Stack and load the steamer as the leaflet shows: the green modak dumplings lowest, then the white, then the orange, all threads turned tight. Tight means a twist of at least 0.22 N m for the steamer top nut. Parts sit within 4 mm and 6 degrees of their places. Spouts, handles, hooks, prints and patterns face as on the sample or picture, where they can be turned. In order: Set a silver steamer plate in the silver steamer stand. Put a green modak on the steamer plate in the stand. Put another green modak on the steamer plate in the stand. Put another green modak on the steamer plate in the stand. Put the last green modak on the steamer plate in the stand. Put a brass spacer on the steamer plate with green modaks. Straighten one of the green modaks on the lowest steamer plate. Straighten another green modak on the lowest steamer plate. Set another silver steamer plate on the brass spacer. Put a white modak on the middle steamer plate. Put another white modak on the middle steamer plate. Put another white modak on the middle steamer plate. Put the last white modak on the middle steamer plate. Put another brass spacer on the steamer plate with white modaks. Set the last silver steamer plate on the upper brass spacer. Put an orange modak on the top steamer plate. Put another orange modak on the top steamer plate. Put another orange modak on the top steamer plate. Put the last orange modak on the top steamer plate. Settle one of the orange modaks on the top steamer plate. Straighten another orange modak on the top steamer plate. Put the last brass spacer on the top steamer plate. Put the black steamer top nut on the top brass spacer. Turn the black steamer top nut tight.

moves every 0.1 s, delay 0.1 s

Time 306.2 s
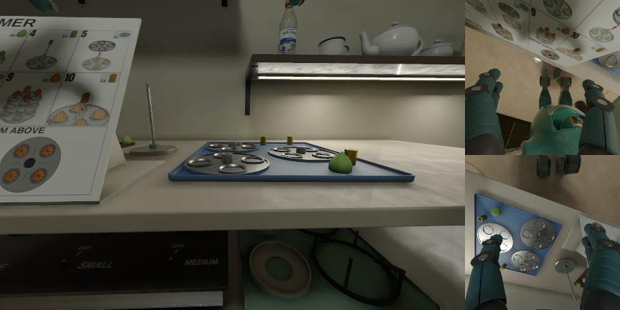C512 R504461302499600500408499460126t500425646i512574647m488574647e575423321 L438470291500600501592500540126t500575645i512426647m488426647e385427240 E477512

hold
R500498500e498502503 L500497500e499503503
R500492499e494505509 L500491499e497505507
R500484499e491502511 L500484500e497503510
R500477500501500500500e490497509 L500478500501500501500e499498510
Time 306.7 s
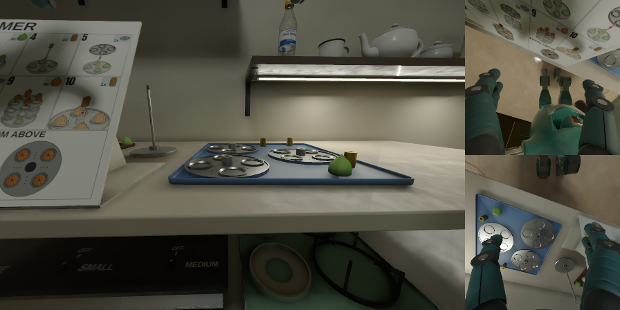C513 R500457297499600500408499461126t500425646i512574647m488574647e569422318 L433464287500600501592500539126t500575645i512426647m488426647e379426238 E477512

R500474500e489494507 L500474499e501495509
R500477500e492492505 L500476499e501492507
R500478499e494489503 L500478500e502489505
R500480499e496487501 L500481500e501488503
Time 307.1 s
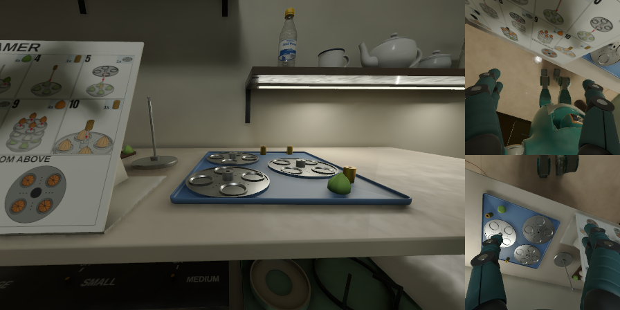C512 R500455297499600501408500461126t500425646i512574647m488574647e565429321 L434463287499600502592500539126t500575645i512426647m488426647e380433242 E477512

R500480500500500500500e496487501 L501480500e502488503
R500480500e497487500 L500480500e502487502
R500482500e497487500 L500481500e502487501
R500482500e497487500 L500482500e502488502
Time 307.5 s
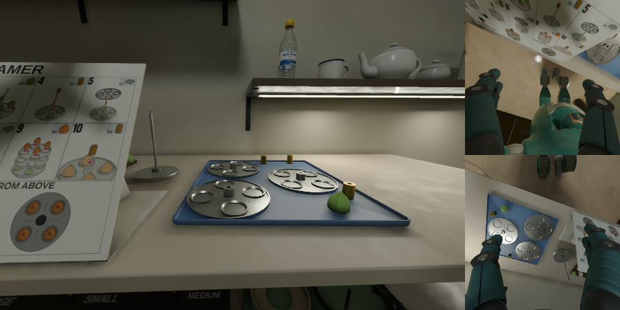C513 R504455296499600500408499460126t500425646i512574647m488574647e567432321 L437463286499600502592500540126t500575645i512426647m488426647e384437242 E477512

R500481500e497487500 L500481501e503487501
R500486501e498489500 L500486501e502490501
R499494502e499494500 L499494501e501497502
R499500502499500500500 L499500501499500500500e500503502
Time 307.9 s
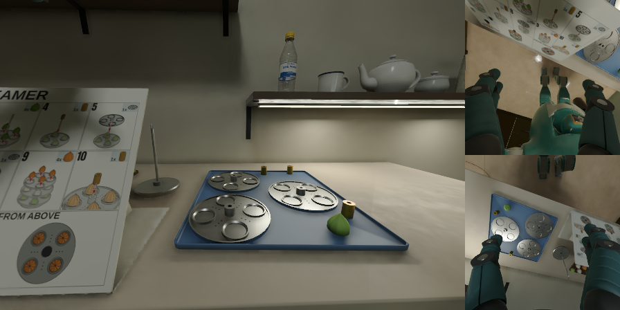C513 R507460299499600501407499463126t500425646i512574647m488574647e570438321 L441468290499600502593500537126t500575645i512426647m488426647e387443248 E477512

L500503501
hold
hold
hold
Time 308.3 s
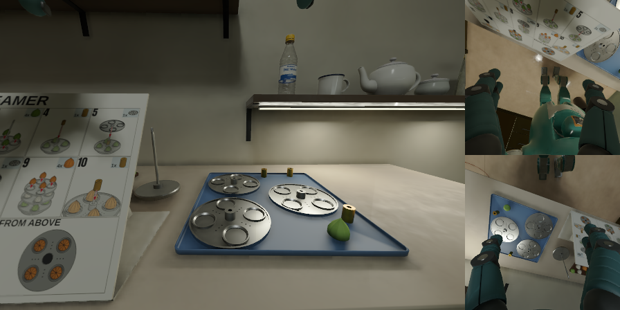C513 R504468297499600499408499460126t500425646i512574647m488574647e567445321 L438476286499600501592500539126t500575645i512426647m488426647e386451243 E477512

E506500
E527502
E559504
E593506
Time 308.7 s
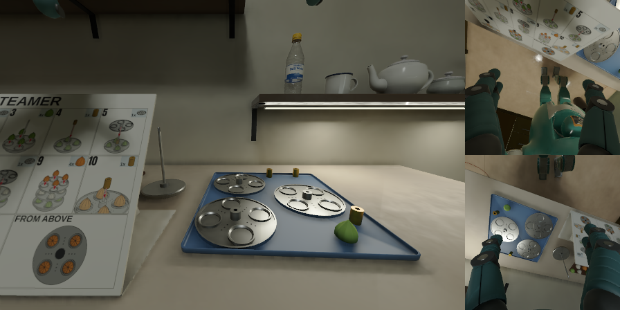C513 R508466292499600499407499464126t500425646i512574647m488574647e571444313 L441474284499600501593500536126t500575645i512426647m488426647e388450242 E480513

E619508
E634509
E634509
L500500500 E618508
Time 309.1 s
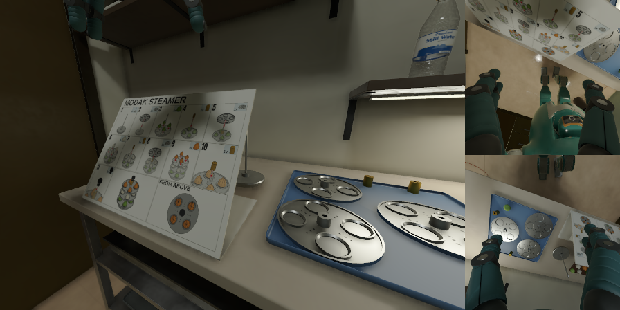C515 R531463289499600500400499509126t500425646i512574647m488574647e597441281 L468471312500600501600500491126t500575645i512426647m488426647e402446298 E509515

E589506
E553504
hold
hold
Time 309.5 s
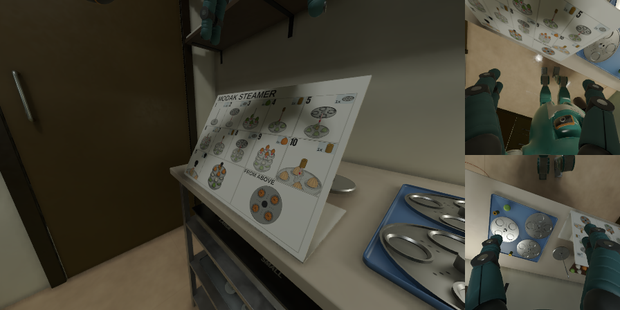C516 R557462266499600500412499548126t500425646i512574647m488574647e614440231 L508470312500600501587500451126t500575645i512426647m488426647e442445327 E530516

hold
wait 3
B500500499
B501500494
B501500485
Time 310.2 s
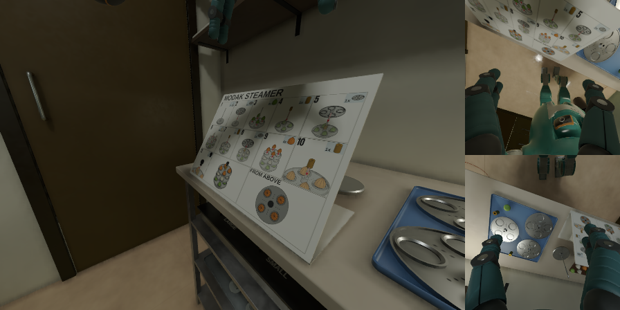C516 R558462264499600500414499551126t500425646i512574647m488574647e614439227 L511470312500600501586500449126t500575645i512426647m488426647e445445328 E531516

B502501473
B503501463
B505501453
B505501445
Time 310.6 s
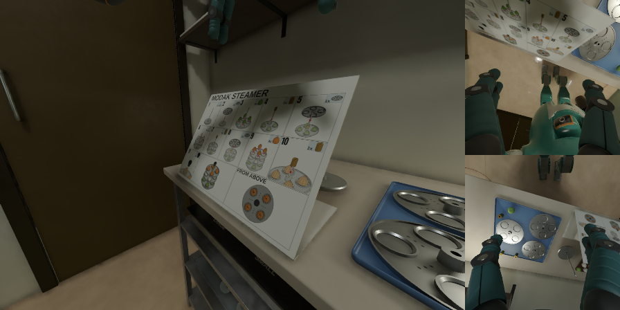C515 R559459263499600500416499554126t500425646i512574647m488574647e613437225 L513467313501600501584500446126t500575645i512426647m488426647e448443331 E531516

B506501437
B506501431
B507501427
B507501423
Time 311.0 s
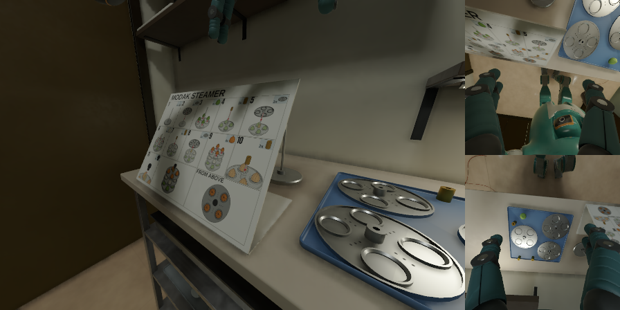C517 R556462265499600500416499555126t500425646i512574647m488574647e610440226 L511470315500600501584500445126t500575645i512426647m488426647e446446334 E531516

B507501421
B507501419
B507501420
B507501423
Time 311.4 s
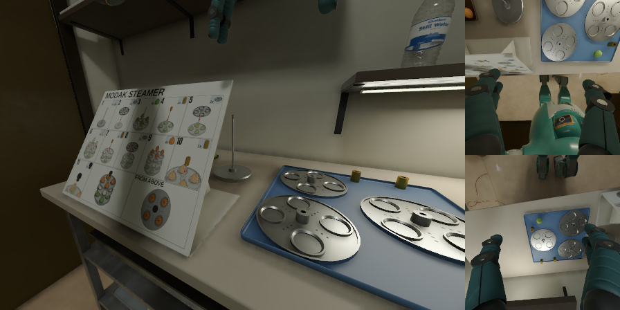C516 R561462263499600500416499554126t500425646i512574647m488574647e616440225 L516470313500600501584500446126t500575645i512426647m488426647e451445332 E531516

B507501427
B507501432
B506501438
B505501446
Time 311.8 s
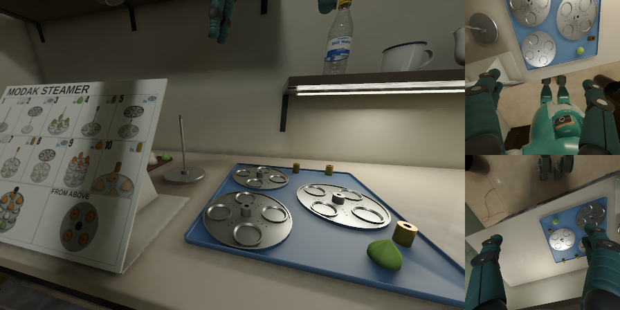C516 R564464261499600500415499552126t500425646i512574647m488574647e619442224 L518472310500600501585500447126t500575645i512426647m488426647e453448328 E531516

B504501454
B503500464
B502500474
B501500485
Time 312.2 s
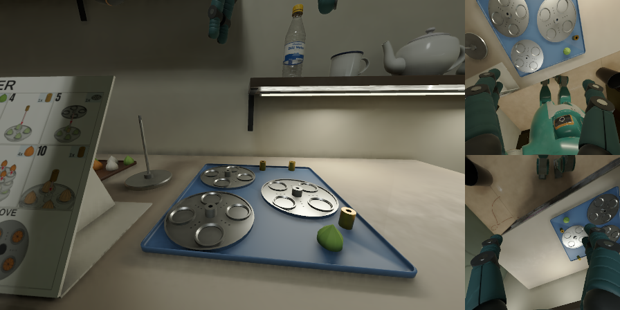C516 R558463262499600500415499553126t500425646i512574647m488574647e613440224 L512471310500600501585500447126t500575645i512426647m488426647e447446328 E531516

hold
hold
hold
hold
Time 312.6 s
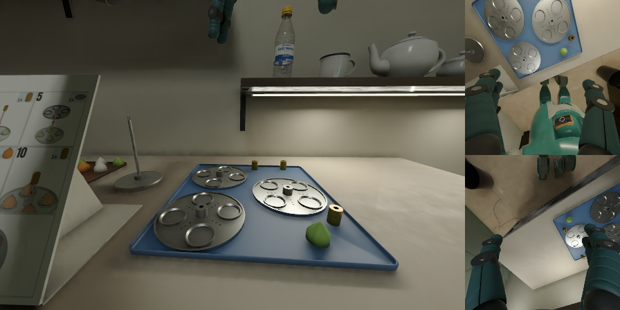C516 R560461267499600500415499552126t500425646i512574647m488574647e615439229 L513469315500600501585500447126t500575645i512426647m488426647e448445333 E531516

hold
Le496494499
Re499499500 Le491484495
Le490478492
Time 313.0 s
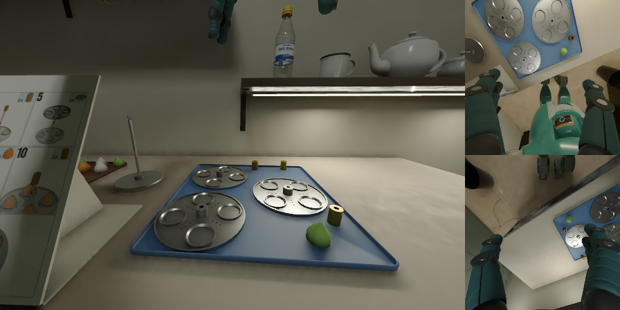C516 R560461267499600500415499552126t500425646i512574647m488574647e615439229 L514469315500600501585500447126t500575645i512426647m488426647e448444333 E531516

Le490480492
Le490479491
Le491478490
Le492480490
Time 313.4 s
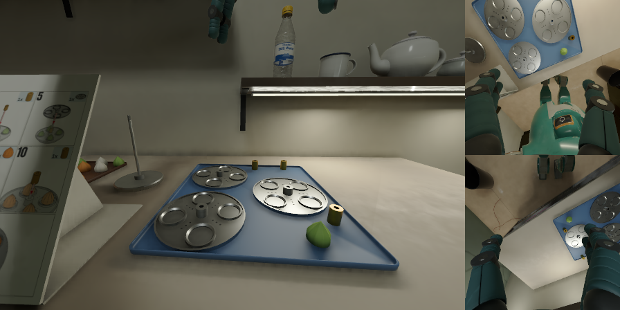C516 R560461267499600500415499552126t500425646i512574647m488574647e615439229 L514469315500600501585500447126t500575645i512426647m488426647e444435329 E531516

Le493482490
Le495486492
hold
hold
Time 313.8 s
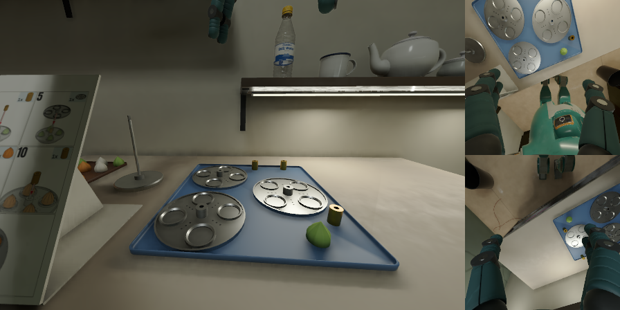C516 R560461267499600500415499552126t500425646i512574647m488574647e615439229 L514469315500600501585500447126t500575645i512426647m488426647e441427325 E531516

R500501502500499500500 L499502500t500499500i500501500m500501500
R502506511502493502500e502501497 L495512501499501501500t500491500i500509500m500509500
R504513522504486504500e504502494 L490524502t500488500i500512500m500512500
R506518532506480504500e504501493 L485538503498502502500t500489500i500511500m500511500
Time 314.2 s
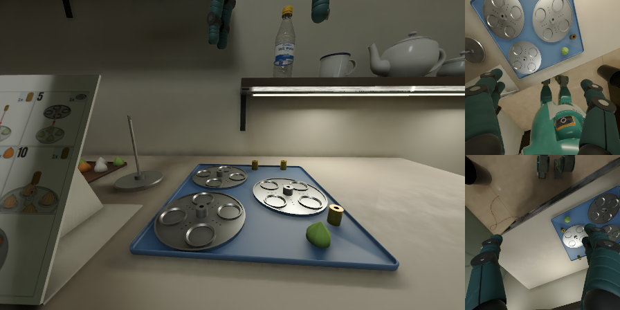C516 R560463270497600502411496546126t500425646i512574647m488574647e616439229 L512473316500600501585501447120t500569646i512432647m488432647e440428325 E531516

R508520538508476504500e504506497 L481547504497503502500t500492500i500511500m500511500
R508522541509474504500e505516504 L478553505497503502500t500494500i500511500m500511500
R508522541510473504500e504522508 L478553505498503502500t500494500i500511500m500511500e487511501
R508523540511474504500e503525509 L479555504497503503500t500494500i500511500m500511500e484520504
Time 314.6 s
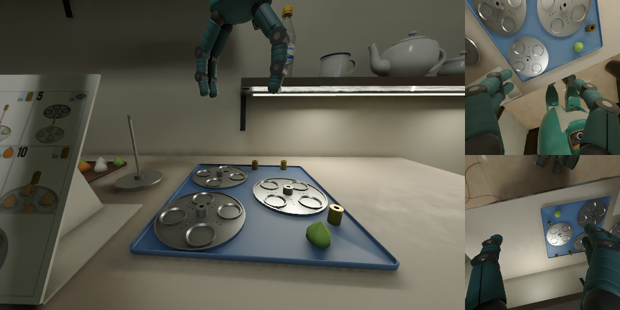C516 R563472286488599511402487512126t500425646i512574647m488574647e617442228 L504493318497600497582501443095t500558646i512446647m488446647e432436328 E531516

R508523540512474503500e502525509 L479555504497503502500t500493500i500511500m500511500e484527505
R508524540512475502500e501525510 L478557504497503502500t500492500i500511500m500511500e486527505
R507520540513475501500 L480553505498503502500t500492500i500511500m500511500e488521503
R508522540513475500500 L481553504497503502500t500491500i500512500m500512500e492520503
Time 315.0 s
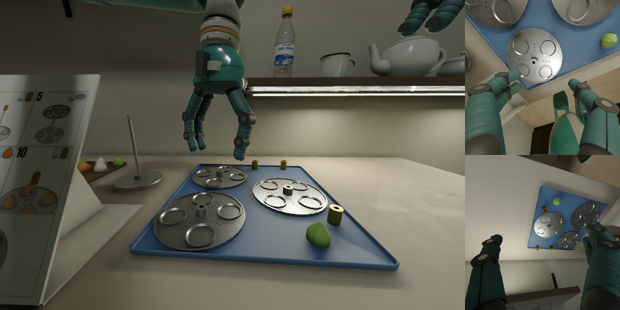C516 R567481304478595521405484472126t500425646i512574647m488574647e618453233 L495517320493600493580502439074t500550646i512459647m488459647e426445329 E531516

R508523540514475499500 L483549503498502502500t500491500i500505500m500505500
R508522540515476499500 L489538502499501501500t500491500i500505500m500505500
R507522540515476499500 L494527501499501501500t500489500
R507523540515476498500 L497515501t500498499i500504499m500504499
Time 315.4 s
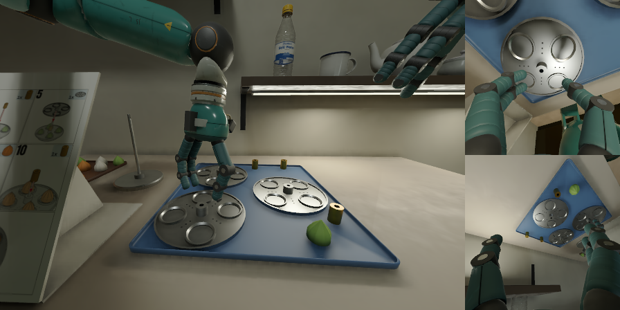C516 R570490322469590531422494438126t500425646i512574647m488574647e616463238 L489535321490599491578502437054t500539646i512468647m488468647e424453331 E531516

R508523540516477497500 Lt500489498i500511498m500511498
R508523540517478497500 Lt500497500i500502500m500502500
R507522538517479497500 Lt500489498i500506499m500506499
R506519532515482497500 Lt500500501i500496501m500496501
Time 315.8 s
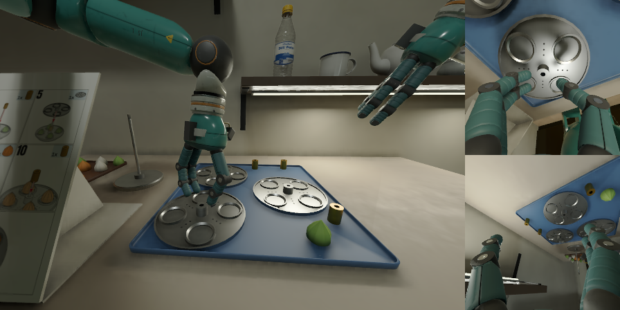C516 R573500339460583539447514416126t500425646i512574647m488574647e611472245 L488538321489599490578502437040t500531645i512474646m488474646e424455331 E531516

R504513524512487497500
R502507513507493498500 Lt500504501
R501502504
hold
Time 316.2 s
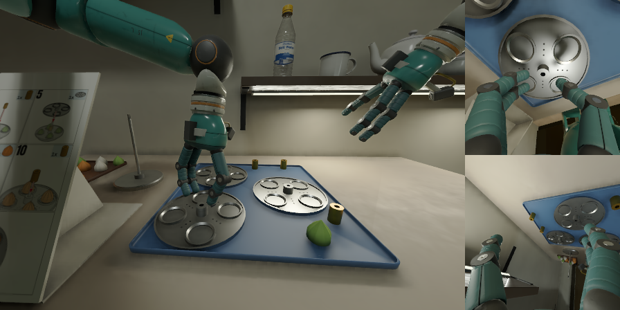C516 R575504348456578544462528412126t500425646i512574647m488574647e607477250 L488538321489599490578502437043t500531646i512471647m488471647e424455331 E531516

R500500500 Li500499500m500499500
hold
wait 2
L501506500500499500500t500494500i500506500m500506500
L502511499
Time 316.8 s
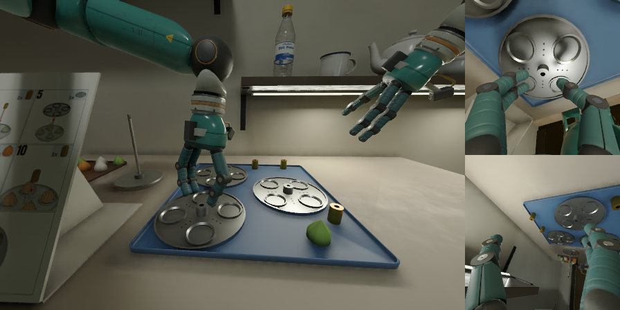C516 R575504348456578544462528412126t500425646i512574647m488574647e607477250 L488538321489599490578502437044t500531646i512470647m488470647e424455331 E531516

L502514499500499499500t500494500
L501513500500499499500t500494500i500506500m500506500
L500511500t500494500i500506500m500506500
L500507500t500494500i500506500m500506500
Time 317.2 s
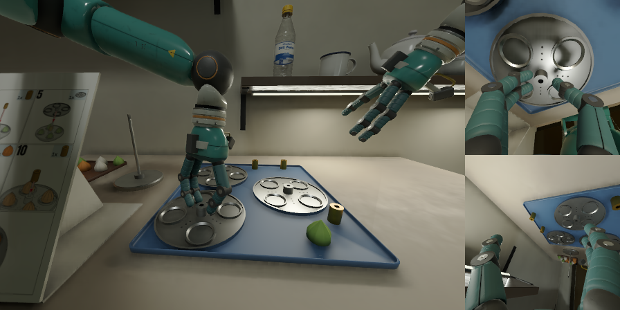C516 R575504348456578544462528412126t500425646i512574647m488574647e607477250 L489544321490599490579502438028t500523646i512478647m488478647e425457332 E531516

L500504500t500494500i500506500m500506500
Lt500494500i500506500m500506500
Lt500494500i500501500m500506500
Lt500497499i500503499m500503499
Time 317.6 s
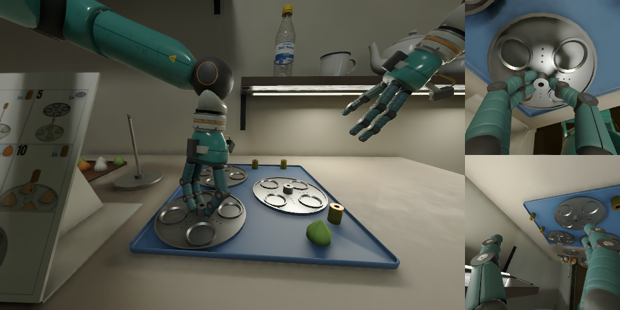C516 R575504348456578544462528412126t500425646i512574647m488574647e607477250 L489545321490599490579502438017t500517646i512483647m488484648e426458333 E531516

Lt500493496i500506497m500505497
Lt500489495i500509496m500508496
hold
Lm500508497
L500497500
L499487501
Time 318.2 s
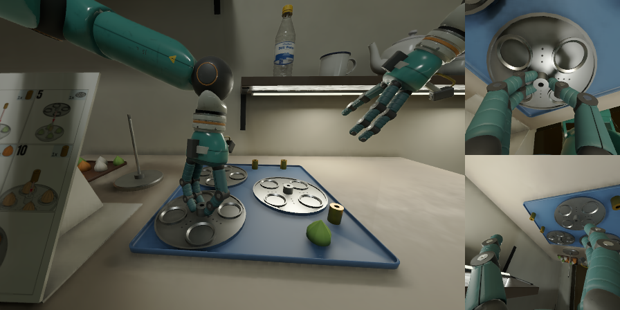C516 R575504348456578544462528412126t500425646i512574647m488574647e607477250 L489545321490599490579502438015t500516645i512484646m488484646e426458333 E531516

L498474504501501501500
L494463512502503501500
L488456522502506501500e483478490
L482453530502510501500e481478487
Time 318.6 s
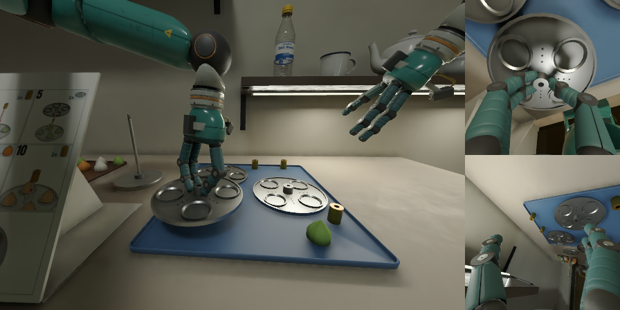C516 R575504348456578544462528412126t500425646i512574647m488574647e607477250 L487533325489599492577504436015t500516645i512484646m488485646e423454331 E531516

L478452534502512502500e479480486
L474455535502514502500
L473455536502516502500
L470456535501519502500
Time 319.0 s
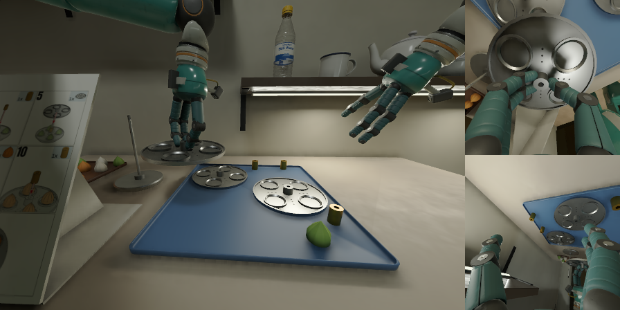C516 R575505348456578544462528412126t500425646i512574647m488574647e606477250 L477513339486599498563507423015t500516645i512484646m488485646e413446325 E531516

L465459532500521502500
L460464528499523502500
L455470523498525502500
L450477520497525501500
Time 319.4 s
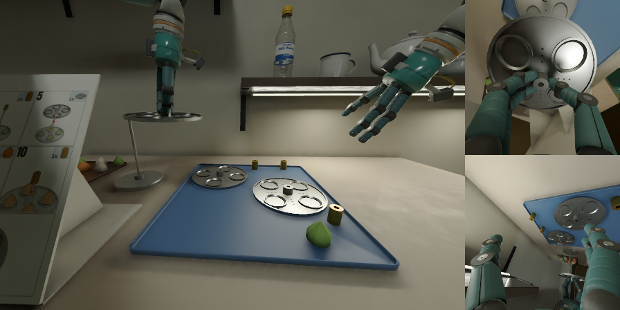C516 R575505348456578544462528412126t500425646i512574647m488574647e606477249 L461497353484599502536508407015t500516645i512484646m488485646e405444319 E531516

L447483519496524500500
L449492517497521499500
L455500514498518499500
L470507508498512499500
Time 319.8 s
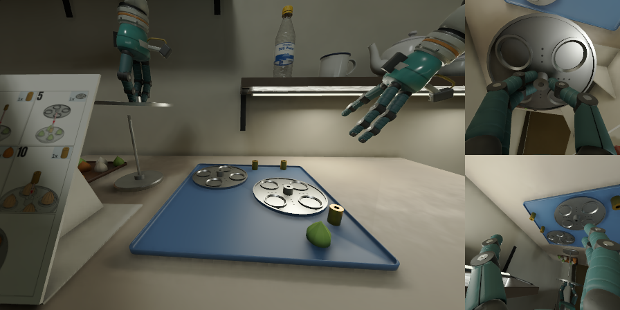C516 R575505348456578544462528412126t500425646i512574647m488574647e607477249 L439491361485599503504503400015t500516645i512484646m488485646e394444310 E531516

L486511503499506499500
L496508501
hold
hold
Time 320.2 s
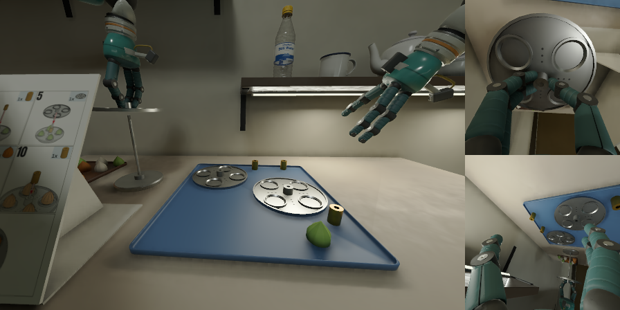C516 R575505348456578544462528412126t500425646i512574647m488574647e607477249 L433494362487599503496502400015t500516645i512484646m488485646e390445306 E531516

L501500500
L500502501
L500504502
L499505502
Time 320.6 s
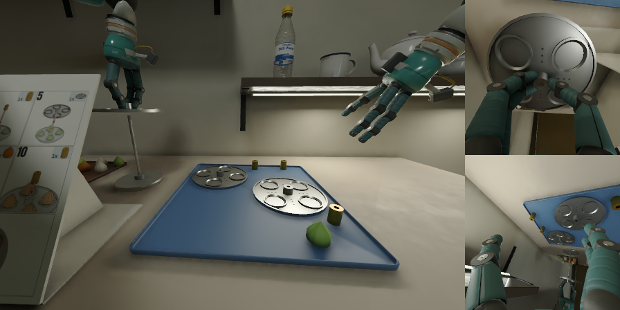C516 R575505348456578544462528412126t500425646i512574647m488574647e606477250 L433495363486599503496502400015t500516645i512484646m488485646e390445306 E531516

L499504501
L500504500
L500505500
L500505500
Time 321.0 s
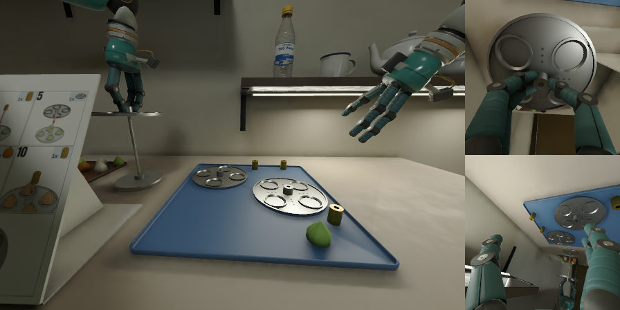C516 R575505348456578544462528412126t500425646i512574647m488574647e606477249 L433497363486599503496502400015t500516645i512484646m488485646e390445306 E531516

L500500500
L500499500
hold
hold
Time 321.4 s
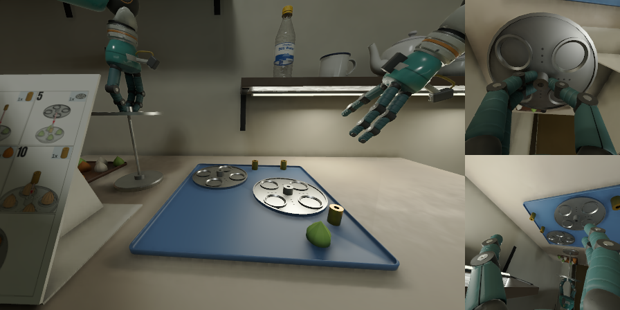C516 R575505348456578544462528412126t500425646i512574647m488574647e606477250 L433497363486599503496502400015t500516645i512484646m488484646e390445306 E531516

hold
hold
hold
L499499499
hold
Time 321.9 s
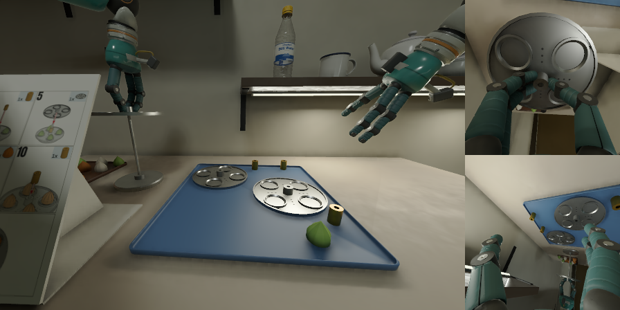C516 R575505348456578544462528412126t500425646i512574647m488574647e606477250 L433497363486599503496502400015t500516645i512484646m488484646e390445306 E531516

hold
L500501500
L500502500
L500504500
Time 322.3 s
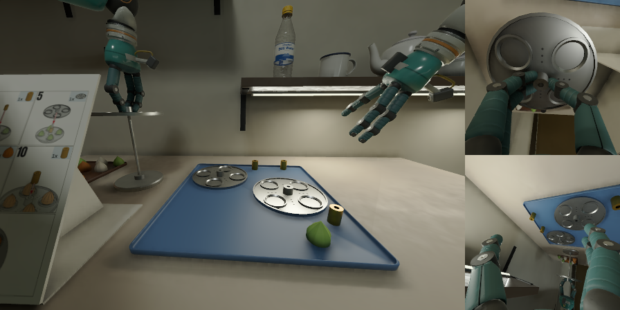C516 R575505348456578544462528412126t500425646i512574647m488574647e606477250 L433497363486599503496502400015t500516645i512484646m488484646e390445306 E531516

L500506500
L500499500
hold
hold
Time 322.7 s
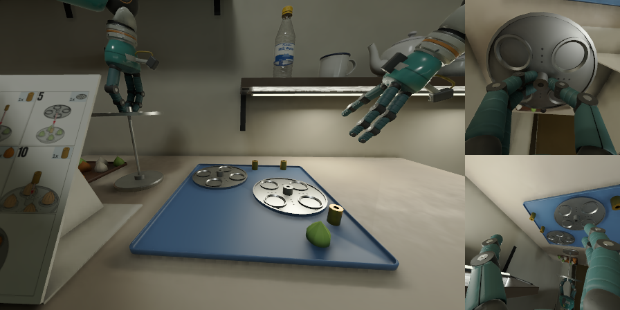C516 R575505348456578544462528412126t500425646i512574647m488574647e606477250 L433497363486599503496502400015t500516645i512484646m488484646e390445306 E531516

hold
hold
hold
hold
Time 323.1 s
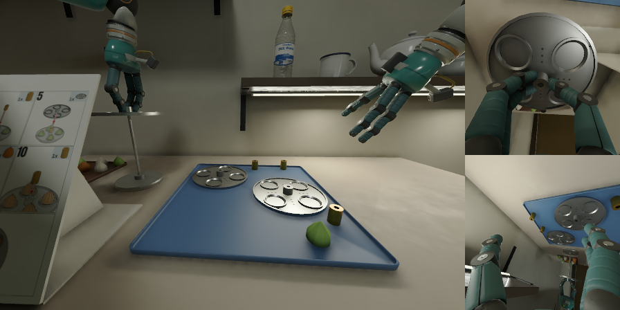C516 R575505348456578544462528412126t500425646i512574647m488574647e606477250 L433497363486599503496502400015t500516645i512484646m488484646e390445306 E531516

L501499498
L502499497
L501500498t500489495i500507498
L500502499
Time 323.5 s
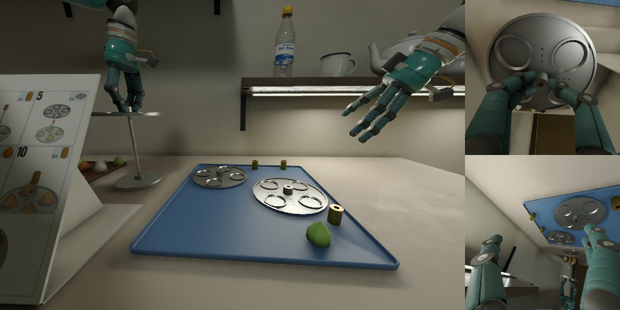C516 R575505348456578544462528412126t500425646i512574647m488574647e607477249 L433497362486599503496502400015t500516645i512484646m488484646e390445306 E531516

L500503500
L500504500
L500505500
L500505500
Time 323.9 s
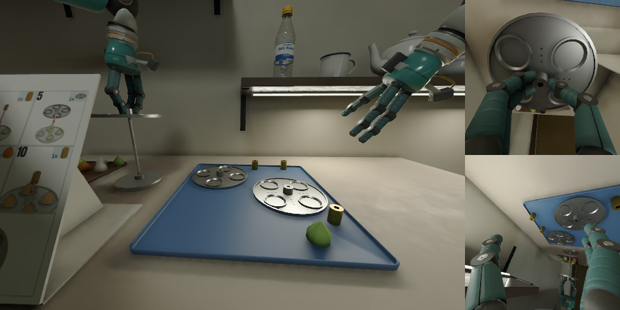C516 R575505348456578544462528412126t500425646i512574647m488574647e606477249 L433499362486599503496502400015t500515645i512483646m488484646e390445306 E531516

L500504500
hold
hold
hold
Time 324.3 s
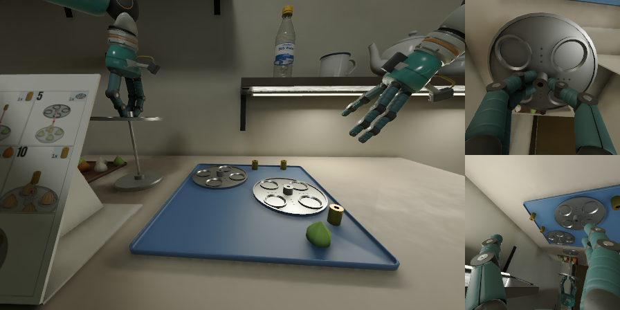C516 R575505348456578544462528412126t500425646i512574647m488574647e607477249 L433500362486599503496502400015t500515645i512483646m488484646e390445306 E531516

L500506499500500503500t500491497i500508498
L500515499500500506500t500492497i500507498
L501525500500500509500t500493498i500506499m500507498
L501531500500500511500
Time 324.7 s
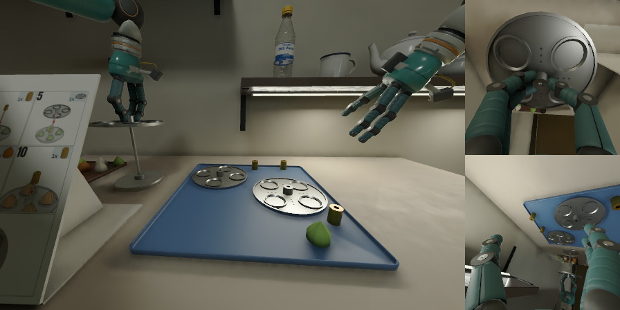C516 R575505348456578544462528412126t500425646i512574647m488574647e606477250 L433505362481598503496502400015t500516645i512483646m488484646e391446307 E531516

L501536499500500513500t500493498m500506498
L501537499501500513500t500494498
L501539499501500510500i500505499
L500538499500499507500
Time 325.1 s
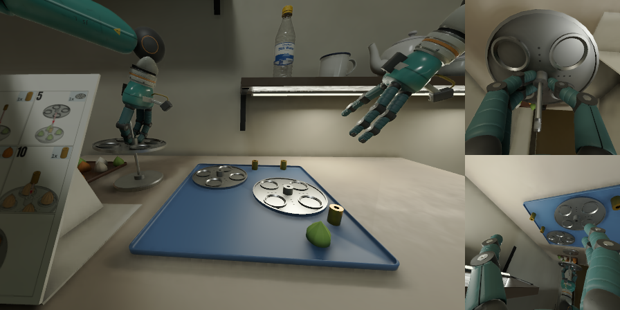C516 R575505348456578544462528412126t500425646i512574647m488574647e606477249 L434520362464593504495503400015t500516645i512483647m488484647e396449314 E531516

L499537499m500505498
L499536499500500501500
L500529499e506506506
L500521499e506503505
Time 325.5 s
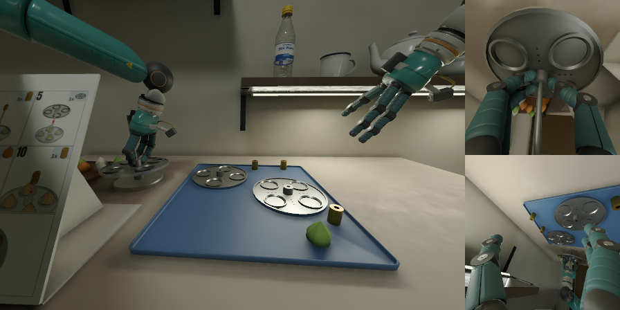C516 R575505348456578544462528412126t500425646i512574647m488574647e606477249 L434536362459591504496502400016t500516645i512482647m488484646e400454319 E531516

L500513500
L500507500
L500502500
hold
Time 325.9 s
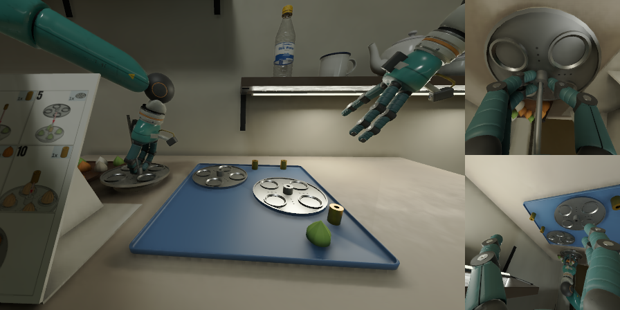C516 R575505348456578544462528412126t500425646i512574647m488574647e607477250 L434540362459591504496503400015t500516645i512482647m488484646e402455320 E531516

Lt500495498i500506498
hold
L500502499499501500500
L500502499499509500500m500504499
L500501498500515500500
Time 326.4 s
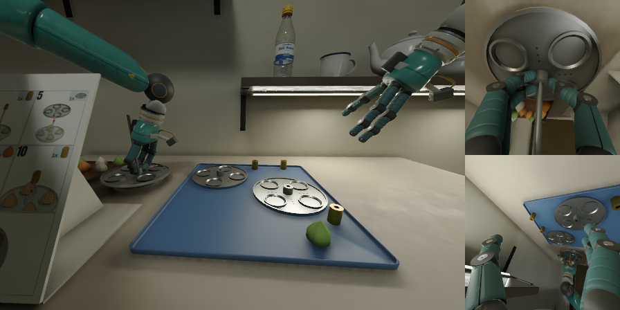C516 R575505348456578544462528412126t500425646i512574647m488574647e607477250 L434540362459591505494502400016t500516645i512483647m488484646e402455320 E531516

L500501499500512500500
hold
hold
Lt500496498i500504499m500503499
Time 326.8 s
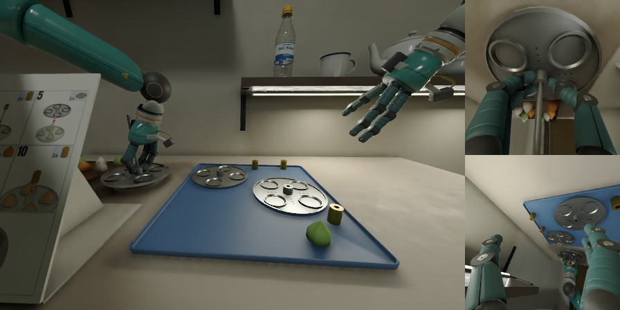C516 R575505348456578544462528412126t500425646i512574647m488574647e607477250 L434540362460591510480503402016t500516645i512483647m488484647e400454319 E531516

Lt500499500i500501500m500501500
L500499499t500501500i500499500m500499500
L500496499t500502500i500498500m500498500
L500489500501500500500t500503500i500497500m500497500
L501482499502500500500t500504500i500496500m500496500
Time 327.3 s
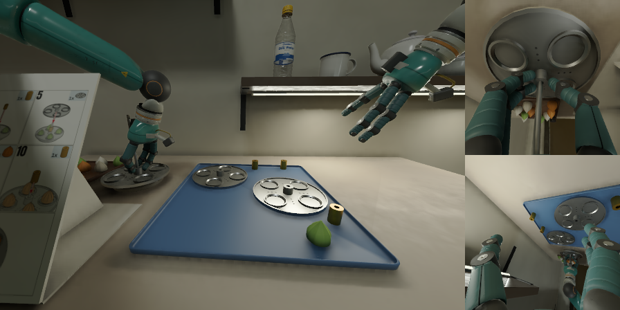C516 R575505348456578544462528412126t500425646i512574647m488574647e607477250 L434539362460591510480502402020t500518645i512481647m488482647e400454318 E531516

L505482497503499499500t500512500i500489500m500489500
L511485494503498498500t500517500i500484500m500483500
L519488490505496496500i500488500
L528489485506493494500
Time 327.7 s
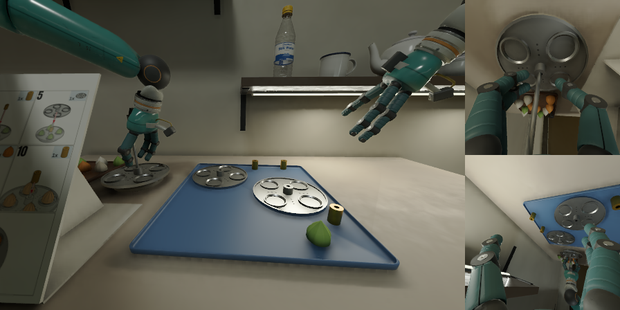C516 R575505348456578544462528412126t500425646i512574647m488574647e607477250 L437532360462592514482507402046t500532646i512468647m488469647e398452317 E531516

L539490479508490492500
L548493474509488490500
L552496471509488489500
L553497470508487488500e521500515
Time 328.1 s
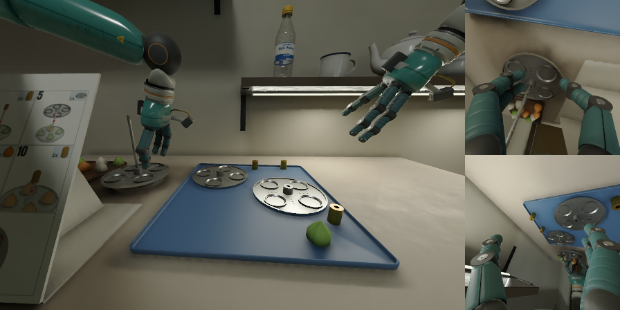C516 R575505348456578544462528412126t500425646i512574647m488574647e607477250 L455528350472594520499521402055t500536646i512465647m488464647e401451319 E531516

L553499470508486487500e528502518
L554500471508486487500e532504519
L554502471507486487500e537506521
L553504470506486487500
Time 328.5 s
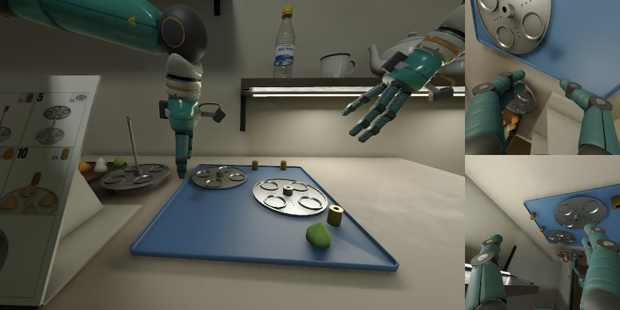C516 R575505348456578544462528412126t500425646i512574647m488574647e606477249 L478528337485595527523530407055t500537646i512465647m488464647e412453326 E531516

L553502471506486486500
R500498500 L553503471505486486500
L554505471504486485500
L554506471504486485500e555515509
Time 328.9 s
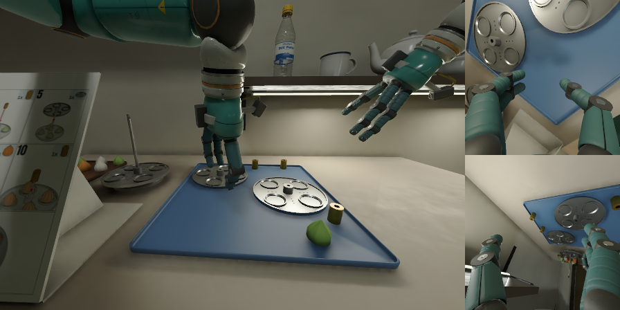C516 R575504348456578544462528412126t500425646i512574647m488574647e607477250 L502529324498594533547530417055t500537646i512465647m488464647e432457334 E531516

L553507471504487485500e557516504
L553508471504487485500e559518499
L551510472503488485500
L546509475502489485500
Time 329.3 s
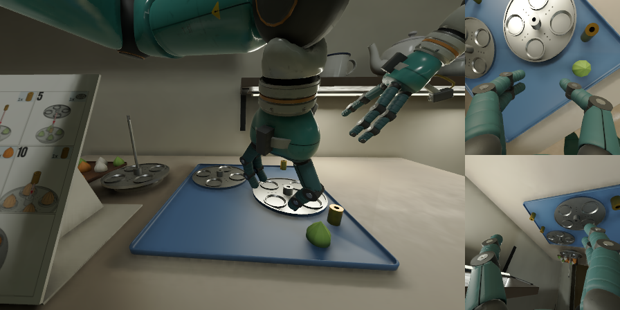C516 R575505348456578544462528412126t500425646i512574647m488574647e606477250 L525532311512591539568522429055t500537646i512465647m488464647e457465336 E531516

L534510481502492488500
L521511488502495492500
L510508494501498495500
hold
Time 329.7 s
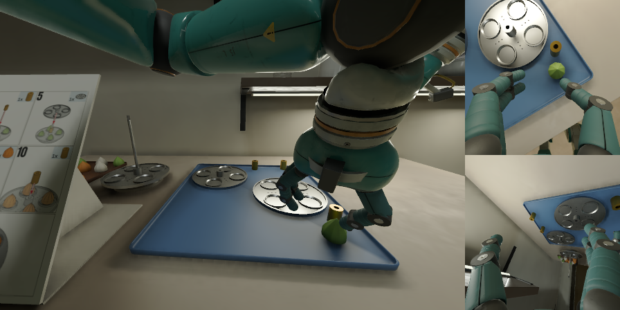C516 R575505348456578544462528412126t500425646i512574647m488574647e606477250 L538537304521588543577512438055t500537646i512465647m488464647e473473332 E531516

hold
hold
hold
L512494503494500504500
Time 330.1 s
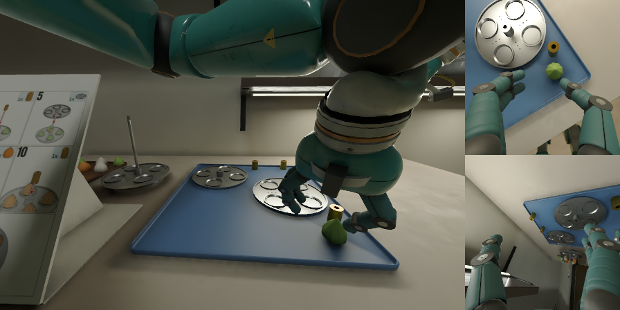C516 R575505348456578544462528412126t500425646i512574647m488574647e606477250 L538537304522587543577511437055t500537646i512465647m488464647e474474332 E531516

L523490506488499506500
L522495505488499505500
L513505503491500504500
L506506501
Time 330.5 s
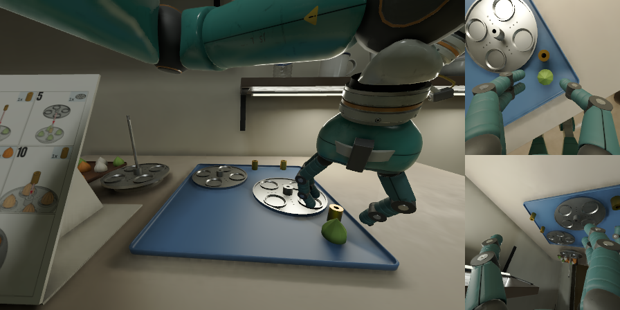C516 R575505348456578544462528412126t500425646i512574647m488574647e606477250 L545535305515594531577508437055t500537646i512465647m488464647e476472331 E531516

hold
hold
hold
L500508501t500495500i500506500m500505500
L500516500
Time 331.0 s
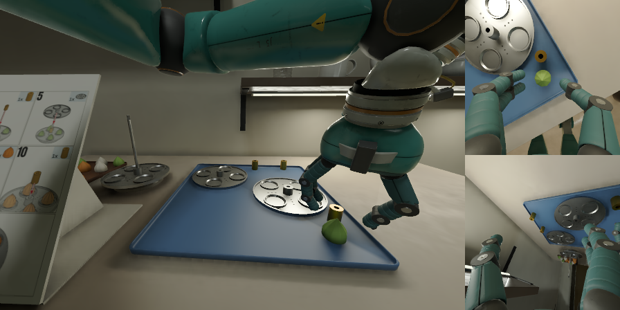C516 R575505348456578544462528412126t500425646i512574647m488574647e606477250 L546536305514595529577508436055t500537646i512465647m488464647e476473331 E531516

L499519500t500495500i500506500m500505500
L499518500t500495500i500506500m500506500
L500515500t500495500i500506500m500506500
L500510499t500495500i500506500m500506500
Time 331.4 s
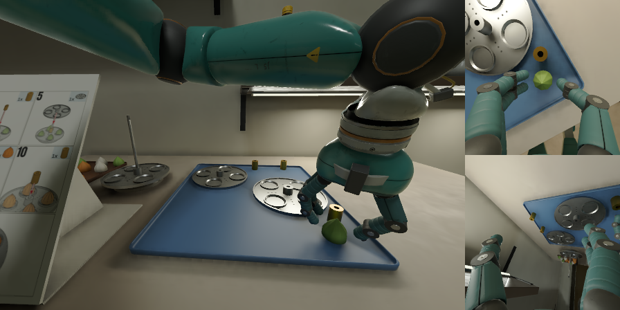C516 R575505348456578544462528412126t500425646i512574647m488574647e606477250 L546543306514595529577508437043t500531646i512471647m488470647e476477331 E531516

L500505500t500495500i500506500m500506500
Lt500495500i500506500m500506500
Lt500495500i500506500m500506500
L500500500t500499500i500501500m500506500
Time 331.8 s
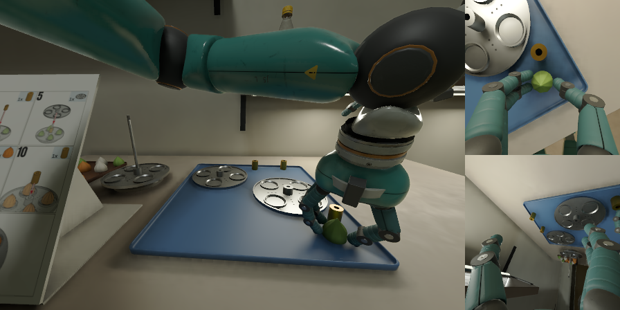C516 R575505348456578544462528412126t500425646i512574647m488574647e606477250 L546546305514595529577507436031t500525646i512478647m488477647e476479331 E531516

Lt500497499i500503499m500502499
Lt500494498i500505498m500503498
Lt500495498
Li500504499m500502499
L500498500500500501500t500496499
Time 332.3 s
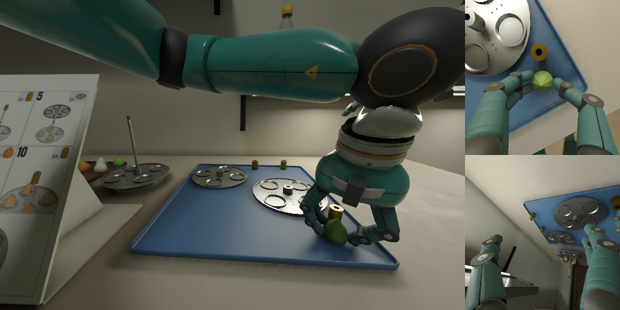C516 R575505348456578544462528412126t500425646i512574647m488574647e606477250 L546546305514595529577508436029t500524646i512479647m488479647e476479331 E531516

L500488501499500502500
L498478502498498502500
L490476507497493502500
L480479513496488502500e481485507
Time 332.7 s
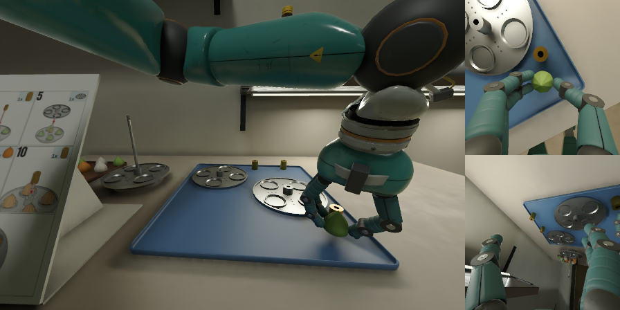C516 R575505348456578544462528412126t500425646i512574647m488574647e606477250 L546541306512595527577508437029t500525646i512479647m488479647e476476331 E531516

L468482522494481501500e466486510
L457485529494475500500
L451489532495472500500
L450491533496471501500
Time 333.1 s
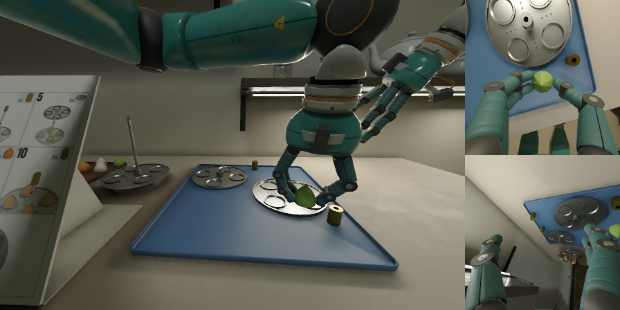C516 R575505348456578544462528412126t500425646i512574647m488574647e606477249 L533534314504597522591505459029t500525646i512479647m488479647e463471335 E531516

L449494533496470501500
L449495533497469501500
L449496533498470502500
L449497533498470502500e456488492
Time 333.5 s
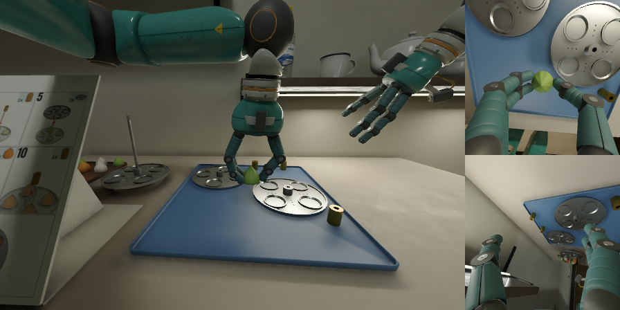C516 R575505348456578544462528412126t500425646i512574647m488574647e606477249 L511531329496599516600504503029t500525646i512479647m488479647e440468336 E531516

L450498533499470502500e461489490
L450499533500470503500e463490488
L449500534501470503500
L449502534501470504500
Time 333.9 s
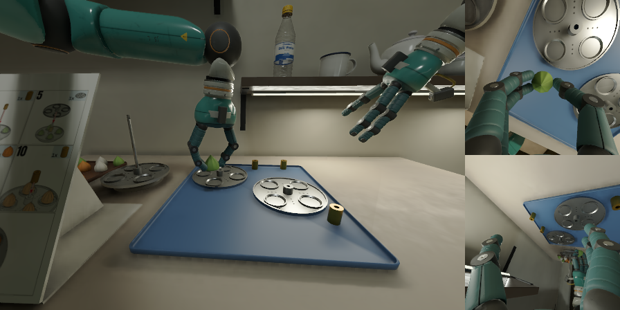C516 R575504348456578544462528412126t500425646i512574647m488574647e607477249 L489529344487599510589507546029t500525646i512479647m488479647e422463332 E531516

L449503533502470504500
L450502533503470504500
L450504533504470505500
L451506533504471506500
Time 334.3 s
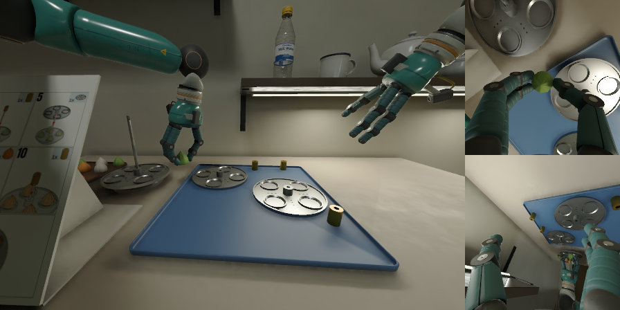C516 R575505348456578544462528412126t500425646i512574647m488574647e606477249 L466531358479598504559510580029t500525646i512479647m488479647e411461327 E531516

L455508530504474506500
L462510525503478505500
L475512516502486504500t500495499
L488512508501493503500
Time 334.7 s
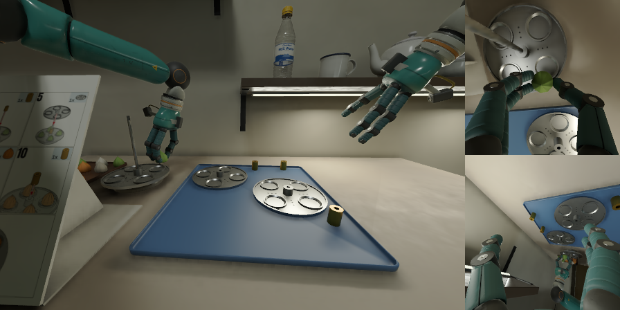C516 R575505348456578544462528412126t500425646i512574647m488574647e606477249 L447534371471596498523509597029t500525646i512479647m488479647e408462325 E531516

L497507503
Lm500503500
L500500500
hold
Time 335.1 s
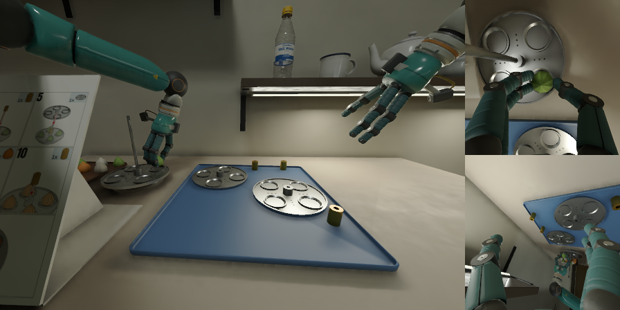C516 R575505348456578544462528412126t500425646i512574647m488574647e606477249 L444537373468595497516508598029t500524646i512479647m488478647e408464326 E531516

L500500499
L500503498
L500506498
L500507498t500496499
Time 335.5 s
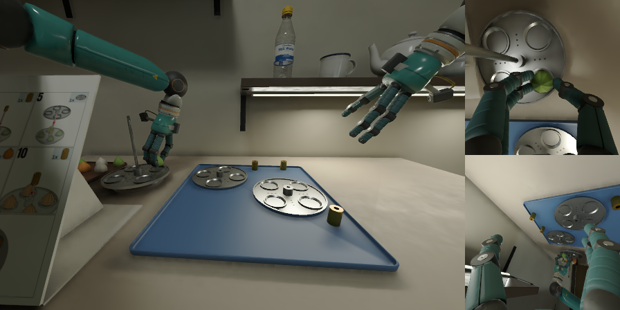C516 R575505348456578544462528412126t500425646i512574647m488574647e606477249 L444538373468595497517508598029t500524646i512479647m488478647e408464325 E531516

L500506499e500499500
Le502497501
L500501500
hold
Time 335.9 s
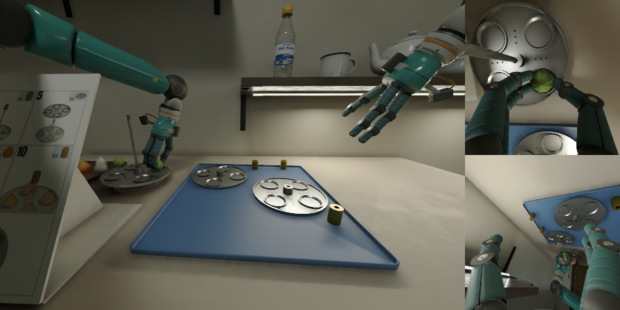C516 R575505348456578544462528412126t500425646i512574647m488574647e607477250 L444540372468595497517508598029t500524646i512479647m488479647e409464326 E531516

hold
hold
L500499500t500497499m500502499
Lt500499500i500501500m500501500
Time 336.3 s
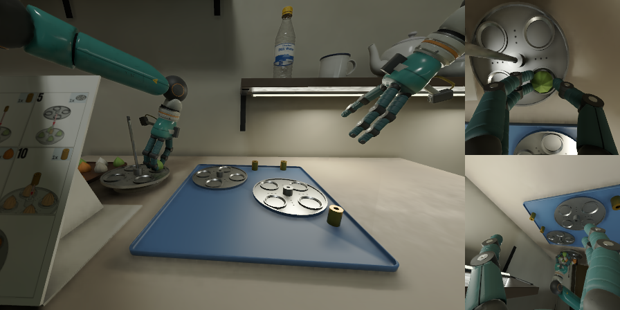C516 R575505348456578544462528412126t500425646i512574647m488574647e606477249 L444541372468595497517508598029t500524646i512479647m488479647e409464326 E531516

L500498500t500501500i500499500m500499500
L500496500t500502500i500498500m500498500
L501488501499500503500t500503500i500496500m500496500
L500481502497499506500t500504500i500495500m500495500
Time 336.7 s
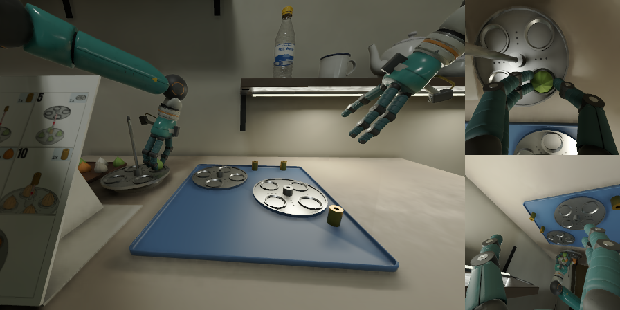C516 R575505348456578544462528412126t500425646i512574647m488574647e606477249 L444540372468595497517508598031t500526646i512478647m488478647e408464326 E531516

L498482507498497506500t500512500i500487500m500487500
L494486512499497505500t500509499i500489499
L487489515500499503500
L480491517501502502500t500502500
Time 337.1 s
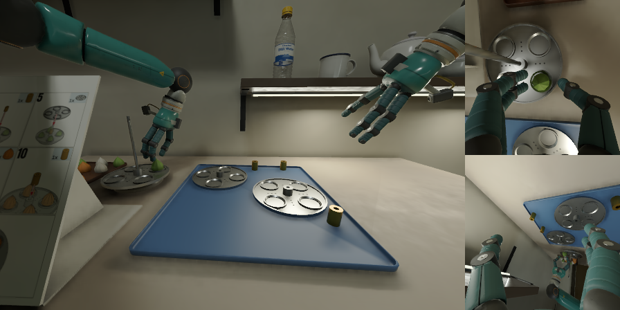C516 R575505348456578544462528412126t500425646i512574647m488574647e606477249 L442532375461592494513512598051t500535646i512467647m488467647e412463328 E531516

L469493518501505501500
L459495519500509500500
L448497518500513500500
L442499516500516499500
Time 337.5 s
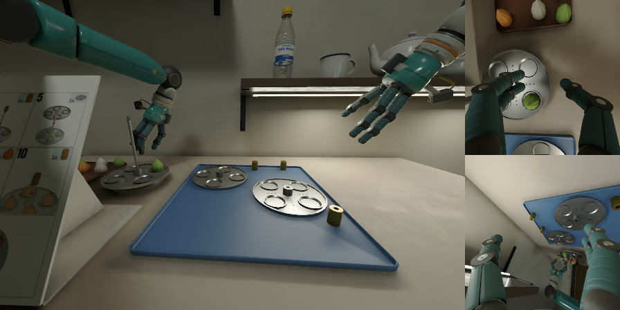C516 R575505348456578544462528412126t500425646i512574647m488574647e606477249 L430529383460591497519512597056t500537646i512464647m488464647e409462326 E531516

L438501514500518498500
L438502513500520499500
L438503511500521499500
L438504510500521499500
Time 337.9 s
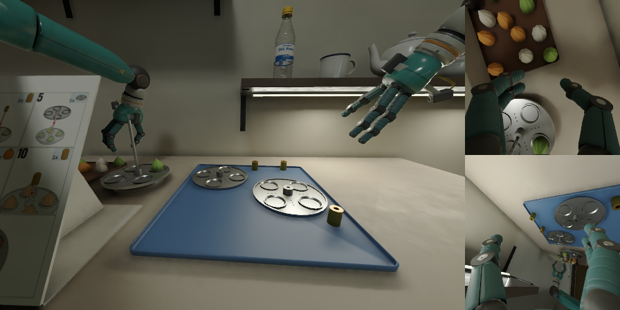C516 R575505348456578544462528412126t500425646i512574647m488574647e606477249 L404530390462592507544512589056t500537646i512464647m488464647e399458318 E531516

L438505510501521500500
L438506509501521500500
L440508508501521501500
L446509507502519501500
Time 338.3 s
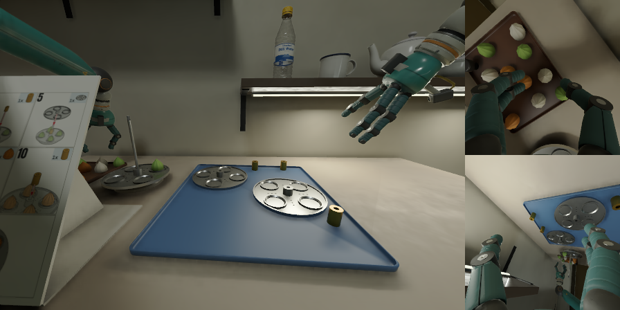C516 R575505348456578544462528412126t500425646i512574647m488574647e606477249 L377532395466592519569511571057t500537646i512464647m488464647e392456312 E531516

L460510505503515501500
L475510503503510501500
L489507501
L497503500
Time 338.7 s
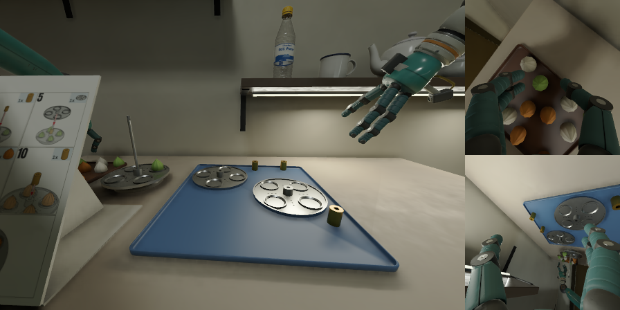C516 R575505348456578544462528412126t500425646i512574647m488574647e606477249 L359536398470591529583510555057t500537646i512464647m488464647e390459311 E531516

hold
hold
L502501496t500495500i500505500m500506500
L504503493
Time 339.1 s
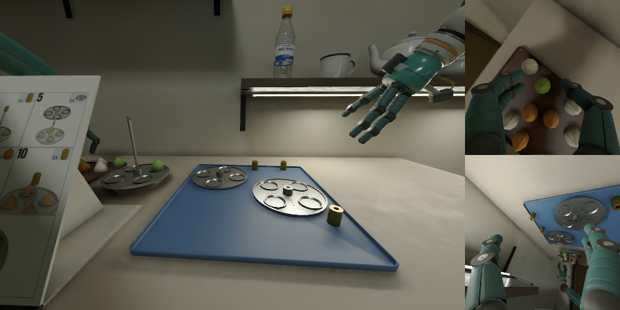C516 R575505348456578544462528412126t500425646i512574647m488574647e606477249 L359537398470591530583510554056t500537646i512464647m488464647e390459311 E531516

L503508493t500495500i500505500
L502514496t500495500i500505500m500506500
L501518498t500495500i500505500m500506500
L501518499t500494500i500505500m500506500
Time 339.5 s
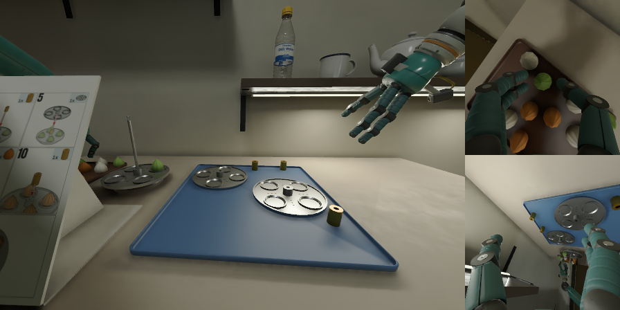C516 R575505348456578544462528412126t500425646i512574647m488574647e606477249 L360541395470591529583510554043t500531646i512470647m488471647e389458310 E531516

L500514500t500494500i500505500m500506500
L500511500t500494500i500505500m500506500
Lt500494500i500505500m500506500
Lt500499500i500505500m500501499
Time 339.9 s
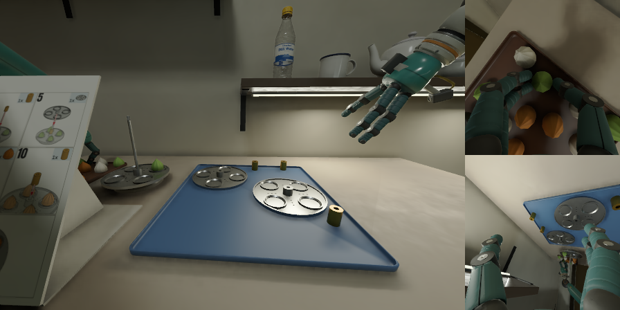C516 R575505348456578544462528412126t500425646i512574647m488574647e606477249 L360547395470591529583510554031t500524646i512476647m488477647e390461311 E531516

Li500505500
Li500505500
Lt500495498i500501499m500504499
Lt500493498i500502499m500505499
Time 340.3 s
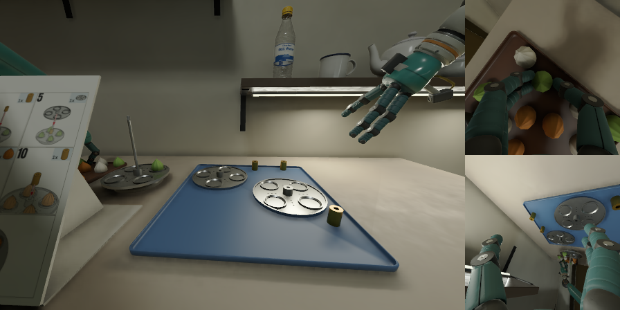C516 R575505348456578544462528412126t500425646i512574647m488574647e606477249 L360547395470591529583510554029t500525646i512480647m488477647e390461311 E531516

L500499500499500500500t500494498i500501499
L501488500498499501500t500495499i500502499
L505477501497497501500t500496499
L516473500498492500500
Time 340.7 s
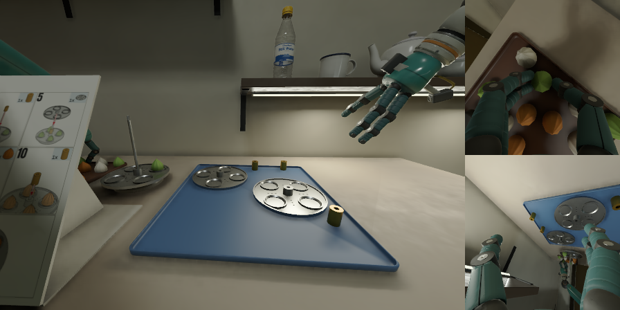C516 R575505348456578544462528412126t500425646i512574647m488574647e606477249 L360544395469591527583512555028t500523645i512479646m488477647e390461311 E531516

L530476499499485499500
L546480498501477499500
L557482497502471499500
L563486495504468499500i500503499e514499513
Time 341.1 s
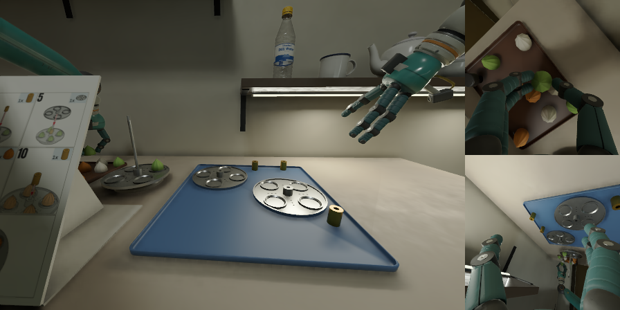C516 R575505348456578544462528412126t500425646i512574647m488574647e606477249 L375534394465592518566510575028t500523645i512479646m488477647e391457312 E531516

L565489493505467499500t500495499
L565491492505467499500m500505499
L564494490505467500500
L564496487506467501500
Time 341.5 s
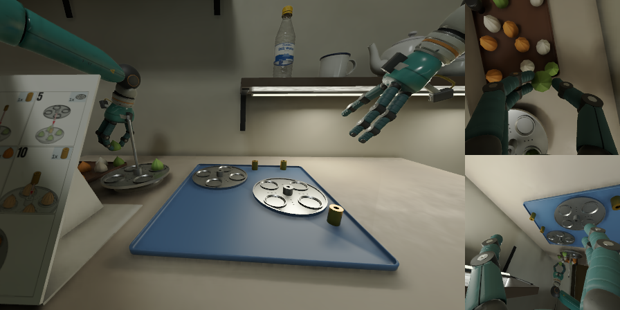C516 R575505348456578544462528412126t500425646i512574647m488574647e606477250 L403528390460591507524503597028t500523646i512479646m488477647e398457317 E531516

L563497483506467502500
L561499479505469503500e527507518
L557502475504472503500e525505515
L546504471502478502500
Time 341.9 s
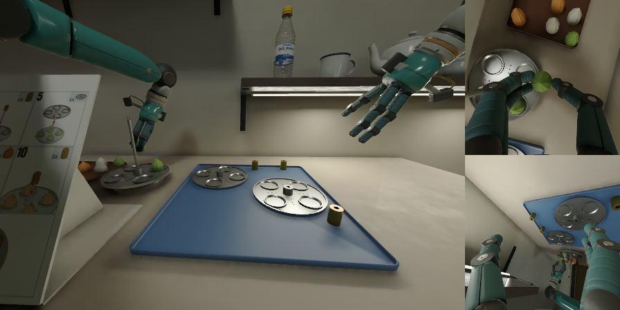C516 R575505348456578544462528412126t500425646i512574647m488574647e606477250 L430527382457590495478495597028t500523646i512479646m488477647e408461325 E531516

L534505469500484502500
L523507467498490500500
L515509465496496498500
L507512462493501496500
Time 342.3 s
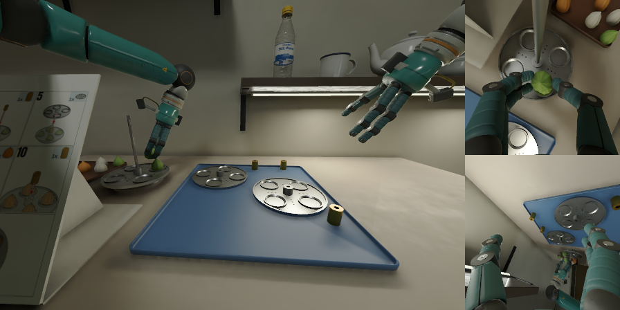C516 R575505348456578544462528412126t500425646i512574647m488574647e606477250 L443530368457589486459495591028t500523646i512479646m488477647e413462328 E531516

L501514462491504495500
L498515472492504494500
L497515486494503493500
L498510495
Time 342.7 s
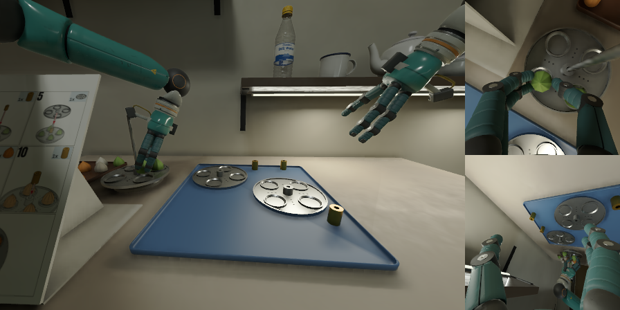C516 R575505348456578544462528412126t500425646i512574647m488574647e606477250 L444536354463590478464508593028t500523646i512479646m488477647e407462325 E531516

hold
hold
hold
L500502501
L500505501
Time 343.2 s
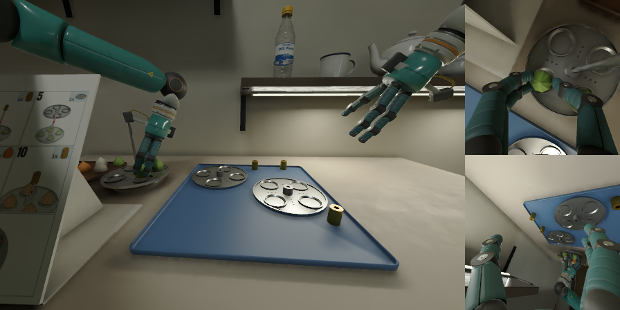C516 R575505348456578544462528412126t500425646i512574647m488574647e606477250 L443538353465591477465510593028t500523646i512479646m488477647e406463324 E531516

L499507501
L499506500
L500503500
hold
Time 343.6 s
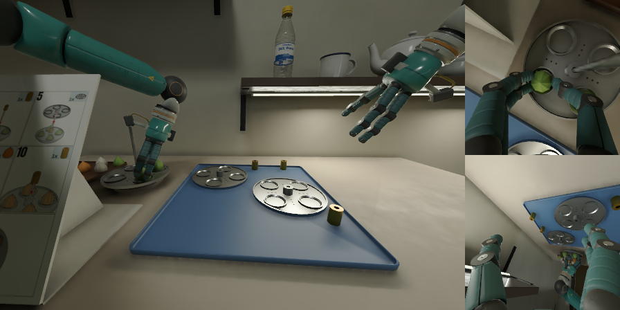C516 R575505348456578544462528412126t500425646i512574647m488574647e606477249 L443540353465591477465510593028t500523646i512479646m488477647e406464324 E531516

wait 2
Lt500497500i500502500m500503500
L500499500t500501500i500501500m500501500
L500498500t500501500i500498500m500498500
L500495500t500503500i500497500m500497500
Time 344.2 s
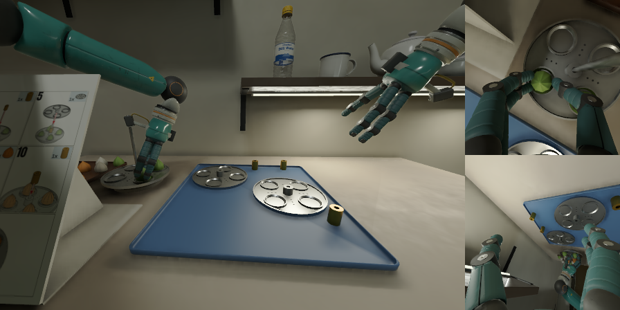C516 R575505348456578544462528412126t500425646i512574647m488574647e606477250 L443540354465591477465510593029t500524646i512479646m488477647e406464324 E531516

L500487500503501499500t500503500i500495500m500496500
L499479500505503497500t500507500i500492500m500492500
L496475502503510495500t500511499i500488500m500489499
L492475505500518494500
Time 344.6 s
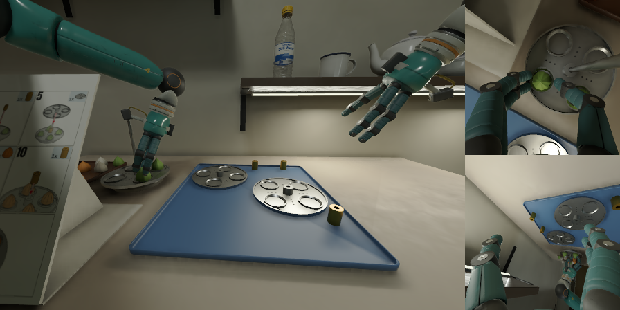C516 R575505348456578544462528412126t500425646i512574647m488574647e606477249 L443535354467592481467507594038t500528646i512474646m488472647e404461322 E531516

L488476509498526493500
L485478512497532492500t500502500i500497500m500498500
L481482514496535492500
L478486515496536493500
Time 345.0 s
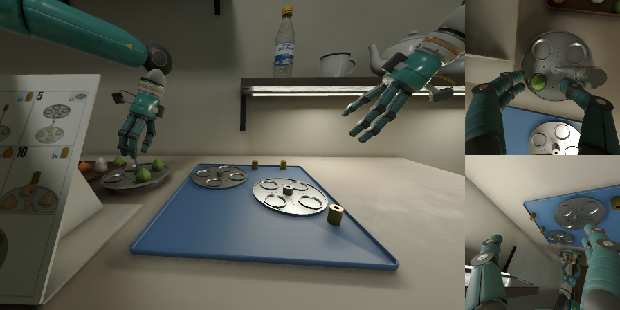C516 R575505348456578544462528412126t500425646i512574647m488574647e606477249 L439524358471595491503511599056t500537645i512465646m488464646e398454317 E531516

L476490517497536494500
L474494519498537495500
L471499522498537496500
L468504524499537497500
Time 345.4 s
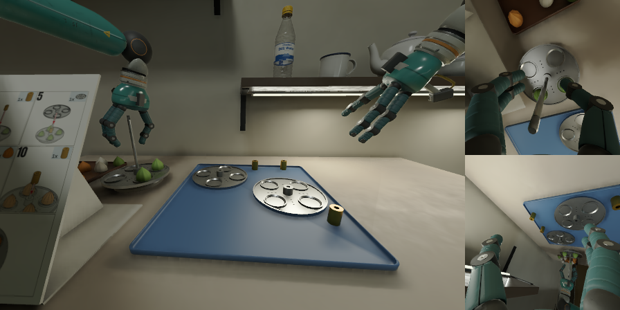C516 R575505348456578544462528412126t500425646i512574647m488574647e606477249 L429520365477597500554512583056t500537645i512464646m488464646e392450310 E531516

L464510528499537497500
L461513533500537497500
L459516537501535497500
L458519538501533498500
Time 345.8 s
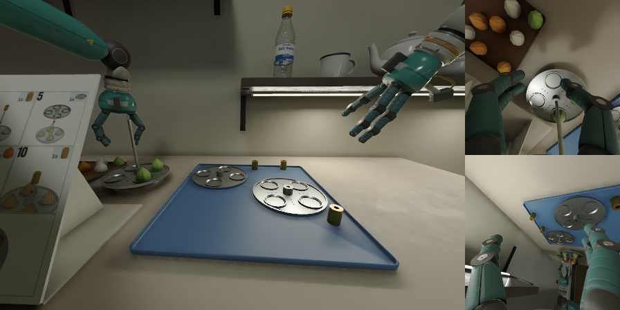C516 R575505348456578544462528412126t500425646i512574647m488574647e606477250 L414523378485598509590510543056t500537645i512464646m488464646e389449307 E531516

L460521537501529498500
L465521534502525498500e511517517
L475520524502517498500
L487516515502510498500
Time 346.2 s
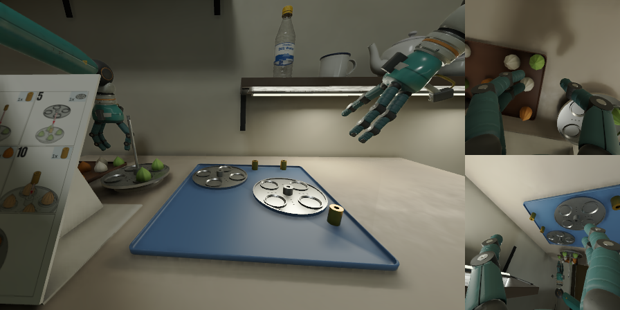C516 R575505348456578544462528412126t500425646i512574647m488574647e606477249 L397532394493599515600507501056t500537645i512464646m488464646e392455312 E531516

L494511506
hold
hold
hold
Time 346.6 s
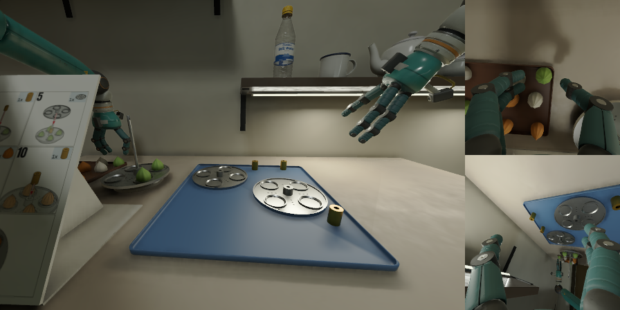C516 R575505348456578544462528412126t500425646i512574647m488574647e606477249 L393537398497598517600505493056t500537645i512464646m488464646e395459315 E531516

L501508499500508500500t500496500i500504500m500504500
L501516499500515500500t500495500i500505500m500505500
L501520499500514500500t500495500i500505500m500505500
L501518500500509499500t500495500i500505500m500505500
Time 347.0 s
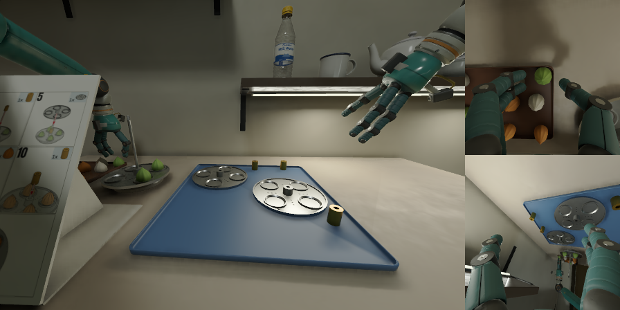C516 R575505348456578544462528412126t500425646i512574647m488574647e606477250 L394540397498598518598505482051t500535645i512467647m488466647e394460315 E531516

L501514500500505499500t500495500i500505500m500505500
L500510500500503499500t500495500i500505500m500505500
Lt500495500i500505500m500505500
L500502500500500500500t500495500i500505500m500505500
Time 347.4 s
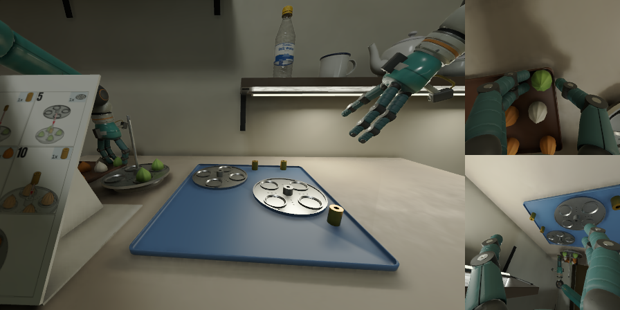C516 R575505348456578544462528412126t500425646i512574647m488574647e606477249 L394546397501598518596504472039t500529646i512473647m488472647e395463316 E531516

Lt500500499i500505500m500505500
Lt500501500i500505500m500505500
Li500505500m500505500
Li500505500m500505500
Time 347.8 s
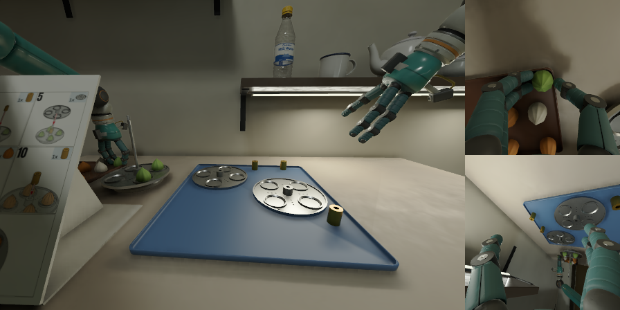C516 R575505348456578544462528412126t500425646i512574647m488574647e606477250 L394547397501598518596504472033t500527645i512478647m488477647e395463316 E531516

Lt500499500i500501500m500501500
Lt500495499i500502499m500502499
Lt500494499
L500500500i500503499m500504499
L500499499i500504499
hold
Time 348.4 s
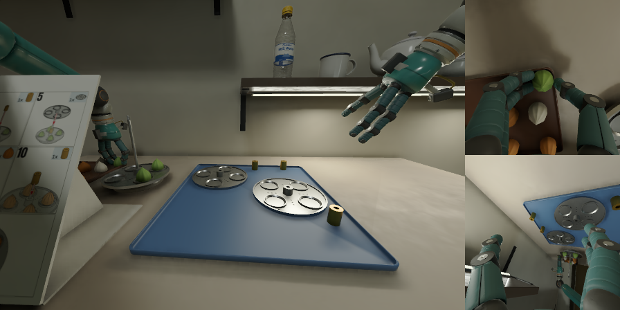C516 R575505348456578544462528412126t500425646i512574647m488574647e606477250 L394546397501598518596504472030t500526645i512479647m488479647e395463316 E531516

hold
hold
L500488500501500500500
L501477498
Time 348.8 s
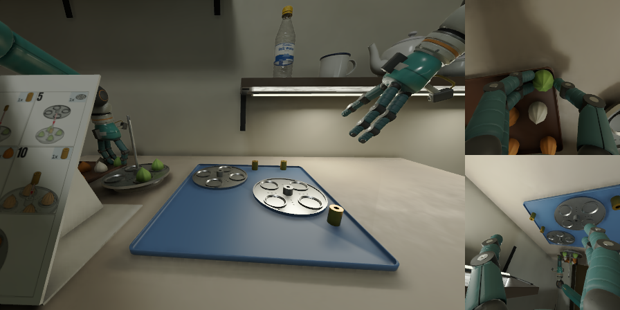C516 R575505348456578544462528412126t500425646i512574647m488574647e606477249 L394546397501598518596504472029t500526645i512480646m488479647e395463316 E531516

L505474490501500500500t500497499i500503499
L511479480501499500500m500503499
L518483466501497500500
L525486454501496499500
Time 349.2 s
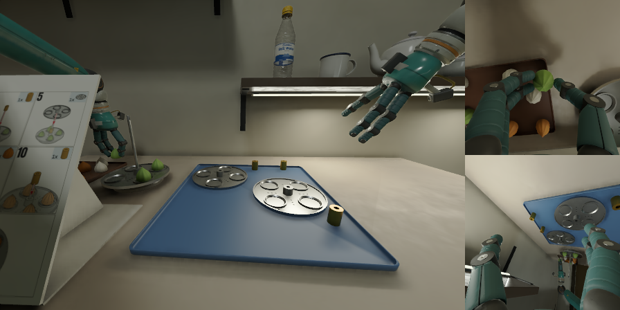C516 R575505348456578544462528412126t500425646i512574647m488574647e606477249 L397536391501598520596505474029t500526645i512480646m488480647e391455310 E531516

L530490448501494499500m500502499
L533494447500492499500
L535499448499488499500t500496499m500503499e493481476
L536502451499484498500e496488482
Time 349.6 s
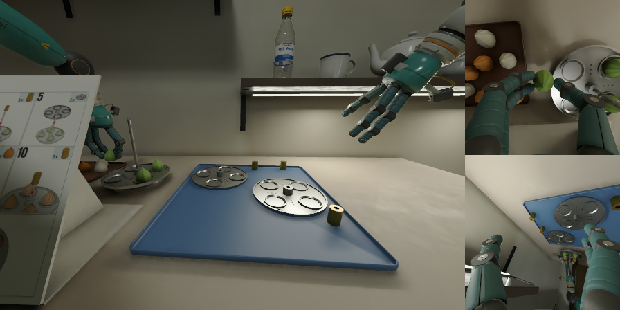C516 R575505348456578544462528412126t500425646i512574647m488574647e606477250 L409532369499598522599504484029t500526645i512480646m488480646e385441297 E531516

L534504460498479498500
L529508471497478499500
L520510484497484500500
L509513494498491501500
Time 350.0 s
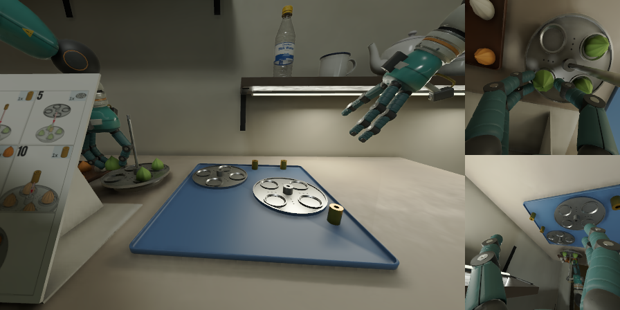C516 R575505348456578544462528412126t500425646i512574647m488574647e607477250 L423534354495598519599503512029t500526645i512480646m488480646e384438293 E531516

L503509499t500497499
L501503500499499501500
hold
Li500502500m500502500
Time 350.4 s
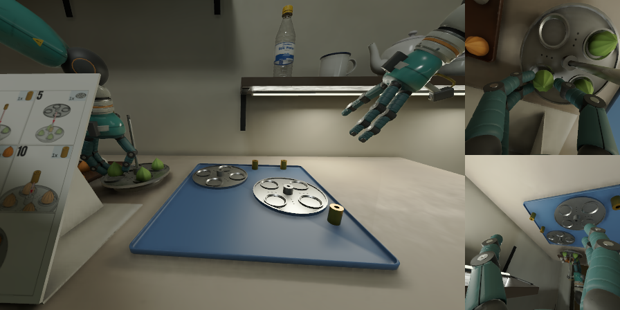C516 R575505348456578544462528412126t500425646i512574647m488574647e607477250 L424537353492598517598505517029t500526645i512480646m488480646e385440296 E531516

L499500500
L497503500
L496506500
L497508500
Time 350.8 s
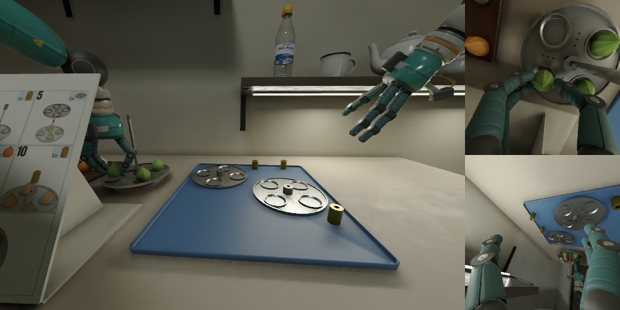C516 R575505348456578544462528412126t500425646i512574647m488574647e607477250 L423538353493598517598505517030t500526645i512480647m488479647e385440296 E531516

L498507500
L499504500
hold
hold
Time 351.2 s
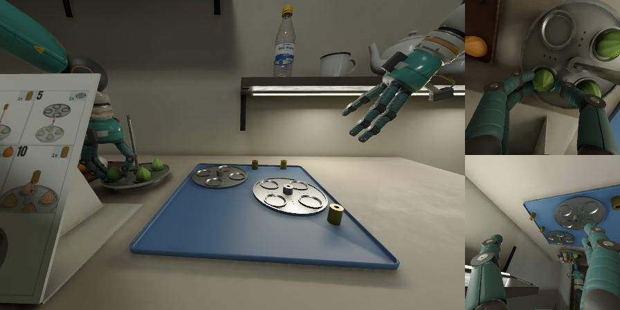C516 R575505348456578544462528412126t500425646i512574647m488574647e607477250 L423540353492598517598505517030t500526645i512480647m488479647e385441297 E531516

Lt500498500i500501500m500502500
L500499500t500499500i500501500m500500501
L500498500t500502500i500498500m500498500
L500495500t500503500i500497500m500497500
L500488500t500504500i500496500m500496500
L499482501501500501500t500510500i500487500m500488500
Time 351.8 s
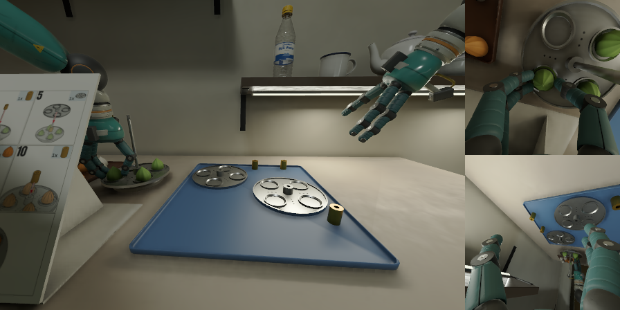C516 R575505348456578544462528412126t500425646i512574647m488574647e607477250 L423539353493598516598505517033t500528645i512478647m488478647e385440296 E531516

L494482502i500487499m500487499
L488486503501499501500t500505500
L477488507502498501500i500495500
L467490510502498501500i500498500
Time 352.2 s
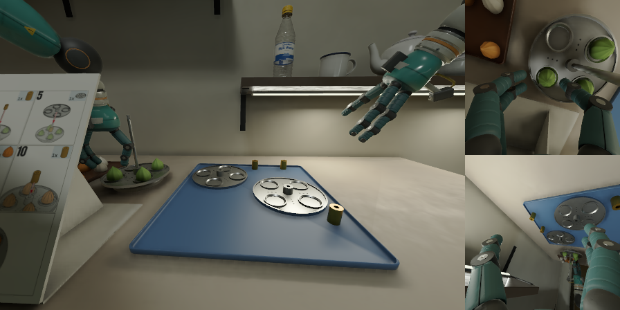C516 R575505348456578544462528412126t500425646i512574647m488574647e607477250 L420532354491598518598506518054t500537645i512466646m488466647e384437293 E531516

L454492513502497501500e496494487
L445495516502497501500
L440498518503496501500
L438501517502496501500
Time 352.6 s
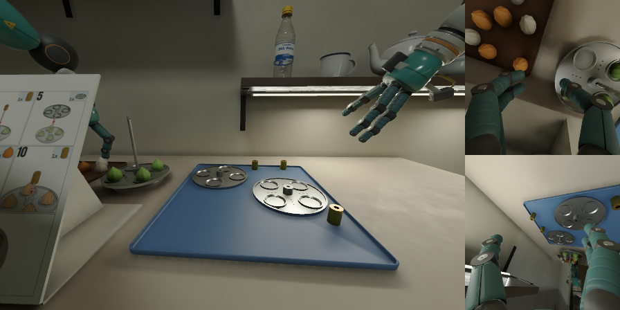C516 R575505348456578544462528412126t500425646i512574647m488574647e606477250 L401529360489597520597506522056t500537645i512464647m488464646e383434287 E531516

L438502517502496501500
L439504518503496502500
L439506518503497502500
L439507517503497501500
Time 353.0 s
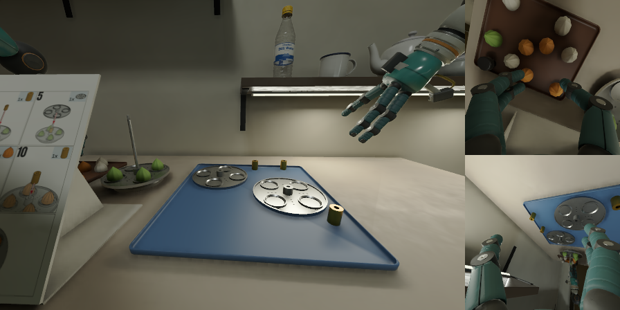C516 R575505348456578544462528412126t500425646i512574647m488574647e606477250 L375530367487596523596507528056t500537645i512464647m488464646e382436289 E531516

L441508517503496501500
L446510515503496502500
L460511511
L475511507502499502500
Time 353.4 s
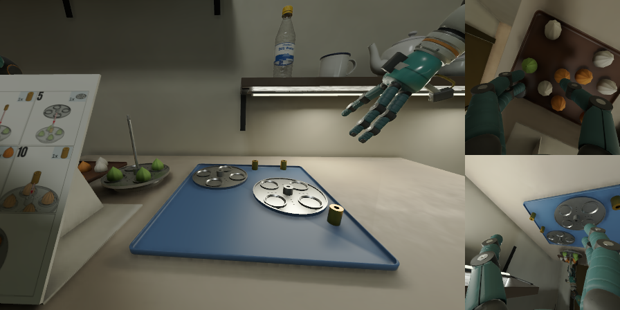C516 R575505348456578544462528412126t500425646i512574647m488574647e607477250 L350533375484595525594506534056t500537645i512464647m488464646e383445297 E531516

L489507503
L496502501
hold
hold
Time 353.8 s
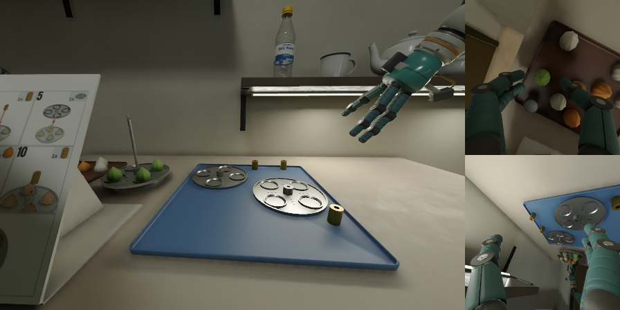C516 R575505348456578544462528412126t500425646i512574647m488574647e607477249 L343536377483595527594507534056t500537645i512464646m488464646e384449301 E531516

L500508500t500496500i500504500m500504500
L499516500t500495500i500505500m500505500
L499520501499499500500t500495500i500505500m500505500
L499518501t500495500i500505500m500505500
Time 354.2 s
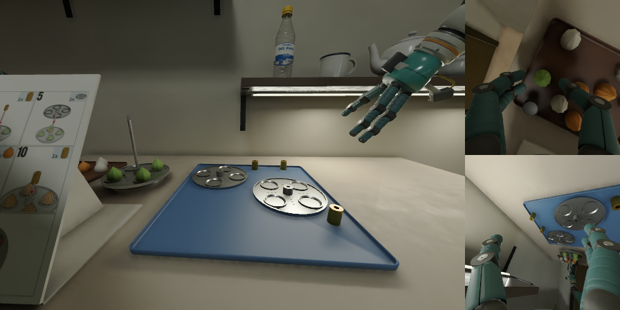C516 R575505348456578544462528412126t500425646i512574647m488574647e606477250 L343540377483595527594507534051t500534646i512466647m488466646e385450302 E531516

L500515500t500495500i500505500m500505500
L499510500t500495500i500505500m500505500
L500505500t500495500i500505500m500505500
Lt500495500i500505500m500505500
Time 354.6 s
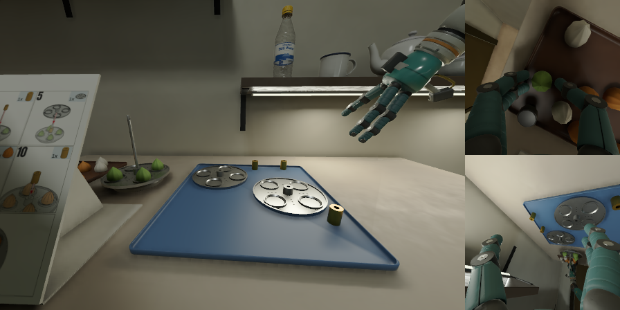C516 R575505348456578544462528412126t500425646i512574647m488574647e606477250 L343546377482595526593508535039t500528646i512472647m488472646e386454305 E531516

Lt500495500i500505500m500505500
L500500500t500495500i500505500m500505500
Lt500499500i500505500m500499500
Li500505500
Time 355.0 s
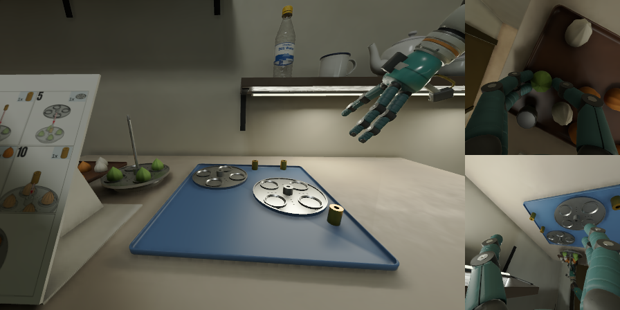C516 R575505348456578544462528412126t500425646i512574647m488574647e606477250 L343546377482595526593508535029t500523646i512478647m488476647e386454305 E531516

Lt500497499i500501499m500503499
Lt500494498i500502499m500505499
Li500501499m500504499
Lt500495499
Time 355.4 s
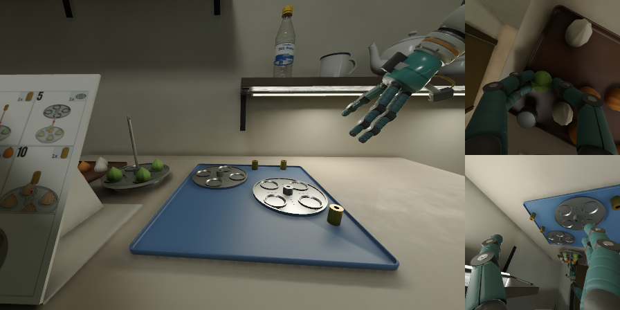C516 R575505348456578544462528412126t500425646i512574647m488574647e606477250 L343547377482595526593508535029t500523646i512479647m488476646e386454305 E531516

L500498500i500502499
L500488500500501498500t500496499
L502478500499502496500
L511475500498507496500
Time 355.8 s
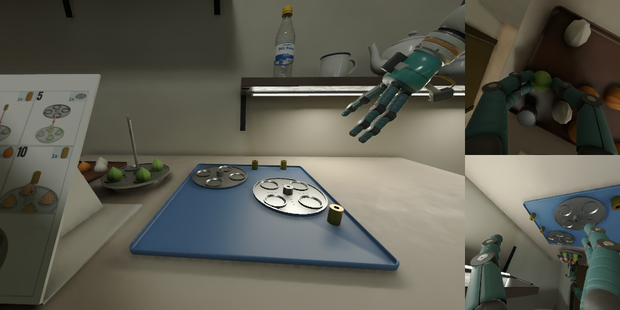C516 R575505348456578544462528412126t500425646i512574647m488574647e607477249 L343545377484595526594507535028t500522646i512479646m488476646e386453304 E531516

L524479500497513497500
L539483498497522498500
L551486497496529499500
L558489497497533499500i500503500e494488484
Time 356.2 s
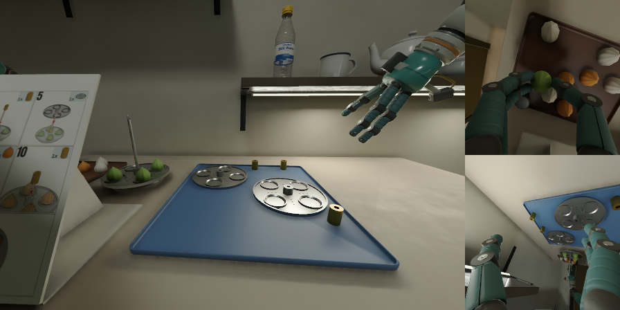C516 R575505348456578544462528412126t500425646i512574647m488574647e606477250 L353536377493597525599504516028t500522646i512478646m488476646e384447300 E531516

L560492498498534499500m500504499
L560495498499534499500t500495498i500504499
L561498497500534500500
L561499497501535499500t500495499
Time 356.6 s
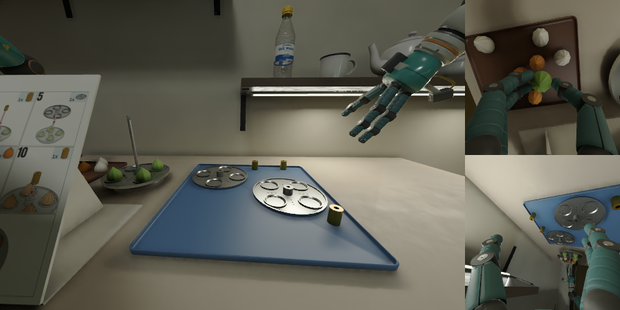C516 R575505348456578544462528412126t500425646i512574647m488574647e606477250 L378532375504597522594504466028t500522646i512479647m488476646e382443294 E531516

L561500497502535499500
L561503497503534499500
L559505498503533498500
L551507498503529498500
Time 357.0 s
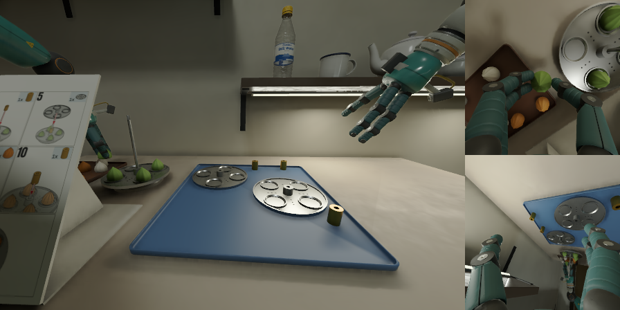C516 R575505348456578544462528412126t500425646i512574647m488574647e606477250 L405532373516597520565506424028t500522646i512479646m488476646e383443295 E531516

L540510498504523497500
L524512499503514497500
L510512499
L501507500500501499500
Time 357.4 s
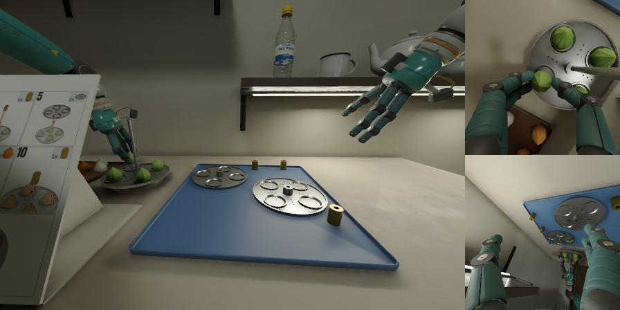C516 R575505348456578544462528412126t500425646i512574647m488574647e606477249 L423536372525595518535508407028t500522646i512479646m488476646e385445299 E531516

hold
hold
L500500500
L500501500
L500503500
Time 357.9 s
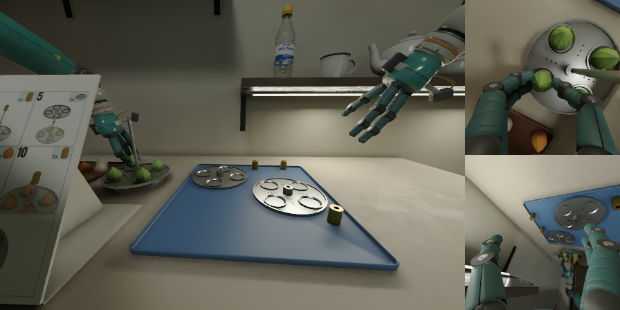C516 R575505348456578544462528412126t500425646i512574647m488574647e606477249 L423538372526595518535508407028t500522646i512479646m488476646e385446300 E531516

L500506500
L500507500
L500506500
hold
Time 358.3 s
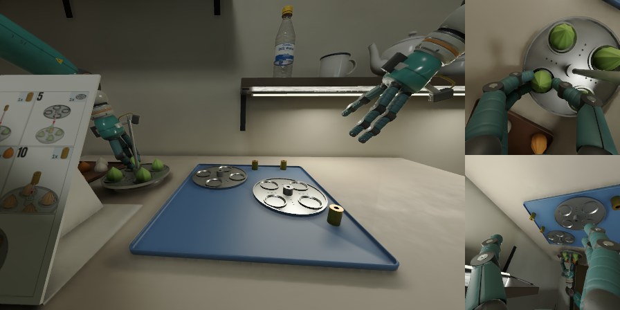C516 R575505348456578544462528412126t500425646i512574647m488574647e606477249 L423540372526595518535508407028t500522646i512479646m488476646e385447301 E531516

L500501500
hold
hold
hold
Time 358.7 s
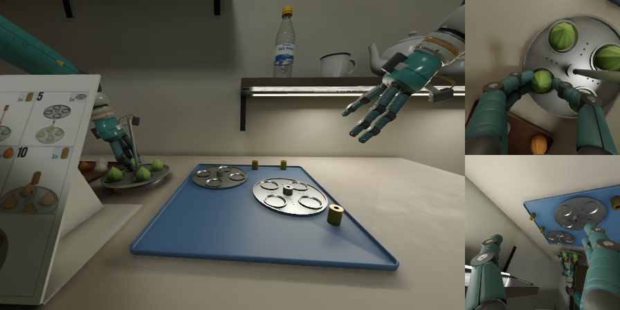C516 R575505348456578544462528412126t500425646i512574647m488574647e606477250 L423540372526595518535508407028t500522646i512479646m488476646e385447301 E531516

hold
hold
hold
Lt500497499i500502500m500503500
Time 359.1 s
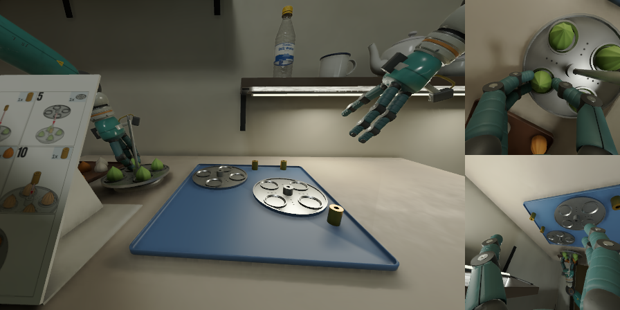C516 R575505348456578544462528412126t500425646i512574647m488574647e606477249 L423540372526595518535508407028t500522646i512479646m488476646e385447301 E531516

L500499500t500499500i500501500m500501500
L500497500t500501500i500499500m500499500
L500495500499500499500t500503500i500497500m500497500
L499489502495501496500t500504500i500496500m500496500
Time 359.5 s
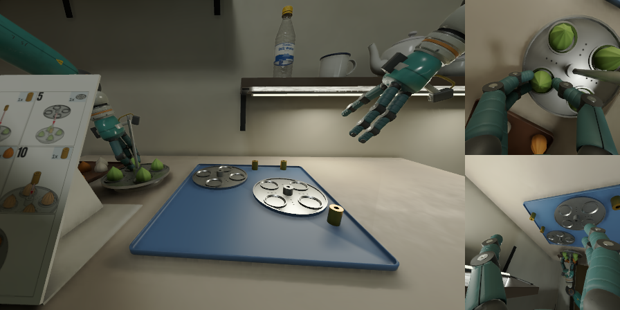C516 R575505348456578544462528412126t500425646i512574647m488574647e606477249 L423540372526595518535508407030t500524646i512478647m488475647e385447301 E531516

L499483504490501493500t500507500i500493500m500494500
L502483508488497492500m500496500
L506486513489492493500m500498500
L511489517488486494500i500498500
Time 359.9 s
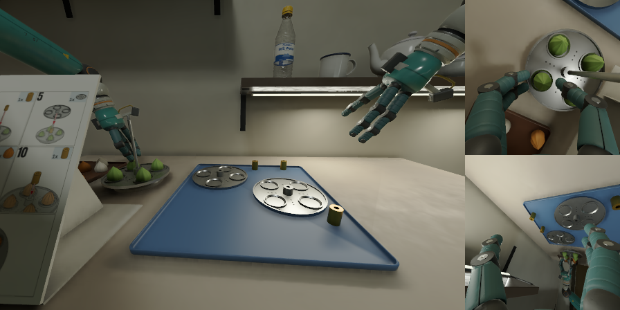C516 R575505348456578544462528412126t500425646i512574647m488574647e606477250 L424533375535594505537491408043t500530646i512472647m488470647e387448304 E531516

L515492517487481495500
L523493515487477496500
L529494512488473497500
L536496509488468498500
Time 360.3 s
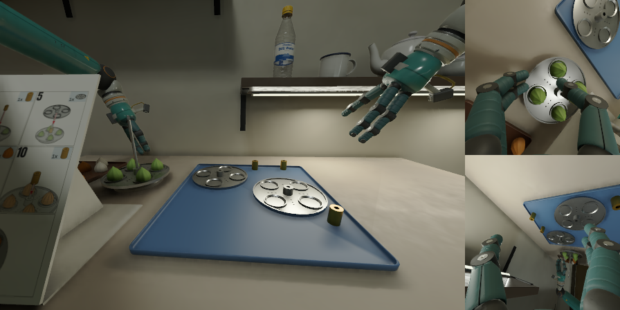C516 R575505348456578544462528412126t500425646i512574647m488574647e606477249 L432529381541591499561472426044t500531646i512470647m488470647e392453311 E531516

L541498506487465499500e510499509
L544498504488463499500
L545499503488463499500
L544501502488463499500
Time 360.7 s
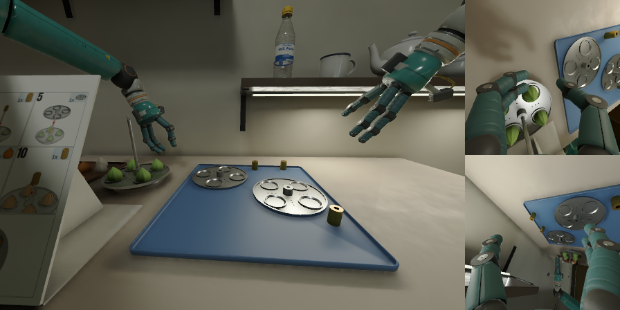C516 R575505348456578544462528412126t500425646i512574647m488574647e606477249 L450528383542591504587461472044t500531646i512470647m488470647e396453315 E531516

L545501501489463499500
L545501500490462498500
L546501500490462497500
L546502500491462497500e521497513
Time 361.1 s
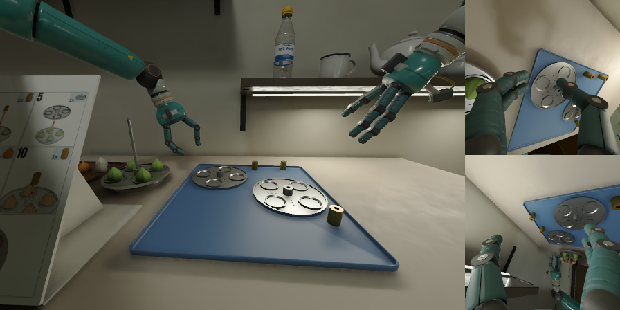C516 R575505348456578544462528412126t500425646i512574647m488574647e606477249 L469529384540591512587458527044t500531646i512470647m488470647e401454319 E531516

L546502499491462496500
L546502499491463495500
L546503499491463495500
L546503499492462494500
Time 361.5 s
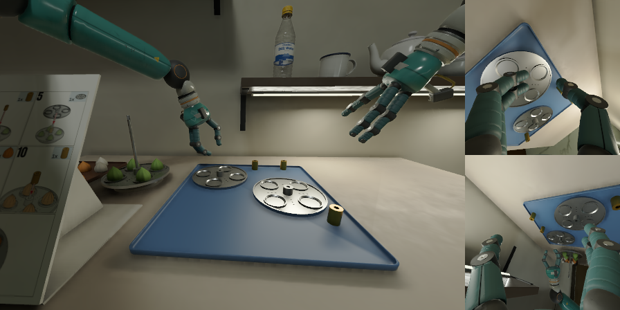C516 R575505348456578544462528412126t500425646i512574647m488574647e606477250 L489529383536591521556461573044t500531646i512470647m488470647e411453325 E531516

L546503500493462493500
L546503500492462492500
L546504500492462491500e541499512
L547504501493463491500
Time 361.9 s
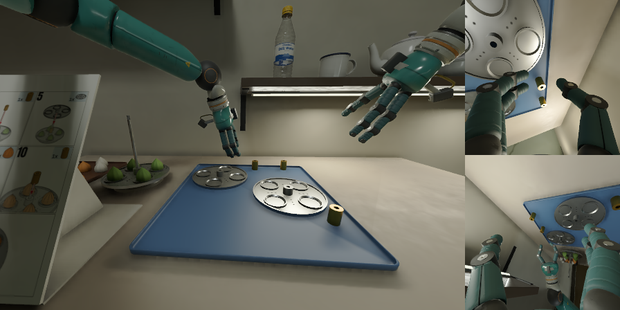C516 R575505348456578544462528412126t500425646i512574647m488574647e606477250 L509531383532590529505468595044t500531646i512470647m488470647e426454332 E531516

L547504501493463491500
L547506502492463490500
L547505503492463489500
L547506503493463489500
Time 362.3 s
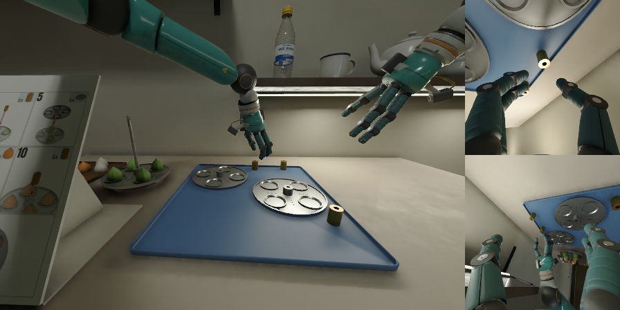C516 R575505348456578544462528412126t500425646i512574647m488574647e606477249 L530533384528590535451482585044t500531646i512470647m488470647e446455335 E531516

L545508502494465489500e550510497
L536510501497472491500
L525510500499480494500
L513505500500489497500
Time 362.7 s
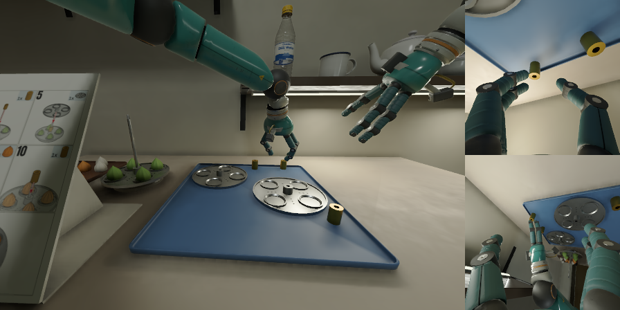C516 R575505348456578544462528412126t500425646i512574647m488574647e606477250 L547536384523589540417497555044t500531646i512470647m488470647e466460334 E531516

hold
hold
hold
L502501502t500495500i500505500m500505500
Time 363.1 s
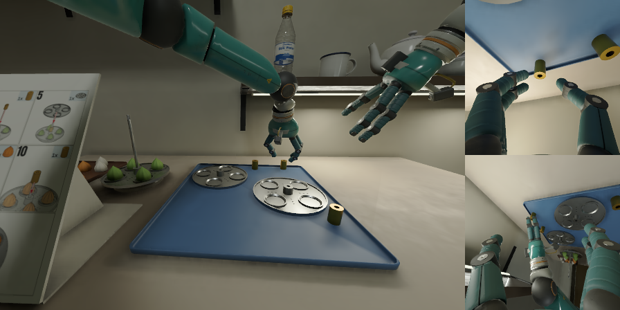C516 R575505348456578544462528412126t500425646i512574647m488574647e607477250 L549537384522588541413498550044t500531646i512470647m488470647e470461333 E531516

L503503504t500494500
L503507504498501500500t500494500i500505500m500505500
L502510503t500494500i500506500m500505500
L501513502497500500500t500494500i500505500m500505500
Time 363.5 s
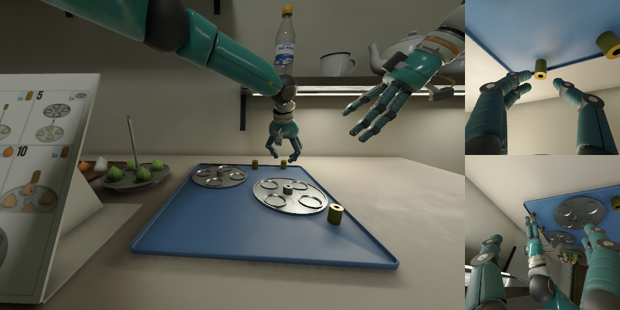C516 R575505348456578544462528412126t500425646i512574647m488574647e607477250 L550539386522589540414499551033t500525646i512475647m488475647e472463333 E531516

L501514501497500500500t500494500i500506500m500505500
L500511500t500494500i500506500m500506500
L500507500499500500500t500494500i500506500m500505500
L500503500t500494500i500506500m500506500
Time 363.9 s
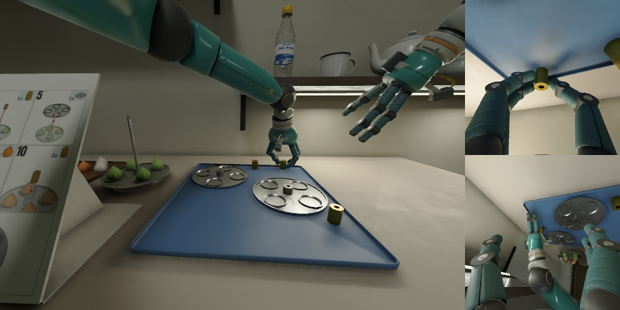C516 R575505348456578544462528412126t500425646i512574647m488574647e607477250 L550544386522590537414500551019t500518646i512482647m488481647e474467332 E531516

Lt500499500i500501500m500506500
Lt500499499i500500499m500506500
Lm500506500
Lt500499499m500506500
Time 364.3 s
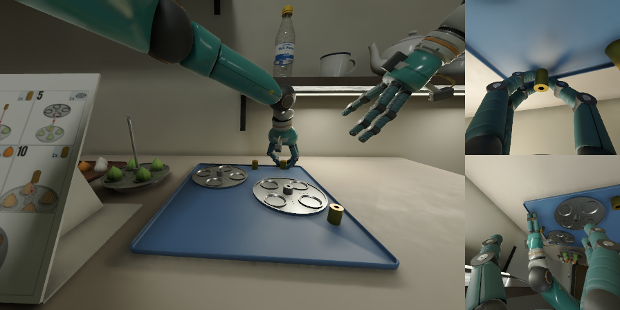C516 R575505348456578544462528412126t500425646i512574647m488574647e607477250 L550544386522591536414501551015t500517646i512482647m488487647e474468332 E531516

Lt500494498i500505499m500502499
L500498500t500490496i500508498m500504497
L499488500502500500500t500490496
L497476500504501500500t500491497m500504498
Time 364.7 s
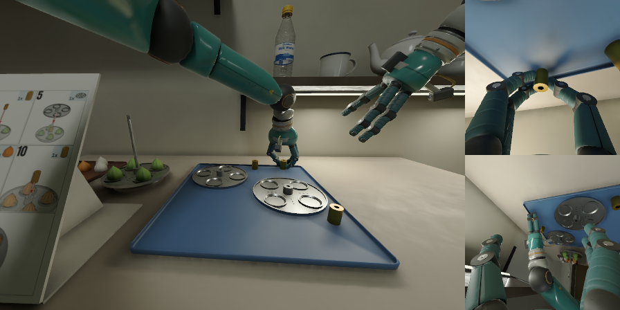C516 R575505348456578544462528412126t500425646i512574647m488574647e607477250 L550544386522591536414500551012t500515645i512482647m488490646e474468332 E531516

L487469497504502500500i500509497
L474470493502504501500i500510497
L460470491501507502500t500492497i500511496m500503499
L450470489501509502500t500491497m500504499
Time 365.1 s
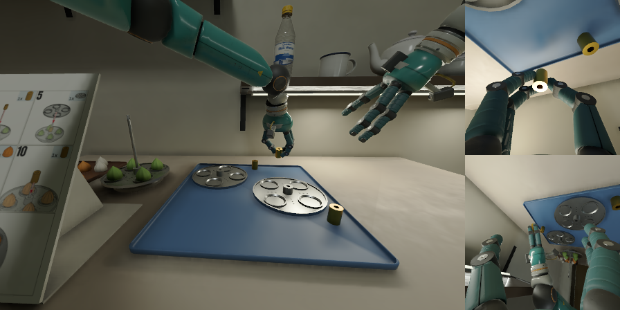C516 R575505348456578544462528412126t500425646i512574647m488574647e606477250 L542531384523589540416497554011t500514645i512482647m488490646e465458334 E531516

L446472488500510502500t500490496i500512496m500505498e439473496
L444474487499510503500
L444475487499510503500
L443476488499510503500i500513495m500503499
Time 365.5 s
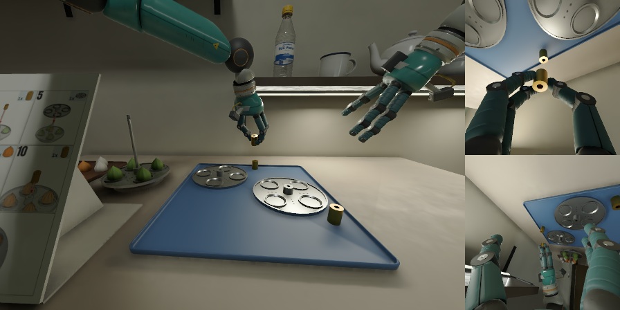C516 R575505348456578544462528412126t500425646i512574647m488574647e607477250 L519519379525589537425494566010t500513645i512482647m488492645e440447333 E531516

L443477489498510503500
L443478489497510503500
L443478489497510503500
L443478489498510503500
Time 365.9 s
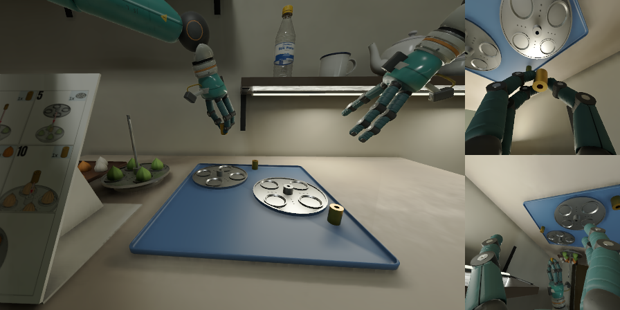C516 R575505348456578544462528412126t500425646i512574647m488574647e607477250 L494510374527591531436493576010t500513645i512482647m488492645e415444325 E531516

L442479490498509502500
L442480490497509502500
L442480490496510502500
L442480490497510502500
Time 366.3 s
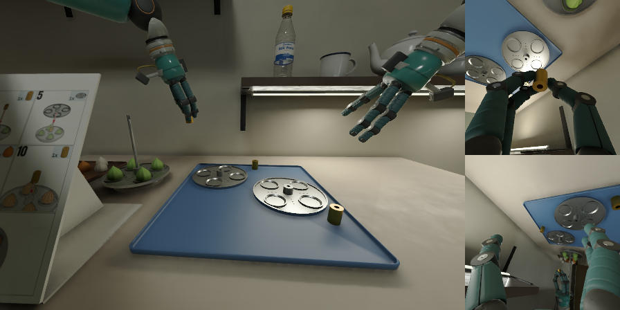C516 R575505348456578544462528412126t500425646i512574647m488574647e607477250 L469501370528593525447493585010t500513645i512482647m488492645e395444311 E531516

L442482490497509502500
L442483491497509502500
L446486492496509501500e483508477
L454491492496508501500
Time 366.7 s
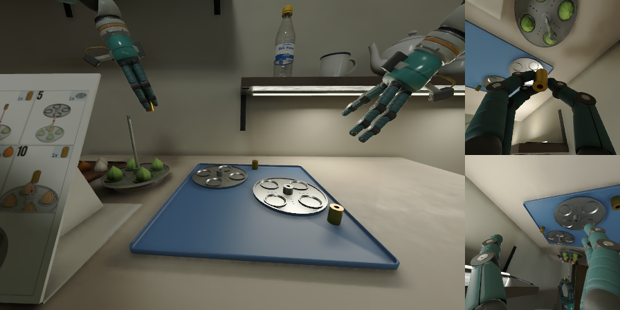C516 R575505348456578544462528412126t500425646i512574647m488574647e607477250 L444493366529594517459496591010t500513645i512482647m488492645e383447298 E531516

L469499495497506501500
L483504498498503501500
L493504499
L498502500
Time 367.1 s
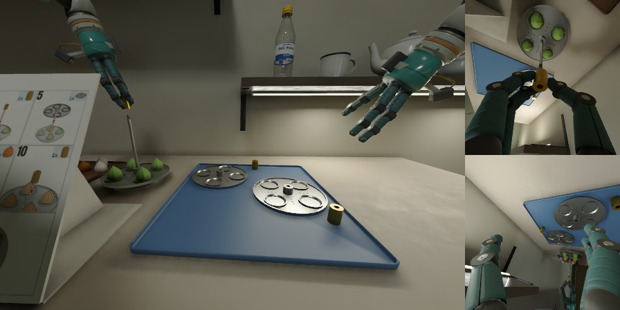C516 R575505348456578544462528412126t500425646i512574647m488574647e607477250 L432493364529595511466500594010t500513645i512482647m488492645e379449292 E531516

hold
hold
L501500500
L502502500499500501500
L503504500497500501500
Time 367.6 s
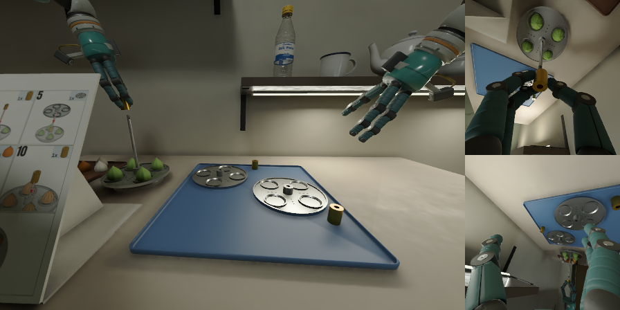C516 R575505348456578544462528412126t500425646i512574647m488574647e607477250 L432493364529595511466500594010t500513645i512482647m488492645e379449292 E531516

L503505501496500502500
L503504501497500502500
L502504501m500502499
L501505500
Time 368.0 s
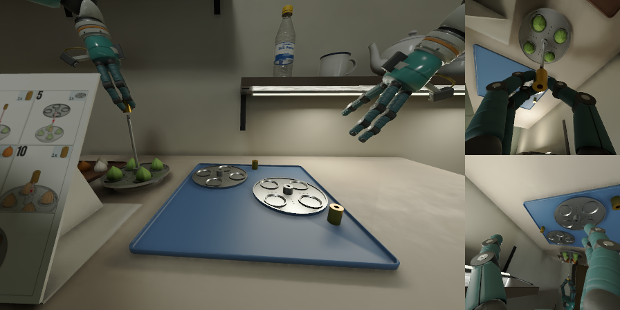C516 R575505348456578544462528412126t500425646i512574647m488574647e607477250 L433495364526596506466503594010t500513645i512482647m488492645e381448295 E531516

L500505500
L499505500
L499506500
L500506500
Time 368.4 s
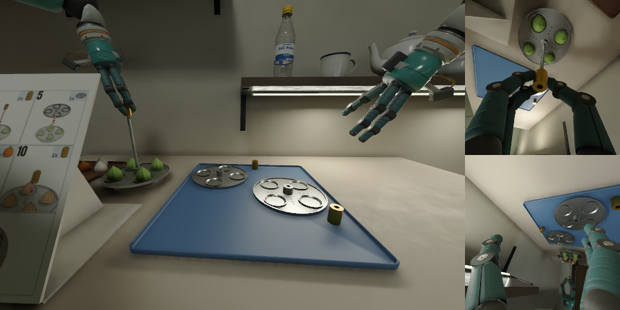C516 R575505348456578544462528412126t500425646i512574647m488574647e607477250 L433498364526596506466503594010t500513645i512482647m488491645e381448295 E531516

L500504500i500514495
hold
hold
hold
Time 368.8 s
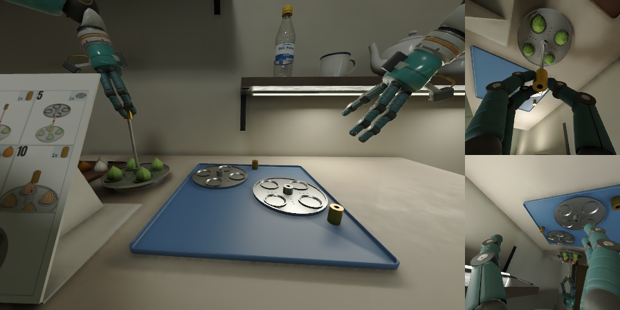C516 R575505348456578544462528412126t500425646i512574647m488574647e607477250 L433499364526596506466503594010t500513645i512482647m488491645e381448295 E531516

L500508500500500498500t500492497i500511495m500501500
L500517500501500497500t500493498i500511496m500500501
L499528499502500496500t500494498i500510497m500499501
L499537499502500495500
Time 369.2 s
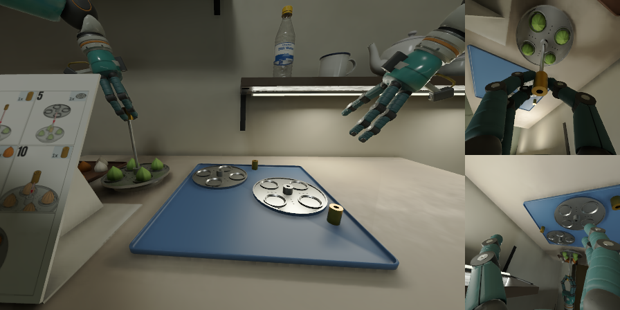C516 R575505348456578544462528412126t500425646i512574647m488574647e607477250 L433503364529595508466503594010t500514645i512482646m488491646e380448294 E531516

L498540499502500493500t500495498i500509497m500503498e495506494
L499539499502500493500e496506496
L499539499502500495500e499503500
L499539499501500497500m500501499e502501504
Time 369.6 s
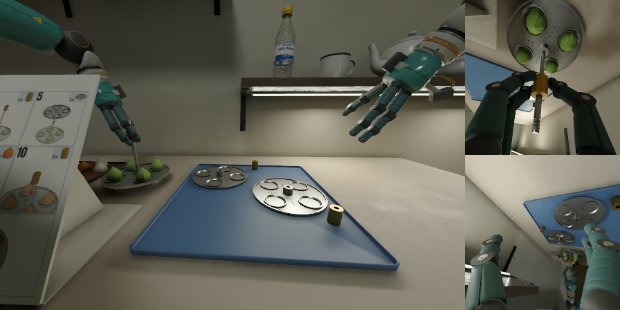C516 R575505348456578544462528412126t500425646i512574647m488574647e606477249 L433520364538592510467504594010t500514646i512483646m488492645e379450292 E531516

L500533500
L499525500i500508498
L499516500501499500500
L500509500
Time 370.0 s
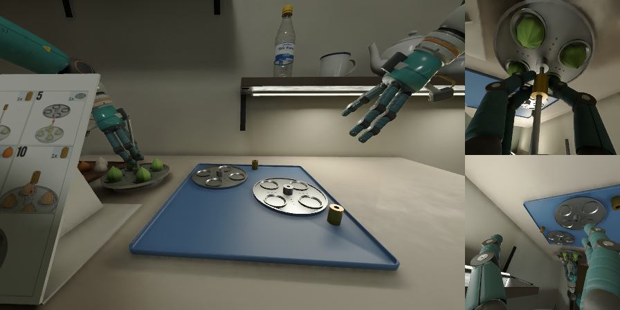C516 R575505348456578544462528412126t500425646i512574647m488574647e606477249 L433533364539591510467504594011t500515646i512482646m488491645e380450295 E531516

hold
hold
hold
L500501500
L500503500
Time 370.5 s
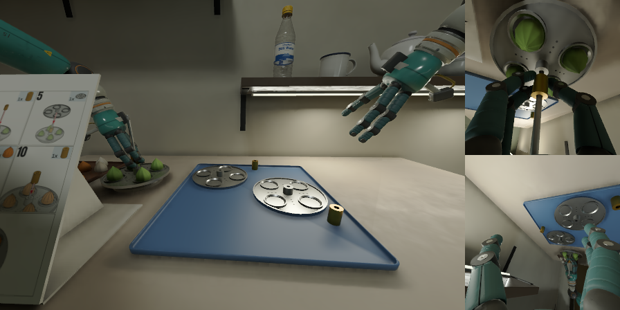C516 R575505348456578544462528412126t500425646i512574647m488574647e606477250 L433535364539591511466503594011t500515646i512482647m488491645e381450296 E531516

L499505500
L499506500
L500505500
L500504500
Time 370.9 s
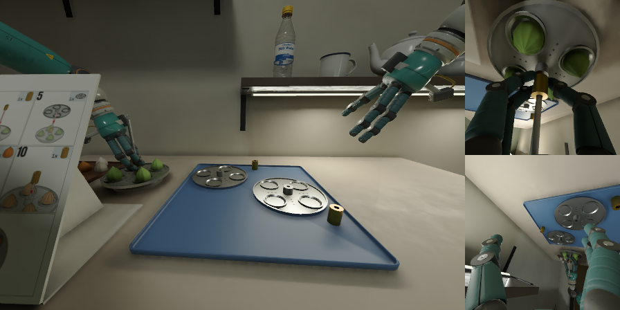C516 R575505348456578544462528412126t500425646i512574647m488574647e606477250 L433537364539591511466503594011t500515646i512482647m488491645e381450296 E531516

L500500500
hold
hold
hold
hold
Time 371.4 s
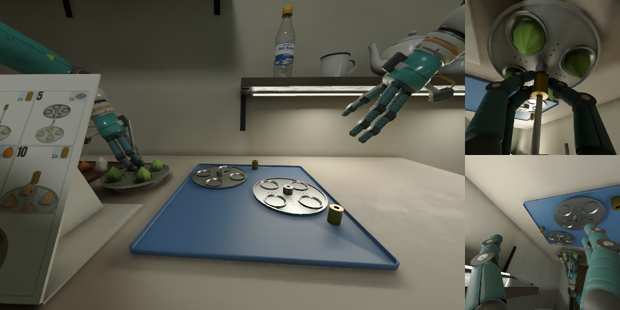C516 R575505348456578544462528412126t500425646i512574647m488574647e606477250 L433537364539591511466503594011t500515646i512482647m488491645e381450296 E531516

hold
Lt500495498i500507498
L500499500t500498499i500503499m500501500
L500497500t500501500i500499500m500499500
L500495500499501499500t500502500i500498500m500498500
L499489500496501497500t500503500i500497500m500497500
L499483501493502495500t500504500i500496500m500496500
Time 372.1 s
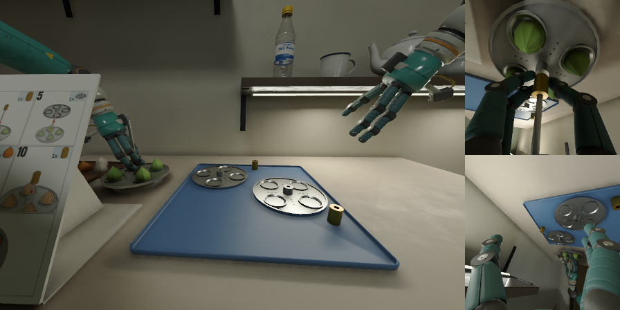C516 R575505348456578544462528412126t500425646i512574647m488574647e607477250 L433536364540591510467504594014t500516646i512481647m488491645e381450296 E531516

L497482500492501497500t500509500i500491500m500487501
L496485497493500502500t500516500i500485500m500480501
L492490493496500508500i500489500m500482501
L488495489497501513500i500495499
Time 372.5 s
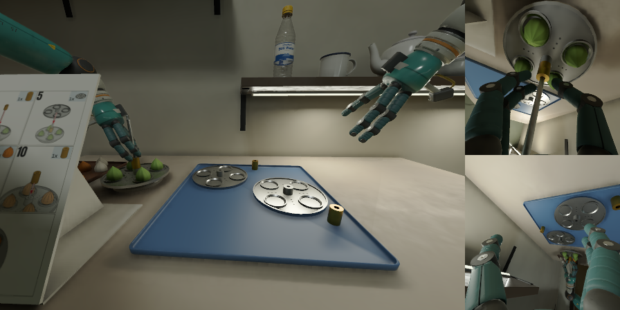C516 R575505348456578544462528412126t500425646i512574647m488574647e607477250 L432529363542591500468514594034t500526646i512472647m488479646e382450297 E531516

L483503484499501519500i500499500
L479509482500502524500
L483513485501502523500
L491514492501501518500m500499500
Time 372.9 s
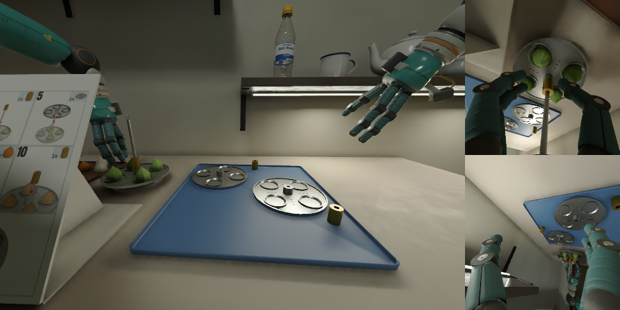C516 R575505348456578544462528412126t500425646i512574647m488574647e607477250 L424530357517599499467507594050t500534646i512467647m488468647e381449295 E531516

L497510497501500510500
L500503499500500503500
hold
L500500500
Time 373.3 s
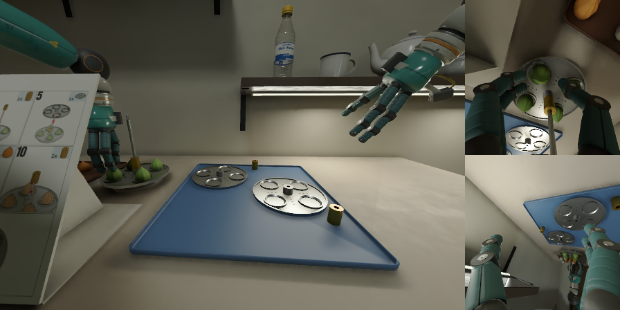C516 R575505348456578544462528412126t500425646i512574647m488574647e606477249 L421534355500600500466500594050t500534646i512467647m488467647e382448297 E531516

L500501500t500495500i500505500m500504500
L500505500t500497499i500502499m500502499
L500510500t500495499i500504499m500504499
L500512500t500499500i500501500m500501500
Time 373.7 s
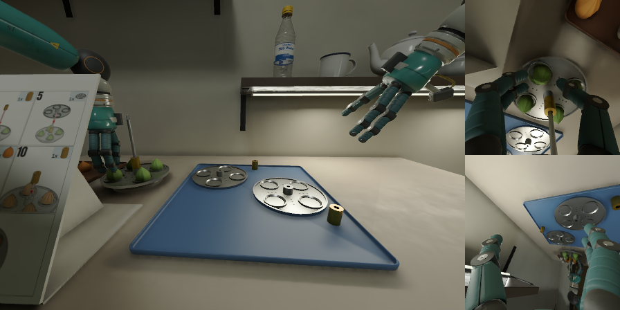C516 R575505348456578544462528412126t500425646i512574647m488574647e606477250 L421535355500600500467500594044t500531645i512469646m488470646e382448297 E531516

L500512500t500496499i500503500m500502500
L500510500t500499500i500502500
L500507500t500498500
Lt500501500i500499500m500499500
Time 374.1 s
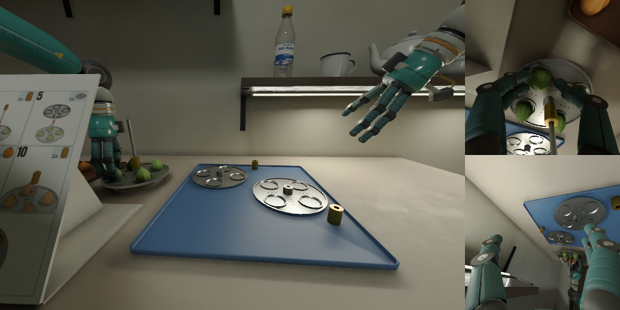C516 R575505348456578544462528412126t500425646i512574647m488574647e607477250 L421540355500600500467500594040t500528645i512472646m488472646e383448299 E531516

Lt500501500i500500501m500500501
L500500500
Li500501500
Lt500497501i500505500m500504500
L501500500t500496501i500506500m500506500
Lt500496500
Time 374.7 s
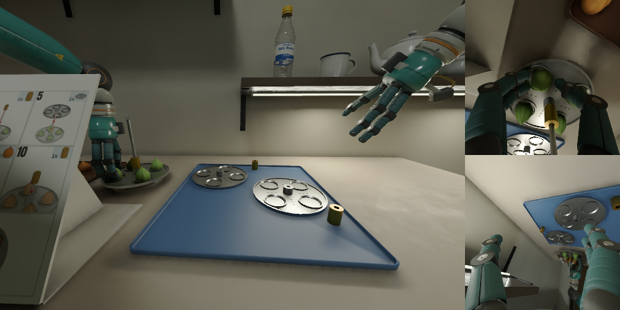C516 R575505348456578544462528412126t500425646i512574647m488574647e606477250 L422540355500600500467500594037t500528645i512474647m488473647e383448299 E531516

Lt500494500i500506500m500506500
Lt500494500i500506500m500506500
Lt500499500i500501500m500501500
L500500500t500496498i500503498m500503498
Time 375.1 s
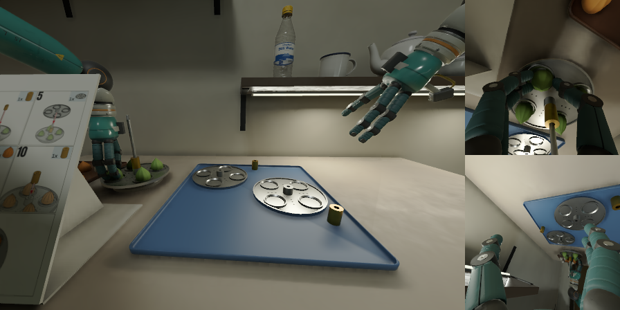C516 R575505348456578544462528412126t500425646i512574647m488574647e606477250 L422540355500600500467500594030t500524646i512478648m488478647e383448299 E531516

Lt500495498i500504498
Lt500494498i500505499m500505499
hold
L501499499
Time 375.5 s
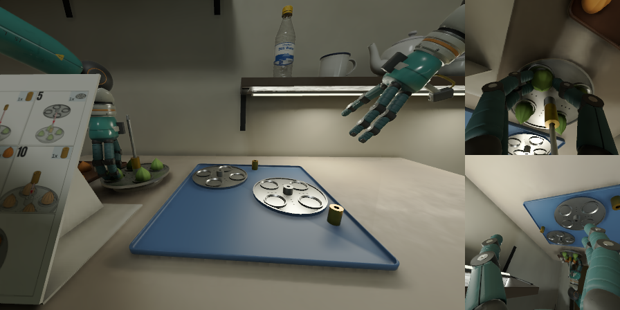C516 R575505348456578544462528412126t500425646i512574647m488574647e607477250 L422540355500600500467500594029t500524646i512478647m488478647e383448299 E531516

L501499498
L501500498
hold
hold
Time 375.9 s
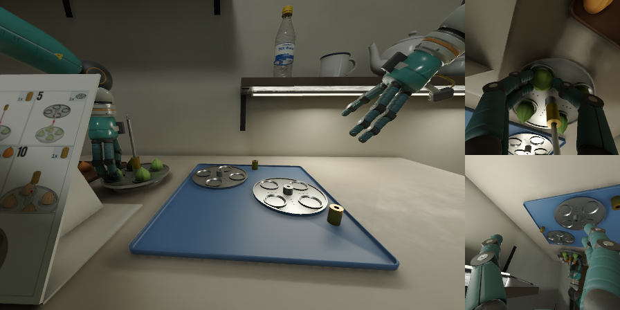C516 R575505348456578544462528412126t500425646i512574647m488574647e607477250 L422540354500600500467500594029t500524646i512478647m488478647e383448299 E531516

L500500499
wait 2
Lt500496499i500503499m500503499
L501499500t500499500i500501500m500501500
L501497500t500501500i500499500m500499500
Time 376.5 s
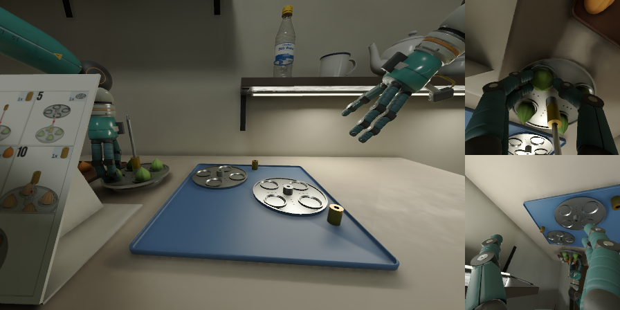C516 R575505348456578544462528412126t500425646i512574647m488574647e607477250 L422540354500600500467500594029t500524646i512478647m488478647e383448299 E531516

L500495500t500502500i500498500m500498500
L499486500501500496500t500503500i500496500m500496500
L500476502502499493500t500504500i500495500m500495500e489503483
L504467506500497495500t500508500i500490500m500490500
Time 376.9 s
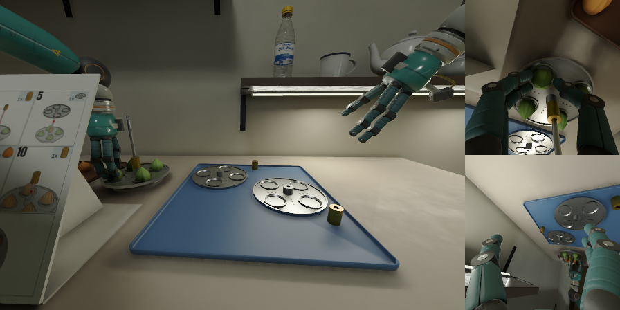C516 R575505348456578544462528412126t500425646i512574647m488574647e606477250 L422537354502600500467501594034t500526646i512476647m488476647e382448297 E531516

L508465510497495498500m500492500
L513471514495495502500i500495499
L518479516495496506500
L522487518495498508500
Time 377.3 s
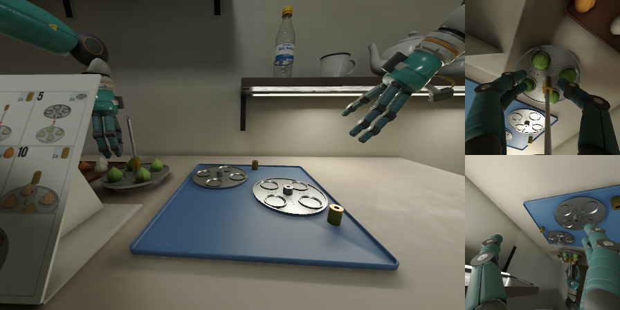C516 R575505348456578544462528412126t500425646i512574647m488574647e607477250 L425523358506600498461504592050t500534646i512467647m488467647e382448297 E531516

L523493520494499509500
L523502520494500510500m500500499
L522510520495501510500
L520519520495504510500
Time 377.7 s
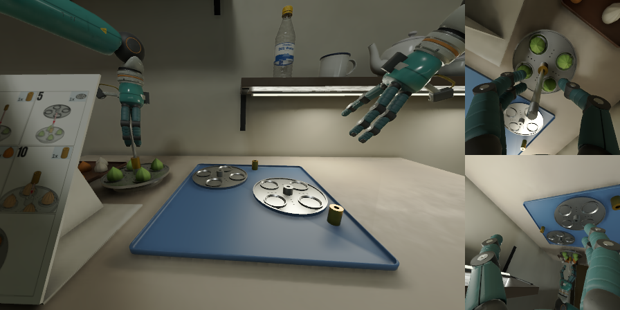C516 R575505348456578544462528412126t500425646i512574647m488574647e606477250 L435520365493599489458507591051t500534646i512467646m488467647e395447312 E531516

L518525519495506510500e543506532
L513528515496506510500e539508526
L508524510497504508500e529508517
L503515504498502505500
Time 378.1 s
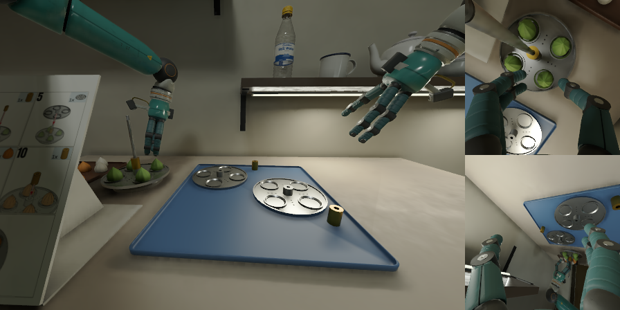C516 R575505348456578544462528412126t500425646i512574647m488574647e606477249 L442530373478596483464508593051t500534646i512467646m488467646e413450325 E531516

L501504501
hold
hold
L500505500t500495499i500504500m500504500
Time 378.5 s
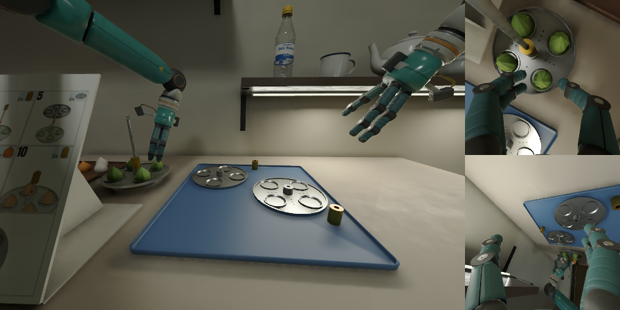C516 R575505348456578544462528412126t500425646i512574647m488574647e607477250 L443533374473595482465508593051t500534646i512467646m488467646e417451328 E531516

L500510500i500505500
L500512500t500495500i500505500m500505500
L499512500t500496500i500505500m500504500
L500510500t500496500i500505500m500505500
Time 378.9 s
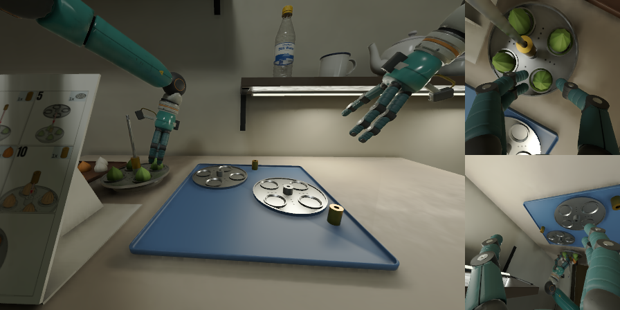C516 R575505348456578544462528412126t500425646i512574647m488574647e607477250 L443537374473595482465508593042t500530645i512471646m488470646e418452329 E531516

L500507500t500495500i500505500m500504500
Lt500495500i500505500m500504500
Lt500496500i500505500m500504500
Lt500496500i500505500m500501500
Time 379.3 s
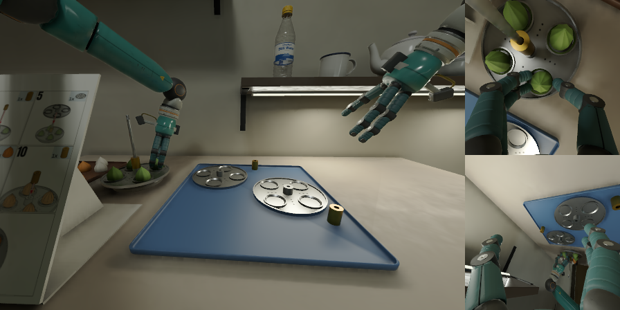C516 R575505348456578544462528412126t500425646i512574647m488574647e606477250 L443540374473595482465508593031t500524645i512476646m488475646e418454329 E531516

Lt500501500i500505500m500499500
Lt500499500i500501500m500501500
Lt500496499i500502499m500504499
Li500501499m500503500
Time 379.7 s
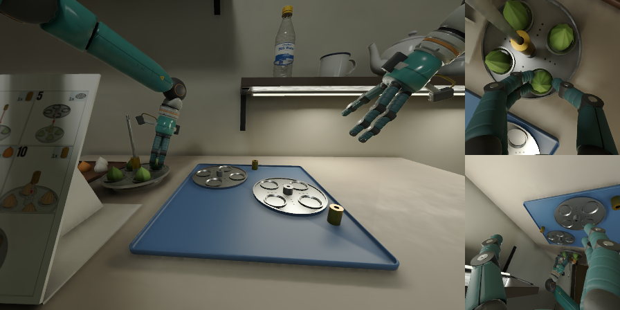C516 R575505348456578544462528412126t500425646i512574647m488574647e607477250 L443540374473595482465508593029t500523646i512480647m488476646e418454329 E531516

Li500502499
hold
L501500499m500503499
hold
L502500498
hold
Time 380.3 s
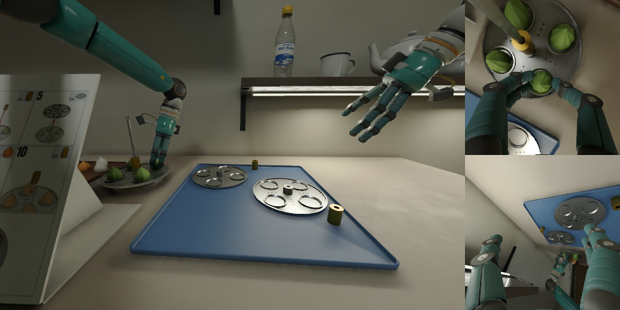C516 R575505348456578544462528412126t500425646i512574647m488574647e607477250 L443540374473595482465508593028t500523646i512480646m488476646e418454329 E531516

hold
Lt500496499
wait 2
L499501501
L498501502
Li500503499m500504499
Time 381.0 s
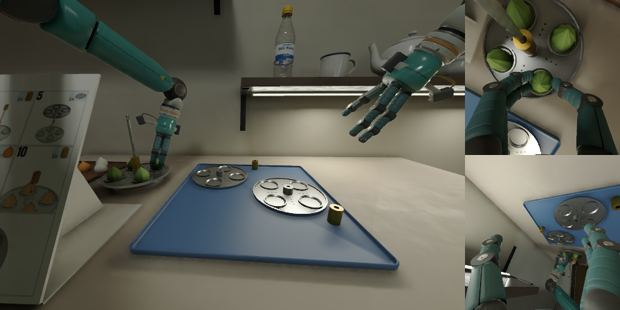C516 R575505348456578544462528412126t500425646i512574647m488574647e607477250 L443540373473595482465508593028t500523646i512480646m488476646e418454329 E531516

hold
L500499500
L500498500
hold
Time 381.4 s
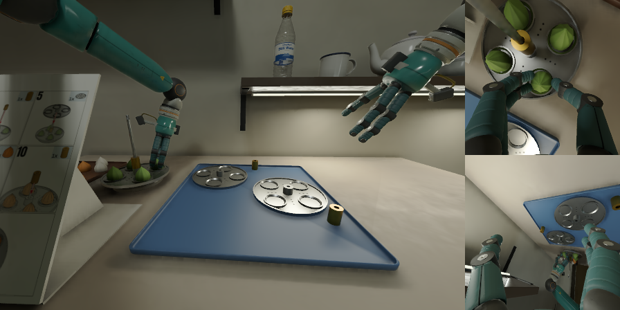C516 R575505348456578544462528412126t500425646i512574647m488574647e607477250 L443540374473595482465508593028t500523646i512480646m488476646e418454329 E531516

hold
hold
L501500499
L502500498
hold
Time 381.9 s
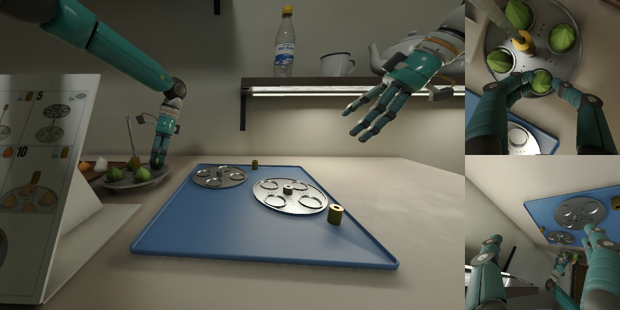C516 R575505348456578544462528412126t500425646i512574647m488574647e607477250 L443539373473595482465508593028t500523646i512480646m488476646e418454329 E531516

hold
hold
L500501500
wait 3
L500500500t500498499i500501500m500502500
L500499500t500499500i500500501m500500501
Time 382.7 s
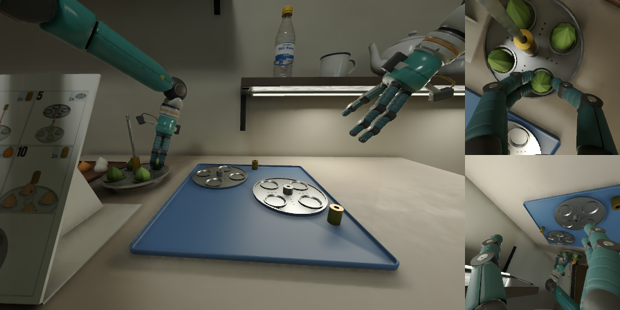C516 R575505348456578544462528412126t500425646i512574647m488574647e607477250 L444539373473595482465508593028t500523646i512480646m488476646e418454329 E531516

L500498500t500501500i500498500m500498500
L500496500t500503500i500497500m500497500
L500488500501500498500t500504500i500496499m500496499
L501482500502500497500t500507500i500493500m500494500
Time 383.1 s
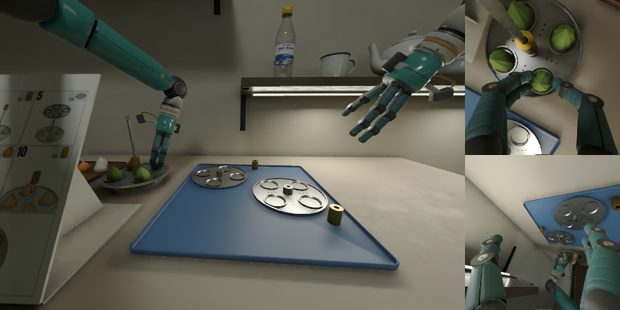C516 R575505348456578544462528412126t500425646i512574647m488574647e607477250 L444538373473595482465508593032t500525646i512478647m488474647e418453329 E531516

L504482500503500497500i500494500m500497500
L510487499503499497500i500495500
L520490499503498496500
L530493499504497496500
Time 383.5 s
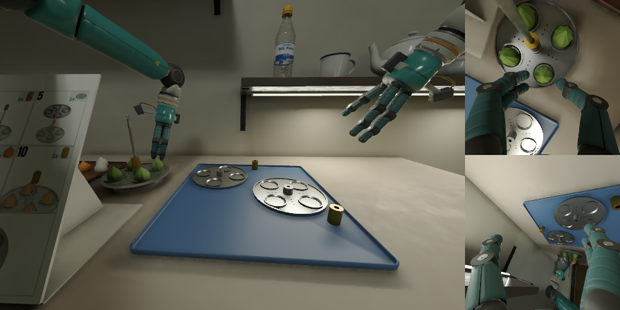C516 R575505348456578544462528412126t500425646i512574647m488574647e607477250 L447531373478597486465505593043t500531646i512471646m488470647e414450327 E531516

L543497498505495495500
L554501497505494494500
L559505498505493493500e527500510
L560508498506493493500e528500510
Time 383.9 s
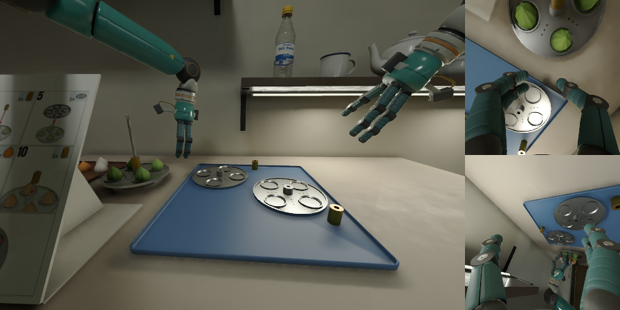C516 R575505348456578544462528412126t500425646i512574647m488574647e607477250 L467530372487599492458502591044t500531646i512470646m488470647e419450329 E531516

L557511498506494493500e527503509
L550514497505495494500e526505508
L535513498504496495500e517505505
L519512499502498496500
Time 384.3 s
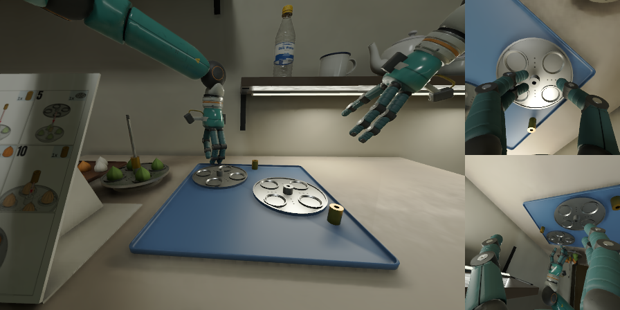C516 R575505348456578544462528412126t500425646i512574647m488574647e607477250 L490535371497600499450499587044t500531646i512470646m488470647e432451333 E531516

L507510500501499497500
hold
L500500500
hold
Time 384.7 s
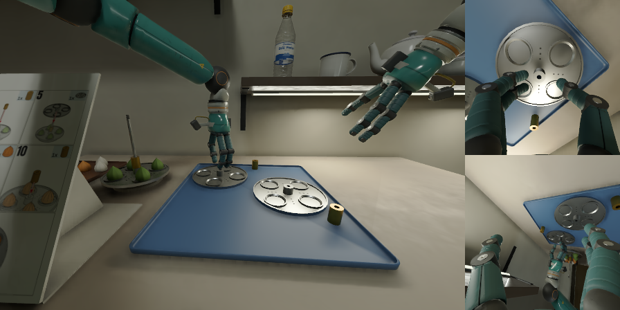C516 R575504348456578544462528412126t500425646i512574647m488574647e607477250 L493538371500600500449500586044t500531646i512470646m488470647e434452333 E531516

L500501500t500495500i500504500m500504500
L501505499m500505500
L502510498t500495500i500504500m500505500
L501513498t500495500i500504500m500505500
L501513499t500495500i500504500m500505500
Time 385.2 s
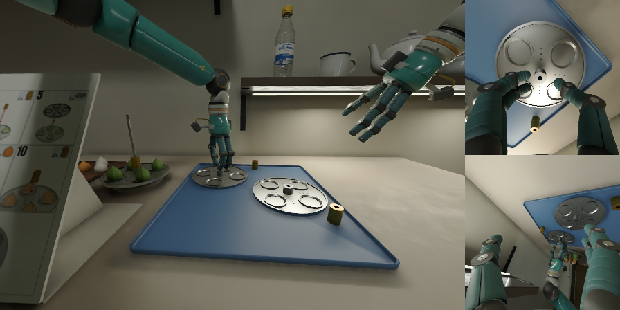C516 R575505348456578544462528412126t500425646i512574647m488574647e607477250 L494540370500600500449500586036t500526646i512474646m488474647e435453334 E531516

L500510500t500495500i500504500m500505500
L500507500t500495500i500504500m500505500
Lt500495500i500504500m500505500
Lt500495500i500504500m500505500
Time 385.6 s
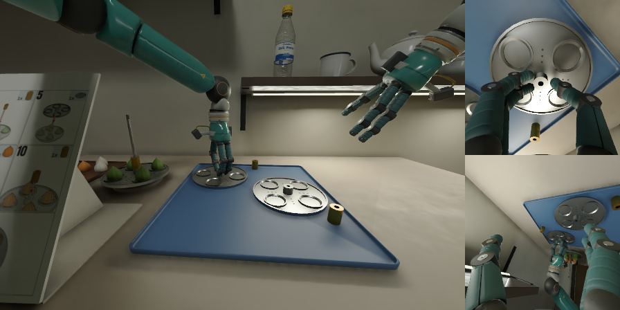C516 R575505348456578544462528412126t500425646i512574647m488574647e607477250 L494545370500600500449500586024t500520646i512478646m488480647e436455334 E531516

Lt500495500i500504500m500505500
Lt500500499i500504501m500500499
Lt500500499i500504500m500500499
Lt500497499i500500499m500502499
Lt500492498i500502499m500506499
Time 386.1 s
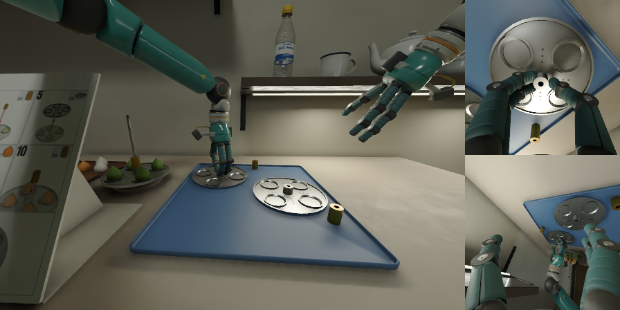C516 R575505348456578544462528412126t500425646i512574647m488574647e607477250 L494545370500600500449500586018t500518646i512483647m488483646e436455334 E531516

Lt500490497i500504498m500508498
L500498500i500505498
L500487500i500506498
L498474500499501501500t500492497
L490461499499503502500m500508498
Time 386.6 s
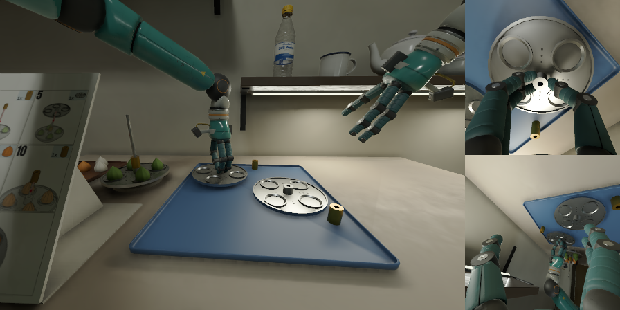C516 R575505348456578544462528412126t500425646i512574647m488574647e607477250 L494541370500600500449500586015t500516645i512483646m488483647e435455334 E531516

L482453498499504502500t500491496i500506498
L475449497499506502500t500490496i500507498m500509497
L470449496499507503500t500489496m500510497e474479486
L466451495499508503500e474480485
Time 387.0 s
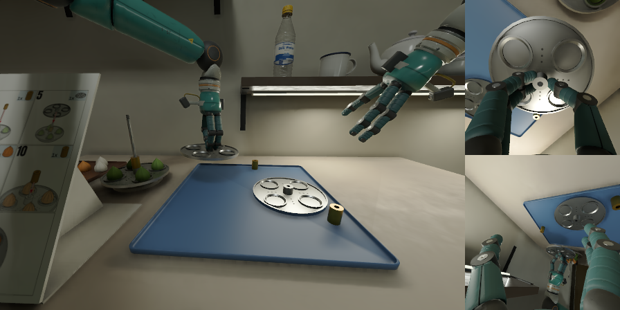C516 R575505348456578544462528412126t500425646i512574647m488574647e607477250 L485521369497600499456499590015t500515645i512483646m488483647e427447331 E531516

L464454495499509503500
L461457495498510502500
L458462495498511501500
L456467495499512500500
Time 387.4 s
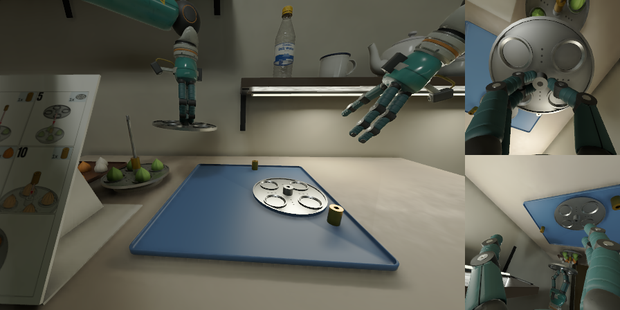C516 R575505348456578544462528412126t500425646i512574647m488574647e606477250 L469502367493600498468499595015t500515645i512483646m488483647e415441324 E531516

L455474495499513500500
L451481494499515498500
L448486494500516497500
L451493495500515497500
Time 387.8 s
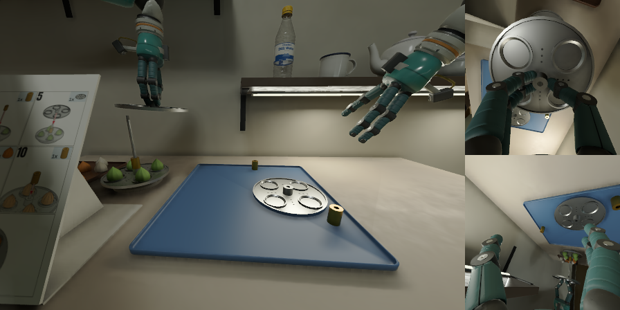C516 R575505348456578544462528412126t500425646i512574647m488574647e606477249 L448492365495600499489501599015t500515645i512483646m488483647e400441314 E531516

L459500496500514497500
L474507498500509497500
L489510499500504498500
L497507499
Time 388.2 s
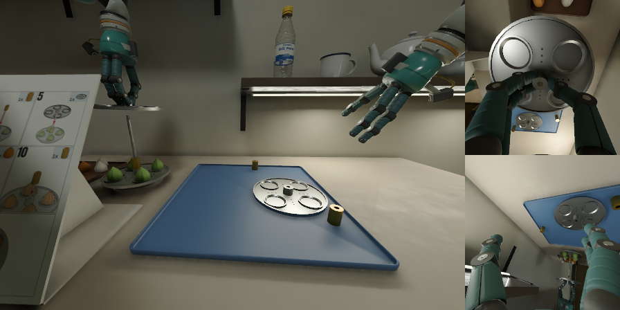C516 R575505348456578544462528412126t500425646i512574647m488574647e607477250 L433493364500600500505500600015t500515645i512483646m488483647e389445305 E531516

L500503500
hold
hold
hold
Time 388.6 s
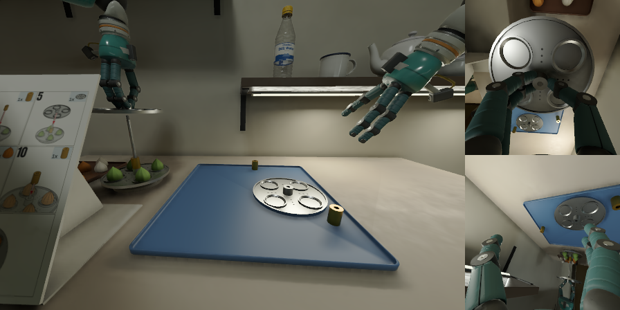C516 R575505348456578544462528412126t500425646i512574647m488574647e606477249 L433495364500600500506500600015t500515645i512483646m488483647e388445304 E531516

L499501500499500499500
L498503500498499498500
L498505500498499498500
L500505500
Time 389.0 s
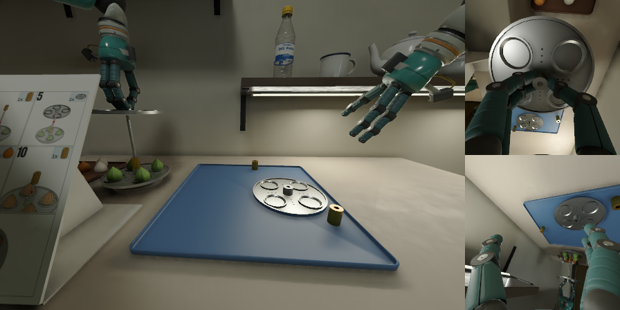C516 R575505348456578544462528412126t500425646i512574647m488574647e606477249 L432496364502600498505502600015t500515645i512483646m488483647e388445304 E531516

L500504500
L501504500
L500505500
L500506500
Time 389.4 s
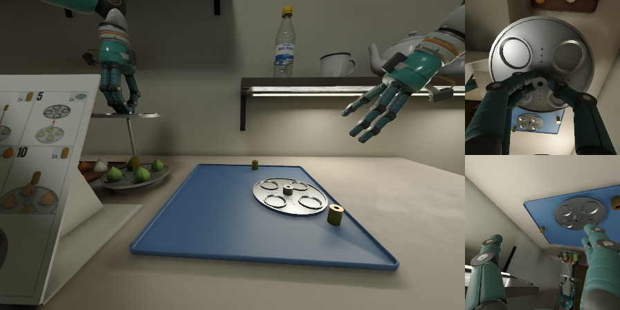C516 R575505348456578544462528412126t500425646i512574647m488574647e606477249 L432498364502600497505503600015t500515645i512483646m488483647e388446304 E531516

L500505499
hold
hold
hold
L499507501500500497500t500491497m500510496
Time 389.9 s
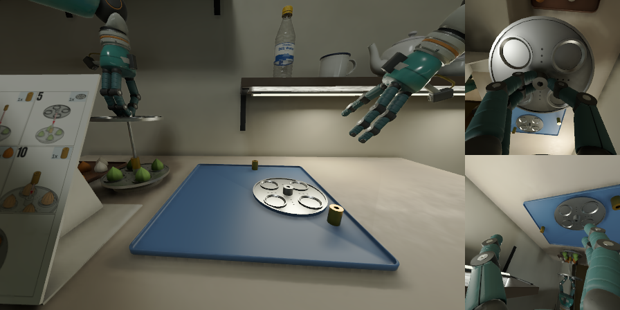C516 R575505348456578544462528412126t500425646i512574647m488574647e606477249 L433500364502600497505503600015t500515645i512483646m488483647e388446304 E531516

L499516500500500493500t500493498m500509497
L498526500499500490500i500506498
L498533500499500487500t500493497i500505498m500508497
L498537500500500485500m500507497
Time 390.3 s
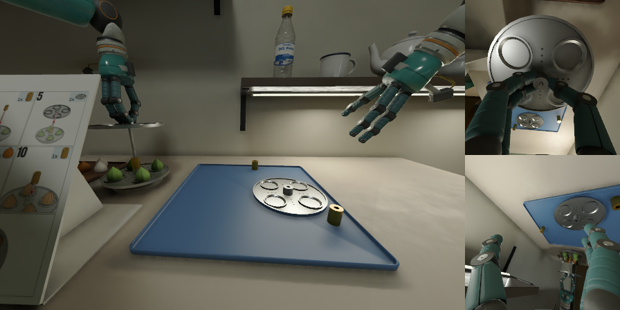C516 R575505348456578544462528412126t500425646i512574647m488574647e606477249 L432506364511599497506503600015t500516646i512484646m488484647e386447302 E531516

L498537500500499485500t500494498i500504499e493507493
L499533500500499489500
L499527500500500493500m500506498
L499518500i500504499
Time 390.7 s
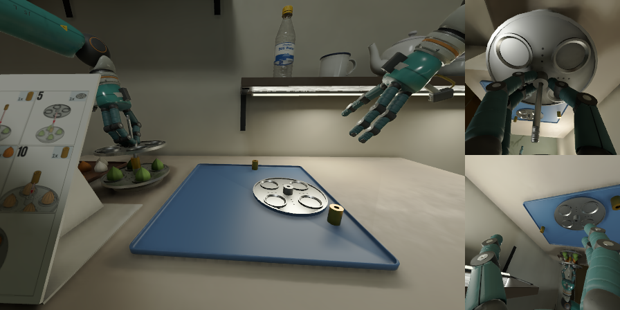C516 R575505348456578544462528412126t500425646i512574647m488574647e607477250 L432521364530595496506503600015t500516646i512484646m488484647e384449300 E531516

L500510500
hold
L500501500
hold
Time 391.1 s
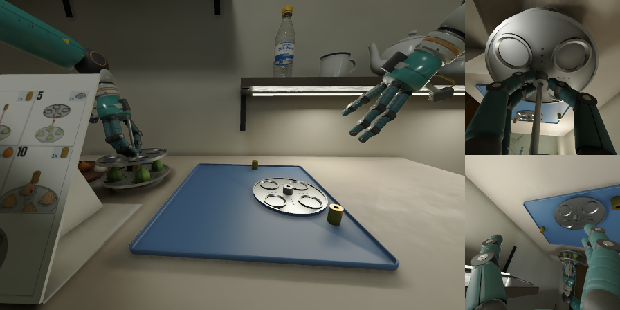C516 R575505348456578544462528412126t500425646i512574647m488574647e607477250 L432527364532595496506503600016t500516646i512484646m488484647e384449301 E531516

hold
L500500499t500495498i500503499m500505498
L500499500t500498500i500501500m500502500
L500498500t500501500i500499500m500499500
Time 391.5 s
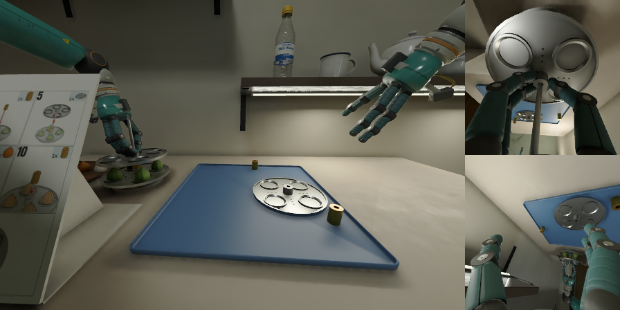C516 R575505348456578544462528412126t500425646i512574647m488574647e606477250 L432527364532595496506503600016t500516646i512484646m488484647e384449301 E531516

L501496500t500502500i500498500m500498500
L501489500499500504500t500503500i500497500m500497500
L500482501499500508500t500504500i500496500m500496500
L497483502499501510500t500511499i500489500m500490499
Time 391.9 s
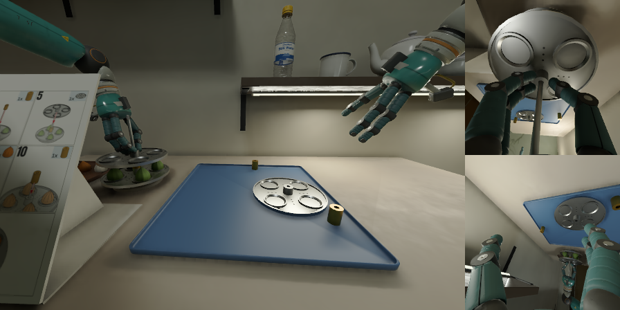C516 R575505348456578544462528412126t500425646i512574647m488574647e607477250 L432524364530595495506503600020t500519646i512481646m488482647e384449301 E531516

L492489504499500510500t500517499i500482500m500483499
L484494508498499512500i500487500
L476499511498499514500m500491500
L465506517498499518500m500497500
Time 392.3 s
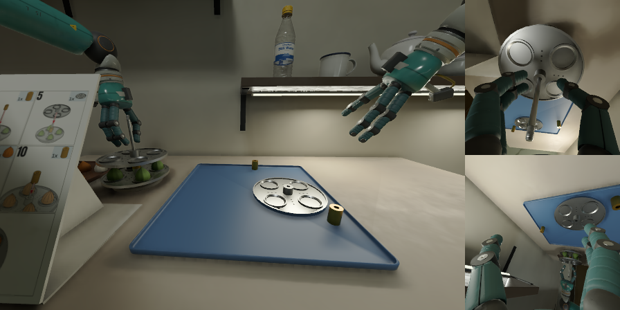C516 R575505348456578544462528412126t500425646i512574647m488574647e607477250 L428519366515599494505506600050t500534646i512467646m488467646e386448303 E531516

L454512521497499521500i500499500
L449517523497498522500
L448521524498498523500e525502525
L450524522498498522500
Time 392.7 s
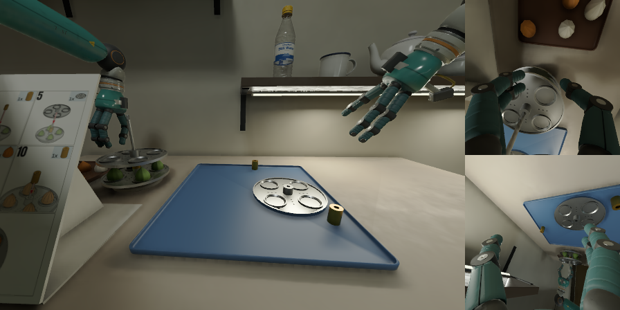C516 R575505348456578544462528412126t500425646i512574647m488574647e607477250 L409523374487599490500510599055t500537645i512465646m488464646e393448311 E531516

L456523521499499521500
L468523514499499517500
L482520509500500513500
L492512503500500507500
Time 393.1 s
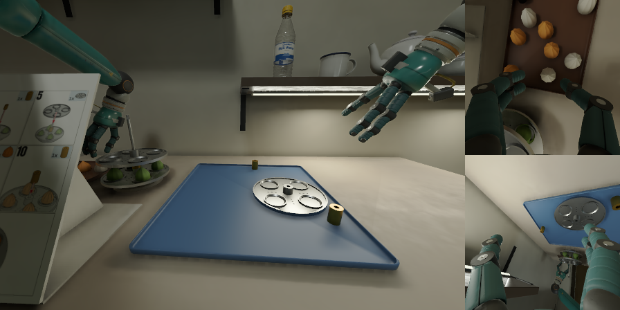C516 R575505348456578544462528412126t500425646i512574647m488574647e607477250 L391533383459590487495512599056t500537645i512465646m488464646e405452321 E531516

L498504501
hold
hold
L501508500t500496500i500504500m500504500
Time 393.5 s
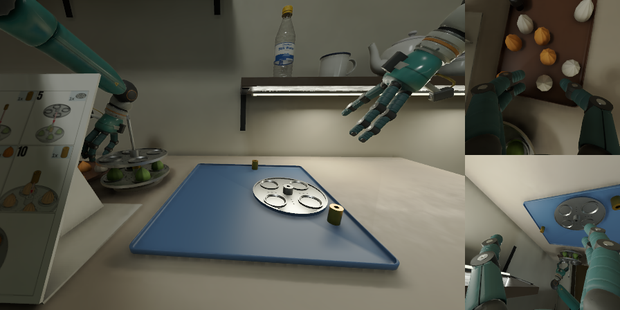C516 R575505348456578544462528412126t500425646i512574647m488574647e607477250 L389536384454588487494512599056t500537645i512465646m488464646e407454324 E531516

L501515501t500495500i500505500m500505500
L501519501500501500500t500495500m500505500
L501518501t500495500i500505500m500505500
L500514501t500495500i500505500m500505500
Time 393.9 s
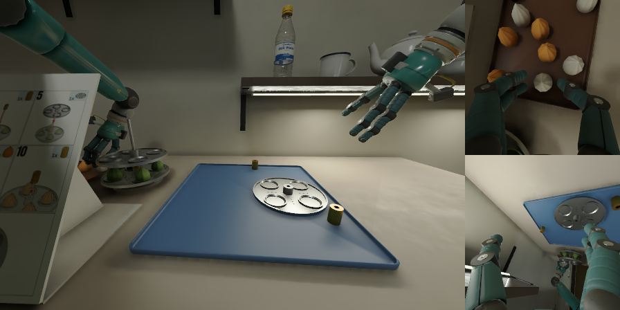C516 R575505348456578544462528412126t500425646i512574647m488574647e607477250 L389542384454588487495512599046t500532646i512469646m488469647e409456325 E531516

L500510501t500495500i500505500m500505500
Lt500495500i500504500m500505500
L500501500t500495500i500504500m500505500
Lt500495500i500504500m500505500
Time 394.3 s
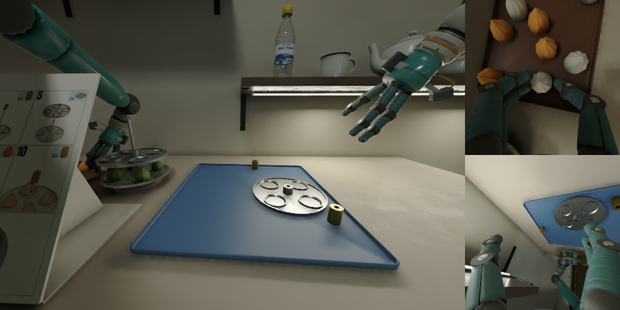C516 R575505348456578544462528412126t500425646i512574647m488574647e607477250 L389546384454588487495512599034t500526645i512474646m488475647e410459326 E531516

Lt500495500i500504500m500505500
L500500500t500500499i500504500m500500499
Lt500501500i500504501m500499500
Li500504500
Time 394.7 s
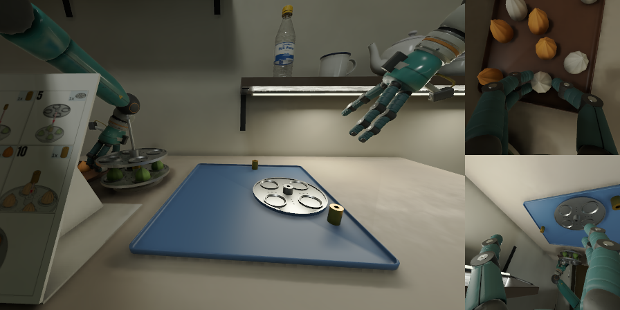C516 R575505348456578544462528412126t500425646i512574647m488574647e607477250 L389546384454588487495512599030t500524646i512479646m488476647e410459326 E531516

Lt500497500i500500499m500502500
Lt500495499i500500499m500503499
Li500501499m500503499
hold
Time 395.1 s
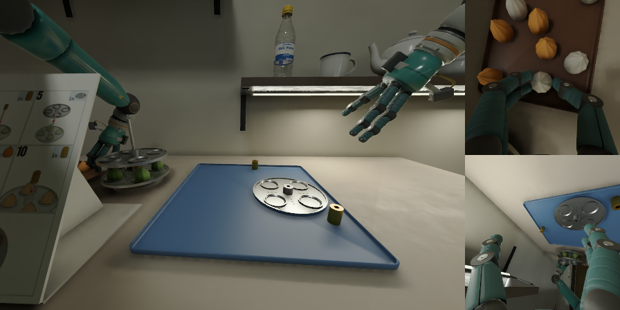C516 R575505348456578544462528412126t500425646i512574647m488574647e607477250 L389546384454588487495512599029t500523646i512479646m488477647e410459326 E531516

Li500503500
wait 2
L500488500497499497500
L501475500495496493500
L509468499496489491500
L518468497498481492500
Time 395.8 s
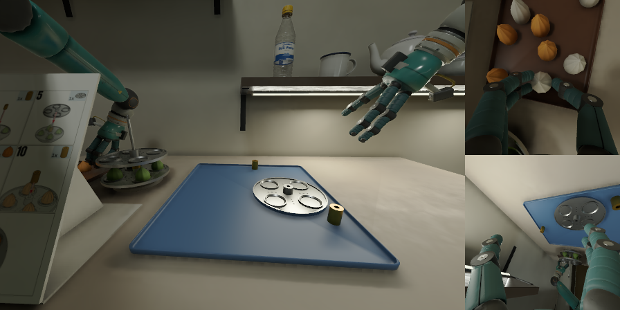C516 R575505348456578544462528412126t500425646i512574647m488574647e607477250 L389541384458589483493516599028t500523646i512479647m488477646e410458326 E531516

L527470495500473496500
L533474493500469499500
L535479492500466501500
L534484492500465503500
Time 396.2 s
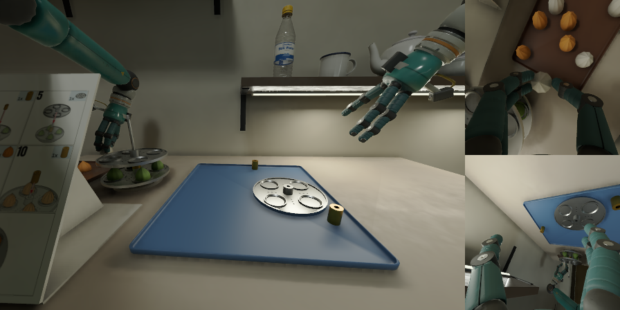C516 R575505348456578544462528412126t500425646i512574647m488574647e607477250 L400528381474592470460518590028t500523646i512479647m488477646e412455326 E531516

L533488491500466506500e510494505
Re499496499 L533491491499467507500e511494504
L531494492497468507500t500496499i500503499m500504500
L527499492496472507500t500495499i500504499
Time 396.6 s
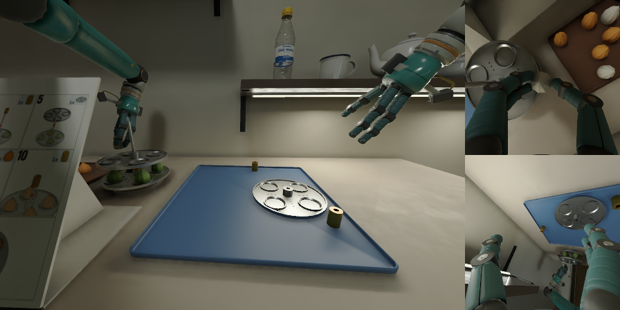C515 R572504347456578544462529412126t500425646i512574647m488574647e603476248 L412522375486591460420514558028t500523646i512479647m488477646e413453326 E531516

L517502496497481504500
L507508498497491500500t500496499i500503499m500503499
L501507499
hold
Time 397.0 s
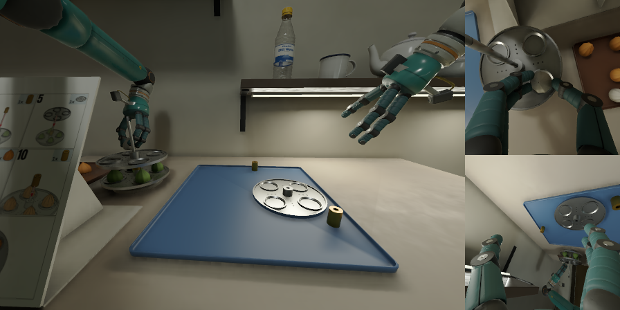C516 R575506348456578544462528412126t500425646i512574647m488574647e606477249 L423524375494588452406511532028t500523646i512479647m488477647e420456330 E531516

hold
L500500500
hold
L500503501
L501505501
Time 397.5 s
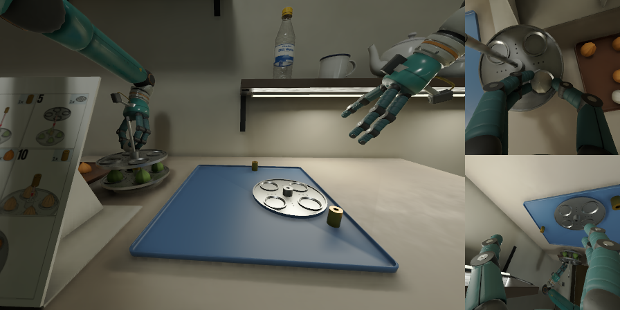C516 R575506348456578544462528412126t500425646i512574647m488574647e606477249 L423525374494587452406511532028t500523646i512479647m488477647e420457330 E531516

L501505501
L500505500
hold
hold
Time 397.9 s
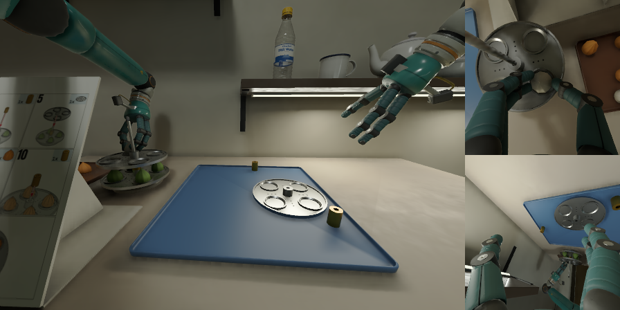C516 R575506348456578544462528412126t500425646i512574647m488574647e606477249 L423527375494587452406512532028t500523646i512479647m488477647e421458330 E531516

hold
Lt500498500i500501500m500501500
L500499500t500501500i500501500m500501500
L500497500t500501500i500498500m500498500
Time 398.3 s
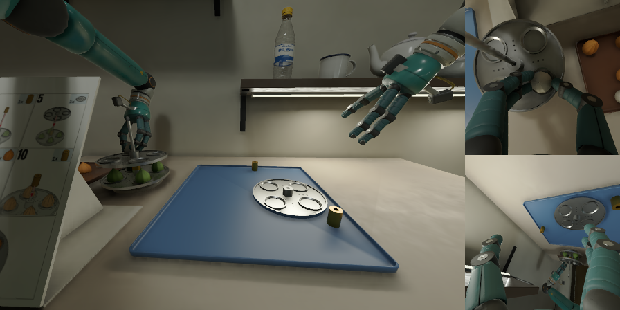C516 R575506348456578544462528412126t500425646i512574647m488574647e606477249 L423527375494588452406512532029t500523646i512479647m488477647e421458330 E531516

L500495500t500503500i500497500m500497500
L499489500500499497500t500503500i500496500m500495500
L498483501501498495500t500507500i500491500m500492500
L494484502503497496500t500511500i500487500m500489500
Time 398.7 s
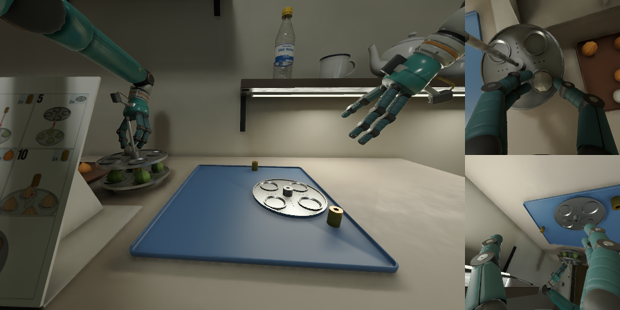C516 R575506348456578544462528412126t500425646i512574647m488574647e606477249 L423524375497588452406514531036t500527646i512476647m488473647e420457330 E531516

L489489504506497498500m500492500
L478495509509495499500
L467500514513492501500
L456507518516489502500
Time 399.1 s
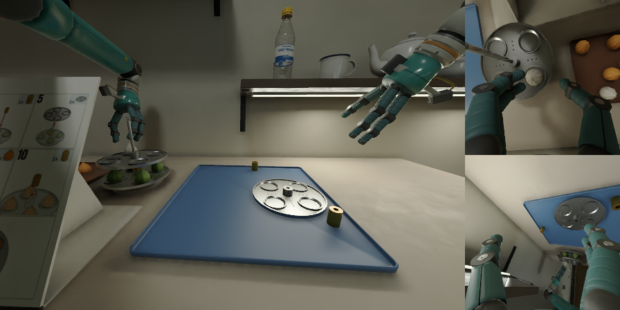C516 R575506348456578544462528412126t500425646i512574647m488574647e606477249 L416520378503592462405514526055t500536646i512464647m488464647e414454327 E531516

L449513521519488502500
L447518522520487502500
L448520522520487502500
L451522521519488502500
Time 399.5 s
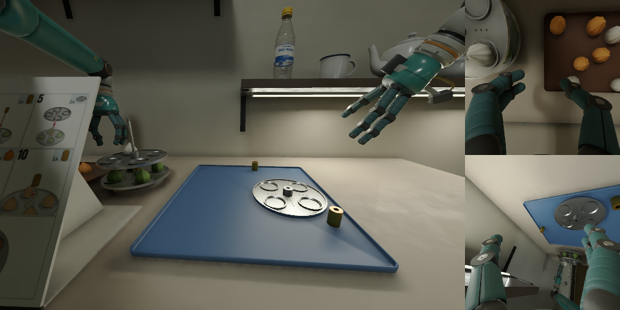C516 R575506348456578544462528412126t500425646i512574647m488574647e606477249 L395526388505599489401506511056t500537646i512464647m488464647e405455322 E531516

L456523518518489501500
L469521512515492500500
L482517507512495500500
L494510503
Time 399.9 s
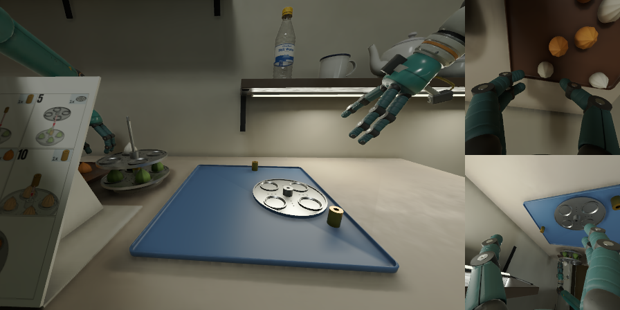C516 R575506348456578544462528412126t500425646i512574647m488574647e606477249 L379535395505599513400505498056t500537646i512464647m488464647e399459319 E531516

hold
hold
L500500500
L499501500t500495500i500505500m500505500
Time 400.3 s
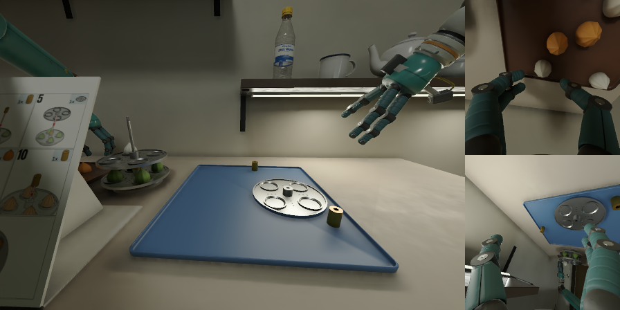C516 R575506348456578544462528412126t500425646i512574647m488574647e606477249 L378537396504599517400505497056t500537646i512464647m488464647e397459317 E531516

L500508500501500501500
L501516500t500494500i500505500m500505500
L500519500t500494500i500506500m500506500
L501519500t500494500i500506500m500506500
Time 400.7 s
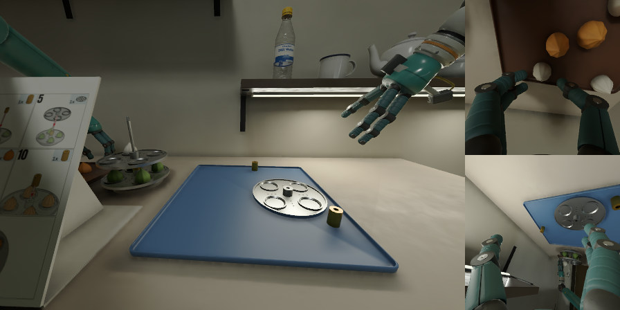C516 R575506348456578544462528412126t500425646i512574647m488574647e606477249 L378541396503598517400504497046t500531646i512469647m488469647e397460317 E531516

L500514500t500493500i500506500m500506500
L500510500t500493500i500506500m500506500
Lt500493500i500506500m500506500
Lt500493500i500506500m500506500
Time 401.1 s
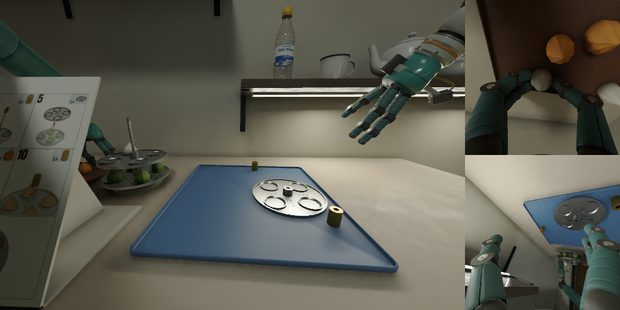C516 R575506348456578544462528412126t500425646i512574647m488574647e606477249 L378547396503598517400504497031t500523646i512476647m488476647e398463319 E531516

Lt500497499i500502499m500502499
Lt500494497i500505498m500504498
hold
hold
L500500500i500504499
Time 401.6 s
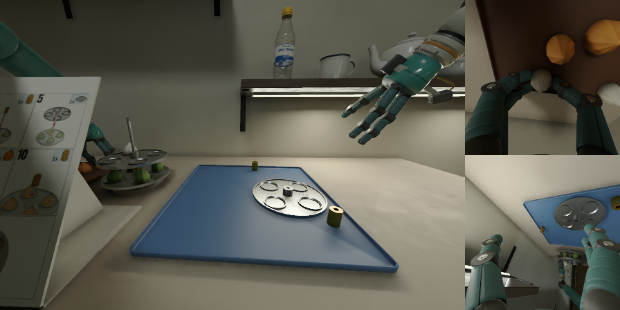C516 R575506348456578544462528412126t500425646i512574647m488574647e606477249 L378547396503598517400504497029t500522646i512476647m488477647e398463319 E531516

hold
L500498500
L501487500
L503475498500502499500
L510470490499506499500
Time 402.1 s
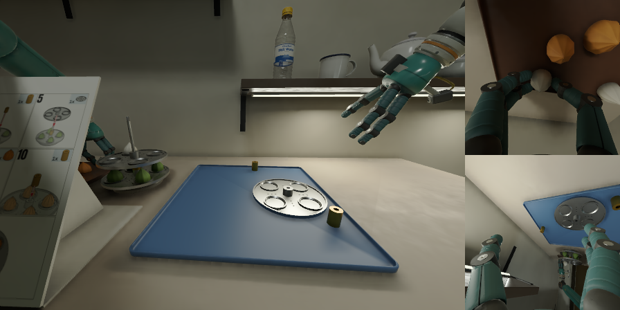C516 R575506348456578544462528412126t500425646i512574647m488574647e606477249 L379545396503598517400504497029t500522646i512476647m488477647e398462318 E531516

L519470481498512499500
L530472471499518500500
L538475464499523500500e472481460
L543478460499525500500e473493460
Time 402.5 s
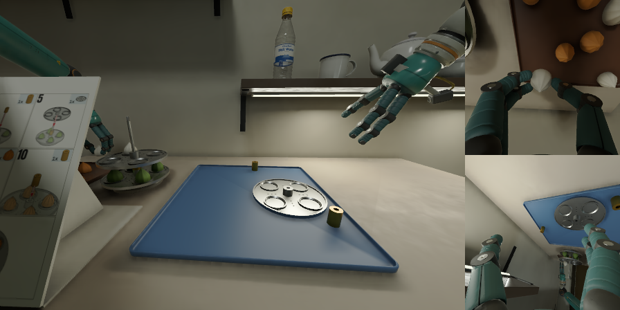C516 R575506348456578544462528412126t500425646i512574647m488574647e606477249 L386532388507599515401505514029t500522646i512476647m488477647e390451308 E531516

L545481458499527500500e477498463
L549483456500528499500
L547488455500528500500
L544493458500526499500
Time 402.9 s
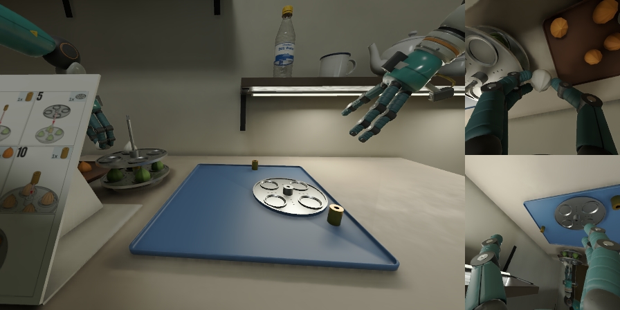C516 R575505348456578544462528412126t500425646i512574647m488574647e607477249 L405522370511599513413503550029t500522645i512476647m488477647e379448292 E531516

L539498463500524499500
L526505475499516499500
L514511487499508498500
L505510495499503498500
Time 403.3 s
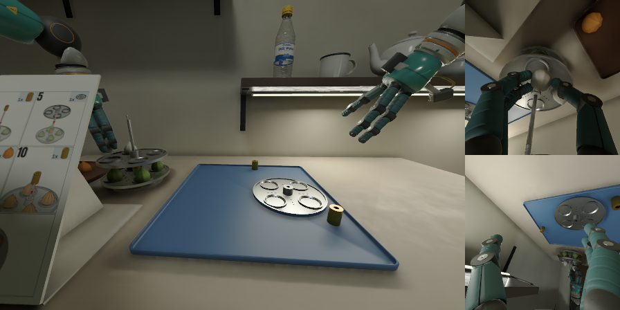C516 R575505348456578544462528412126t500425646i512574647m488574647e607477249 L420521355514598509434502575029t500522645i512476647m488477647e376447286 E531516

hold
hold
L500500500
hold
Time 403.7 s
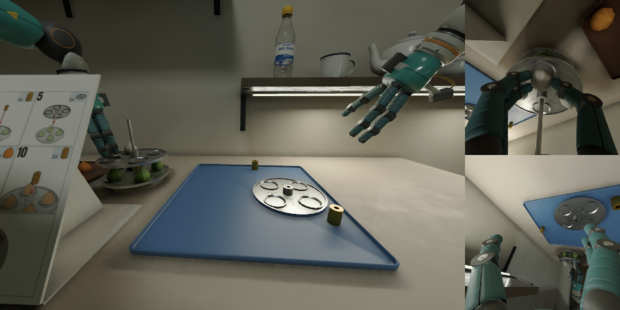C516 R575505348456578544462528412126t500425646i512574647m488574647e607477249 L422524354516598508436504577029t500522645i512476647m488477647e376447286 E531516

L499503500
L498506500e500504501
L498507500
L499506500
L500503500
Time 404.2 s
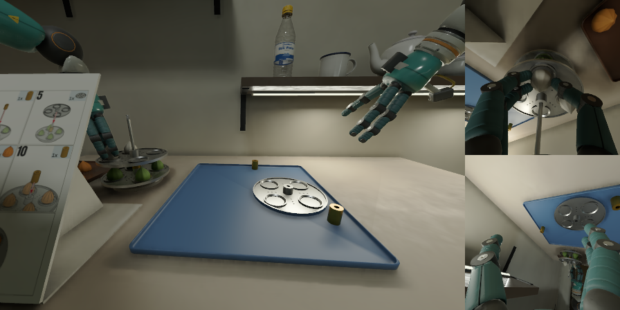C516 R575505348456578544462528412126t500425646i512574647m488574647e607477250 L421525354516598508436504577029t500522645i512476647m488477647e376448286 E531516

hold
hold
Lt500496499m500503499
L500499500t500499500i500502500m500501500
L500498500t500501500i500499500m500499500
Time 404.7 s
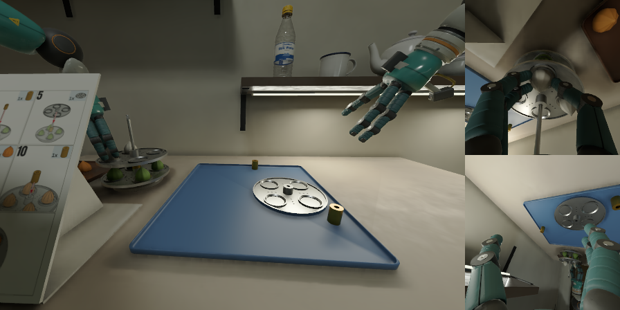C516 R575505348456578544462528412126t500425646i512574647m488574647e607477250 L421526354516598508436504577029t500522646i512476647m488477647e377448286 E531516

L500495500t500502500i500498500m500498500
L500488500499500502500t500503500i500496500m500497500
L499482501499501503500t500505500i500496500m500495500
L492483503499503504500t500512500i500489500m500488500
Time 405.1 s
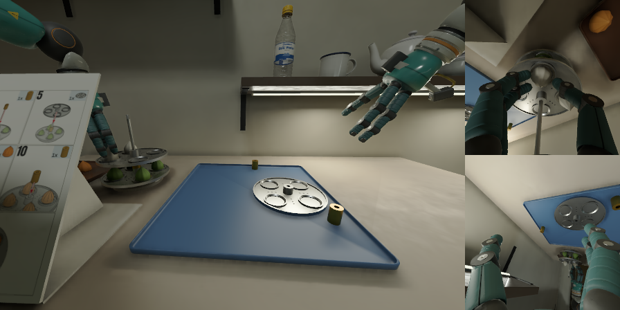C516 R575505348456578544462528412126t500425646i512574647m488574647e607477250 L421522354515599507436504577034t500525646i512473647m488475647e377447286 E531516

L482487505498505505500i500491500m500490500
L467494508498508506500
L455500510498511507500e500502502
L447506512497513507500e501502504
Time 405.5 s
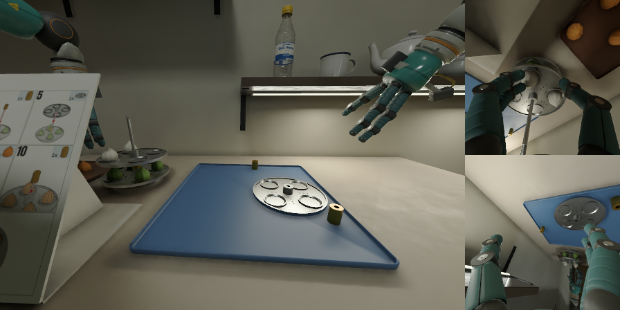C516 R575505348456578544462528412126t500425646i512574647m488574647e607477250 L411518357508600504444501583054t500536646i512464647m488465647e377447286 E531516

L444510513497514507500t500501500e503501508
L443513513497514508500e505500511
L444514513497514507500e506502514
L444517513497514507500
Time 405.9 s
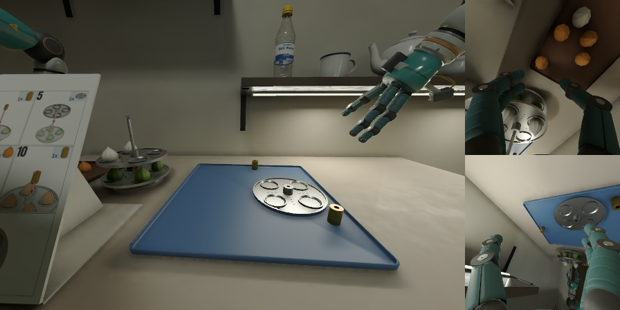C516 R575505348456578544462528412126t500425646i512574647m488574647e607477249 L386523362497600499462500592056t500537646i512464647m488464647e378448289 E531516

L446518513497514506500
L449520511497513506500
L455520510497512506500
L468518507497508506500
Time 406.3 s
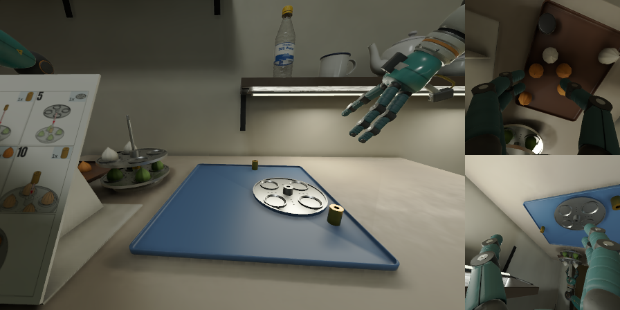C516 R575505348456578544462528412126t500425646i512574647m488574647e607477249 L364531367489599495480503598056t500537646i512464647m488464647e383449299 E531516

L482514505498505504500
L492508502
L497503501500501501500
hold
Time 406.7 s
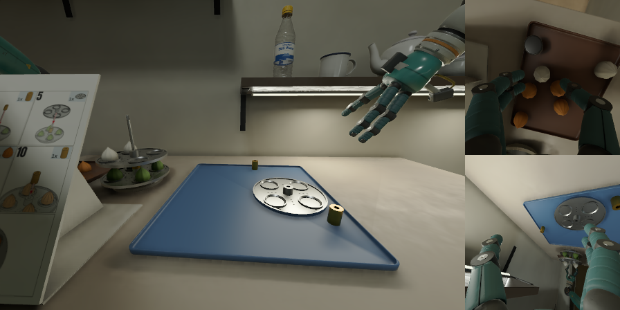C516 R575505348456578544462528412126t500425646i512574647m488574647e607477249 L356536369484598493487504599056t500537646i512464647m488464647e388452307 E531516

hold
L500508499500499500500t500495500i500505500m500504500
L500515499m500505500
L500519499t500495500i500506500m500505500
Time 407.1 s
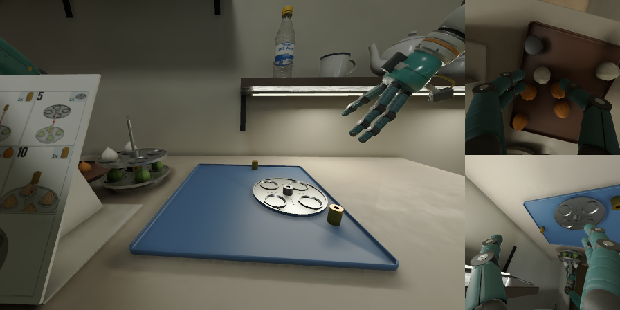C516 R575505348456578544462528412126t500425646i512574647m488574647e607477249 L356538369483598493486505599052t500535646i512466647m488466647e388452307 E531516

L499519500t500494500i500506500m500505500
L499515500t500494500i500506500m500505500
L500509500t500494500i500506500m500505500
L500505499t500494500i500506500m500505500
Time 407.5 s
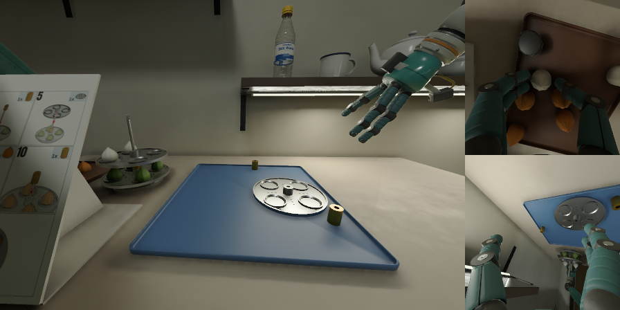C516 R575505348456578544462528412126t500425646i512574647m488574647e607477249 L356545369483598493486505599039t500528646i512473647m488472647e391455310 E531516

Lt500494500i500506500m500505500
Lt500494500i500506500m500505500
Lt500499500i500501500m500505500
Lt500497499i500503499m500502500
Lt500494498i500506498m500503499
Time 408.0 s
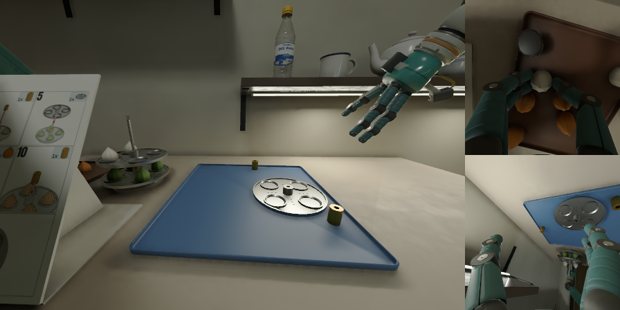C516 R575505348456578544462528412126t500425646i512574647m488574647e607477249 L356546369483598493486504599030t500524646i512477648m488477647e391455311 E531516

Lt500493498
Lm500504499
L500498500
L501488501499499501500
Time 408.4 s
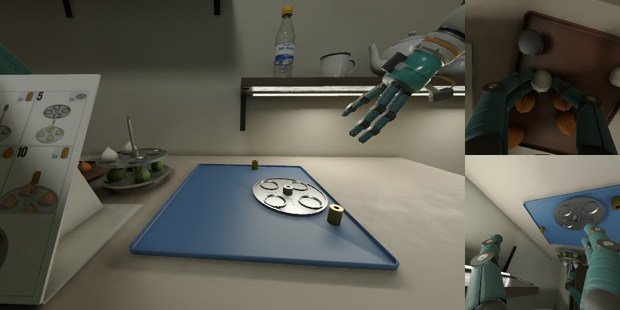C516 R575505348456578544462528412126t500425646i512574647m488574647e607477249 L356546369483598493486505599029t500523646i512478647m488477647e391455311 E531516

L503477502497499501500
L512472505496498501500
L523473508496496502500
L538474513496495502500
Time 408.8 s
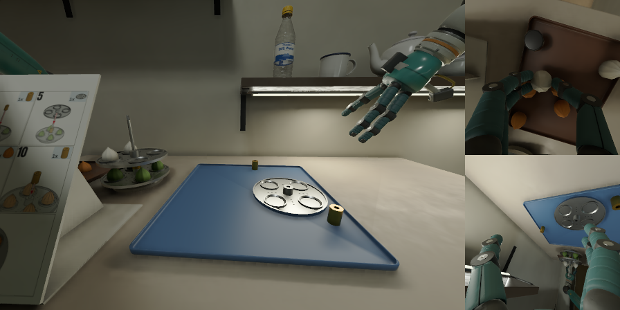C516 R575505348456578544462528412126t500425646i512574647m488574647e607477249 L360537370482598489484508598028t500522646i512478647m488477647e391453310 E531516

L549475516496493502500
L555478517496493503500
L556481516496493503500
L557483515497493502500
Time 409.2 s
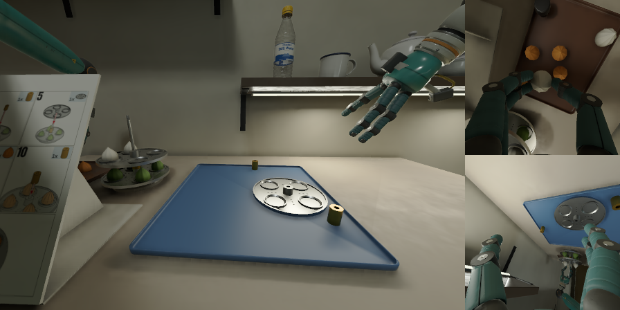C516 R575505348456578544462528412126t500425646i512574647m488574647e607477249 L381526376480596482474513596028t500522646i512478647m488477647e395451314 E531516

L559485514498494502500
L560488511499495501500
L561490508499496501500
L560493504500498501500
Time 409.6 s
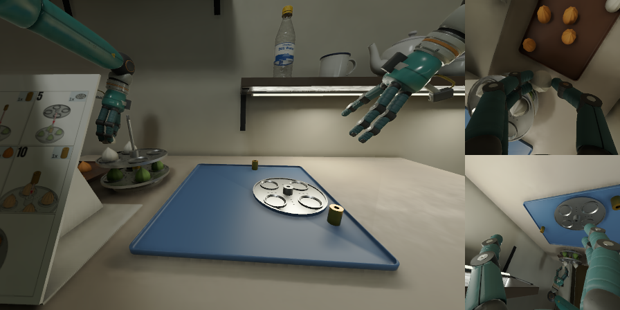C516 R575505348456578544462528412126t500425646i512574647m488574647e607477249 L406520381479595478465514593028t500522646i512478647m488477647e405450321 E531516

L561495500501500500500
L556499494502503498500
L550502489503506497500
L540505483504509496500
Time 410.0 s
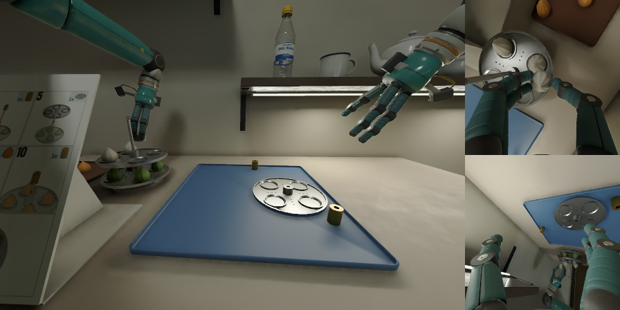C516 R575505348456578544462528412126t500425646i512574647m488574647e607477249 L431518380479596480467512594028t500522646i512478647m488477647e412448325 E531516

L532508480505511495500e489494492
L520511484506509496500e488495491
L510512491506506497500
L503509497
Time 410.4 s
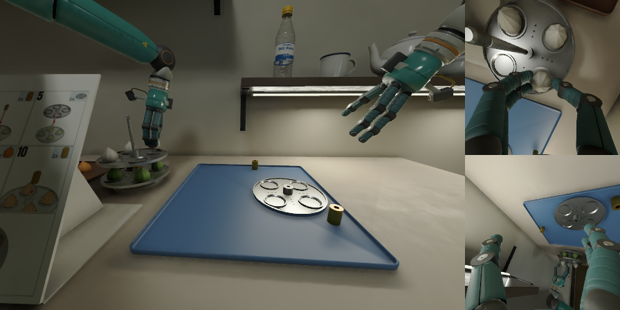C516 R575505348456578544462528412126t500425646i512574647m488574647e607477250 L443522373482598491481506598028t500522646i512478647m488477647e409446322 E531516

hold
L500501500500500499500
hold
hold
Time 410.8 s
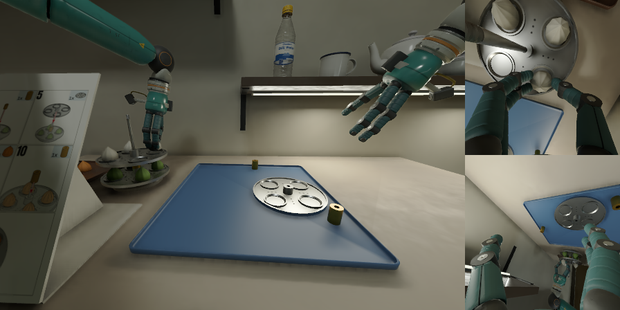C516 R575504348456578544462528412126t500425646i512574647m488574647e607477250 L444524373483598493482504598028t500522646i512478647m488477647e407446321 E531516

L499502500
L499505500
L499507500
L500506500
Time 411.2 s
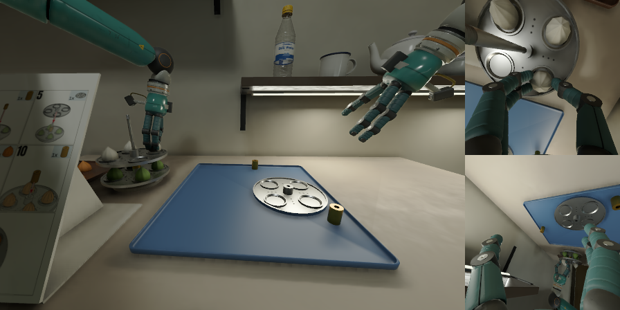C516 R575505348456578544462528412126t500425646i512574647m488574647e607477250 L443525373484598493482504598028t500522646i512478647m488477647e407446321 E531516

L500504500
hold
hold
L500500500
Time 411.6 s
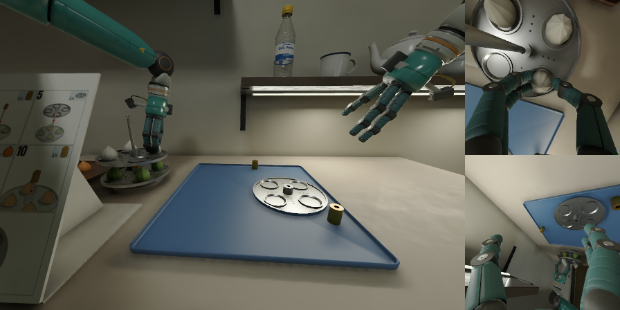C516 R575505348456578544462528412126t500425646i512574647m488574647e607477250 L443526373484598493482504598028t500522646i512478647m488477647e407447322 E531516

Lt500495499i500504499
L500499500t500498500i500501500m500501500
Lt500501500i500499500m500499500
L500498500t500502500i500498500m500498500
L500496500500500501500t500503500i500497500m500496500
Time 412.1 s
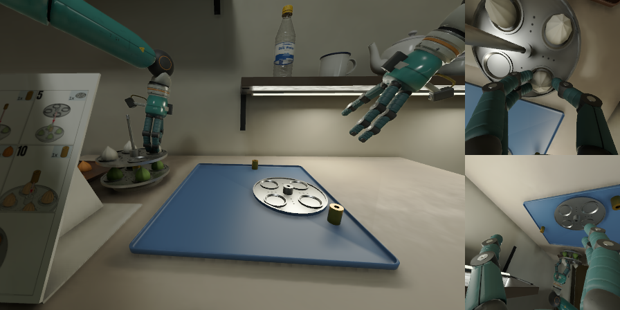C516 R575505348456578544462528412126t500425646i512574647m488574647e607477250 L443526373484598493482504598031t500524646i512477647m488476647e407447322 E531516

L500489500t500504500i500495500m500495500
L500483502500500502500t500511499i500489499m500489499
L496483505500499503500t500511499i500489499
L493486510501498503500
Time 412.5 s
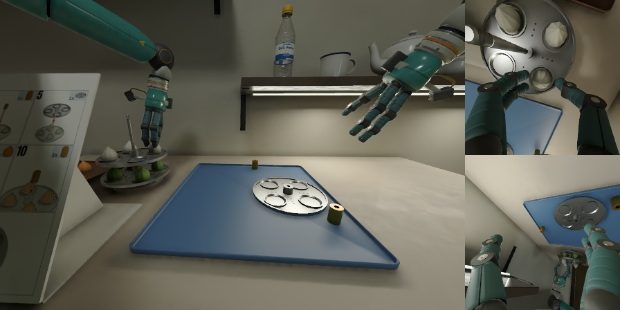C516 R575504348456578544462528412126t500425646i512574647m488574647e607477250 L443521373482598493482504598046t500532646i512469647m488468647e407446321 E531516

L486490515501498503500i500497500
L480493519502500503500
L471497520502505502500
L463500520502510502500
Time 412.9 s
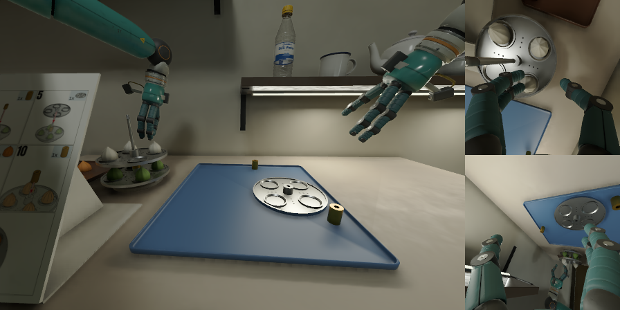C516 R575505348456578544462528412126t500425646i512574647m488574647e607477250 L436517380478597495481501598056t500537645i512464647m488464646e408446322 E531516

L452503520503516502500
L445505518503522501500
L441507515503526501500e479500485
L441509513502529502500
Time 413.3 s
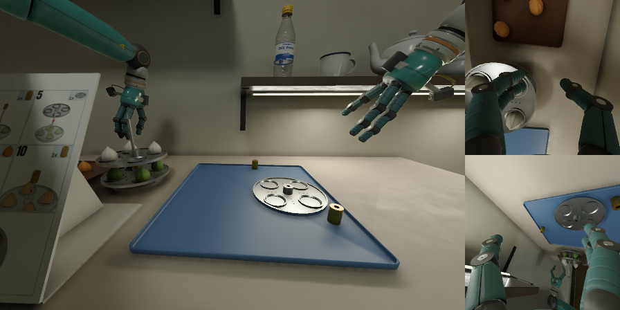C516 R575505348456578544462528412126t500425646i512574647m488574647e607477249 L415518389476597504508497600056t500537645i512464647m488464646e402447319 E531516

L441510511502531504500
L439512510502531505500
L439512509502532505500
L439513508502533506500
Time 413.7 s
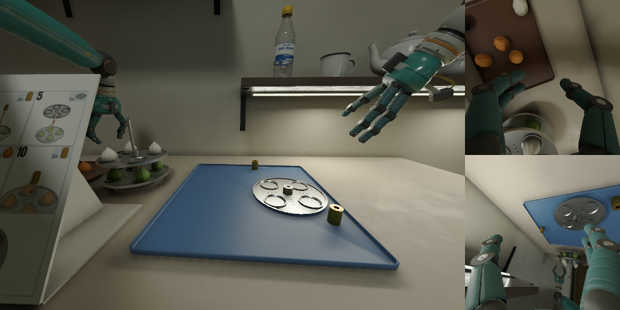C516 R575505348456578544462528412126t500425646i512574647m488574647e607477249 L389523394475595518551497586056t500537645i512464647m488464646e394449312 E531516

L440514506502533508500
L442515506502533509500
L446515505502530509500
L451515504502527509500
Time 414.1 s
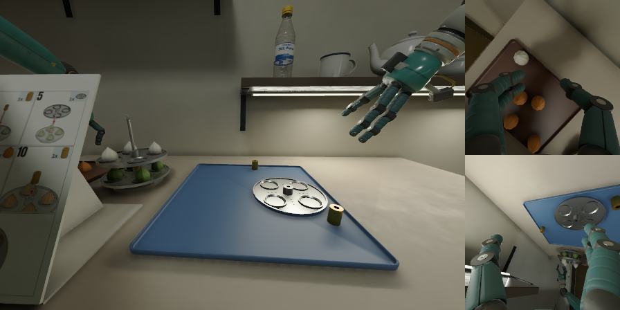C516 R575505348456578544462528412126t500425646i512574647m488574647e607477249 L363529398477592532585503553056t500537645i512464647m488464646e390451309 E531516

L461515503503522508500
L474514503503516506500
L486510502502509504500
hold
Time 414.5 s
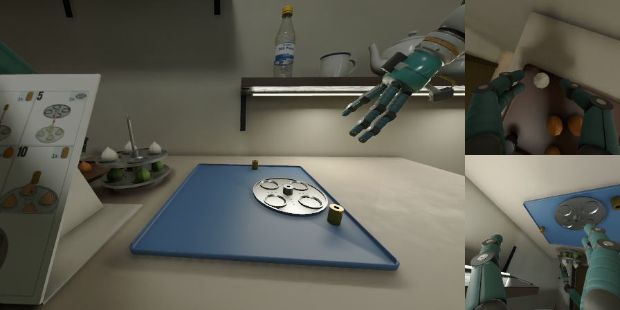C516 R575505348456578544462528412126t500425646i512574647m488574647e607477249 L349536399478588542596511527056t500537645i512464647m488464646e391456311 E531516

L500501500
hold
Lt500498500i500502500m500501500
L500505500t500495500i500505500m500505500
L500513500i500505500
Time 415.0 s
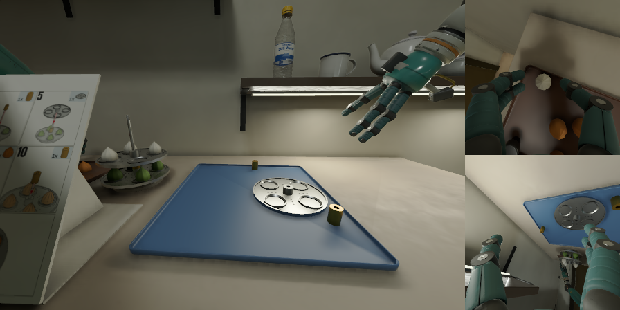C516 R575505348456578544462528412126t500425646i512574647m488574647e607477249 L348536399478588543596511526056t500537645i512464647m488464646e391457311 E531516

L500519500t500495500i500505500m500505500
L500519500t500495500i500505500m500505500
L500515500t500495500i500505500m500505500
L500511500t500495500i500505500m500504500
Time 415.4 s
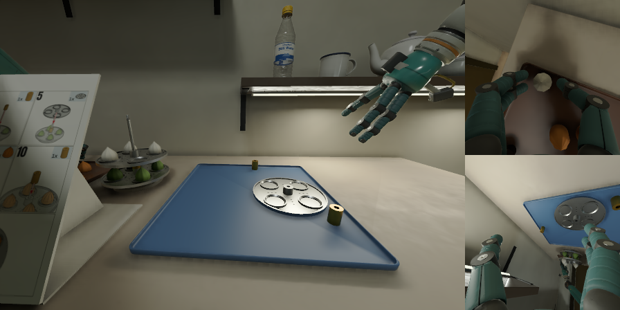C516 R575505348456578544462528412126t500425646i512574647m488574647e607477249 L348543399478588543596511526044t500531646i512470647m488469646e392461313 E531516

L500507500t500495500i500505500m500504500
Lt500495500i500505500m500504500
Lt500495500i500505500m500504500
Lt500495500i500505500m500504500
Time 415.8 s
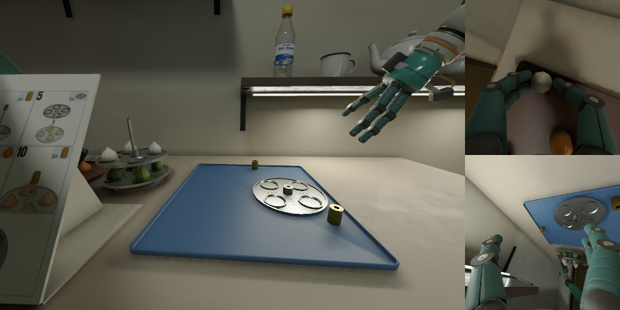C516 R575505348456578544462528412126t500425646i512574647m488574647e607477249 L348546399478588543596511526032t500525646i512476647m488474646e393463314 E531516

Lt500500499i500505500m500499500
Lt500498500i500501500m500501500
Lt500495498i500503499m500503499
Lt500495499i500502499
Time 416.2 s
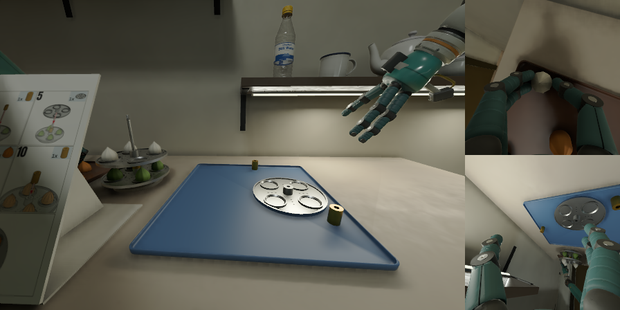C516 R575505348456578544462528412126t500425646i512574647m488574647e607477249 L348546399478588543596511526029t500524646i512480647m488475647e393463314 E531516

L500499500
L501491500498499501500
L503479500496498501500i500503499
L513473500495492499500
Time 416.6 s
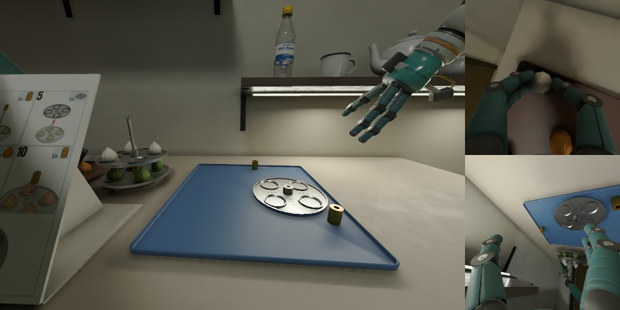C516 R575505348456578544462528412126t500425646i512574647m488574647e607477249 L349545399477588542596512527028t500522645i512479647m488476646e393462314 E531516

L526473499496485496500
L538476498497478495500
L545479496498473494500
L551480496500470494500t500496499
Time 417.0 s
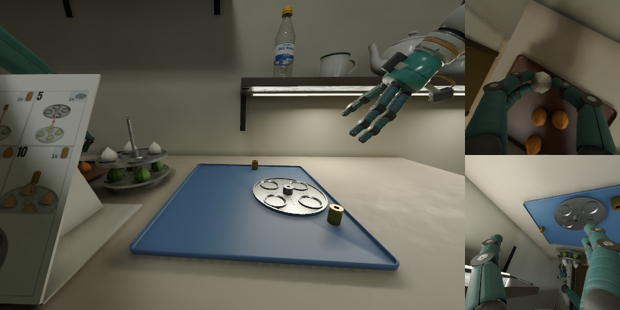C516 R575505348456578544462528412126t500425646i512574647m488574647e607477249 L358533399474591532589510545028t500522646i512479647m488476646e393454312 E531516

L556480495501466495500t500495499
L561482494501464496500m500503500
L563484493501464497500i500504499
L563485491502464498500e520492515
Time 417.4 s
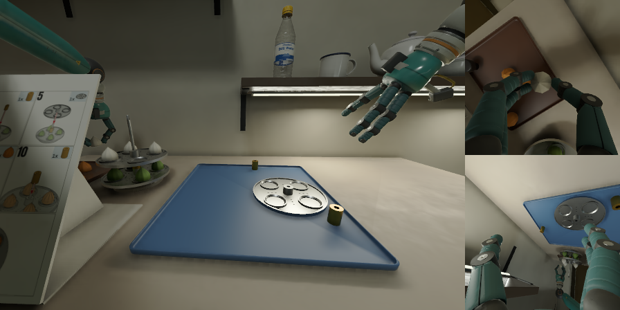C516 R575505348456578544462528412126t500425646i512574647m488574647e607477250 L382525396469593519559503581028t500522646i512479647m488475646e395450313 E531516

L563486489502464499500e523492516
L562487487503465500500e525492517
L561490483502467502500e527492516
L561490480502469503500
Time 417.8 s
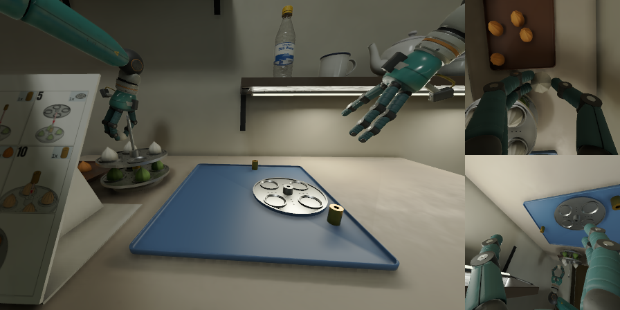C516 R575505348456578544462528412126t500425646i512574647m488574647e607477249 L409519390465594505511499599028t500522646i512479647m488475647e404446319 E531516

L558492475501472504500
L552494472500478504500
L541498469498485503500
L530501467497492502500
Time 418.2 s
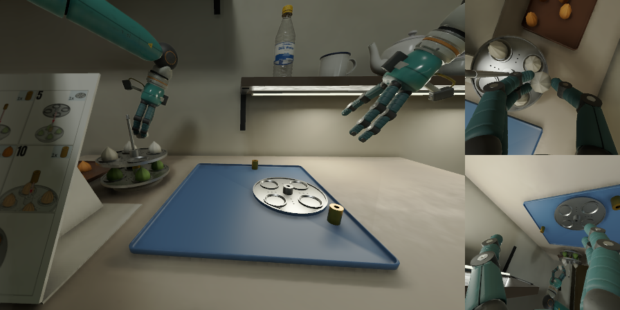C516 R575505348456578544462528412126t500425646i512574647m488574647e607477250 L434515379461592492471496596028t500522646i512479647m488475647e414443325 E531516

L520504465495499502500
L512507464492505501500t500497499i500503499e497496497
L505512461490510500500
L501515464491511499500
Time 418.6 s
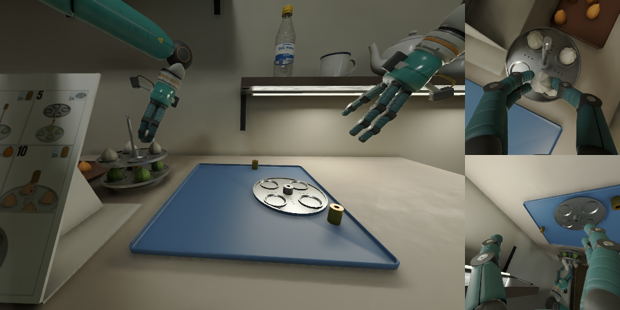C516 R575505348456578544462528412126t500425646i512574647m488574647e607477250 L443516364458589484468502595028t500522646i512479647m488475647e415442324 E531516

L498517476493508500500m500503499
L498514489496504500500
L500508497
L500502500499500500500
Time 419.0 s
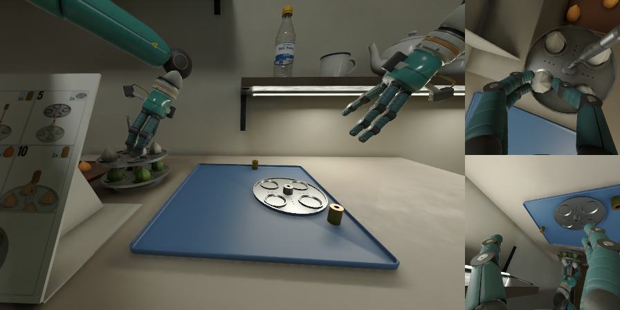C516 R575505348456578544462528412126t500425646i512574647m488574647e607477250 L443523353455587481480511597028t500522646i512480647m488476647e413443324 E531516

hold
hold
L499503500
L498505500
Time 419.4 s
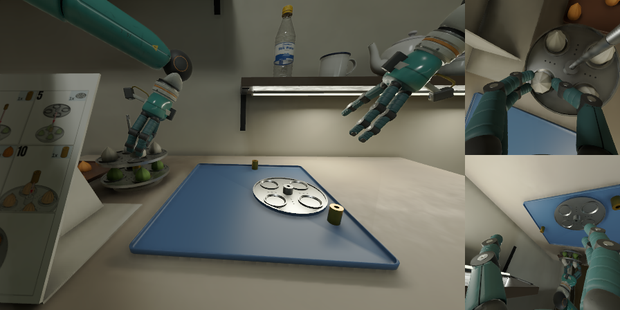C516 R575505348456578544462528412126t500425646i512574647m488574647e607477250 L443523353455587480480512597028t500522646i512480647m488476647e413444324 E531516

L499506500
L499505500
hold
L500501500
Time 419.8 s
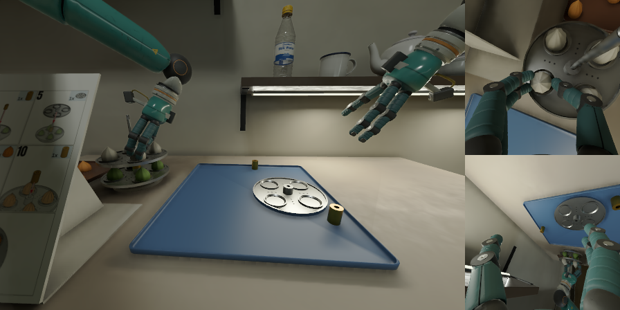C516 R575505348456578544462528412126t500425646i512574647m488574647e607477250 L442526353455587480480512597028t500522646i512480647m488476647e413444324 E531516

hold
hold
L500500501
L501501501
L502501502
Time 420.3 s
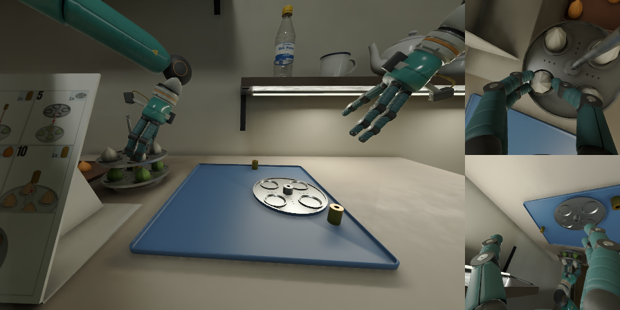C516 R575505348456578544462528412126t500425646i512574647m488574647e607477250 L442526353456587480480512597028t500522646i512480647m488475647e413444324 E531516

hold
hold
hold
L500499500t500498500i500501500m500502500
Lt500501500i500501500m500501500
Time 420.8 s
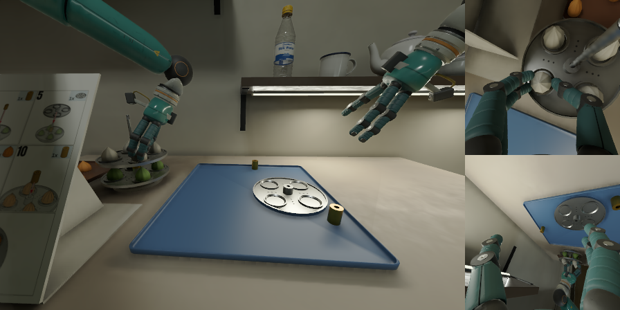C516 R575505348456578544462528412126t500425646i512574647m488574647e607477250 L443526354456587480480512597028t500522646i512480647m488475647e414445325 E531516

L500498500t500502500i500498500m500498500
L500495500500500499500t500503500i500497500m500497500
L500488500501500496500t500503500i500496500m500495500
L501482501502500492500t500507500i500492500m500494500
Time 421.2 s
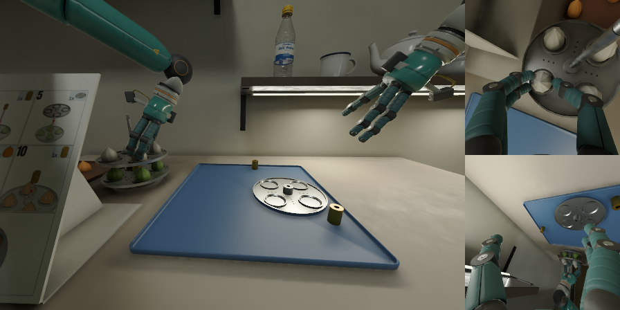C516 R575505348456578544462528412126t500425646i512574647m488574647e607477249 L443525354456588480480512597032t500525646i512478647m488474647e413444324 E531516

L507482503502500489500m500498500
L516487507502500488500
L530493514503501486500
L543498519503502483500
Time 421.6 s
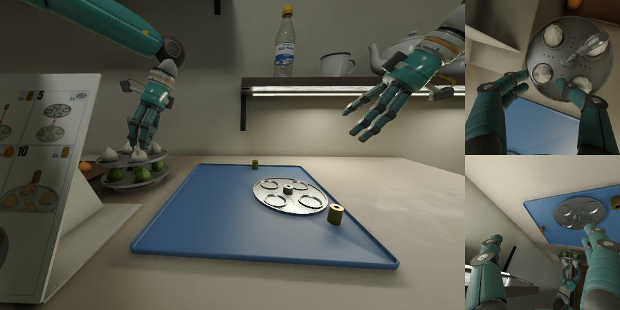C516 R575505348456578544462528412126t500425646i512574647m488574647e607477250 L447518355469594483482512598044t500531646i512471647m488470647e408443321 E531516

L553503522503502481500e520498511
L557507524504502481500
L558509525505502482500
L557512524504503482500
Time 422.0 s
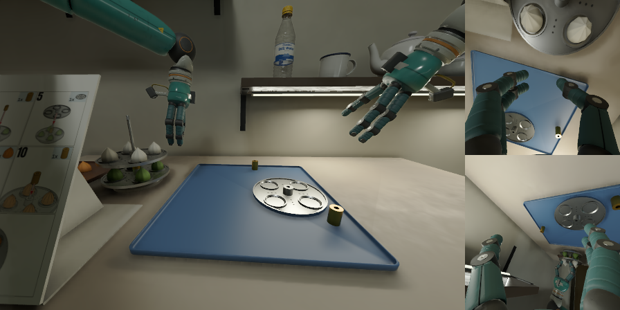C516 R575505348456578544462528412126t500425646i512574647m488574647e607477249 L469519364494599488488512599044t500531646i512470647m488470647e416443325 E531516

L557514525504503482500
L557515525505502483500
L557516524505502483500
L557518524505503483500e531520511
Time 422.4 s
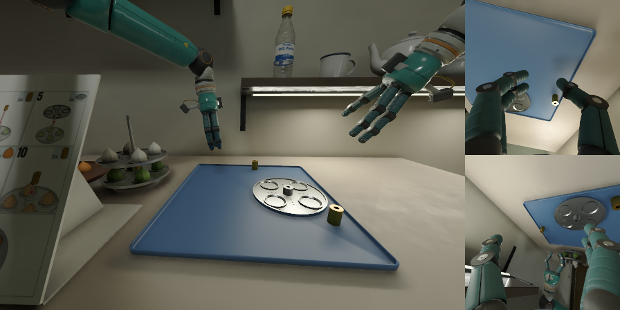C516 R575505348456578544462528412126t500425646i512574647m488574647e607477249 L494525374519598493495508599044t500531646i512470647m488470647e428449331 E531516

L554520524505502483500
L550521522506502484500
L537521516505501487500
L523517510503500491500
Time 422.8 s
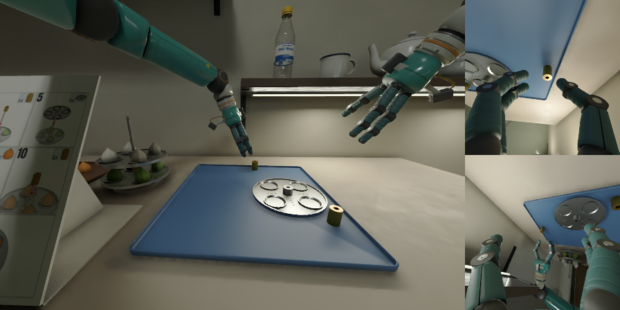C516 R575505348456578544462528412126t500425646i512574647m488574647e606477249 L518533384542591498500503600044t500531646i512470647m488470647e441459335 E531516

L510511505502500495500
hold
L501500500
hold
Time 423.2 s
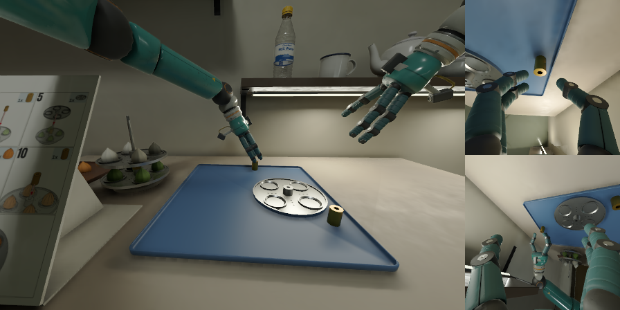C516 R575505348456578544462528412126t500425646i512574647m488574647e606477249 L525537387550587500500500600044t500531646i512470647m488470647e444465336 E531516

L500501500t500495500i500505500m500505500
L499506499t500494500i500506500m500506500
L499511498t500494500m500506500
L500514499t500494500i500506500m500506500
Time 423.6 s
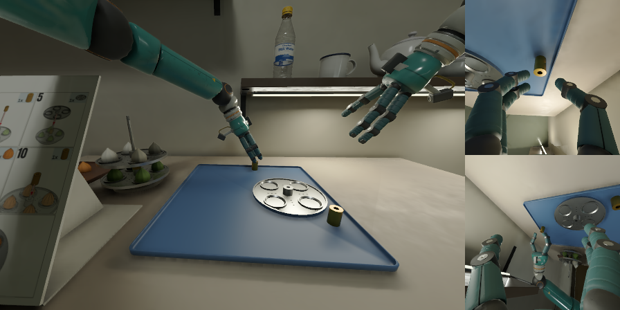C516 R575505348456578544462528412126t500425646i512574647m488574647e606477249 L525538387550587500500499600037t500528646i512473647m488474647e444466336 E531516

L500514500500500499500t500494500i500506500m500506500
L500511500t500494500i500506500m500506500
L499508499t500494500i500506500m500506500
L500504500t500494500i500506500m500506500
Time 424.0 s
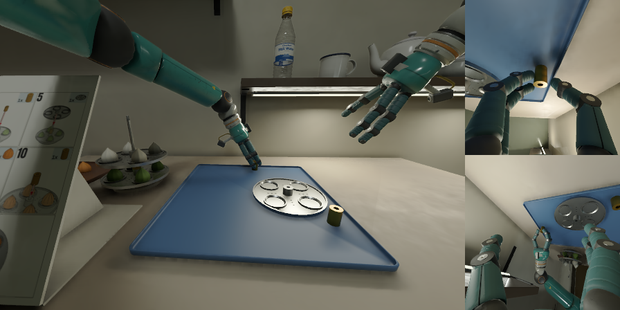C516 R575505348456578544462528412126t500425646i512574647m488574647e606477249 L524544386550586500500500600023t500521646i512480647m488481647e445469336 E531516

Lt500494500i500506500m500506500
Lt500499500i500501500m500506500
Lt500496499i500503499m500502499
Lt500492496i500506497m500504497
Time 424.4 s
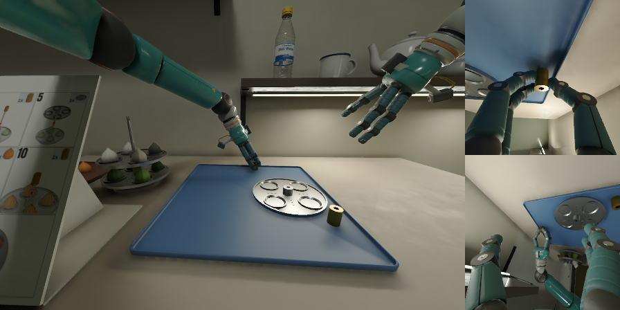C516 R575505348456578544462528412126t500425646i512574647m488574647e606477249 L525545386550586500501500600015t500517647i512483648m488486648e445470336 E531516

Lt500487495i500509497m500507497
Lt500487495i500510497m500508497
Lm500508497
L500498499i500511496
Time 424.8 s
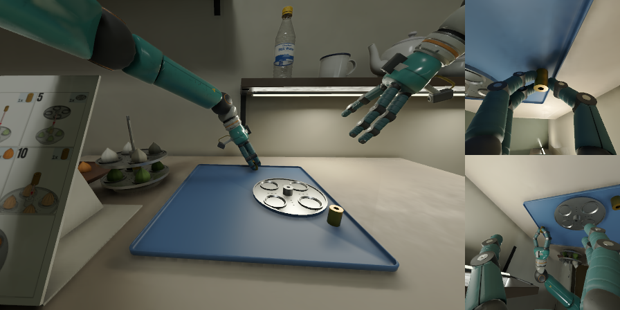C516 R575505348456578544462528412126t500425646i512574647m488574647e606477249 L524545386550586500500500600013t500515646i512484647m488486647e445470336 E531516

L499487499499500501500
L497474499
L486465497500500501500
L473463493500500502500
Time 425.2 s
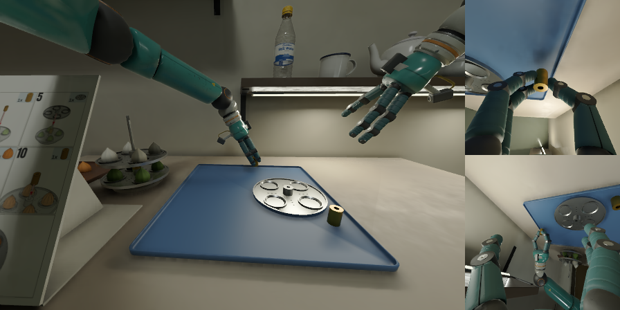C516 R575505348456578544462528412126t500425646i512574647m488574647e606477249 L524539386550587499501500600012t500515646i512484647m488487646e444466336 E531516

L460462490500500502500
L452463488500500502500
L447465486499500502500
L446468485499500502500
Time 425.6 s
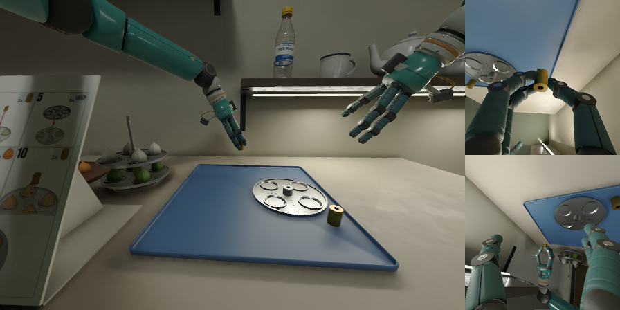C516 R575505348456578544462528412126t500425646i512574647m488574647e606477249 L508523382547588500500499600012t500515646i512484647m488487646e427455332 E531516

L445469486499501502500
L445471486499501503500
L444472485
L443474485500500502500
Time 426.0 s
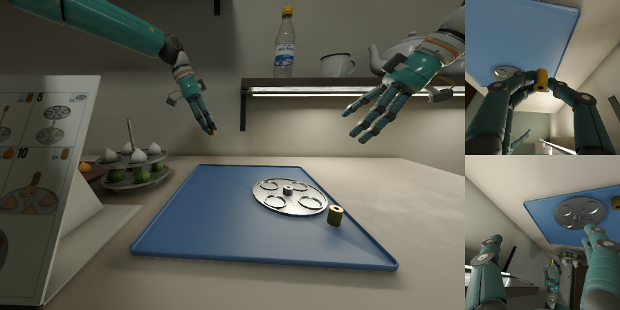C516 R575505348456578544462528412126t500425646i512574647m488574647e606477249 L484510376544590500500500600012t500515646i512484647m488487646e407448322 E531516

L443474486500500502500
L443475486499500503500
L442477485499500503500
L443478485
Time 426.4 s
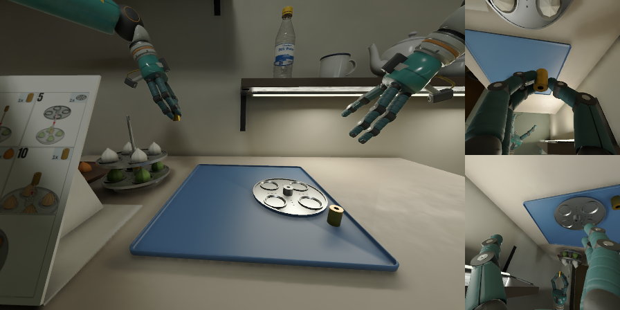C516 R575505348456578544462528412126t500425646i512574647m488574647e606477249 L459499370541591500500500600012t500515646i512484647m488487646e392446309 E531516

L447483486500501502500e480505475
L455488489500501503500
L471498493
L485505496499500502500
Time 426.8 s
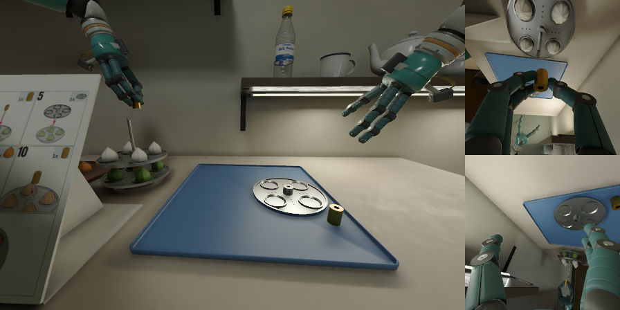C516 R575505348456578544462528412126t500425646i512574647m488574647e607477250 L436491365538592500501500600012t500515646i512484647m488487646e383447297 E531516

L495506499
L499502500
hold
L500500500
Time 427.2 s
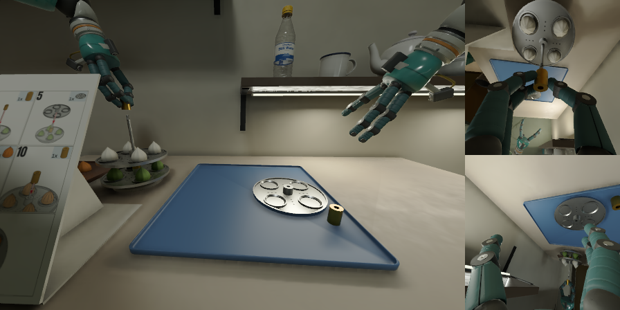C516 R575505348456578544462528412126t500425646i512574647m488574647e607477249 L432493364537593499501501600012t500515646i512484647m488487646e381447295 E531516

hold
L500502500
L501505500
L501506500
L500505499
L500505499
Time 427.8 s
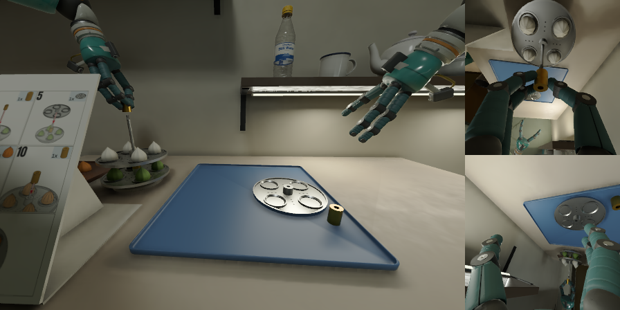C516 R575505348456578544462528412126t500425646i512574647m488574647e607477249 L432494364537593499501501600012t500515646i512484647m488487646e381447295 E531516

L500505500
L500505500
L500506500
L500506500
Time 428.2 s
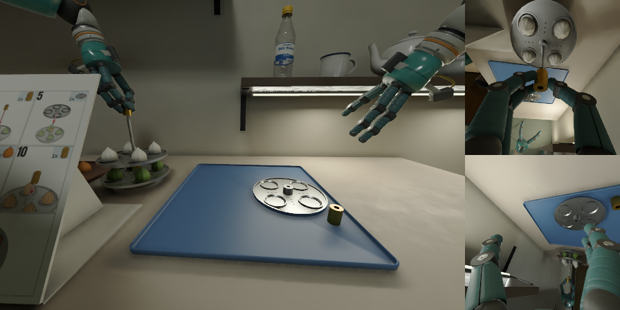C516 R575505348456578544462528412126t500425646i512574647m488574647e607477249 L432497364537593499501501600012t500515646i512484647m488487646e381447295 E531516

L500505500
L500504500t500490496i500512495m500506498
hold
hold
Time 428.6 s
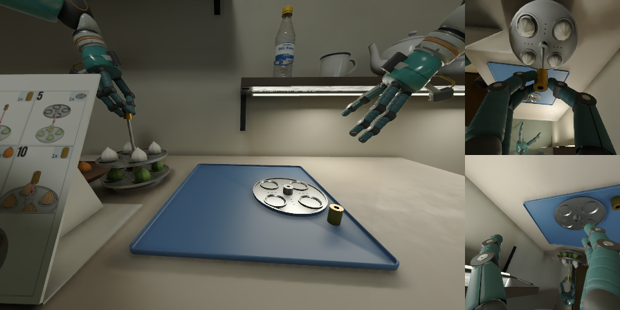C516 R575505348456578544462528412126t500425646i512574647m488574647e607477249 L432499364537593499501501600012t500515646i512484647m488487646e381447295 E531516

hold
L500509500i500510496
L500519500t500491497m500505499
L500531499t500492497i500509497m500503499
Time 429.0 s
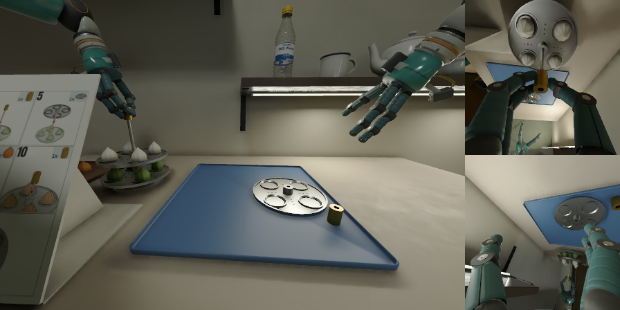C516 R575505348456578544462528412126t500425646i512574647m488574647e607477250 L432501364537593500501500600012t500515646i512484646m488488646e381447295 E531516

L500539499500500500500t500493497i500508498
L500537500i500508498m500502499
L499531500
L499522499
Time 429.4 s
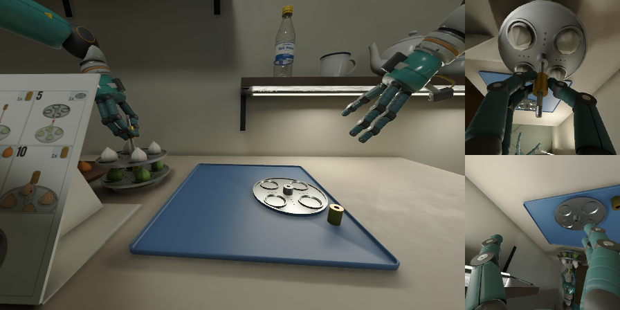C516 R575505348456578544462528412126t500425646i512574647m488574647e607477249 L432516364537593499501501600013t500515646i512484647m488487646e382447296 E531516

L500513500t500494497i500507497
L500506500t500494498i500507498
hold
hold
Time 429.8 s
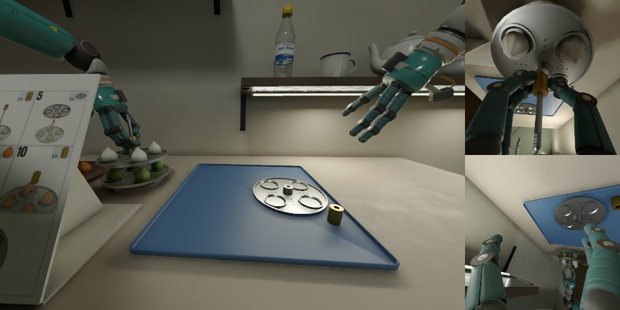C516 R575505348456578544462528412126t500425646i512574647m488574647e607477249 L432521364537593499501500600013t500515645i512484646m488487646e382447297 E531516

L500502500
L500505500
hold
L500502500
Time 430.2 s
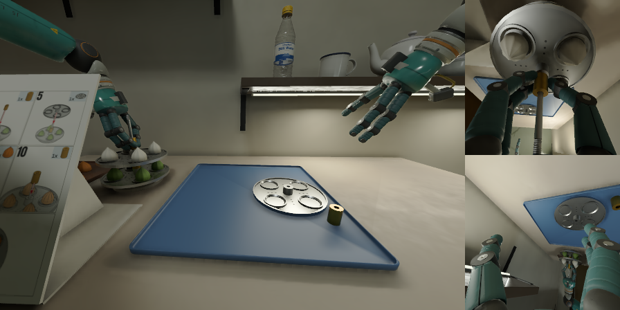C516 R575505348456578544462528412126t500425646i512574647m488574647e607477249 L432522364537593499501500600013t500515646i512484647m488487646e382447297 E531516

hold
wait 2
Lt500497499i500504499m500501500
L500499500t500501500i500501500m500500499
L500498500t500502500i500498500m500498500
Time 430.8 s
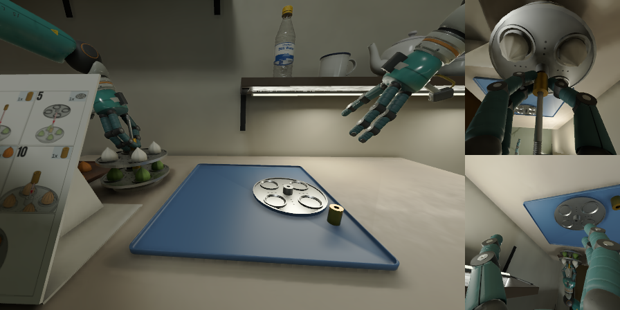C516 R575505348456578544462528412126t500425646i512574647m488574647e607477249 L432523364537593499501500600014t500516646i512484647m488487647e383447297 E531516

L500495500t500502500i500497500m500497500
L500488500500500501500t500503500i500496500m500496500
L502482500499500502500t500507500i500493500m500492500
L507483498499500503500t500513500i500488500m500486500
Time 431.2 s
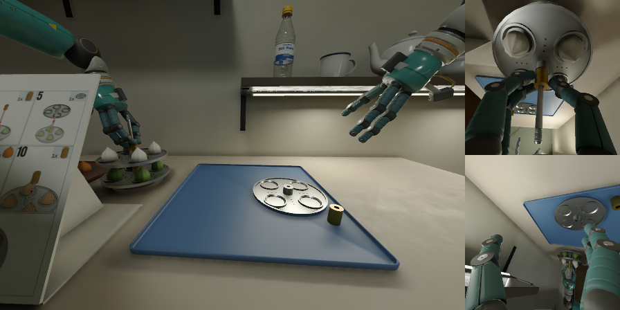C516 R575505348456578544462528412126t500425646i512574647m488574647e607477249 L432519363536593499501500600021t500519646i512480647m488483646e382447297 E531516

L513488497499500503500i500491499
L524492495500500504500i500494500
L536495494500501505500i500498500
L549499492500501505500
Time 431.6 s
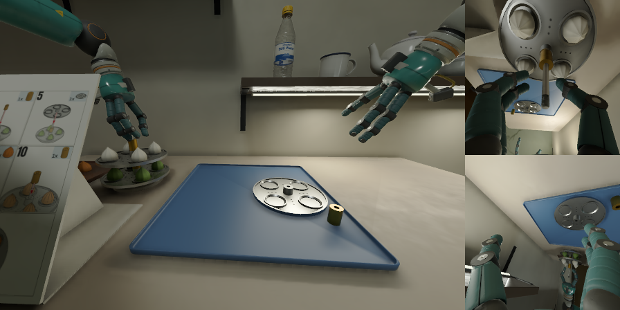C516 R575505348456578544462528412126t500425646i512574647m488574647e607477249 L440514362531595499501501600043t500531646i512470647m488471647e383447298 E531516

L557504490500501506500
L561507489500501506500
L562509489500501505500e533497533
L562511489500501505500
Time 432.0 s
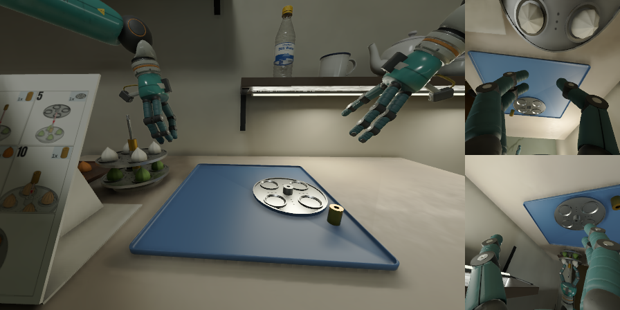C516 R575505348456578544462528412126t500425646i512574647m488574647e607477249 L465516357523597498502501600044t500531646i512470647m488470647e392447309 E531516

L562511489501501505500
L561514488500500505500
L560514489500500505500
L560515490501501505500e560501526
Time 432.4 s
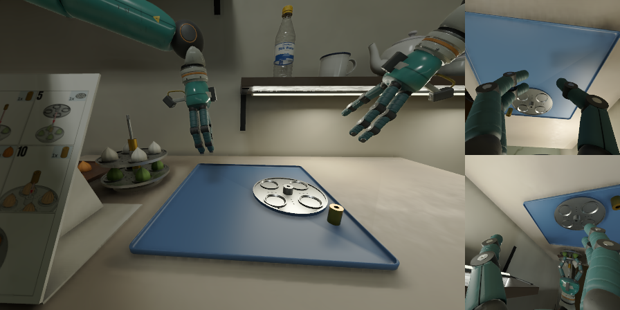C516 R575505348456578544462528412126t500425646i512574647m488574647e607477250 L491521352515599499503501600044t500531646i512470647m488470647e412446324 E531516

L561516490501501505500e563501521
L561516489501501504500e566506516
L559518489500501505500e566511511
L557519490500501505500e565512505
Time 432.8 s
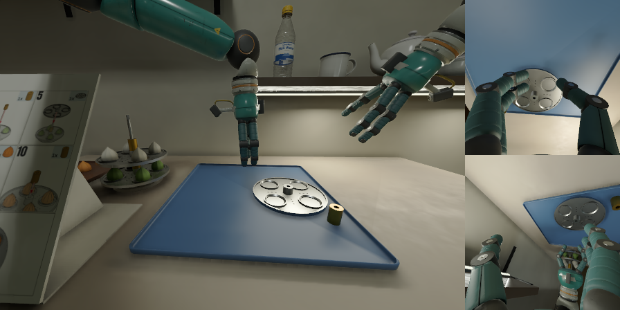C516 R575505348456578544462528412126t500425646i512574647m488574647e607477250 L517528347507600499504500600044t500531646i512470647m488470647e439447333 E531516

L553520491501501504500e562514500
L539520492501501503500e547513497
L525516495501501502500e530510496
L511508498e514506498
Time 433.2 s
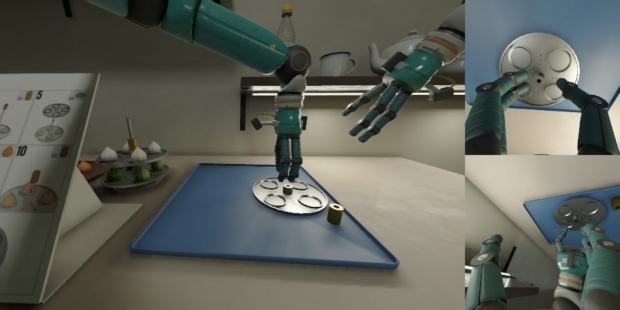C516 R575504348456578544462528412126t500425646i512574647m488574647e607477250 L537536343500600500506500600044t500531646i512470647m488470647e464453333 E531516

L503504499500500500500
hold
hold
L501505500t500495499i500504500m500504500
L502510499500501500500t500494499i500505500m500505500
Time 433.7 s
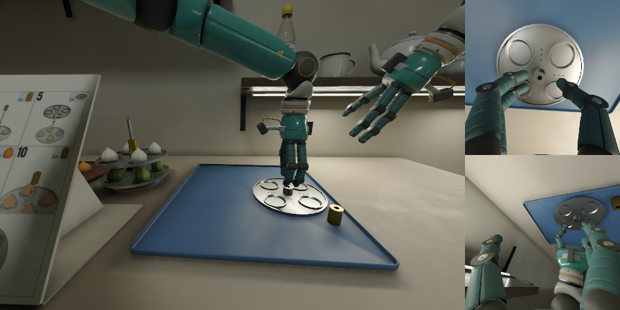C516 R575505348456578544462528412126t500425646i512574647m488574647e607477249 L538538343500600500506500600044t500531646i512470647m488470647e468455333 E531516

L501514498t500494500i500505500m500505500
L501513499t500495500i500505500m500505500
L501511499t500495500i500505500m500505500
L501507500t500495500i500505500m500505500
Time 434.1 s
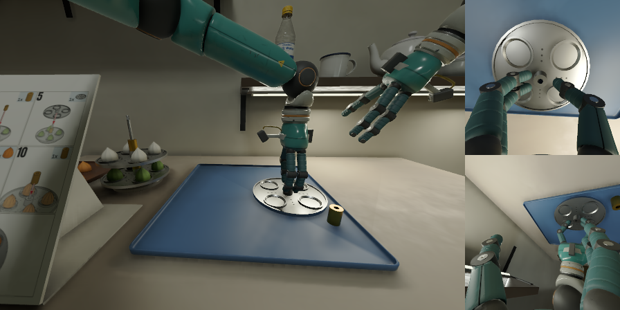C516 R575505348456578544462528412126t500425646i512574647m488574647e607477249 L539543342500600500507500600032t500525645i512476647m488475647e470458333 E531516

Lt500495500i500505500m500505500
Lt500495500i500505500m500505500
Lt500495500i500505500m500505500
Lt500495500i500502500m500505500
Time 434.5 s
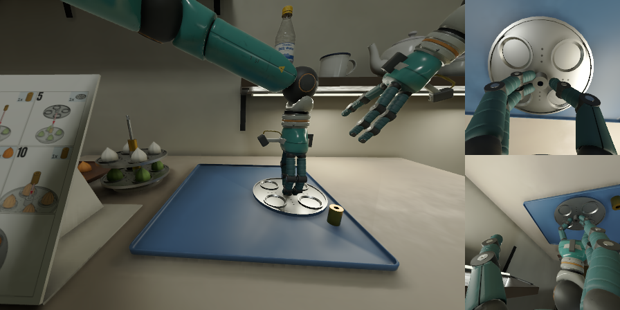C516 R575505348456578544462528412126t500425646i512574647m488574647e607477249 L539545342500600500507500600020t500518645i512481647m488481647e470459333 E531516

Lt500499500m500501500
Lt500496498i500504499m500503499
Lt500492496i500508497m500506497
Lt500489496i500509497m500508497
L500498500t500490496
L498488500t500490496
L495476501i500509497m500508497
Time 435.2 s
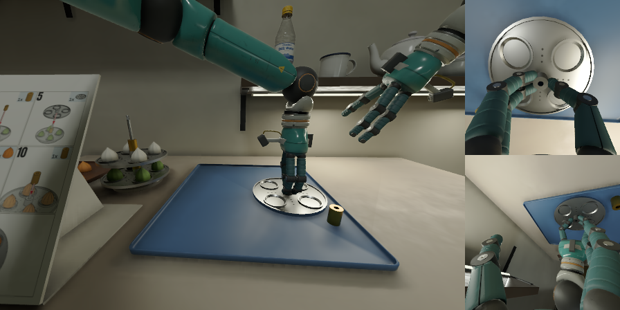C516 R575505348456578544462528412126t500425646i512574647m488574647e607477249 L539545342500600500507500600015t500516645i512484647m488484646e470459333 E531516

L485467503500501501500
L472464505
L460463508500501501500
L452463509500501501500
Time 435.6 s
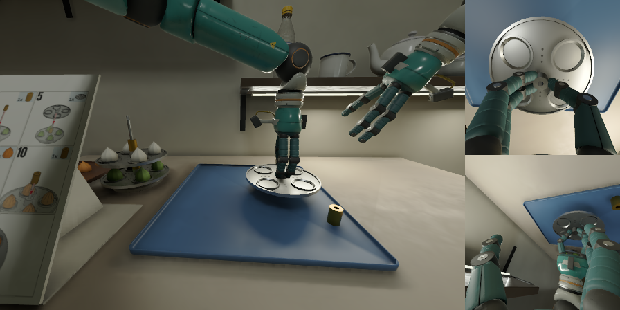C516 R575505348456578544462528412126t500425646i512574647m488574647e606477249 L533533343499600500508500600015t500516645i512484647m488484646e462451333 E531516

L448464510500501501500
L448466510500501501500e449481491
L446468510500501502500e451483488
L446469510500501502500
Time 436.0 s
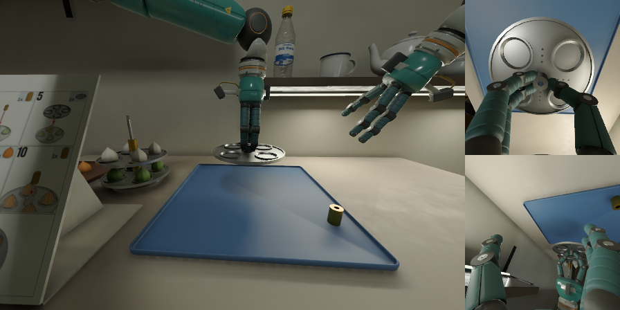C516 R575505348456578544462528412126t500425646i512574647m488574647e607477249 L511517348499600501509499600015t500516645i512484647m488484646e440443332 E531516

L445470511500501501500
L444473511499501501500
L443474511
L443475511500500501500
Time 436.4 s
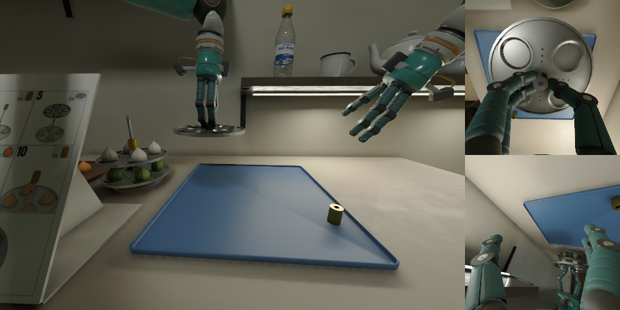C516 R575505348456578544462528412126t500425646i512574647m488574647e607477249 L487504353497600501510499599015t500516645i512484647m488484646e419439325 E531516

L442477511
L442479511500499501500
L441482511500498500500
L440486511500497499500
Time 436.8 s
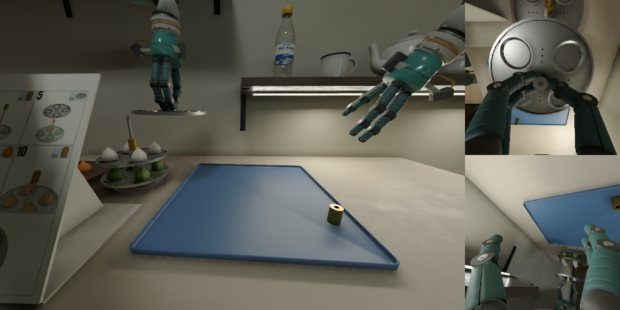C516 R575505348456578544462528412126t500425646i512574647m488574647e607477249 L462494358497600501510499599015t500516645i512484647m488484646e402441315 E531516

L443493510500497499500
L450499509500497499500
L466505506499497499500
L482508503499498499500
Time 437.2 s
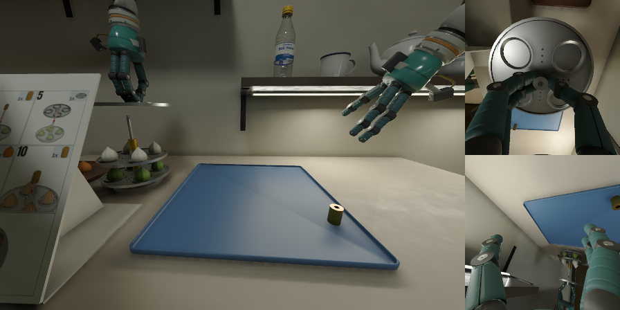C516 R575505348456578544462528412126t500425646i512574647m488574647e607477249 L438491363499600501506500600015t500516645i512484647m488484646e390444306 E531516

L494507501
hold
hold
hold
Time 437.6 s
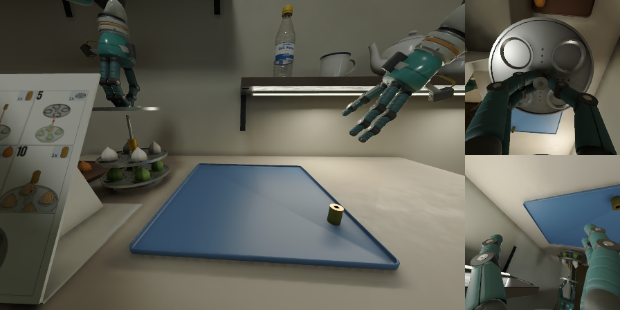C516 R575505348456578544462528412126t500425646i512574647m488574647e607477249 L433494363500600499504501600015t500516645i512484647m488484646e388445304 E531516

hold
hold
L500501500
L499504500
L499505500
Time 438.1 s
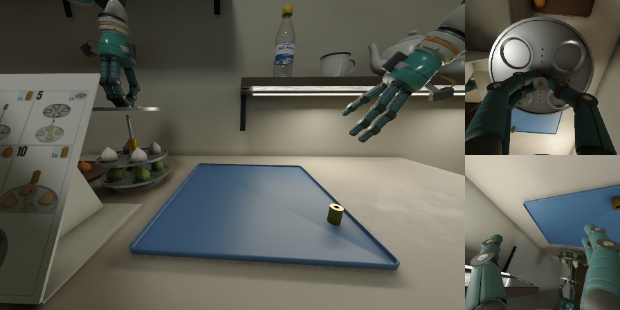C516 R575505348456578544462528412126t500425646i512574647m488574647e607477249 L433494363500600500504500600015t500516645i512484647m488484646e388445304 E531516

L499505500
L500505500
L500505500
L500505500
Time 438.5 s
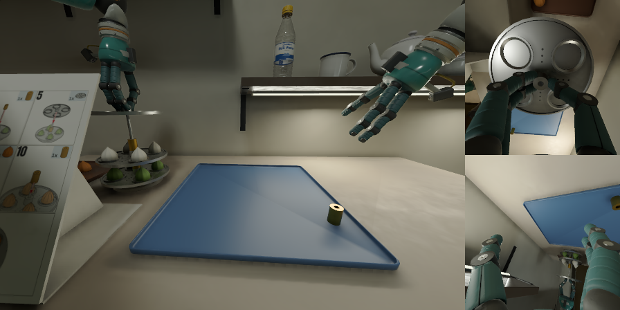C516 R575505348456578544462528412126t500425646i512574647m488574647e607477249 L433496364500600500504500600015t500516645i512484647m488484646e388445304 E531516

L500505500
L500504499
L500502499
L500501500
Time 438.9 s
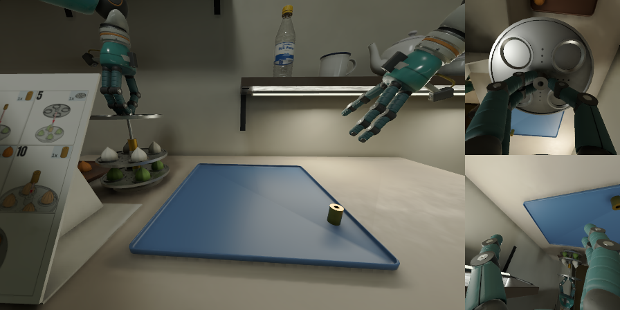C516 R575505348456578544462528412126t500425646i512574647m488574647e607477249 L433499363500600500504500600015t500516645i512484647m488484646e388446304 E531516

hold
hold
L500508500i500508497m500507498
L500517500t500492497i500507497m500506498
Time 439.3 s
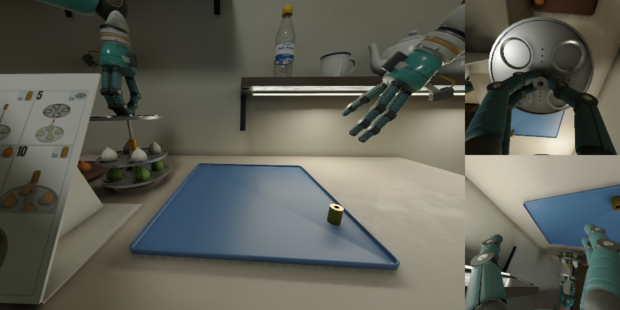C516 R575505348456578544462528412126t500425646i512574647m488574647e607477249 L433499363500600500504500600015t500516645i512484647m488484646e388446304 E531516

L499525500500499500500t500493498i500507498m500505499
L500528500i500506498
L500523499t500494498
L500514499i500505498m500505498
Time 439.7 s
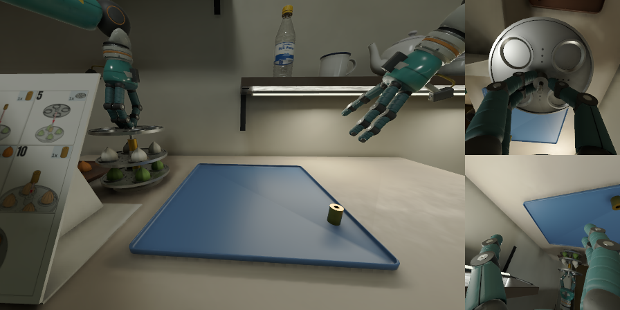C516 R575505348456578544462528412126t500425646i512574647m488574647e607477249 L433509364500600500503500600015t500516645i512484647m488484647e388446304 E531516

L500506500
Lm500504498
hold
Lm500504499
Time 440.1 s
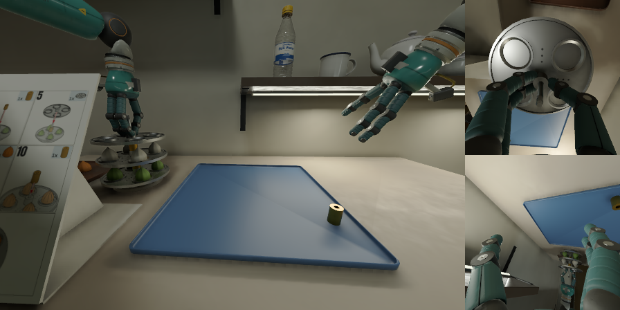C516 R575505348456578544462528412126t500425646i512574647m488574647e607477249 L432513364500600500503500600016t500516645i512484646m488484646e388447304 E531516

Lt500496498i500504499m500503499
Lt500499500i500501500m500501500
L500498500t500501500i500499500m500499500
L500497500t500502500i500498500m500498500
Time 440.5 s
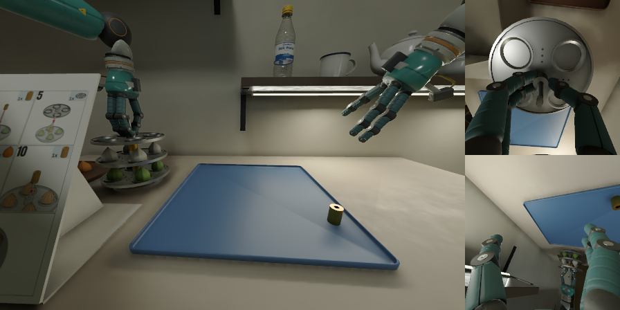C516 R575505348456578544462528412126t500425646i512574647m488574647e607477249 L432513364500600500503500600017t500517646i512483647m488483647e388447304 E531516

L500495500t500503500i500497500m500497500
L500488500500500502500t500504500i500496500m500496500
L499482500499500504500t500512500i500489500m500488500
L495484502498501504500t500517500i500484500m500484500
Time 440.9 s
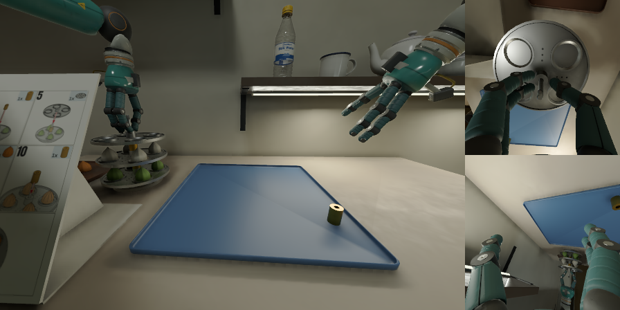C516 R575505348456578544462528412126t500425646i512574647m488574647e607477250 L432509364498600500503500600025t500521646i512479647m488479647e388446304 E531516

L490490504498502504500
L481496507498502505500
L471501510498503506500
L459509513498503508500
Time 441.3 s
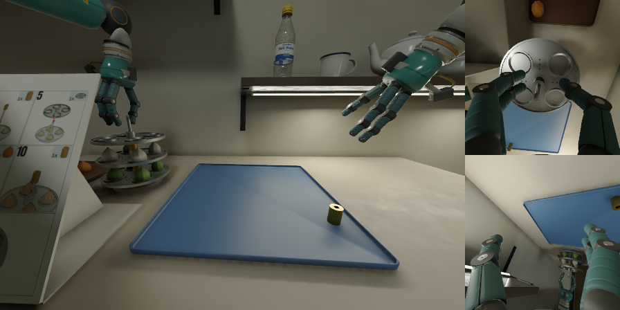C516 R575505348456578544462528412126t500425646i512574647m488574647e607477250 L426505366491600497506504600055t500536646i512465647m488465647e389446305 E531516

L449516516497502509500
L445522518497501509500
L445526519498500510500
L447530519499498510500
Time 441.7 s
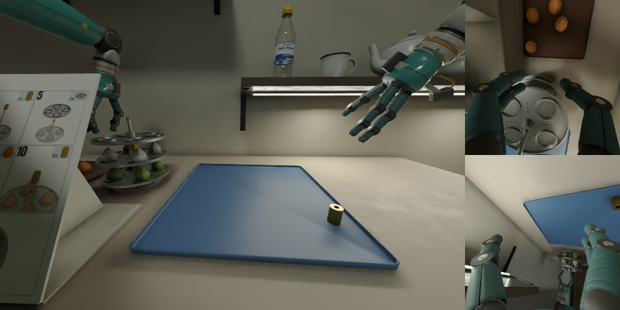C516 R575505348456578544462528412126t500425646i512574647m488574647e607477250 L404513373478597493507509599055t500537646i512464647m488464647e390447307 E531516

L448533519500496509500
L451535518500494509500
L456535516500494509500e520514522
L468531512501496508500
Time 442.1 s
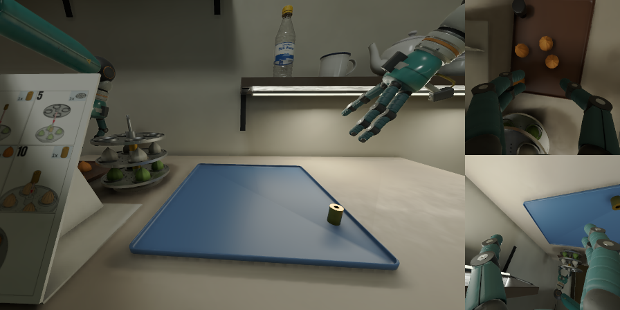C516 R575505348456578544462528412126t500425646i512574647m488574647e607477250 L382527381466593489499511599056t500537646i512464647m488464647e395451314 E531516

L482523509501498506500
L492515503
hold
L500500500501500501500
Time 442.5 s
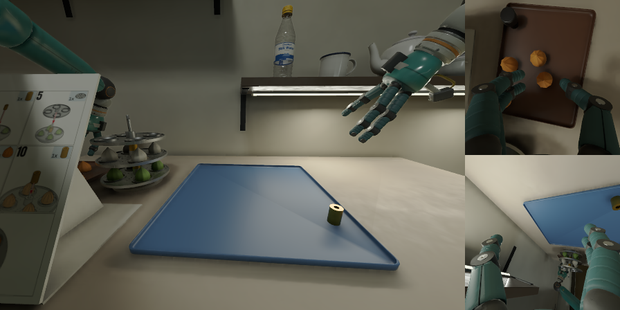C516 R575505348456578544462528412126t500425646i512574647m488574647e607477249 L375536384460591489496511599056t500537646i512464647m488464647e401457320 E531516

hold
hold
L500508501500499500500t500495500i500504500m500504500
L499517502i500505500m500505500
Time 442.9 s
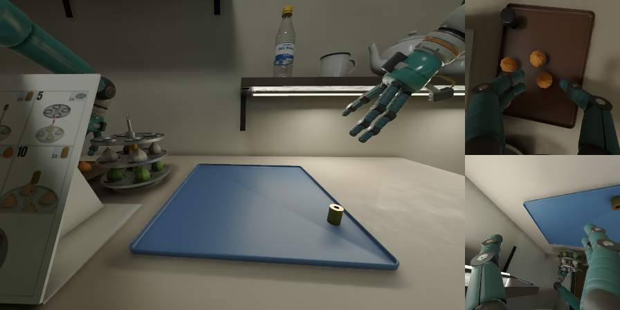C516 R575505348456578544462528412126t500425646i512574647m488574647e607477249 L375536384459591489495510599055t500537646i512464647m488464647e401457320 E531516

L499521502t500495500i500505500m500505500
L500519501t500494500i500505500m500505500
L500515500t500494500i500506500m500505500
L500510500t500494500i500506500m500505500
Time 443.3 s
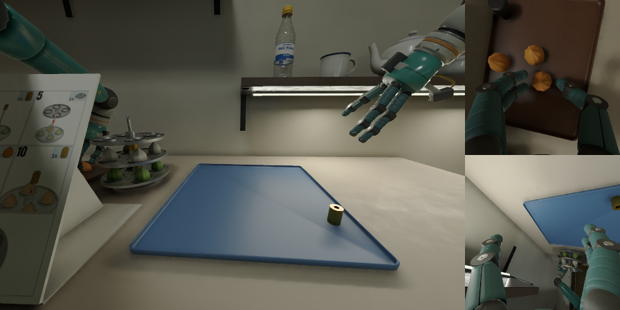C516 R575505348456578544462528412126t500425646i512574647m488574647e607477249 L375544384460591489495510599042t500530646i512470647m488470647e403461322 E531516

L500505500t500494500i500506500m500505500
L500502500t500494500i500506500m500505500
Lt500494500i500506500m500505500
Lt500499500i500506500m500501500
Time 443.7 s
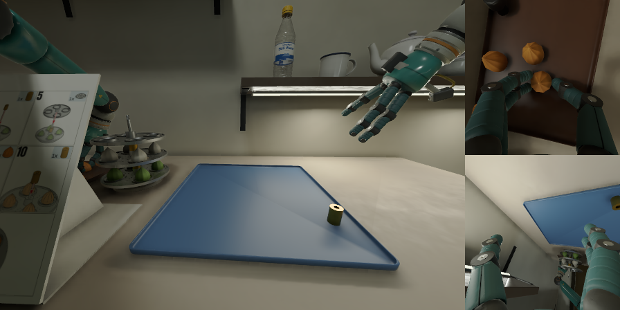C516 R575505348456578544462528412126t500425646i512574647m488574647e607477249 L375546384459591489495510599030t500523646i512477647m488475647e404462323 E531516

Lt500497499i500502499m500502499
Lt500494498i500503499m500504499
hold
Lt500495498m500503499
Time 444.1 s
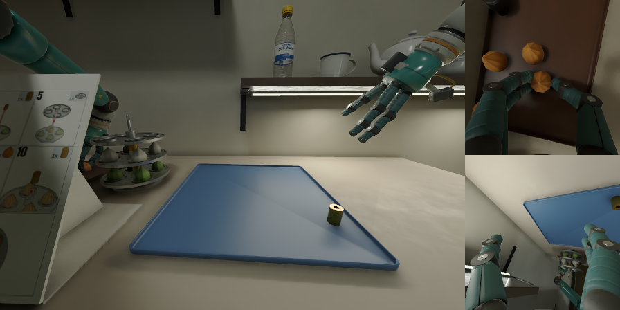C516 R575505348456578544462528412126t500425646i512574647m488574647e607477249 L375546384459591489495510599028t500522646i512479647m488476647e404462323 E531516

L500498500
L501486500499500499500t500496499i500503499
L504473500498500498500
L515463501496502498500
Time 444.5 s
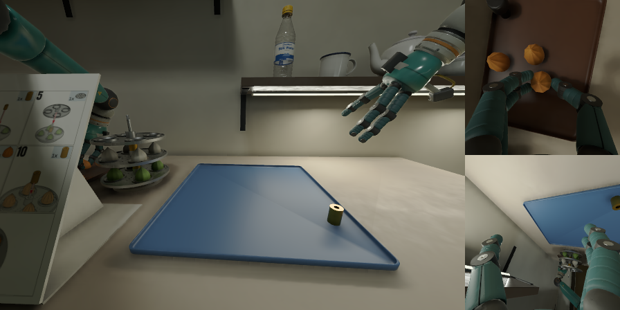C516 R575505348456578544462528412126t500425646i512574647m488574647e607477249 L375542384460591488495511599028t500522646i512478647m488476647e403461322 E531516

L527458501495504498500
L540457501494506498500
L549459501494507497500m500504499
L555463500494507497500t500495498
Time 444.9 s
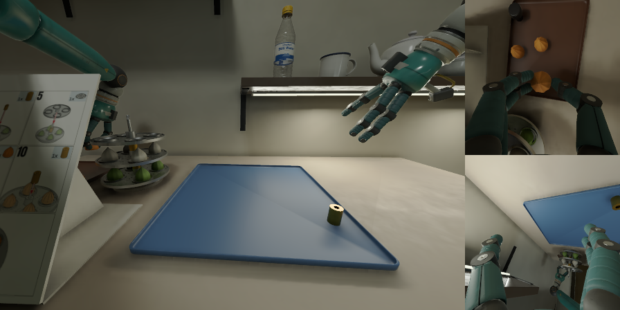C516 R575505348456578544462528412126t500425646i512574647m488574647e607477250 L388525384462591484502518598028t500522646i512479647m488476647e403454321 E531516

L557468498495506498500e515486506
L560474496496505499500
L563480494t500495499i500504499
L564487490501499501500
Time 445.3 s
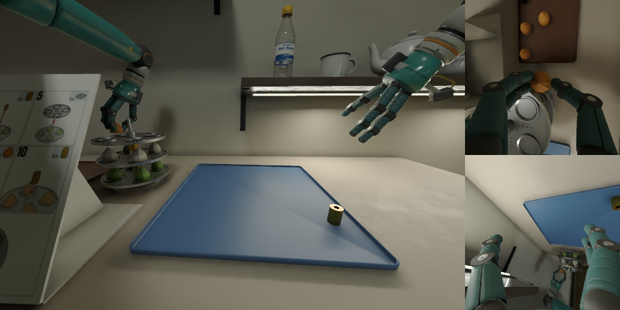C516 R575505348456578544462528412126t500425646i512574647m488574647e607477249 L413511383463591482511524597028t500522645i512478647m488476647e409449323 E531516

L562492486503496502500
L554495483506493503500
L543498481508491504500e508492501
L527503485508493503500
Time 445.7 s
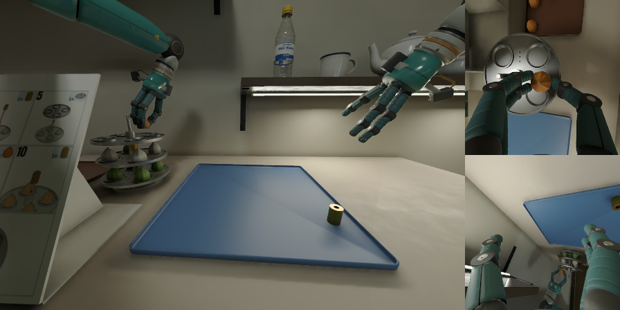C516 R575505348456578544462528412126t500425646i512574647m488574647e607477249 L438508376461591485503517598028t500522646i512478647m488476647e415446326 E531516

L513507491505496501500
L504506496
hold
L500501500
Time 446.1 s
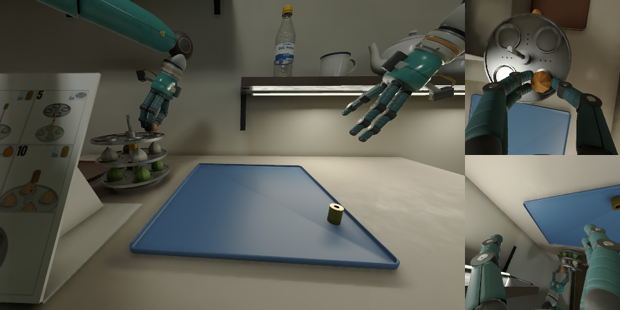C516 R575504348456578544462528412126t500425646i512574647m488574647e607477250 L444510373460591489498511599028t500522646i512478647m488476647e416444326 E531516

hold
L500501501
L499503502
L499506502
L499507502
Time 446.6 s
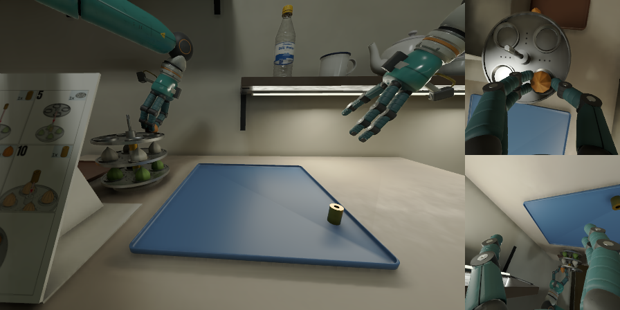C516 R575504348456578544462528412126t500425646i512574647m488574647e607477250 L443511373460591489498511599028t500522646i512478647m488476647e416445326 E531516

L500506501501500500500
hold
hold
hold
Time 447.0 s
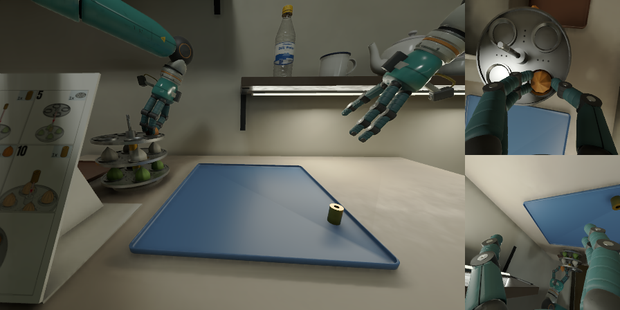C516 R575504348456578544462528412126t500425646i512574647m488574647e607477250 L443513374460591490498510599028t500522646i512478647m488476647e416446326 E531516

L500498500
L500497500
L501498499
hold
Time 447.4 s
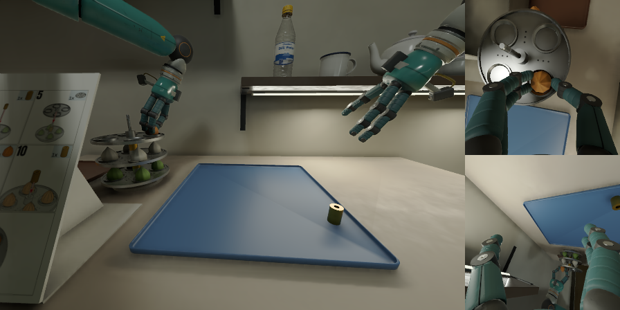C516 R575505348456578544462528412126t500425646i512574647m488574647e607477250 L443512374460591490498510599028t500522646i512478647m488476647e416445326 E531516

L501501499
L501502500
L500502500
hold
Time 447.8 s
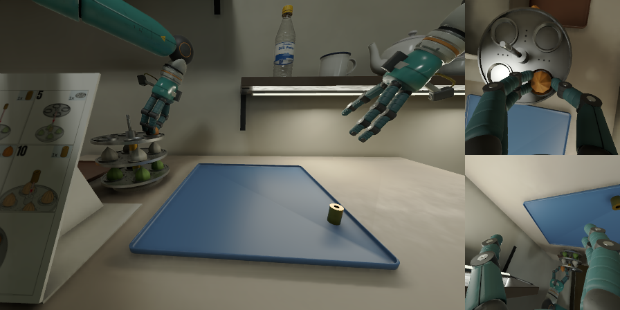C516 R575505348456578544462528412126t500425646i512574647m488574647e607477250 L444512373460591490498510599028t500522646i512478647m488476647e416445326 E531516

hold
hold
Lt500498499i500502499m500502499
L500499500t500501500i500501500m500501500
L500497500t500501500i500498500m500498500
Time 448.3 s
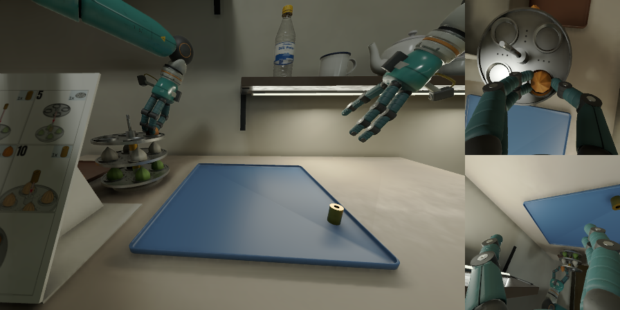C516 R575505348456578544462528412126t500425646i512574647m488574647e607477250 L444513373460591490498510599028t500522646i512478647m488476647e416445326 E531516

L500495500t500502500i500497500m500497500
L500489501499500501500t500503500i500495500m500496500
L500483502498500501500t500508500i500492500m500492500
L497484504498500501500t500513500i500488500m500489500
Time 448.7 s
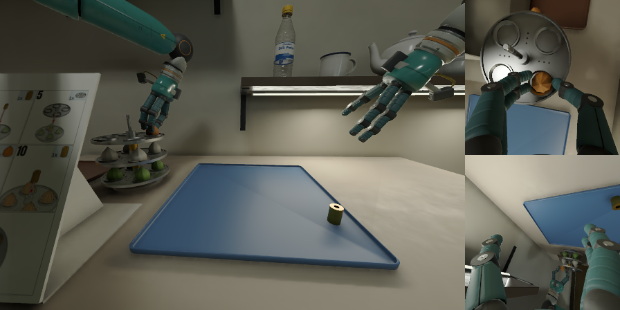C516 R575504348456578544462528412126t500425646i512574647m488574647e607477250 L444510373460591489498511599033t500525646i512476647m488473647e416445326 E531516

L493489508498500500500m500493500
L487494511498500500500
L481498513498500501500
L471502512498501501500
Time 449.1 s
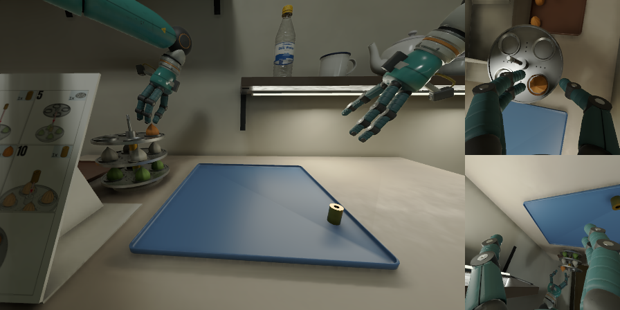C516 R575505348456578544462528412126t500425646i512574647m488574647e607477250 L441505376459590487498514599055t500537646i512465647m488465647e417444326 E531516

L461506511498502500500
L450511508
L444515505500501500500
L440519502500501500500e477504488
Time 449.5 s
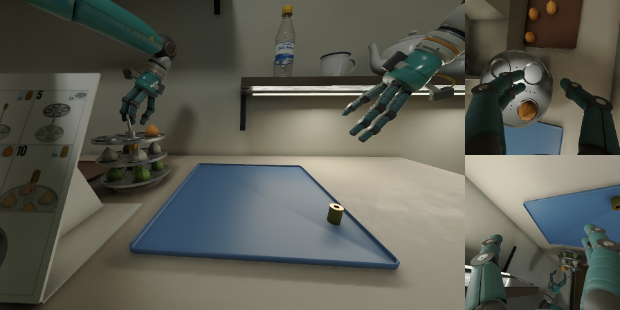C516 R575505348456578544462528412126t500425646i512574647m488574647e607477250 L425507381459590484499517599056t500537646i512464647m488465647e413447325 E531516

L440520501
L441521499501500500500
L442523497502499500500
L442525496503498500500
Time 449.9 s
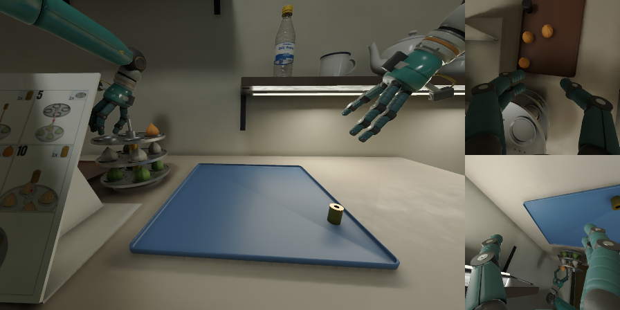C516 R575505348456578544462528412126t500425646i512574647m488574647e607477250 L399516382459590485500517599056t500537646i512464647m488465647e404449320 E531516

L443526495503498500500
L445527494503498500500
L450528495503498500500
L463525496503498501500
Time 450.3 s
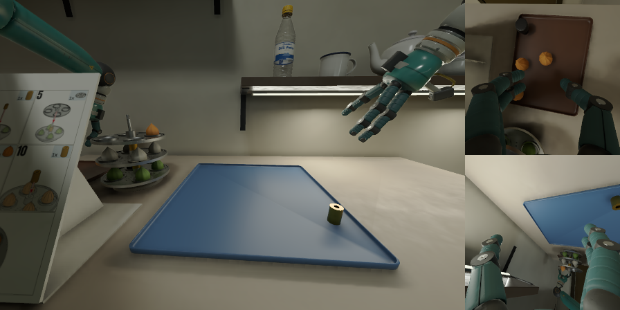C516 R575504348456578544462528412126t500425646i512574647m488574647e607477250 L374527380459590487497513599056t500537646i512464647m488465647e398453316 E531516

L478520498
L490511499501500500500
hold
hold
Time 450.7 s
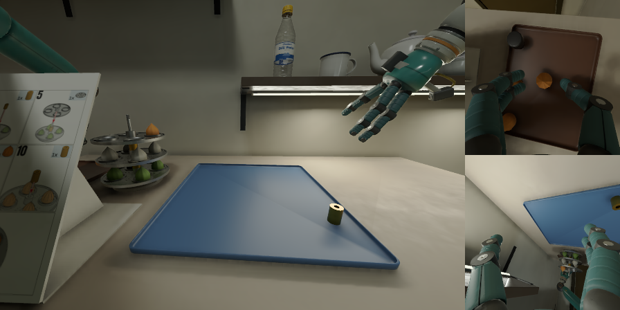C516 R575505348456578544462528412126t500425646i512574647m488574647e607477250 L363536379459591488495511599056t500537646i512464647m488465647e397456317 E531516

hold
hold
L501508500t500495500i500505500m500504500
L501516501m500505500
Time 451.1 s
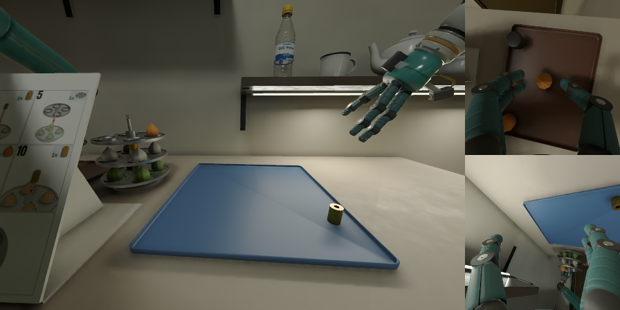C516 R575504348456578544462528412126t500425646i512574647m488574647e607477250 L363536379459591489495510599056t500537646i512464647m488465647e397456317 E531516

L500520501500499500500t500495500i500505500m500505500
L499519501t500494500i500506500m500505500
L500515500t500494500i500506500m500505500
L500510500t500494500i500506500m500505500
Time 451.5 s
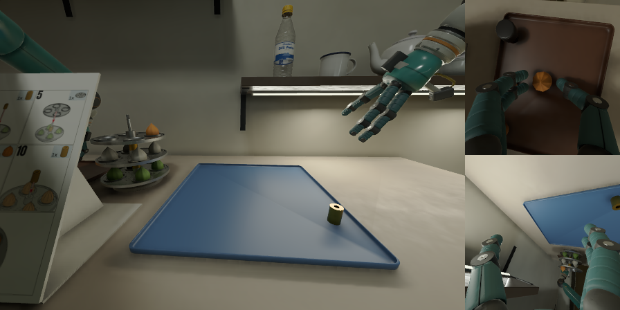C516 R575505348456578544462528412126t500425646i512574647m488574647e607477250 L363544380459591488494510599043t500530646i512471647m488471647e399460319 E531516

Lt500494500i500506500m500505500
Lt500494500i500506500m500505500
Lt500494500i500506500m500505500
Lt500499500i500506500m500501500
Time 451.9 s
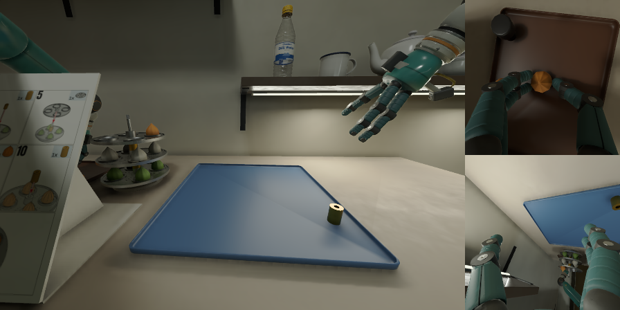C516 R575504348456578544462528412126t500425646i512574647m488574647e607477250 L363546380459591488494510599030t500524646i512477647m488476647e400461320 E531516

Lt500497499i500502499m500502499
L500501500t500494498i500503499m500504499
Lt500494498m500503499
Li500504499m500504499
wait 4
L501487500499499497500t500494498
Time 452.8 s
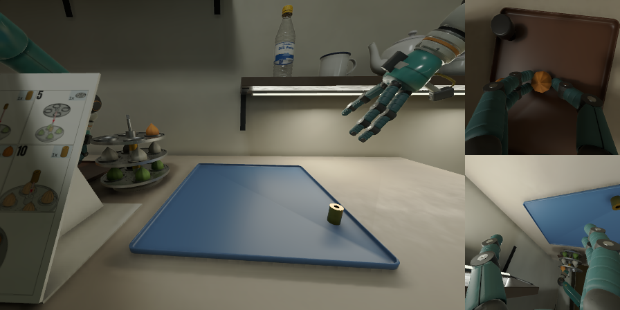C516 R575504348456578544462528412126t500425646i512574647m488574647e607477250 L363546380459591488494510599028t500523646i512478647m488477647e400461320 E531516

L503473500498497494500
L512464500500490493500
L525463499501482494500e502485498
L537462498502473495500e504484501
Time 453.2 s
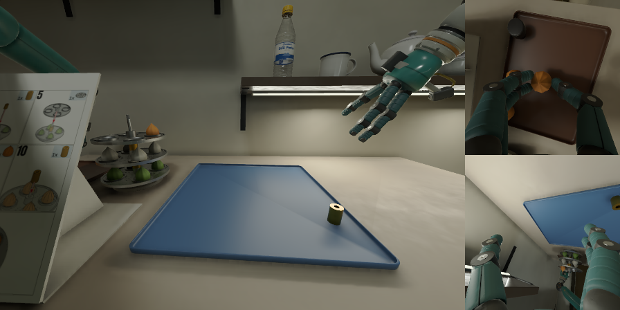C516 R575504348456578544462528412126t500425646i512574647m488574647e607477250 L367535379468594484485512598028t500522645i512478647m488476647e399458319 E531516

L546463498502466496500
L549467497501463497500
L550471497500463498500
L551474497499463500500
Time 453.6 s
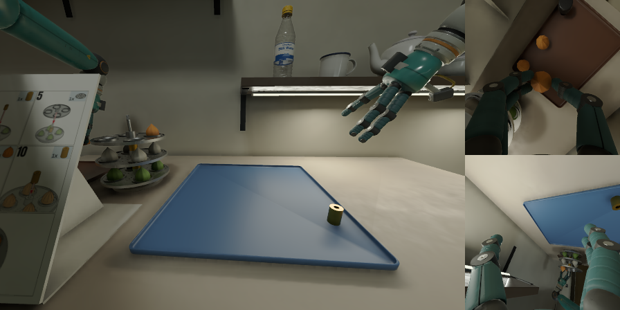C516 R575505348456578544462528412126t500425646i512574647m488574647e607477249 L387520378484595475441511580028t500522645i512478647m488476647e400452318 E531516

L550477496498462502500
L550481496496462503500
L548484496495463503500
L544489497494466503500
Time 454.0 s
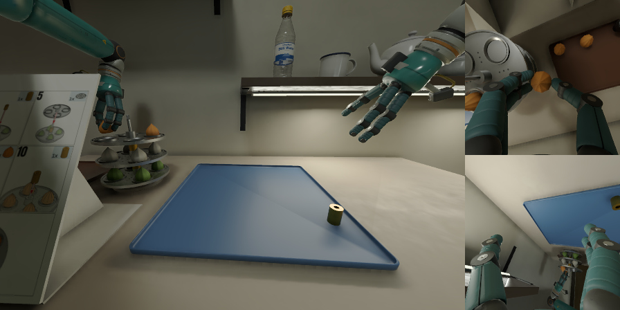C516 R575505348456578544462528412126t500425646i512574647m488574647e607477250 L409510376498594467407511536028t500522645i512478647m488476647e404450320 E531516

L537495497493470503500e514497508
L524503498494481502500
L511507500497491500500
L503507500
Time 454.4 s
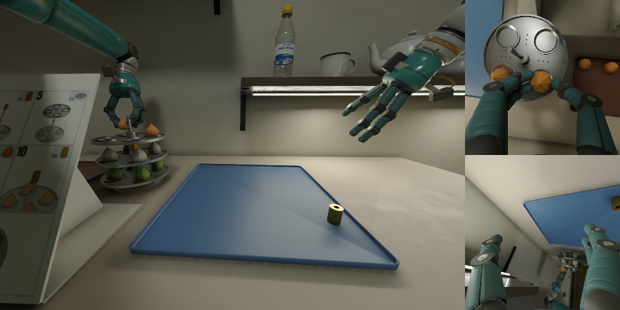C516 R575505348456578544462528412126t500425646i512574647m488574647e607477250 L423509374508591460400509501028t500522645i512478647m488476647e409449323 E531516

L500503500500499499500
hold
hold
L499502500
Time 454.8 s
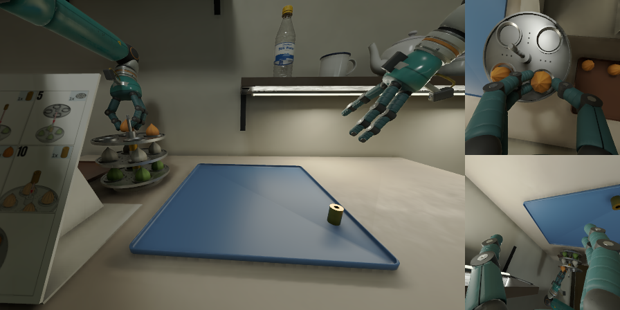C516 R575505348456578544462528412126t500425646i512574647m488574647e607477250 L423510374510591460401510499028t500522645i512478647m488476647e409450324 E531516

L499505500
L499506500t500495499i500505498
L500505500
hold
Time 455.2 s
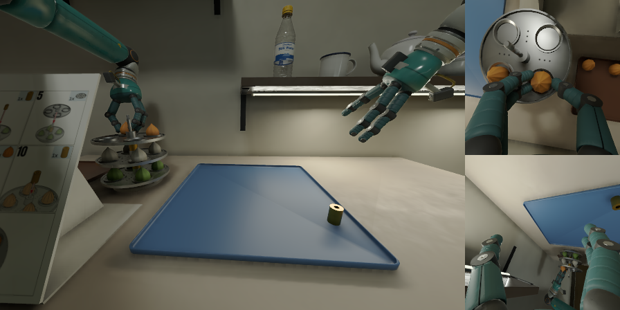C516 R575505348456578544462528412126t500425646i512574647m488574647e607477249 L423512374510591460401510499028t500522646i512479647m488477647e409450324 E531516

hold
hold
Lt500496499i500503499m500503499
L500499500t500499500i500501500m500501500
L500497500t500501500i500499500m500499500
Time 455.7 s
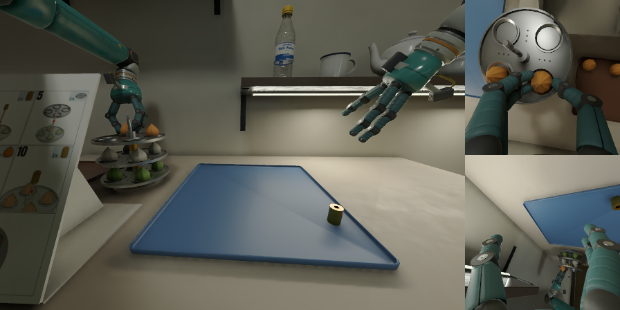C516 R575505348456578544462528412126t500425646i512574647m488574647e607477249 L423512374510591460401510499028t500523646i512479647m488477646e409450324 E531516

L500495500t500502500i500498500m500498500
L500489500501500500500t500503500i500497500m500496500
L499483500502499500500t500504500i500496500m500495500
L494483500503498500500t500512500i500488500m500488500
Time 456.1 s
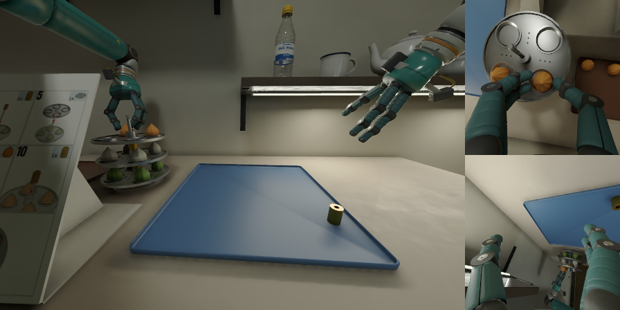C516 R575505348456578544462528412126t500425646i512574647m488574647e607477249 L423509374510591461401510499034t500526646i512476647m488474647e409449323 E531516

L487488500503498501500i500489500m500491500
L476495498503497501500
L466501497504496501500
L455510493505497502500i500498500
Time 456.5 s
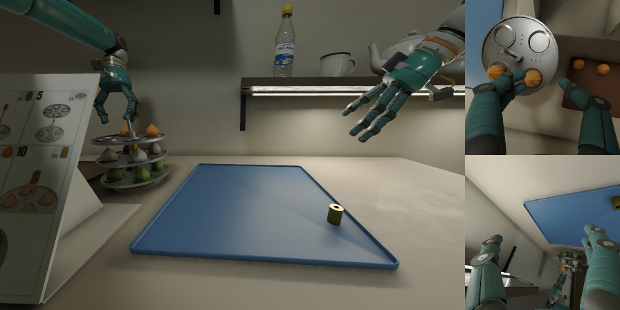C516 R575505348456578544462528412126t500425646i512574647m488574647e607477249 L415505374511593466401509495054t500536646i512465647m488464647e405447320 E531516

L448519490505500502500
L447526487505502501500
L449529486505503501500
L450531486505504502500
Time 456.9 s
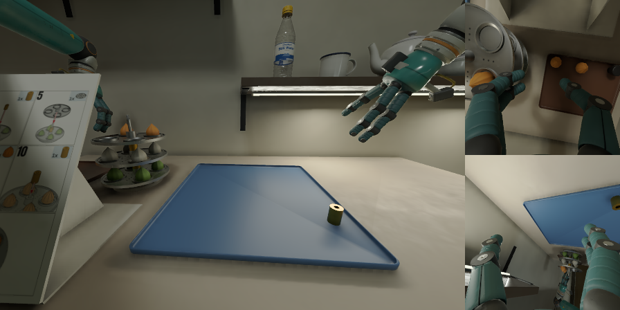C516 R575505348456578544462528412126t500425646i512574647m488574647e607477250 L393514370509596473400508496056t500537646i512464647m488464647e395449313 E531516

L452533486505505502500
L455534486505505501500
L460533487504505501500
L471529491504504502500
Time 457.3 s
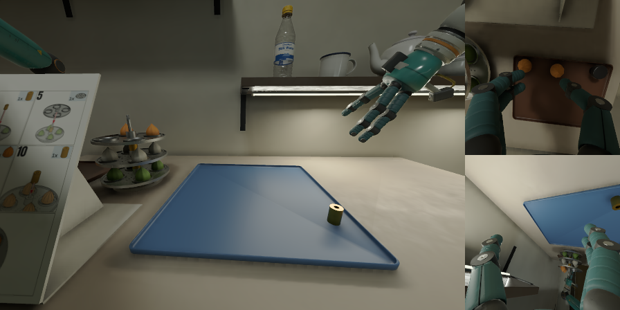C516 R575505348456578544462528412126t500425646i512574647m488574647e607477250 L373528364505598479400506503056t500537646i512464647m488464647e389451307 E531516

L483523495503502502500
L493512498
L498504499
hold
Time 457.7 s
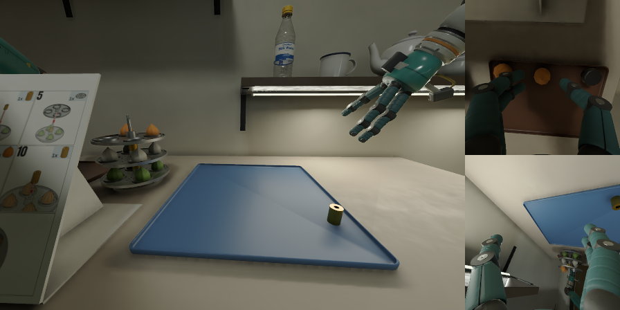C516 R575505348456578544462528412126t500425646i512574647m488574647e607477249 L366536363503598482400504506056t500537646i512464647m488464647e388452307 E531516

hold
L501507501500501500500t500495500i500504500m500504500
L501515501i500505500m500505500
L501520501t500494500i500505500m500505500
L500519501t500494500i500505500m500505500
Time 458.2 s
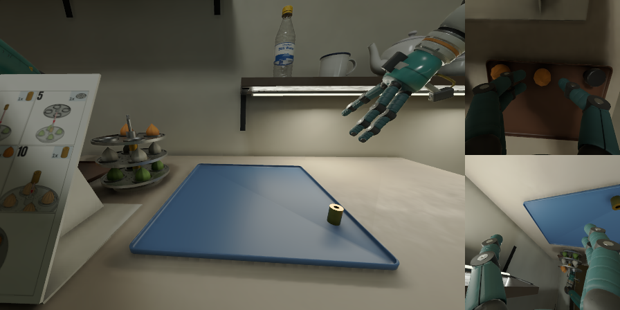C516 R575505348456578544462528412126t500425646i512574647m488574647e607477250 L367539363503598482400504507050t500534646i512467647m488467647e389453309 E531516

L500515501501500500500t500494500i500505500m500505500
L499509500t500493500i500505500m500505500
L500505500t500493500i500506500m500505500
Lt500493500i500506500m500505500
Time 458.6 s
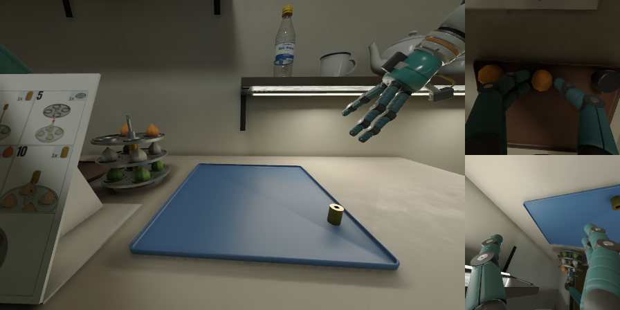C516 R575505348456578544462528412126t500425646i512574647m488574647e607477249 L367546363503598482400504507037t500526646i512472647m488472647e391456311 E531516

Lt500493499i500506500m500505500
Lt500497499i500501500m500501500
Lt500494498i500504499m500503499
Lm500504499
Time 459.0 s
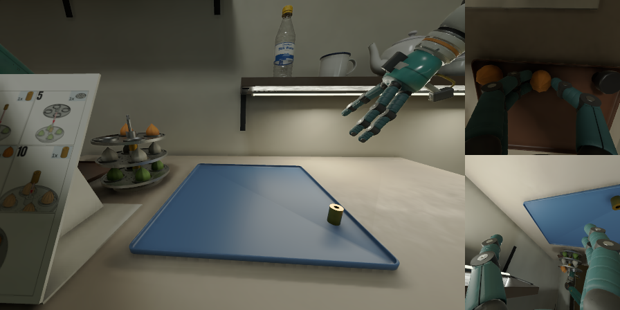C516 R575505348456578544462528412126t500425646i512574647m488574647e607477250 L367546363503598482400504507030t500522646i512476647m488475647e391456311 E531516

Lt500494498i500505498m500505498
hold
L500497500
L501486500500501500500
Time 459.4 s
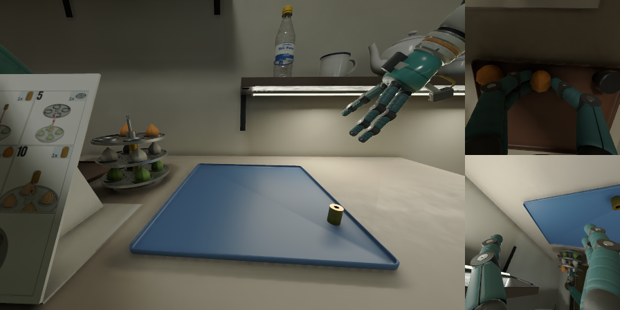C516 R575505348456578544462528412126t500425646i512574647m488574647e607477250 L367546363503598482400504507029t500521646i512476647m488476646e391456311 E531516

L504473499
L515462497500504500500
L528457495500508500500
L540457493500511500500
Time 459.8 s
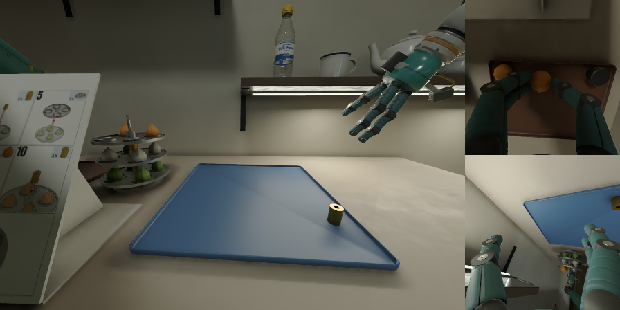C516 R575505348456578544462528412126t500425646i512574647m488574647e607477249 L370536362502598482401504510028t500521646i512476647m488476646e387451305 E531516

L549459492500513500500
L554463492500514499500
L557466492499514499500e496499492
L559471492499514499500
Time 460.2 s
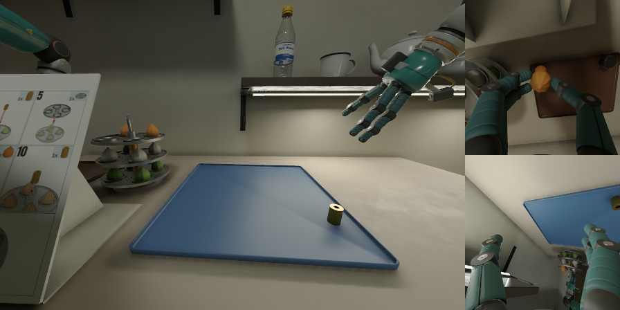C516 R575505348456578544462528412126t500425646i512574647m488574647e607477250 L389518359499599483404504528028t500521646i512476647m488476646e382446295 E531516

L560477492499513499500
L554486493499511500500
L545493495499509500500
L528503497499505500500
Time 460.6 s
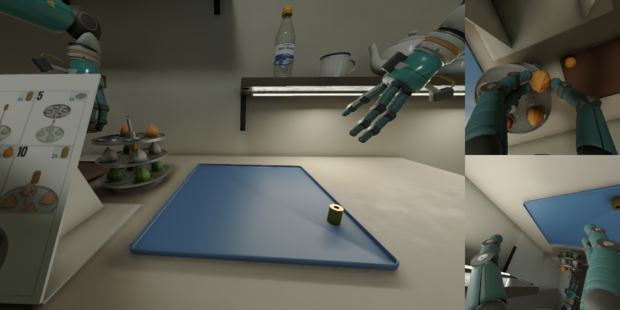C516 R575505348456578544462528412126t500425646i512574647m488574647e607477250 L414508355496599483411504546028t500521646i512476647m488476646e383446298 E531516

L513509498499502500500
L504508499
hold
hold
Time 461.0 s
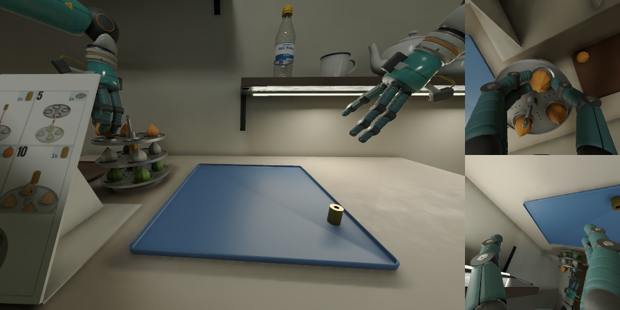C516 R575505348456578544462528412126t500425646i512574647m488574647e607477249 L422510354494598483414504550028t500521646i512476647m488476646e385446301 E531516

hold
L499503501
L498505502
L498506502
L499506501
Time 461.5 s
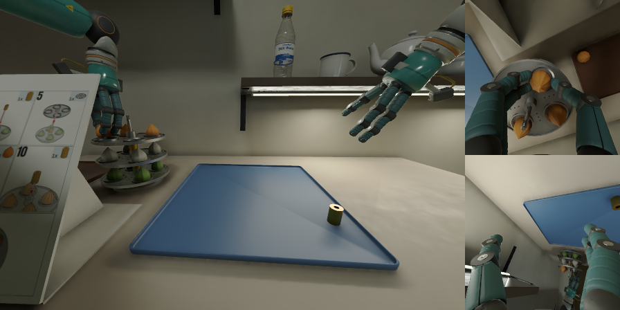C516 R575505348456578544462528412126t500425646i512574647m488574647e607477249 L421511355495598483414504550028t500521646i512476647m488476646e385446301 E531516

hold
hold
hold
Lt500497499i500502500m500502500
L500499500t500501500i500501500m500501500
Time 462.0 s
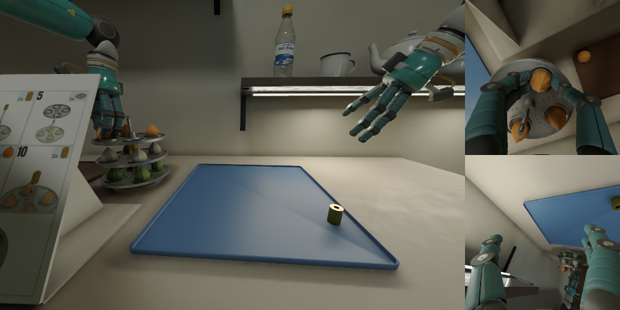C516 R575505348456578544462528412126t500425646i512574647m488574647e607477249 L421513355495598483414504550028t500521646i512476647m488476646e386446301 E531516

L500497500t500501500i500498500m500498500
L500495500t500503500i500497500m500497500
L500489500500500497500t500503500i500496500m500496500
L499484500501499495500t500510500i500492500m500492500
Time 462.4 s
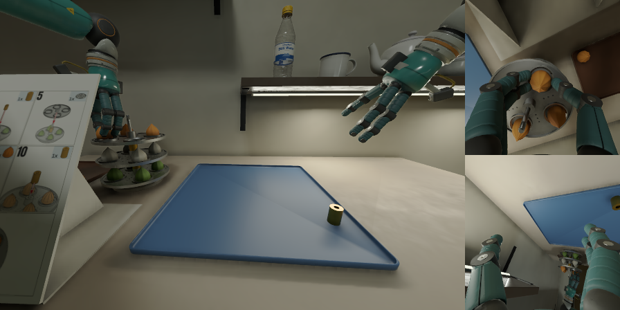C516 R575505348456578544462528412126t500425646i512574647m488574647e607477249 L421512355495598483414504550032t500523646i512474647m488474647e385446301 E531516

L494483501501496495500t500513500i500490500m500490500
L488487503501492497500i500493500m500493500
L479493505500487497500t500505499
L470500506500482498500m500499500
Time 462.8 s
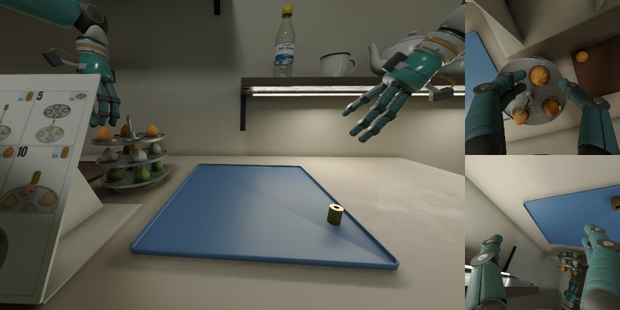C516 R575505348456578544462528412126t500425646i512574647m488574647e607477250 L419505355502599484411509545053t500535646i512465647m488465647e383446298 E531516

L460512506499477499500e493504490
L456524505499474500500
L458535505498474502500
L464543504498476503500
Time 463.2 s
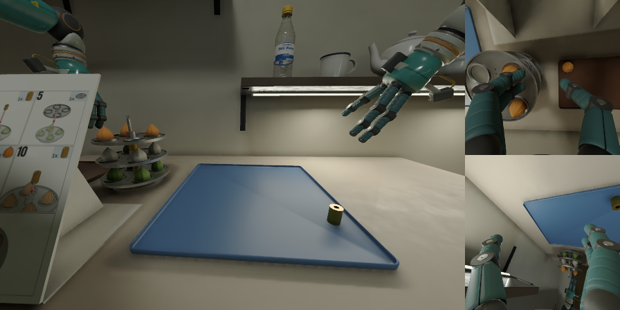C516 R575505348456578544462528412126t500425646i512574647m488574647e607477250 L403510358510598485402512514056t500537645i512465647m488464647e381447294 E531516

L472547503498479504500
L477546502498482504500
L485537502499488504500
L492527501500493503500
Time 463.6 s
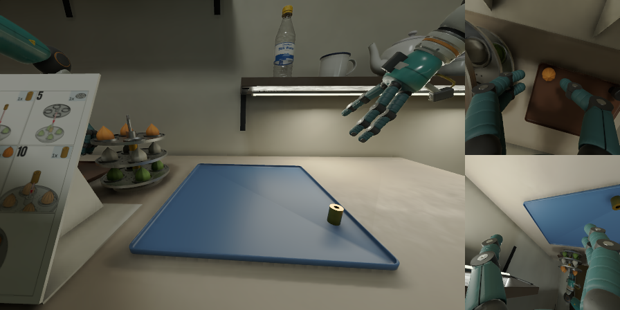C516 R575505348456578544462528412126t500425646i512574647m488574647e607477249 L390529360510598484402507482056t500537645i512465647m488464647e383448298 E531516

L498514500
hold
L500500500
hold
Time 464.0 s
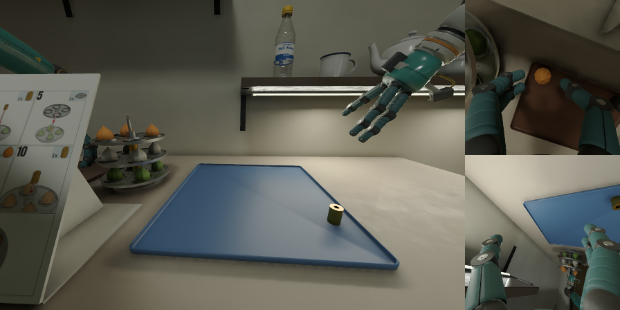C516 R575505348456578544462528412126t500425646i512574647m488574647e607477249 L388536360508598484403504476056t500537645i512465647m488464647e384449301 E531516

L500501500t500496500i500505500m500504500
L500508500t500495500m500505500
L500515500t500495500i500505500m500505500
L500519501t500495500i500506500m500505500
L500519501t500495500i500506500m500505500
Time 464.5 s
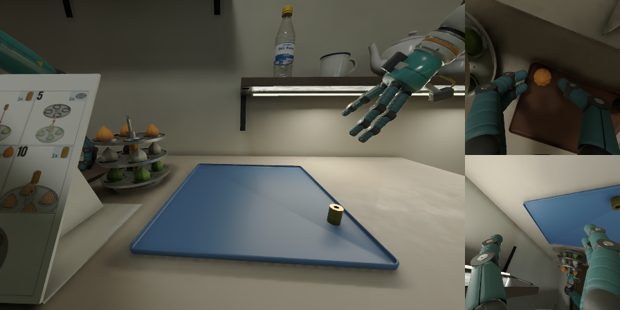C516 R575505348456578544462528412126t500425646i512574647m488574647e607477250 L388540360508598484403504476047t500533645i512469647m488468647e385449302 E531516

L499515500t500495500i500506500m500505500
L499510500t500495500i500506500m500505500
L500505500t500495500i500506500m500505500
Lt500495500i500506500m500505500
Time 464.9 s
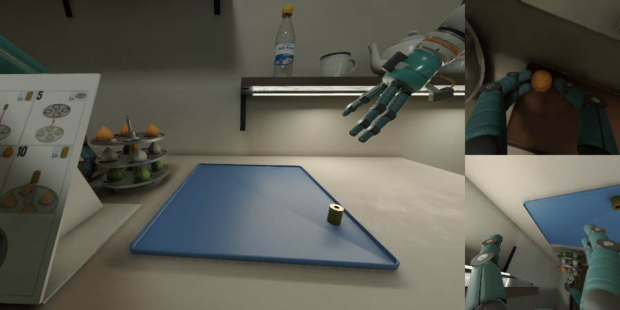C516 R575505348456578544462528412126t500425646i512574647m488574647e607477249 L388546360508598484403504476035t500527645i512476647m488474647e387451305 E531516

L500500500499500500500t500498500i500503500m500505500
Lt500501500i500501499m500505500
Lt500498500i500503499m500501500
Lt500494498i500505498m500502499
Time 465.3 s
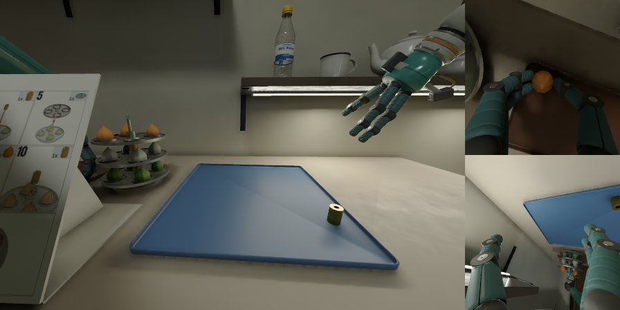C516 R575505348456578544462528412126t500425646i512574647m488574647e607477250 L388547360508598483403504476030t500525646i512478647m488478647e387451305 E531516

Lt500495499i500504499m500500499
Lm500501499
L500498500501500500500m500502499
L501485500503500501500
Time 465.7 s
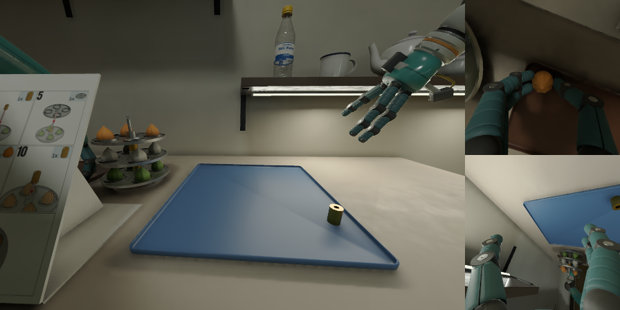C516 R575505348456578544462528412126t500425646i512574647m488574647e607477249 L388547360508598483403504476029t500524645i512479647m488478646e387451305 E531516

L503470499504499501500
L511456496505495502500e483490470
L520447494505492503500e483491467
L528444492504491503500t500495499e486495471
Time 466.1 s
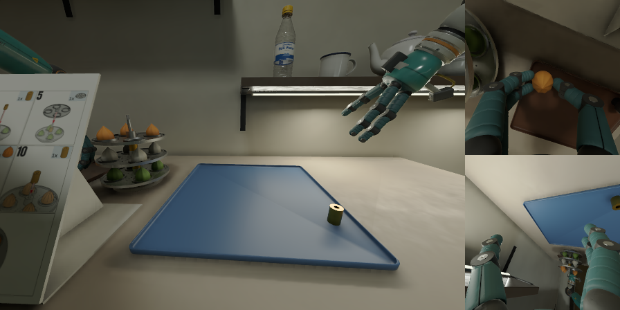C516 R575505348456578544462528412126t500425646i512574647m488574647e607477249 L390535360507599489404504473029t500524646i512479647m488478646e382447297 E531516

L533446490503492503500i500504499
L540450489501497503500
L545456488499503502500
L548467489497510501500
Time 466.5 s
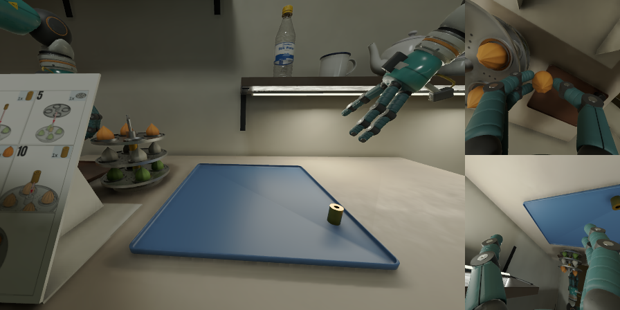C516 R575505348456578544462528412126t500425646i512574647m488574647e607477250 L404512356503600495407501464028t500524646i512479647m488478646e378445288 E531516

L548477492496514500500
L546489496496515499500
L544500499496515498500
L543511502495514496500
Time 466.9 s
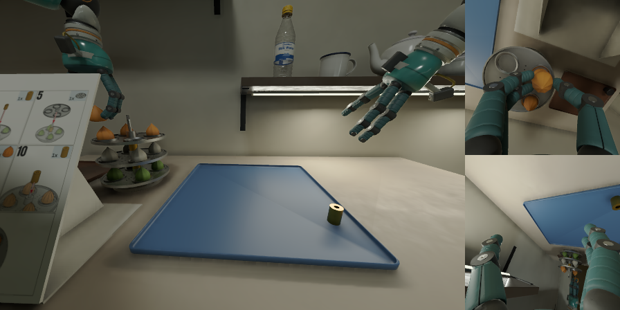C516 R575505348456578544462528412126t500425646i512574647m488574647e607477250 L424501352501600491402499481028t500524646i512479647m488478646e382444294 E531516

L541518503495513496500
L528520503496508496500
L514518502497504497500
L504511500
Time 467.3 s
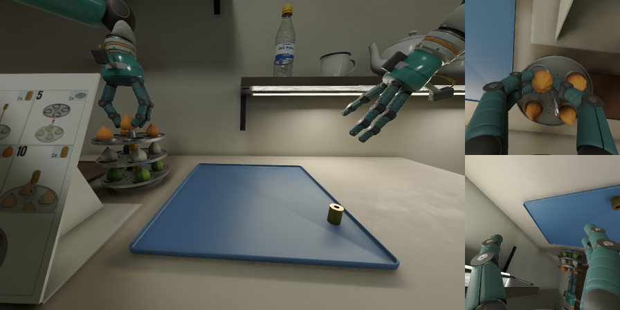C516 R575505348456578544462528412126t500425646i512574647m488574647e607477249 L440507352503599484400503499028t500524646i512479647m488478646e389446305 E531516

hold
hold
hold
L500503501
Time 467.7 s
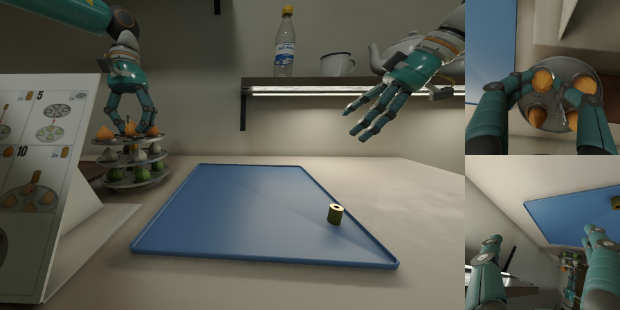C516 R575505348456578544462528412126t500425646i512574647m488574647e607477250 L441510352504598483400504500028t500524646i512479647m488478646e389446306 E531516

L501506501
L501507500
L500505499
L500503500
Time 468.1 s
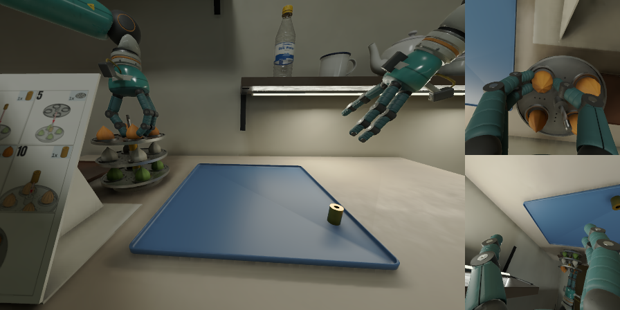C516 R575505348456578544462528412126t500425646i512574647m488574647e607477249 L442512352504598483400504500028t500524646i512479647m488478646e390446306 E531516

hold
L500500500
hold
Lt500496499i500503500m500502500
Lt500499500i500501500m500501500
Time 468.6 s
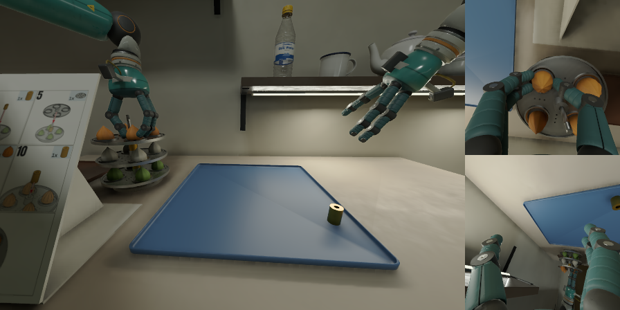C516 R575505348456578544462528412126t500425646i512574647m488574647e607477250 L442513352504598483400504500028t500524646i512479647m488478646e390447306 E531516

L500499500t500501500i500499500m500499500
L500498500t500502500i500498500m500498500
L500495500t500503500i500497500m500496500
L500487500501500500500t500504500i500496500m500495500
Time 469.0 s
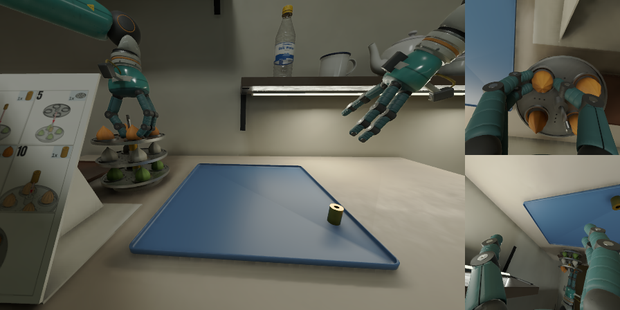C516 R575505348456578544462528412126t500425646i512574647m488574647e607477250 L442512352504598483400504500031t500525646i512478647m488477646e390446306 E531516

L501480501502500500500t500508500i500490500m500491500
L506479506503499500500i500491499
L511481512502497500500
L515486519500497500500
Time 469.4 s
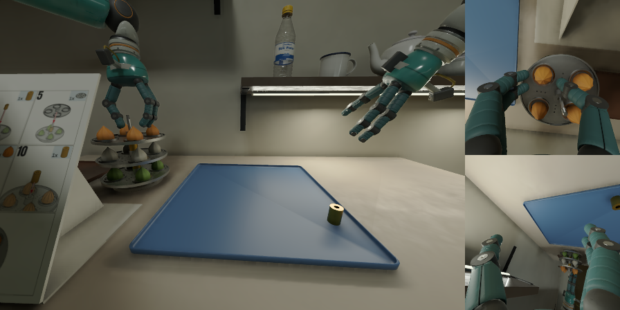C516 R575505348456578544462528412126t500425646i512574647m488574647e607477250 L442505353504599485400504500046t500532646i512469647m488469647e390446306 E531516

L515490524500498501500i500499500
L510495525e519499518
L502499524499501500500
L493504524499502499500
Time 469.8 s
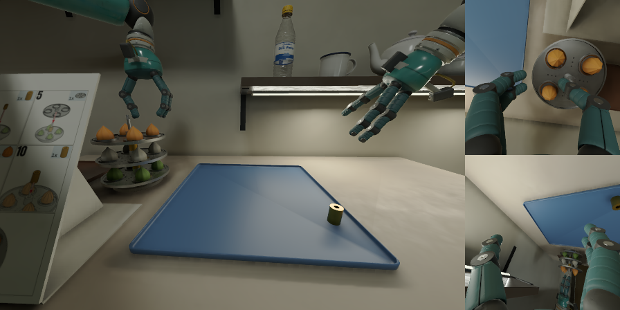C516 R575505348456578544462528412126t500425646i512574647m488574647e607477249 L448501362504599486400504496050t500534646i512467646m488467646e397446314 E531516

L486510523499502500500
L486513518499502500500
L490514511499502500500
L495509505499501500500
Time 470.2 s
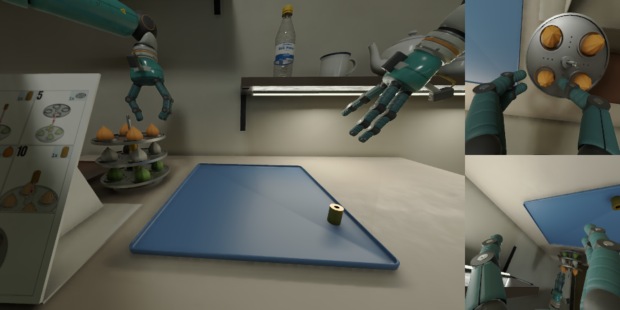C516 R575505348456578544462528412126t500425646i512574647m488574647e607477249 L444504372504599483400504499050t500534646i512467646m488467646e401448318 E531516

hold
L500500500
hold
L500501500t500495499i500504500m500504500
L500505500t500494500i500505500m500505500
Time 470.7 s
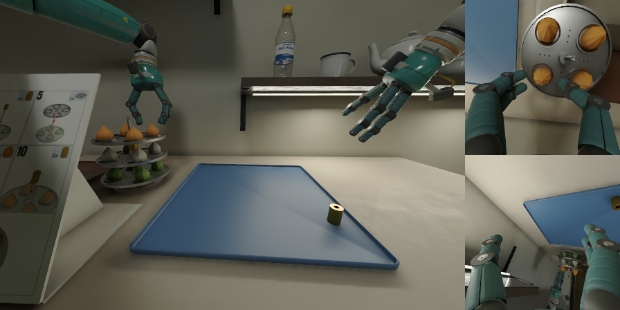C516 R575505348456578544462528412126t500425646i512574647m488574647e607477250 L443506373504598482400504500050t500534646i512467646m488467646e402448319 E531516

L500510500i500505500m500505500
L500512500t500495500i500505500m500505500
L501511500t500495500i500505500m500505500
L500509499t500494500i500505500m500505500
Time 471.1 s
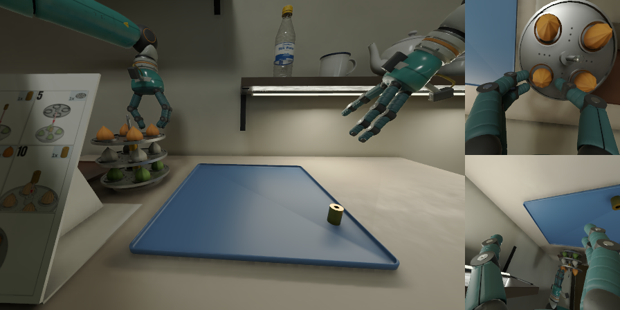C516 R575505348456578544462528412126t500425646i512574647m488574647e607477250 L443509373504598482400504500038t500528646i512472647m488473646e402449319 E531516

L500507500t500495500i500505500m500505500
Lt500495500i500505500m500505500
Lt500499500i500505500m500500501
Li500505500m500499500
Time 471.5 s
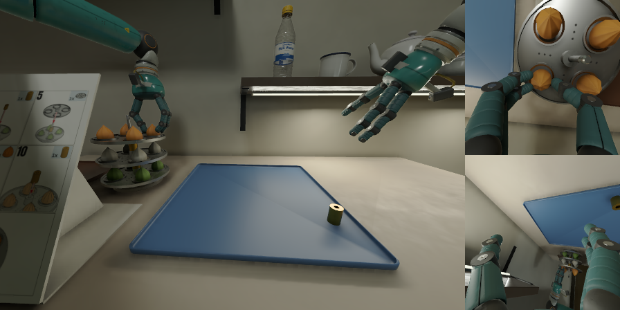C516 R575505348456578544462528412126t500425646i512574647m488574647e607477250 L443512373504598482400504500028t500522646i512478647m488477647e402450319 E531516

Lt500496499i500501500m500503499
Lt500493498i500502499m500505499
Lt500495498i500501499m500503499
Li500503499m500503499
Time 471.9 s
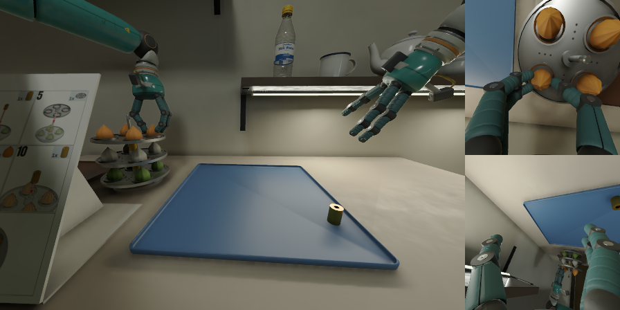C516 R575505348456578544462528412126t500425646i512574647m488574647e607477250 L443512373504598482400504500026t500521646i512479647m488478647e402450319 E531516

Lt500496499
hold
hold
L499500501
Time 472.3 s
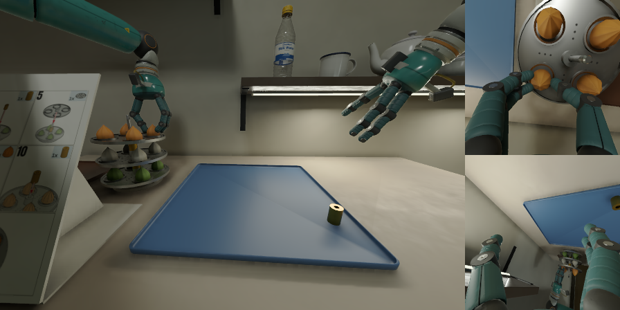C516 R575505348456578544462528412126t500425646i512574647m488574647e607477250 L443512373504598482400504500026t500521645i512479647m488478647e402450319 E531516

hold
L498500502
hold
L499500502
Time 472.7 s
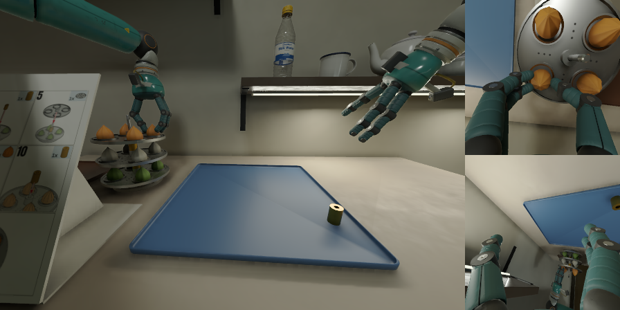C516 R575505348456578544462528412126t500425646i512574647m488574647e607477250 L442512374504598482400504500026t500521646i512479647m488478647e402450319 E531516

L499500501i500504499m500504499
hold
Lt500495499
hold
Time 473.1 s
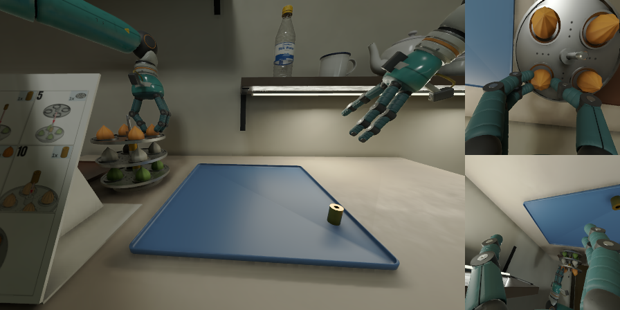C516 R575505348456578544462528412126t500425646i512574647m488574647e607477250 L442512374504598482400504500026t500521646i512479647m488478647e402450319 E531516

L500500500
L500499500
L501497499
L501498498
L501499497
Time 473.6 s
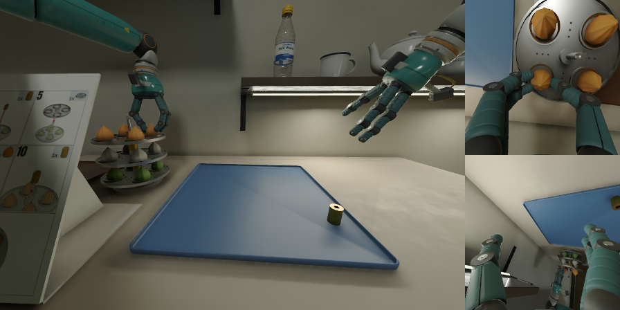C516 R575505348456578544462528412126t500425646i512574647m488574647e607477250 L442512374504598482400504500025t500521646i512479647m488478647e402450319 E531516

L501501498
L500502499
L500502500
hold
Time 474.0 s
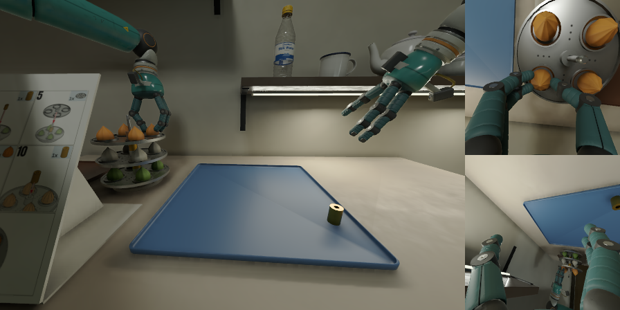C516 R575505348456578544462528412126t500425646i512574647m488574647e607477250 L442512373504598483400504500025t500521646i512479647m488478647e402450319 E531516

L500501500
hold
hold
hold
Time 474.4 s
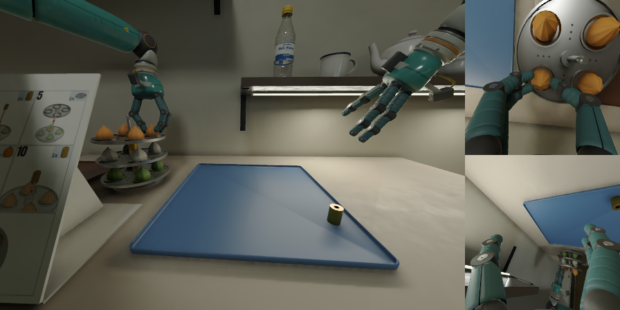C516 R575505348456578544462528412126t500425646i512574647m488574647e607477250 L442512373504598482400504500025t500520646i512479647m488478647e402450319 E531516

Lt500498499i500502499m500502499
Lt500501500i500499500m500499500
Lt500502500i500498500m500498500
Lt500503500i500497500m500497500
Lt500504500i500496500m500496500
Lt500509500i500492500m500492500
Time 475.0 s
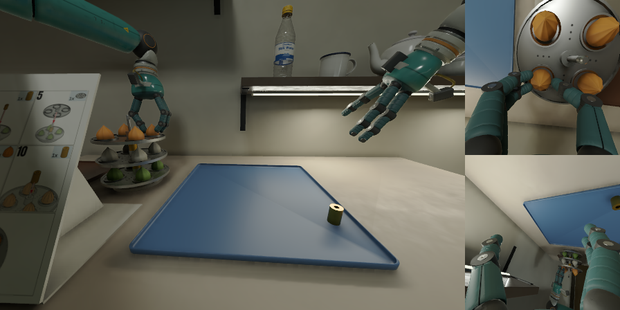C516 R575505348456578544462528412126t500425646i512574647m488574647e607477250 L442512373504598482400504500030t500523646i512477647m488476647e402450319 E531516

Lt500510500i500491500m500491500
Lm500494500
hold
hold
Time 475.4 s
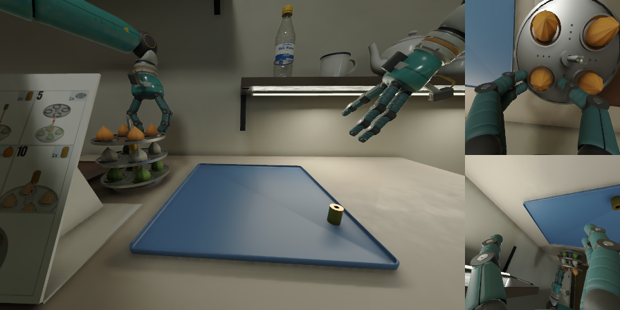C516 R575505348456578544462528412126t500425646i512574647m488574647e607477250 L442512373504598482400504500049t500533646i512468647m488467647e402450319 E531516

L500499500
L500497500
L500491500
L500484500
L497480500
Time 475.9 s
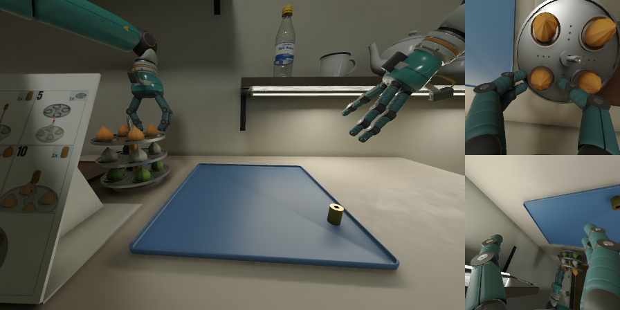C516 R575505348456578544462528412126t500425646i512574647m488574647e607477250 L442511373504598482400504500050t500534646i512467647m488467647e402449319 E531516

L491482500
L480487500
L469492500
L463498500
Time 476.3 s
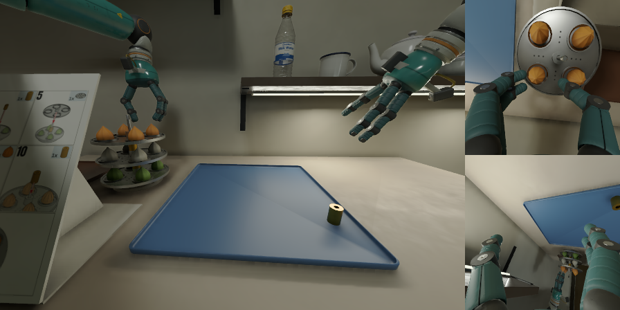C516 R575505348456578544462528412126t500425646i512574647m488574647e607477250 L438503373504598483400504500050t500534646i512467647m488467647e400448317 E531516

L462504501
L471508500
L484510500
L494508500
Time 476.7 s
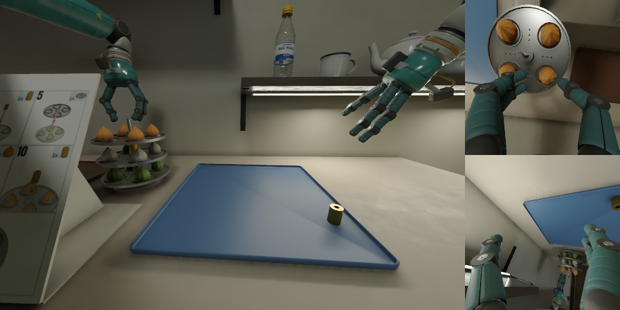C516 R575505348456578544462528412126t500425646i512574647m488574647e607477250 L423504373504598482400505500050t500534646i512467647m488467647e395448313 E531516

hold
hold
L500501500t500499500i500501500m500501500
L500505500t500494500i500505500m500505500
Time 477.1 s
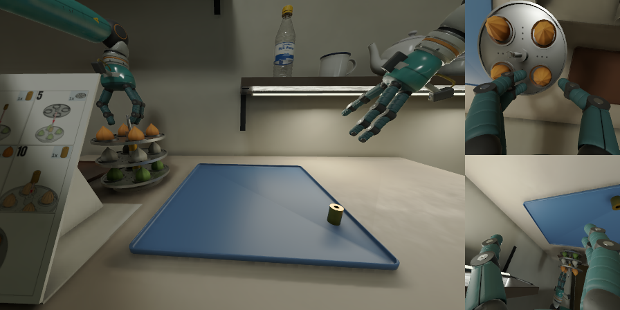C516 R575505348456578544462528412126t500425646i512574647m488574647e607477250 L422506373504598482400504500050t500534646i512467647m488467647e395448312 E531516

L500510499
L500512499t500494500i500505500m500505500
L500512500t500494500i500505500m500505500
L500510500t500494500i500505500m500505500
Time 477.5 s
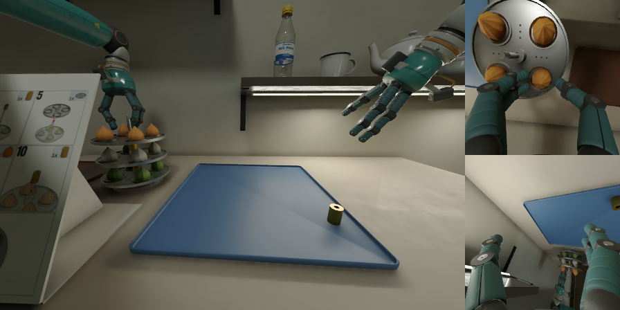C516 R575505348456578544462528412126t500425646i512574647m488574647e607477250 L422510373504598482400504500038t500527646i512472647m488472647e395449312 E531516

L500507500t500494500i500505500m500505500
Lt500494500i500505500m500505500
Lt500499500i500505500m500501500
Lt500500499i500505500
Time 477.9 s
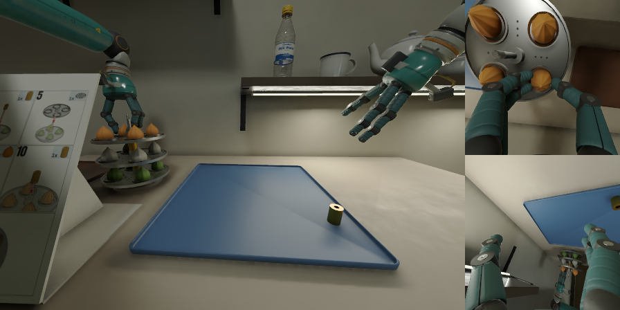C516 R575505348456578544462528412126t500425646i512574647m488574647e607477250 L422513373504598482400504500028t500522646i512478647m488476647e395449313 E531516

Lt500495498i500502499m500503499
Lt500492498i500502499m500504499
Lt500493498i500501499m500503499
Lt500495499i500502499
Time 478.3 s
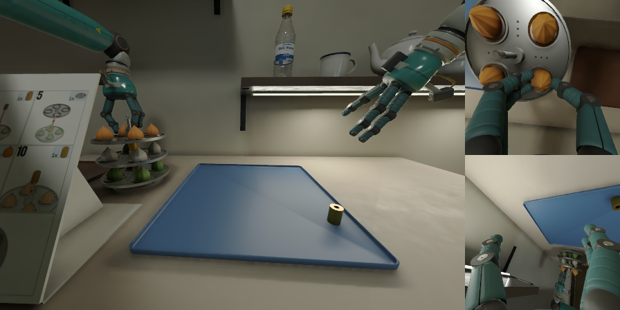C516 R575505348456578544462528412126t500425646i512574647m488574647e607477250 L422513373504598482400504500027t500521646i512478647m488476647e395449313 E531516

Li500503499m500504499
hold
L500499500
L501498500
L502498500
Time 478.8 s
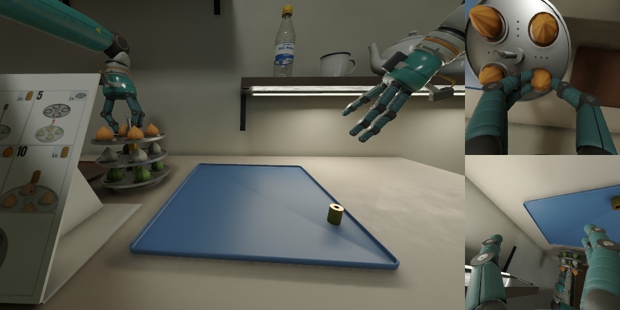C516 R575505348456578544462528412126t500425646i512574647m488574647e607477250 L422512373504598482400504500027t500521646i512478647m488476647e395449313 E531516

L503499501
L503501501
L501503500
Li500503499
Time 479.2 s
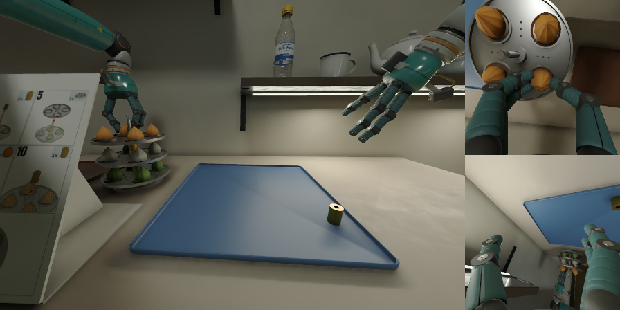C516 R575505348456578544462528412126t500425646i512574647m488574647e607477250 L423512373504598482400504500026t500521646i512478647m488476647e395449313 E531516

hold
L500500500
Lm500505499
Lm500503499
Lt500499500i500501500m500501500
Lt500501500i500499500m500499500
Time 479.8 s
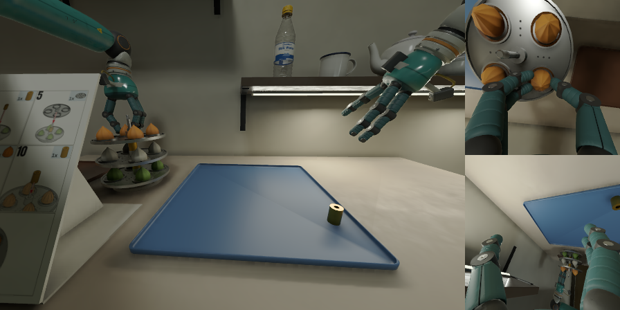C516 R575505348456578544462528412126t500425646i512574647m488574647e607477250 L423513373504598482400504500026t500521646i512479646m488476647e395449313 E531516

Lt500502500i500498500m500498500
Lt500503500i500496500m500496500
Lt500505500i500495500m500495500
Lt500509500i500493500m500493500
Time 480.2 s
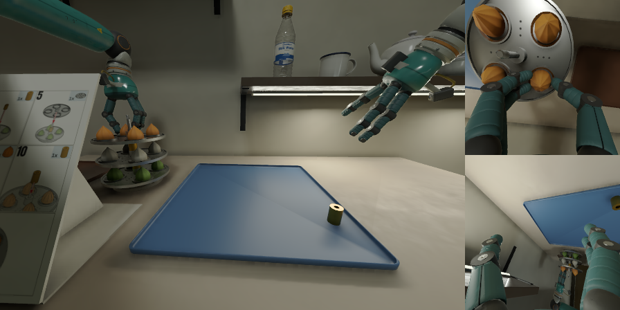C516 R575505348456578544462528412126t500425646i512574647m488574647e607477250 L423513373504598482400504500032t500523646i512476647m488473647e395449313 E531516

Li500495500m500496500
Lm500499500
Lm500501500
hold
L500498500
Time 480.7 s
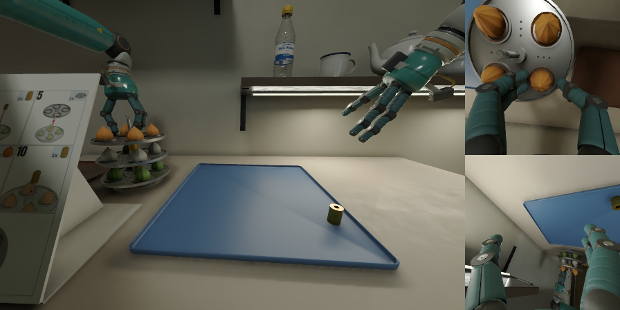C516 R575505348456578544462528412126t500425646i512574647m488574647e607477250 L423513373504598482400504500045t500532646i512470647m488469647e395449313 E531516

L500495500t500499500
L500488500502500500500
L502482500503500500500
L507483499502501500500
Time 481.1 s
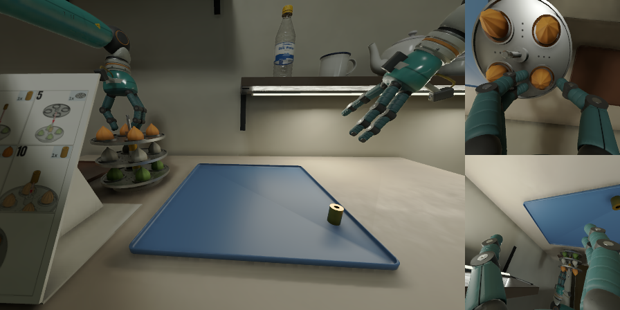C516 R575505348456578544462528412126t500425646i512574647m488574647e607477249 L423509373504599484400504500044t500531646i512470647m488470647e394449312 E531516

L512487498502502500500
L519491496503505500500
L526493493503508499500
L537496489504513498500
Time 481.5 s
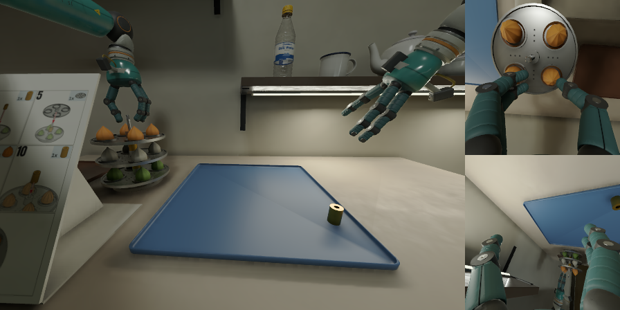C516 R575505348456578544462528412126t500425646i512574647m488574647e607477249 L429504372504599488400504506044t500531646i512470647m488470647e394447311 E531516

L547500485504516497500
L553505480504517497500e506498505
L556508478504518497500e510497508
L557510477504517497500
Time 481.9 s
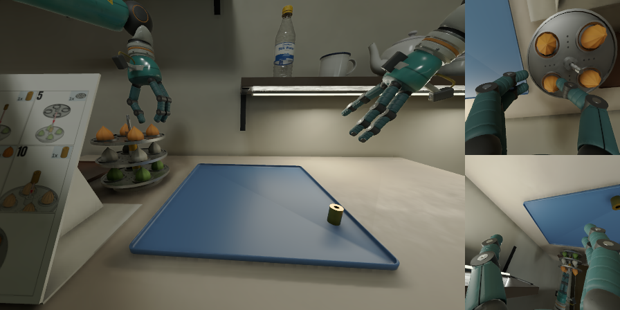C516 R575505348456578544462528412126t500425646i512574647m488574647e607477250 L450504365505600493405507529044t500531646i512470647m488470647e395447313 E531516

L556511476503516497500
L555512475503515497500
L555513475503515497500
L555515475503515497500
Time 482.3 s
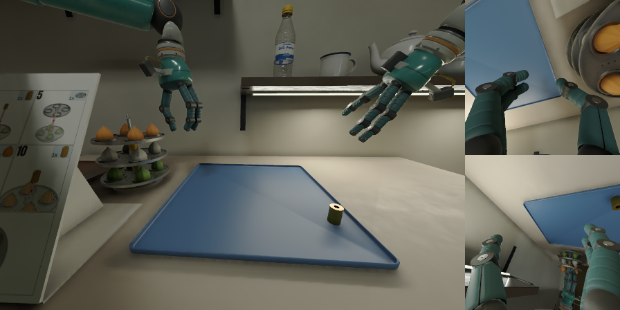C516 R575504348456578544462528412126t500425646i512574647m488574647e607477250 L474509354507600497415508552044t500531646i512470647m488470647e402447318 E531516

L555515475503515497500e532503520
L554515475503514498500e537502520
L554515475503514498500
L554517475503513498500
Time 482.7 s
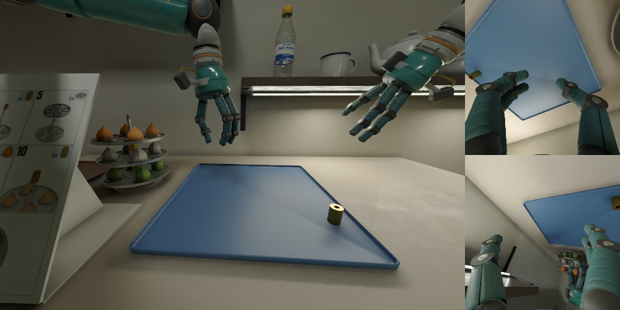C516 R575505348456578544462528412126t500425646i512574647m488574647e607477250 L497516343510600500428507569044t500531646i512470647m488470647e416448327 E531516

L554517475503513498500
L553517474503513498500
L553517474503513498500e552507509
L553518475503513498500
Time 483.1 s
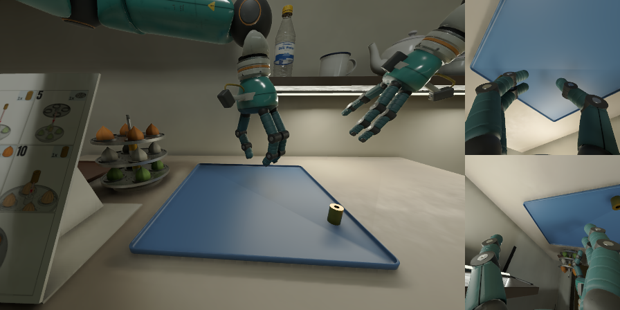C516 R575505348456578544462528412126t500425646i512574647m488574647e607477250 L521523331512599502443505582044t500531646i512470647m488470647e437453334 E531516

L553518475504513498500
L550522475503512499500
L547520477503511498500
L535519483503508498500
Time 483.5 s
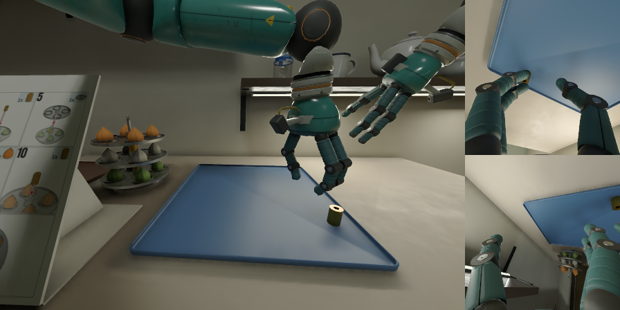C516 R575505348456578544462528412126t500425646i512574647m488574647e606477249 L543532320514599504460502592044t500531646i512470647m488470647e460458335 E531516

L522516489502505499500
L510509495501503499500
hold
hold
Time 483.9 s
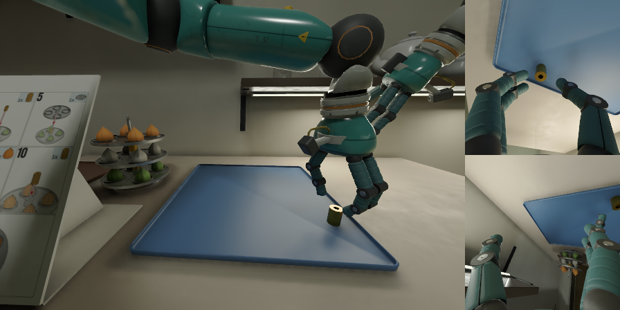C516 R575505348456578544462528412126t500425646i512574647m488574647e606477249 L551537316516599506467500594044t500531646i512470647m488470647e471463333 E531516

hold
L500506500t500495500i500504500m500505500
L501512500t500494500i500505500
L501514500t500494500i500505500m500505500
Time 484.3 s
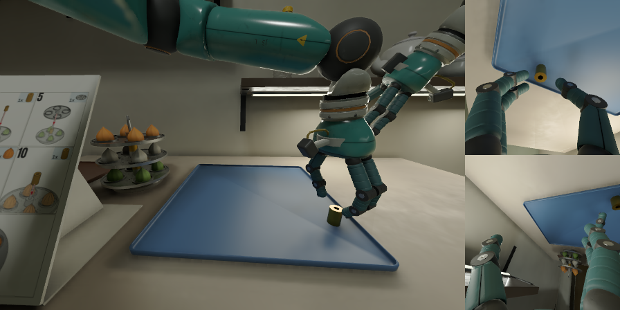C516 R575505348456578544462528412126t500425646i512574647m488574647e606477249 L551539316516598506467500594040t500528646i512472647m488472647e471464333 E531516

L501513501500499500500t500494500i500505500m500505500e503504500
L501511501t500494500i500505500m500505500
L501507500t500494500i500505500m500505500
L500503500t500494500i500505500m500506500
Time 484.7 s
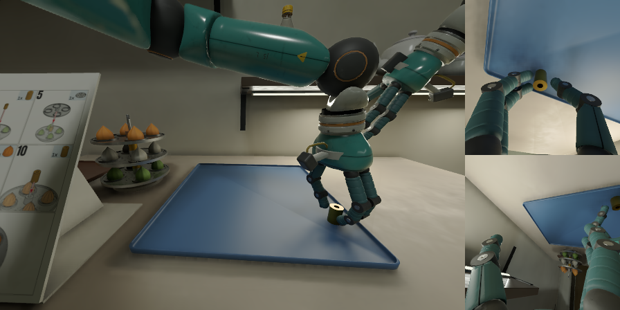C516 R575505348456578544462528412126t500425646i512574647m488574647e607477250 L552544316516598506466500594026t500521646i512478647m488478647e473466333 E531516

Lt500494500i500505500m500506500
Lt500494500i500505500m500506500
Lt500494500i500505500m500506500
Lt500498499i500501500m500501500
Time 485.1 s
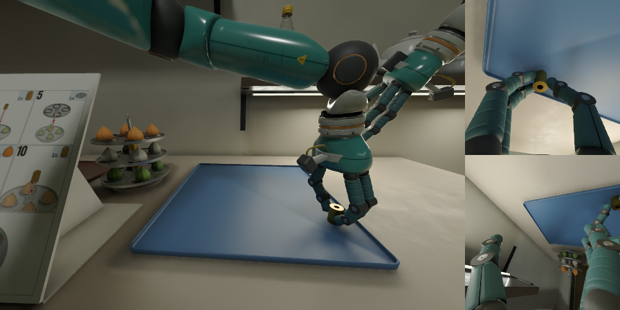C516 R575505348456578544462528412126t500425646i512574647m488574647e607477250 L552544316516598506466500594015t500515646i512482647m488484647e473466333 E531516

Lt500494497i500504498m500504498
Lt500490495i500507497m500507497
Lt500488495i500509497m500509497
L500498500i500509497m500508497
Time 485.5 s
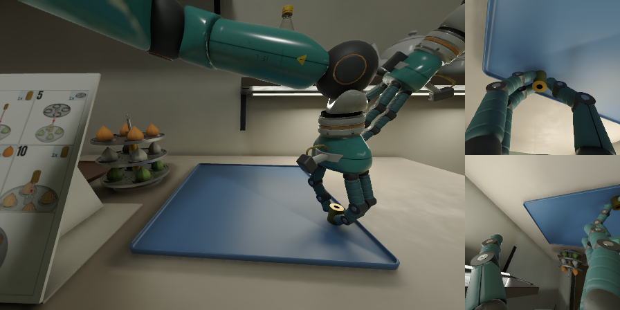C516 R575505348456578544462528412126t500425646i512574647m488574647e607477250 L552544316516598506466500594012t500513645i512483647m488485647e473466333 E531516

L499487500
L496474502i500510497
L486467506500500501500
L473467510
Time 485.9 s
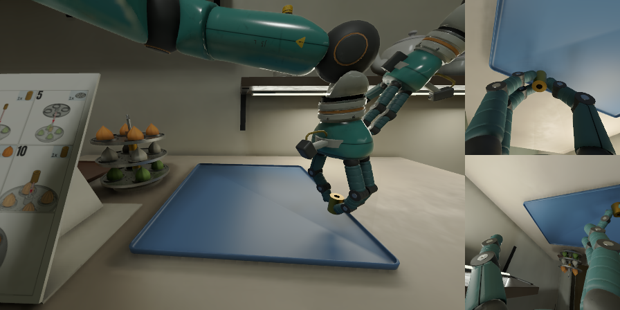C516 R575505348456578544462528412126t500425646i512574647m488574647e607477250 L550537317516598506466500594012t500513645i512483647m488486646e471463333 E531516

L460467516
L450468519
L445471521e441478498
L444473521499501501500
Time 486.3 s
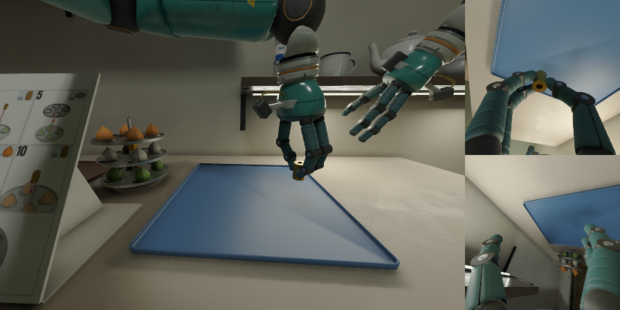C516 R575505348456578544462528412126t500425646i512574647m488574647e607477249 L532523324516599506466500594012t500513645i512483647m488486646e453455335 E531516

L444474521
L443477521499500502500
L444477522
L443478522
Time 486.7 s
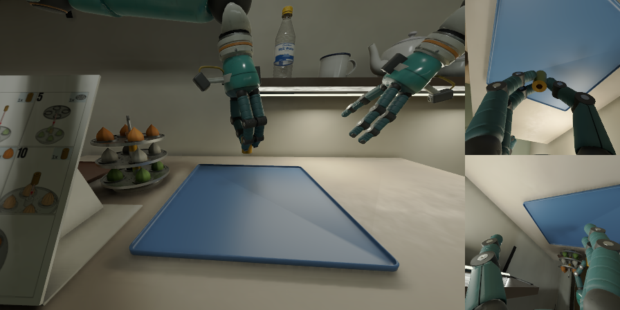C516 R575505348456578544462528412126t500425646i512574647m488574647e606477249 L508513334515599505466500594012t500513645i512483647m488486646e427449331 E531516

L443479522500500501500
L443479522
L442480522
L441481522500500501500
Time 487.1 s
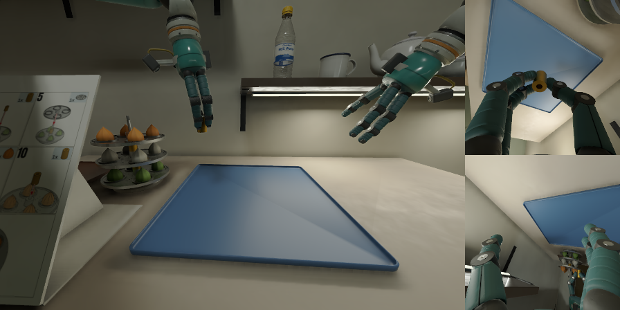C516 R575505348456578544462528412126t500425646i512574647m488574647e607477249 L483504343514599505466500594012t500513645i512483647m488486646e405446320 E531516

L442482523
L442482523500500502500
L442484523
L442485523
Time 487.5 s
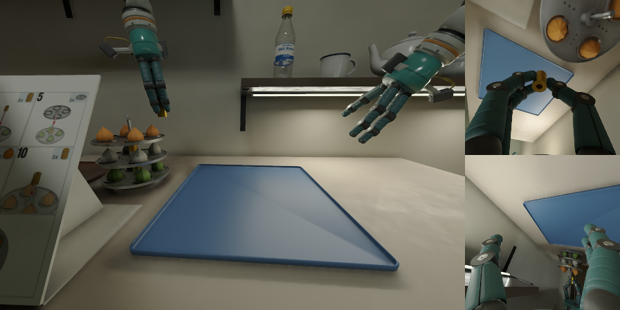C516 R575505348456578544462528412126t500425646i512574647m488574647e607477249 L458496354513599505466500594012t500513645i512483647m488486646e391445307 E531516

L445488521e487503484
L452492518500500501500
L467499513
L482505507
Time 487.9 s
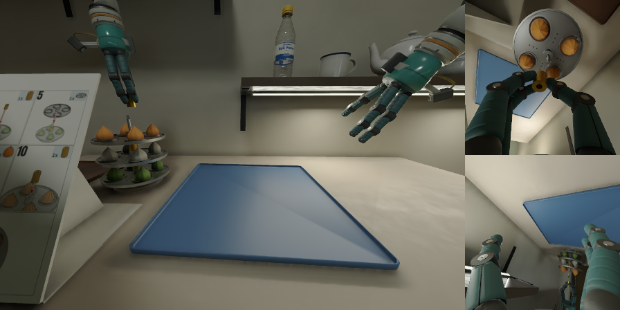C516 R575505348456578544462528412126t500425646i512574647m488574647e607477250 L435491362512599505466500594012t500513645i512483647m488486646e385445300 E531516

L493505503500500501500
hold
hold
hold
hold
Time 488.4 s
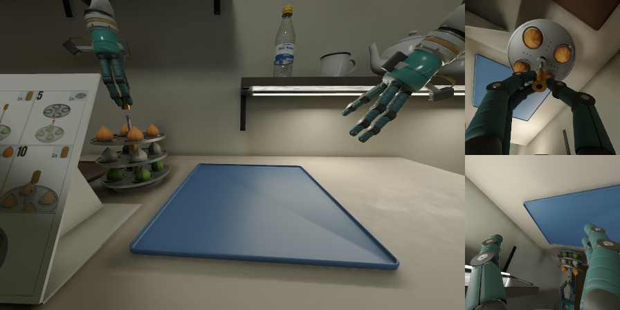C516 R575505348456578544462528412126t500425646i512574647m488574647e607477249 L432493364512599504466500594012t500513645i512483647m488486646e384445299 E531516

hold
L500502500499500501500
L501505501497500501500
L501506501497500501500
L501506501497500501500
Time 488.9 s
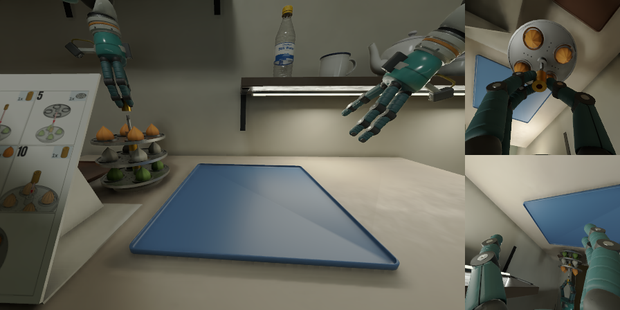C516 R575505348456578544462528412126t500425646i512574647m488574647e607477250 L433494364510599502466502594012t500513645i512483647m488486646e385445300 E531516

L500505501
L500505500
L500505500
L499505500t500490496i500511496
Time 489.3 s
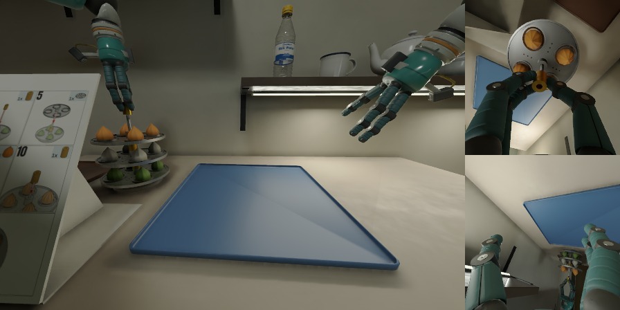C516 R575505348456578544462528412126t500425646i512574647m488574647e607477249 L433496364510600500466503594012t500513645i512483647m488486646e386445301 E531516

L500505500
L500506500
L500505500
hold
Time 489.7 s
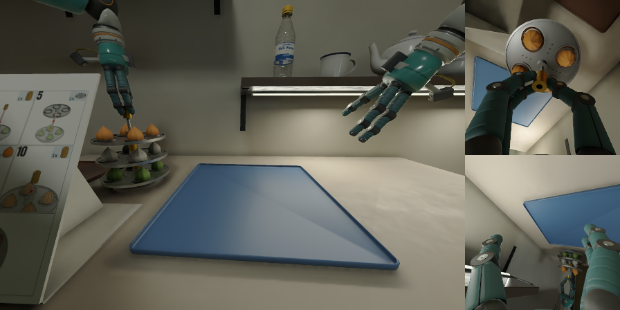C516 R575505348456578544462528412126t500425646i512574647m488574647e607477249 L433499364510600500466503594012t500513645i512483647m488486646e386445301 E531516

hold
hold
L500509500t500491497i500509497m500506498
L500518500t500492497m500505498
L500520500t500493497i500508497
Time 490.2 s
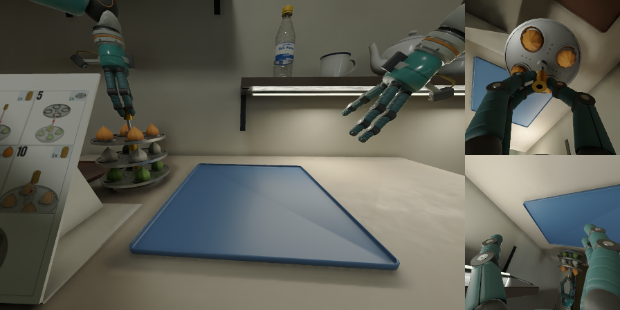C516 R575505348456578544462528412126t500425646i512574647m488574647e607477250 L433500364510600500466503594012t500513646i512483647m488486646e386445301 E531516

L500516500m500504499
L500509500i500507497
Lt500493498m500503499
Lt500494498
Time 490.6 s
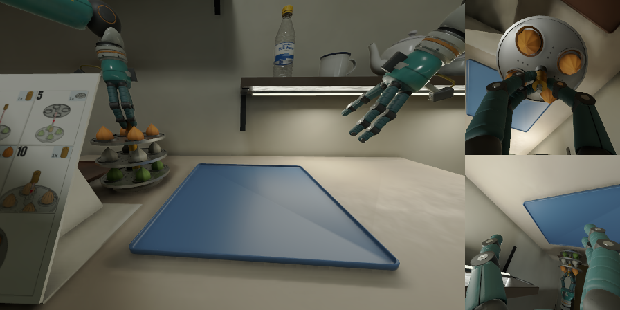C516 R575505348456578544462528412126t500425646i512574647m488574647e607477249 L433507364510600500466503594012t500513646i512483646m488485647e386446301 E531516

hold
Lt500495498i500505498m500503499
Lt500498500i500502500m500501500
L500499500t500501500i500499500m500499500
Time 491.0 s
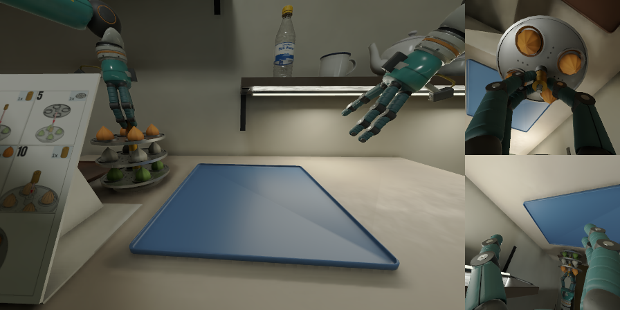C516 R575505348456578544462528412126t500425646i512574647m488574647e607477249 L433507364510600500466503594013t500514646i512483646m488485646e386446301 E531516

L500498500t500502500i500498500m500498500
L500496500t500503500i500497500m500497500
L500488500500500501500t500504500i500496500m500495500
L499482500500501502500t500513499i500489500m500488500
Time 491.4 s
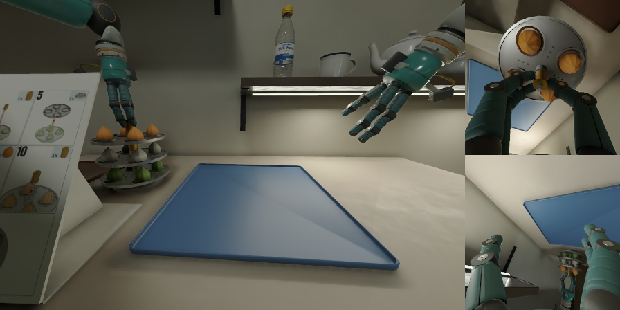C516 R575505348456578544462528412126t500425646i512574647m488574647e607477249 L433506364509600500466503594018t500517646i512480647m488483647e386446301 E531516

L494484500500501502500t500520499i500481500m500482500
L488490500500502502500i500486500
L479496499500504502500i500493500
L469501499501505503500i500499500
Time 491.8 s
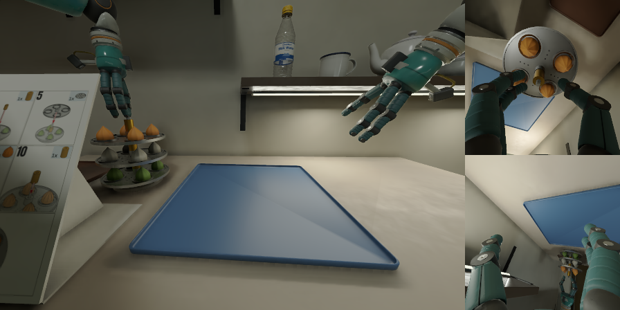C516 R575505348456578544462528412126t500425646i512574647m488574647e607477250 L429500364507600500469502595053t500535645i512464647m488466647e385445300 E531516

L456507499501507504500
L446513499501509505500
L441518498500510505500e489502482
L439520498500510505500e491503484
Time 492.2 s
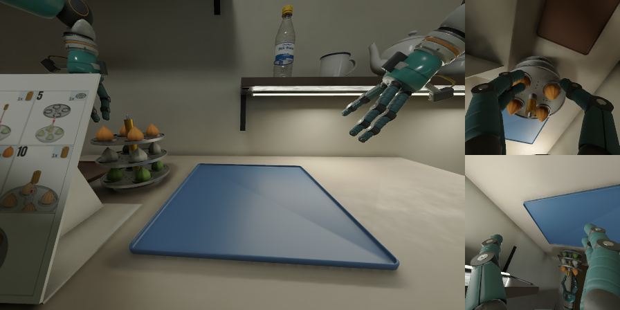C516 R575505348456578544462528412126t500425646i512574647m488574647e607477250 L409504364500600501480499598056t500537645i512464647m488464647e382444294 E531516

L440522499501510505500e493501487
L440525498500510505500e495501490
L440525499500511505500
L441527499500511505500
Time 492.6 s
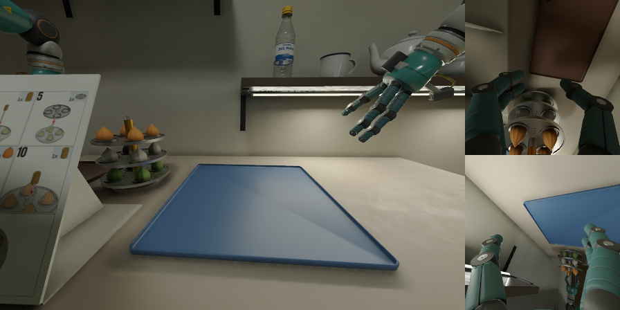C516 R575505348456578544462528412126t500425646i512574647m488574647e607477249 L382514363494600501494498600056t500537645i512464647m488464647e378446289 E531516

L441527499500510505500
L443528498500509504500
L445530498500509504500
L449530498500509505500
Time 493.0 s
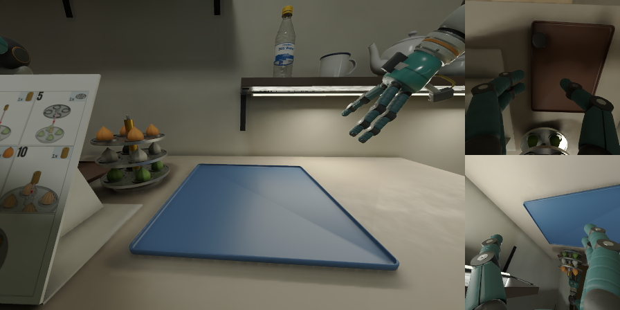C516 R575505348456578544462528412126t500425646i512574647m488574647e607477249 L357526363488599502509499600056t500537645i512464647m488464647e379446291 E531516

L462526499500507504500
L476521500500504503500
L489512500500502502500
hold
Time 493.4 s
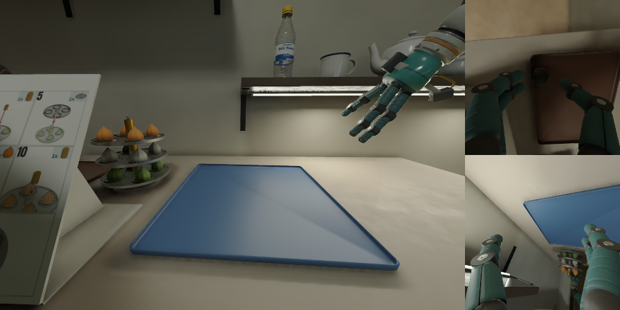C516 R575505348456578544462528412126t500425646i512574647m488574647e607477249 L343537363483599503518500598056t500537645i512464647m488464647e383450299 E531516

hold
hold
L501506500t500495500i500505500m500505500
L502511499
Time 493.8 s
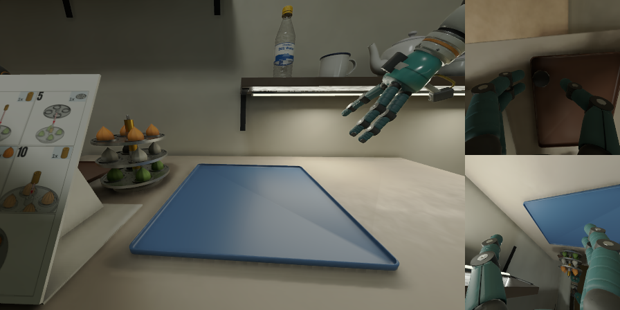C516 R575505348456578544462528412126t500425646i512574647m488574647e607477249 L342537363483598503518500598056t500537645i512464647m488464647e383450299 E531516

L501514499t500495500i500505500m500505500
L501513499t500495500i500505500m500505500
L500511499t500495500i500506500m500505500
L500507500t500495500i500506500m500505500
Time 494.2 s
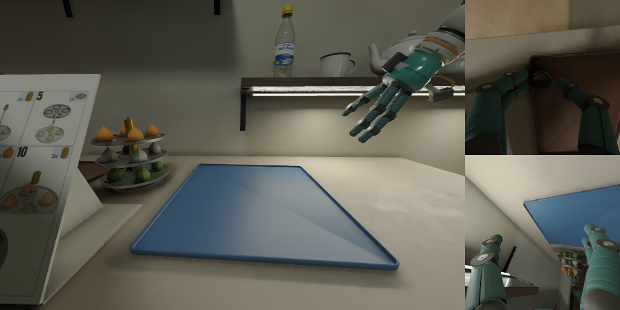C516 R575505348456578544462528412126t500425646i512574647m488574647e607477249 L343543362483598503518500598043t500531645i512470647m488470647e384451301 E531516

L500504500t500495500i500506500m500505500
Lt500495500i500506500m500505500
Lt500495500i500506500m500505500
Lt500495500i500506500m500505500
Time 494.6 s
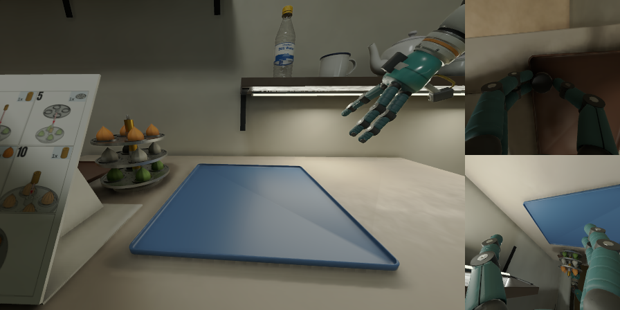C516 R575505348456578544462528412126t500425646i512574647m488574647e607477249 L343544362483598503518500598031t500524645i512478647m488476647e385452303 E531516

Lt500498500i500506500m500505500
Li500502499m500502499
Lt500494498i500505498m500504498
Lt500489496i500507497m500506497
L500498500t500488496i500508497m500507498
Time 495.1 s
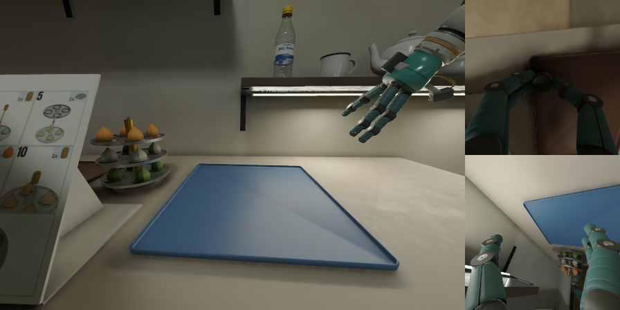C516 R575505348456578544462528412126t500425646i512574647m488574647e607477249 L343544362483598503518500598027t500524646i512480647m488479647e385452303 E531516

L501487500m500507498
L504475501
L514467501500499500500i500508497m500508498
L526464501500498500500
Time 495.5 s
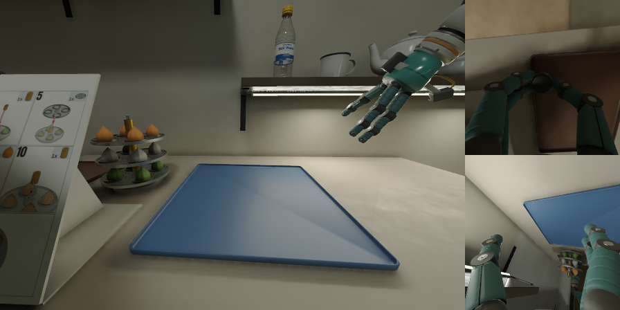C516 R575505348456578544462528412126t500425646i512574647m488574647e607477249 L344539362483598503518500598025t500522645i512480647m488479646e383450299 E531516

L537463501500498500500
L546463501500497500500
L551465502500497499500
L554468502500497499500
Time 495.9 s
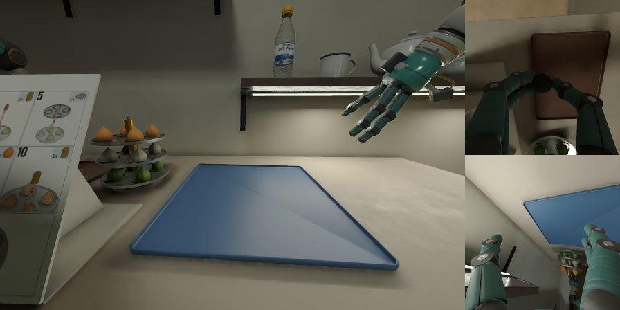C516 R575505348456578544462528412126t500425646i512574647m488574647e607477249 L358523363483598503515500599025t500522645i512481646m488479646e379445289 E531516

L555470502500497499500
L555471501499497500500
L556473501499497500500
L557474502500497499500
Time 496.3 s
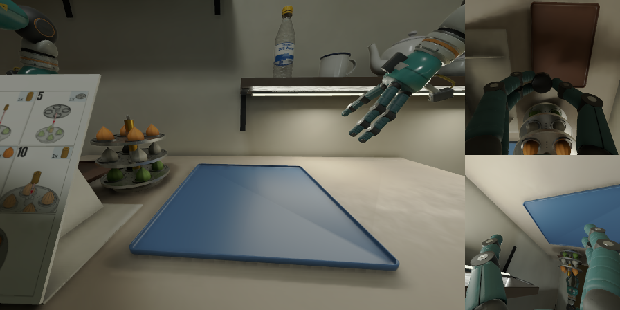C516 R575505348456578544462528412126t500425646i512574647m488574647e607477249 L382509363483598502510500599025t500522645i512481646m488479646e379442288 E531516

L557475502500497499500
L558476502500497499500
L558478502500496499500
L557479502499496499500
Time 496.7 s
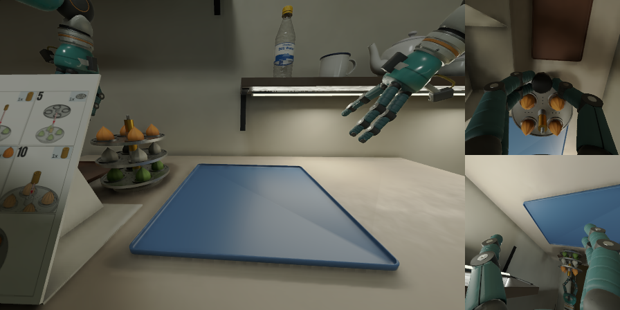C516 R575505348456578544462528412126t500425646i512574647m488574647e607477249 L407498363483599502506499600025t500522645i512481646m488479646e383443295 E531516

L552483502499497500500
L545489501500498500500
L530498501
L515505500500499499500
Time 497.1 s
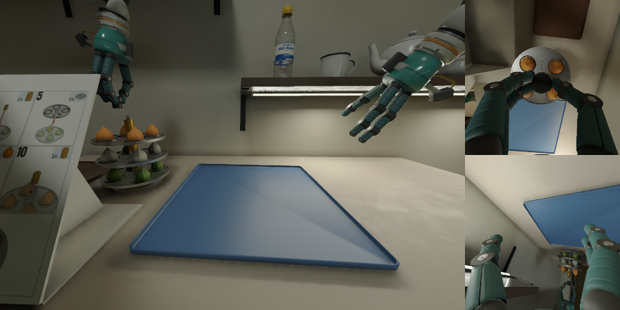C516 R575505348456578544462528412126t500425646i512574647m488574647e607477249 L429491363483599501501499600025t500522645i512481646m488479646e390445306 E531516

L504506500
L501503500
hold
hold
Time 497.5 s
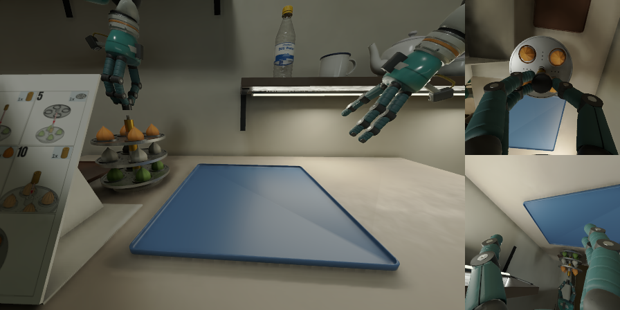C516 R575505348456578544462528412126t500425646i512574647m488574647e607477249 L433492363484599501500499600025t500522645i512481646m488479646e392446308 E531516

hold
L499502500500500499500
L498505500500500498500
L498506499500500498500
L498505499500500498500
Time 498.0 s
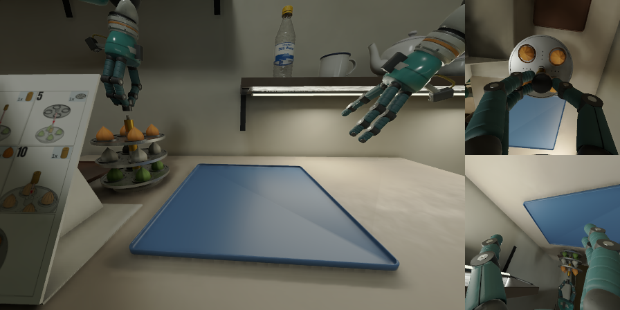C516 R575505348456578544462528412126t500425646i512574647m488574647e607477249 L433493363486599501500499600025t500522645i512481646m488479646e391445308 E531516

L499505500
L499505500
L500505500
L500505500
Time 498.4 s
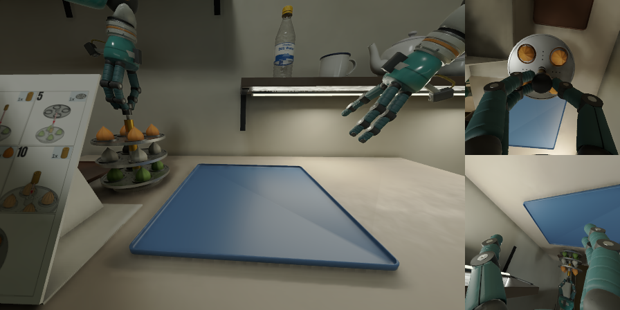C516 R575505348456578544462528412126t500425646i512574647m488574647e607477249 L432496363487599501500499600025t500522645i512481646m488479646e390445307 E531516

L500506500
L500507500
L500504500
L500500500
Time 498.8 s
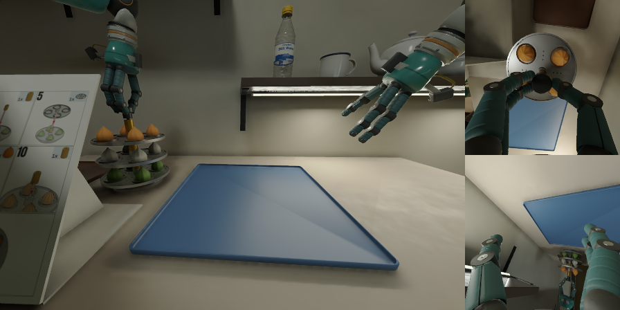C516 R575505348456578544462528412126t500425646i512574647m488574647e607477249 L433498363487599501500499600025t500522645i512480646m488479646e390445307 E531516

hold
hold
hold
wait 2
L499500501500498500500t500490497i500507499m500507498
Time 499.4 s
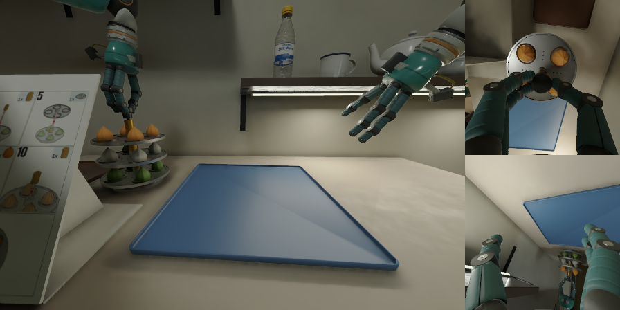C516 R575505348456578544462528412126t500425646i512574647m488574647e607477249 L433498363487599501500499600025t500522645i512480646m488479646e390445307 E531516

L499500501500495499500t500496498i500503499m500503499
L499500501501488498500t500501500i500500499m500499500
L498500500502480497500t500502500i500499500m500499500
L498500500503467494500t500503500i500498500m500498500
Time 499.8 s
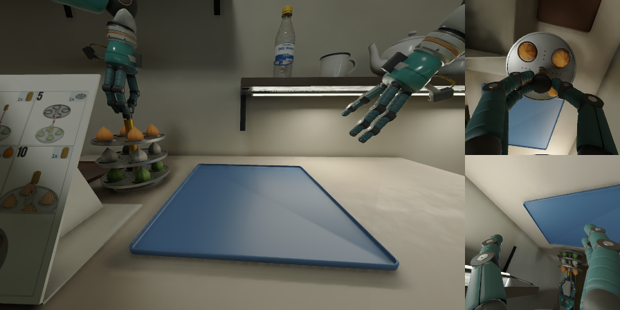C516 R575505348456578544462528412126t500425646i512574647m488574647e607477249 L432498363489599500487499599028t500523645i512479646m488477647e390445306 E531516

L498500501503456492500i500498500
L498499500502450494500i500498500
L499500500501449496500
L500500500501449498500
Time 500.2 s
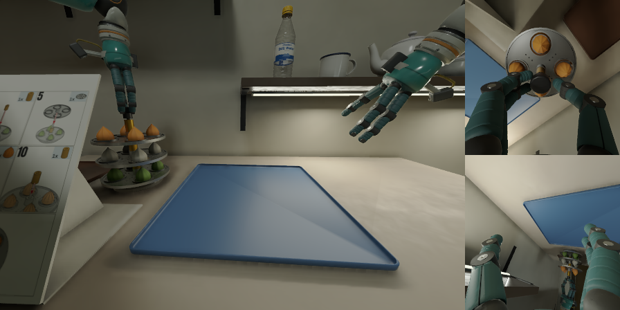C516 R575505348456578544462528412126t500425646i512574647m488574647e607477250 L432498363499600499430500571032t500525645i512477646m488475647e388445303 E531516

L500500499500449500500
L500500499500448501500
L500500499500449501500
L500500499500449500500
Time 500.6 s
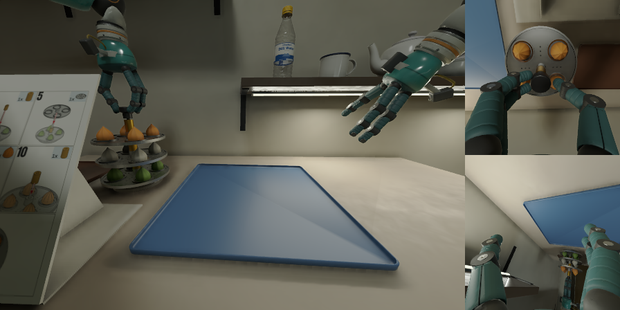C516 R575505348456578544462528412126t500425646i512574647m488574647e607477249 L432498363500600500400500503033t500525645i512476646m488475647e387444303 E531516

L500500500501452500500
L500500500500470500500
L499500500500489500500
L499500500500498500500
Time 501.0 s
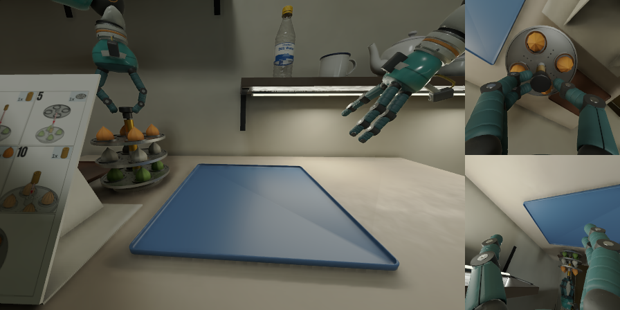C516 R575505348456578544462528412126t500425646i512574647m488574647e607477249 L432498363501600500413500451033t500525645i512476646m488475647e387444302 E531516

hold
L500500500t500497501i500499500m500504500
L500500500500502500500t500496500m500505500
L500500500500506500500t500496500m500502500
L500500500500511500500t500495500m500500499
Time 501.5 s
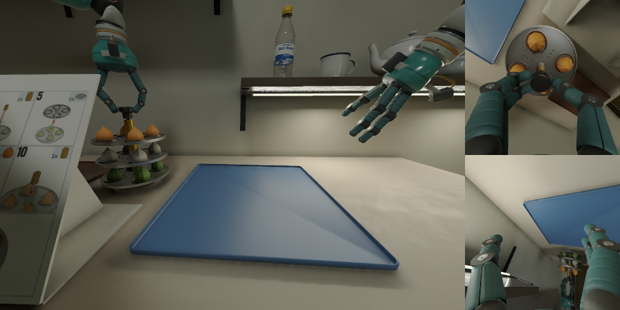C516 R575505348456578544462528412126t500425646i512574647m488574647e607477249 L432498363501600500412501452029t500523645i512475646m488477647e387444302 E531516

L500500500500516500500
L501501500500524500500t500499500i500501500m500503500
L501501501500534500500t500497498i500504499m500506499
L501500501500544500500t500493497i500507498m500509498
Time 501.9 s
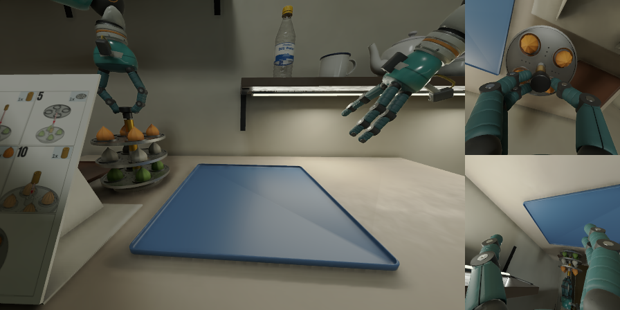C516 R575505348456578544462528412126t500425646i512574647m488574647e607477249 L432498363500600500402500480028t500521646i512475646m488477647e387444302 E531516

L501500501500551500500t500491497
L501500501500555500500t500490497i500506499m500508498
L501500501500556500500t500492497i500504499m500507498
L501500501500556500500t500493498m500506499
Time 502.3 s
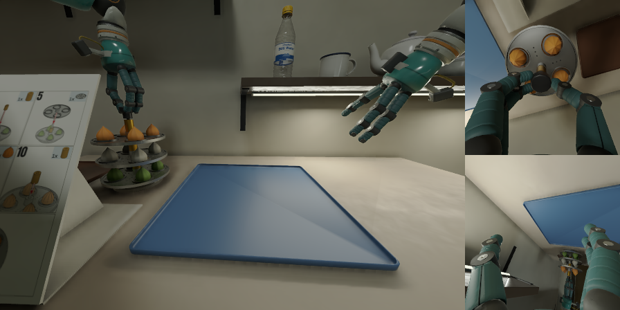C516 R575505348456578544462528412126t500425646i512574647m488574647e607477249 L432498363500600500415500553025t500520645i512478646m488479646e388444303 E531516

L501500500500555500500
L501500500500556500500
L501501500499556500500
L501501500499556500500
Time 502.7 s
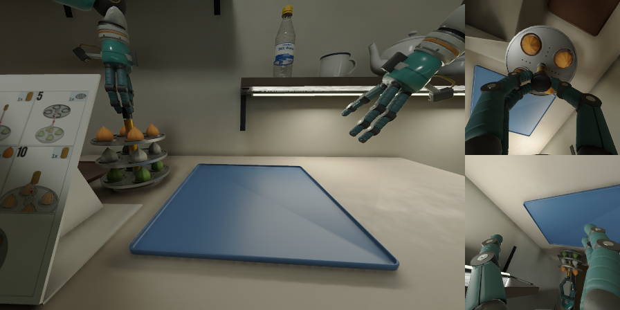C516 R575505348456578544462528412126t500425646i512574647m488574647e607477249 L433498363500600500481500598026t500521645i512477646m488479647e388444303 E531516

L501500500500556499500
L501500500500555499500
L500501499500555500500
L500501499500556500500
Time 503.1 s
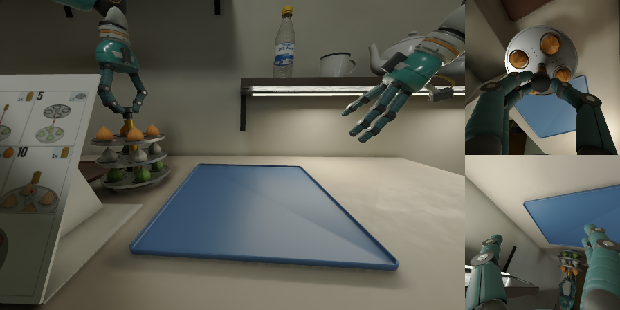C516 R575505348456578544462528412126t500425646i512574647m488574647e607477249 L433498363500600500559500581026t500520645i512477646m488478647e388444303 E531516

L500500500500556500500
L500500500500555500500t500492497m500507498
L500501499500555499500
L500501500500556499500
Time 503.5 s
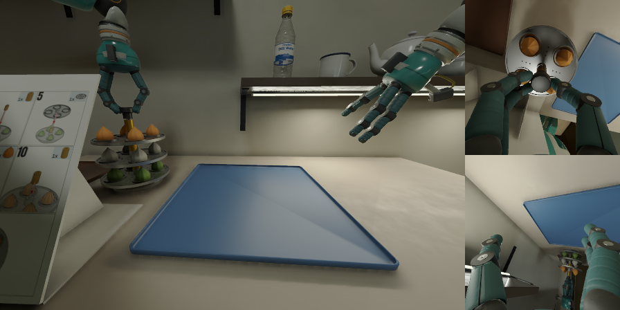C516 R575505348456578544462528412126t500425646i512574647m488574647e607477250 L433498363500600500599500512025t500520645i512477646m488479647e388444303 E531516

L500500500500556500500t500491497i500505499m500508498
L499500500500556500500t500489497i500506499m500509498e499503502
L499501500499555499500
L500501500499560499500t500489496
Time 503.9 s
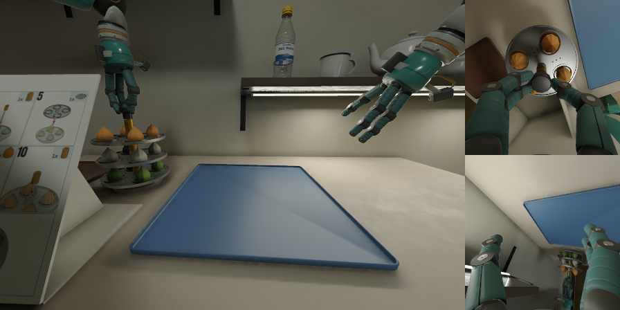C516 R575505348456578544462528412126t500425646i512574647m488574647e607477250 L433498362500600500579500439025t500521645i512478646m488479647e388444303 E531516

L499501500500558500500
L499501500500556500500
L499501501500556499500
L500501501499556499500
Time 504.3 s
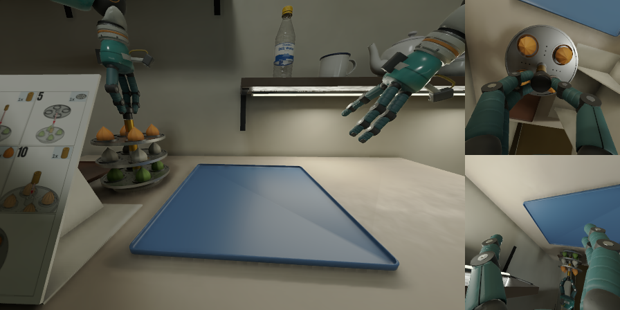C516 R575505348456578544462528412126t500425646i512574647m488574647e607477250 L432498362500600500505500400025t500520645i512478646m488479647e387444303 E531516

L500501501499552500500
L500501501500533500500
hold
hold
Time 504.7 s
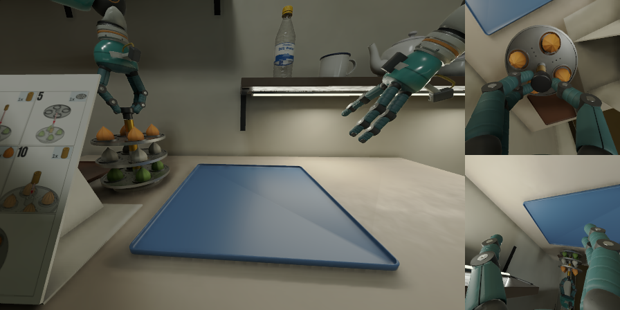C516 R575505348456578544462528412126t500425646i512574647m488574647e607477249 L432498362500600500447500415025t500521645i512478646m488479647e387444303 E531516

hold
L501501500499498500500t500494498i500502499m500504499
L501501500499495500500t500500501i500501500m500501500
L501501500500488500500t500502500i500498500m500499500
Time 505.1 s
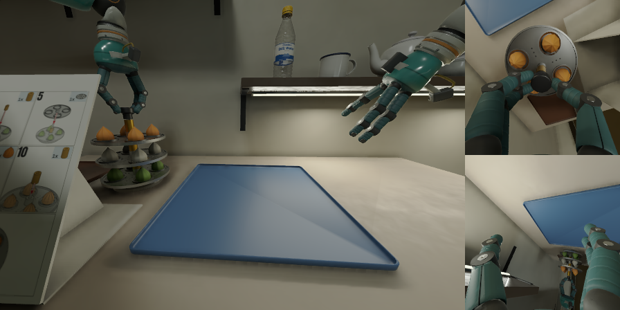C516 R575505348456578544462528412126t500425646i512574647m488574647e607477250 L432498362500600500449500414026t500521645i512478646m488479647e387444303 E531516

L501501500500480500500t500502500i500497500m500497500
L501501500500464500500t500502499i500496500m500496500
L501500500500449500500i500498500
L501499500500443500500t500501500i500501500
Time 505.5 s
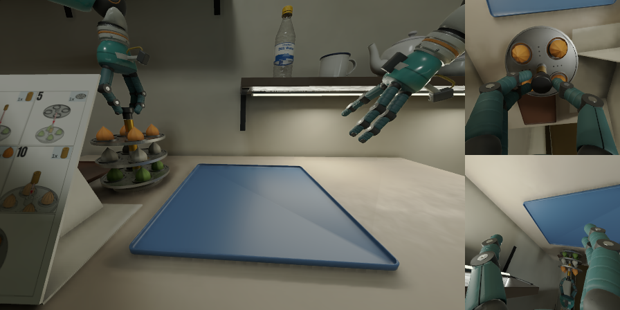C516 R575505348456578544462528412126t500425646i512574647m488574647e607477249 L433498362500600499488500401032t500524645i512475646m488476647e388444303 E531516

L501500500500442500500t500502500i500501500
L501500501500442501500
L501500501500442501500
L500500501501442501500i500499501
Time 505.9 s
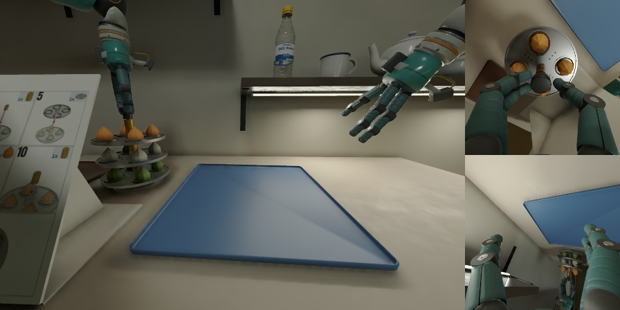C516 R575505348456578544462528412126t500425646i512574647m488574647e607477249 L433498363501600499567499426034t500526645i512476646m488475647e388444303 E531516

L500500501501441500500
L500500501500441500500
L500500501500442500500
L500500501500442501500
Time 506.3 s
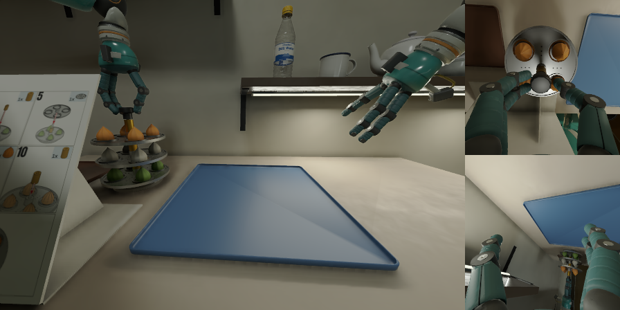C516 R575505348456578544462528412126t500425646i512574647m488574647e607477249 L433498363501600500600499503035t500526645i512475647m488475647e388444303 E531516

L500500501500442501500
L500500501501442500500
L499500500501442500500
L499500500500441501500
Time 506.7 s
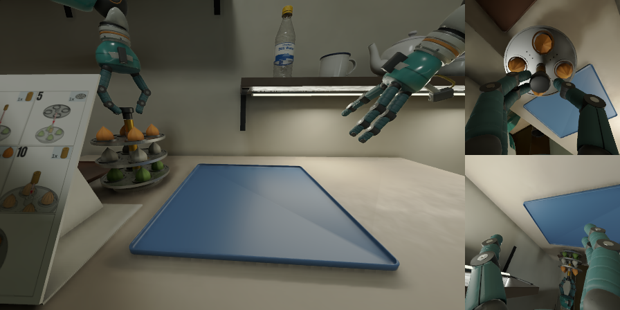C516 R575505348456578544462528412126t500425646i512574647m488574647e607477249 L433498363500600501563499578035t500526645i512474647m488474647e388444303 E531516

L500500500500442501500
L499500500500442500500
L499500500500442500500
L499500500500441500500
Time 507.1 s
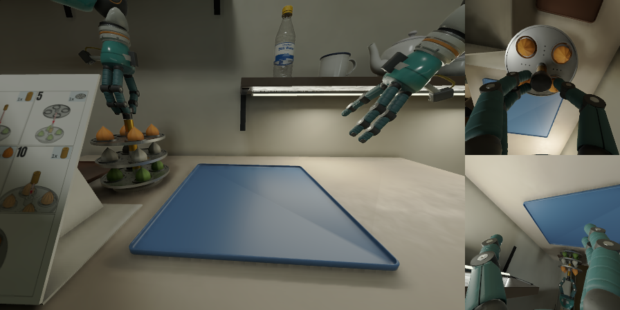C516 R575505348456578544462528412126t500425646i512574647m488574647e607477249 L433498363500600500482500598035t500526645i512474647m488474647e388444303 E531516

L499501500500441501500
L499500500500442501500e499503501
L500500499500442500500
L500499499501442500500
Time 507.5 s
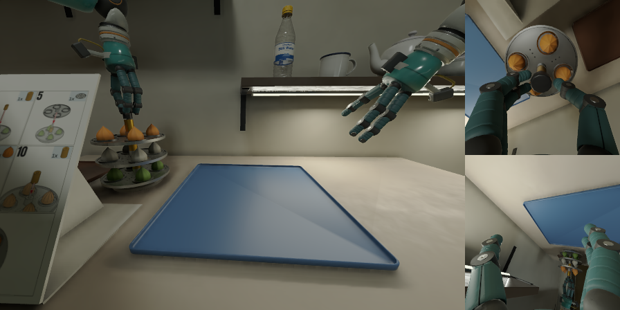C516 R575505348456578544462528412126t500425646i512574647m488574647e607477250 L432498363499600500413500550035t500526645i512474647m488474647e388444303 E531516

L499500499500442501500
L500500499500441501500
L501500499500446500500
L500500499500466500500
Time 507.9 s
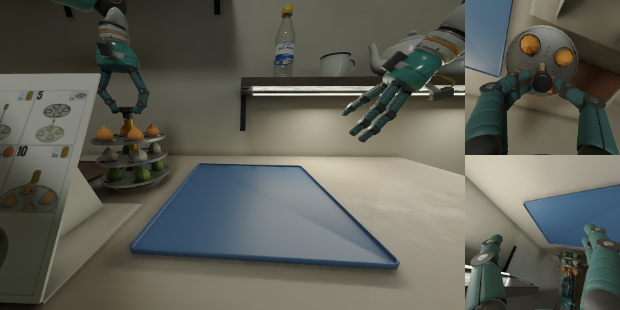C516 R575505348456578544462528412126t500425646i512574647m488574647e607477250 L432498363499600499406499467035t500526645i512474647m488474647e388444303 E531516

L500500500500487500500
L500500500
hold
L500500500500501500500t500496500i500505500m500505500
L500500500500503500500t500495500i500506500m500506500
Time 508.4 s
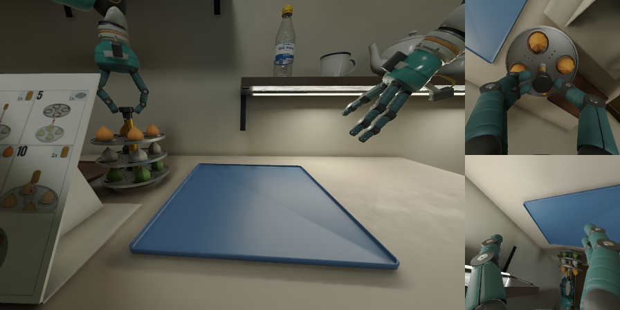C516 R575505348456578544462528412126t500425646i512574647m488574647e607477250 L432498363500600499414500448035t500526645i512474647m488474647e388444303 E531516

L500500500500506500500t500495500i500506499m500506499
L500500500500510500500t500501500i500506500m500506500
L500500500500515500500t500497499i500503499m500503499
L500500501500525500500t500492497i500505498m500505498
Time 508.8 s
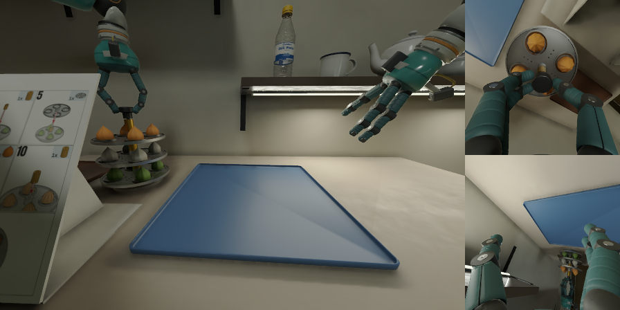C516 R575505348456578544462528412126t500425646i512574647m488574647e607477250 L432498363500600499410500456028t500524646i512479647m488479647e388444303 E531516

L499500501500535500500t500488496i500508497m500507497
L499500501500545499500t500488496
L499500501500554499500m500507498
L500500501500558499500i500509497
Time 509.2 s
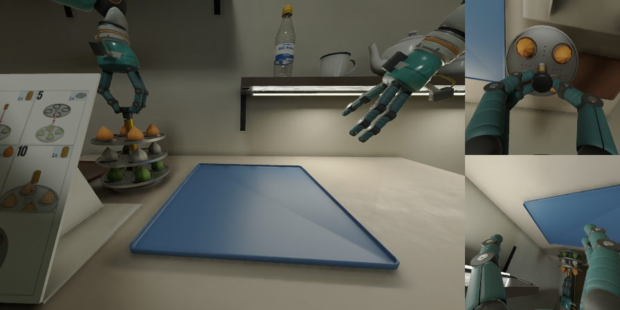C516 R575505348456578544462528412126t500425646i512574647m488574647e607477250 L432498363500600499400500504025t500522645i512480647m488480646e388444303 E531516

L500500502500559500500t500490497m500508498
L500499502500559500500
L501500501500559499500
L501500501500559499500
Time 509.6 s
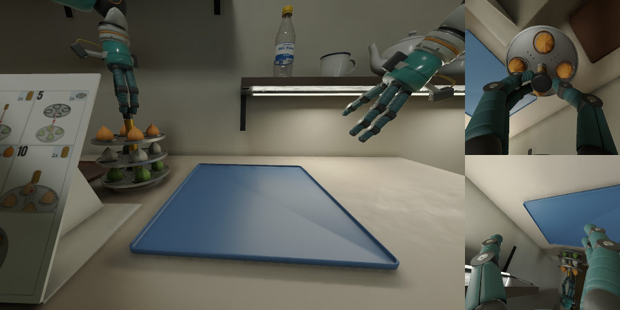C516 R575505348456578544462528412126t500425646i512574647m488574647e607477250 L432498363500600500438500579025t500521645i512479647m488480647e388444303 E531516

L501500501500559500500
L501500501500559500500
L501500501500559499500
L501500501500559499500
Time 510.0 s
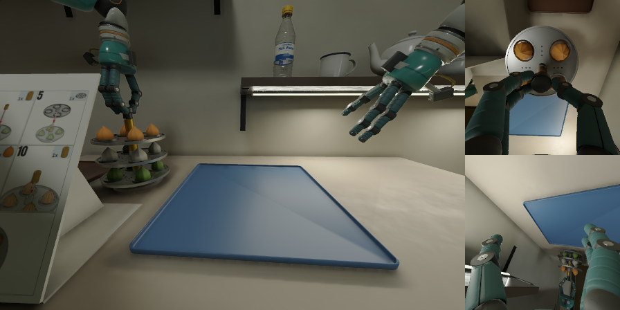C516 R575505348456578544462528412126t500425646i512574647m488574647e607477250 L433498363500600500520500598025t500521645i512479647m488479647e388444303 E531516

L501500500500559500500
L502500500500559500500
L501500500500559499500
L501500500500559499500
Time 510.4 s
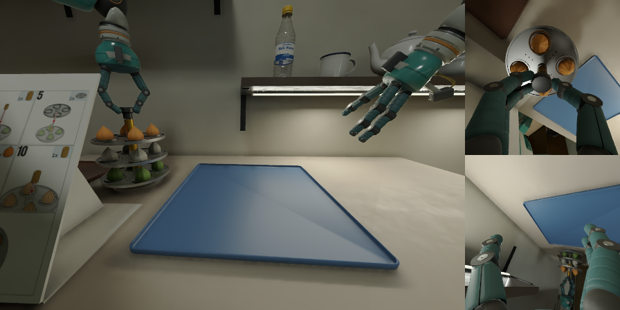C516 R575505348456578544462528412126t500425646i512574647m488574647e607477250 L433498363500600500588500548025t500521645i512479647m488479647e388444303 E531516

L501500500500559500500
L501500500499559500500
L501500500499559499500
L501500500500559499500
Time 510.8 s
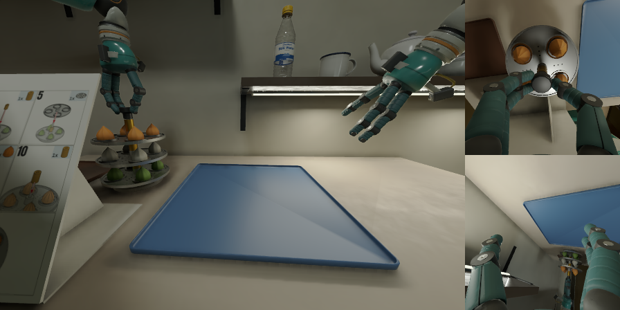C516 R575505348456578544462528412126t500425646i512574647m488574647e607477250 L433498363500600500593500463025t500521645i512479647m488479647e388443303 E531516

L500500500500559499500
L500500500499559499500
L500500500499559499500
L500500500500559500500
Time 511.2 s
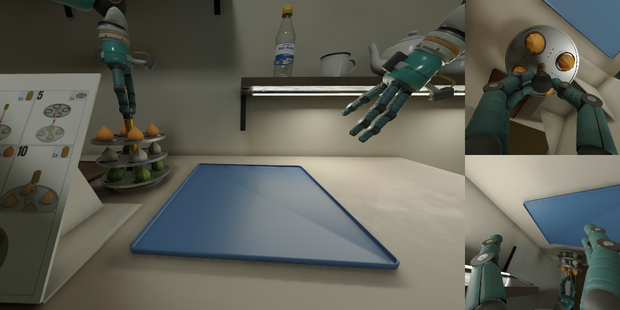C516 R575505348456578544462528412126t500425646i512574647m488574647e607477250 L433498363500600500532500405025t500522645i512479647m488480647e388443303 E531516

L500500500500555500500
L500500500500535500500
hold
L500500500500502500500
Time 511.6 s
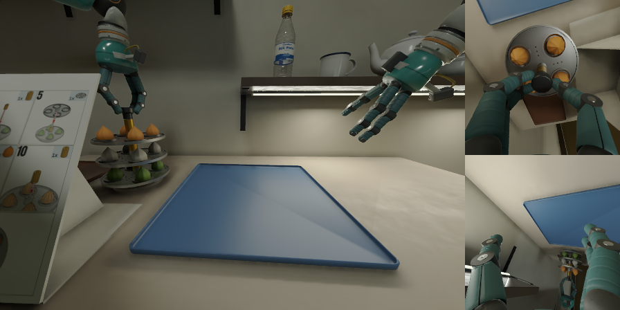C516 R575505348456578544462528412126t500425646i512574647m488574647e607477250 L432498363500600500461500408025t500522645i512480647m488480647e388443302 E531516

hold
hold
L501500500500498500500t500493498i500507498m500507498
L501500500500495500500t500498499i500502499m500502499
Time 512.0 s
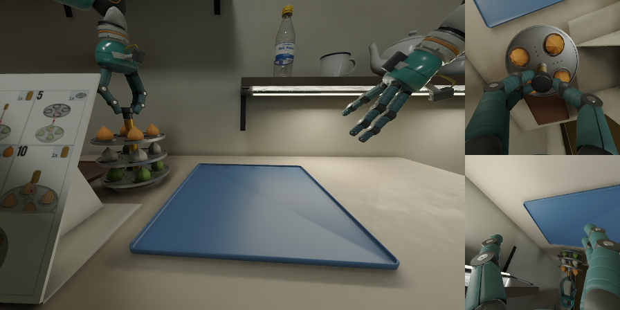C516 R575505348456578544462528412126t500425646i512574647m488574647e607477250 L432498363500600500460500409025t500522645i512480647m488480647e388443302 E531516

L501500500500488500500t500501500i500499500m500499500
L501500499500480499500t500502500i500498500m500498500
L501499499500465499500t500503500i500496500m500497500
L501499500500451500500m500497500
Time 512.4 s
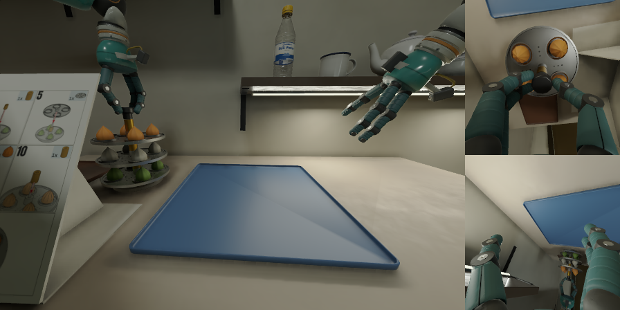C516 R575505348456578544462528412126t500425646i512574647m488574647e607477249 L433498362501600500482500402030t500524645i512478647m488478647e388443302 E531516

L501500500500445500500t500501500
L501500500500443500500
L501500500500443500500m500499500
L501500501500443501500
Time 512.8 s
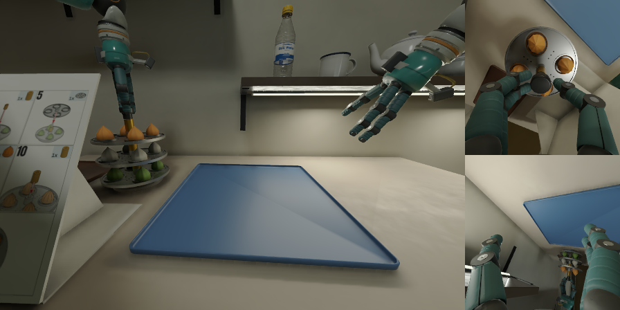C516 R575505348456578544462528412126t500425646i512574647m488574647e607477250 L433498362501600500559500419034t500526645i512475647m488475647e388443302 E531516

L500500501500443501500
L500500501501443500500
L500500501501443500500
L500500501500443500500
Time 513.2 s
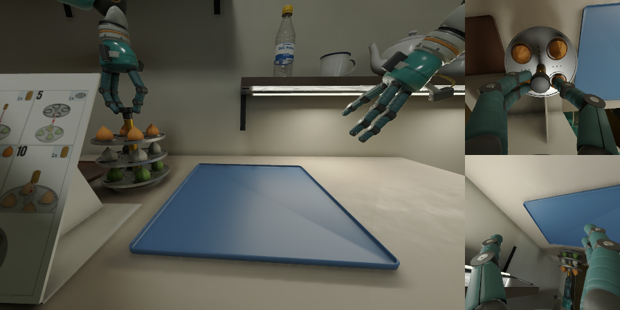C516 R575505348456578544462528412126t500425646i512574647m488574647e607477249 L433498363501600501600500490034t500526645i512475647m488474647e388443302 E531516

L500500501500443500500
L500500501500443501500
L500500500500443501500
L500500500501443500500
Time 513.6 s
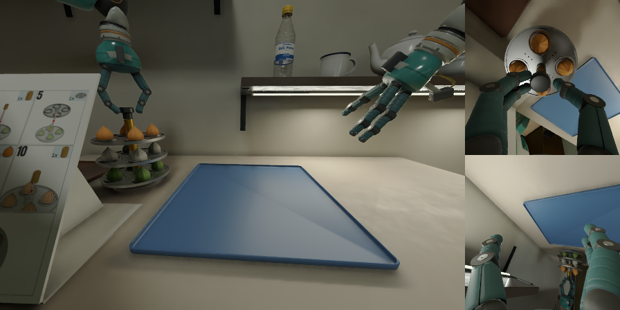C516 R575505348456578544462528412126t500425646i512574647m488574647e607477250 L433498363500600500573500568034t500526645i512475647m488474647e388443303 E531516

L499500500501443500500
L499500500500443500500
L499500501500443500500
L499500501500443501500
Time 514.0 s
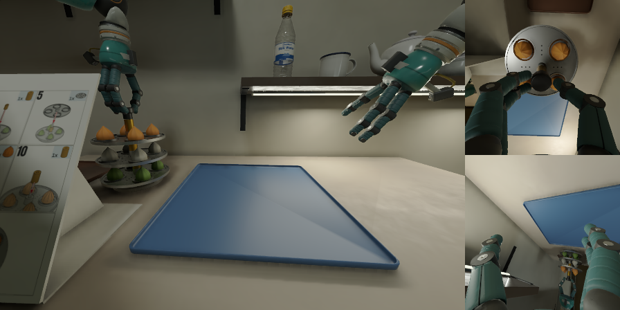C516 R575505348456578544462528412126t500425646i512574647m488574647e607477250 L433498363500600500498500600034t500526645i512475647m488474647e388443303 E531516

L499500500500443501500
L500500499500443500500
L500500499501443500500
L499500499501443501500t500501500
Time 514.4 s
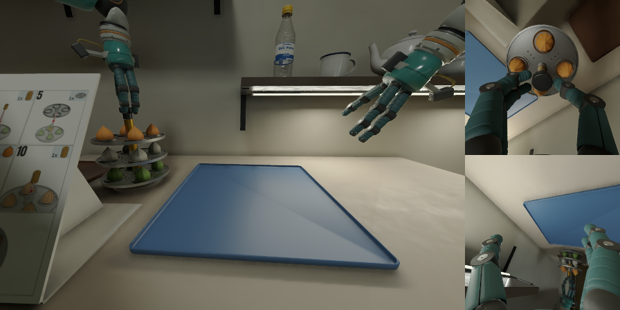C516 R575505348456578544462528412126t500425646i512574647m488574647e607477249 L433498363500600500424500565034t500526645i512475647m488474647e389443303 E531516

L499500499500443501500e499503501
L500500499500443500500
L501500500501444500500
L500500499500447500500
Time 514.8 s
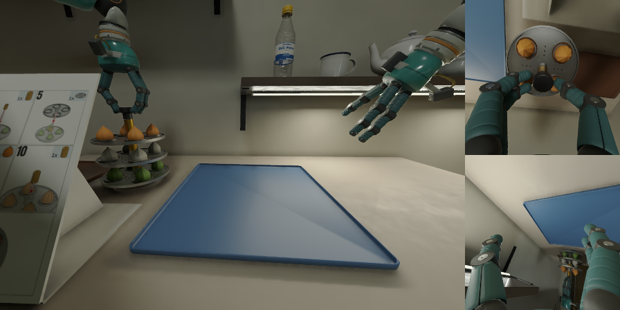C516 R575505348456578544462528412126t500425646i512574647m488574647e607477249 L433498363500600499401500487035t500527645i512475647m488474647e388443303 E531516

L500500499500466500500
hold
L500500500500498500500
hold
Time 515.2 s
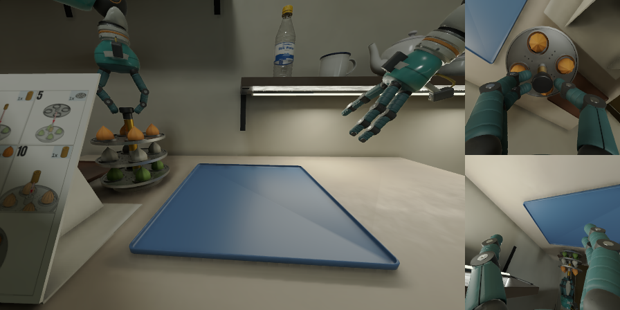C516 R575505348456578544462528412126t500425646i512574647m488574647e607477250 L433498363500600499414500449035t500527645i512475647m488474647e388443303 E531516

hold
L500500500500503500500t500496500i500504500m500505499
L500500500500506500500t500495500i500505500m500506499
L500500501500510500500t500495500i500505500m500506500
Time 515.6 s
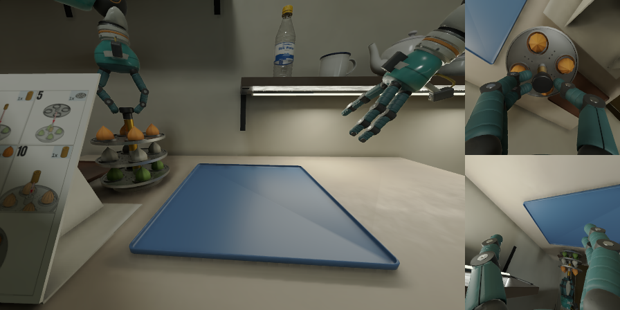C516 R575505348456578544462528412126t500425646i512574647m488574647e607477250 L433498363500600499413500451031t500525645i512477647m488477647e388443303 E531516

L500500501500516500500t500501500i500505500m500505500
L500500501500525500500t500501500i500505500m500499500
L499500501500534500500t500498500i500501500m500501500
L499500500500545499500t500492498i500503499m500503499
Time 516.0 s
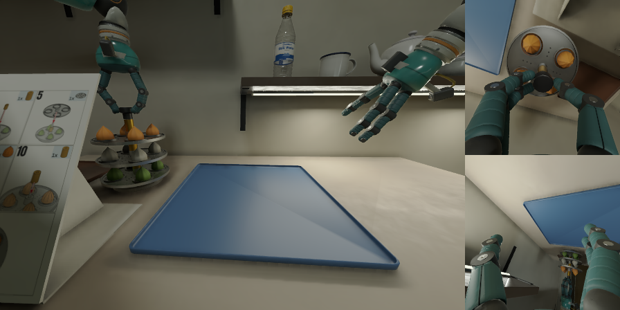C516 R575505348456578544462528412126t500425646i512574647m488574647e607477250 L433498363500600499402500478028t500525646i512480647m488480647e388443303 E531516

L499500501500554499500t500489497i500505498m500507498
L499501501500558500500t500492498m500505499
L500500501500559500500t500493498i500508497m500506498
L500500501500559500500m500507498
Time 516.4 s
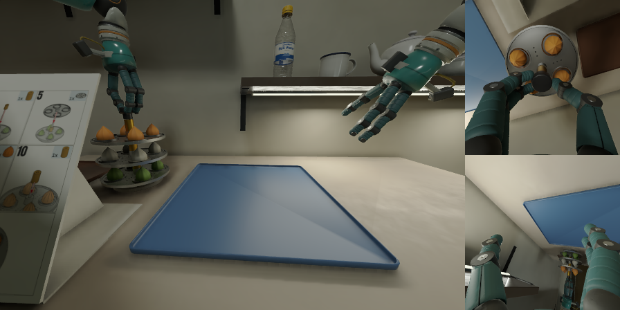C516 R575505348456578544462528412126t500425646i512574647m488574647e607477250 L432498363500600500416500554026t500522645i512479647m488480647e388443303 E531516

L500501501500559499500t500493497
L500500501500559499500t500492497i500509497m500508498
L500500501500559500500t500491497i500510497
L501500501500559500500t500490497i500511497m500509497
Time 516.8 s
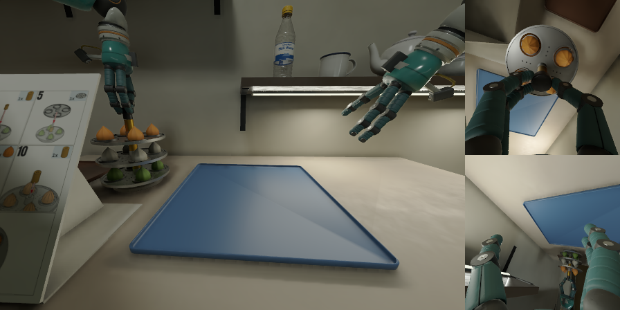C516 R575505348456578544462528412126t500425646i512574647m488574647e607477250 L433498363501600500487500599025t500522645i512479647m488480647e388443303 E531516

L501500501500559500500
L501500501500559500500t500491497
L501500501500559500500
L501500501500559499500
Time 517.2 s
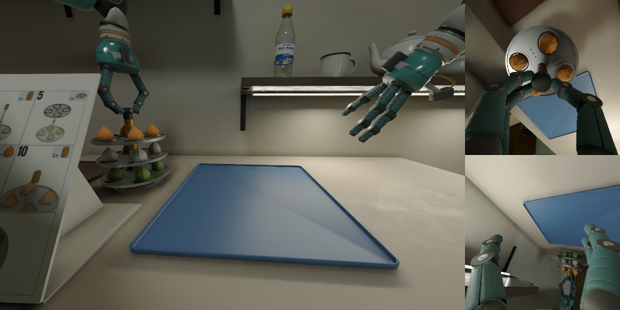C516 R575505348456578544462528412126t500425646i512574647m488574647e607477250 L433498363500600500568500574025t500521645i512479647m488480647e388443303 E531516

L501500501500559499500
L501500500500559499500
L501500500500559499500
L501500500500559500500
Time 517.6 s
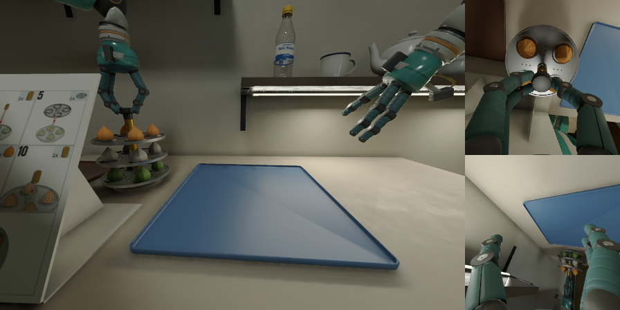C516 R575505348456578544462528412126t500425646i512574647m488574647e607477250 L433498363500600500600500496025t500521645i512479647m488480647e388442303 E531516

L501500500500559500500
L501500500499559499500
L501500500499560499500
L501500500500560499500
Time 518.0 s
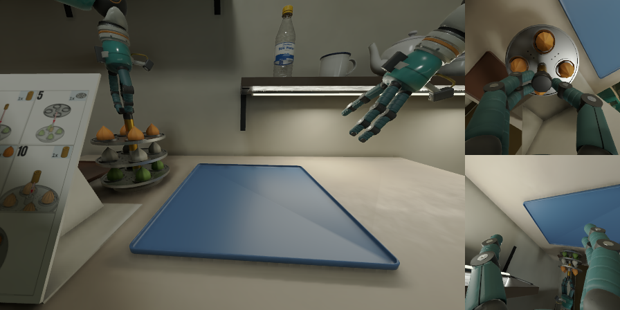C516 R575505348456578544462528412126t500425646i512574647m488574647e607477250 L433498363500600500561500421025t500522645i512479647m488480647e388442302 E531516

L501500500500559499500
L500500500499559500500e499504501
L500500500499555500500
L501500500499535500500
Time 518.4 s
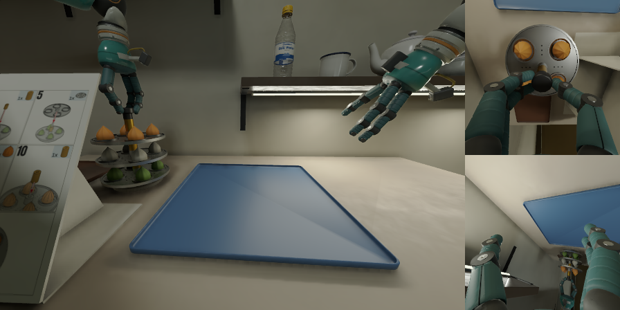C516 R575505348456578544462528412126t500425646i512574647m488574647e607477250 L432498363499600500479500402025t500522645i512480647m488481646e388442302 E531516

L501500499500513499500
hold
L501500499500500500500
Lt500492498i500507497m500506498
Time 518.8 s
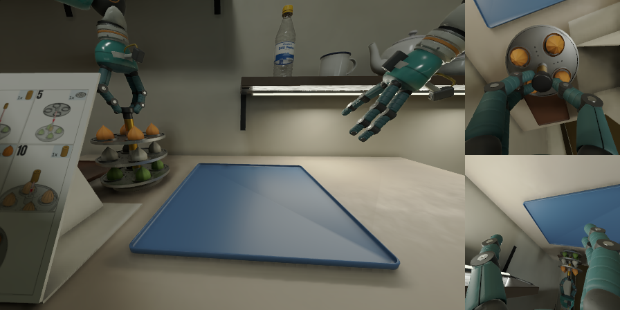C516 R575504348456578544462528412126t500425646i512574647m488574647e607477250 L432498363500600500459500409025t500522645i512480647m488481646e388442302 E531516

L501500499499497500500t500497499i500503499m500502499
L501500499499494500500t500501500i500499500m500499500
L501500499500488500500t500502500i500498500m500498500
L501500499500480500500t500503500i500497500m500497500
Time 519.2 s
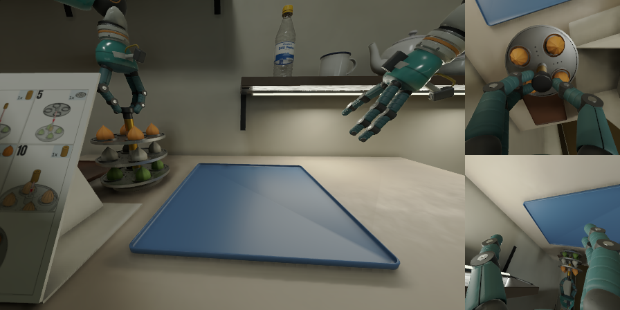C516 R575504348456578544462528412126t500425646i512574647m488574647e607477250 L432498363500600500464500407028t500523645i512479647m488479646e388443302 E531516

L501500499500464500500t500503500i500497500
L501501500500450500500t500501500
L501501500500445501500
L501500500500444501500
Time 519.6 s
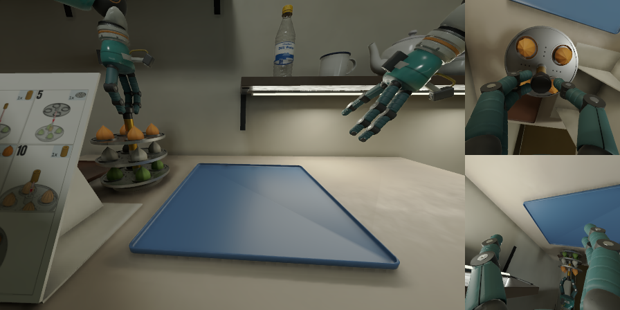C516 R575504348456578544462528412126t500425646i512574647m488574647e607477250 L433498362500600499521499402033t500526645i512476647m488476647e388443302 E531516

L501500500500443500500
L501500500501442500500
L501499501501443500500
L500500501500443500500
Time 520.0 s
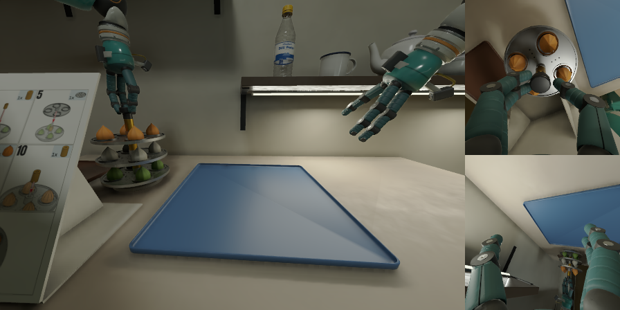C516 R575504348456578544462528412126t500425646i512574647m488574647e607477250 L433498362501600500587499451033t500526645i512475647m488475647e388442302 E531516

L500500501500443500500
L500500501500443501500m500502499
L500500500500443501500m500501500
L500500500500443500500m500501500
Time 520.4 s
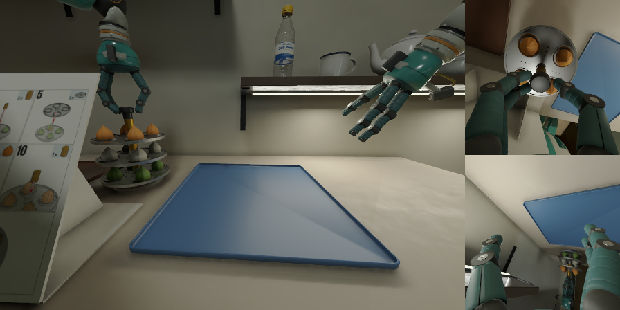C516 R575504348456578544462528412126t500425646i512574647m488574647e607477250 L433498363501600500595499532033t500526645i512475647m488476646e388442302 E531516

L500500501501443500500
L499500501501443501500
L499500500500443501500
L499500500500443500500i500499500m500499500e499503501
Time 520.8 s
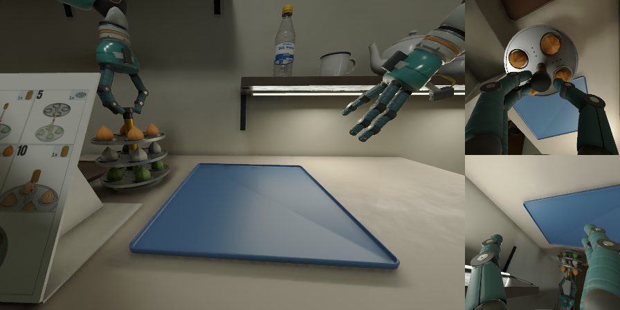C516 R575504348456578544462528412126t500425646i512574647m488574647e607477250 L433498363500600501539499592033t500526645i512475647m488477646e388442302 E531516

L499500500500442500500
L500500500501443500500m500498500
L499501500500443501500
L499500500500443501500t500501500
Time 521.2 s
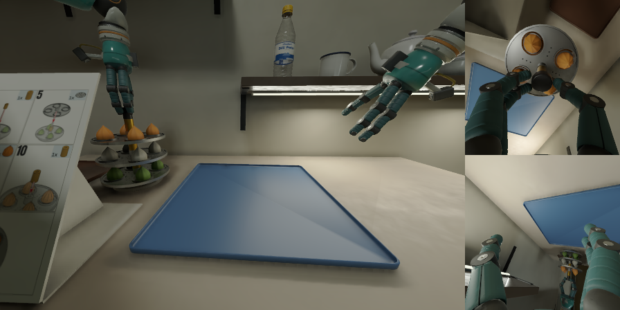C516 R575504348456578544462528412126t500425646i512574647m488574647e607477250 L433498363500600501457499590034t500526645i512474647m488475646e388442302 E531516

L500500499500443500500
L500500499501443500500
L500500499500443500500
L500499499500443500500
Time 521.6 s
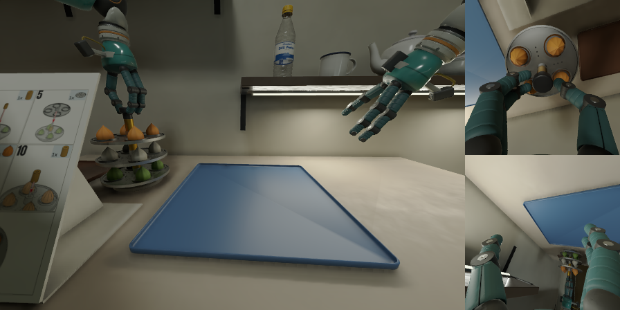C516 R575504348456578544462528412126t500425646i512574647m488574647e607477250 L433498363499600500404499528035t500527645i512474647m488475646e388442302 E531516

L500500499500443501500
L500500499500447501500
L500500500501467500500
L500500500501488500500
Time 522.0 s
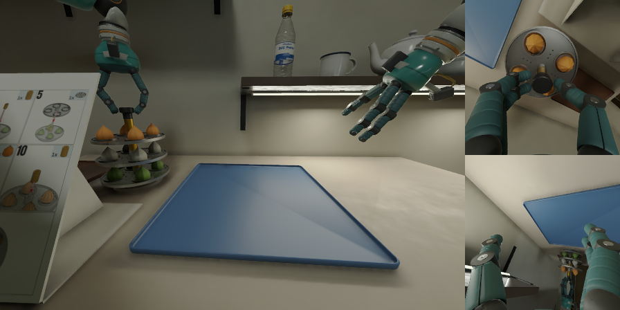C516 R575504348456578544462528412126t500425646i512574647m488574647e607477250 L433498362499600499412499452035t500527645i512474647m488475646e388442303 E531516

L500500500500498500500
hold
Lt500496500i500505500m500504500
L500500500500503500500t500495500i500506500m500505500
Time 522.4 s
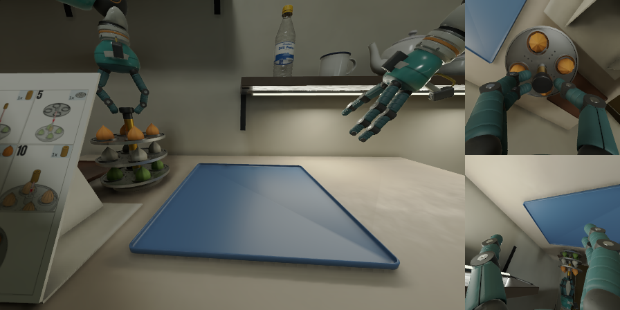C516 R575504348456578544462528412126t500425646i512574647m488574647e607477250 L433498362499600500415499448035t500527645i512475647m488475646e388442302 E531516

L500500500500506500500t500495500
L499500500500510500500t500501500i500506500m500505500
L499500500500515500500t500501500i500506500m500499500
L499501500499525500500t500495499i500503499m500502499
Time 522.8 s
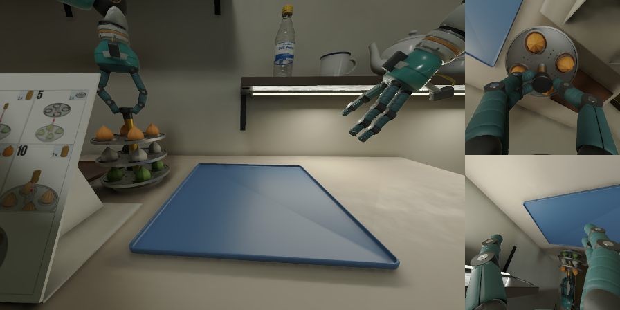C516 R575504348456578544462528412126t500425646i512574647m488574647e607477250 L432498363499600500409499458028t500524646i512480647m488479647e388442302 E531516

L499501500499535500500t500489497i500507497m500507498
L499501501499545499500t500485495i500511496m500510497
L499500502500553499500t500489496i500510496m500508497
L500500502500557499500t500490497
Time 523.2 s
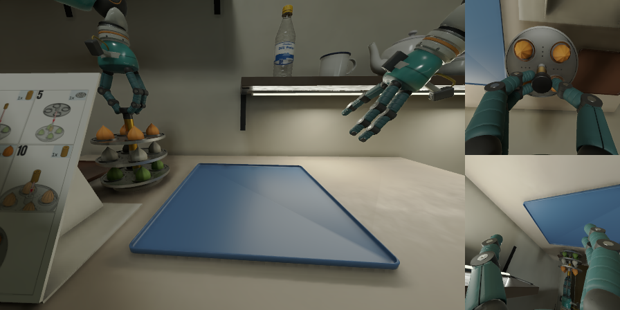C516 R575504348456578544462528412126t500425646i512574647m488574647e607477250 L432498363500600499401500513025t500522645i512480647m488479646e388442302 E531516

L500500502500559500500m500509497
L500500502500559500500t500488496i500511496m500510497
L501500502500559499500t500487495i500513496m500511497
L501500501500559499500t500486495m500512497
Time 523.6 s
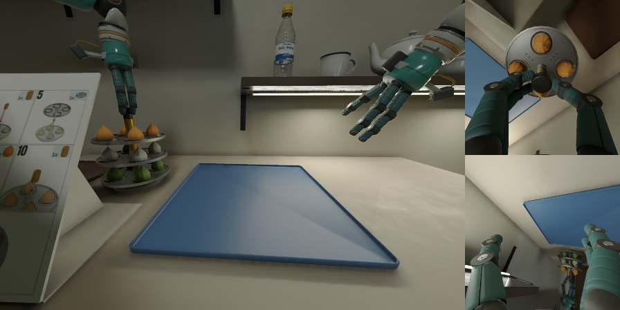C516 R575504348456578544462528412126t500425646i512574647m488574647e607477250 L432498363499600500445500584025t500521645i512480647m488479646e388442303 E531516

L501500501500558500500
L502500501500558500500m500512496
L502501500499559500500t500491497i500510497m500509497
L502501500499559500500t500490496i500511496m500510497
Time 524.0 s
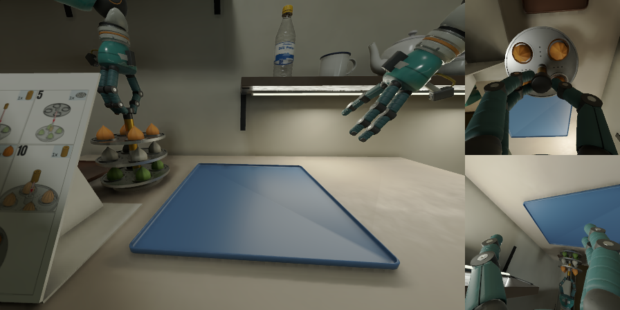C516 R575504348456578544462528412126t500425646i512574647m488574647e607477250 L432498363500600500528500596025t500521645i512480647m488479646e388442302 E531516

L502501500500559499500t500488496i500512496m500511497
L502501499500558499500t500486495i500513495m500512496
L501501499500554500500
L501501499499535500500e499504502
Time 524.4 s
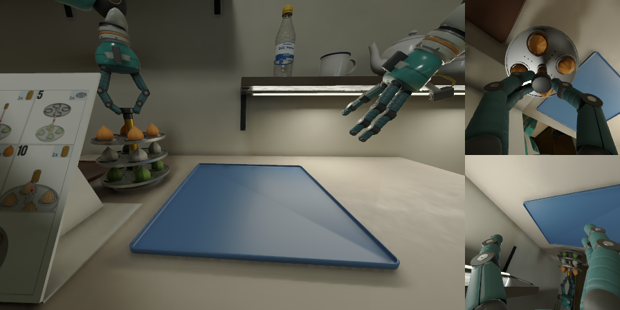C516 R575504348456578544462528412126t500425646i512574647m488574647e607477250 L433499363500600501591500542025t500521645i512480647m488479646e388442302 E531516

hold
L501500500
L501500500500500500500
L501500500500502500500t500484494i500515495m500514495
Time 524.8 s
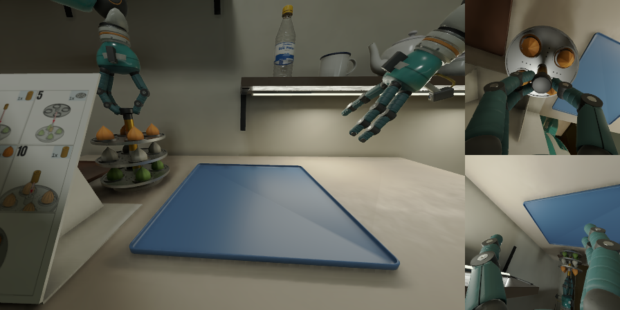C516 R575505348456578544462528412126t500425646i512574647m488574647e607477249 L433499363500600500598500522024t500521645i512480647m488480646e388443303 E531516

L501501499500511500500t500479491i500519493m500517493
L501501499500520500500t500478491m500518493
L501501499500521500500
L501501499500519500500
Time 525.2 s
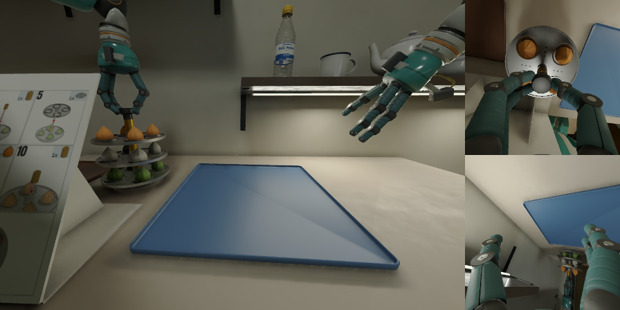C516 R575505348456578544462528412126t500425646i512574647m488574647e607477249 L433499363500600501600500503024t500521645i512480646m488480646e388443303 E531516

L500501499500516500500
L500501499499513500500
L500501499499512500500
L500501499500512500500
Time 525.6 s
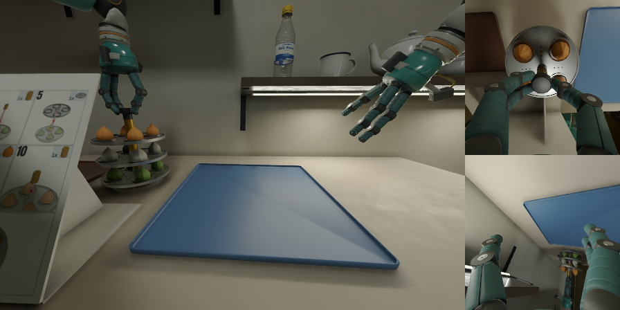C516 R575505348456578544462528412126t500425646i512574647m488574647e607477250 L433499363500600500598500482024t500521645i512480646m488480646e388443302 E531516

L500501499500512500500
L500501499499512500500
L500501499499512500500
L500501499500512500500
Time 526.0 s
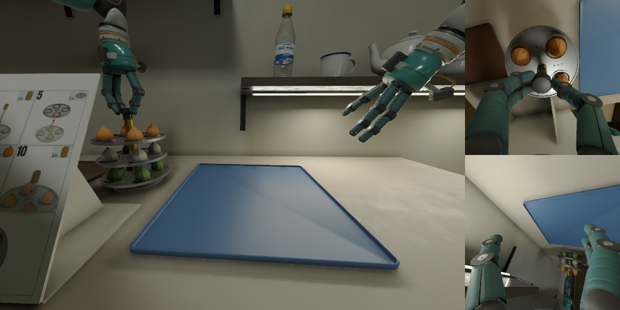C516 R575505348456578544462528412126t500425646i512574647m488574647e607477250 L433499363500600500594500465024t500521645i512480646m488480646e388443302 E531516

L500501499500509500500
L500501499500506500500
L500501499500505500500
L500501499500505500500
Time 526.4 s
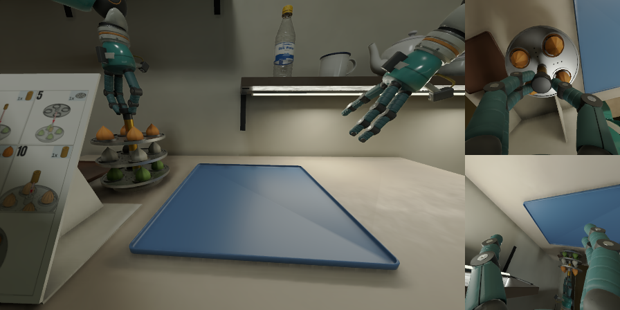C516 R575505348456578544462528412126t500425646i512574647m488574647e607477250 L433499363500600501589500455024t500521645i512480646m488480646e388443302 E531516

L500501499499505500500
L500501500499504500500
L500501500500504500500
L500501499500505500500
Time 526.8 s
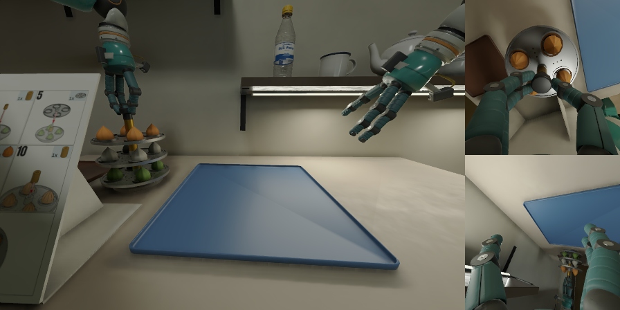C516 R575505348456578544462528412126t500425646i512574647m488574647e607477249 L433499363500600500587500450024t500521645i512480646m488480646e388443302 E531516

L500501499500505500500
L500501499500505500500
L500501499500504500500
L500500500500499500500
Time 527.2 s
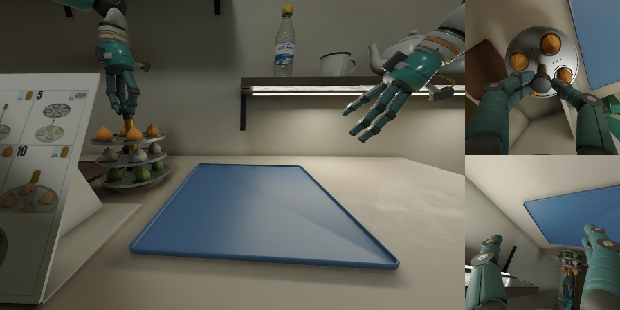C516 R575505348456578544462528412126t500425646i512574647m488574647e607477249 L433499363500600501583500445024t500521645i512480647m488480646e388443302 E531516

hold
L500500500500499500500
hold
hold
L500500500500503500500
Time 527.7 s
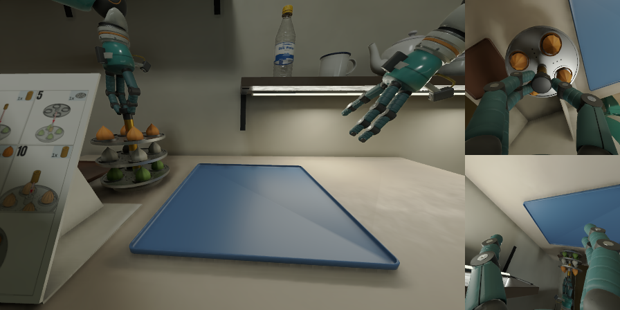C516 R575505348456578544462528412126t500425646i512574647m488574647e607477250 L433499363500600501585500447024t500521645i512480646m488480646e388443302 E531516

L500500500500506500500m500518493
hold
hold
Lt500484494i500515495m500514495
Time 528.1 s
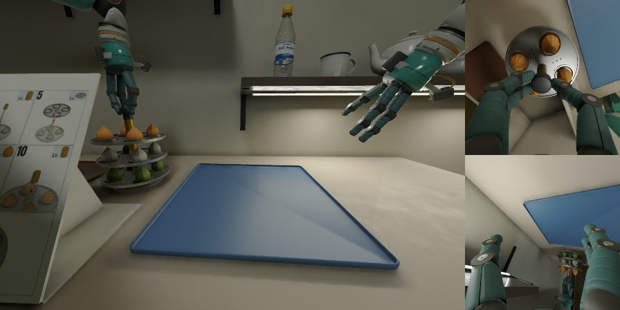C516 R575505348456578544462528412126t500425646i512574647m488574647e607477250 L433499363500600501582500443024t500521645i512480647m488480646e388443302 E531516

L500499500t500494499i500505499m500505499
L500497500t500501500i500499500m500499500
L500495500t500502500i500498500m500498500
L500487500t500503499i500497499m500497499
L499479500t500503500i500496500m500496500
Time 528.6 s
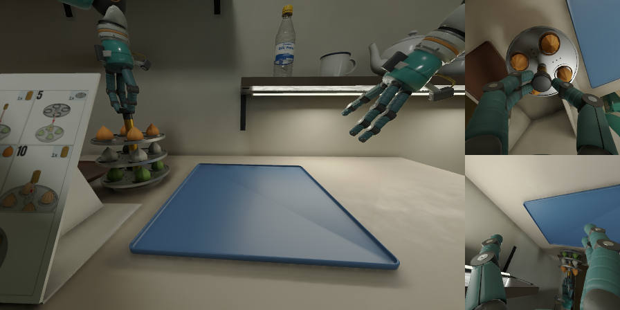C516 R575505348456578544462528412126t500425646i512574647m488574647e607477249 L433497363500600501582500442029t500523645i512478647m488478646e388442302 E531516

L493476500500499500500t500512500i500487500m500488500
L485477500500496500500t500519501i500480500m500481501
L469481501500492500500t500524501i500476500m500476501
L455486501500489500500t500517500
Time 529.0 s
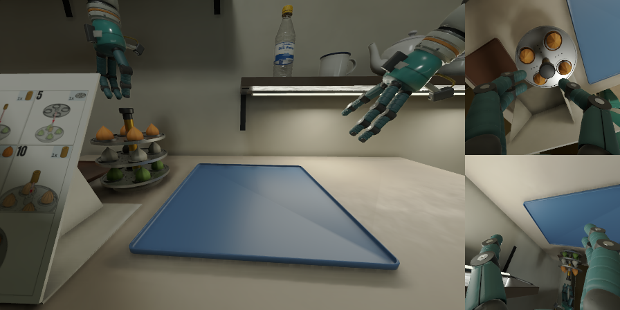C516 R575505348456578544462528412126t500425646i512574647m488574647e607477249 L428487363500600501584500446058t500538646i512463647m488463647e388441301 E531516

L447491501500487500500
L447494502500486500500
L457498501500489500500
L470500501500492501500
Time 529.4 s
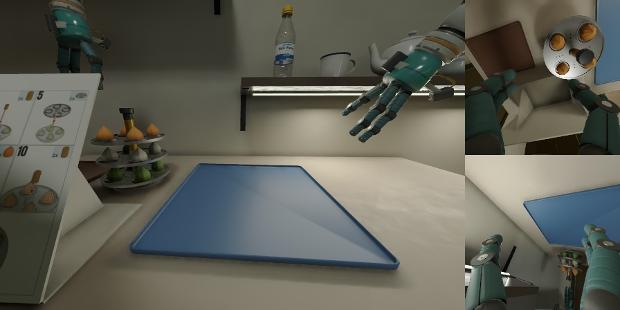C516 R575505348456578544462528412126t500425646i512574647m488574647e607477250 L406484364501600501593499463084t500551646i512450647m488450647e385435293 E531516

L484500501
hold
L500500500500500500500
hold
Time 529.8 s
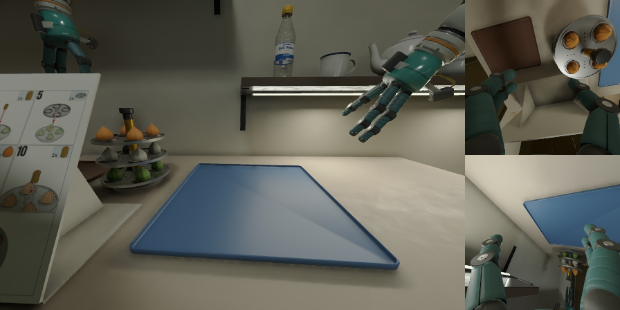C516 R575505348456578544462528412126t500425646i512574647m488574647e607477250 L400484364500600501595500467084t500551646i512450647m488450647e385434291 E531516

hold
hold
hold
hold
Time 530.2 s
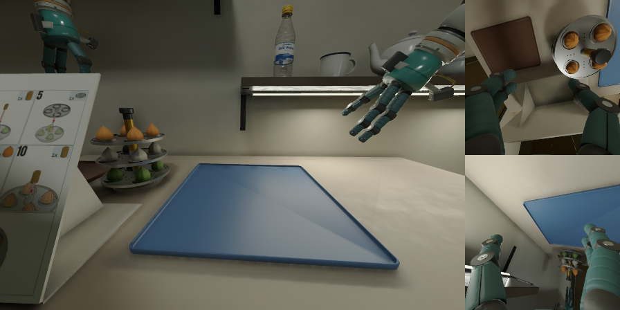C516 R575505348456578544462528412126t500425646i512574647m488574647e607477250 L400484364500600501595500467084t500551645i512450647m488450647e385434291 E531516

hold
hold
hold
hold
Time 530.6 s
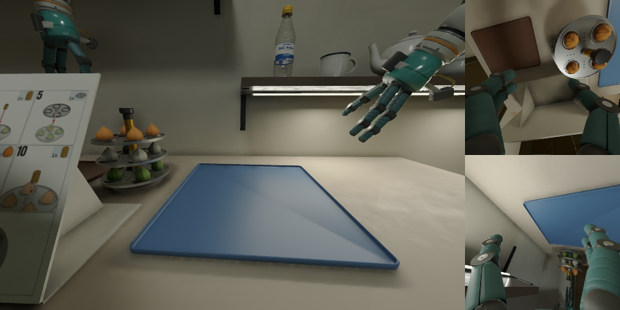C516 R575505348456578544462528412126t500425646i512574647m488574647e607477250 L400484364500600501595500467084t500551646i512450647m488450647e385434291 E531516

done
